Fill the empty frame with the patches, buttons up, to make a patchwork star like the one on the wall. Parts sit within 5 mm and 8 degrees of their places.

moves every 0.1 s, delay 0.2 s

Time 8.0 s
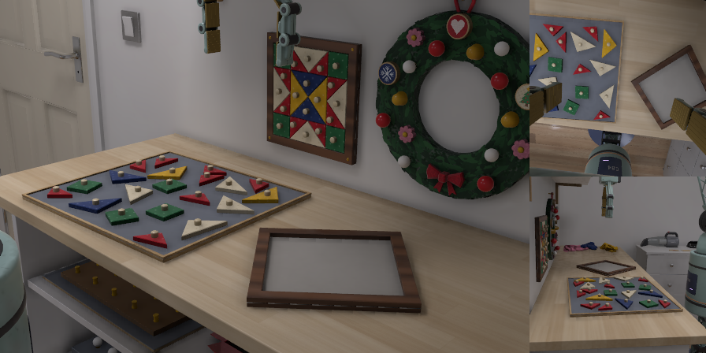C519 R495554569500600500570500429176e430401498

hold
R500502500
R500507500e500507500
R500514500e500515500
R500521500e500521500
R500526500e502523502
R500526500e502523502
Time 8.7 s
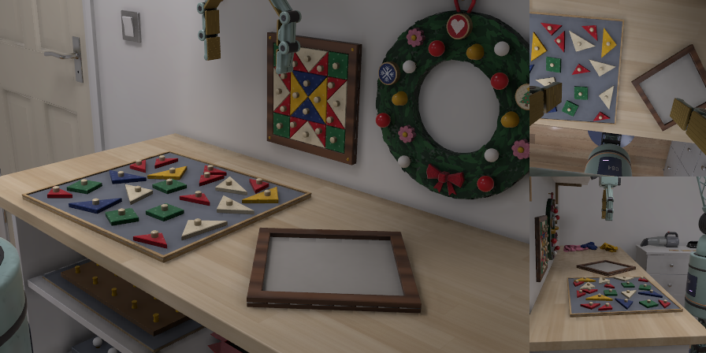C519 R495558569500600500570500429176e430404498

R500523500e500522501
R500520500e499521499
R500521500e499521499
R500522500e500522500
R500522500e500522500
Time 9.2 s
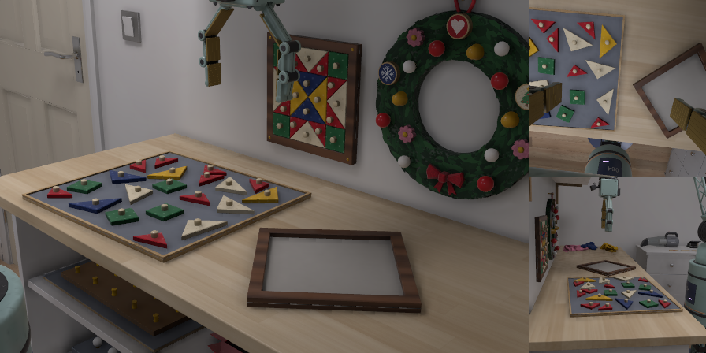C519 R495571569500600500570500429176e431416498

R500522500e500522500
R500521500e500521500
R500520500e499521499
R500517500e498521498
R500512500e497517497
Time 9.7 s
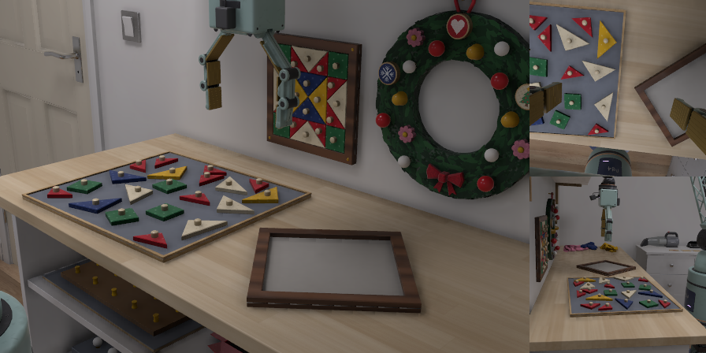C519 R495582569500600500570500429176e431427499

hold
hold
R500500500
hold
hold
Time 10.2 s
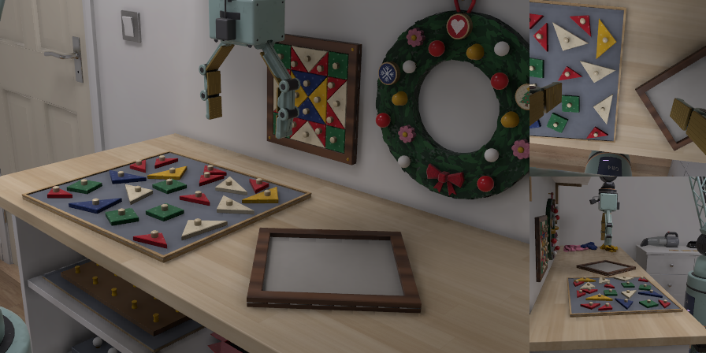C519 R495586569500600500570500429176e430434498

R496503504500501500460
R491507509500502500460
R484512516500504500460
R479515521500505500500
R474518526500506500460
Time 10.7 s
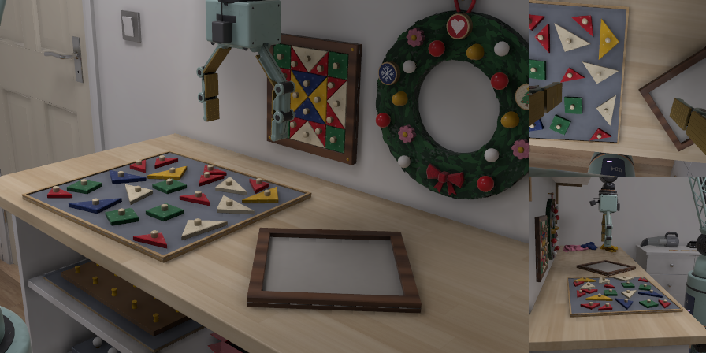C519 R493588571500600500569500427171e430434499

R471521528501506500460
R469522530501506501460
R468523531501506501460
R468523532501505501460
R468522531502505501460
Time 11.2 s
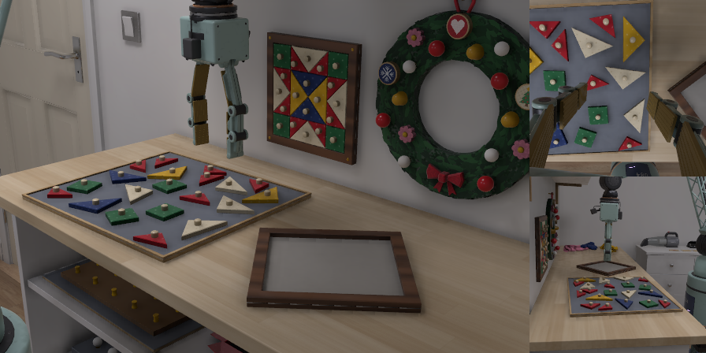C519 R478598586501600499560499420100e428437510

R468522532502506501460
R468523531502506501463
R470522529502506501500
R474519526502506501500
R478515522502506501500
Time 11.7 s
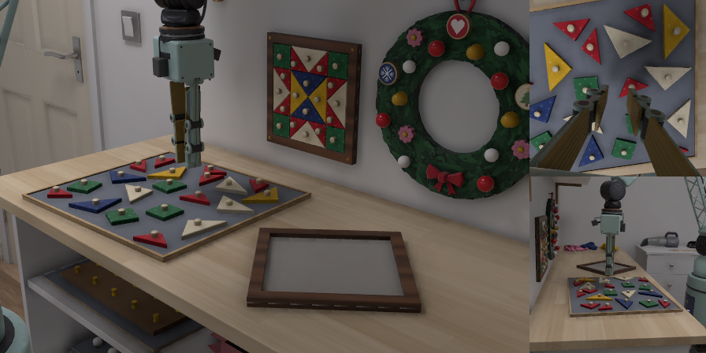C519 R462610602501600499551498414028e425443525

R482512518501505501500
R487509513501504502500
R491507510501503502500
R495504505501502501500
R497502502
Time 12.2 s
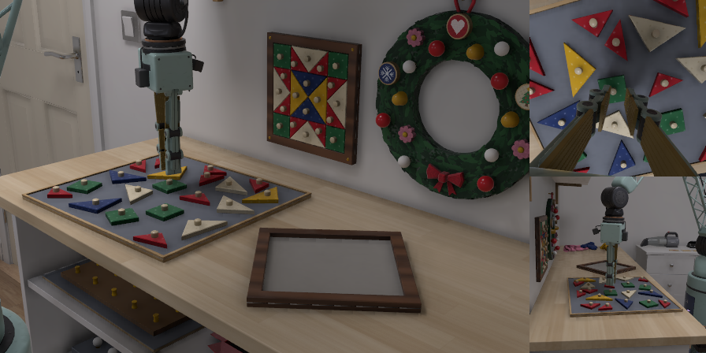C519 R452617612500600499543499410027e422448536

hold
R500500500
hold
hold
R500508501
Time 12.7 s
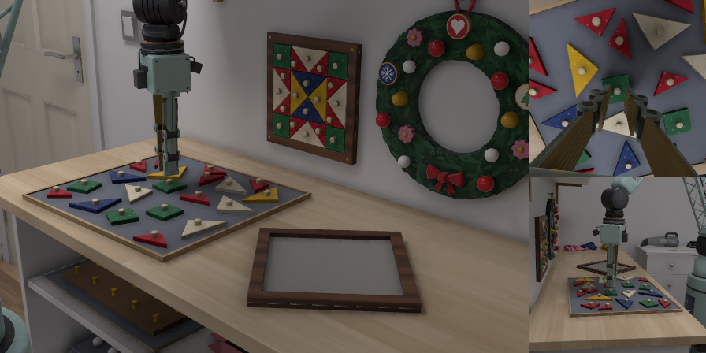C519 R451618613500600499542499409027e422448537

R500515501
R501517501
R500511500
R500507501
R500505501
hold
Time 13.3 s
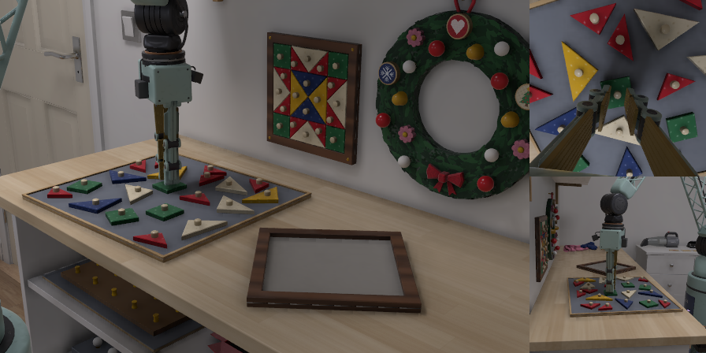C519 R451624613500600499542499409027e424451540

hold
R500500500501500500473
hold
R500500500500500500500
R500500500
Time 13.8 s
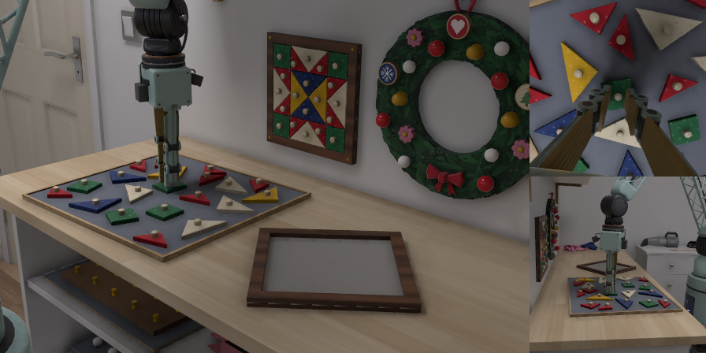C519 R451625613500600500542500409026e424451541

hold
hold
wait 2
R500490500
R501480499
R504477495500498500500
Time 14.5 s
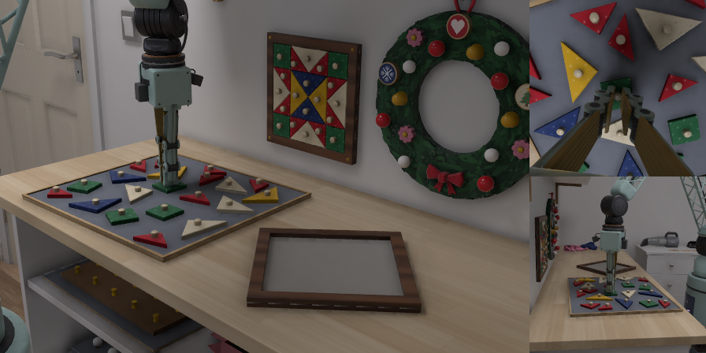C519 R451625613500600500542500409012e424451541

R509483490500496500500
R516490481499493500500
R522493474500491500500
R528497468500491500500
R531498463499491500500
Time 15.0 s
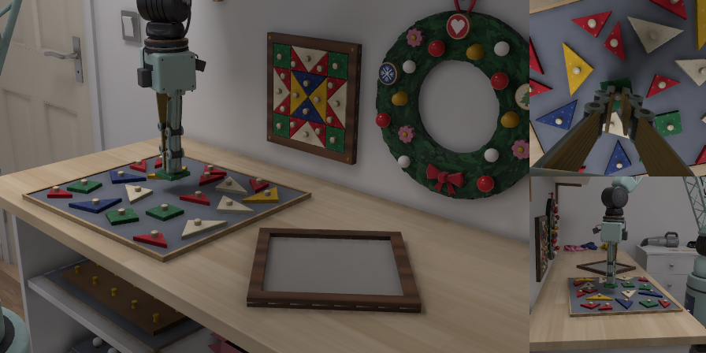C519 R454616609500600500547500412012e423446533

R533499461499490499500
R534499459498490499500
R534500459498490499500
R534501460498490499500
R534500459498490498500
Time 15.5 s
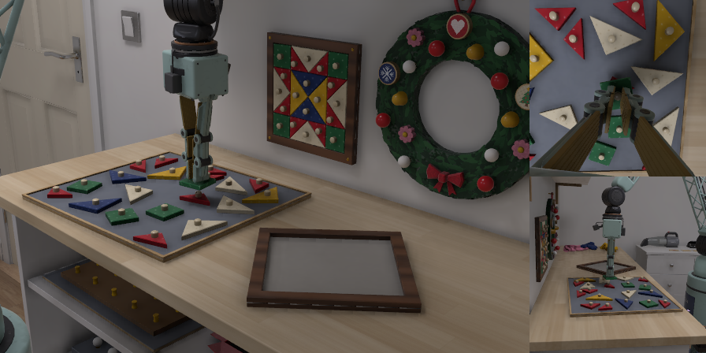C519 R470615590499600502562502422012e431442521

R534500459498490498500
R534500460498490498500
R535501460498490499500
R535501459498490499500
R534501460499490498500
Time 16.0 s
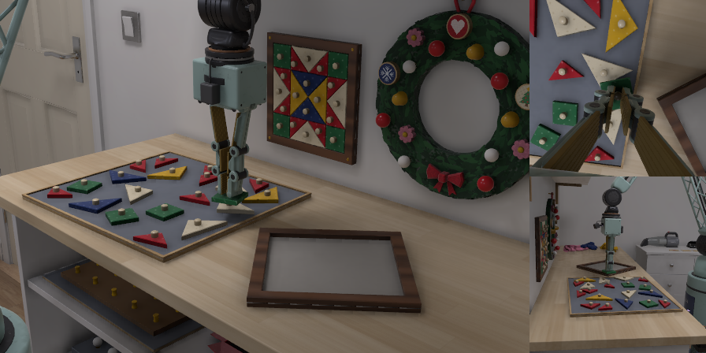C519 R488615569499600501576502435012e439440510

R532502463499491498500
R529503466498491498500
R524504471498490498500
R519504477498491498500
R514504483498493498500
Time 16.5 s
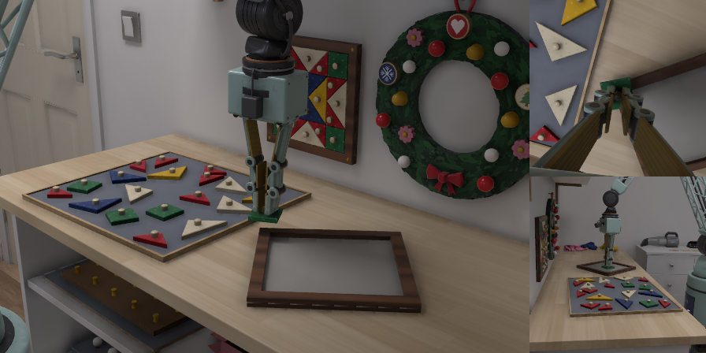C519 R505616549499600502586502449012e448440501

R510505489498495499500
R506503493499496499500
R504502497
R501501498
hold
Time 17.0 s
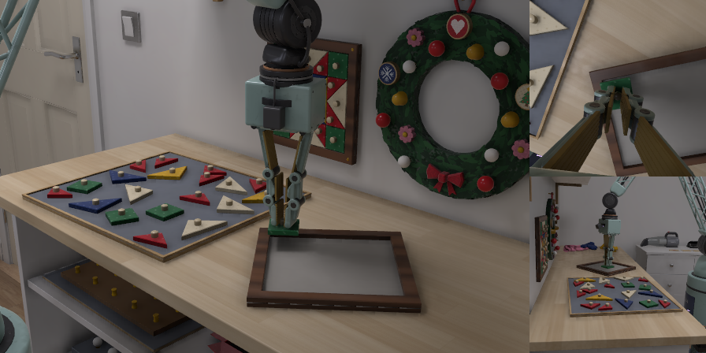C519 R512618541500600500592500460012e452441498

R500500500
hold
R500501500
R500506500
R500511500
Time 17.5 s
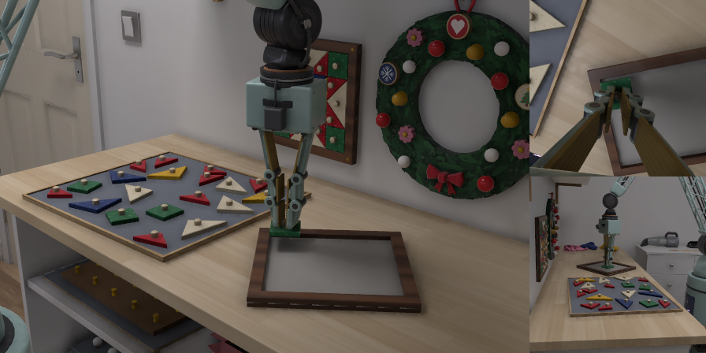C519 R512618540500600500592500460012e452441498

R500512500
R500511500
R499508502
R499507503
R498504502
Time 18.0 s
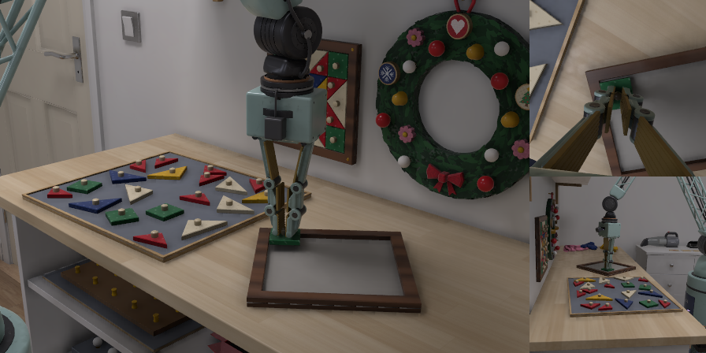C519 R512623540500600500592500460012e455443500

R499502501500500500515
hold
hold
hold
hold
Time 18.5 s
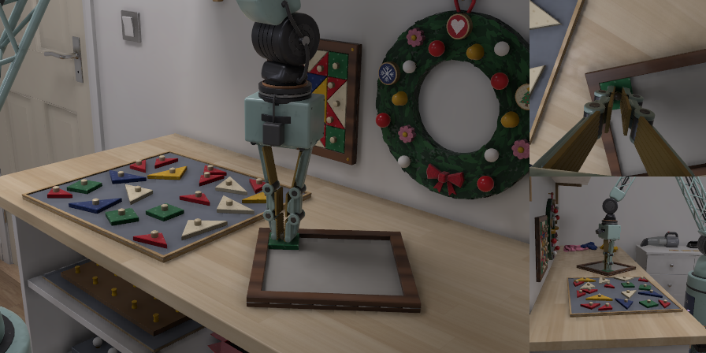C519 R512625541500600500592500460013e456444502

hold
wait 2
R500490500
R499480500
R494477503
R488484509500501500500
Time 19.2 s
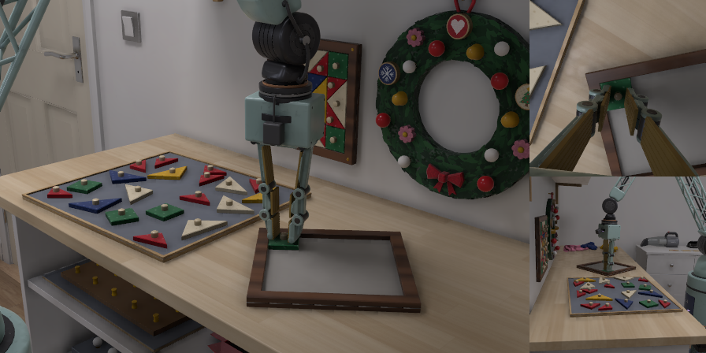C519 R512624541500600500592500460027e455443501

R477490515499502501500
R468494520500503501500
R461497526500503500500
R456498529500504500500
R453499532500504501500
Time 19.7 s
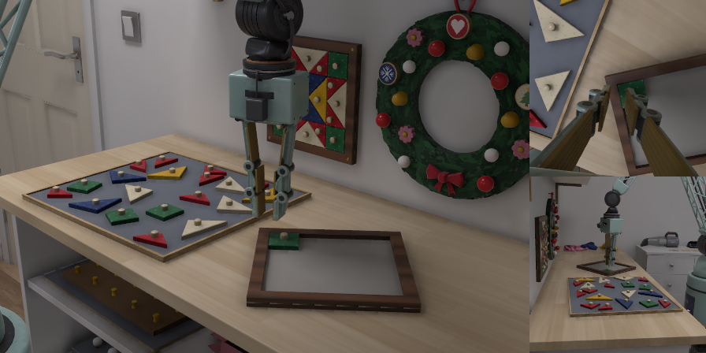C519 R503615547500600500591500458027e445439500

R452500532501503502500
R451500532502503502500
R451500532502503502500
R451500532501503502500
R451501532501503503500
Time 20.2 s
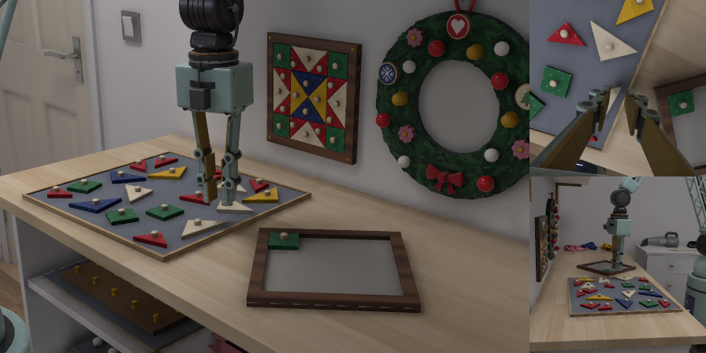C519 R479615563502600499588498452027e432437507

R451501532501503503500
R451500532502503503500
R451500532502504502500
R451500532502504502500
R451500533501503503500
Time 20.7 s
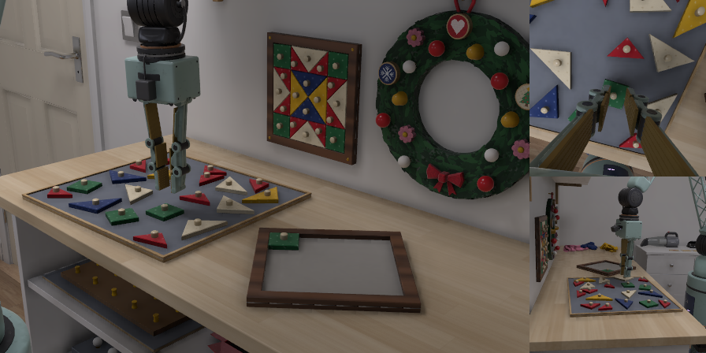C519 R454615580502600499585497447027e420437515

R451501533501503503500
R451502533501503503500
R451502532502503503500
R456502530502503503500
R459503527502503502500
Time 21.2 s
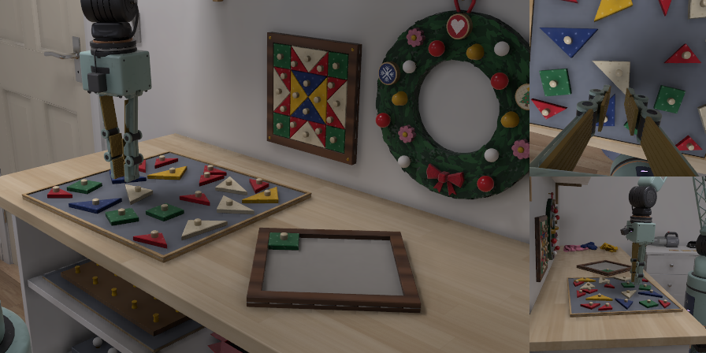C519 R428615597502600499581497441027e409440525

R466505523501503502500
R472505519501503502500
R480504514501503503500
R486504510
R493503506501501502500
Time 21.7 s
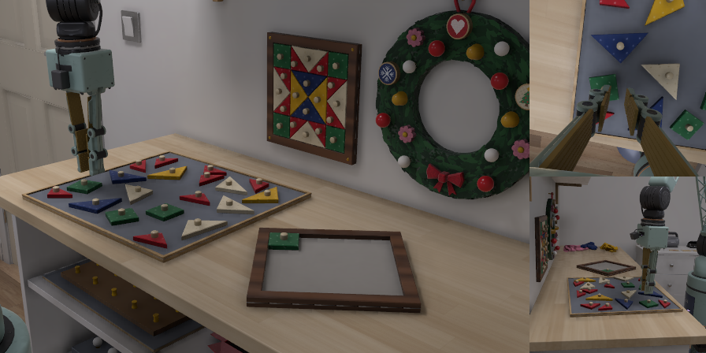C519 R408617610502600499577498437027e399443533

R496502503
R498501501
hold
hold
hold
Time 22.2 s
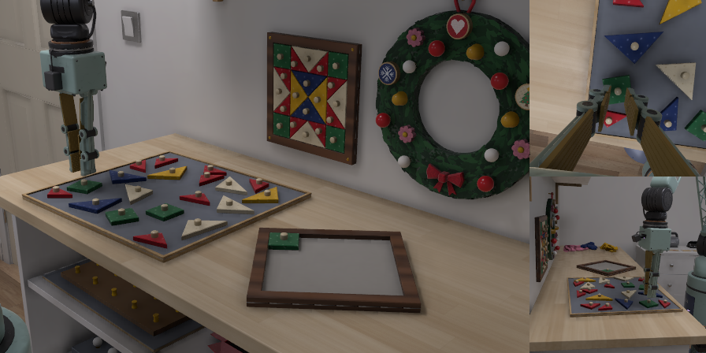C519 R404618613500600500576500435027e398444536

R501507500
R501515500
R501517500
R500512500
R500507500
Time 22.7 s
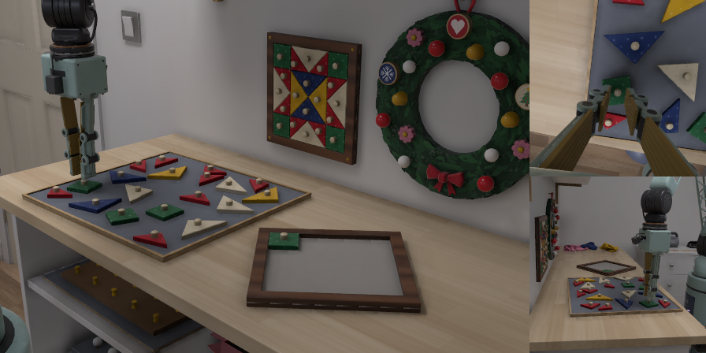C519 R404621613500600500576500435027e399446538

R500504501
hold
hold
R500500500500500500473
hold
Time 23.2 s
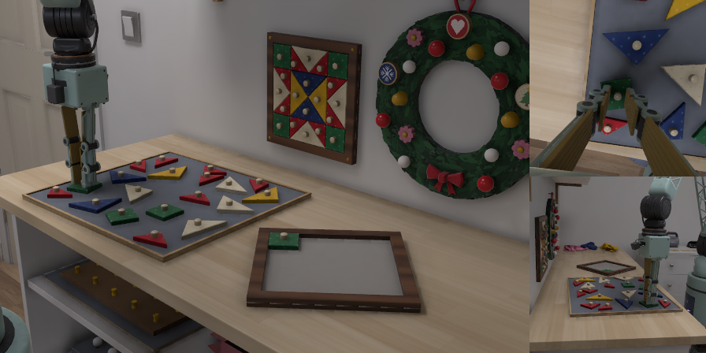C519 R404625613500600500576500435027e399447540

hold
hold
hold
hold
hold
hold
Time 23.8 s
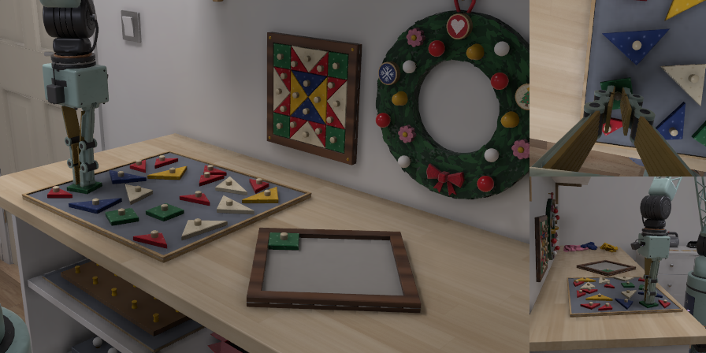C519 R404625613500600500576500435012e399447540

R500490500
R501480499
R505477494
R511483489500499500500
R519489480500498500500
R525493472500497500500
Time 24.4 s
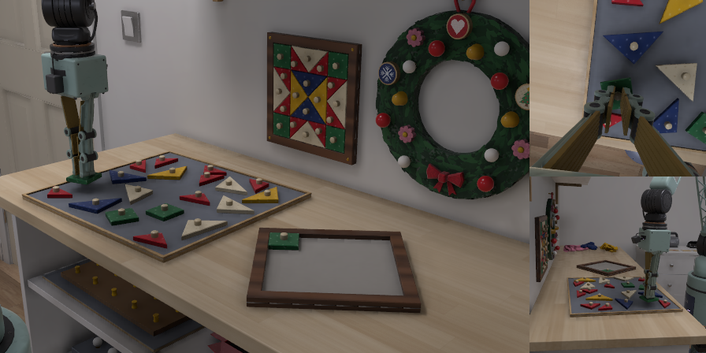C519 R405618612500600500576500435012e399444535

R532498466499497500500
R536498462499497499500
R539499459499497499500
R540499457499496498500
R540501457498496498500
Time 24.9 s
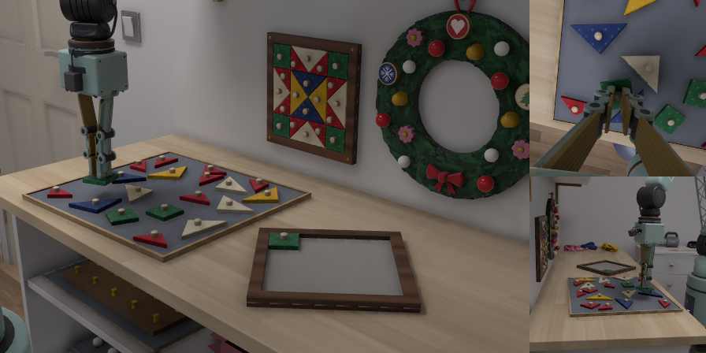C519 R419615597498600501579502439012e406439523

R539500457497497498500
R540500456497497498500
R541500456498497498500
R541501457498497498500
R540501457498497497500
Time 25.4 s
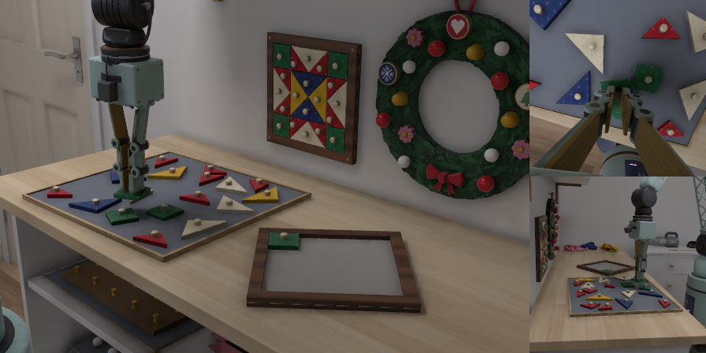C519 R440615575498600502583503444012e415434510

R540500457498497497500
R540500456498497497500
R540500457497497498500
R540500457497497498500
R540500457497497498500
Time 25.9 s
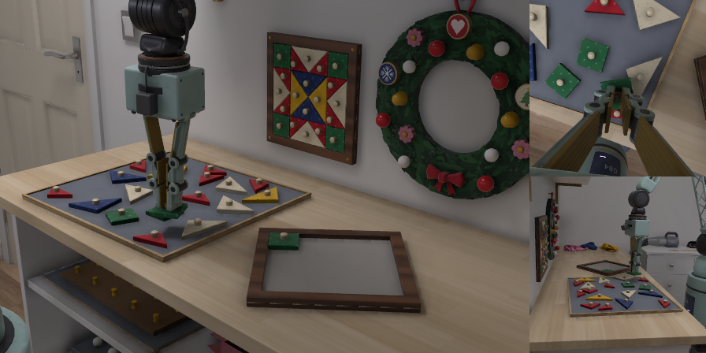C519 R461615552498600503586503449012e423432498

R540500457497496497500
R541500457497496497500
R541500457497497497500
R541501457497497498500
R540502458497497498500
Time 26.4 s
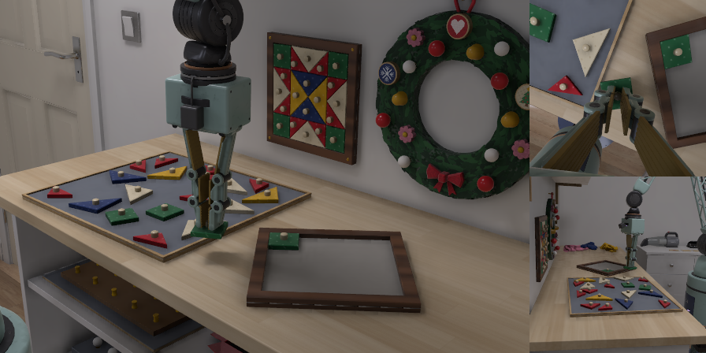C519 R481615530498600502589503455012e432432488

R537503460497497498500
R533503464497497498500
R529504470497497498500
R524505476497497498500
R517505482
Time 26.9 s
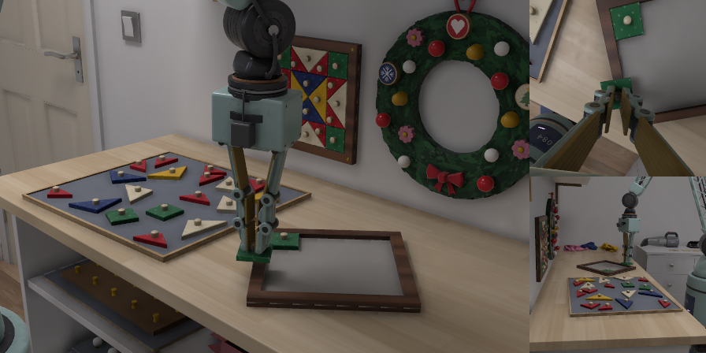C519 R501616509498600503592503460012e442433479

R512504487498498498500
R507503493
R504502497
R502501499
hold
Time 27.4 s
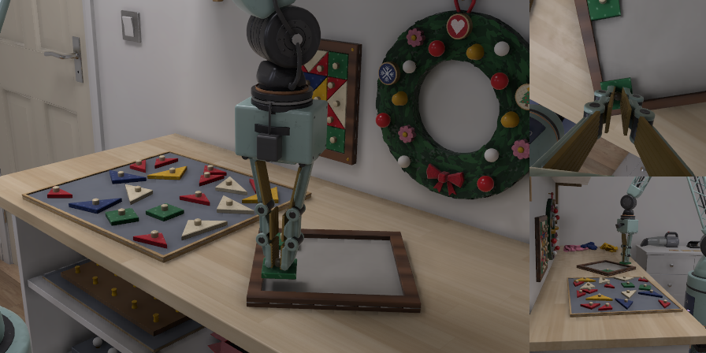C519 R509618500500600501593501464012e448435477

hold
R500505500
R500511500
R501513500
R500511500
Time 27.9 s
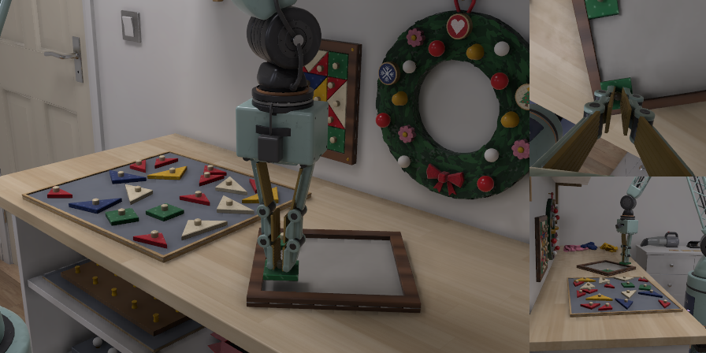C519 R509619500500600500593500464012e449435477

R499509499
R498507498
R498503498
R499501499500500500515
hold
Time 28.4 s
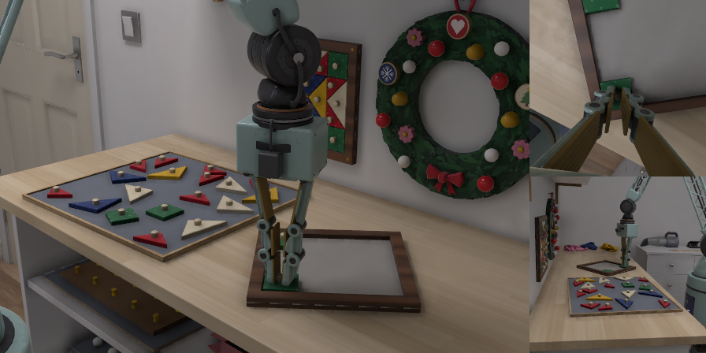C519 R509624500500600500593500464012e454437479

hold
R500500500
hold
hold
R500490500
R499480501
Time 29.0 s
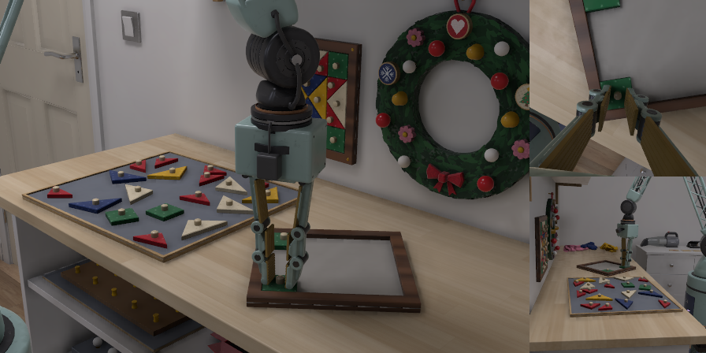C519 R509625499500600500593500464027e454438479

R494477505
R489484511
R480490518
R472494525
R466497531
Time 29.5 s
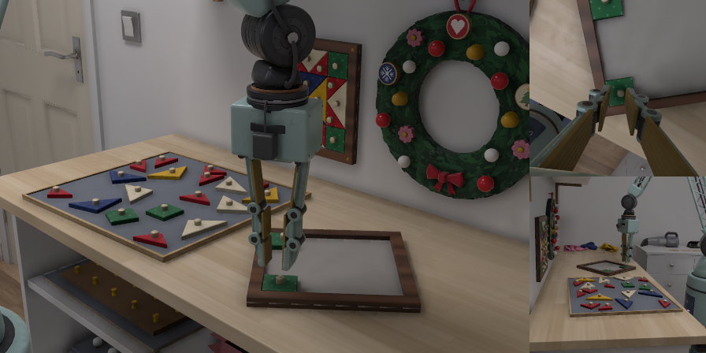C519 R507617501500600500593500463027e445434477

R462498536501499501500
R459499538
R458500539
R458501539
R457501540
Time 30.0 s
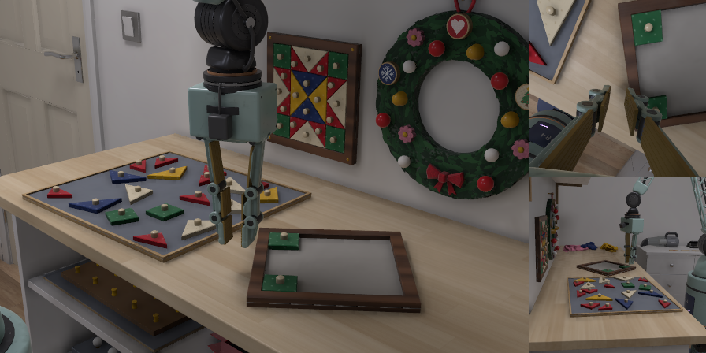C519 R489615518502600498593498464027e434431484

R456500540
R457500540
R457500539
R457501539
R457501540502499503500
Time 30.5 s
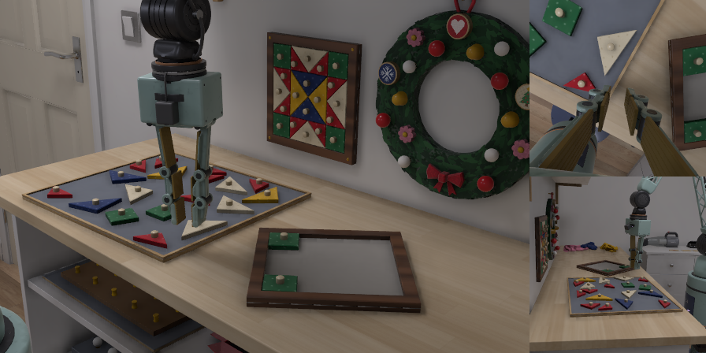C519 R467615538503600498593497464027e423431492

R458502540
R460503537
R464504533
R470504528
R475504523
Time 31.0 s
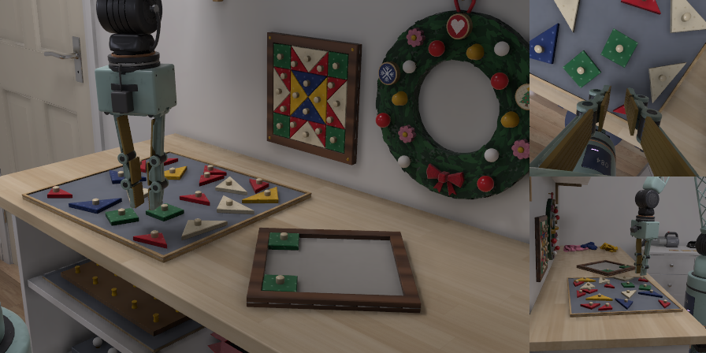C519 R446615558503600498594497465027e415432502

R482505516
R488505512
R493503507
R496501504
hold
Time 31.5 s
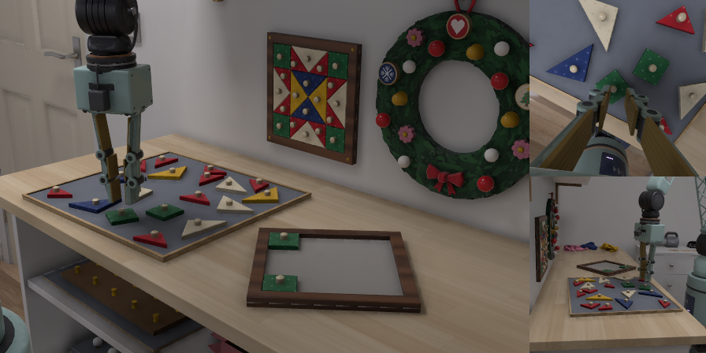C519 R434618569501600499594498465027e411434510

R500501501
hold
hold
R499507500
R499514500
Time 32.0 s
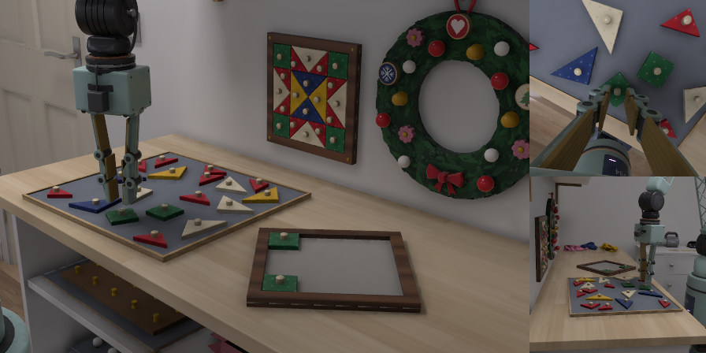C519 R433618570500600500594500465027e411434510

R500517500
R500512500
R500507500
R500504500
hold
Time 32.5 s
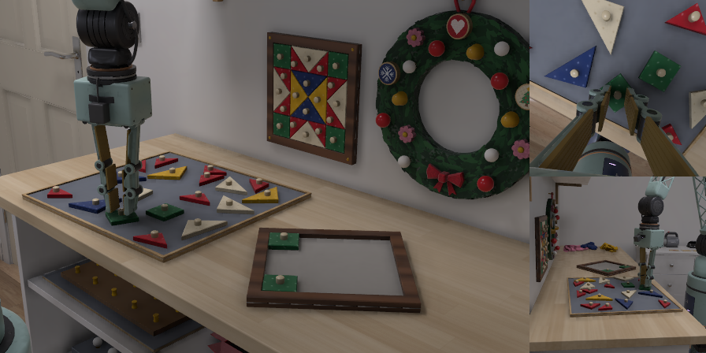C519 R433624570500600500594500465027e413436516

hold
R500500500500500500473
hold
hold
hold
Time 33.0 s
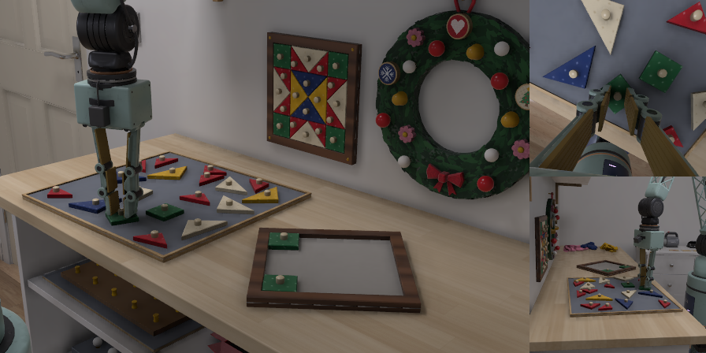C519 R433625570500600500594500465026e414437517

hold
hold
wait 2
R500490500
R501480499
R505477495500501500500
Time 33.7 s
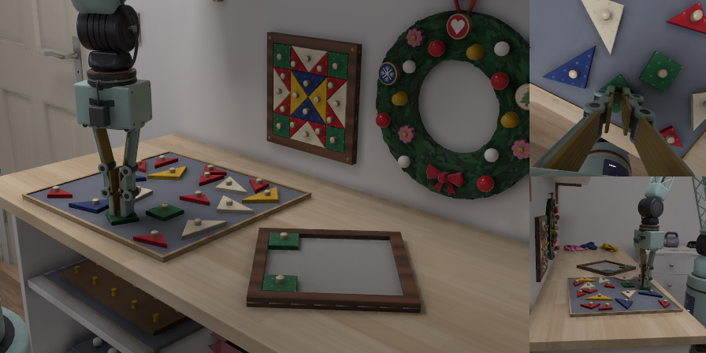C519 R433625570500600500594500465012e414437517

R513483493500502500500
R522490487500503500500
R531494481500505500500
R539497476499505499500
R544498472499505499500
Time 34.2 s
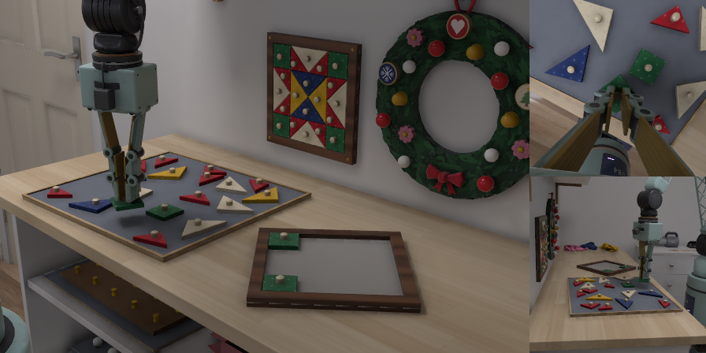C519 R438616567499600500593501462012e413433506

R547499470498505498500
R548500469498506498500
R548501470498506497500
R549501469498505497500
R549500469498505497500
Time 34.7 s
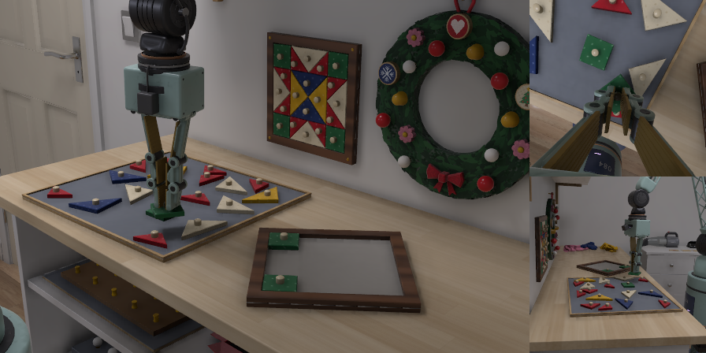C519 R460615553497600502589503454012e423432498

R549500469498505497500
R548501470497505497500
R548501470497506497500
R549500470498506498500
R549500469498505498500
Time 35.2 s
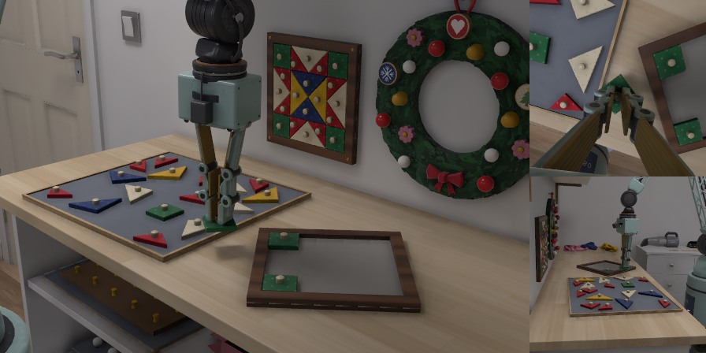C519 R485615537498600502584503446012e435434492

R549501470498505497500
R549501470498505497500
R549500469498505498500
R549501470498505498500
R549501470498506498500
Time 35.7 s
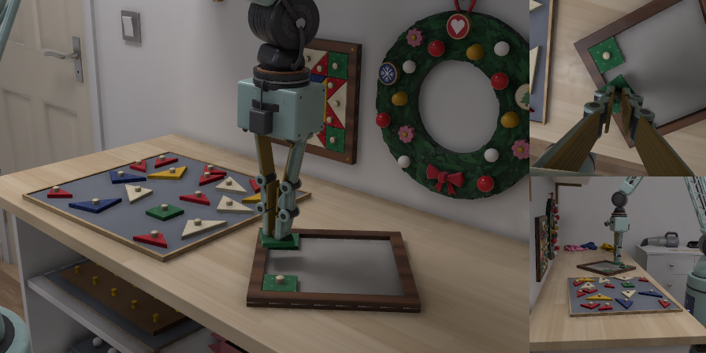C519 R511615522498600502578503438012e448437486

R548502470498506498500
R545503472498505498500
R541504475498505498500
R535504479498505497500
R528505483498505498500
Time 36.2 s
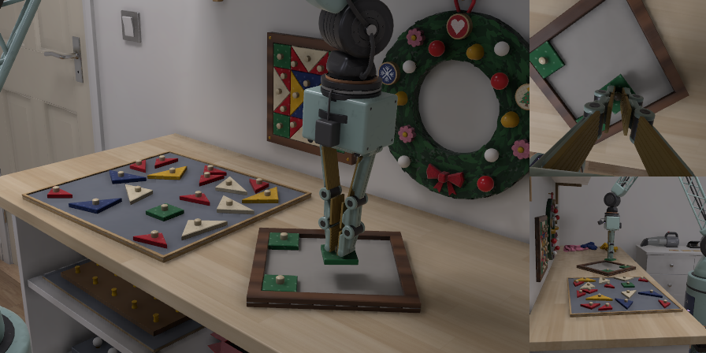C519 R535615506498600502572503430012e463442480

R520505488498504498500
R514504491
R509503495499501498500
R505502497500501499500
hold
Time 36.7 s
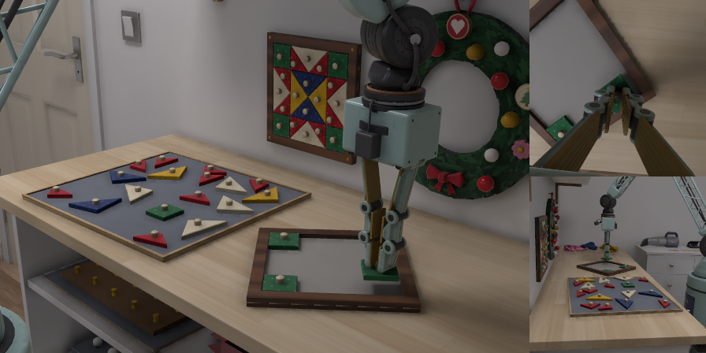C519 R548617498499600500567501425012e472446477

hold
hold
R500505501
R500511501
R500514500
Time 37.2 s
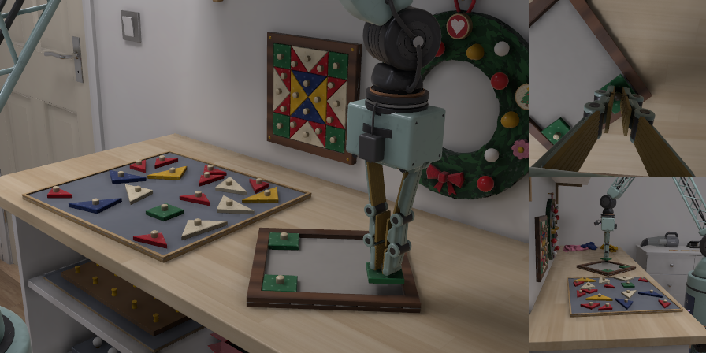C519 R550618497500600500566500425012e472446477

R500511499
R500508499
R501507498
hold
R501502499500501500515
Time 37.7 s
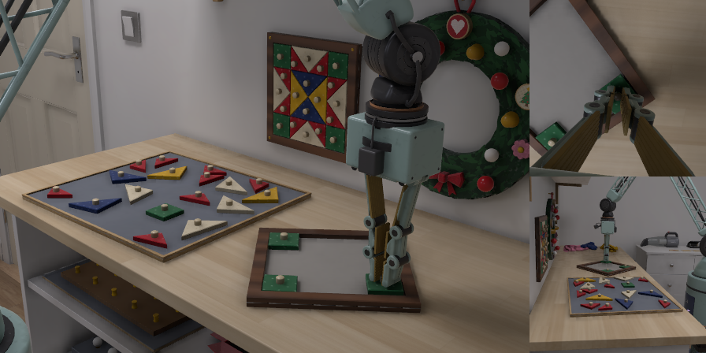C519 R550623497500600500566500425012e476449478

hold
hold
hold
hold
hold
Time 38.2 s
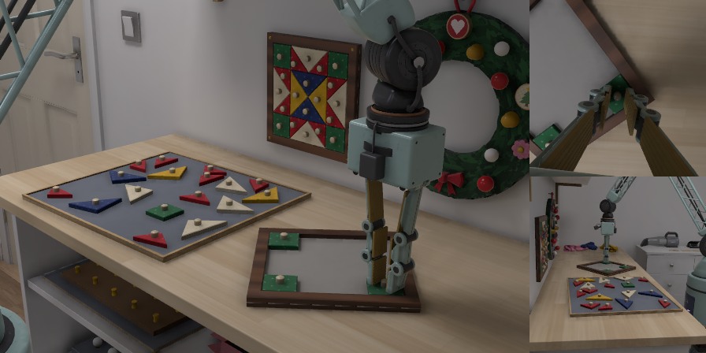C519 R550625496500600500565500424027e477449478

R500490500
R499480501
R494477504
R489484510
R480490517
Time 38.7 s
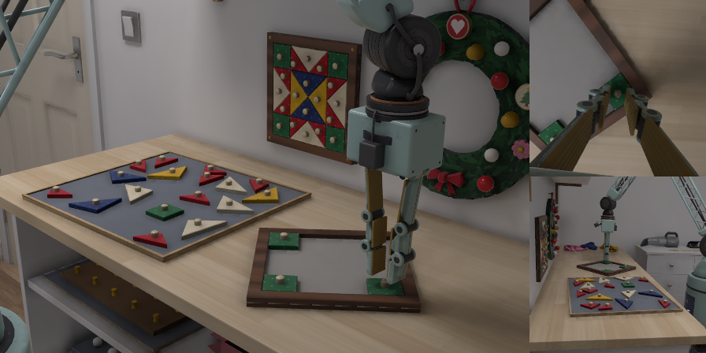C519 R550619497500600500565500424027e474447477

R472494523
R465497528
R461497532
R457499534
R456500535
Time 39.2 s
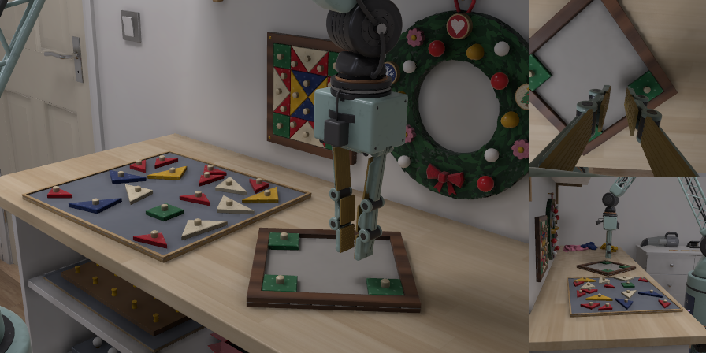C519 R536615508501600500565499424027e464442481

R456500536
R456500536
R456500536
R456501536
R456500536
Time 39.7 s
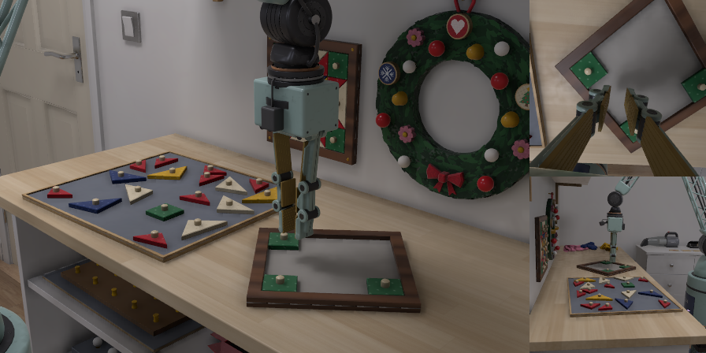C519 R514615526502600499565498424027e450438489

R455500535502501502500
R456500536
R456500536
R456500536
R456500536
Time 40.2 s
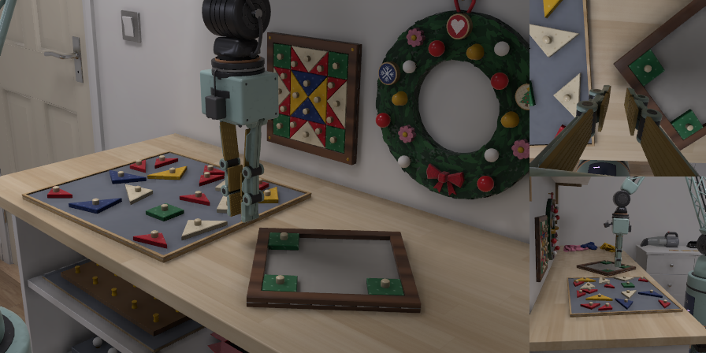C519 R491615545502600499564498423027e438436497

R456501536
R457502536
R459502533
R463503530
R469504525
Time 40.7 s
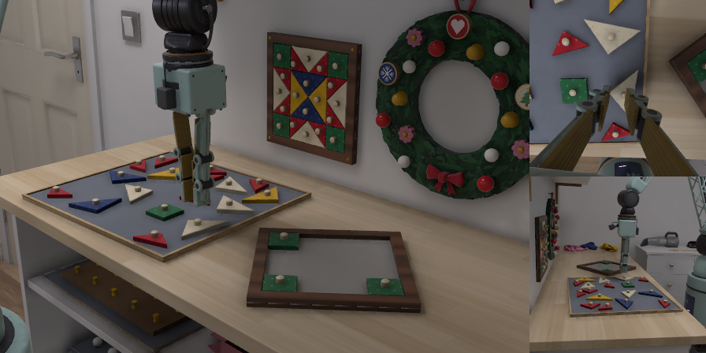C519 R468615563502600499564498424027e428436506

R476504521
R482504515
R487504511501501502500
R493504507
R496502504
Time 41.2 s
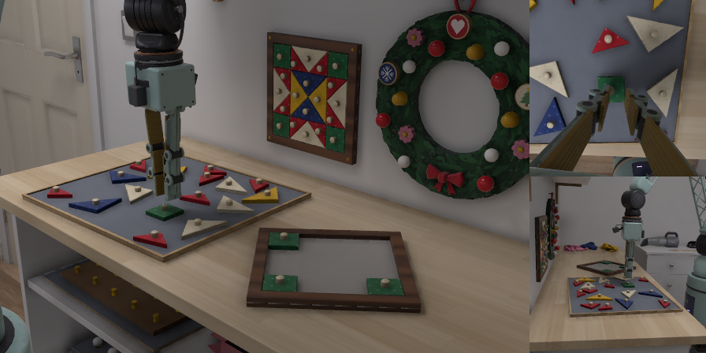C519 R455617574502600499564498423027e422437513

hold
hold
hold
R500508500
R500515501
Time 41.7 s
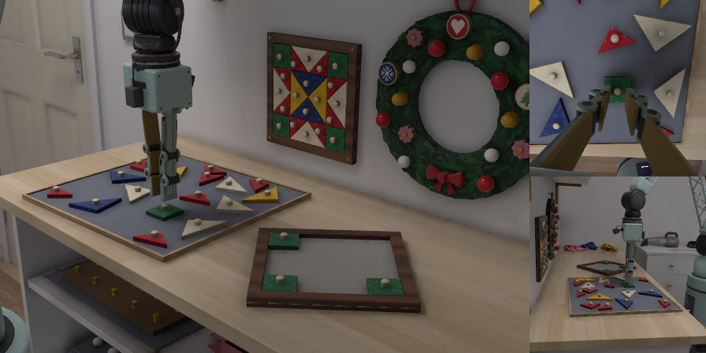C519 R453618576500600500564500423027e421437514

R501517501
R500512500
R500507500
R500504501
R500501500
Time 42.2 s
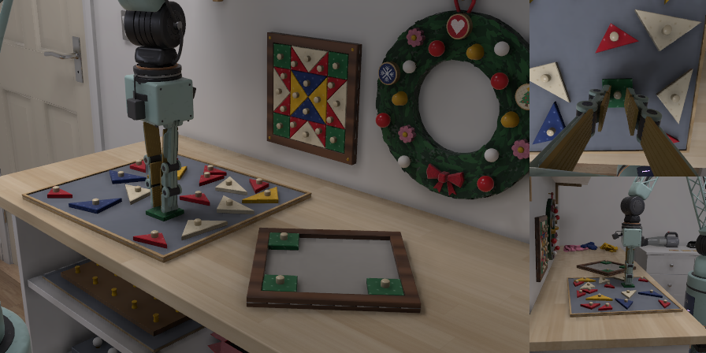C519 R453624576500600500564500423027e424440519

hold
R500500499500500500473
hold
R500500500
hold
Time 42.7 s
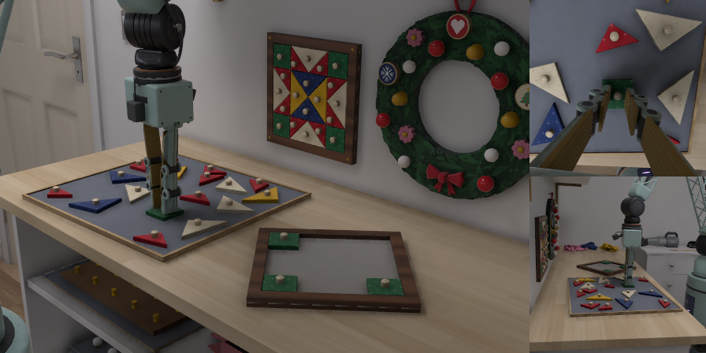C519 R453625576500600500564500423023e424440520

hold
hold
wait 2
R500490500
R501480500
R506477497500502500500
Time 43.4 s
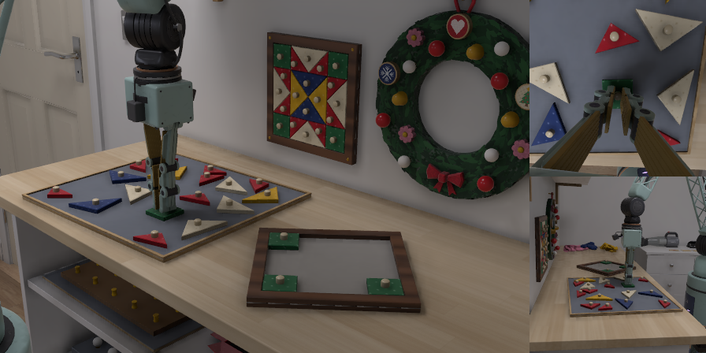C519 R453625576500600500564500423012e424440520

R513483495500505500500
R523489492500508501500
R532493488500510500500
R541498485499511500500
R545499483499511499500
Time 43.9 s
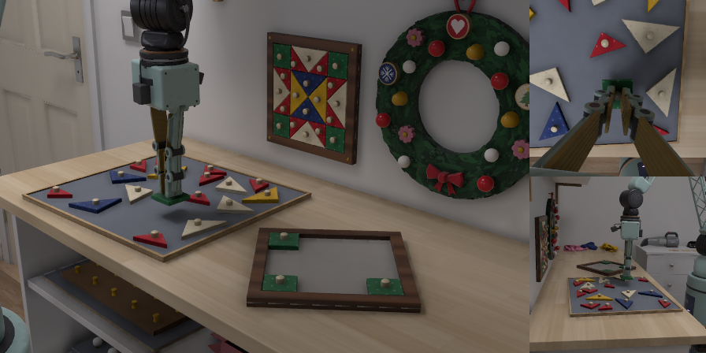C519 R458616574500600501559501419012e424437512

R548500481499512498500
R549500480499512498500
R550500481499512498500
R550501481498511498500
R550501481498511497500
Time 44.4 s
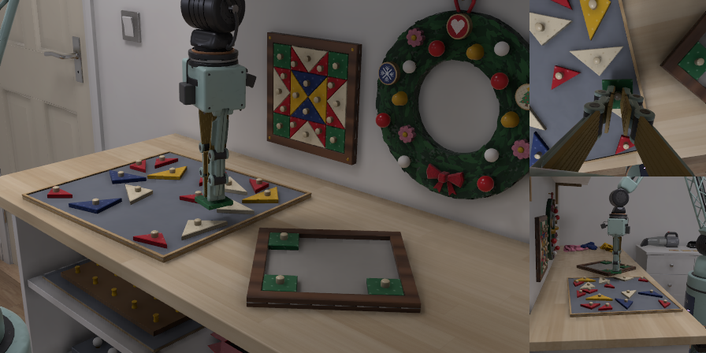C519 R481615565498600501541502409012e435438507

R550501481499512497500
R550500481499512498500
R549500481499512498500
R550500481499512498500
R550500481499512497500
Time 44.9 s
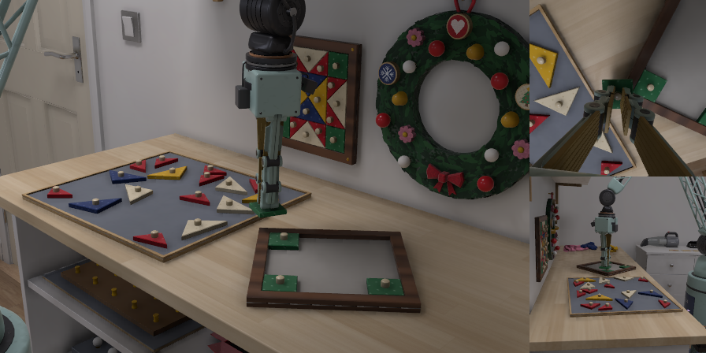C519 R507615555498600501521501402012e449442504

R550502481499511498500
R549502482499511498500
R546503483499512498500
R541504485499512498500
R535504486499511498500
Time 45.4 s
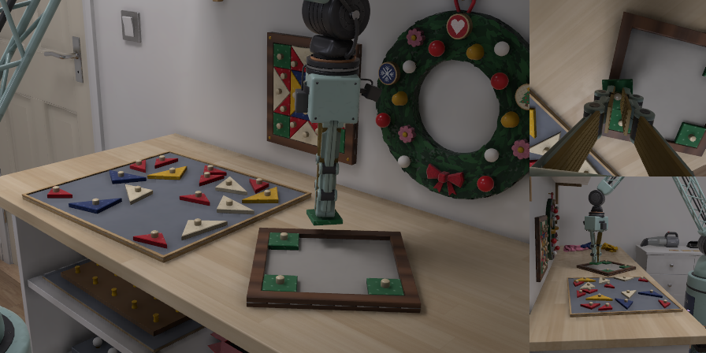C519 R533615545498600501500501400012e463447500

R529505489499510498500
R521504492499508498500
R514505495499506498500
R509503497499504498500
R505502499
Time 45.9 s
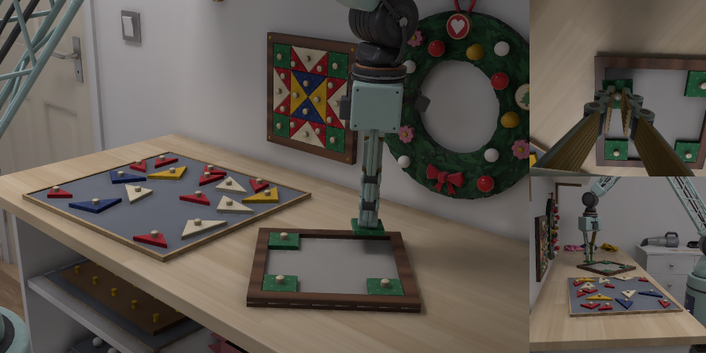C519 R550617538498600500481500402012e474452498

R502501500500501499500
hold
hold
R500505500
R500511500
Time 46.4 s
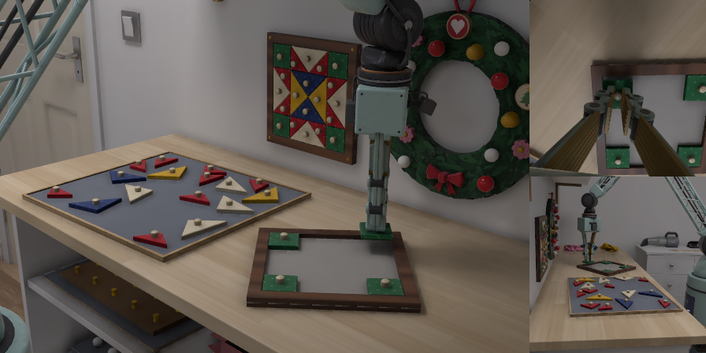C519 R552618537500600500477500403012e475453498

R500514501
R500511501
R501508501
R502506501
R501504501
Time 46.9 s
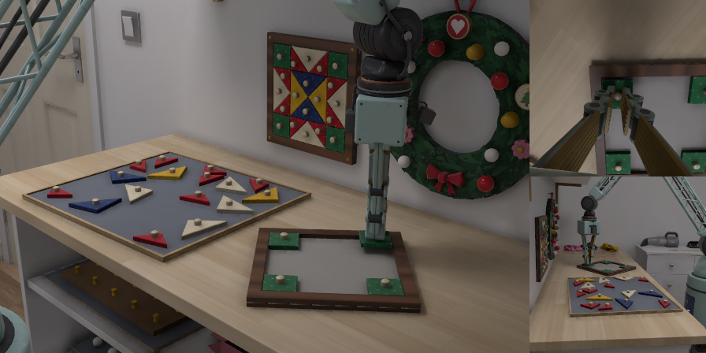C519 R553623538500600500477500403012e478455500

R501502501500500500515
hold
hold
hold
hold
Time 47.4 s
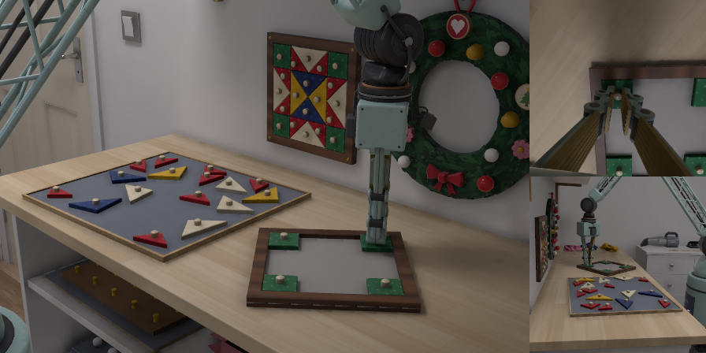C519 R553624538500600500477500403015e479456501

hold
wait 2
R500490500
R499481501
R495477505
R490483511500501500500
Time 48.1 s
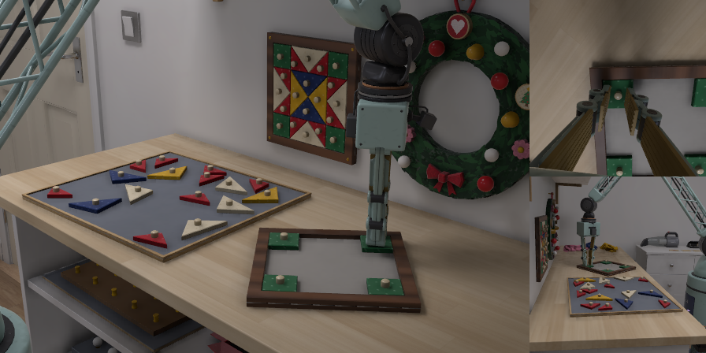C519 R553623538500600500477500403027e478456500

R482489519
R475493526500502501500
R469497534
R465499537500501501500
R462500540500501500500
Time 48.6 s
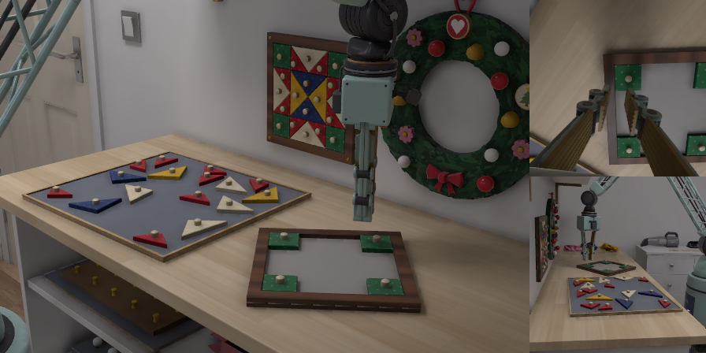C519 R546615545500600500475500403027e470451502

R462500540501502500500
R462500541501502501500
R461500540
R461500541501501502500
R461500541501502501500
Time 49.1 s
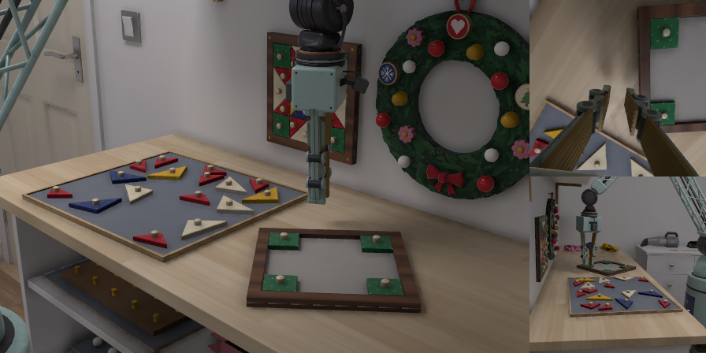C519 R527615566501600499472499404027e460449512

R461500541
R461500541502501502500
R462500540502502502500
R462502540
R464503539501502501500
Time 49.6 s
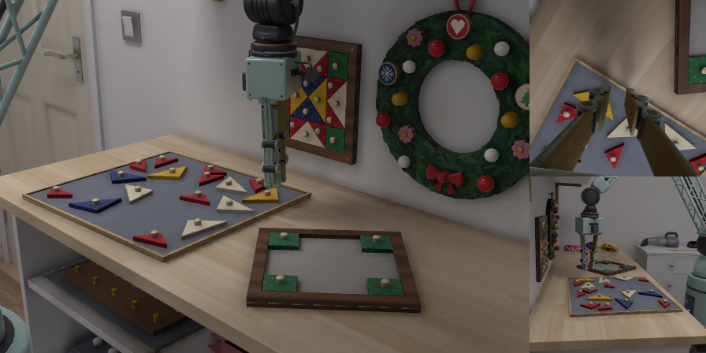C519 R507615587501600499470499405027e449450523

R468503535
R473504529502501502500
R478505523502501502500
R485505517
R490504512501501501500
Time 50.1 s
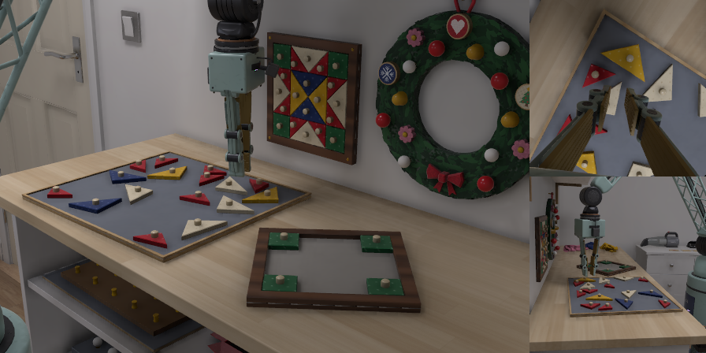C519 R489616606501600499467499406027e441452534

R494502506
R497502503
R499501501
hold
hold
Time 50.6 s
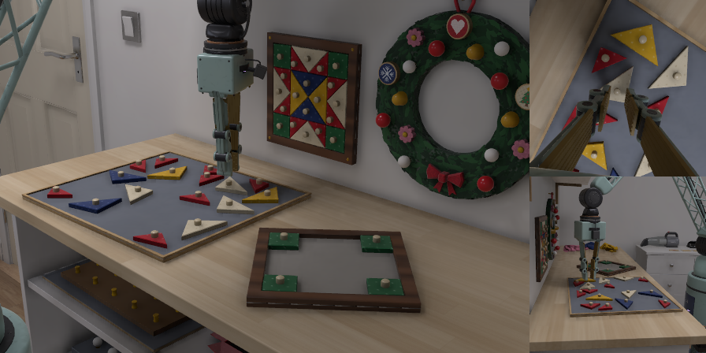C519 R484618612500600499466499406027e439453537

hold
R500508500
R501515500
R501517500
R500511500
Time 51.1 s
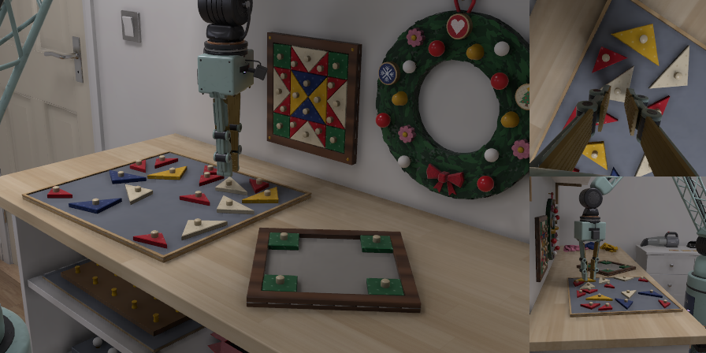C519 R484619612500600500466500406027e440454538

R500506501
R500504501
R500502500
hold
R500500500500500500473
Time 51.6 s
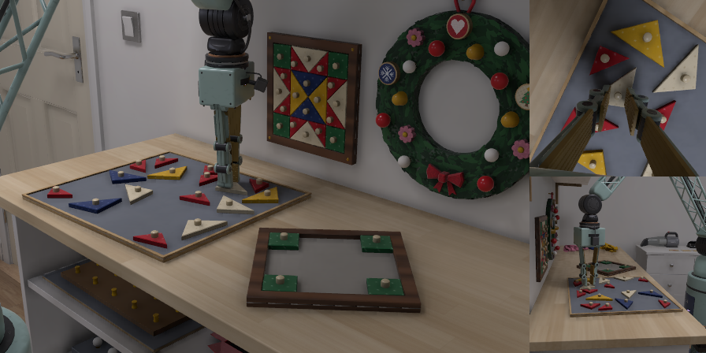C519 R484625612500600500466500406027e442456541

hold
hold
hold
hold
hold
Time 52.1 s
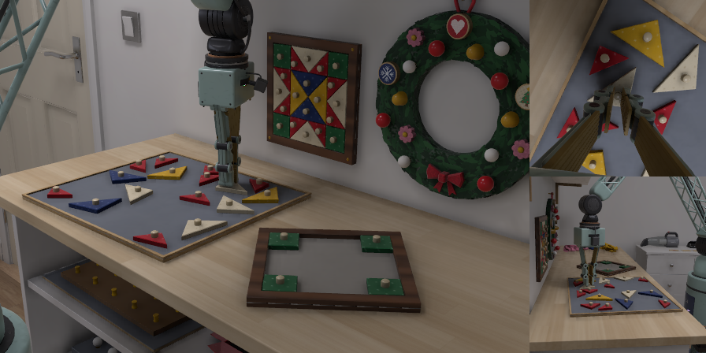C519 R484625612500600500466500406012e442456541

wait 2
R500490500
R501480499
R504477494500497500500
R508483488500493500500
R514489479500488500500
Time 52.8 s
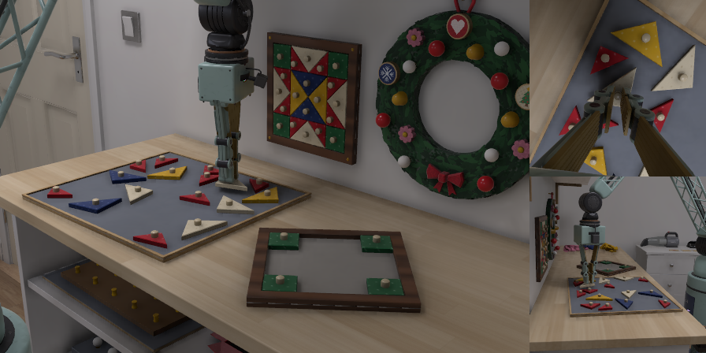C519 R484621612500600500466500406012e440455539

R519493471500485500500
R525497463499484500500
R528499459499484500500
R530499456499484500500
R530499455499483499500
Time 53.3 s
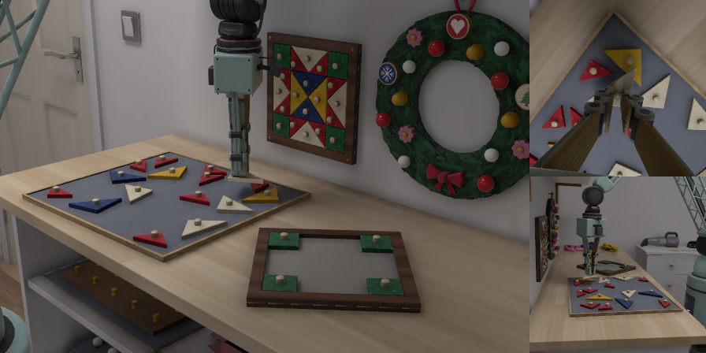C519 R492615600500600501487501401012e443450529

R531500455498483499500
R530500455498484499500
R531500455498484499500
R530500455498483499500
R531501455498483499500
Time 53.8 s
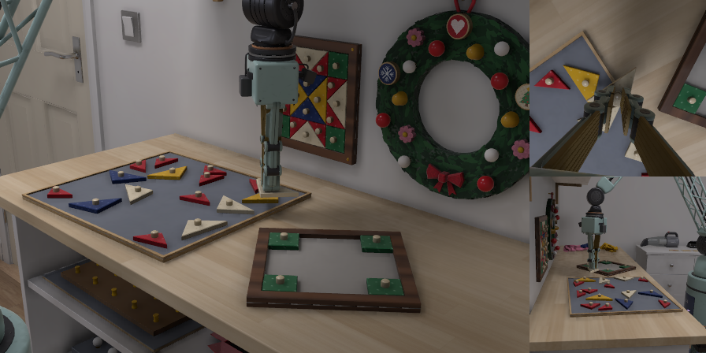C519 R508615577499600501517502402012e450447516

R530502456498483499500
R528502458498483498500
R526503462498484498500
R522504468498485499500
R518505474498485499500
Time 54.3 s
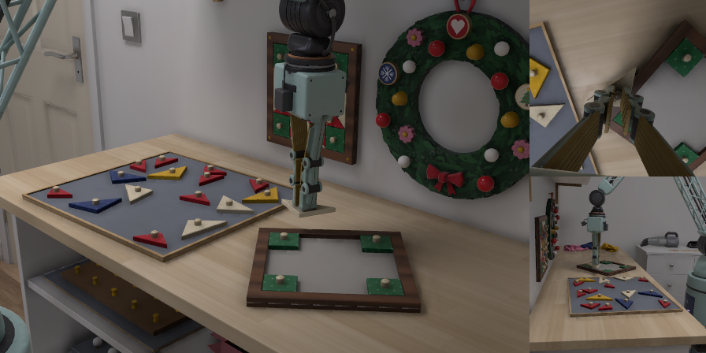C519 R523615554499600501547502412012e458446504

R512505482499488499500
R509504488499491499500
R505503493499494499500
R503502496
R501501498499499499500
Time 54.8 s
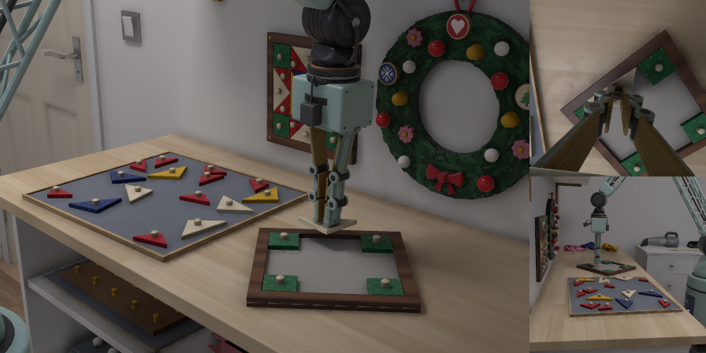C519 R532617541499600501566501425012e463446499

hold
hold
R500504500
R500509500
R501510500
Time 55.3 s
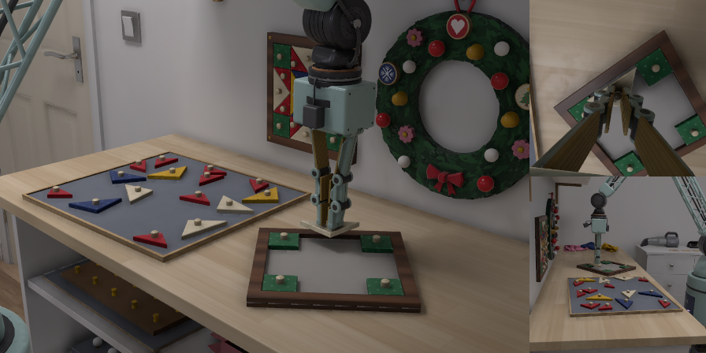C519 R532618540500600500569499427012e463447499

R501508500
R500507500
R500507501
R500506501
R500505502
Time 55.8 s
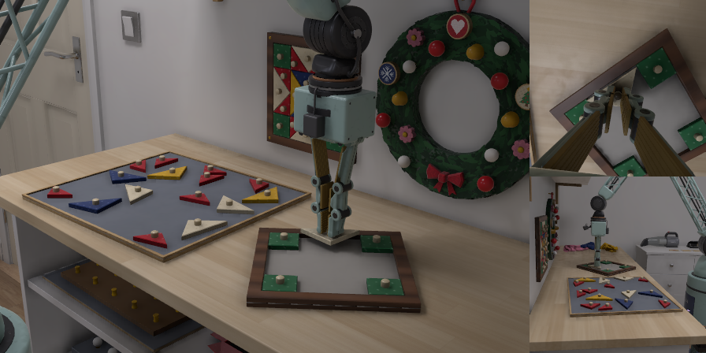C519 R532622540500600500568500427012e466448501

R500503501
R500501501501499500515
hold
R500500500500500500500
hold
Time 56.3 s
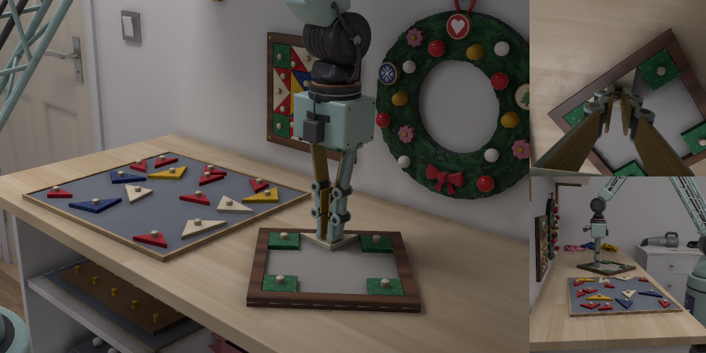C519 R532624541500600500569500427012e467449502

hold
hold
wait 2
R500490500
R499481501
R494478504
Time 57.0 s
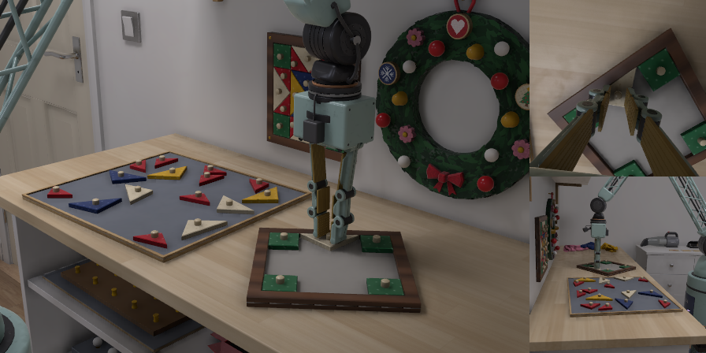C519 R532624541500600500569500427027e467449502

R487484508500499500500
R478489514500498500500
R469493520500498501500
R461497525500498501500
R456498528500497501500
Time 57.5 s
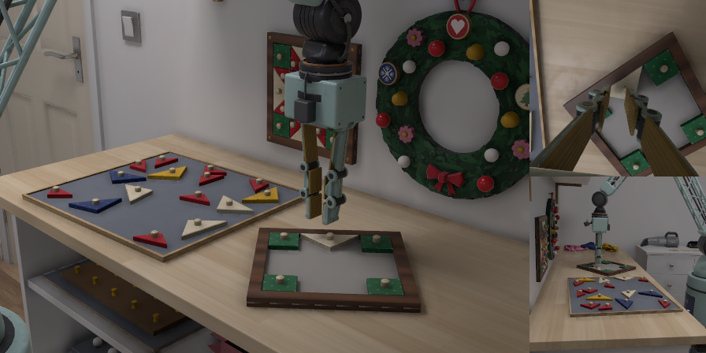C519 R527616544501600500570500428027e459445500

R453499530500497501500
R453501530500497501500
R451500530
R451500530501498502500
R452500531502497502500
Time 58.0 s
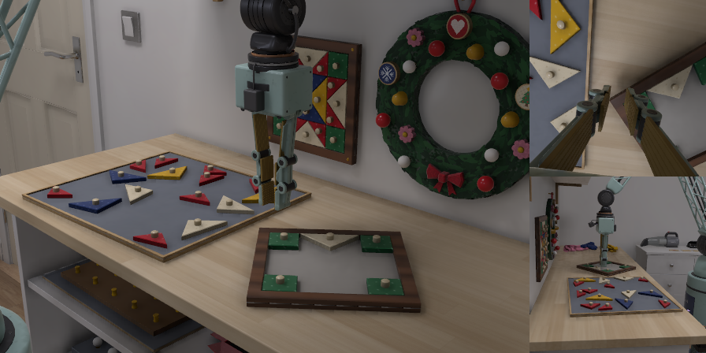C519 R505615558502600499573498432027e446441507

R452500531502497502500
R451500530501498502500
R451501531501498503500
R451500531501497503500
R452500531501497502500
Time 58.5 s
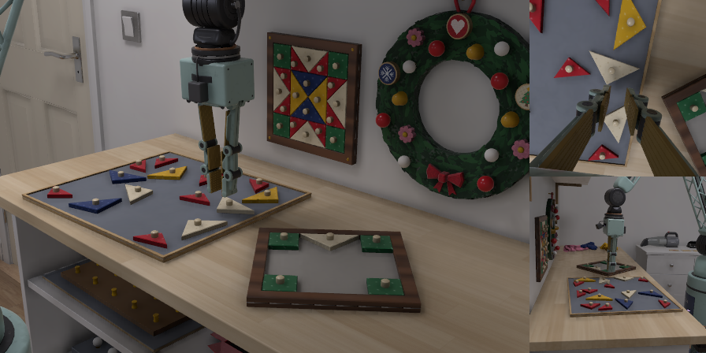C519 R480615574502600499576497435027e433440513

R452501531501497502500
R452502530
R455503529502498503500
R459503526502497503500
R467504522
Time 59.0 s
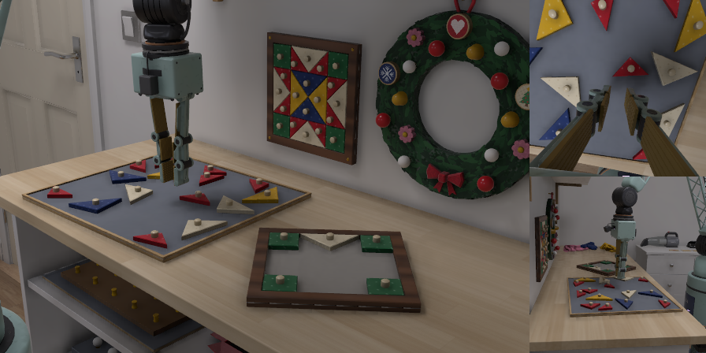C519 R455615590502600498579497438027e421440522

R473505518501498502500
R480505513501498502500
R486504509
R492503505
R496503503
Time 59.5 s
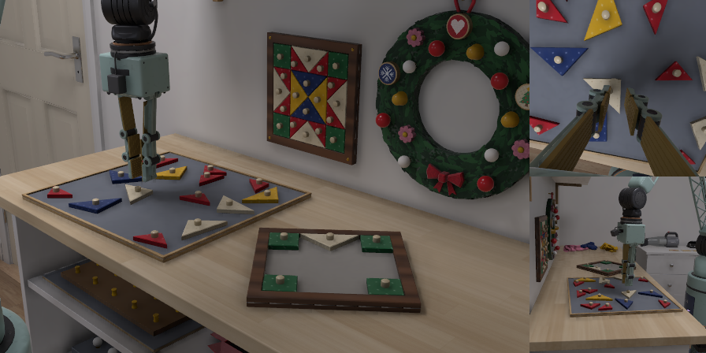C519 R438617601502600499581498442027e414442528

R498501501
hold
hold
hold
R500508500
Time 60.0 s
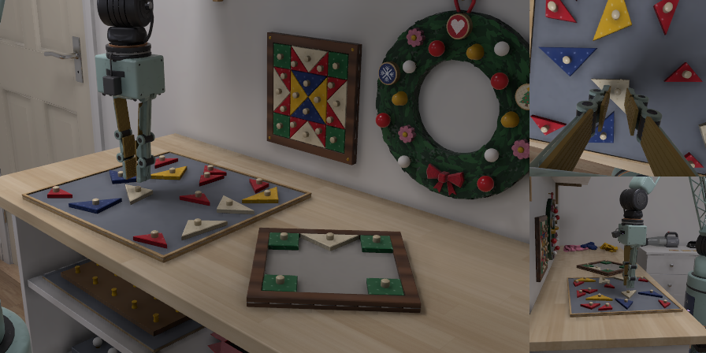C519 R435618602500600500581500442027e414443530

R500515500
R500517500
R500512500
R500507500
R500504500
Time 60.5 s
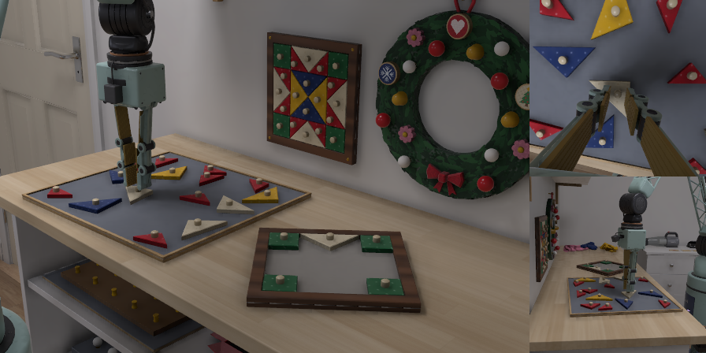C519 R436623602500600500581500442027e415445533

R500501500
R500500500500499500473
hold
R500500500500500500500
hold
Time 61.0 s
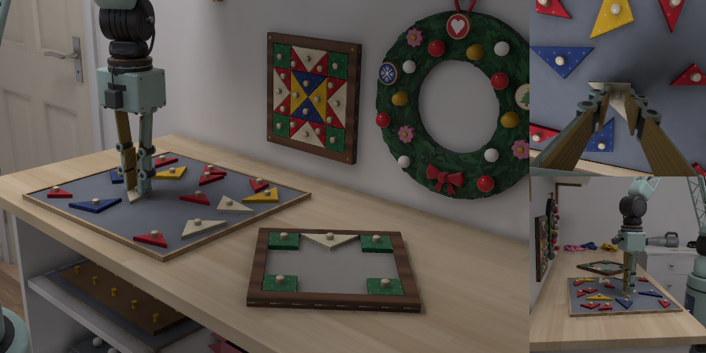C519 R436625602500600500582500442027e415446534

hold
hold
hold
hold
R500490500
R501481499
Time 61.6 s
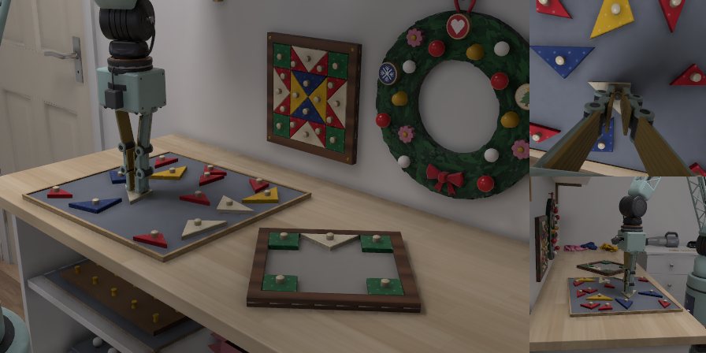C519 R436625602500600500582500442012e415446534

R504477494500501500500
R510482490500502500500
R517488481500503500500
R524493474499504500500
R530497467499504500500
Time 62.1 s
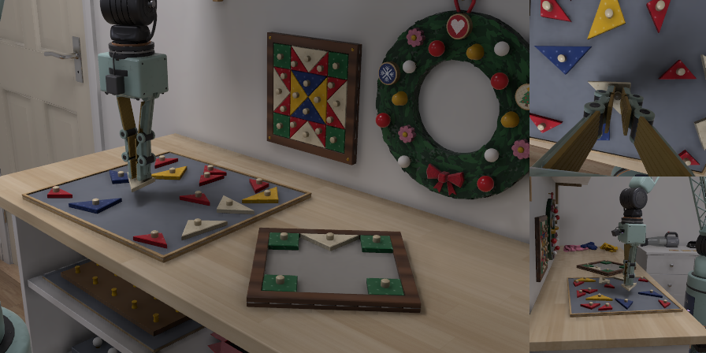C519 R438616599500600501581500441012e414442527

R534499464499504500500
R536499460499504499500
R537500460499505498500
R537500459498505498500
R537500459498504498500
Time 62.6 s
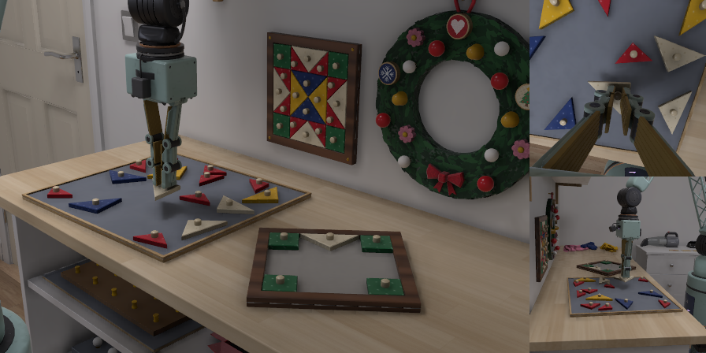C519 R455615581498600502576502435012e422438516

R537500459498504498500
R537500459498504498500
R537501459497504498500
R537500459498505498500
R538500460498505498500
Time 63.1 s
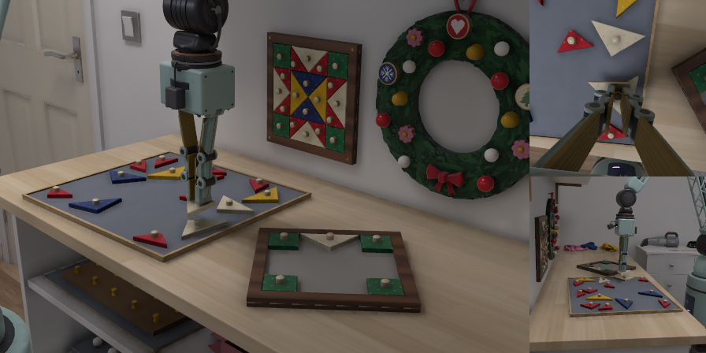C519 R474615560498600502571503429012e430436504

R538500459498504498500
R537501459497504498500
R536502459497504498500
R535502462497505498500
R532503466498505498500
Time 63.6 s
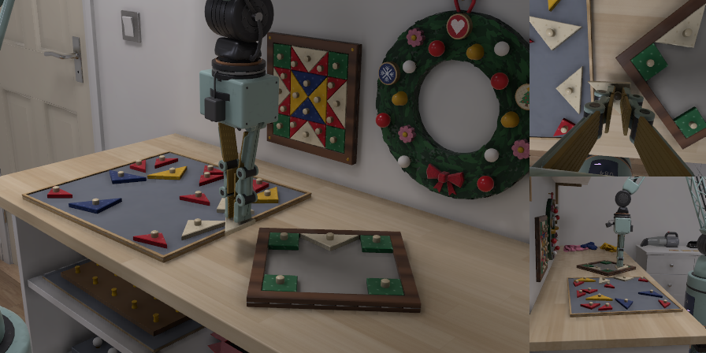C519 R493615539498600502565503424012e438435494

R526504471498504498500
R522505477498503498500
R516504483498503499500
R511504488498502499500
R507503493
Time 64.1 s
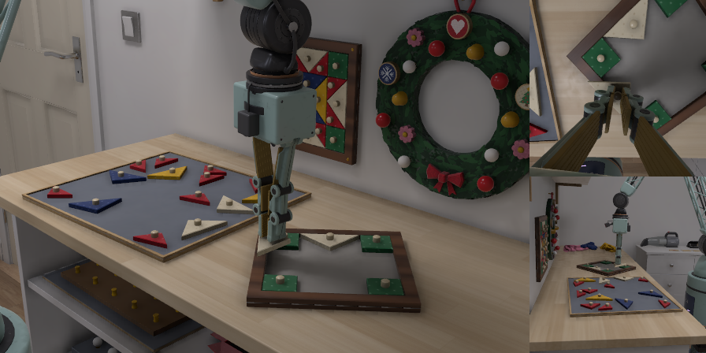C519 R507617523499600502559502419012e447436488

R504502497499501499500
hold
hold
hold
R500505500
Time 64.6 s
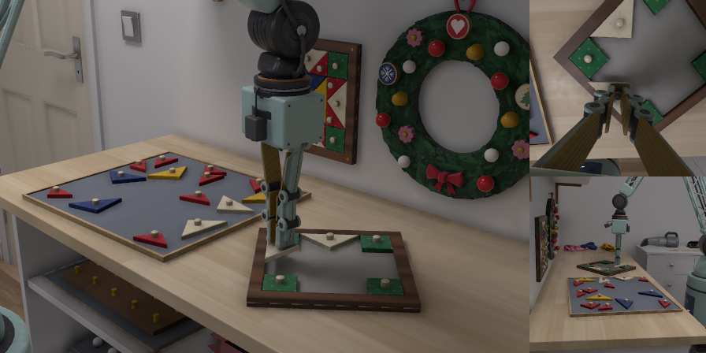C519 R509618520500600500557500418012e449437487

R500510500
R500511500
R500508500
R500507500
R500507500
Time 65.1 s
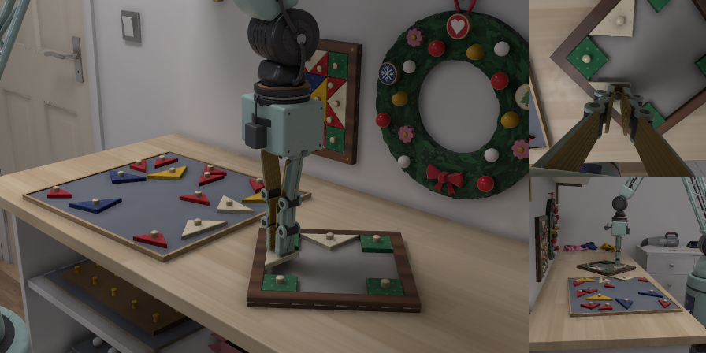C519 R509621520500600500557500418012e451438489

R499506500
R499505500
R499503500
R499501500500500500515
R499500500
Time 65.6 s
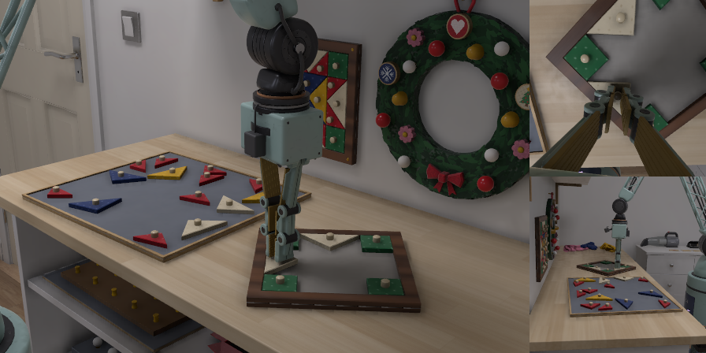C519 R509624520500600500557500418012e454440490

hold
hold
hold
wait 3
R500490500
R499481501
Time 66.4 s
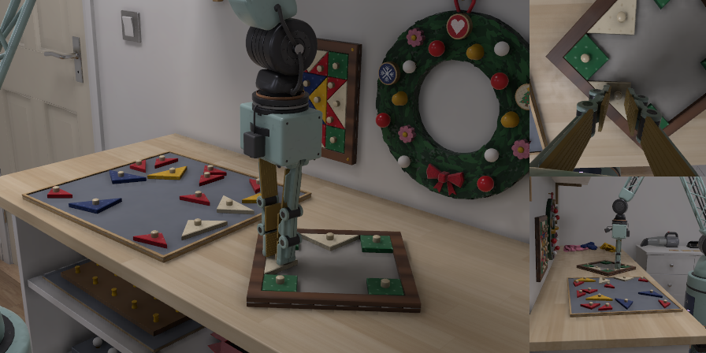C519 R509624520500600500557500418027e454440490

R495477504500497500500
R490483510500494500500
R482489518500492500500
R475494525500490500500
R469498531500489501500
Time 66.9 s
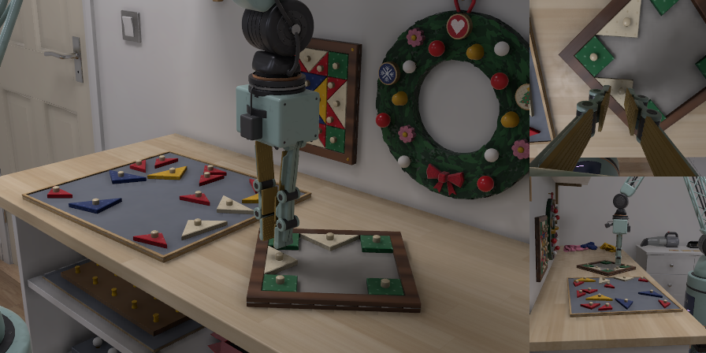C519 R507617522500600500561500420027e447436488

R464498534500488501500
R462500537501488501500
R461501537501488501500
R464503535501488502500
R467504532501488502500
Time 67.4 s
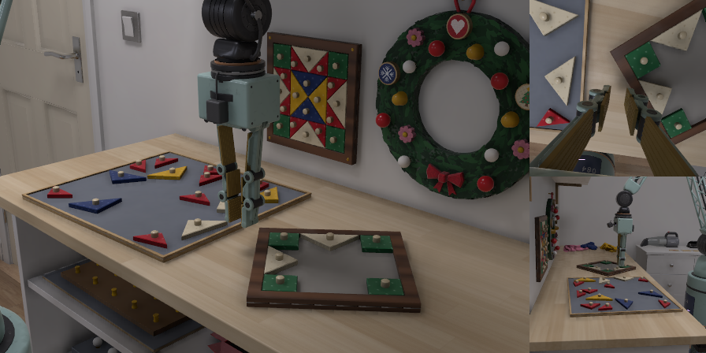C519 R491615538501600499575498434027e437435494

R473505527502488502500
R477505522502489502500
R484505516502491502500
R489504511502494502500
R494503506502496502500
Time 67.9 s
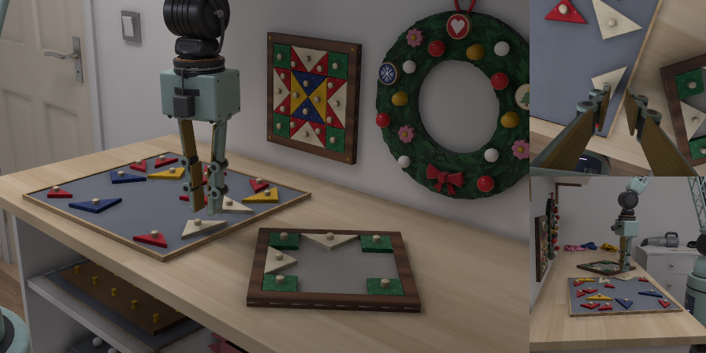C519 R475616554502600498587498451027e430435503

R496502504
hold
hold
hold
R500508500
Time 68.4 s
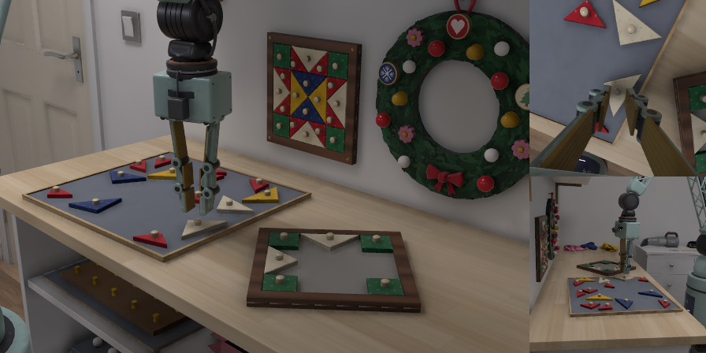C519 R471618557500600500590500457027e430436505

R500515500
R500516500
R499511500
R499507500
R500505500
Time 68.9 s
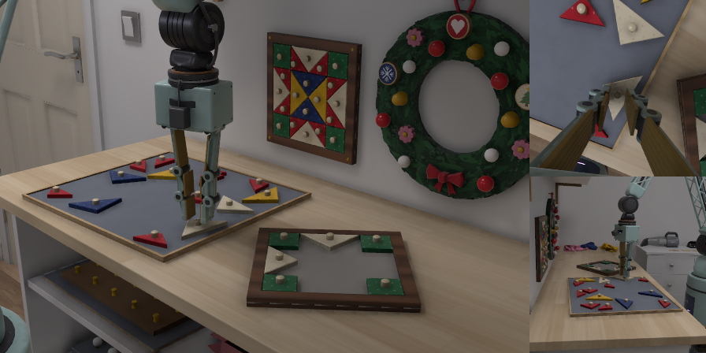C519 R471623557500600500590500457027e433438508

hold
hold
hold
R500500500500499500473
hold
hold
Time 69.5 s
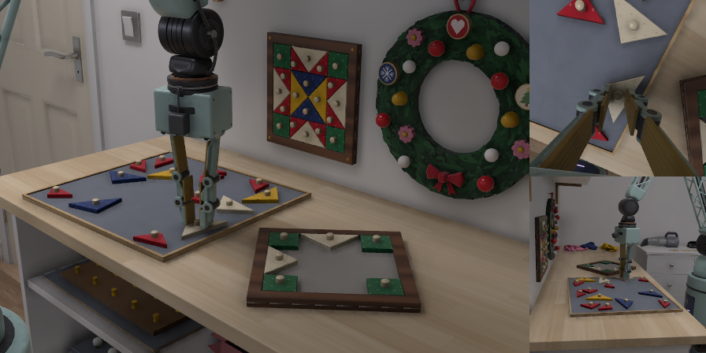C519 R471625557500600500590500457027e434438510

hold
hold
hold
hold
hold
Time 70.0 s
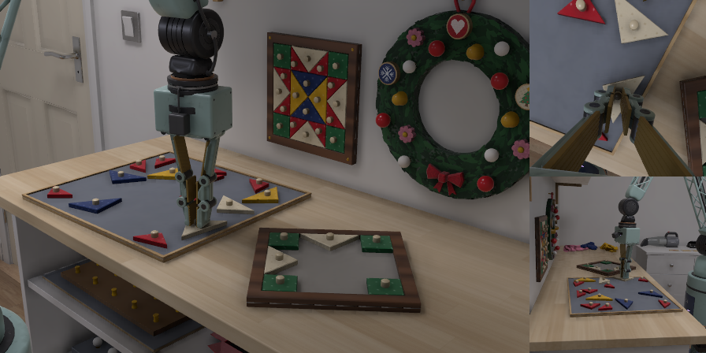C519 R471625557500600500591500458012e434438510

R500490500
R501480499500501500500
R504477495500503500500
R510483491499506500500
R517489483499508500500
R524494476499510500500
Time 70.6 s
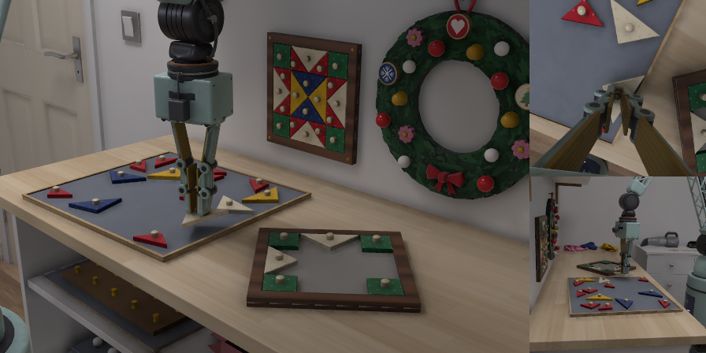C519 R472618556500600501589500455012e431436504

R530497470500512500500
R533499466499512499500
R535499462499512499500
R536500462498512498500
R537500462498512498500
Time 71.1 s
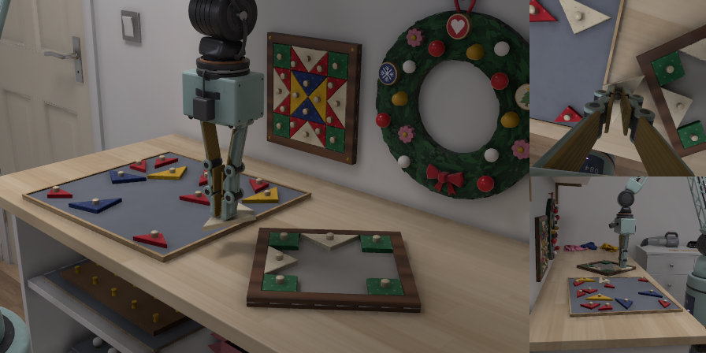C519 R486615542499600502579502439012e435434496

R537501462497512498500
R537501462497513499500
R536501462497513499500
R537501462498512498500
R536501462498512498500
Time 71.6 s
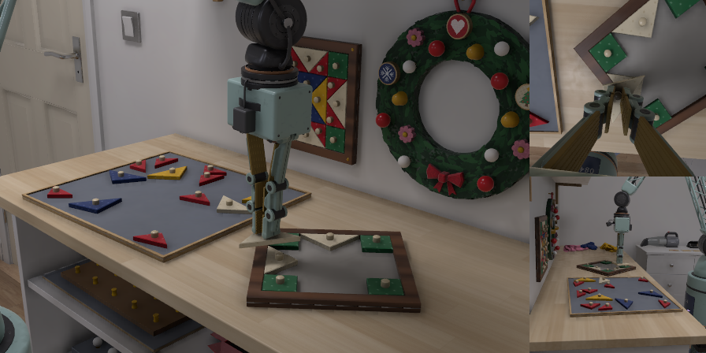C519 R505615522498600502563503422012e444435487

R534503465498512498500
R531504468497512498500
R526504473497511498500
R521504478498511499500
R515505485498509499500
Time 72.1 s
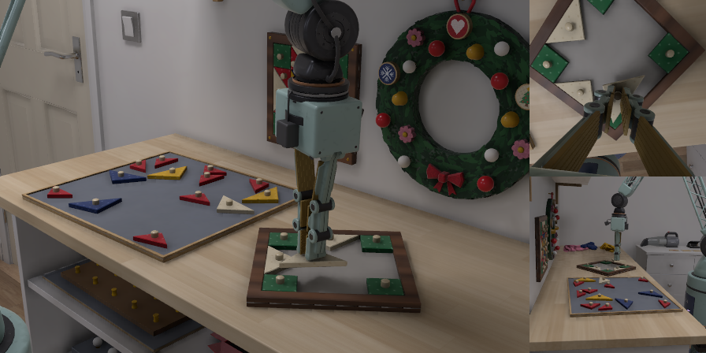C519 R523616504499600501545502411012e455438479

R511505489498506499500
R506503494499504498500
R503501497
R501501499
hold
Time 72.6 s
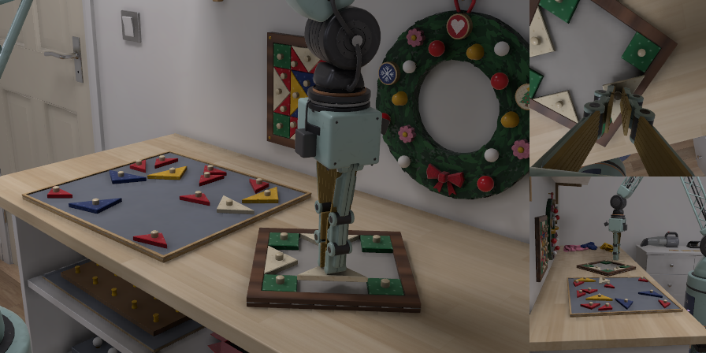C519 R529618497500600500533500406012e460440477

hold
hold
R500504500
R500509500
R500511500
R500509500500501500500
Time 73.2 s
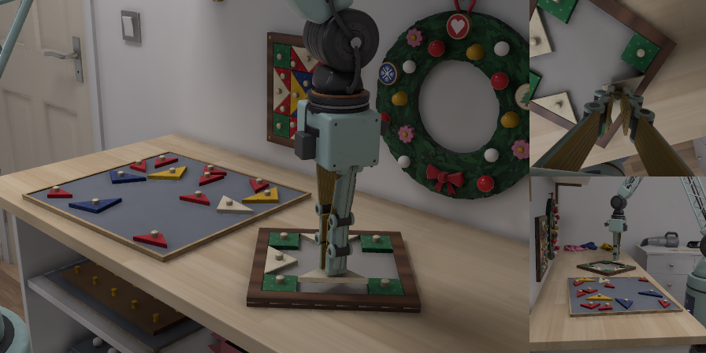C519 R529619497500600500533500406012e460440477

R500507500
R500506500
R500505499
R500505499
R500503499
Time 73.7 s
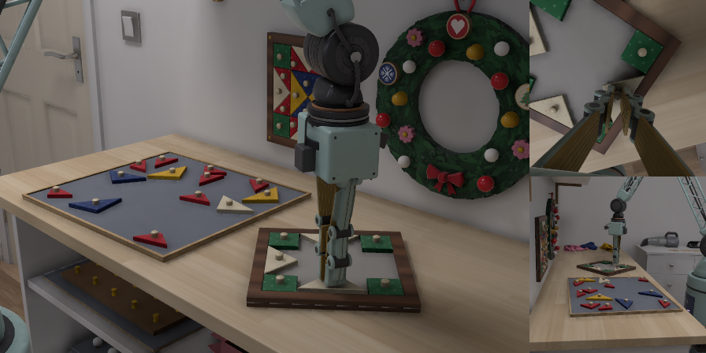C519 R529623497500600500532500405012e464442478

R500502499500500500515
hold
hold
hold
hold
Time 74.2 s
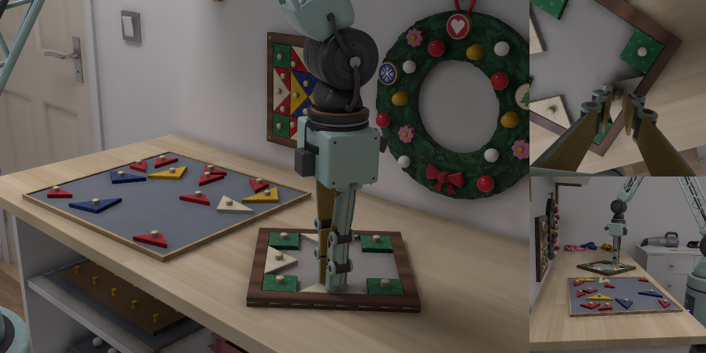C519 R529625497500600500533500405025e465443478

hold
R500490500
R500480501500499500500
R497477506500497500500
R493483513500494501500
R488490522500490501500
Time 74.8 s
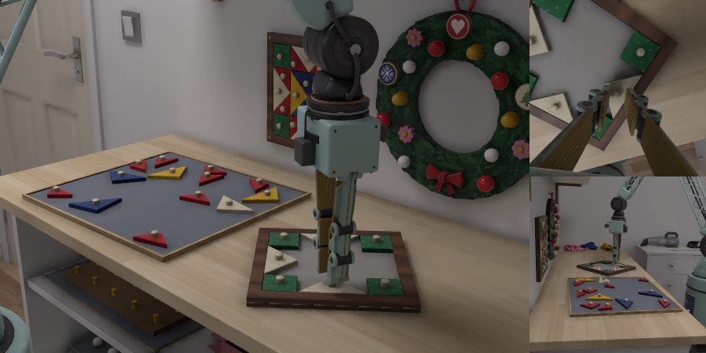C519 R529619497501600500533500406027e462441477

R484494530500487500500
R481498539500486500500
R478498543500486500500
R476499546501485501500
R475500547501485501500
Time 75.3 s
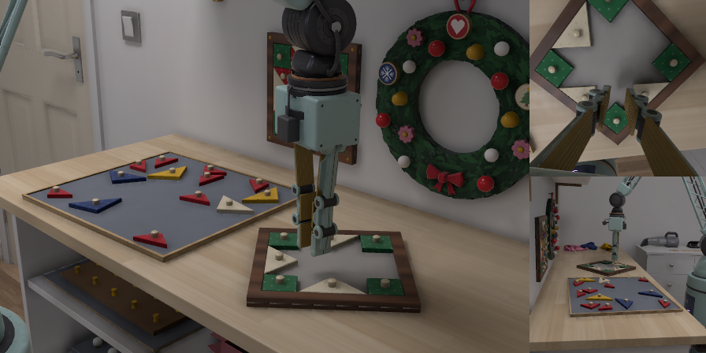C519 R521615512501600499552499414027e454438482

R476501548502485501500
R476500548502486501500
R476500548502486501500
R475501548502485502500
R475501548502485502500
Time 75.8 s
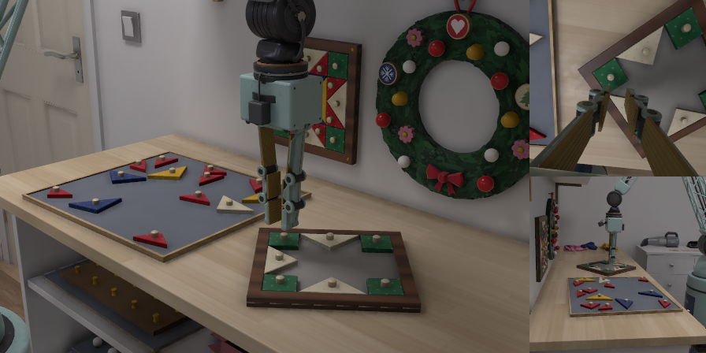C519 R509615536501600498572498431027e448438494

R476500548502486502500
R475500548502486501500
R476501547502485501500
R478503545502485502500
R480504540502486502500
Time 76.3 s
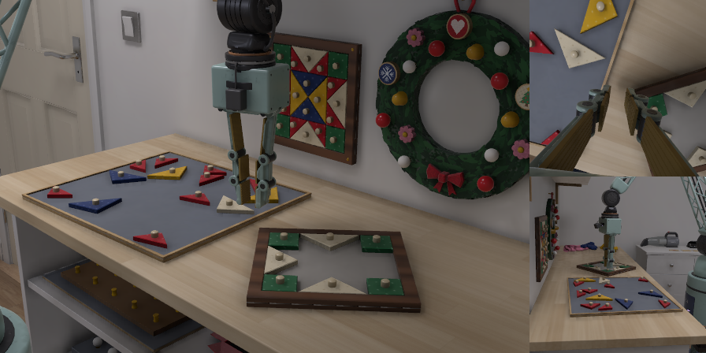C519 R496615561501600498588498453027e442440507

R483504534502486501500
R485504527502487501500
R490505520502490501500
R494505514502492501500
R496503508502495501500
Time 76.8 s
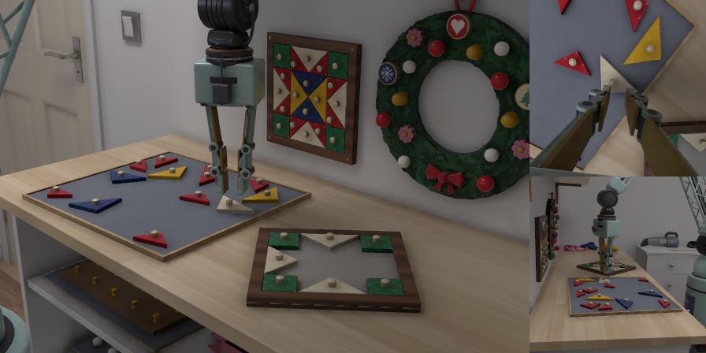C519 R487617579501600498597499476027e439443518

R498502505
R499500502501499501500
hold
hold
hold
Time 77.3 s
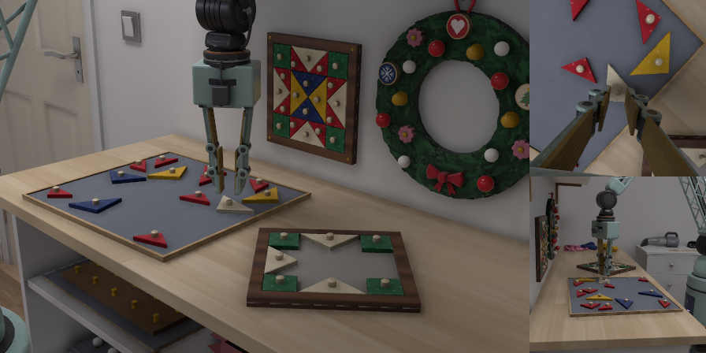C519 R485618583500600499598500482027e439444520

R500508500
R500515499
R500517500
R500512500
R500507500
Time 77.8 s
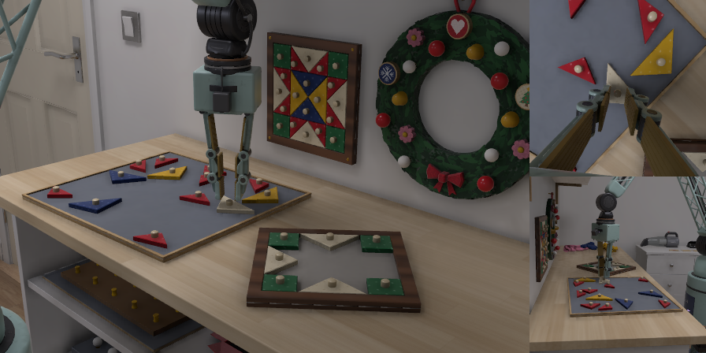C519 R485622582500600500598500482027e441446522

R500504500
hold
hold
hold
R500500500500500500473
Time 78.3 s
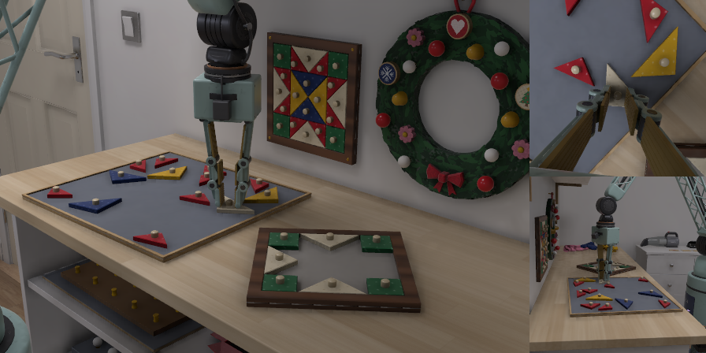C519 R485625582500600500598500482027e442447524

hold
hold
hold
hold
hold
hold
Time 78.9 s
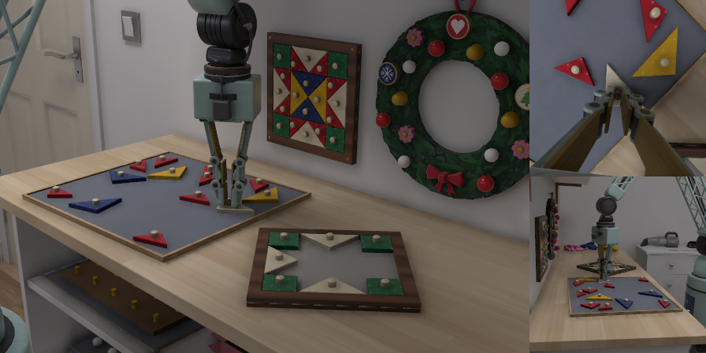C519 R485625582500600500598500482012e442447524

hold
R500490500
R501480499
R505477495500503500500
R511483490500505500500
R520489481500508500500
R527493473500510500500
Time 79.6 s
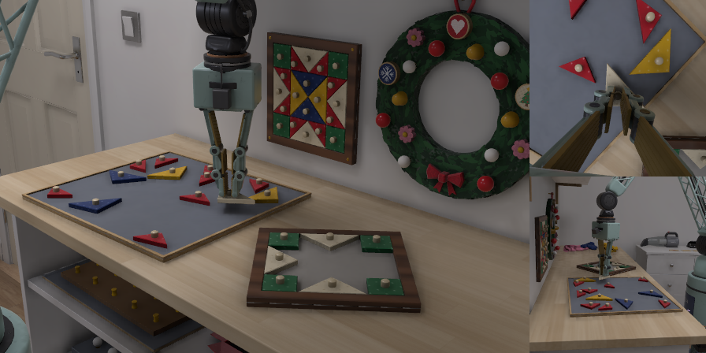C519 R486618582500600500598500481012e440444520

R534498467500511500500
R538499463499511500500
R541499460498511499500
R542500459498511499500
R542501459498511498500
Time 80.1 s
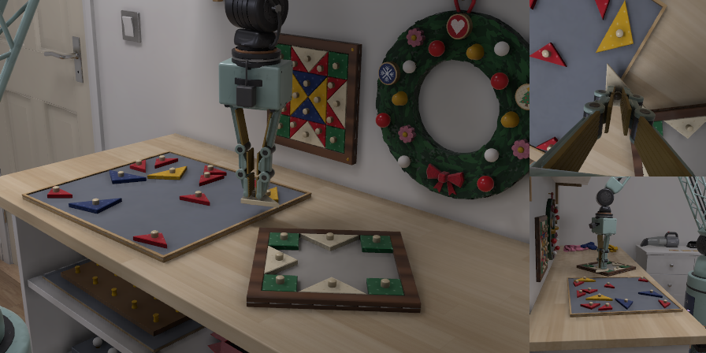C519 R501615568499600502593502464012e446443510

R542501459498511498500
R542500458498512498500
R542500458498512498500
R542501459498511499500
R542502460498511499500
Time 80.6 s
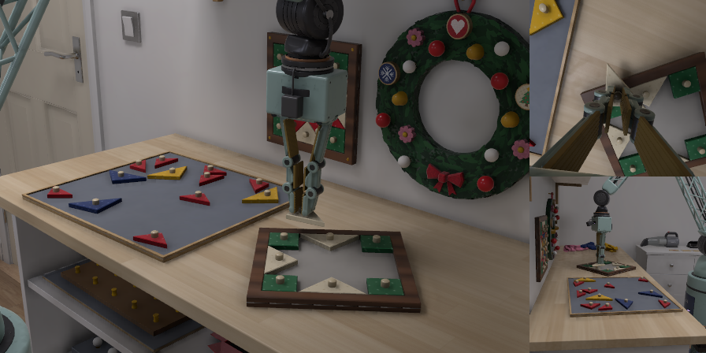C519 R522615546499600501584502446012e457444500

R540503462498511498500
R535503465498511498500
R530504471498511498500
R524504477498510498500
R518505484499508498500
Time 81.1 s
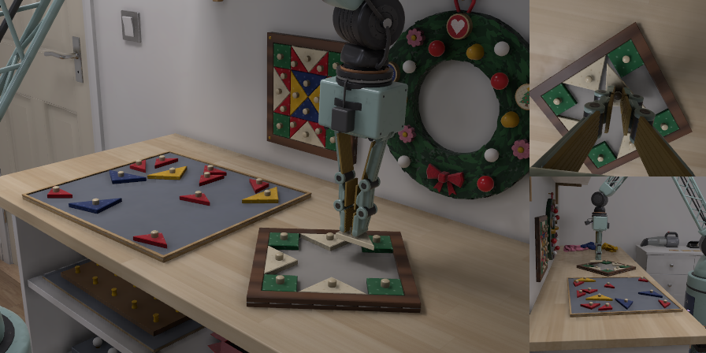C519 R543616526499600501571502430012e469447491

R512504489499506499500
R507503493499504499500
R504502496
hold
hold
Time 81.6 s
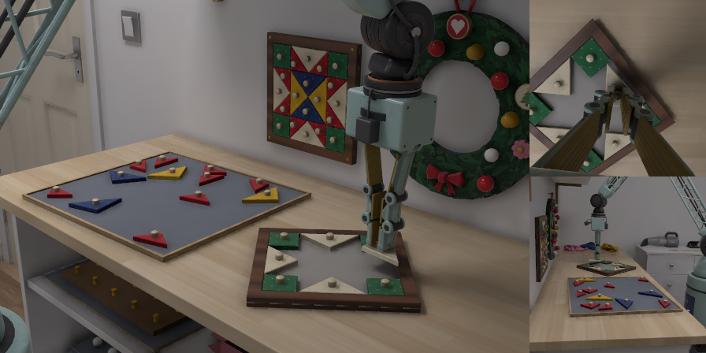C519 R552618517499600500561501421012e474449487

hold
R500504500500501500500
R500509500
R500511500
R500509500
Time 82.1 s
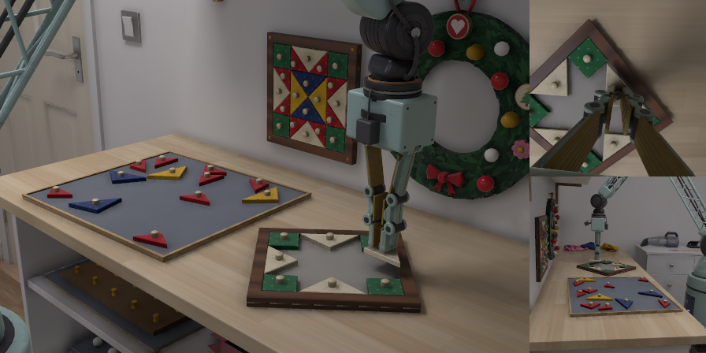C519 R552618517500600500561500420012e475450488

R500507500
R501507500
R501506500
R502505500
hold
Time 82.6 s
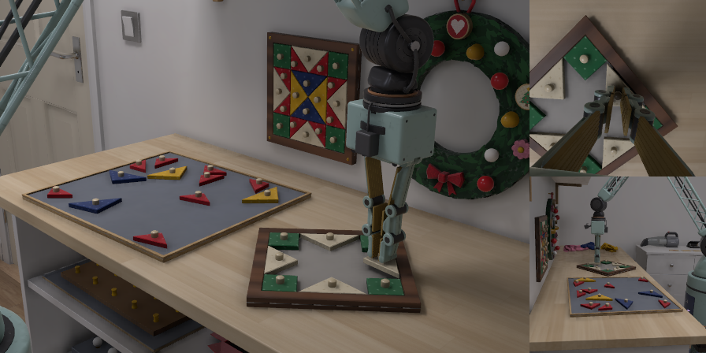C519 R552623517500600500560500420012e477452489

R501501500500500500515
hold
hold
hold
hold
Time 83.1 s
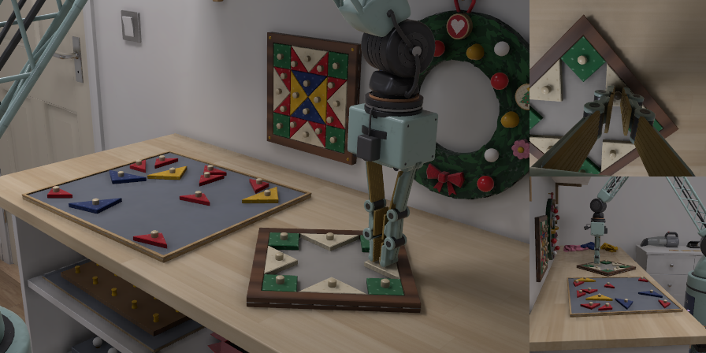C519 R553625517500600500560500420016e479452489

hold
R500490500
R500480501
R496476506500499500500
R493482513500498500500
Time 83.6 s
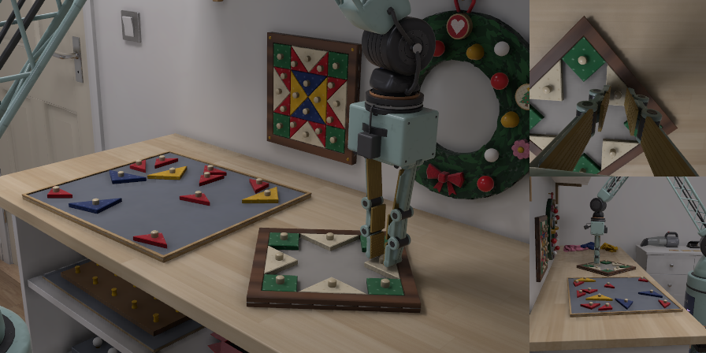C519 R553622517500600500560500420027e478452489

R487489523501496499500
R483493531501495499500
R478498538501495499500
R476499543501495499500
R474499546502495499500
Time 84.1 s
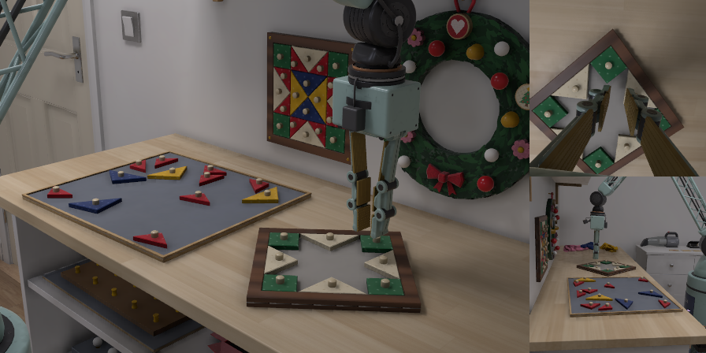C519 R547615528502600501565499424027e470448491

R474499548502495499500
R474500547503495500500
R474500547503495500500
R474500547503495500500
R473500548503495500500
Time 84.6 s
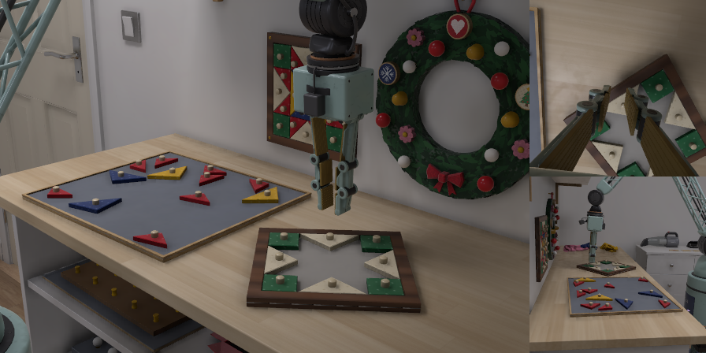C519 R533614552504600502571498430027e461446502

R474500548503495500500
R474501548503495500500
R474500548503495500500
R474500548503495500500
R474501548503495500500
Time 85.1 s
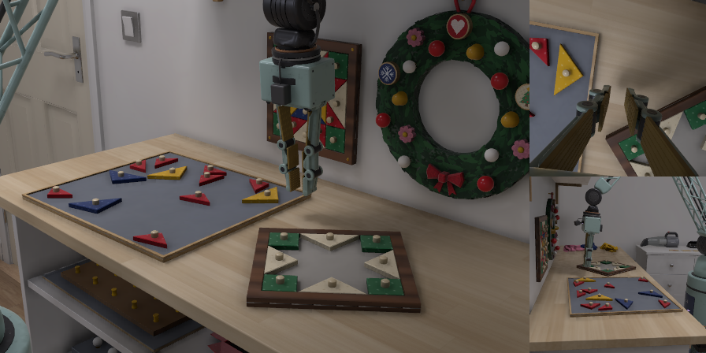C519 R520614577506600505577498436027e454447514

R474502547503495500500
R476502544504495500500
R478503539504495500500
R482504533503495500500
R486505528503495500500
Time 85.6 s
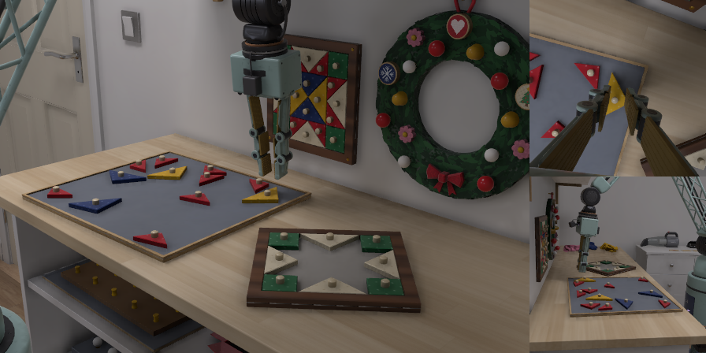C519 R506615601507599508582499443027e448450526

R490505520503496500500
R493504513
R496502508502499500500
R498502504
hold
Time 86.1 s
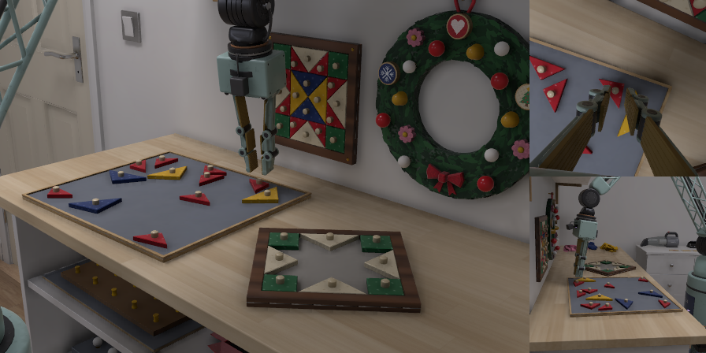C519 R500617612507599511586499449027e445453532

R500500500
hold
hold
R500508501
R500515501
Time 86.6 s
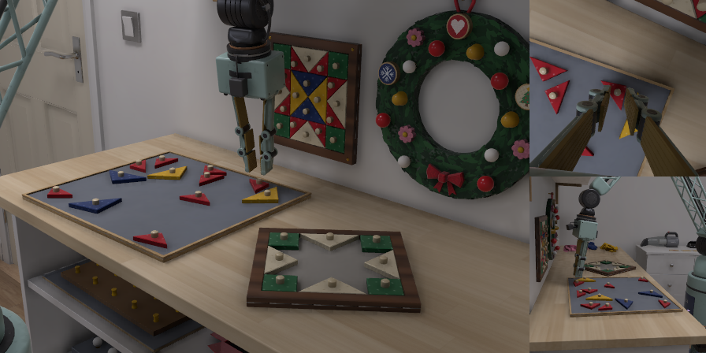C519 R500617613507599512586500449027e445453532

R501517501500499500500
R500512500
R500507500
R500504500
hold
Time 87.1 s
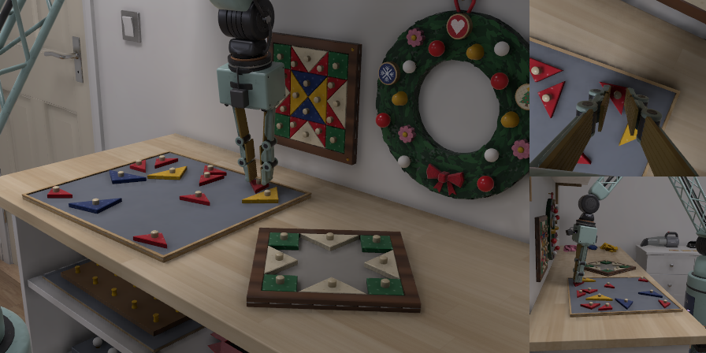C519 R500624613507599512587500450027e447455535

hold
hold
R500500500500500500473
hold
hold
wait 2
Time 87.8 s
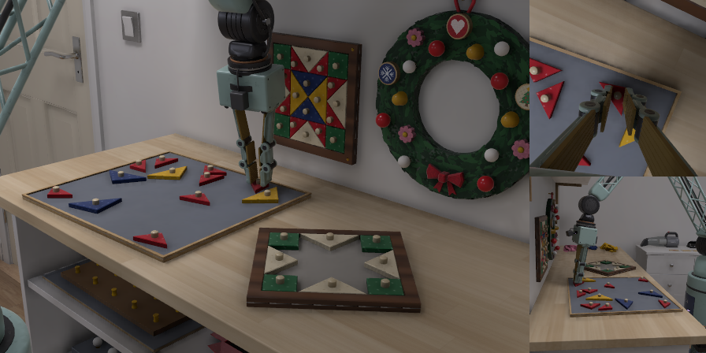C519 R500624613507599512587500450016e447456536

hold
hold
hold
R500490500
R501480499500501500500
R503476494500504500500
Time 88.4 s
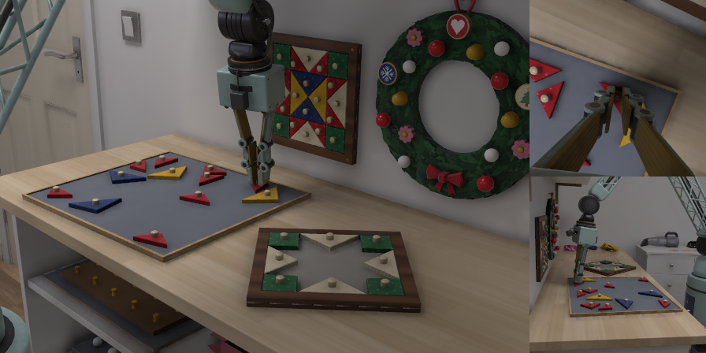C519 R500624613507599512587500450012e447456536

R507483487500507500500
R512490477500511500500
R516494468500514500500
R521497461500515500500
R523498456499516500500
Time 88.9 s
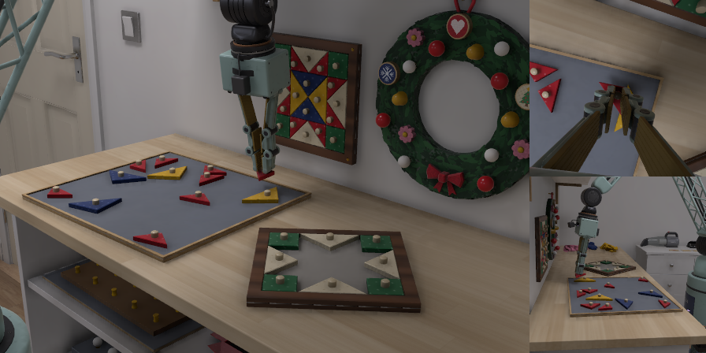C519 R504615606509599512580500439012e445451529

R525499452499516500500
R525501451498516500500
R526500451498516500500
R526499451498516500500
R526500450498516499500
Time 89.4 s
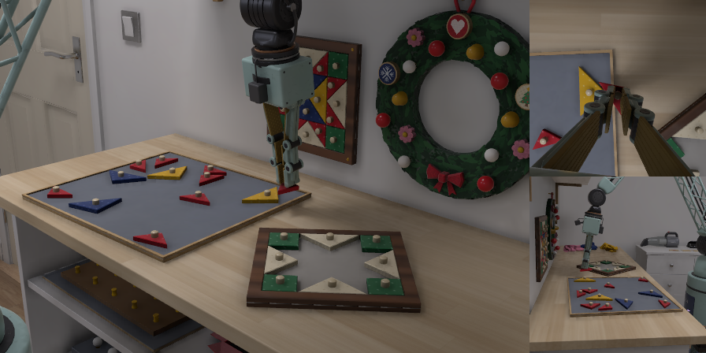C519 R516614583511599510559502420012e449446517

R525501450498516499500
R526501451498516499500
R526501452497516500500
R524502455497517499500
R522503459498517499500
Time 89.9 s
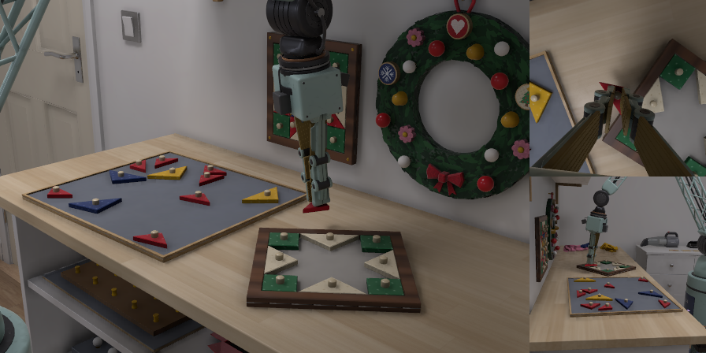C519 R529615557512599507534502406012e454444504

R519504466498515499500
R515504472498514499500
R511504480498511499500
R508503486498509499500
R505503492
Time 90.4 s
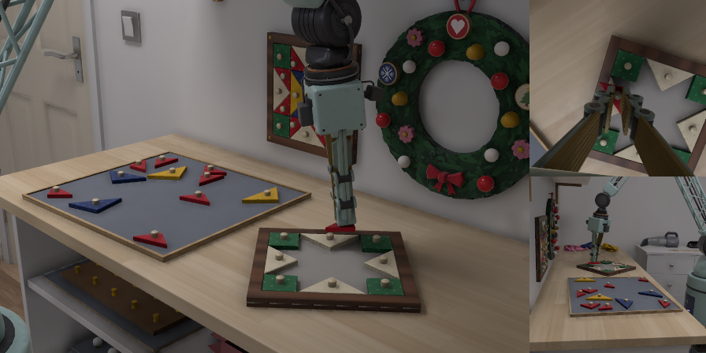C519 R539616538513599502507501400012e460444497

R502502496499503500500
R501501499
hold
hold
R500500500
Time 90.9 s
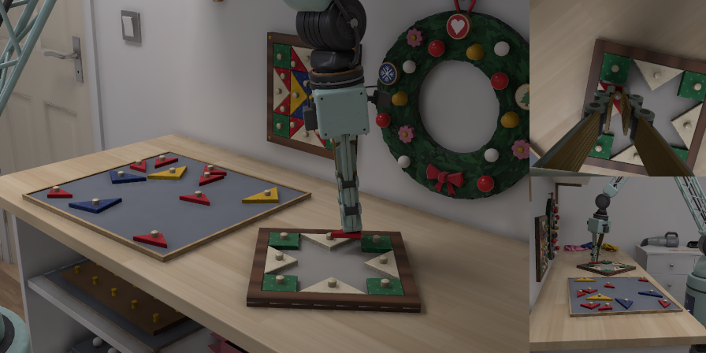C519 R541617535514599500500500400012e462445496

R500501500
R500506500
R500511500
R500513500
R499511500
R500509501
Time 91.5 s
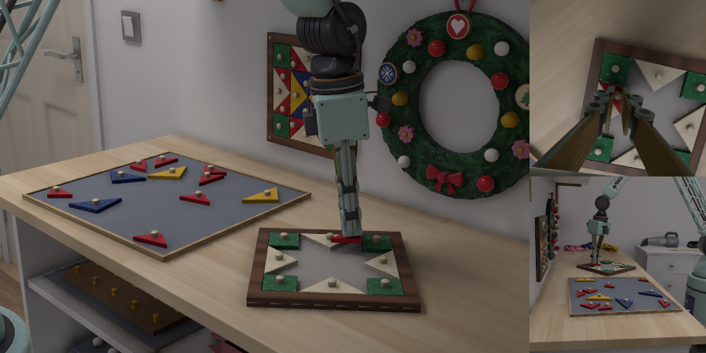C519 R541620535513599500500500400012e463446497

R502506502
R502504502
R500502501500500500515
hold
R500500500
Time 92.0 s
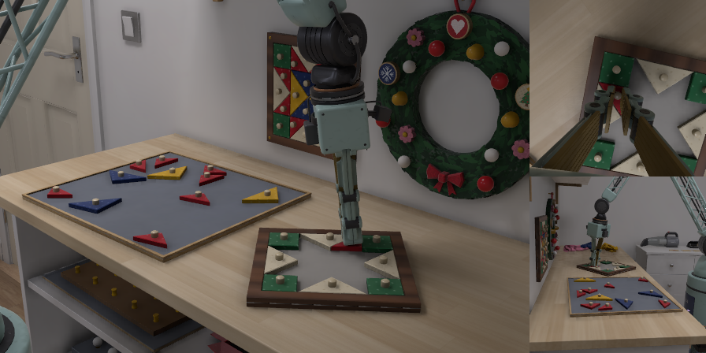C519 R541624536513599500500500400012e466448499

hold
hold
hold
R500490500
R499480501
R495477506
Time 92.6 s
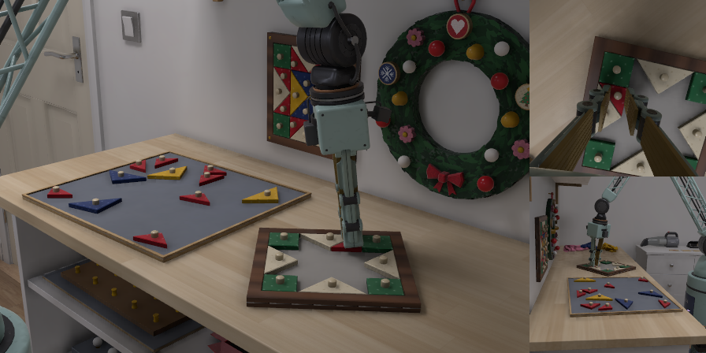C519 R541624536514599500500500400027e466448499

R492483513
R486490521
R481493529500499501500
R475497537
R472498541500499501500
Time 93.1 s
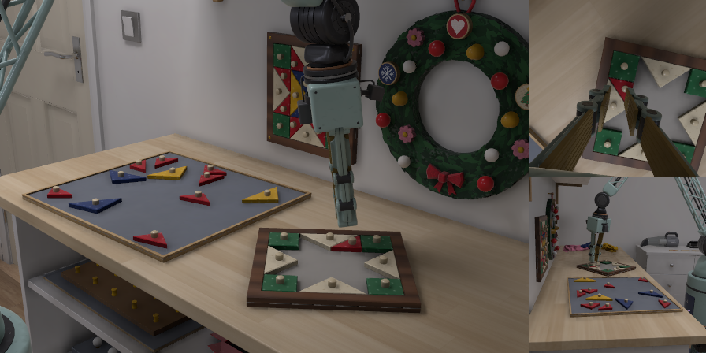C519 R538615541514599500500500400027e459444499

R469499544501499501500
R468500545501498502500
R468501545
R469501546501499502500
R469500546501499502500
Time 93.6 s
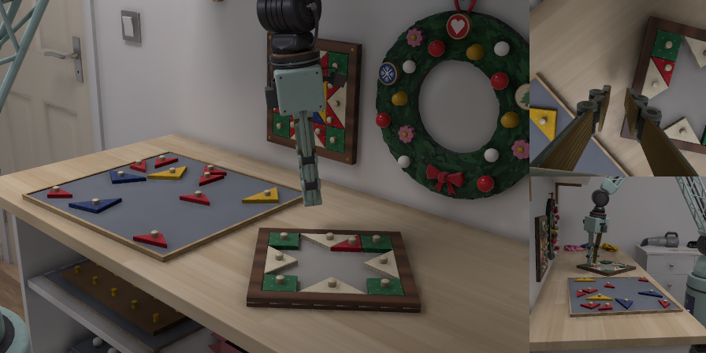C519 R523614562513599499502499400027e452444509

R468501546
R468501546502499502500
R468500546502498502500
R469500545
R469501546502499502500
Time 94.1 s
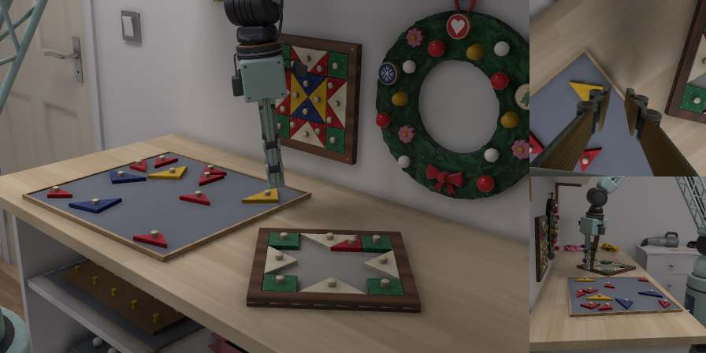C519 R507614586512599499503498400027e444447522

R469502545501499503500
R469501546
R468501546502499502500
R468502545502499502500
R471503542502498502500
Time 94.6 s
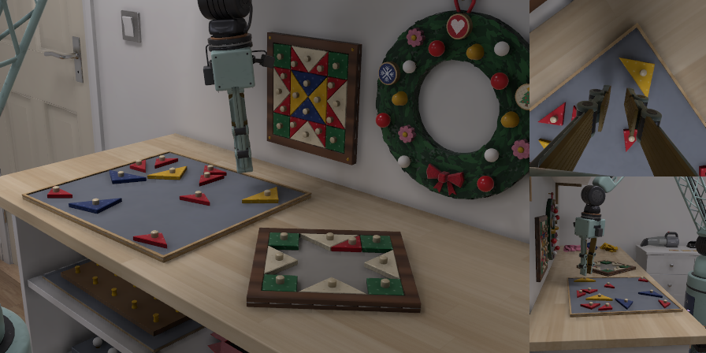C519 R491614610510599499505498400027e438451535

R474504539
R478505532501499502500
R483505526
R488505519502499502500
R491504513
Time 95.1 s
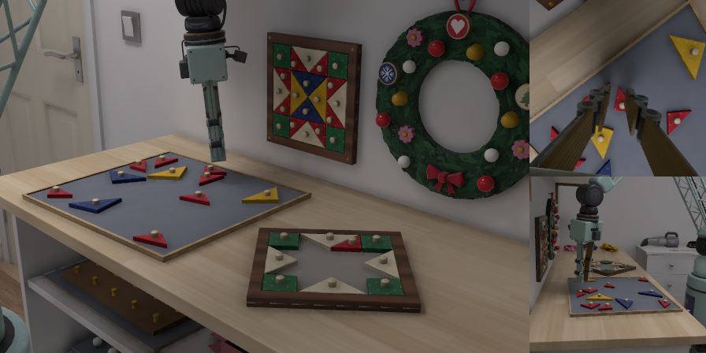C519 R476615631509600499507498400027e432457547

R495503508
R497503505
hold
hold
hold
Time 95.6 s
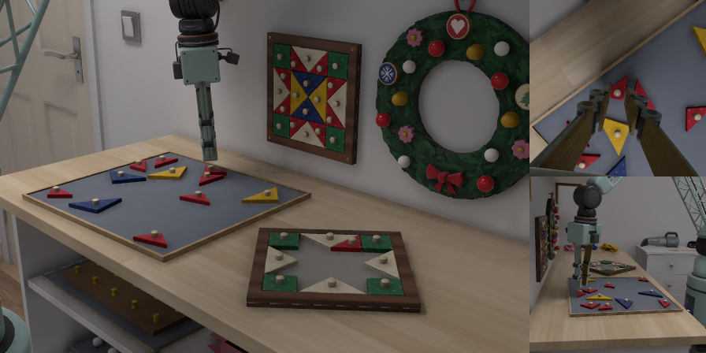C519 R472618637507600500508500400027e431460551

R500508500
R500515500
R500517500
R500512499
R500506500
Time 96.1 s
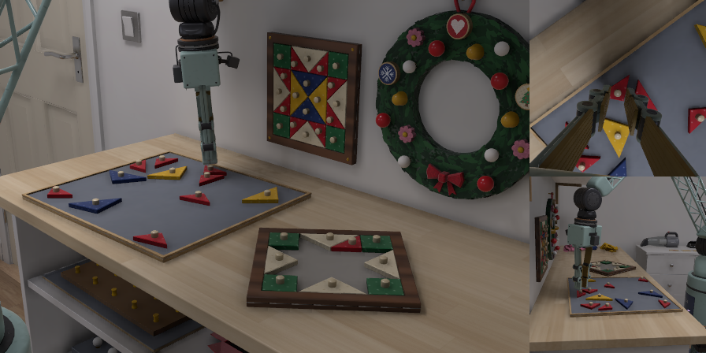C519 R472621637507600501508500400027e431461552

R500504501
hold
R500501500500500500473
hold
hold
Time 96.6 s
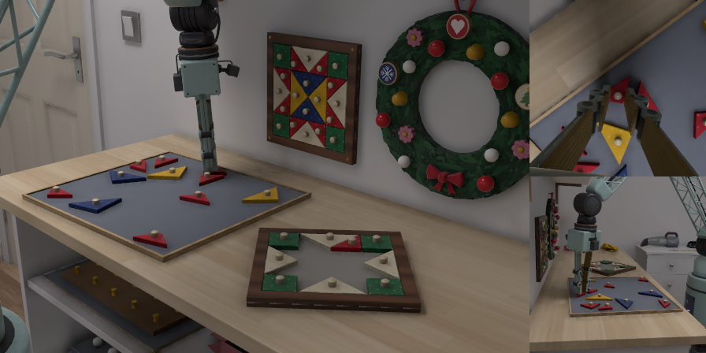C519 R472624637507600501508500400027e432463554

hold
hold
hold
hold
hold
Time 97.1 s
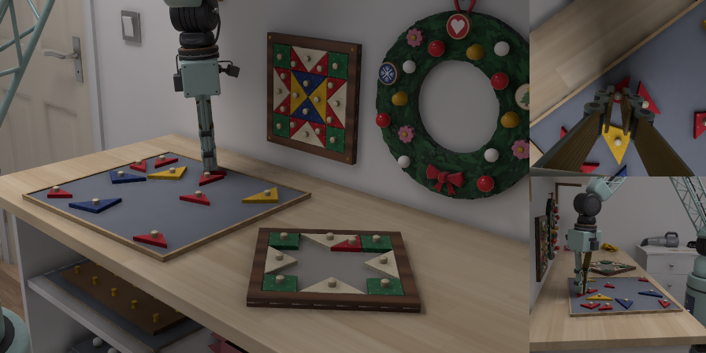C519 R472625637507600501508500400012e432463554

R500490500
R501480499
R503476494
R507483487
R512490476
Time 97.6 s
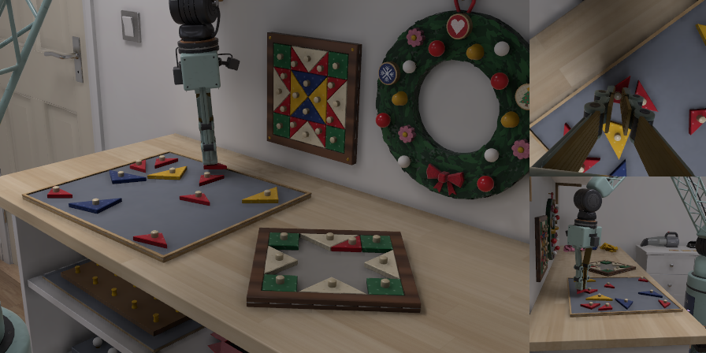C519 R472619637507600501508501400012e431461552

R516494468499501500500
R520496460499502500500
R523498455499502500500
R525498451
R526500450499501500500
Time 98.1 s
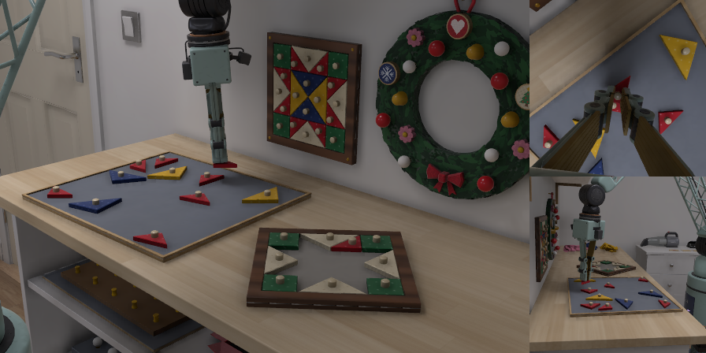C519 R479615622507600501507501400012e433454542

R526500450
R525500450498502499500
R525499450
R525500450
R525500450498501500500
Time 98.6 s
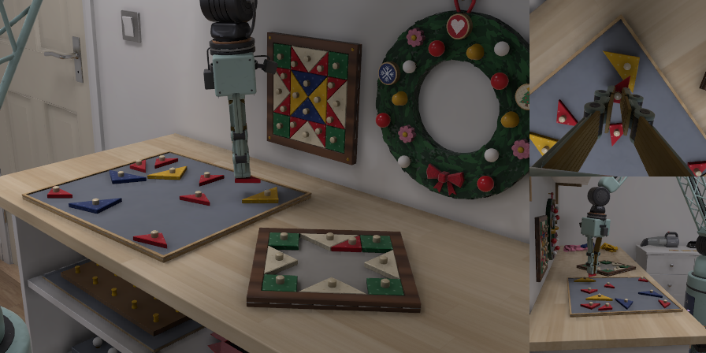C519 R492615595506600502504502400012e439447527

R525500450498502500500
R526500450498502499500
R526500450
R526501450498501499500
R525501451498502499500
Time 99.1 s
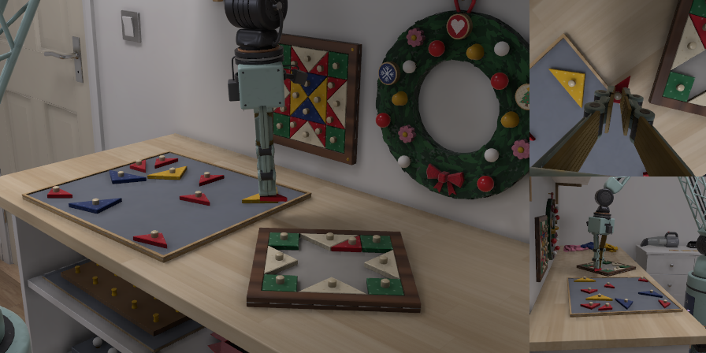C519 R506615569506600502502502400012e445443512

R524502453
R521503458
R518504465497501499500
R514504472497502499500
R511505480
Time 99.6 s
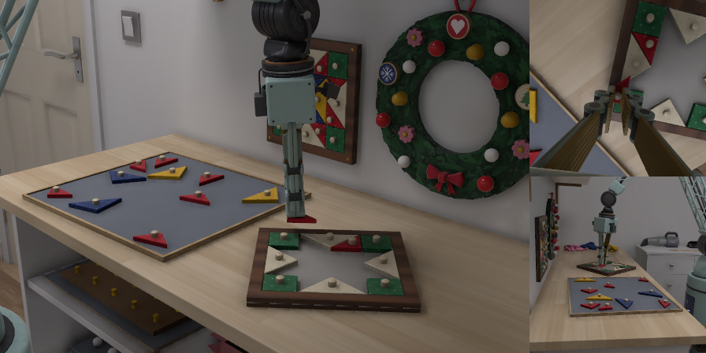C519 R518616545506600502501502400012e450441500

R508504486
R505503492
R502502495
R501501498
hold
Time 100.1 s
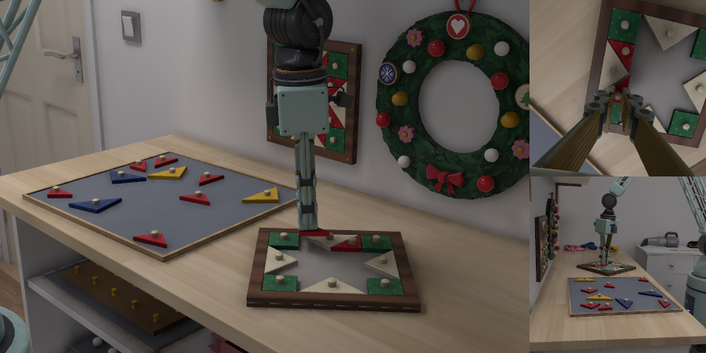C519 R522617537507600500499500400012e454441497

hold
hold
R500506501
R500512501
R501514501500501500500
R500511500
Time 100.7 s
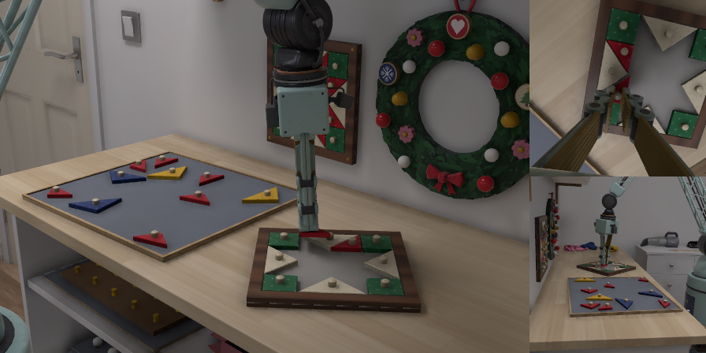C519 R522618537507600499499499400012e454442497

R499509501
R499507502
R499503502
R499501501501500500515
hold
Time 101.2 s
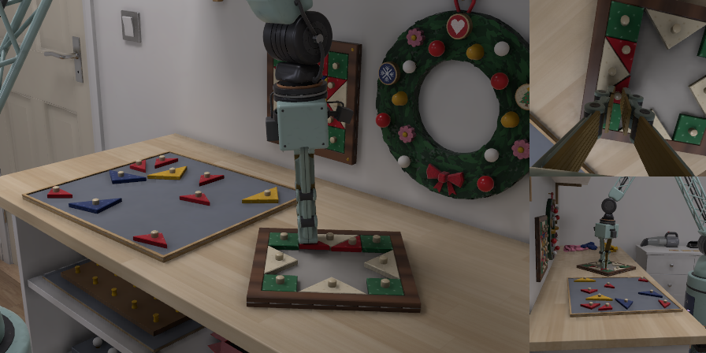C519 R522624537507600499498499400012e458444500

R500500500
hold
hold
hold
hold
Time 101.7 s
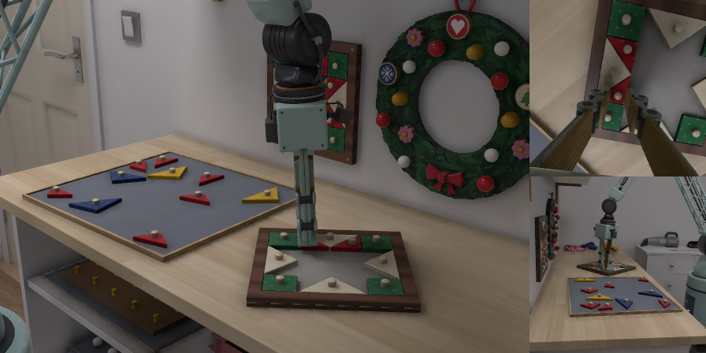C519 R522624538507600500498500400027e458444500

hold
R500490500
R499481501
R495478505500499500500
R490484511499497501500
R483489520499496501500
R476493527500496501500
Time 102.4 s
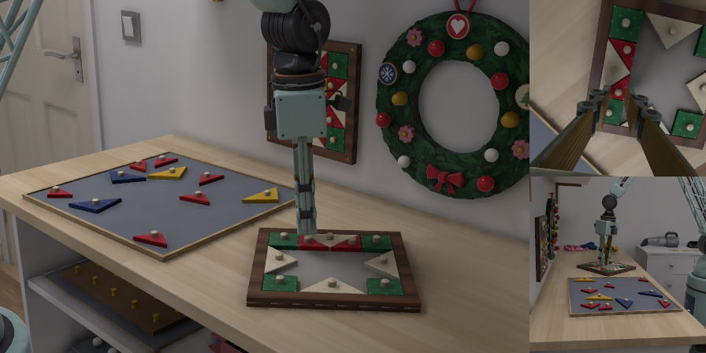C519 R521618538507600500499500400027e454441497

R469497533500496502500
R465498537500495502500
R462500540501495502500
R461500541501495502500
R461500541501495503500
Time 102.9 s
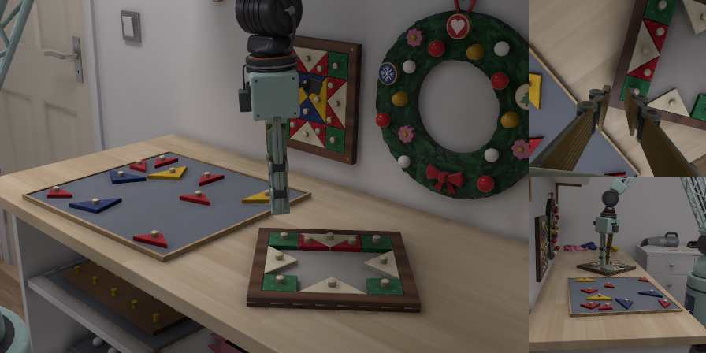C519 R508615553506600499506499400027e445440503

R461501542501495503500
R461502541502495503500
R461502541502496503500
R464502538501496503500
R468504535501495503500
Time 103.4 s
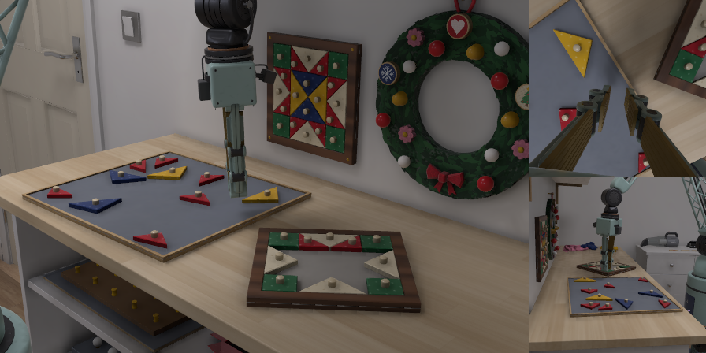C519 R488615574505600499515498401027e437441514

R473505529502495503500
R478505523502496503500
R483505517501497503500
R489505512501497503500
R494503507
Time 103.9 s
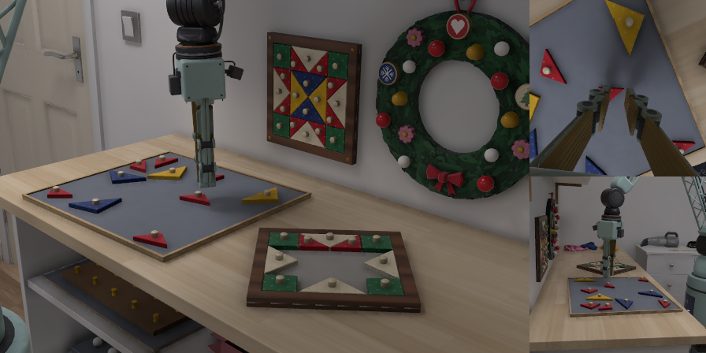C519 R472616591503600499523498403027e431443524

R497501504
hold
hold
R500500500
hold
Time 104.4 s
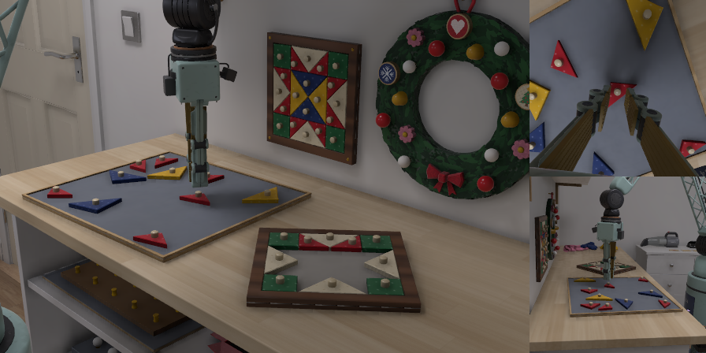C519 R469618595500600499525499403027e431445526

R500502500
R500508500
R499514500
R499516500
R500513500
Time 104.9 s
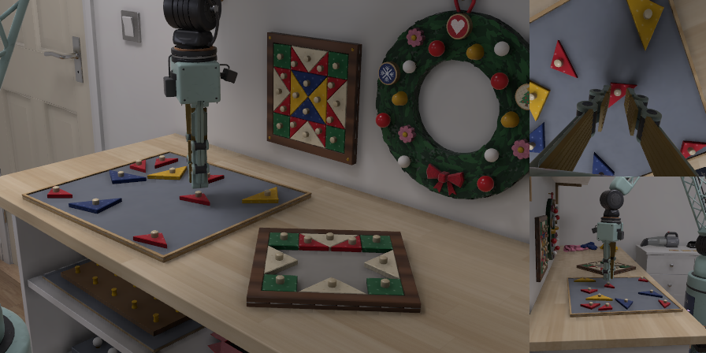C519 R469619595500600500525500403027e431445527

R500507500
R500503500
R500501500
R500501500500500500473
hold
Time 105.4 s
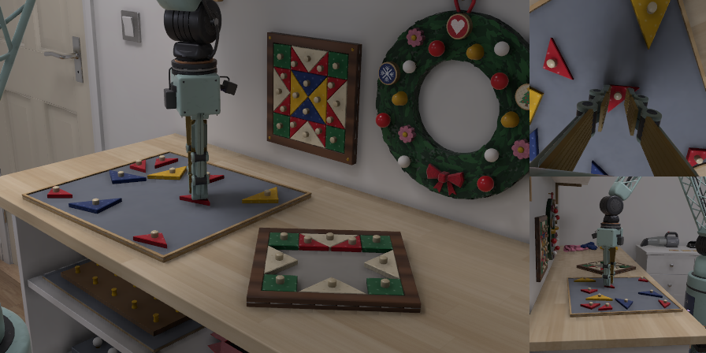C519 R468624595500600500525500403027e433447530

hold
hold
hold
hold
hold
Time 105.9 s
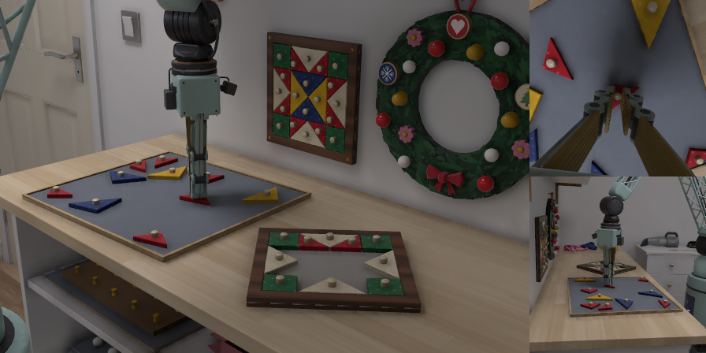C519 R468625595500600500525500403012e433448531

hold
R500490500
R501480499
R504477494500501500500
R509483488500503500500
R515490478500504500500
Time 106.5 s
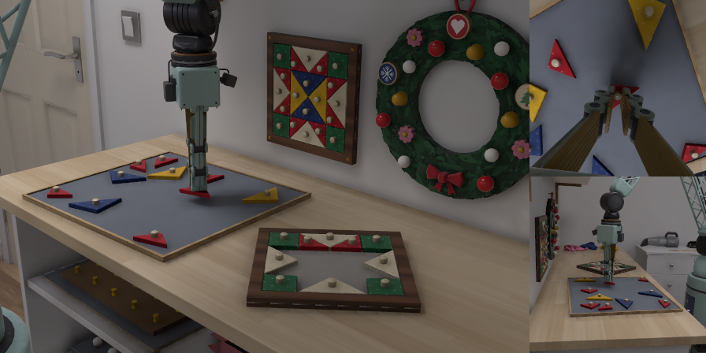C519 R469619594500600500525500403012e432446528

R521493469500505500500
R527497462499506500500
R531498457499507500500
R533499455498507499500
R533500454498507499500
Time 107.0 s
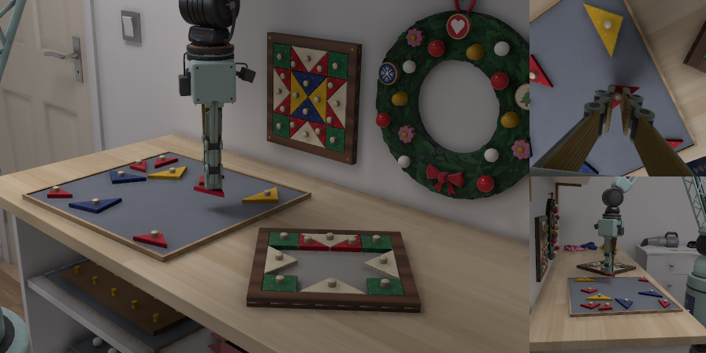C519 R479615580499600501517501401012e434441517

R533501453498506499500
R534500452498506498500
R534500453498507498500
R533501454497507498500
R531503457497506499500
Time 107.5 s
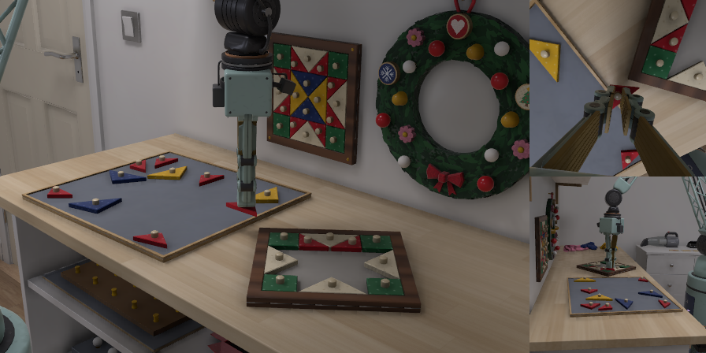C519 R496615555499600502505502400012e442439504

R528503460498506499500
R524504467498506499500
R520505473498506498500
R515505481497505498500
R510504486498503499500
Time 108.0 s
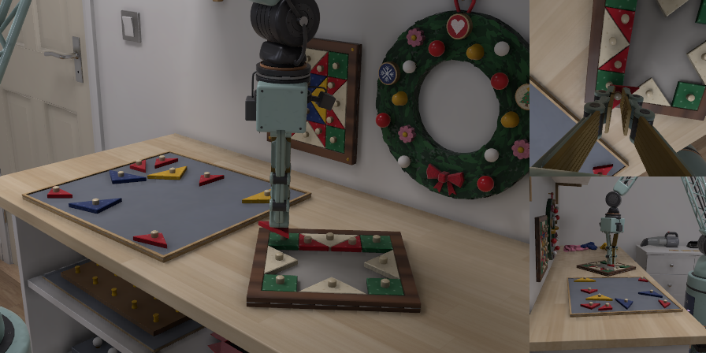C519 R511616535499600502493502400012e449439494

R505503492499502499500
R503502496499501499500
hold
R501500500
hold
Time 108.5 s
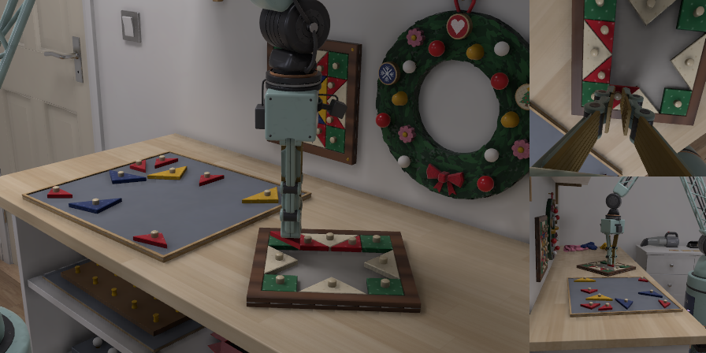C519 R514618530500600500488500401012e452440492

hold
R500506500
R499512499
R500514500
R500511500
R498509501
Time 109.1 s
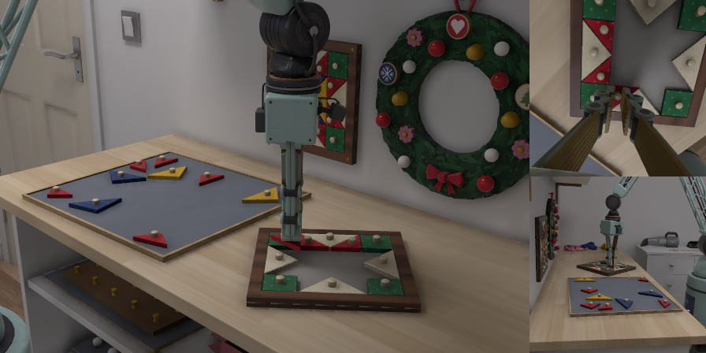C519 R514620530500600500488500401012e454441494

R497507502
R498503502
R499501501500500500515
hold
hold
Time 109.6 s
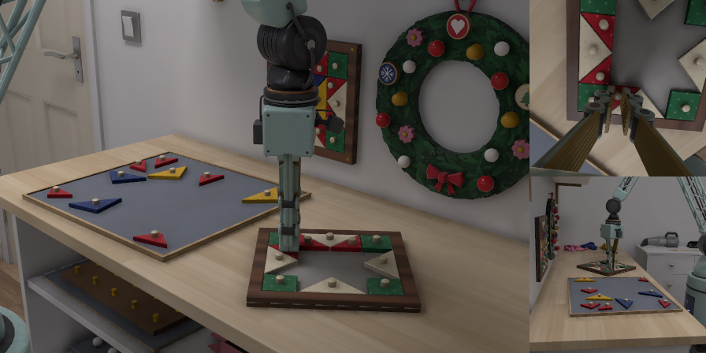C519 R514625530500600500488500401012e457442496

hold
hold
hold
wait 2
R500490500
R499481500
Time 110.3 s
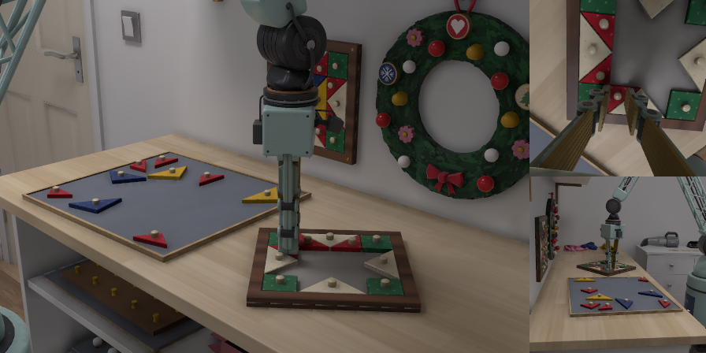C519 R514625530500600500488500401027e457442496

R494477503
R487482508
R477488514500500501500
R467493519
R460498524
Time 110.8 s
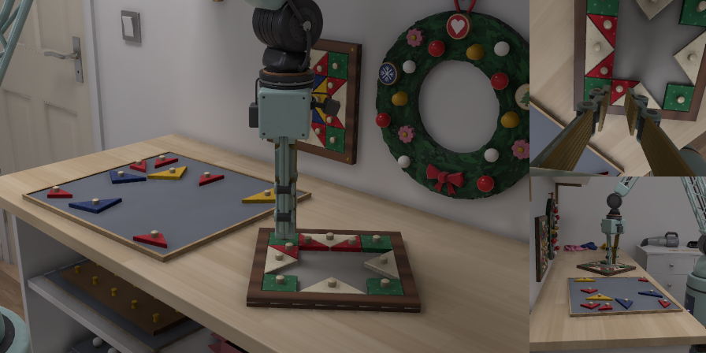C519 R511617532501600500488500401027e450439493

R454499527500499502500
R451500528
R450500529
R449500529502500503500
R450500530
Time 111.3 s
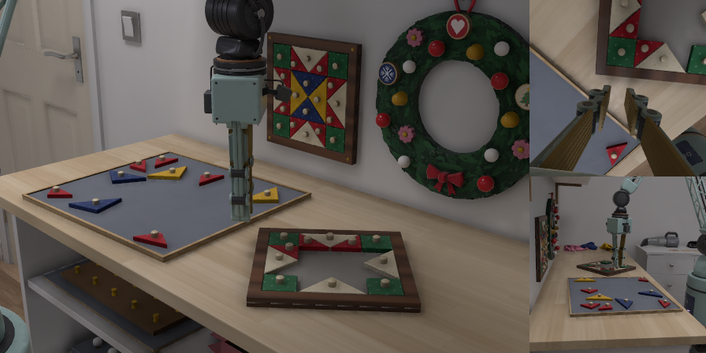C519 R490615544500600499489499401027e437436497

R450501530
R450500530501499503500
R450500530
R449500529502500504500
R449501530502500504500
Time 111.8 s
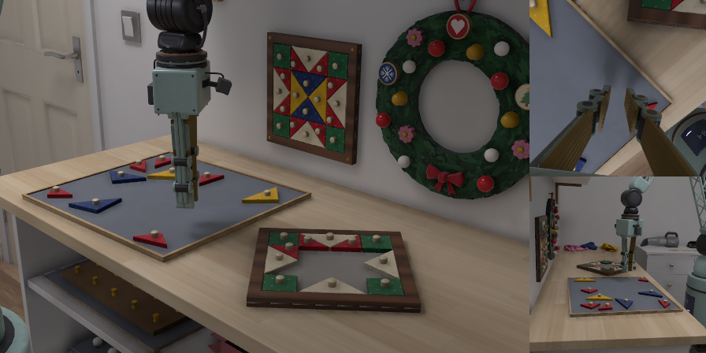C519 R464615559500600499489499401027e425434504

R450501530
R450501530502499504500
R450500529
R450500530
R449501530501500504500
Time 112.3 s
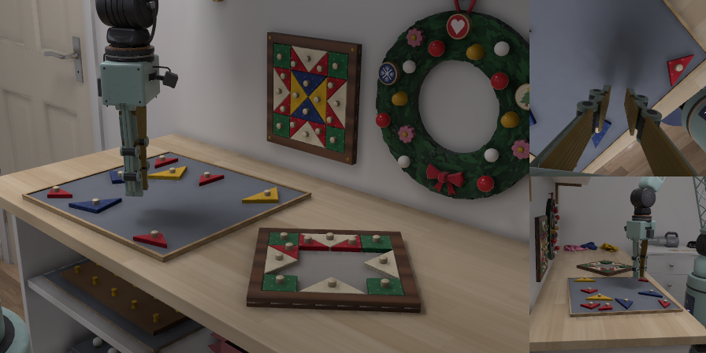C519 R438615575499600499490499401027e414435511

R449501530
R450502530
R453503527502499504500
R458504526
R465504521
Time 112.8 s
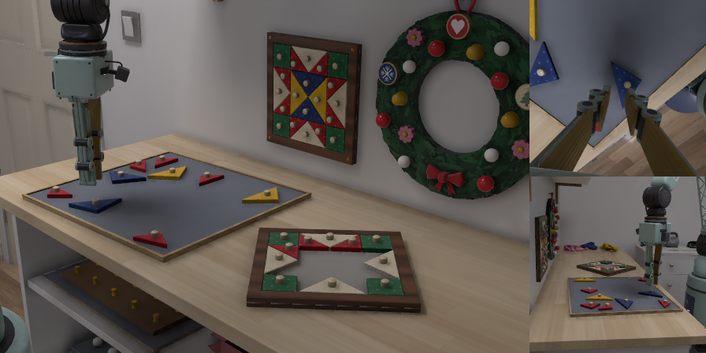C519 R412615590498600499490499400027e402437520

R471504518501500504500
R479505513
R486504509
R492503505
R495502503
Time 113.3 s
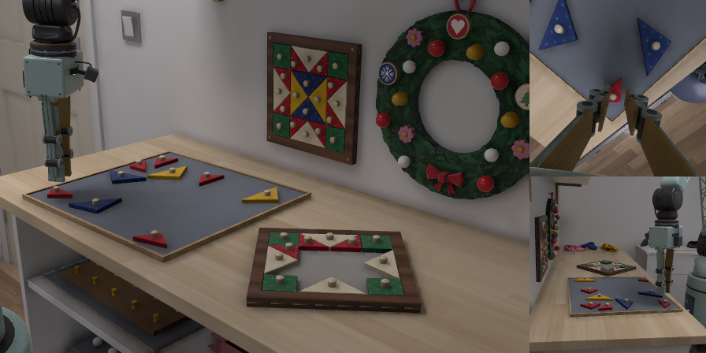C519 R395617600495600499491499400027e395440527

hold
hold
hold
R500508500
R500515500
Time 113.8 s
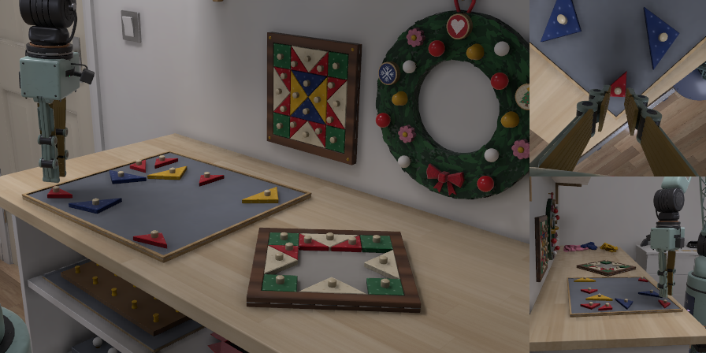C519 R392618602493600500491500400027e395441529

R500517501
R500511500
R500507500
R500504500
R500502500
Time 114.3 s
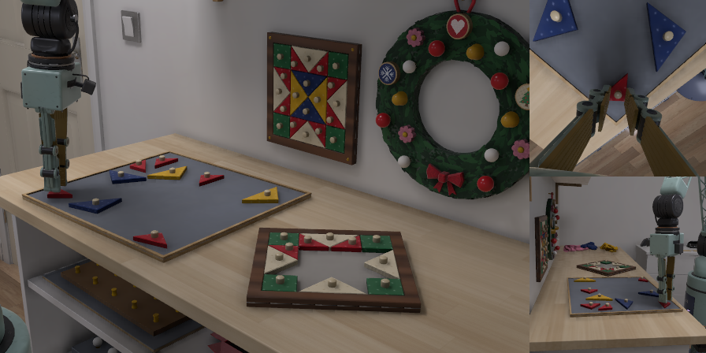C519 R392623602493600500491500400027e395443533

hold
R500500500500500500473
hold
hold
hold
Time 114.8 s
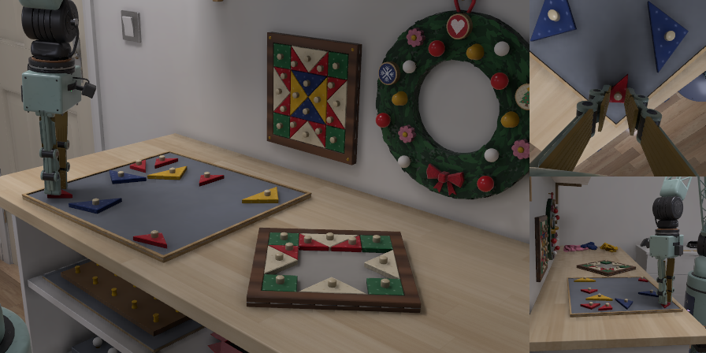C519 R392625602493600500491500400025e395443534

hold
hold
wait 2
R500490500
R501480499
R506477495500497500500
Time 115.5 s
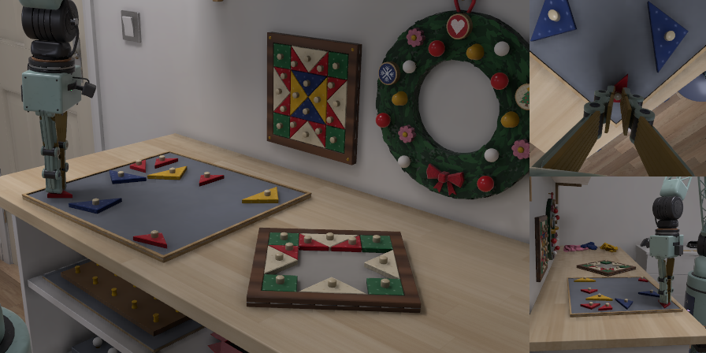C519 R392625602493600500491500400012e395443534

R512483492500493500500
R521490485499490500500
R530494479500488500500
R537497472500486500500
R542498468499485499500
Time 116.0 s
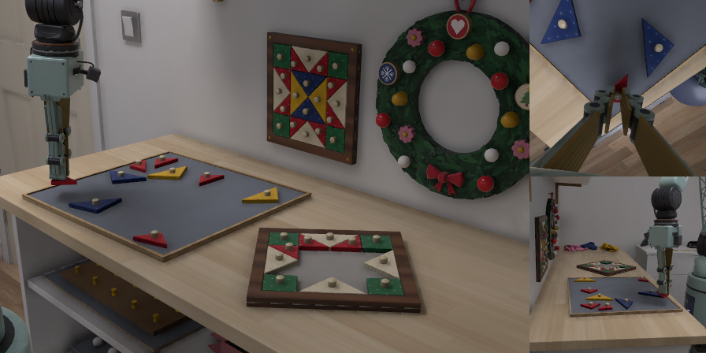C519 R397616598493600500500500400012e397439525

R544499467499485498500
R546500466498486498500
R546501465498486498500
R546500466498485497500
R546500465498485497500
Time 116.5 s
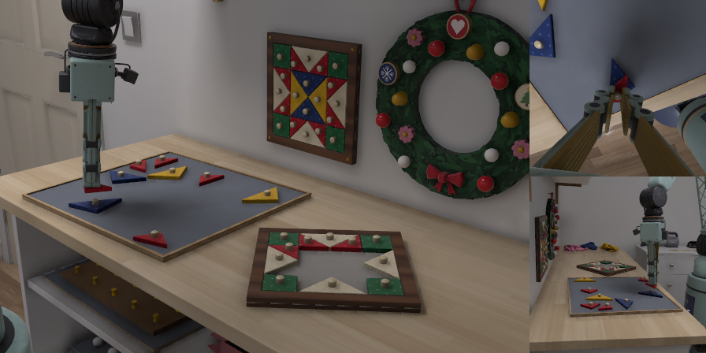C519 R418615582491600500526502403012e408435515

R546500465498486497500
R546501465498486497500
R546500465498485497500
R547500466498485497500
R547500466498485497500
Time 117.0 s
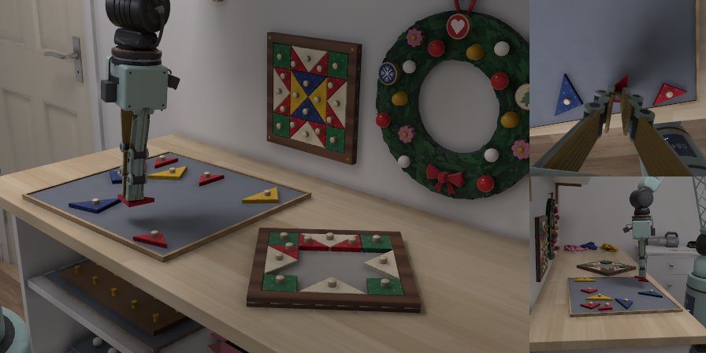C519 R442615564492600498550502413012e418434506

R546501466498485497500
R546500465498485497500
R547500465498485497500
R546500465498486497500
R546500465498486497500
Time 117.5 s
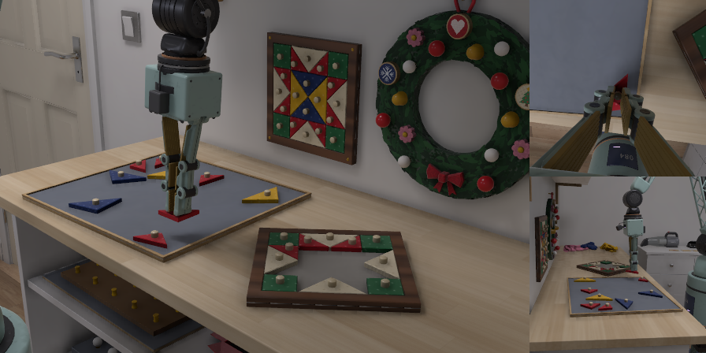C519 R466615546493600497572503430012e428433498

R546500466498485497500
R547501465497485497500
R546502466497485497500
R543503468498485498500
R539503471498485498500
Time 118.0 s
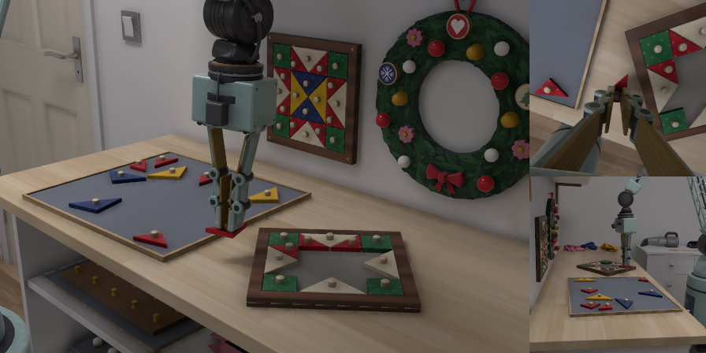C519 R490615528495600496587503452012e439434491

R533504476498486497500
R527504481498487497500
R520505485498490498500
R514504490498492498500
R508503495499495498500
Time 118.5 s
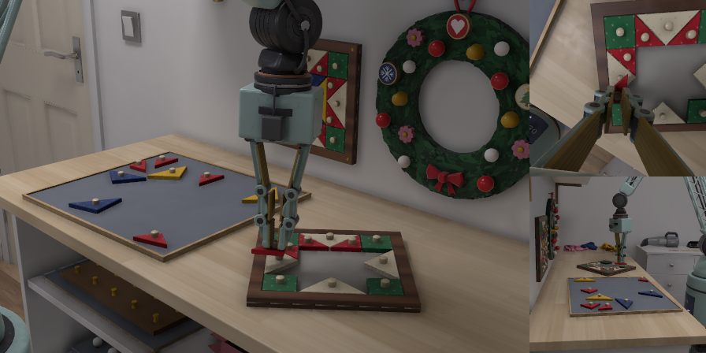C519 R509616514497600495597502475012e449437486

R504502498499497499500
R502501499
hold
hold
hold
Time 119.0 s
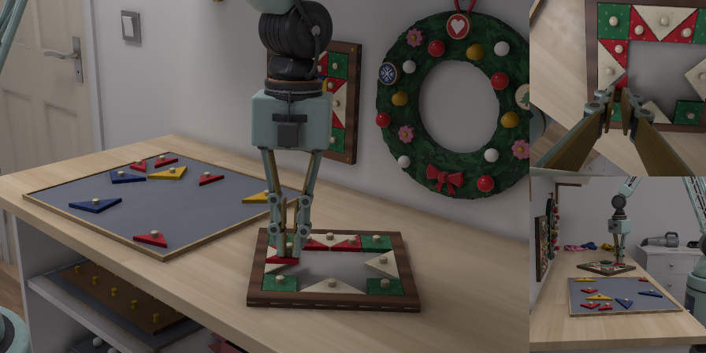C519 R513618511499600493599500484012e452438486

R500506500
R500512500
R501514500
R500511500
R498508499
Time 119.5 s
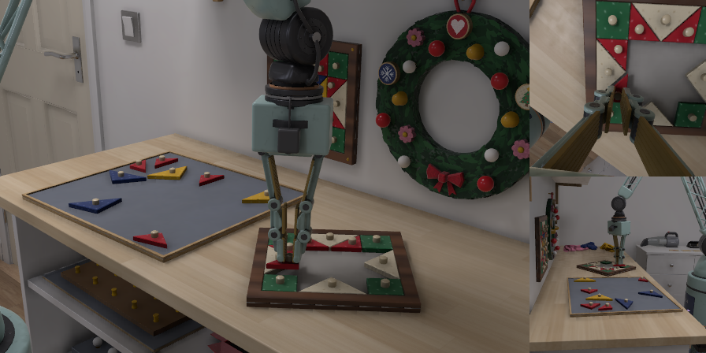C519 R513621511498600493599500484012e454439487

R497506498
R497504498
R499502500500500500515
hold
R500500500
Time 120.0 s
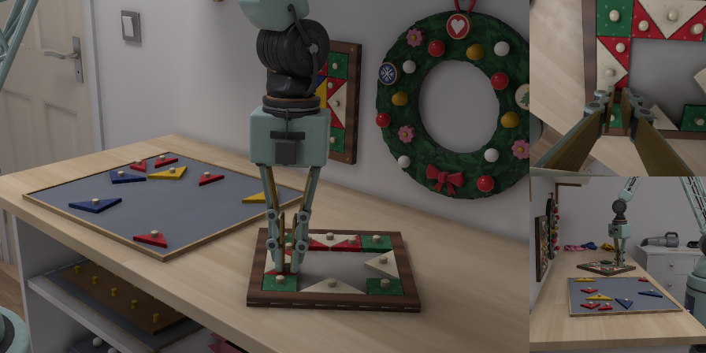C519 R512624510499600493599500484012e456440488

hold
hold
hold
R500490500
R500480501
R496477506
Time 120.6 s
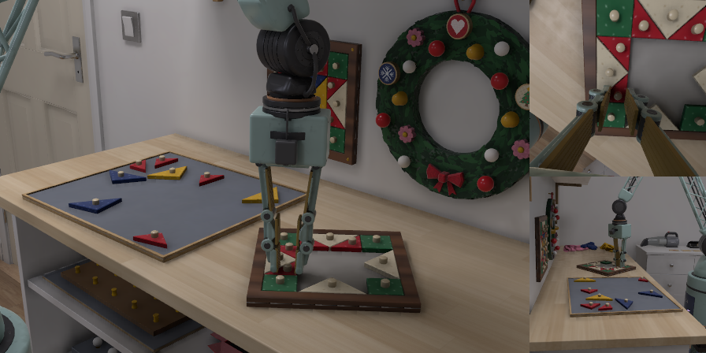C519 R512624510499600493599500484027e457440488

R493484514
R488490524500500500500
R484494532501500500500
R480497541
R478499546
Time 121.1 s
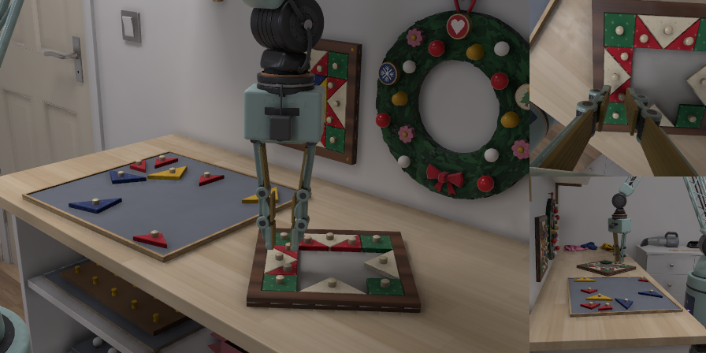C519 R510616516499600493599500484027e448437488

R476500550
R475500551502500501500
R474500551503500501500
R474500551
R475501551
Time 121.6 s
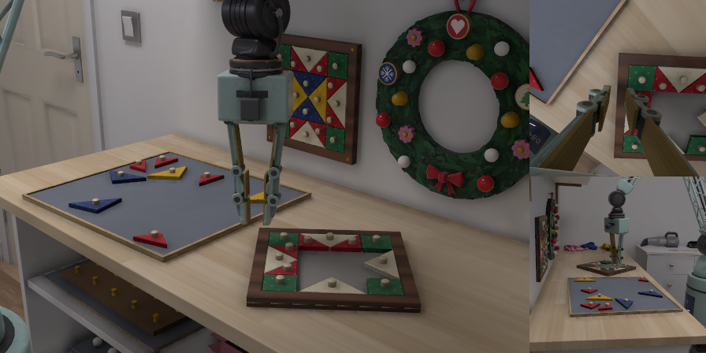C519 R498615540500600492599498484027e442438499

R475501552
R475501552503500501500
R474501551
R475501551503501502500
R475501552503501502500
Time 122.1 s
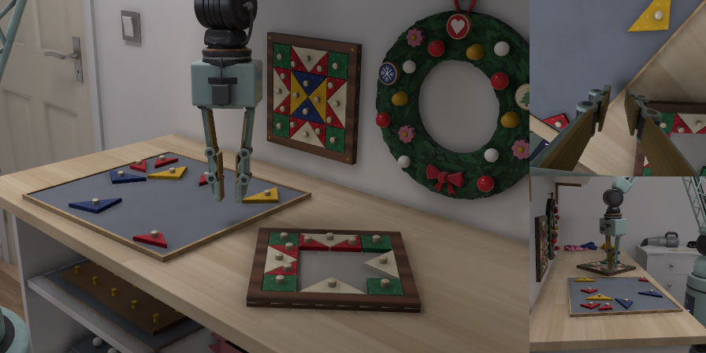C519 R485615566501600493599498484027e437440512

R475501551
R474500551503500501500
R475501552
R475501552503500501500
R475502552503500501500
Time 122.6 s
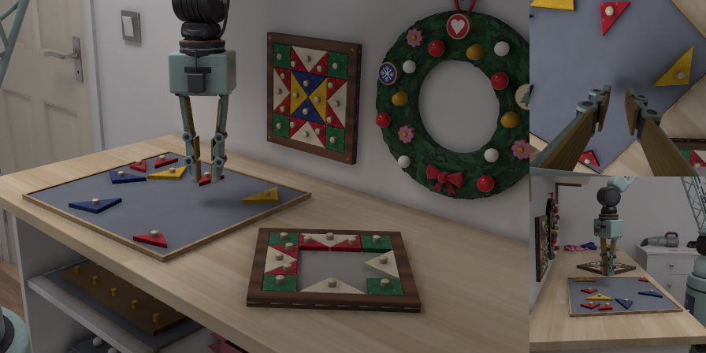C519 R472615593501600494599498483027e431445526

R475501552
R475500551503500501500
R476501551
R475502551503500501500
R475503552
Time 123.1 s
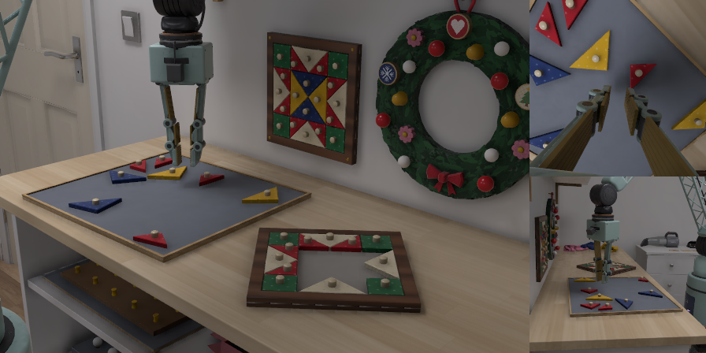C519 R459615620501600496599498483027e426452541

R477503548
R479504543503500501500
R483505536
R486505529
R491505522
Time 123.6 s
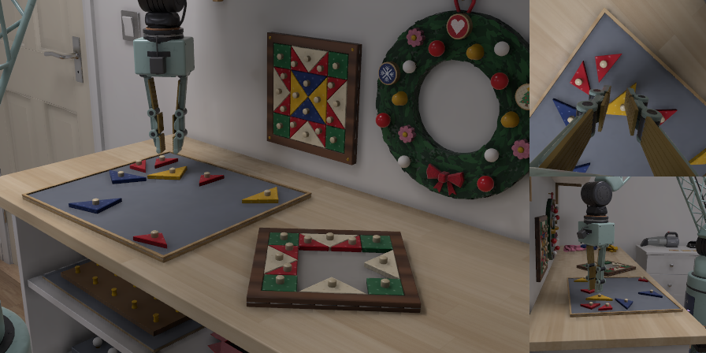C519 R447616645500600497599499483027e420461556

R493504515503501500500
R497503509
R498501504
hold
hold
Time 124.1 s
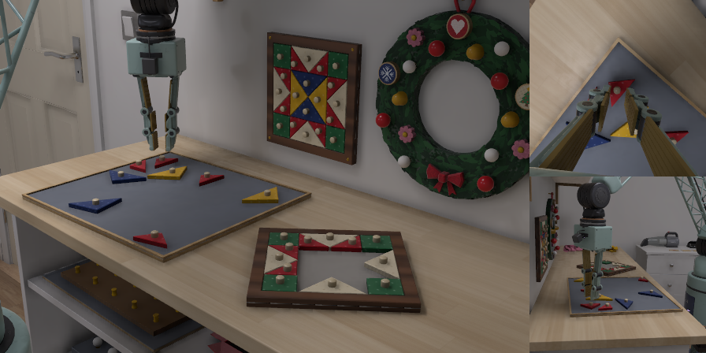C519 R442618655501600499598499482027e418465562

R500500500
hold
R500502500
R500508500
R501514501
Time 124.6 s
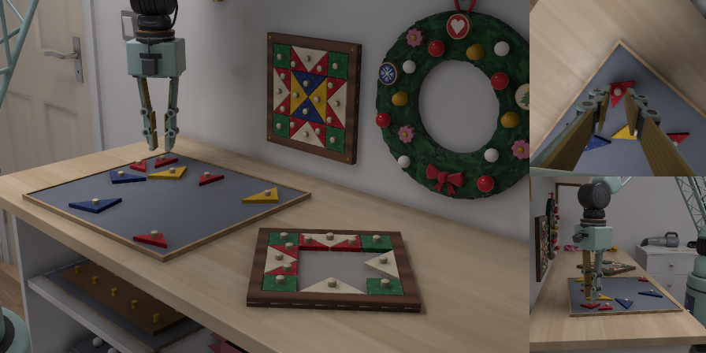C519 R441618656500600500598500482027e418465562

R501515500
R500512500
R500508500
R500505500
hold
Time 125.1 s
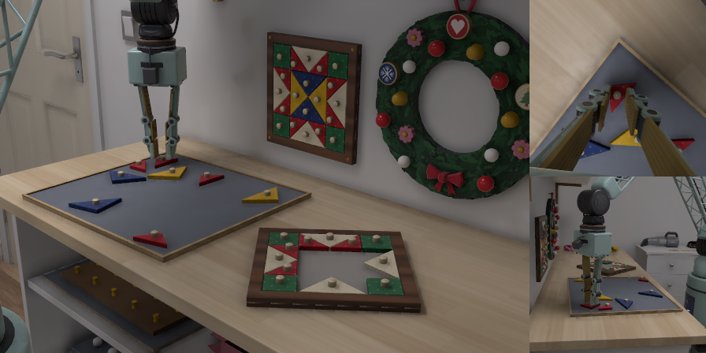C519 R442624656500600500598500482027e419468564

hold
R500500500500500500473
hold
hold
hold
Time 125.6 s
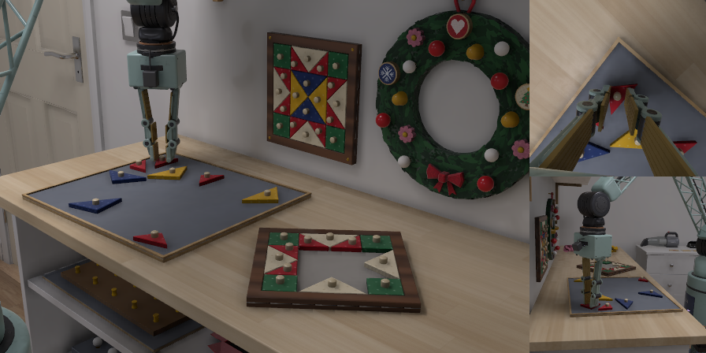C519 R442625656500600500598500482026e419468565

hold
hold
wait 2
R500490500
R500480499
R503477493
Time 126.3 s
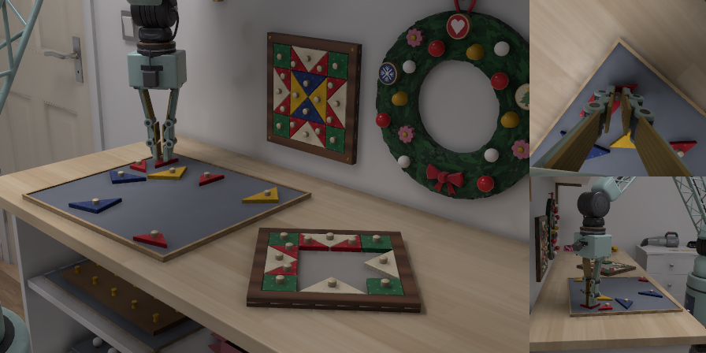C519 R442625656500600500598500482012e419468565

R507483487
R512489477
R517493468499501501500
R521497460
R524498455499502500500
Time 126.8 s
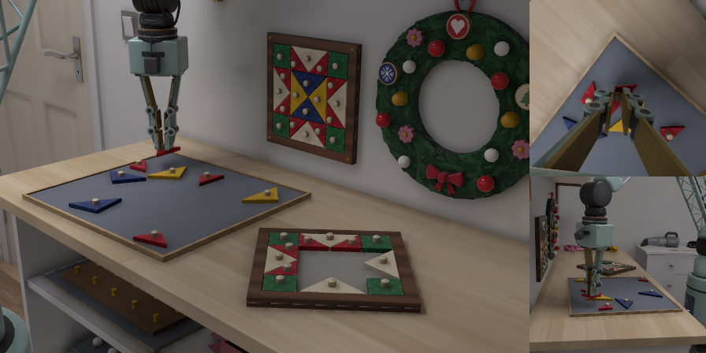C519 R444616650500600501598500482012e419462557

R525499452
R526499450
R526500450498501499500
R526500450498502499500
R526500450
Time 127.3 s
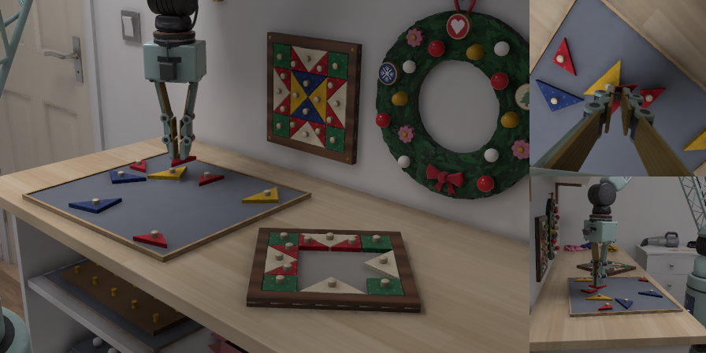C519 R456615627500600502598501480012e425452543

R526499451498501500500
R526499450
R526500450498501499500
R526500450497502499500
R526500451
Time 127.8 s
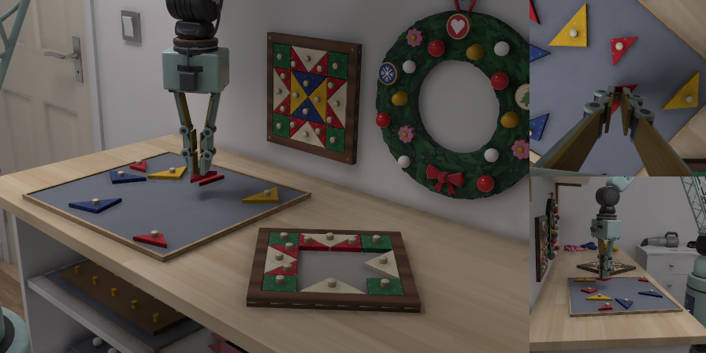C519 R470615601499600502597501478012e431445527

R526500450498501499500
R526500450498501499500
R527499450498502499500
R527500451
R526500450
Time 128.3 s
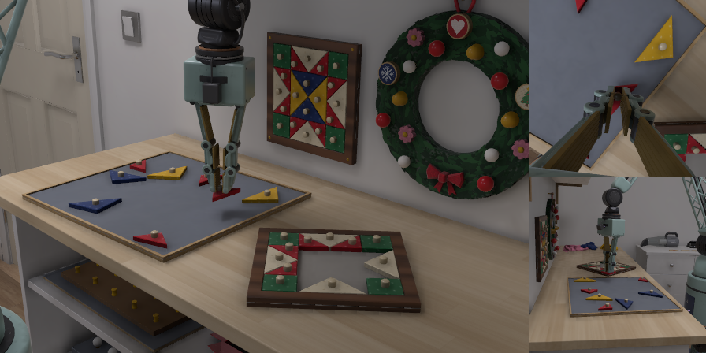C519 R483615574499600502597501475012e436440513

R526500450498501499500
R527500450498502498500
R527500450
R526500450497501499500
R526500450497501499500
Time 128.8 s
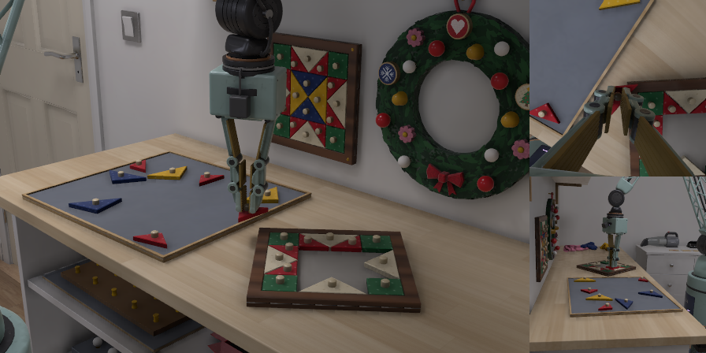C519 R497615548499600502596502473012e442437499

R527501450497502499500
R527501451
R525503454
R522503458497501499500
R519504465
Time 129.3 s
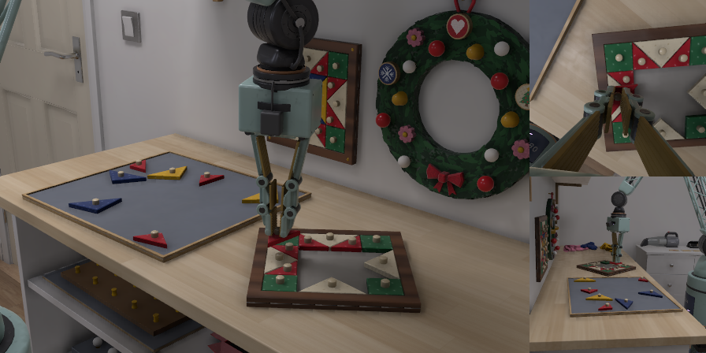C519 R510615522499600502596502471012e448437486

R516505471497501499500
R512505480498501499500
R509504486
R506503492
R504502496
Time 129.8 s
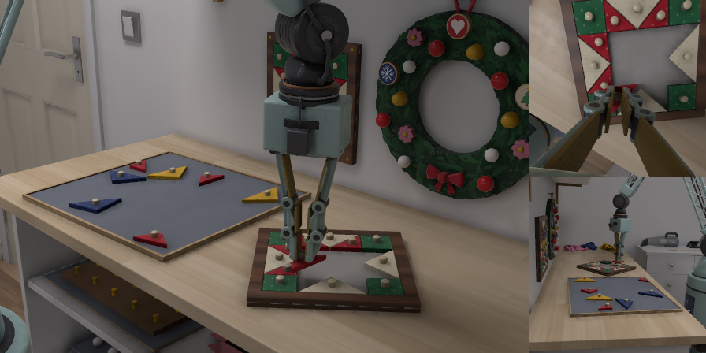C519 R519617505499600501595501469012e454438479

hold
hold
R500500500
hold
R500501499
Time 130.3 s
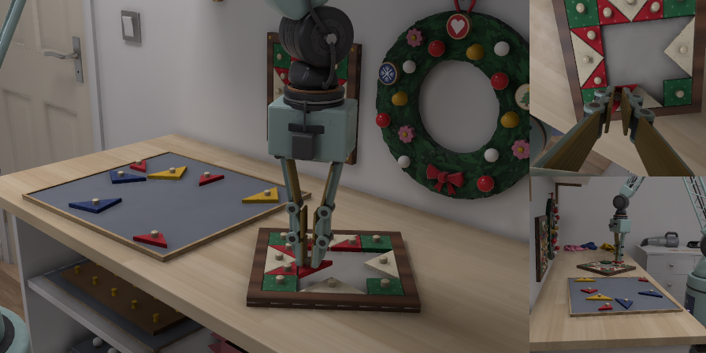C519 R520618503500600500595500469012e455438479

R500506500
R500511500
R500513500
R500511499
R499509498
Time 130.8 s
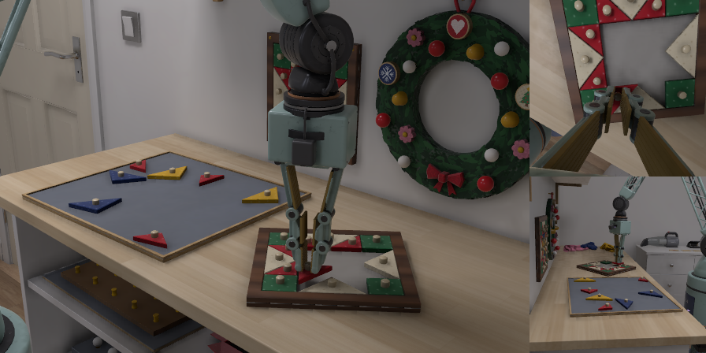C519 R520621503500600500595500469012e457439480

R498507497
R498504497
R499502498500500500515
hold
hold
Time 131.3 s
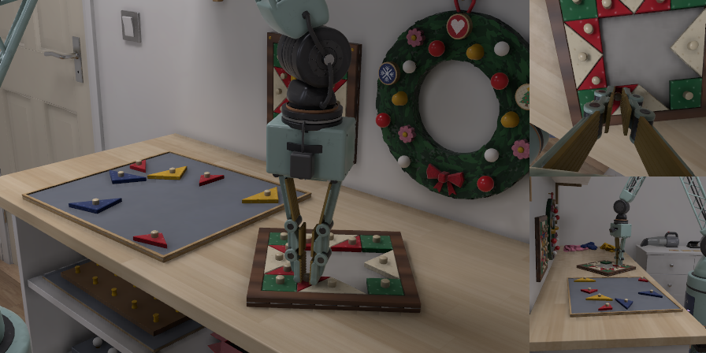C519 R520625502500600500595500469012e460441480

R500500500
hold
hold
hold
hold
R500490500
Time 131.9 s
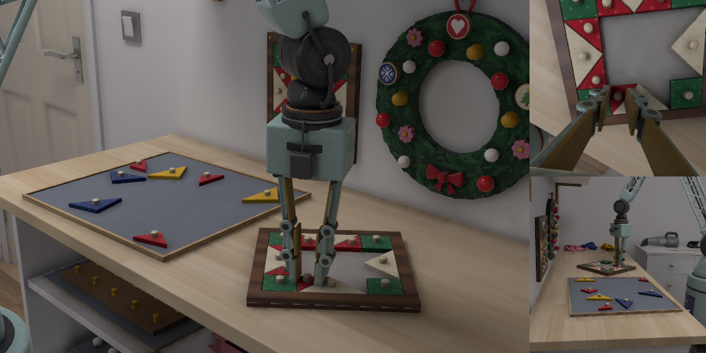C519 R520625501500600500595500469027e460441480

R499480501
R493477504
R487482508500501500500
R477489514
R469493519
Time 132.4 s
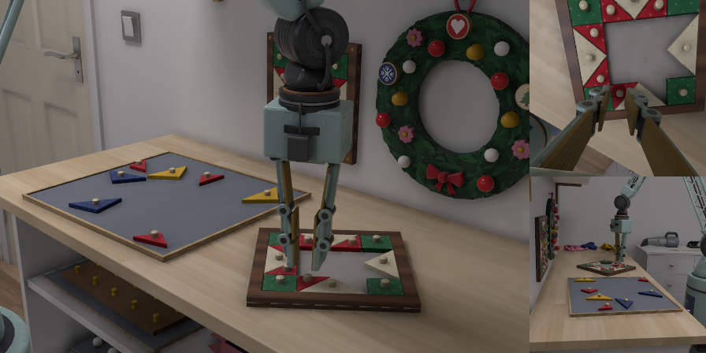C519 R518618503500600500595500469027e454438479

R462497525500500500500
R456498527
R452499529
R452500530
R450500530501501502500
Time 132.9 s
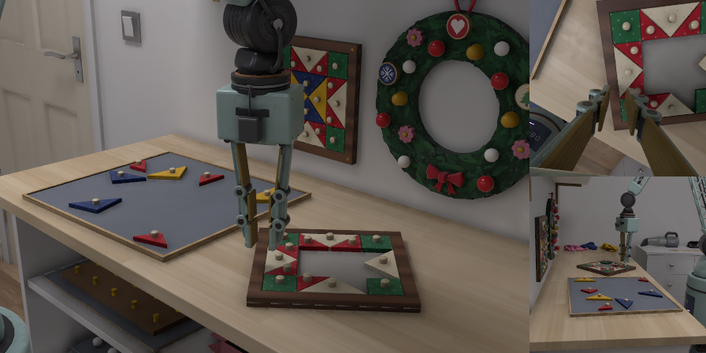C519 R500615514502600499595498468027e441433482

R451501531
R451501531
R451502530
R454502528
R459503525
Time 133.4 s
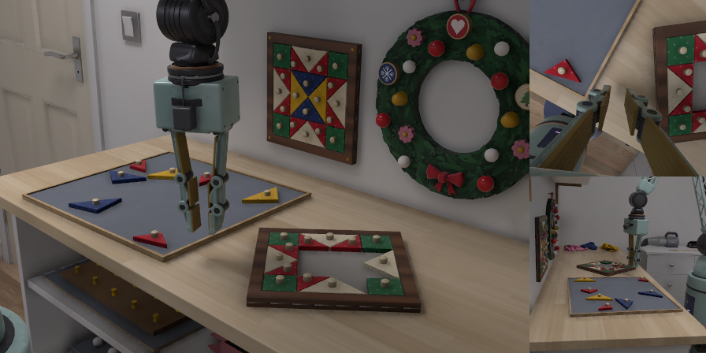C519 R474615530503600498594497467027e427431488

R466504521502501503500
R472505517
R479505513
R485504509502500503500
R491503505
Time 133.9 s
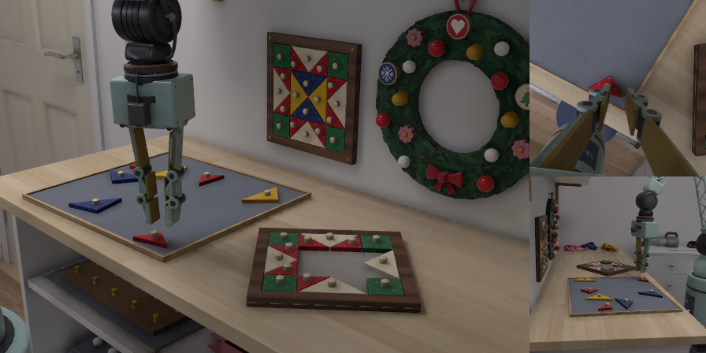C519 R456617541503600498594497466027e419430494

R495502503
hold
hold
hold
R500508500
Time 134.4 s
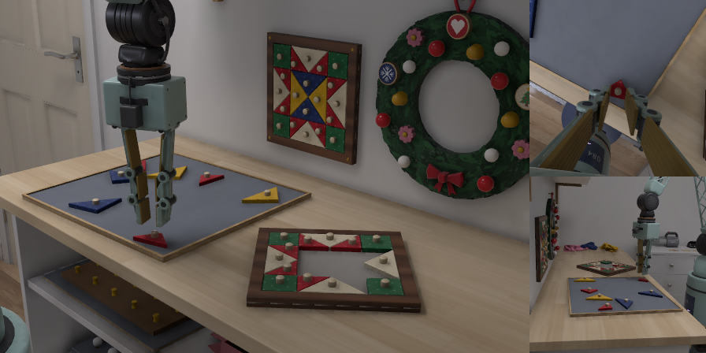C519 R453618543501600500594499466027e419431495

R500515500
R501517501
R500512500
R500507500
R500504500
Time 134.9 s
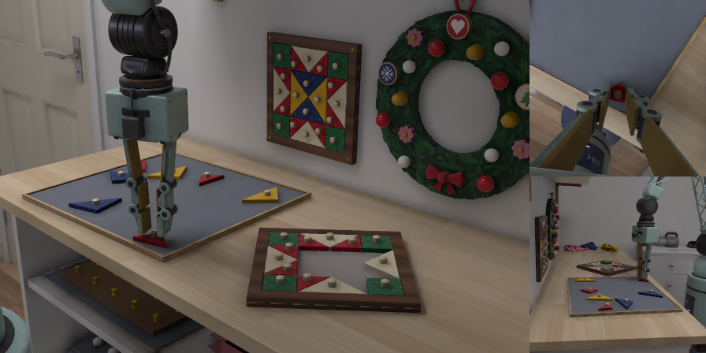C519 R453623543500600500594500466027e422433500

hold
hold
R500500500500500500473
hold
hold
hold
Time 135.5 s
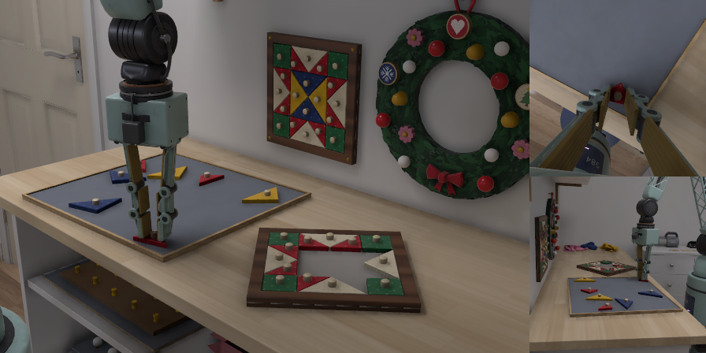C519 R453625543500600500594500466027e424433502

hold
hold
hold
hold
R500490500
R501480499
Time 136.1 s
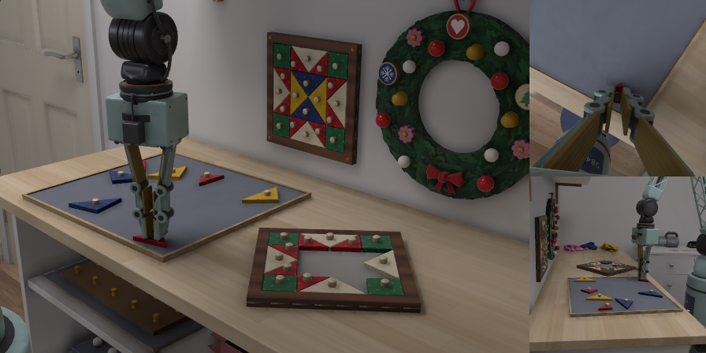C519 R453625543500600500594500466012e424433502

R505477497500501500500
R513483495500502500500
R523490489499504500500
R531494484499505500500
R539497481500505499500
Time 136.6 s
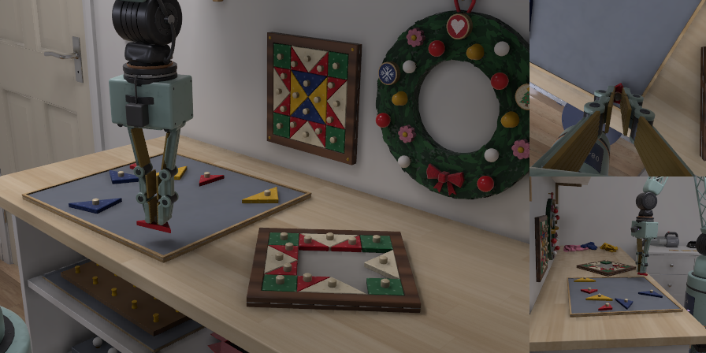C519 R456616542500600500593500464012e420430494

R544498479499505499500
R547500477498505498500
R549501476498505498500
R549501475498506497500
R549500476498506497500
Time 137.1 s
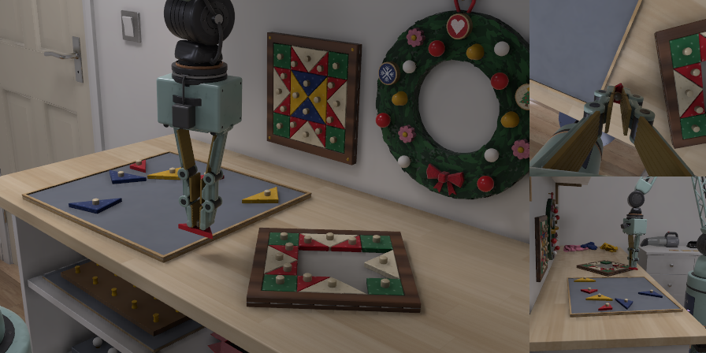C519 R478615531498600501590503456012e429431489

R548500476498505497500
R549501476498505497500
R549501476498505498500
R548500476498505498500
R549501476498505498500
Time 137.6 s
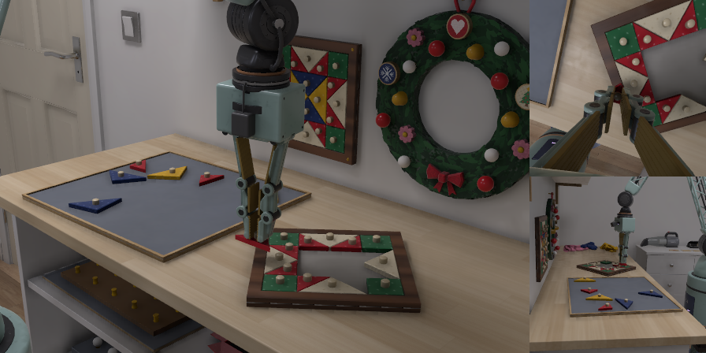C519 R503615519498600502585503447012e442434485

R548502476498505497500
R545504478498505497500
R540504480498505498500
R534504483499505498500
R528505486499505498500
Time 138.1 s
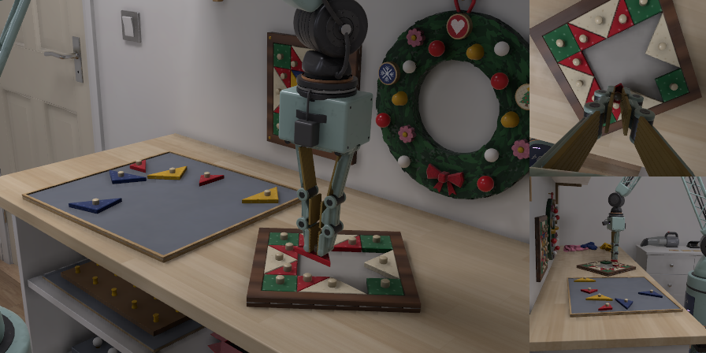C519 R527615507498600501580502440012e456439481

R520505490499504498500
R515505494499503498500
R509503496
R505502498
R502501499
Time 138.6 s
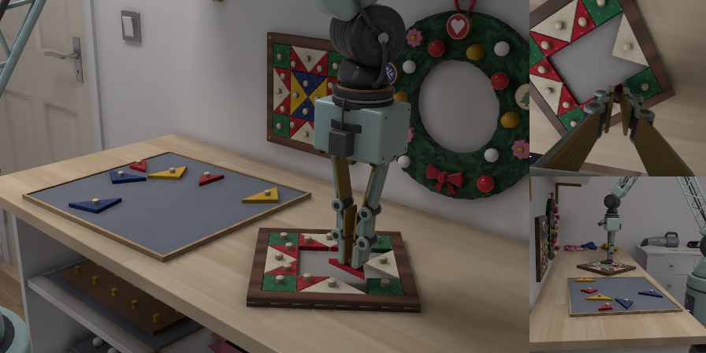C519 R538617501499600501575501434012e465443479

hold
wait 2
R499506500
R499512500
R500514500
R500511499
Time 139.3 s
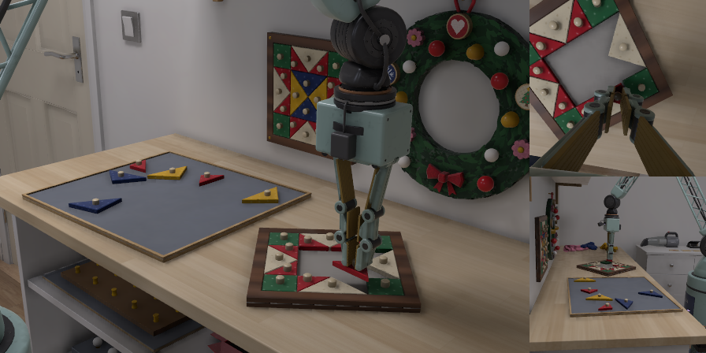C519 R539619501500600500575500434012e466443479

R501508498
R502507497
hold
R501502499500500500515
hold
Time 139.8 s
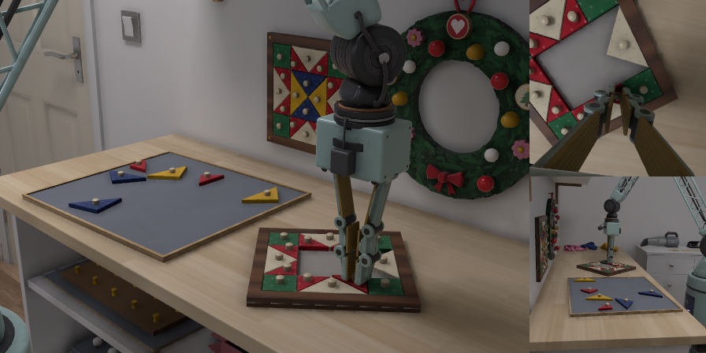C519 R539624500500600500575500434012e471446480

hold
hold
hold
hold
hold
R500490500
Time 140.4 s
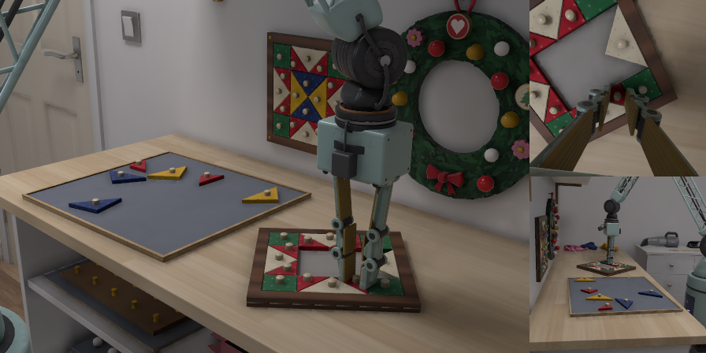C519 R539625500500600500575500434027e471446480

R499480501
R495477505
R491482512
R484489521
R478493529
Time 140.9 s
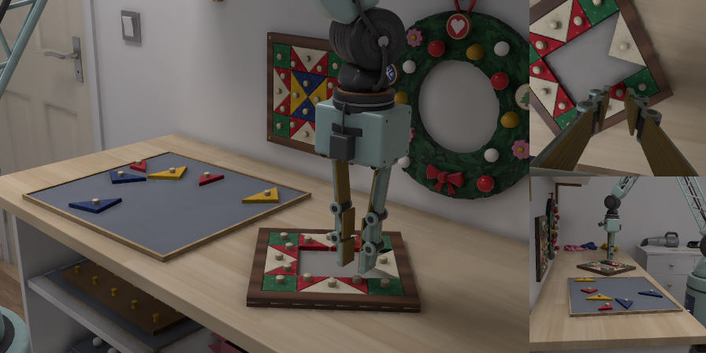C519 R538618501501600500575500434027e466443479

R473497537
R469498541
R467500544
R466500544
R466500545
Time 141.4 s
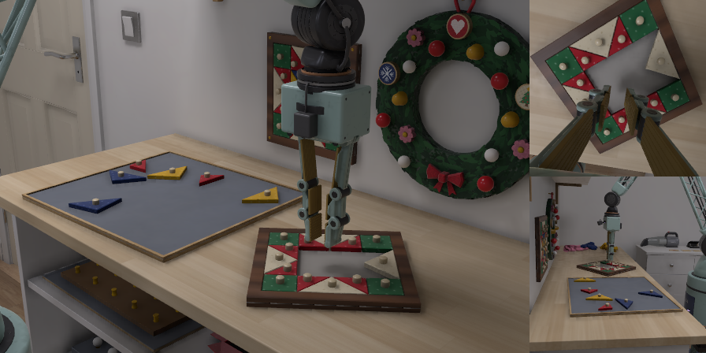C519 R525615519501600499575498434027e457440486

R466500545
R466501545
R465501545
R465500545
R466500545
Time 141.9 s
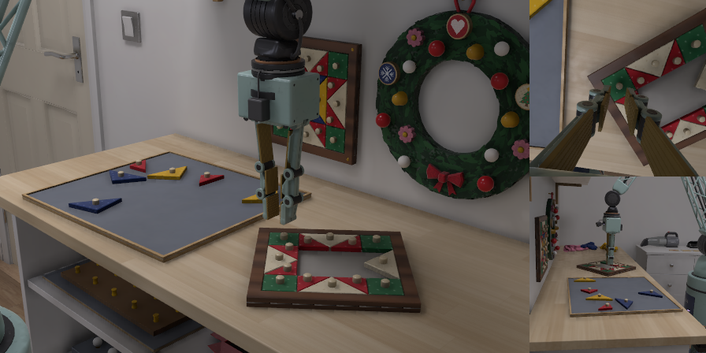C519 R508615542502600498575498434027e448439497

R466500545502499502500
R466501545
R465500545
R466500546
R466501546
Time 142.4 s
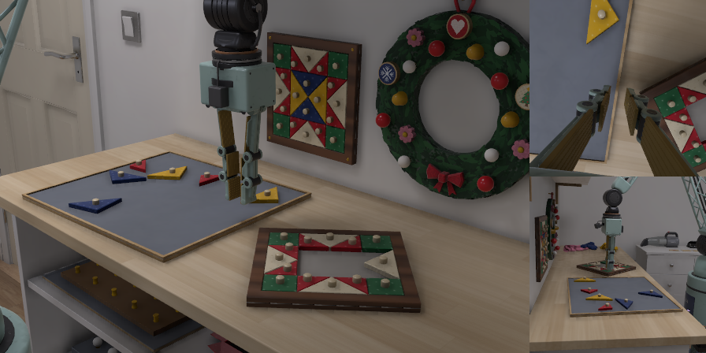C519 R490615566502600498576498435027e439440509

R466501545
R466501545
R466500545
R466501546
R466501546
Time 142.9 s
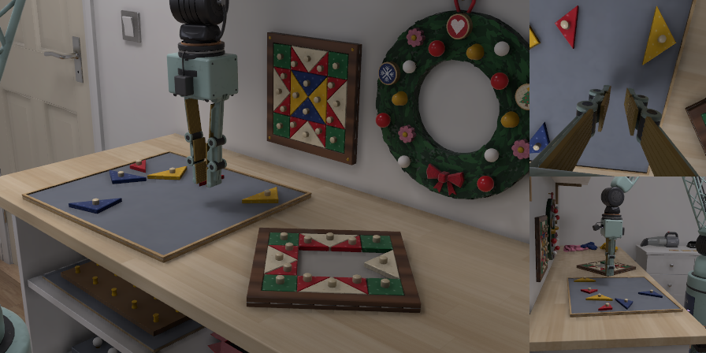C519 R472615589502600498576498435027e431442521

R466501546
R466500546
R466500545
R466501546
R466501546
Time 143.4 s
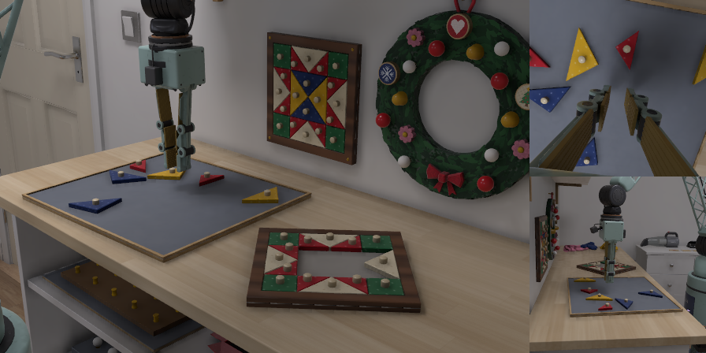C519 R454615613501600498576498435027e424447534

R466502546502499501500
R469503542
R472504538
R477505532
R481504526
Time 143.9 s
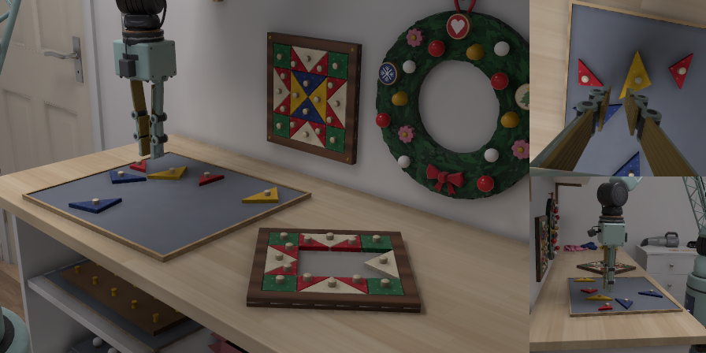C519 R437616636502600499576498435027e415454548

R486505520
R490504513
R495503508
R498502504
hold
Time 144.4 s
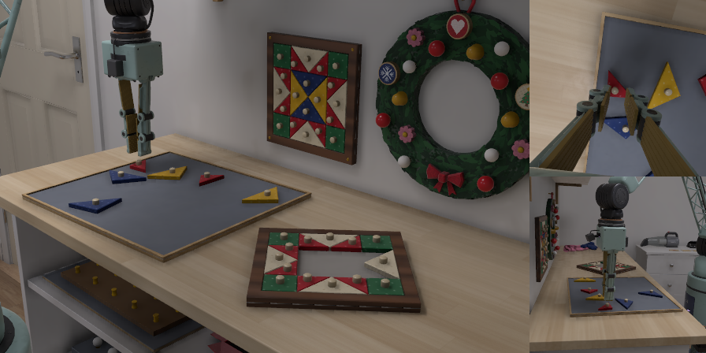C519 R429618647501600499576499435027e411459556

hold
R500500500
hold
R500501500
R500507500
R500514500
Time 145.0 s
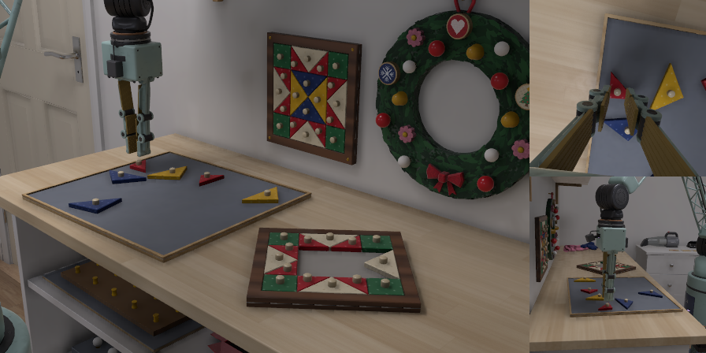C519 R429618647500600500576500435027e411460557

R500516500
R500512500
R500507500
hold
R500501500
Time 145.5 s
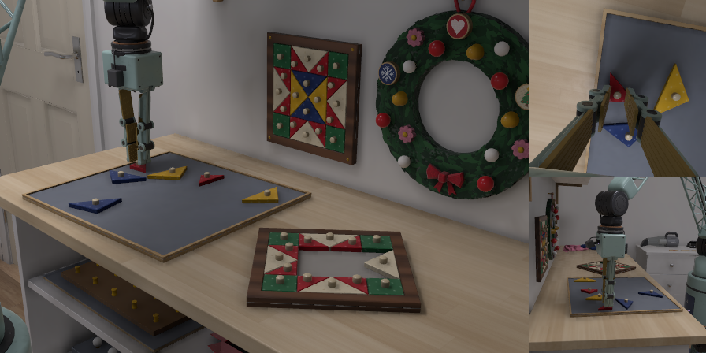C519 R429624647500600500576500435027e412462559

hold
R500500500500500500473
hold
hold
hold
hold
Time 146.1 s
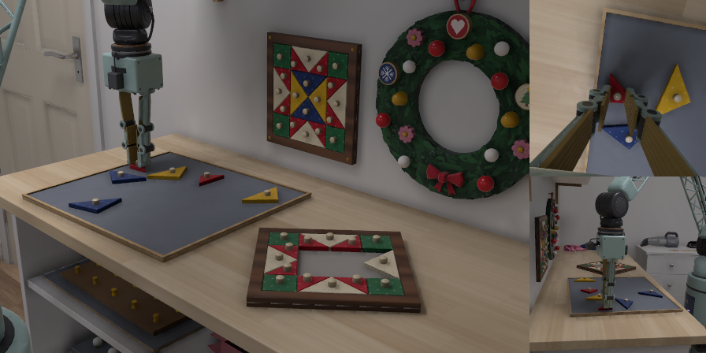C519 R429625647500600500576500435024e412462560

hold
hold
hold
R500490500
R500481499
R504477495500499500500
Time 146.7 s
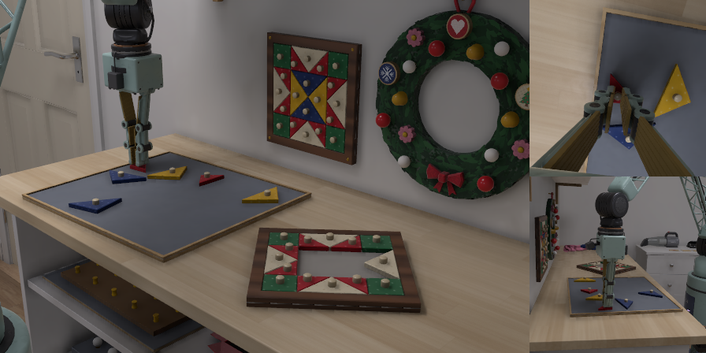C519 R429625647500600500576500435012e412462560

R510483489499498500500
R517490480499496501500
R523493473500496501500
R529497466499496500500
R533498461499496500500
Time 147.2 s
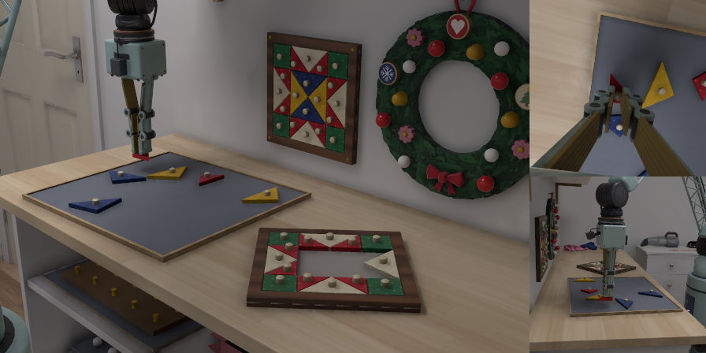C519 R432616643500600500578500438012e413457553

R536499459499495499500
R536499457499495499500
R536500458498496499500
R536500458498496499500
R537500458498496499500
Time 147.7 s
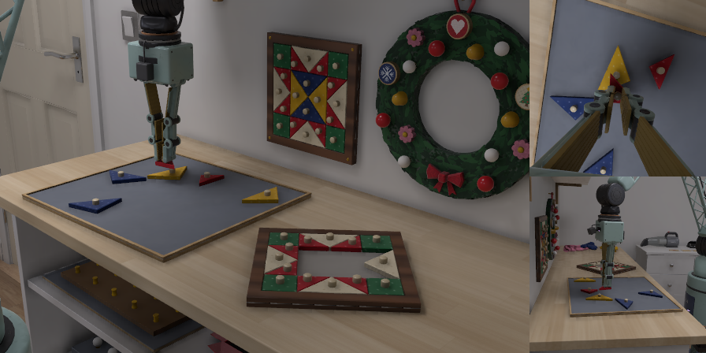C519 R449615623499600502583502444012e421450540

R536500457498495499500
R536500457498495499500
R536499458499496498500
R537500458499496498500
R537500458498496498500
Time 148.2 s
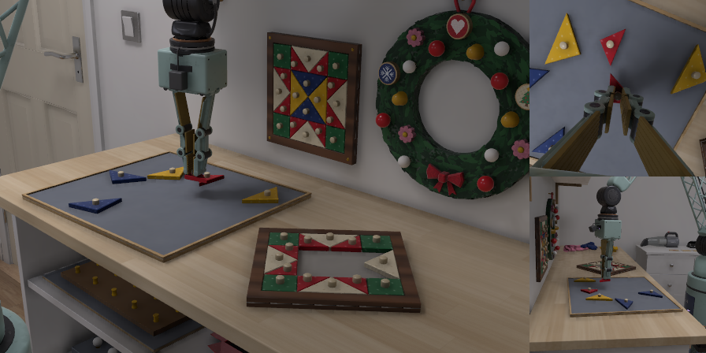C519 R468615600499600501587502452012e430445527

R537500457498496499500
R536500457498495499500
R536500457498495499500
R537500458498496498500
R537500458498496498500
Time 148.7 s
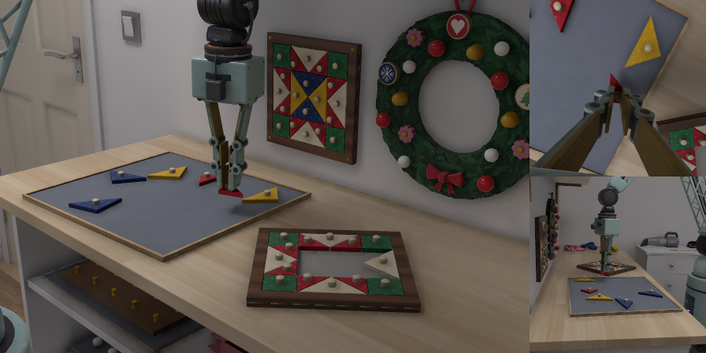C519 R487615578499600502591502459012e439442515

R537500458498496498500
R537500457498495498500
R537500457498495499500
R537500457498496499500
R537500458498496499500
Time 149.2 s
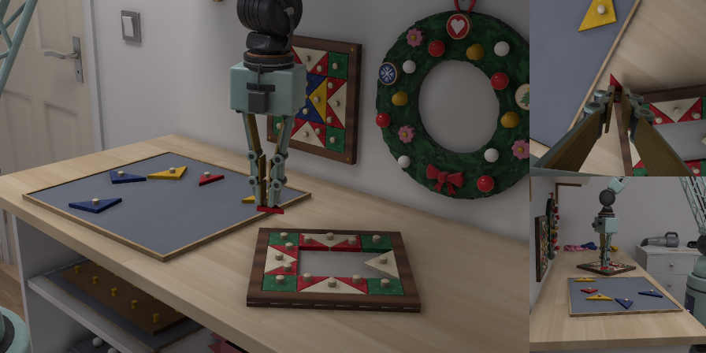C519 R506615556499600502594501466012e448441504

R537500458498496498500
R537501457498495498500
R537501457498495498500
R537501458498496498500
R535502461498496498500
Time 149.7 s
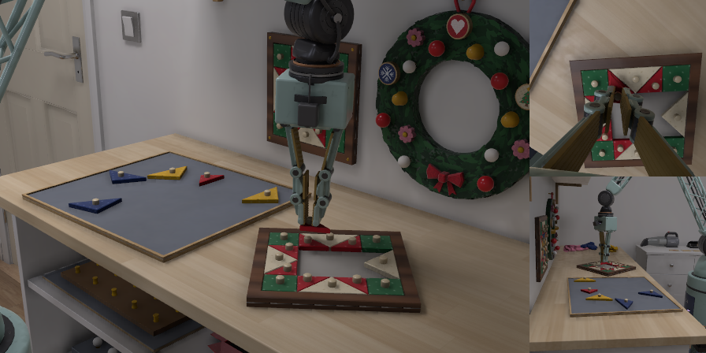C519 R525615534499600502597502474012e458442493

R531504465498496499500
R526504471498496499500
R522504476498496498500
R516504482498497498500
R511505488498498499500
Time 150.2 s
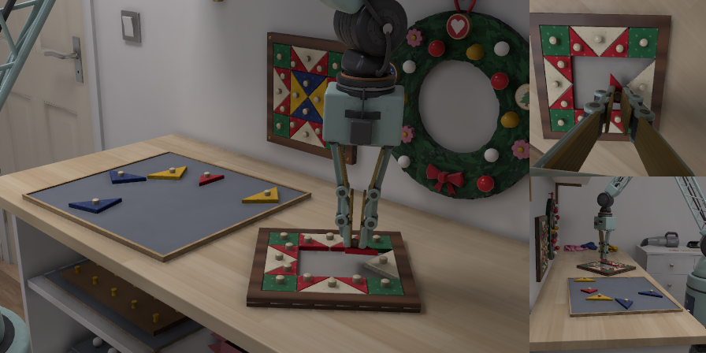C519 R541616514499600502598502482012e467445485

R507503494499498499500
R504502497
hold
hold
hold
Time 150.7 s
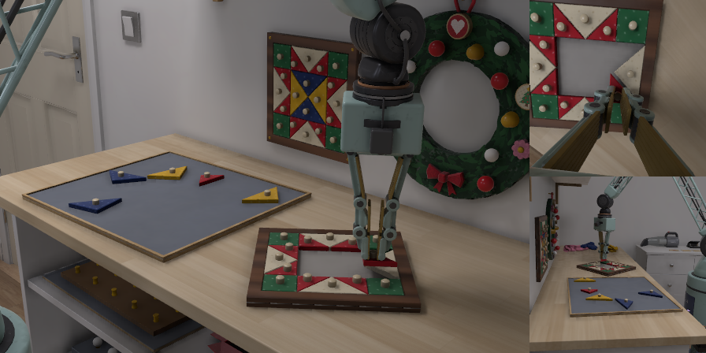C519 R547618508500600500599500486012e471446483

R501506500
R501511499
R501514499
R500511500
R502509499
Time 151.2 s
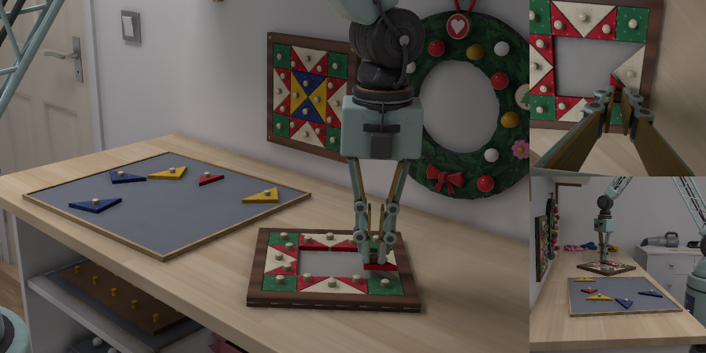C519 R547620508500600500599500486012e472447483

R504507498
hold
R502502500500500500515
hold
hold
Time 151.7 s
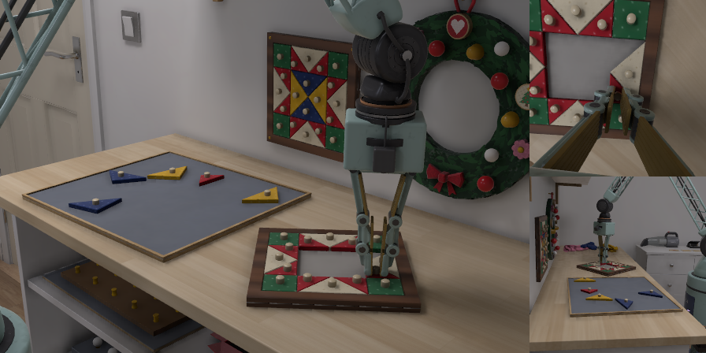C519 R548624507500600500599500486012e476449483

hold
hold
hold
R500489500
R499480501
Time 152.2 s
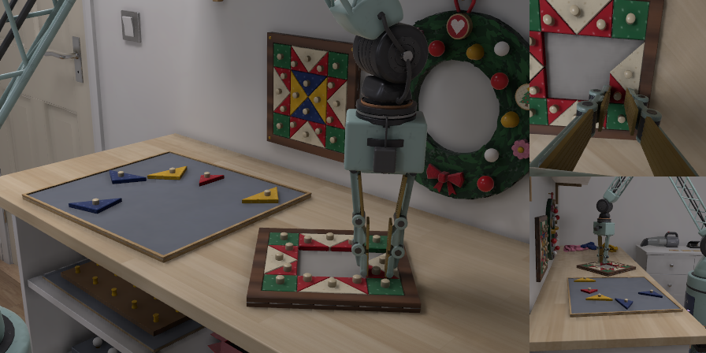C519 R548625507500600500599500486027e476450484

R496477505
R492484512500501500500
R485489523
R479493531500502501500
R474498539500502501500
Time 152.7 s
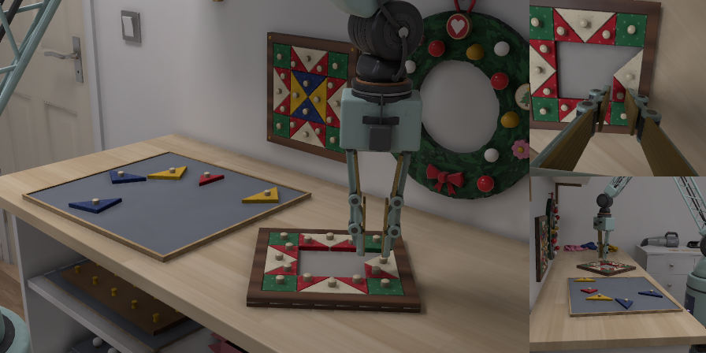C519 R546616511501600500599499485027e470446483

R471499544500502501500
R468499547500502501500
R468500548501502501500
R468500548501502501500
R468500548502502501500
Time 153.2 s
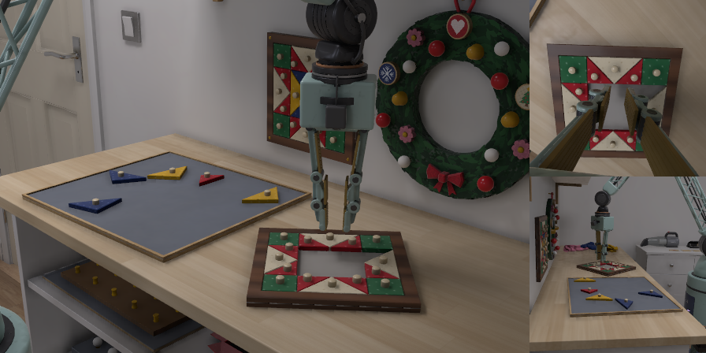C519 R532615532501600498598499481027e461444493

R468501549502502501500
R467501548502502501500
R468501549502503502500
R468500548
R468500549502502502500
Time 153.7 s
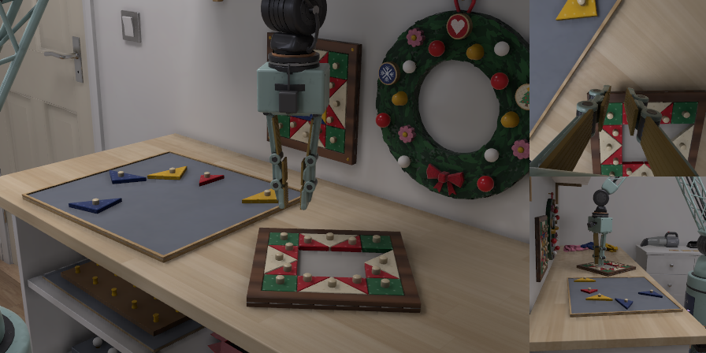C519 R515615558502600498597498478027e453444506

R467500549502502501500
R468501549502502501500
R468501548502502501500
R468501548502502501500
R468500549502502502500
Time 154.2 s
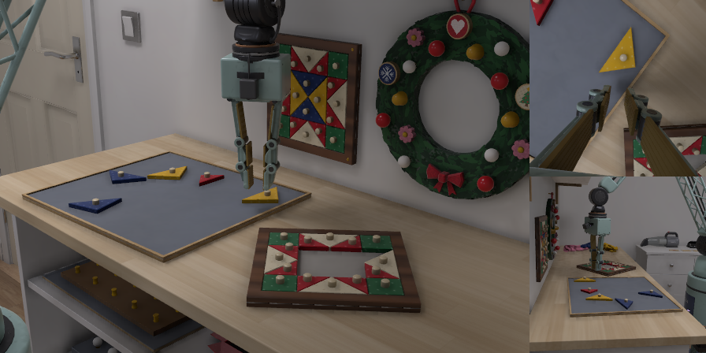C519 R498615583501600498596498474027e445446519

R468501549502502502500
R469502548502502502500
R470503545502502501500
R474504541502503501500
R477505534
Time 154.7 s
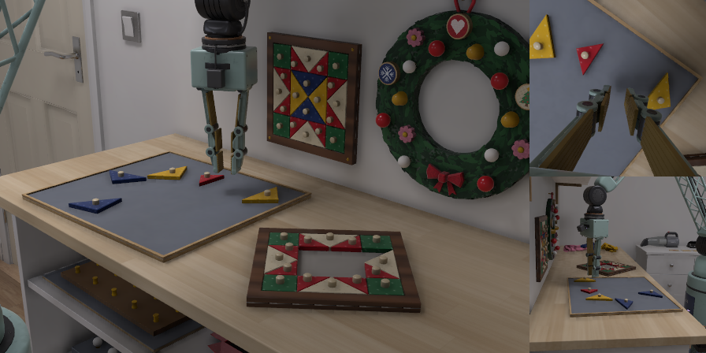C519 R482615608501600499595499470027e438450533

R482505528502502501500
R487504521
R492504515501501501500
R495503508
R497502505
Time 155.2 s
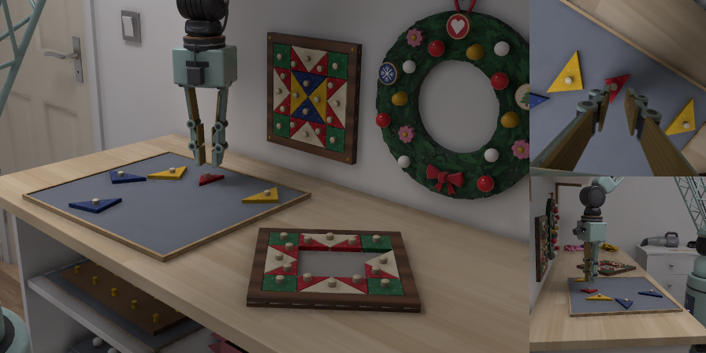C519 R472617623501600499594499466027e433455543

hold
hold
hold
R501507500
R501515500
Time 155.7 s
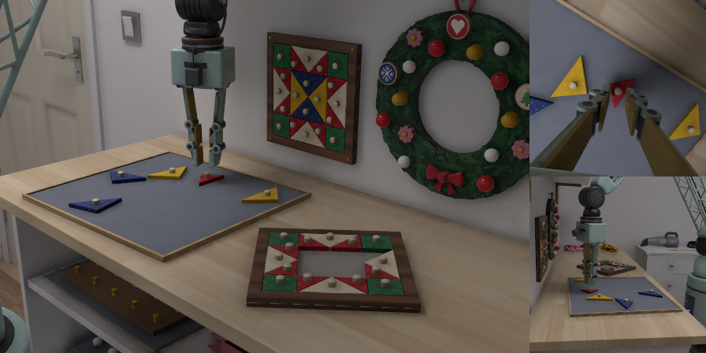C519 R471618625500600499594500466027e433456545

R501517500
R500512500
R500507500
R500504500
hold
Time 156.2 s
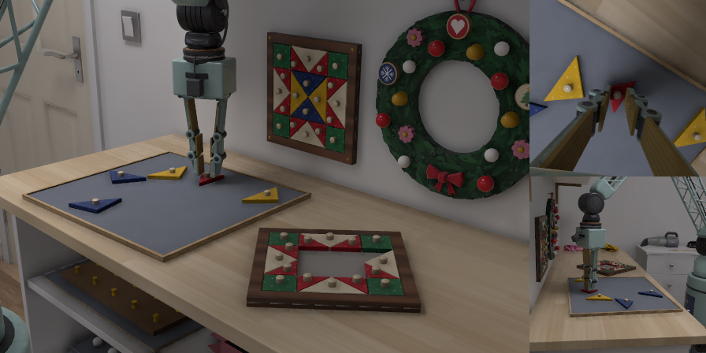C519 R471624625500600499594500466027e435458547

hold
R500500500500500500473
hold
hold
hold
hold
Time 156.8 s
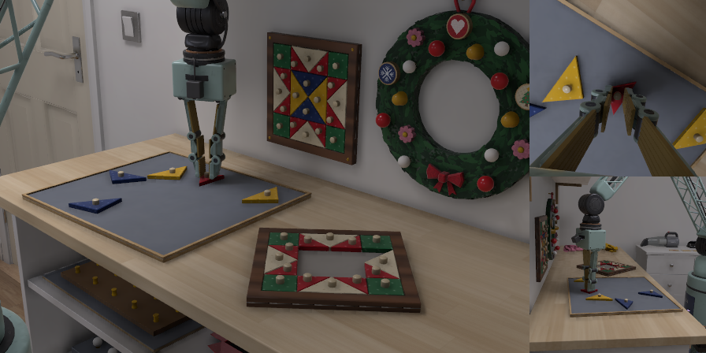C519 R471625625500600500594500466014e435459548

hold
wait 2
R500490500
R500481499
R504477494
R509483489500501500500
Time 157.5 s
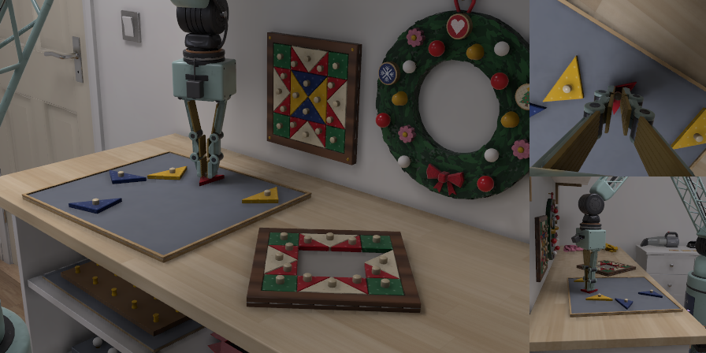C519 R471624625500600500594500466012e434458547

R516489480
R522493472500501500500
R529497464
R532498460499501500500
R534499457
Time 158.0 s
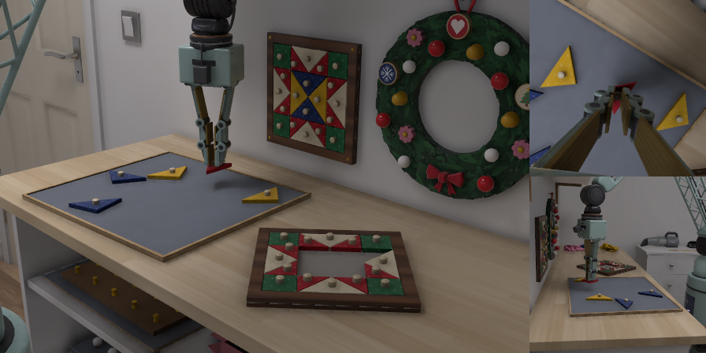C519 R477615617500600500594500465012e435453538

R535500457499501499500
R536500456499501499500
R535499456
R535500456498501499500
R535500456
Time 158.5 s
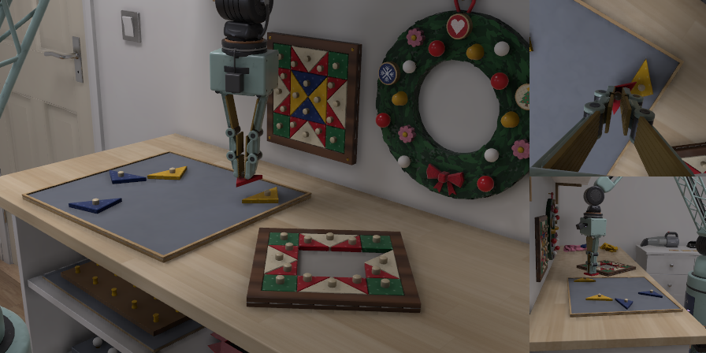C519 R495615595499600502593501464012e444449525

R536501456498501499500
R536500456
R536500456498501498500
R535500456498501498500
R535500456
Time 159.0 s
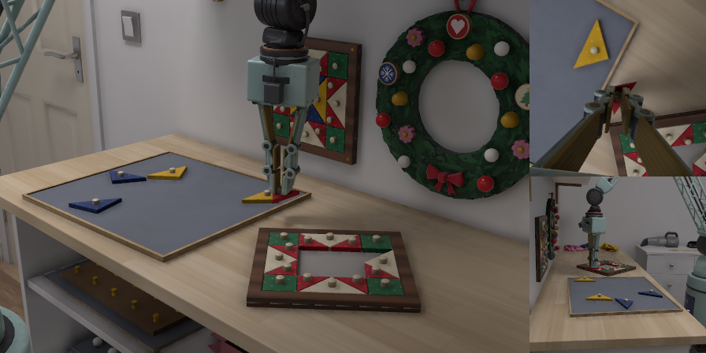C519 R513615572499600501593502463012e453447513

R536500456498501499500
R536500456
R535502457498501499500
R533502459
R530503463499502498500
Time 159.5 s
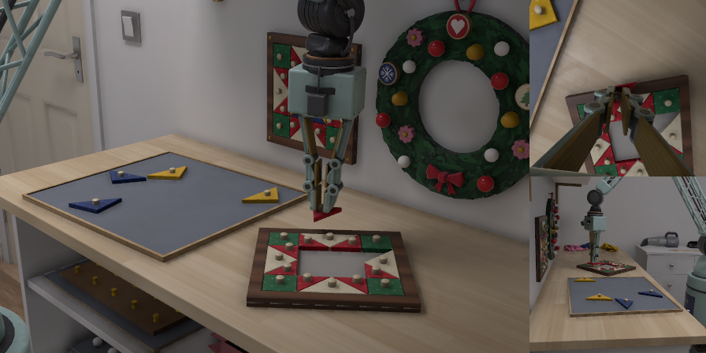C519 R531615549499600501592502461012e462447502

R526504470
R521505476
R515505482498500499500
R510504487
R506503493
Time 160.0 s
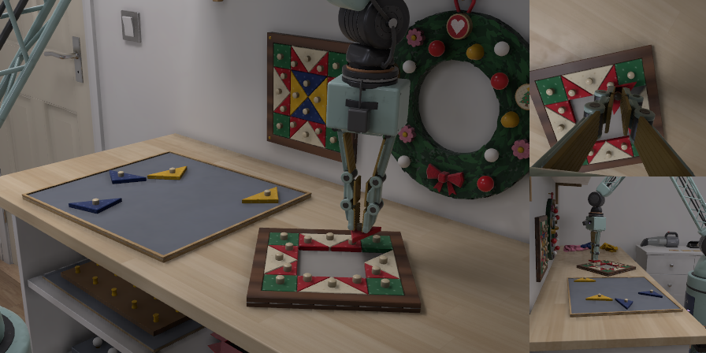C519 R546616531499600502591501459012e470449493

R504501497
R502500499
hold
hold
R500506500500501500500
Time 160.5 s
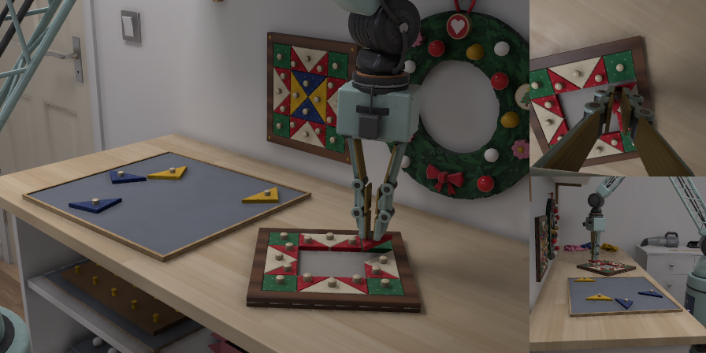C519 R549617527500600500591500459012e473450492

R499512500
R500514500
R500511500
R501509501
R502507501
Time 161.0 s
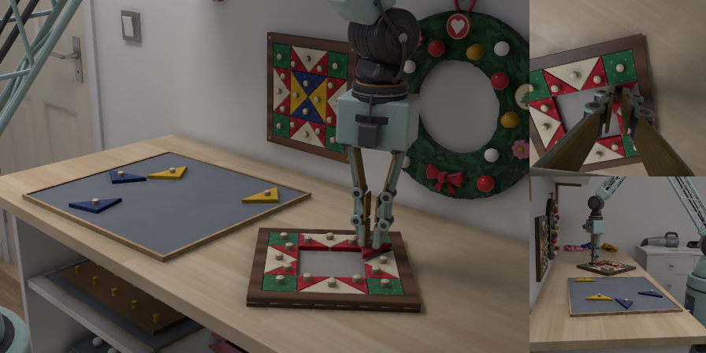C519 R549622527500600500591500459012e475451493

R502504501
R502502501500500500515
hold
R500500500
hold
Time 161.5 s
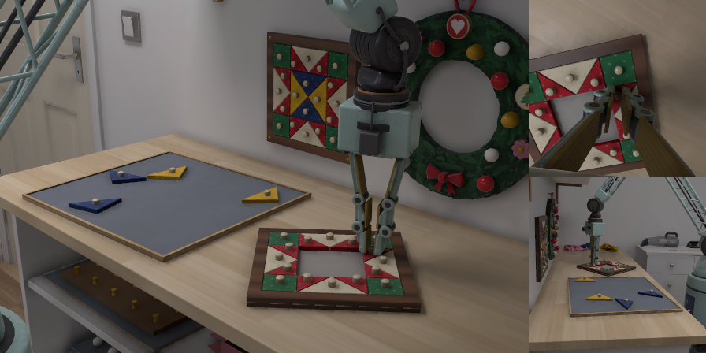C519 R550624527500600500591500459018e477453495

hold
hold
R500490500
R499480500
R493477502
R487483506
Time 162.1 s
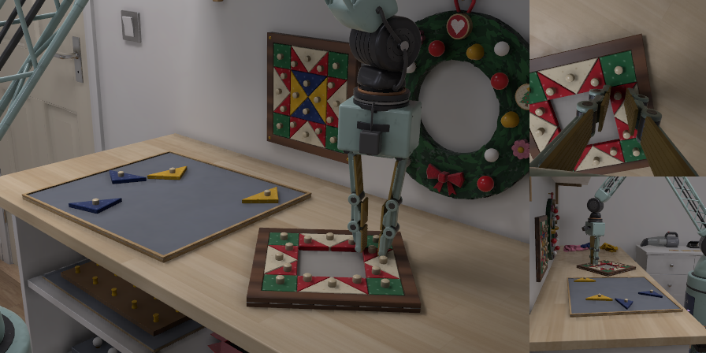C519 R550623527500600500591500459027e476452494

R477490510
R467493514
R460497517
R454498519
R451499520
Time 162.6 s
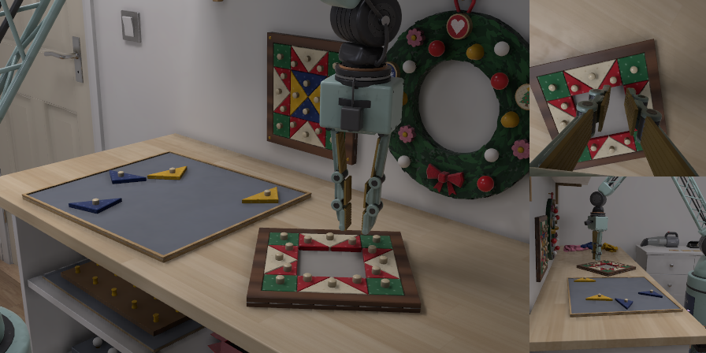C519 R541615531501600500591499458027e466446494

R450500521
R450500521
R450500521
R450500522
R450500522
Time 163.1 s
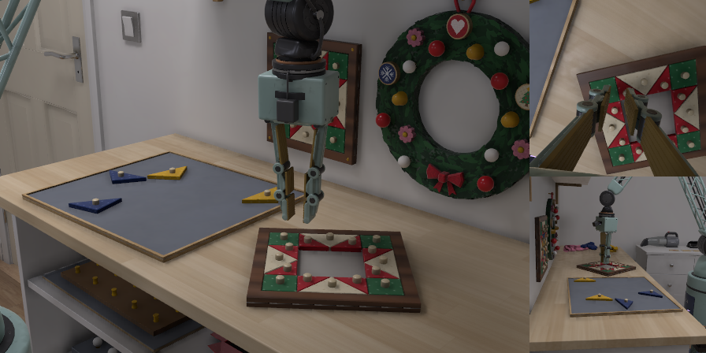C519 R516615542502600499591498459027e451441498

R449500521
R449500521
R450500522
R449500521
R450501521
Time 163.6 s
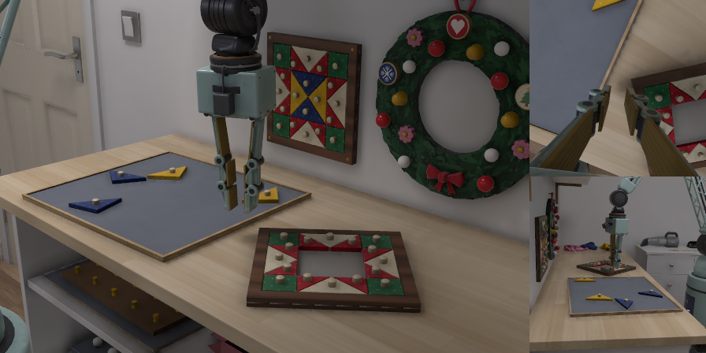C519 R489615553502600499591498458027e437437502

R449501521501501503500
R450500522
R450500522
R449500522
R449501521
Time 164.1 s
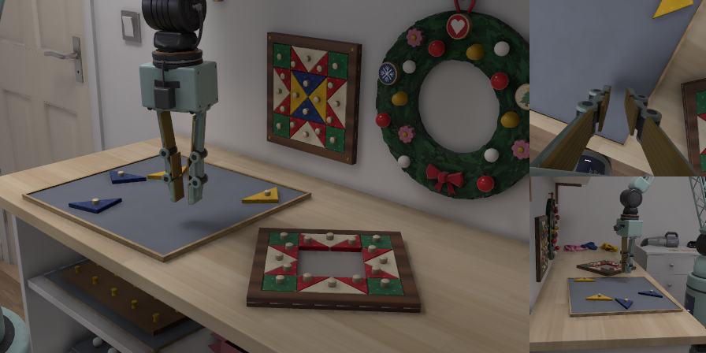C519 R463615564502600499590498458027e424435506

R449501521
R451502521
R453502520
R458503518
R464504516
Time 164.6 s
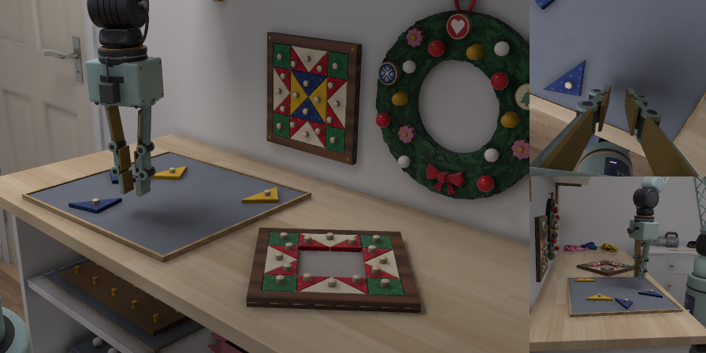C519 R437615575502600499590497457027e412434511

R471505513
R479505510
R486504507501500502500
R492503505
R495502503
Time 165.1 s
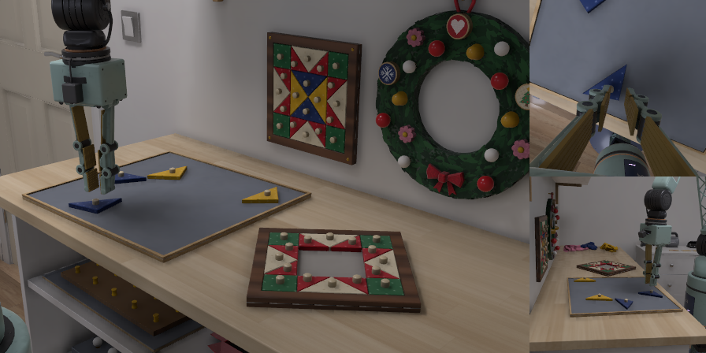C519 R419617582502600499591498458027e404436517

hold
hold
hold
R500507500
R500514500
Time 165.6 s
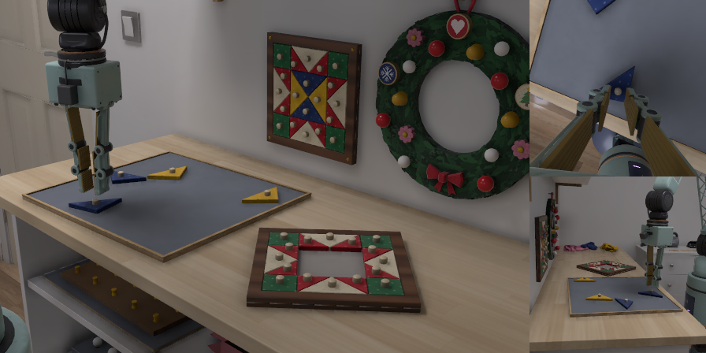C519 R417618584500600500591499457027e404436518

R500517500
R500512500
R500507500
R500504500
hold
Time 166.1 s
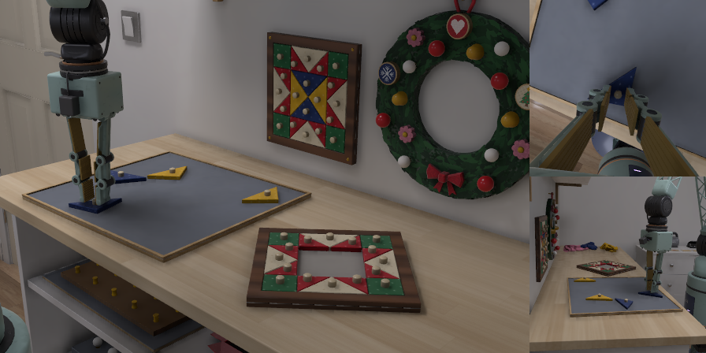C519 R417624584500600500591500458027e405439523

hold
R500500500500500500473
hold
hold
hold
hold
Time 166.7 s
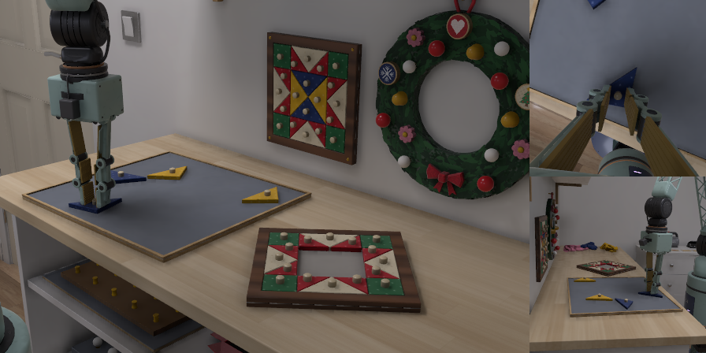C519 R417625584500600500591500458025e405439524

hold
hold
hold
R500490500
R501480499
R506477496500501500500
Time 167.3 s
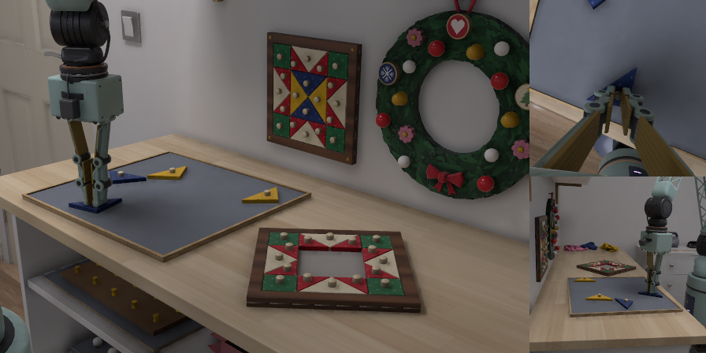C519 R417625584500600500591500458012e405439524

R514483494500502500500
R524489489499503500500
R534493484500504500500
R542497480500504499500
R547499476499504499500
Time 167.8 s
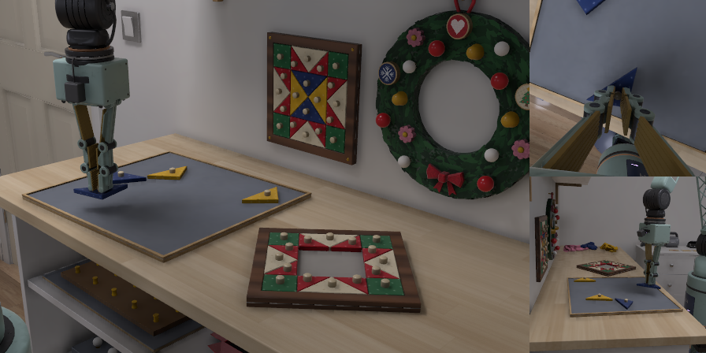C519 R422616581500600500589500455012e406435514

R550500475499504498500
R552500474499504498500
R551500473498504497500
R552500473498504497500
R551500474498504497500
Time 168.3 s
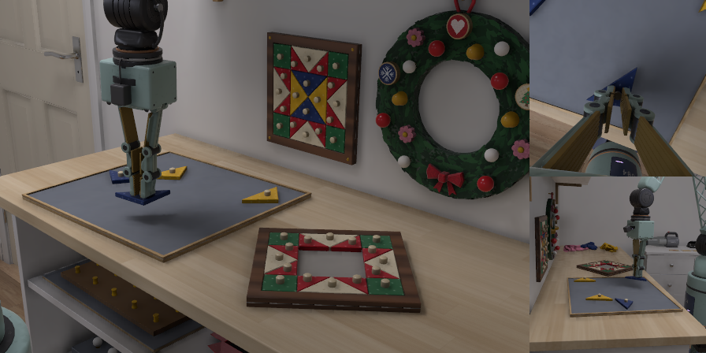C519 R447615569497600502586503449012e418434507

R552500474498504497500
R552501474498504497500
R552501474498504497500
R552501474498504497500
R552500474498504497500
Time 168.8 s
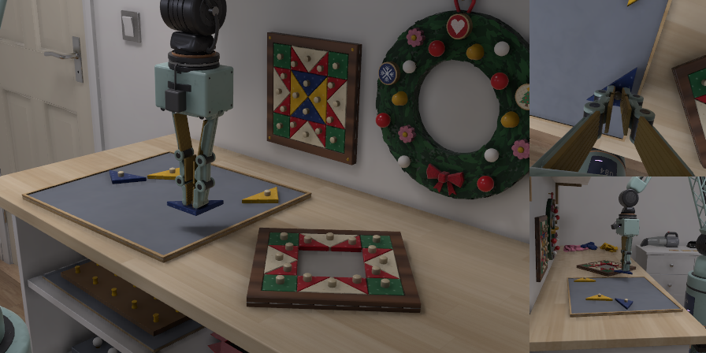C519 R473615555498600501582503443012e430435501

R552500474498504497500
R552501473498504498500
R553502474498504498500
R552502474498504497500
R548502476498504497500
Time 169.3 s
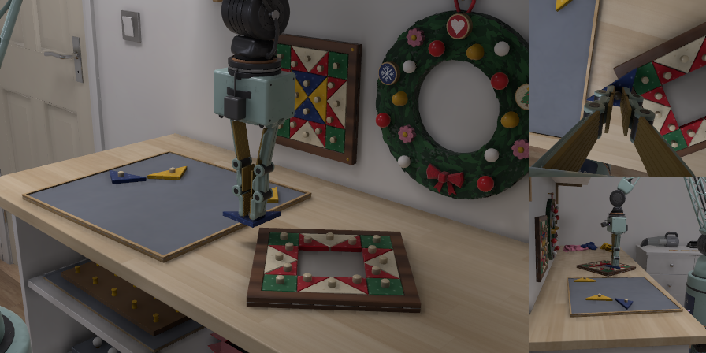C519 R500615542498600501578502437012e444437496

R543503478499504497500
R537504482499504498500
R529505486499504498500
R522505490
R515505493499502498500
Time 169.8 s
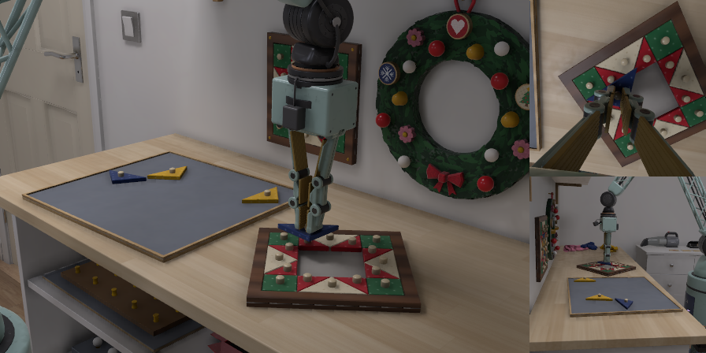C519 R524616530498600501573502432012e457442492

R509504496
R505502498499501499500
hold
hold
hold
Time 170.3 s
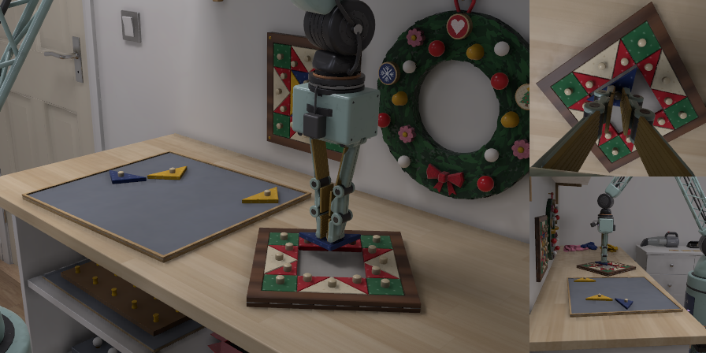C519 R531618526500600500571500429012e462444491

R500506501
R500512501
R500514501
R500511500
R500509501
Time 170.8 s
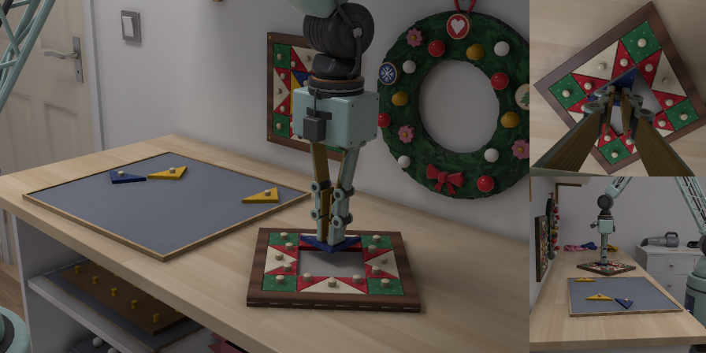C519 R531620526500600500570500429012e464445493

R500507502
hold
R500501500500500500515
R500501500
hold
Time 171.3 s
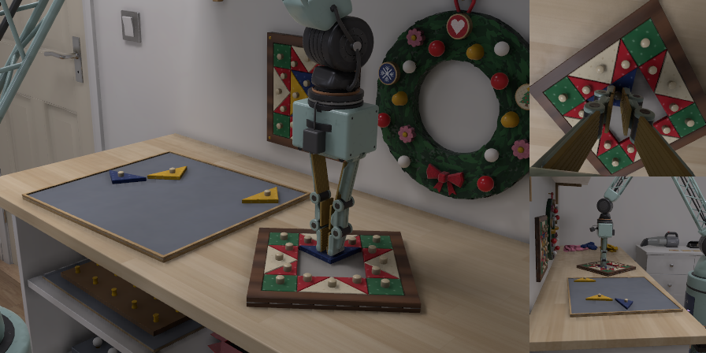C519 R531624527500600500570500429012e466447494

hold
hold
hold
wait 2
R500490500
R499480501500499500500
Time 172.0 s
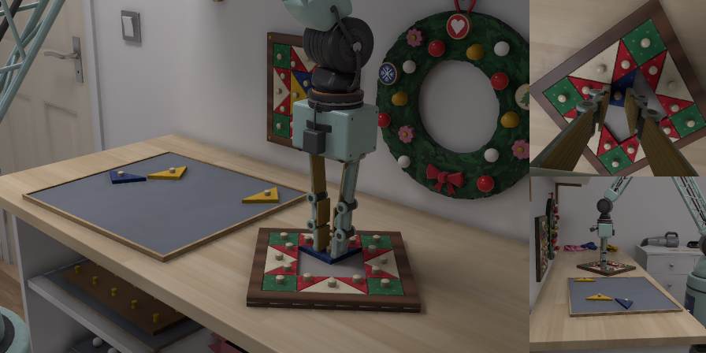C519 R531625527500600500570500429027e467447494

R495477504500497500500
R489483510500494500500
R481489518500491500500
R473493524500489500500
R467497531500488501500
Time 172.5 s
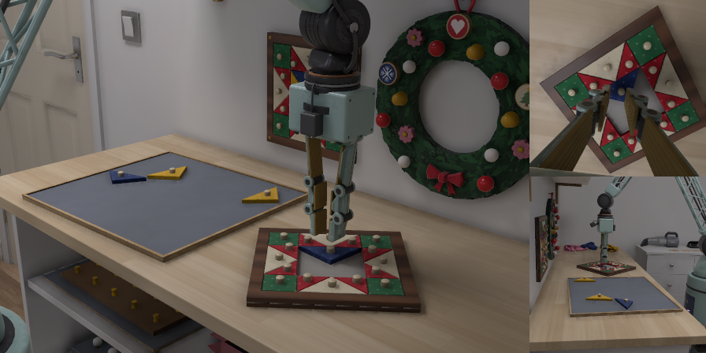C519 R529617529500600500573500432027e460443493

R462498534500487501500
R460499536500487501500
R459500537501487501500
R458501538501487501500
R458500538501487502500
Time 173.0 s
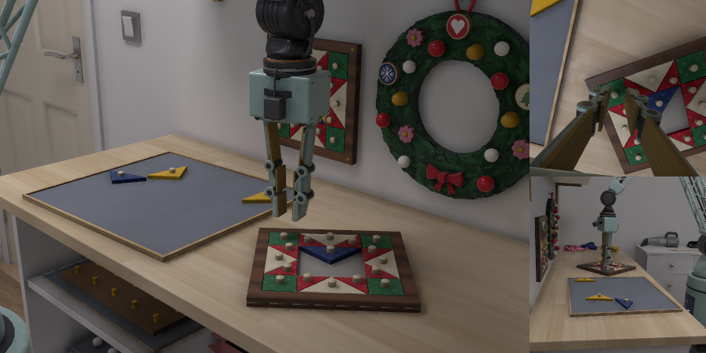C519 R512615545501600499586498450027e449440500

R458500538501488502500
R458500537502488502500
R458500538502487502500
R459500538502487502500
R458501538501487502500
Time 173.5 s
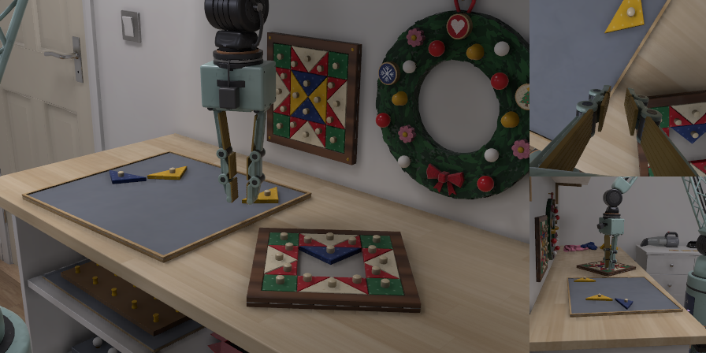C519 R490615564502600498596498471027e438440509

R458501538501487502500
R458500538502487502500
R458500538502487503500
R458500538501487503500
R459502538501487502500
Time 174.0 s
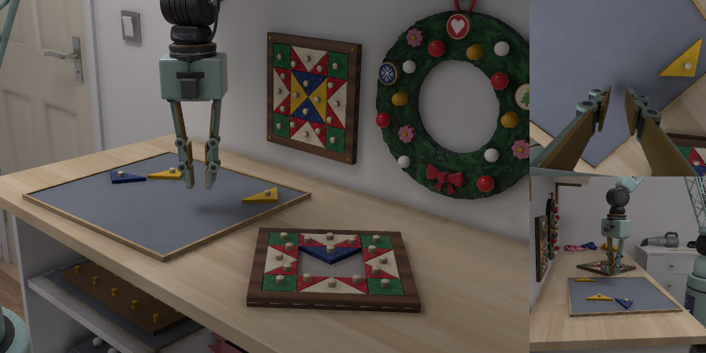C519 R468615584502600498600498494027e428440519

R458501538502487502500
R458500538502487502500
R458501538501487502500
R458502537501488502500
R462503536502488502500
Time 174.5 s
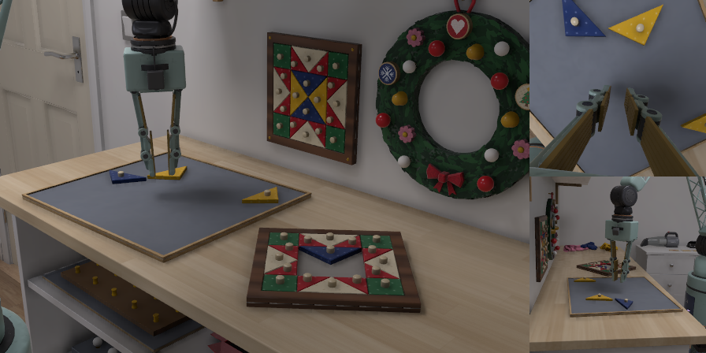C519 R447615604502600499598498518027e418443529

R465503533502487502500
R471505527501487502500
R476505522501489502500
R483505516502491502500
R488504511501493502500
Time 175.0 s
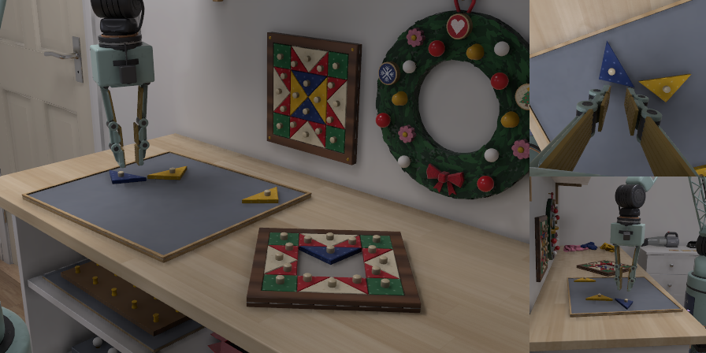C519 R428616621502600499592499540027e409448540

R494503507501496501500
R497502504501498501500
hold
R500500501
hold
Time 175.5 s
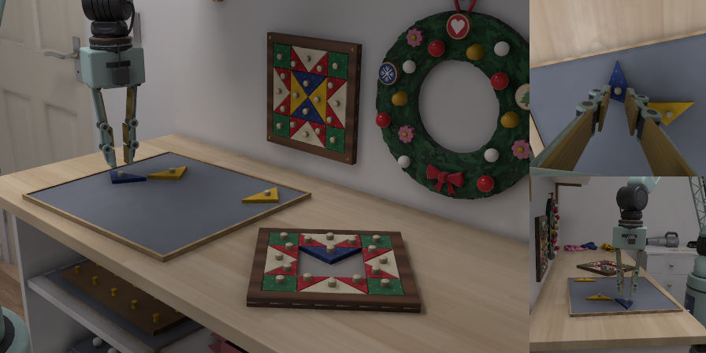C519 R422618626501600499587500549027e407450544

hold
R500508500
R500515500
R500517500
R500512500
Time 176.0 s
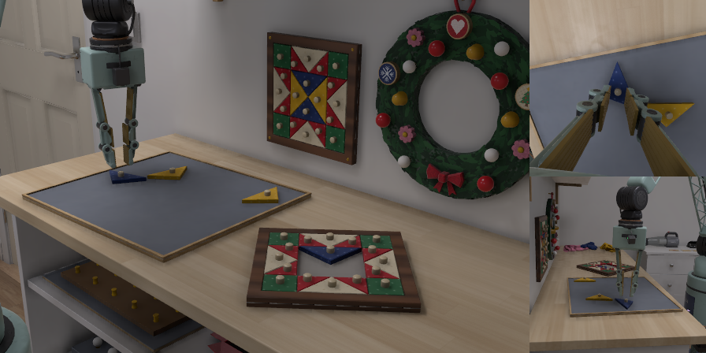C519 R422619626500600500587500549027e407451545

R500507500
R500504500
hold
hold
R500500500500500500473
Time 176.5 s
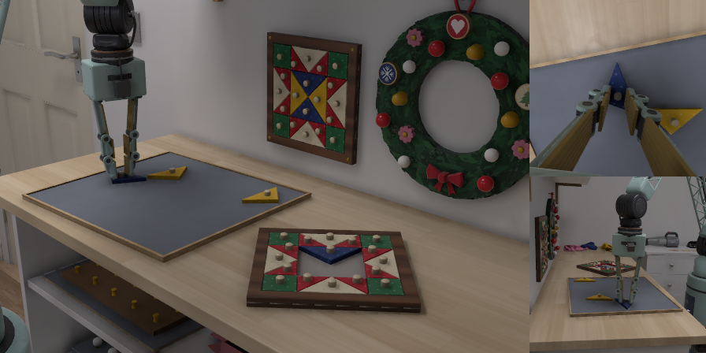C519 R422625627500600500587500549027e408453548

hold
hold
hold
hold
hold
hold
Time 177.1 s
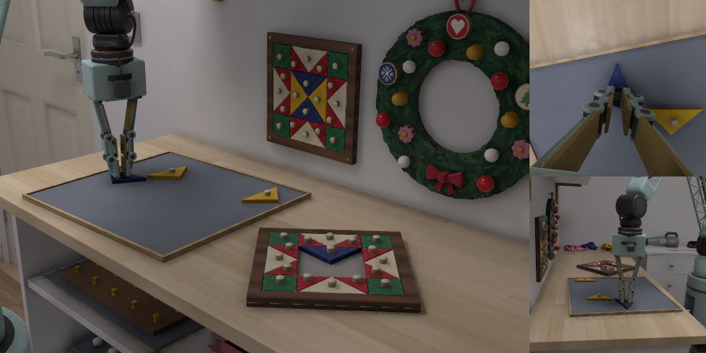C519 R422625627500600500587500549012e408453548

hold
R500490500
R501480499
R504477495500504500500
R508483492500509500500
R514489486500514500500
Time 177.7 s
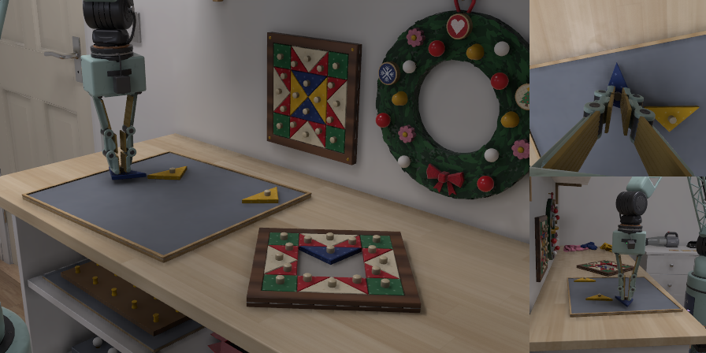C519 R422621626500600500587500549012e408451546

R519493480500517500500
R524497475499518500500
R527499472499519500500
R528499470499520500500
R529499469499520499500
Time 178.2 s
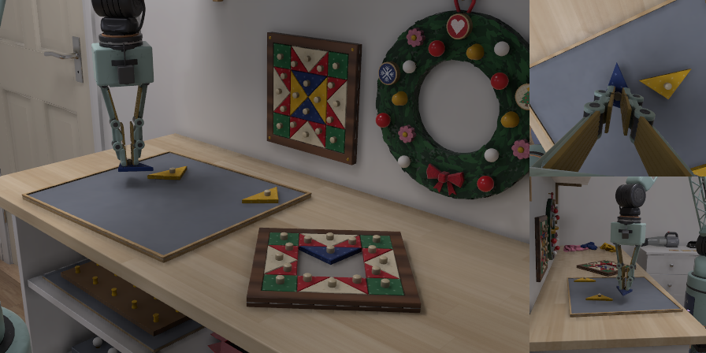C519 R430615618500600501596500526012e411446537

R530500469499519499500
R530500468499519499500
R530500468498519499500
R529499469498520499500
R529500469498520499500
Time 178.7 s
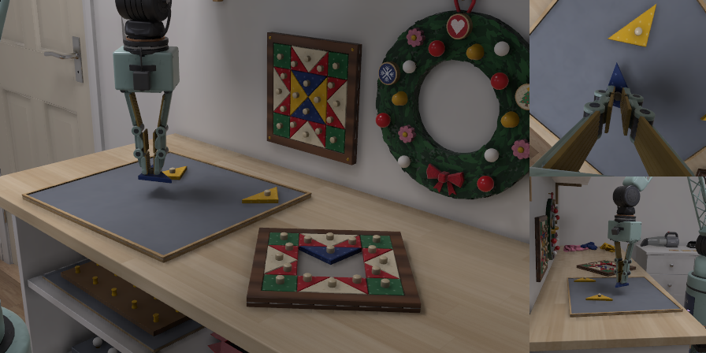C519 R445615602499600501600501491012e418442527

R530500469499519499500
R530500469499519499500
R530500468498519498500
R529500468498520498500
R529500469498520499500
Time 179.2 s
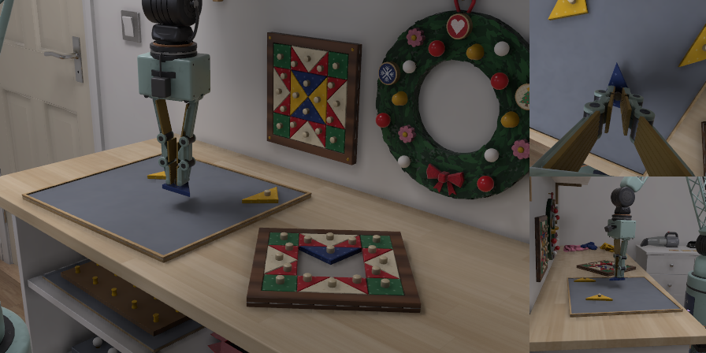C519 R460615585499600502590502456012e426440518

R530500469499519499500
R530500469498519499500
R529500468498520499500
R530500469498520498500
R530500469499519498500
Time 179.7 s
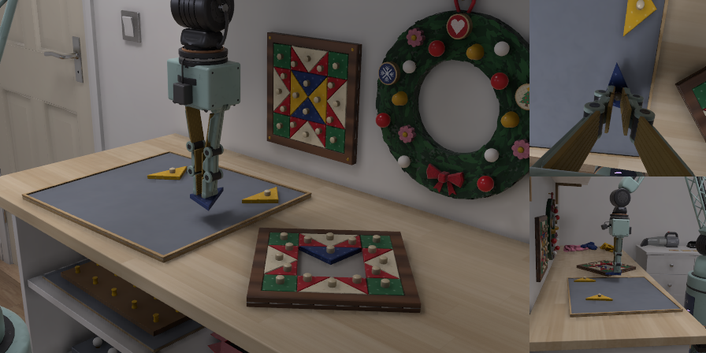C519 R476615569499600501569502428012e432438509

R530499469499519498500
R530500469498520499500
R530500469498520499500
R530500469498519499500
R530499469498519499500
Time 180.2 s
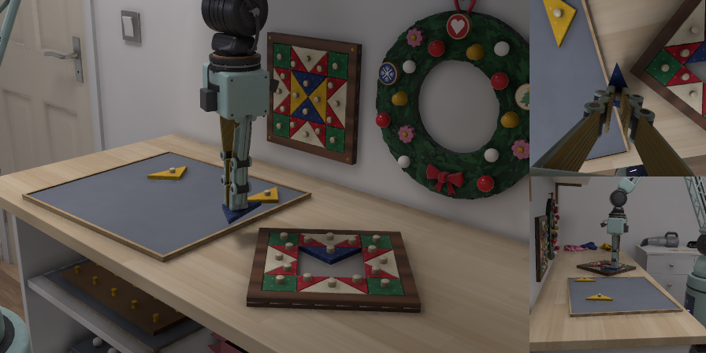C519 R491615552499600502539502408012e439437501

R530500469498520499500
R530500469498520498500
R531500469499519498500
R530500469499519498500
R530501469498519499500
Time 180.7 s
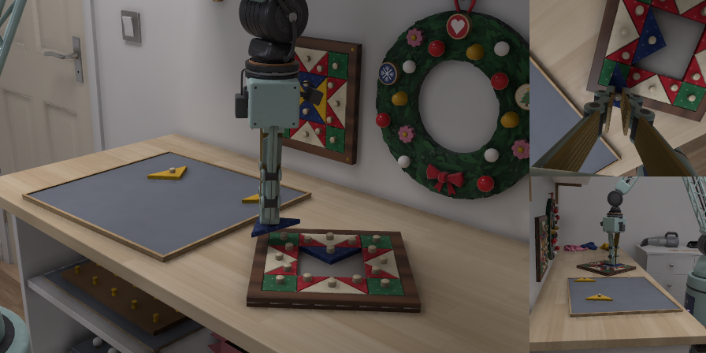C519 R506615536499600501504501400012e447438494

R529501469498520499500
R529503471498520499500
R526503474498519499500
R521504479498518499500
R517504482498517499500
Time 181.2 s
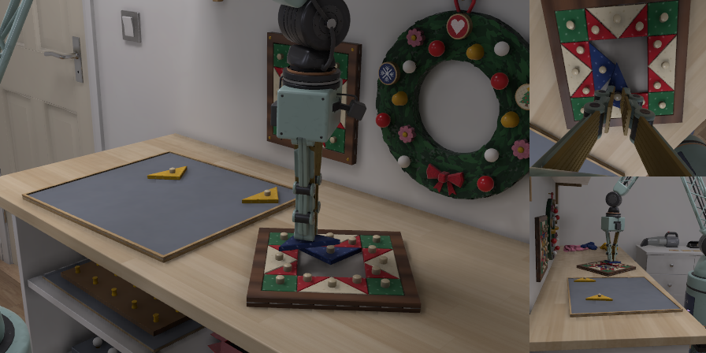C519 R522615520499600501468501405012e455439486

R513505487499514498500
R509505491499510499500
R505503495499507499500
R503501498
R501500499
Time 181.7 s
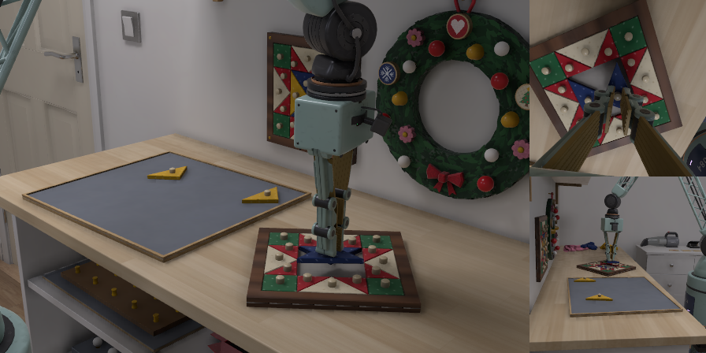C519 R530617511500600500444500417012e461441483

hold
hold
hold
R500505501500501500500
R500509501
R500511501
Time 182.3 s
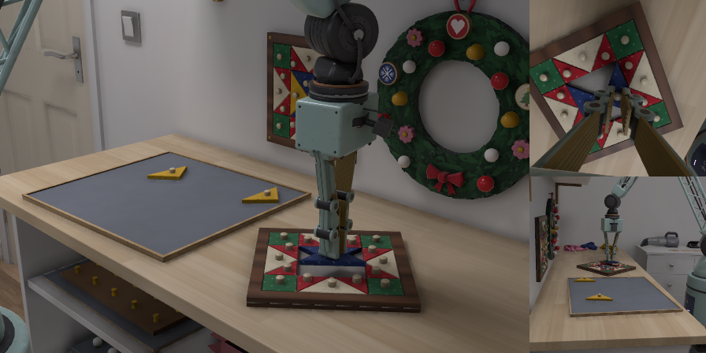C519 R531618510500600500441500419012e461442483

R500508500
R500508500
R500507500
R500506499
R499504498
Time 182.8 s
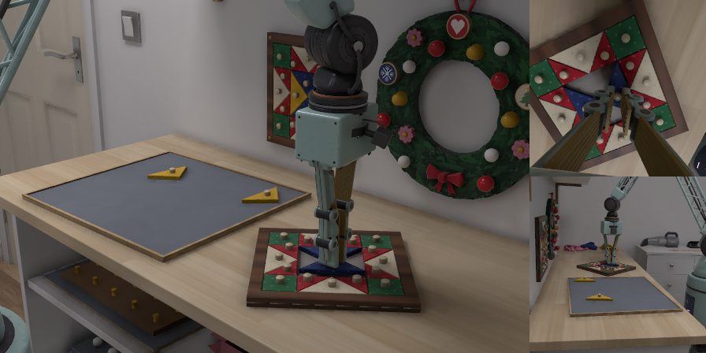C519 R531622511500600500441500420012e464443485

R499503498
R499502499500500500515
hold
R500500500
hold
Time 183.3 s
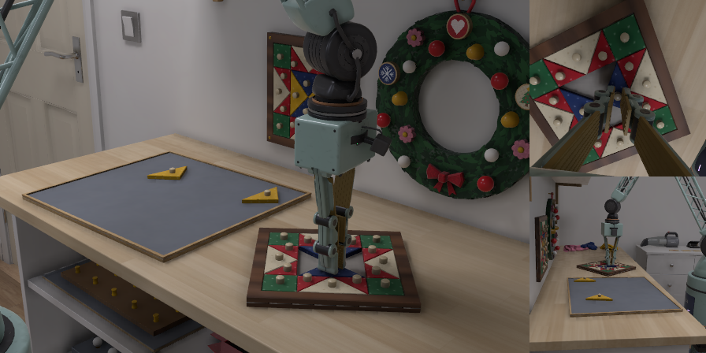C519 R530625510500600500440500420013e466444485

hold
hold
R500490500
R500480501500499500500
R498476506500496500500
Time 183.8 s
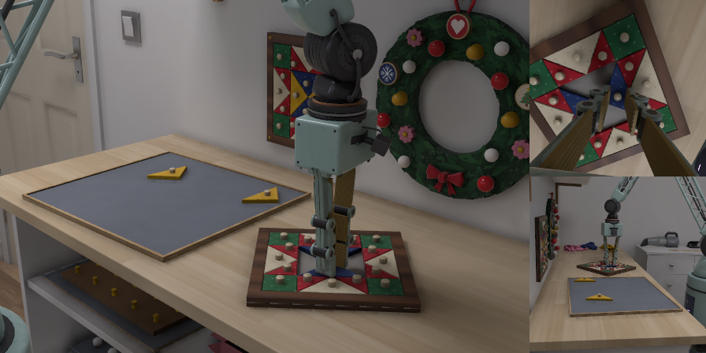C519 R530624510500600500441500420027e466444485

R496482514500493500500
R493489526500489499500
R489493535499486499500
R487498544499484500500
R485499549500484500500
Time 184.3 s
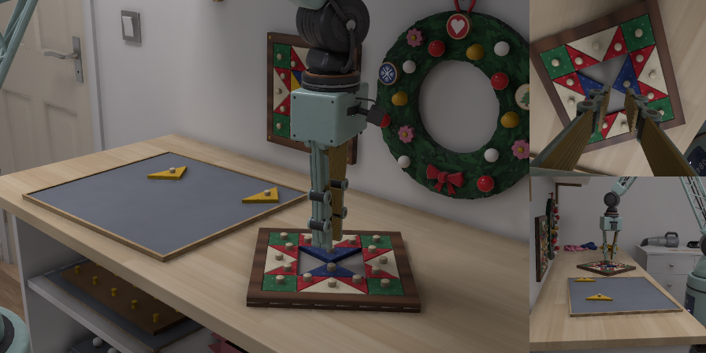C519 R528615518501600500451500413027e458440485

R485500552501484499500
R484500553501484499500
R484500554501483500500
R483500554502483500500
R484500554502484500500
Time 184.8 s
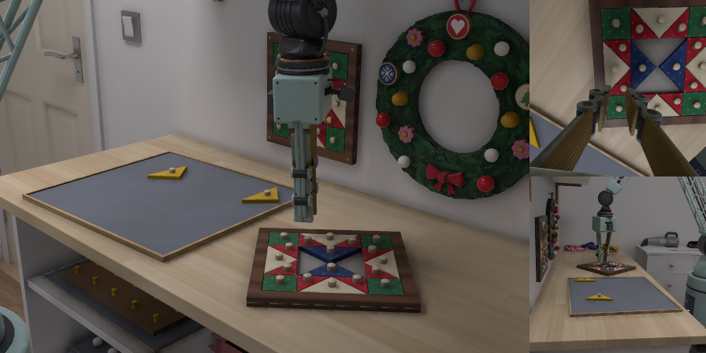C519 R520614544504600498478498402027e453442499

R484501554502484500500
R485502555502484500500
R484502553502484500500
R485502549502483500500
R487504545503483500500
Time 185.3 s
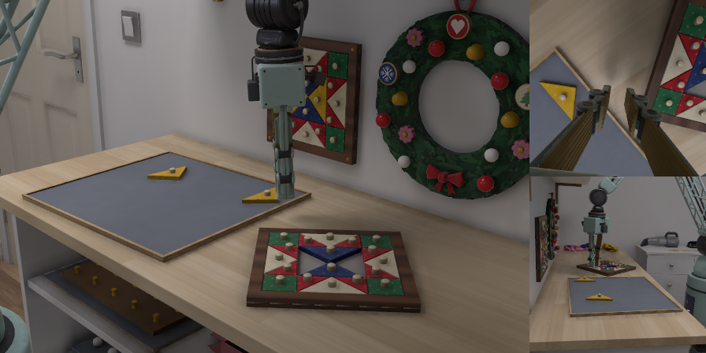C519 R512614572505600498508498400027e450445513

R488504538503484499500
R491505531503486499500
R493505523502489500500
R496503515502491500500
R498503509502494500500
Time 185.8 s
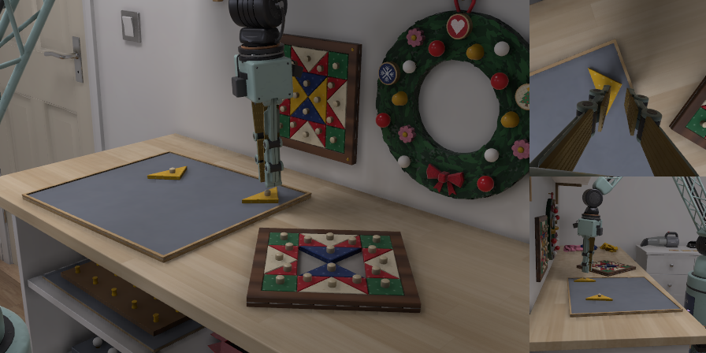C519 R506617592507600501535498406027e447449525

R499502504
hold
R500500501
hold
hold
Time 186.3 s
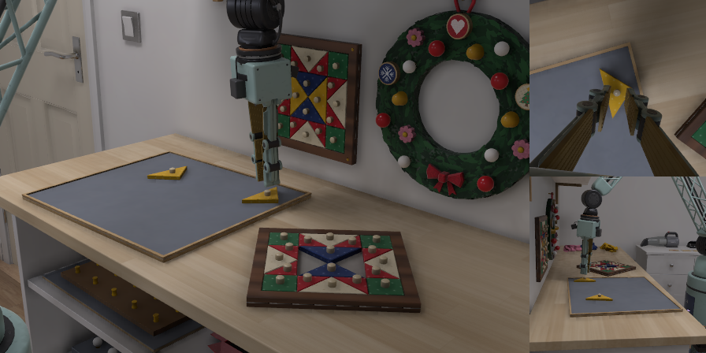C519 R505618596507600503542499409027e447451527

R500508500500499500500
R499515500
R499517500
R499511500
R500506500
R500504500
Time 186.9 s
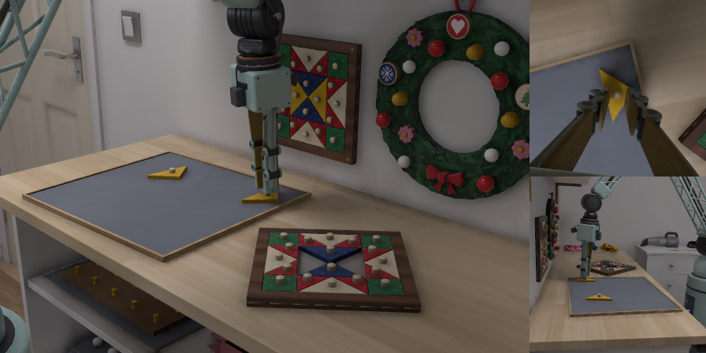C519 R504622596506600503542500409027e449453529

hold
R500501500
R500500500500500500473
hold
hold
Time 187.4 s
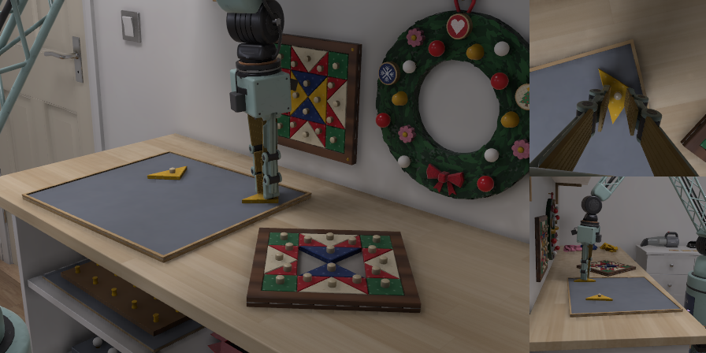C519 R504624596507600503542500409027e450453530

hold
hold
hold
hold
hold
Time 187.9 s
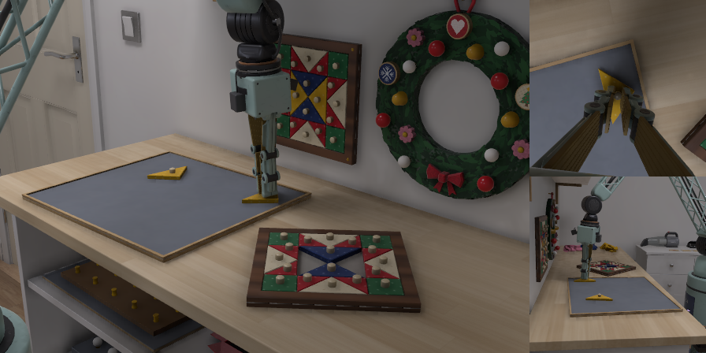C519 R504624596507600503542500409012e450453530

R500490500
R500481499
R501477493500498500500
R504483486500495500500
R507489474500492501500
R509493464500490501500
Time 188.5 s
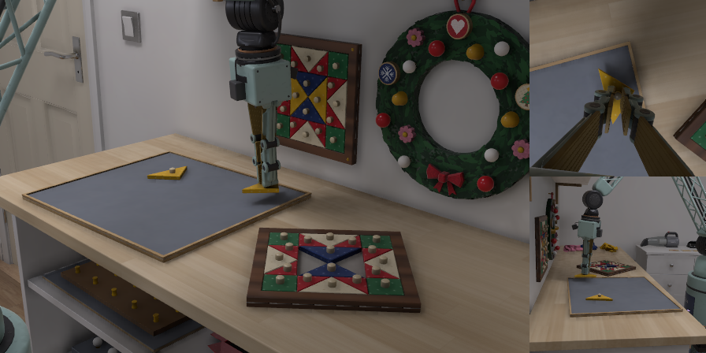C519 R505617594507600503544500410012e447450527

R511497454499489500500
R512498449499488500500
R513499446499488500500
R513500445498488500500
R513500445498489500500
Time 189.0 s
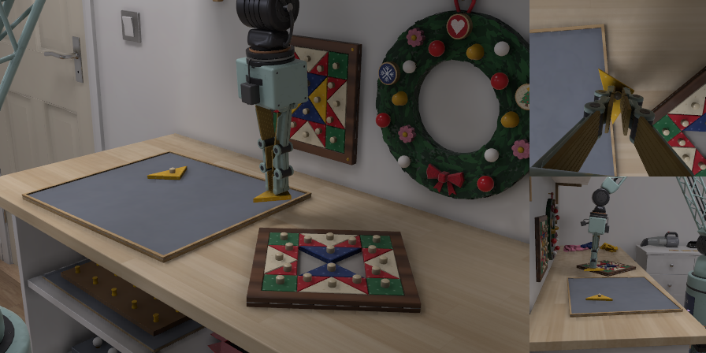C519 R510615572506600506561501421012e448444513

R513500445498489499500
R514500444498488499500
R513501445497488499500
R513502449497488500500
R511503454497489500500
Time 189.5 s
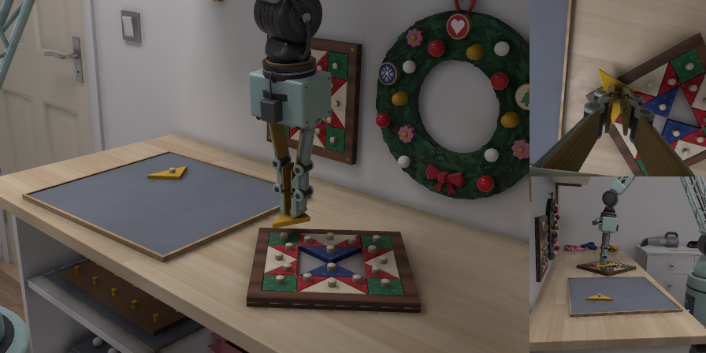C519 R517615544505600508577501436012e450440497

R510504461498489500500
R508505468498490499500
R506505477498492499500
R504504485498494499500
R502503491498496500500
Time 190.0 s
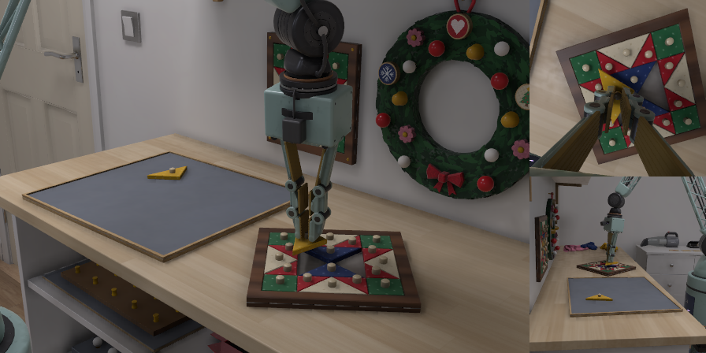C519 R522616522503600508588501452012e454439486

R501502495
R501501498499499500500
hold
hold
R500504501
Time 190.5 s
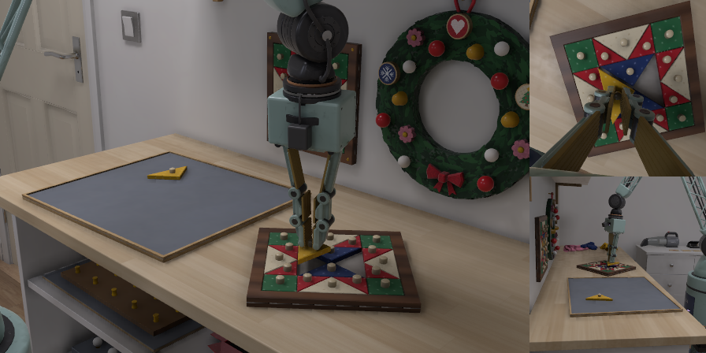C519 R523618519503600506590500457012e455439484

R501509501
R501511500
R500509500
R500507500
R500507500
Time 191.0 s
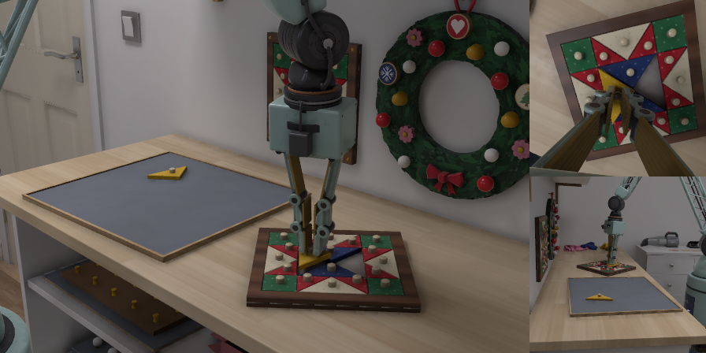C519 R523621519503600506590500457012e457440486

R499506500
R498505500
hold
R499501500500500500515
R500500500
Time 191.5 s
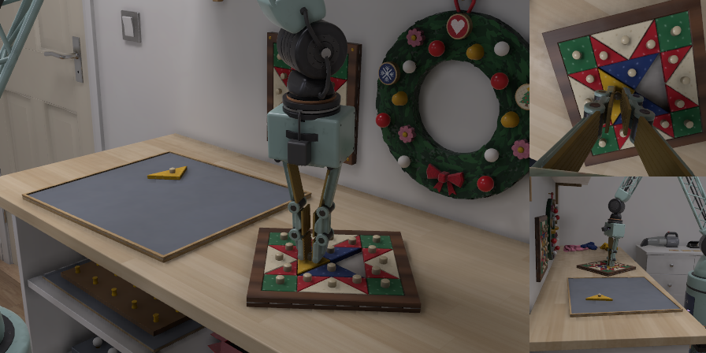C519 R522624519503600506590500457012e460442487

hold
hold
hold
hold
R500490500
R499480501
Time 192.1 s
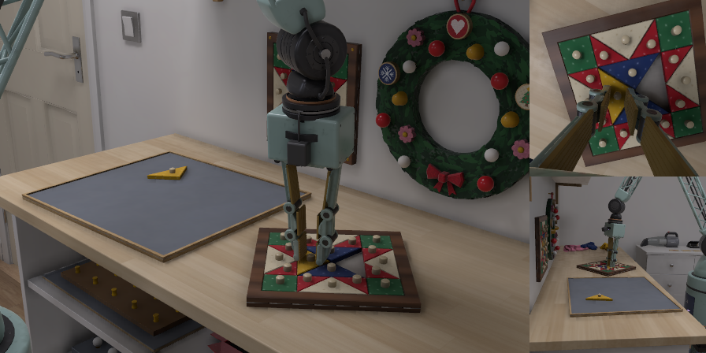C519 R522624519503600506590500457027e460442487

R496477505500499500500
R492484512500498500500
R486490522499497500500
R481494530499496500500
R477497538500495501500
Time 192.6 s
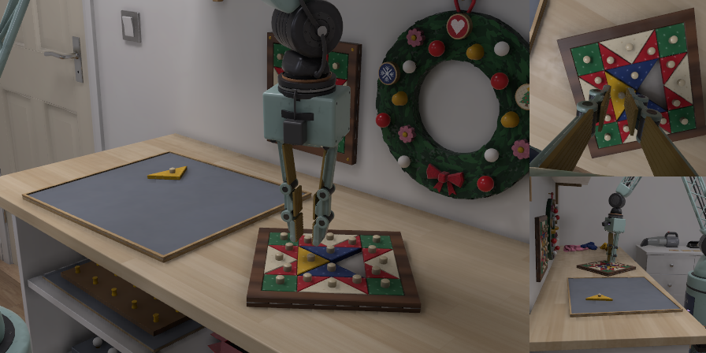C519 R520616522503600506591500459027e453438485

R474498542500495501500
R471499546500495501500
R470500547500495501500
R470500547501495502500
R470501547501495502500
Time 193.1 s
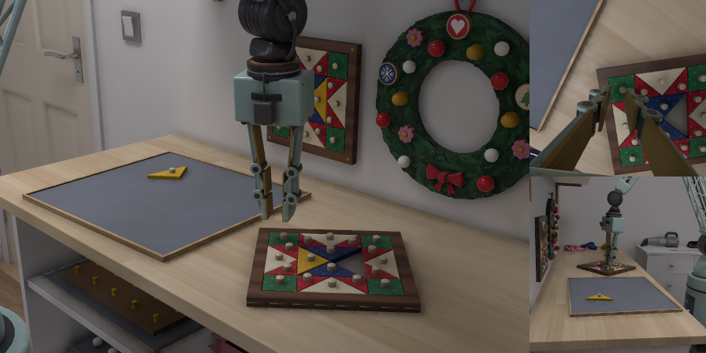C519 R507614543503600503594498466027e446438495

R470501547501495502500
R470501547501495502500
R470501547502495502500
R470501547502495502500
R470500547501496501500
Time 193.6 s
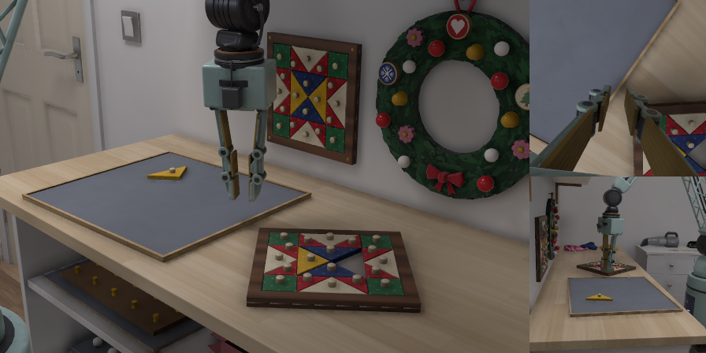C519 R492615568502600502597498475027e440440508

R470500547501496501500
R470501547501495502500
R470500547502495502500
R470501547501495502500
R470500547501495502500
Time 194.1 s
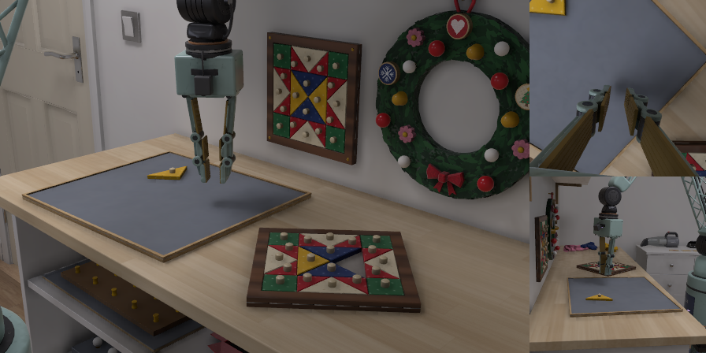C519 R476614592502600501598498483027e433443521

R470502548501495502500
R470503546501495501500
R473503544501495501500
R475504540501495501500
R480505533502496501500
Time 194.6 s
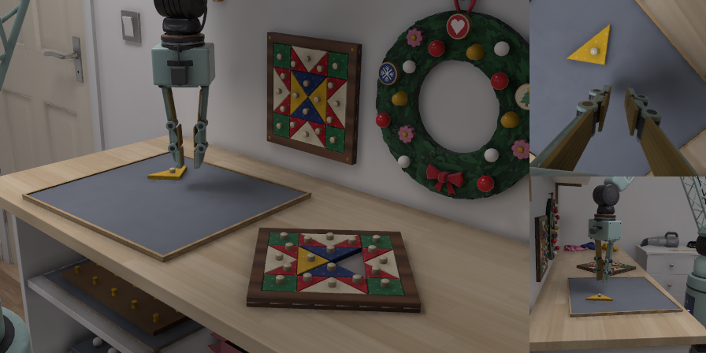C519 R461615616501600499600498492027e427449536

R483505526502496501500
R488505519501497501500
R492505514501498501500
R495504508501498501500
R497501505
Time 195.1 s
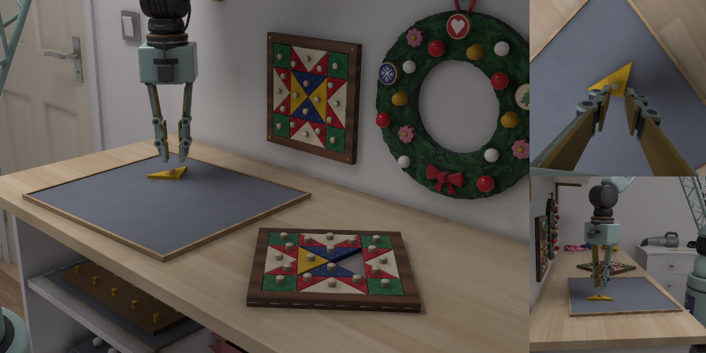C519 R452617631501600499600499498027e422455547

hold
hold
hold
R500508500
R500515499
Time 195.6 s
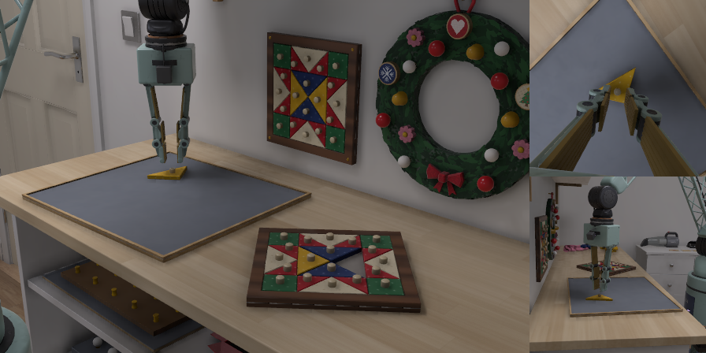C519 R450618633501600500600499500027e422456548

R500517499
R500512499
R500507500
R500504500
hold
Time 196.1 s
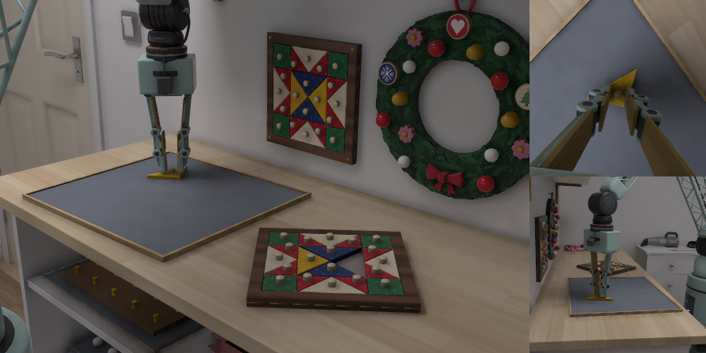C519 R451624632500600500600500500027e423458551

R500501500500500500473
hold
hold
hold
hold
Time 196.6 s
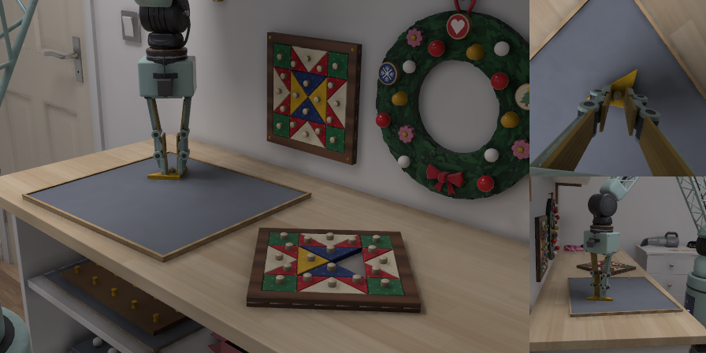C519 R451625632500600500600500500018e424458552

hold
hold
hold
R500489500
R500480499500501500500
R503477495500504500500
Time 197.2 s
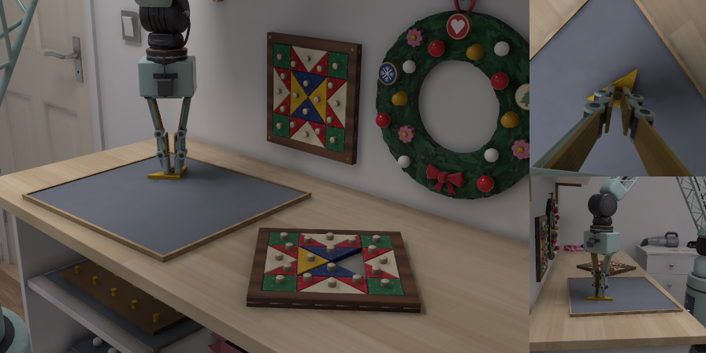C519 R451625632500600500600500500012e424458552

R508484491500509500500
R514489483500514501500
R519493475500517501500
R524498469500519500500
R526498466499519500500
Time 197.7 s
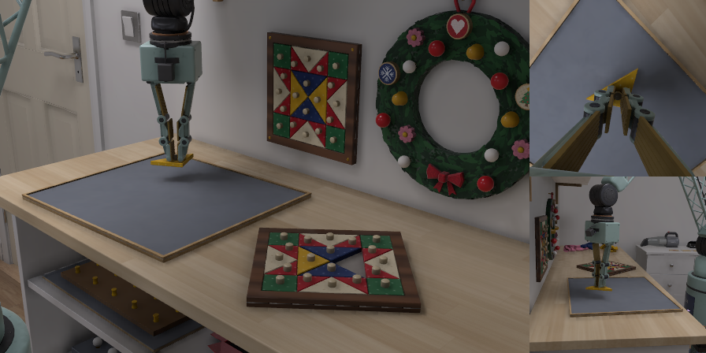C519 R455615627500600501599500484012e423453545

R528498464499519499500
R529500463498520499500
R529500463498520499500
R529500464498520499500
R528500463499519500500
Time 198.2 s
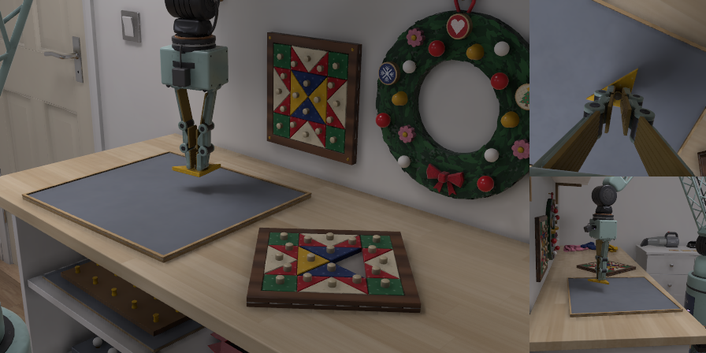C519 R469615609500600501587501451012e430448534

R529500462499519499500
R529500462499520499500
R529500463498520499500
R529500463498520499500
R529500463498519499500
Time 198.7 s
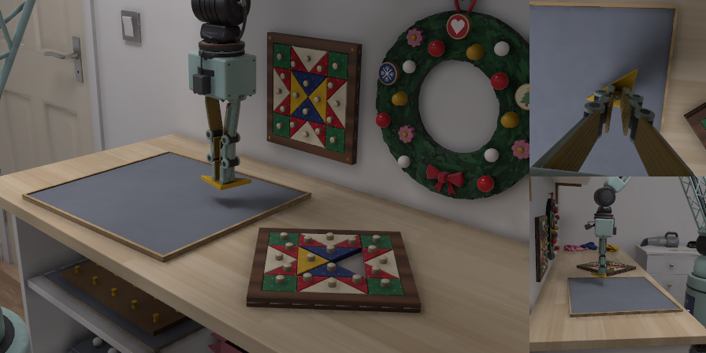C519 R484615589499600502564502423012e437445523

R529500463498519499500
R529499463498520499500
R529500463498520499500
R529500463499520499500
R530500463499519499500
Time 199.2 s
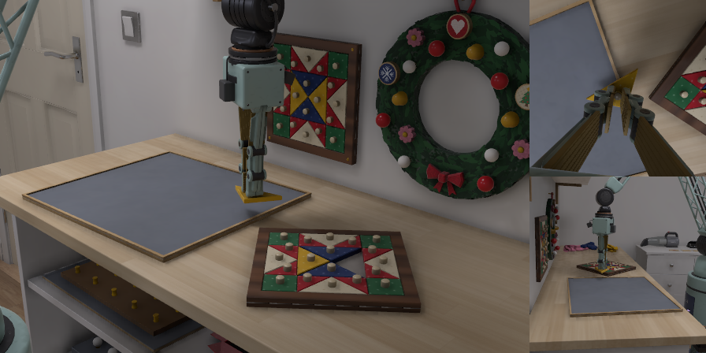C519 R499615570499600501532501405012e444443513

R530500463498519499500
R529500463498520499500
R529500463498520499500
R529499463499520499500
R530500463498520499500
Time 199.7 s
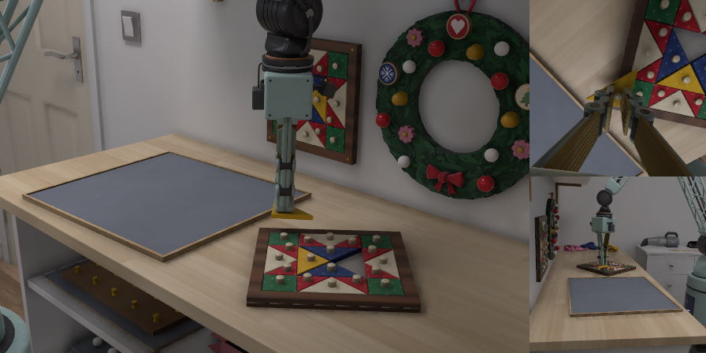C519 R514615550499600501497501400012e451442503

R530501463498520499500
R530502464498519498500
R527502466498519498500
R524503469498520499500
R521504474498519499500
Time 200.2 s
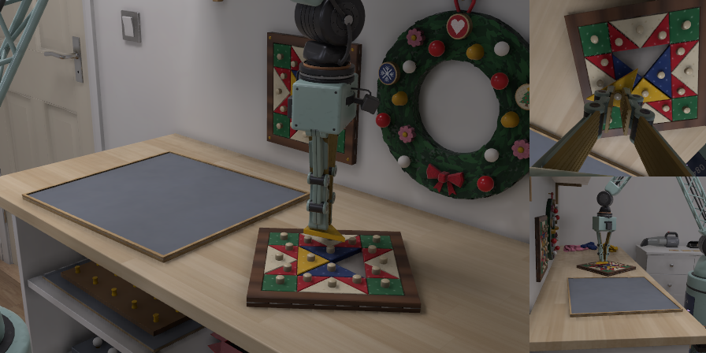C519 R529615531499600501462501408012e459443493

R517505479499517499500
R513505485499514499500
R509504490499510499500
R506503494499506499500
R503501497499503499500
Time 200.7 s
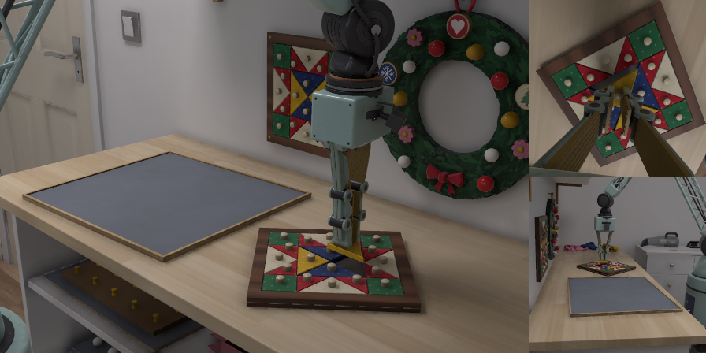C519 R538617519499600501436500424012e465444488

R501501499
hold
hold
R500500501500501500500
hold
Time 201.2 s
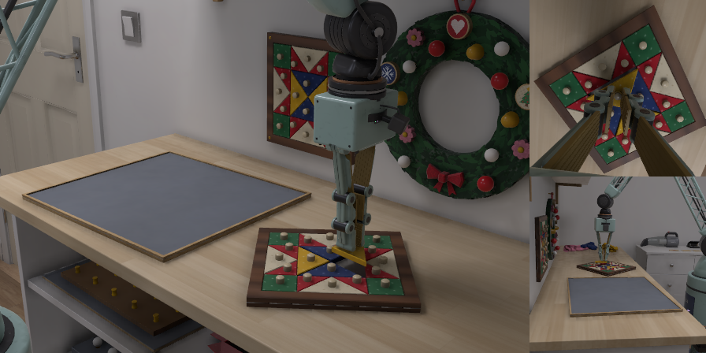C519 R539618518500600500433500426012e466445488

R500500500
R500501500
R500505500
R500509500
R500510500
R500508500
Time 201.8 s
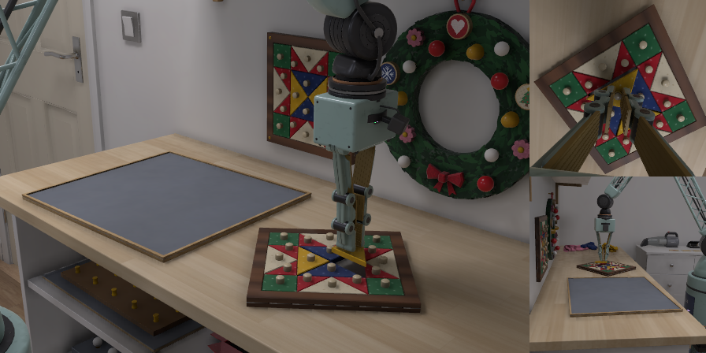C519 R539619518500600500432500427012e467445488

R500507501
R500507500
R500506500
R501505499
R501503500
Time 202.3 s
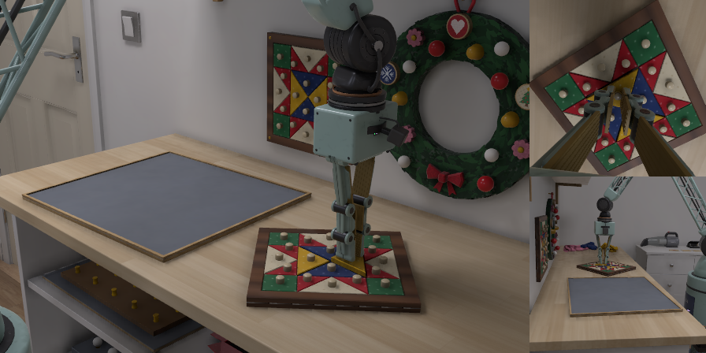C519 R539623518500600500432500427012e470447489

R501502500500500500515
hold
hold
hold
hold
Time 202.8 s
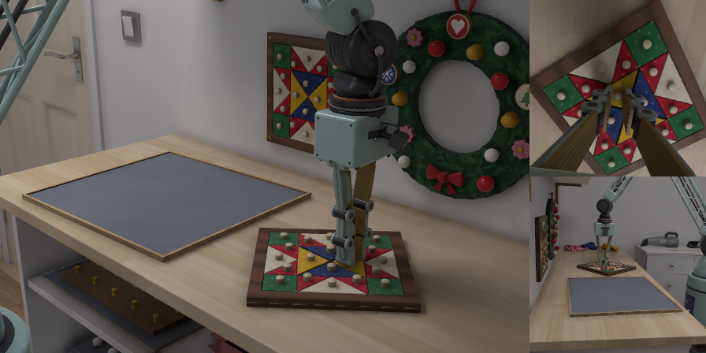C519 R539625518500600500432500427024e471448490

hold
R500490500
R499478500
R495467498
R490464496500500500540
R481468492500500500540
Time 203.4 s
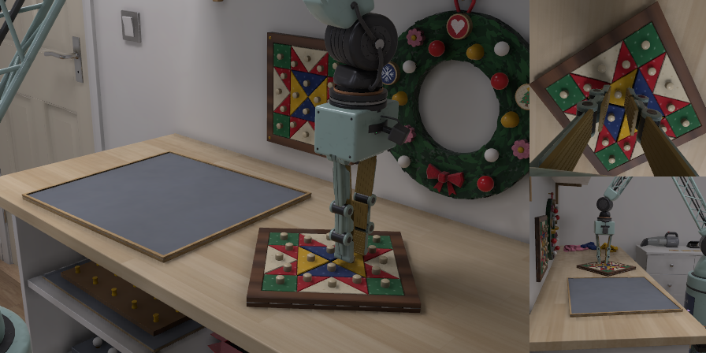C519 R539621518500600500432500427027e468446488

R473474488500500501540
R467481486500500501540
R465483485500500501540
R464487485499500501540
R467490486499500502540
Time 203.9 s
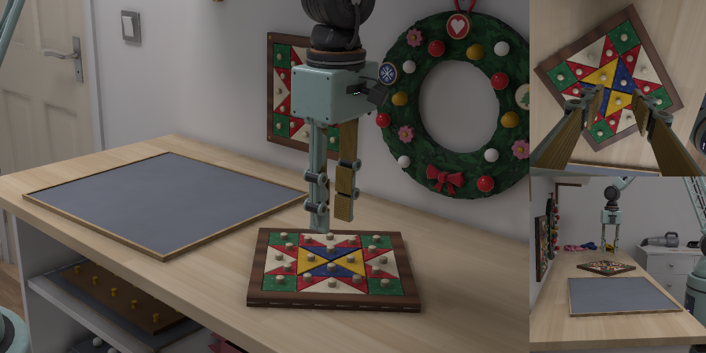C519 R528605513501600500432501427059e451437481

R471493488499500502540
R476495490500500502540
R484497494
R491499496
R496499498
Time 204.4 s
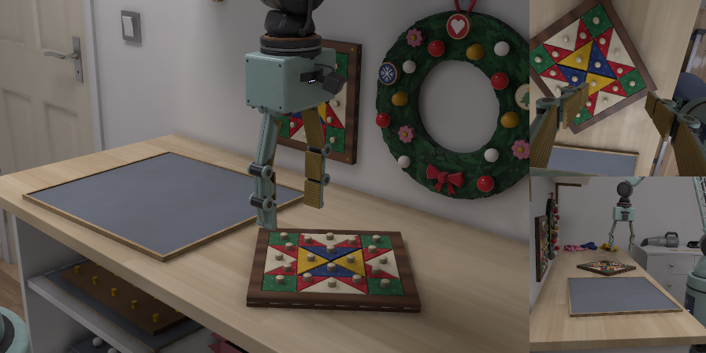C519 R512600507502600501432501427109e435431474

R499500499499500501500
hold
hold
hold
hold
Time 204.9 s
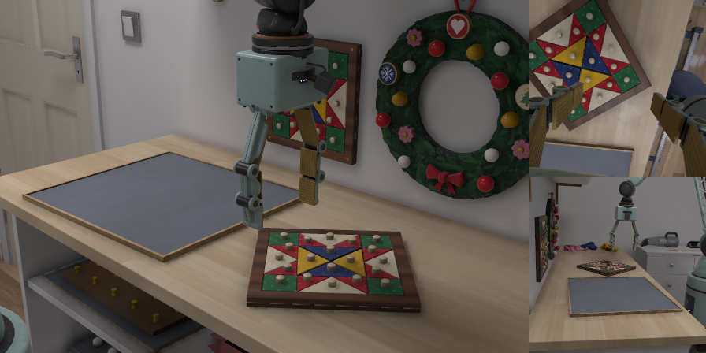C519 R509600506500600500432500427120e434430474

hold
hold
hold
hold
hold
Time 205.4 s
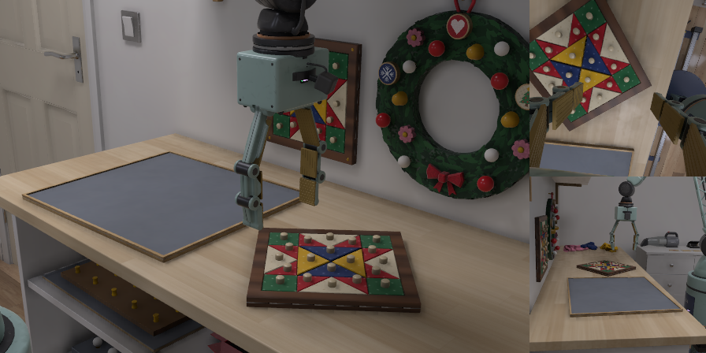C519 R510600506500600500432500427120e434430474

hold
hold
hold
hold
hold
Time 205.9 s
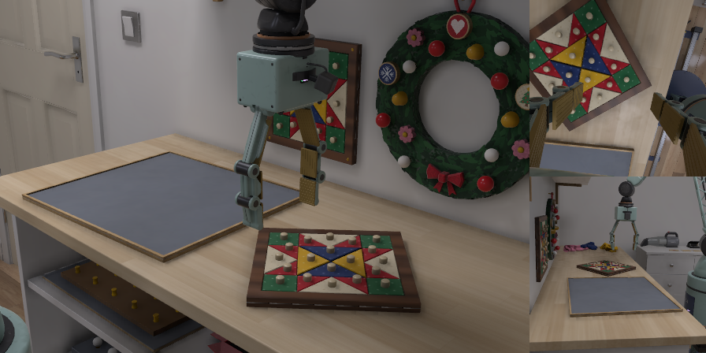C519 R510600506500600500432500427120e434430474

done
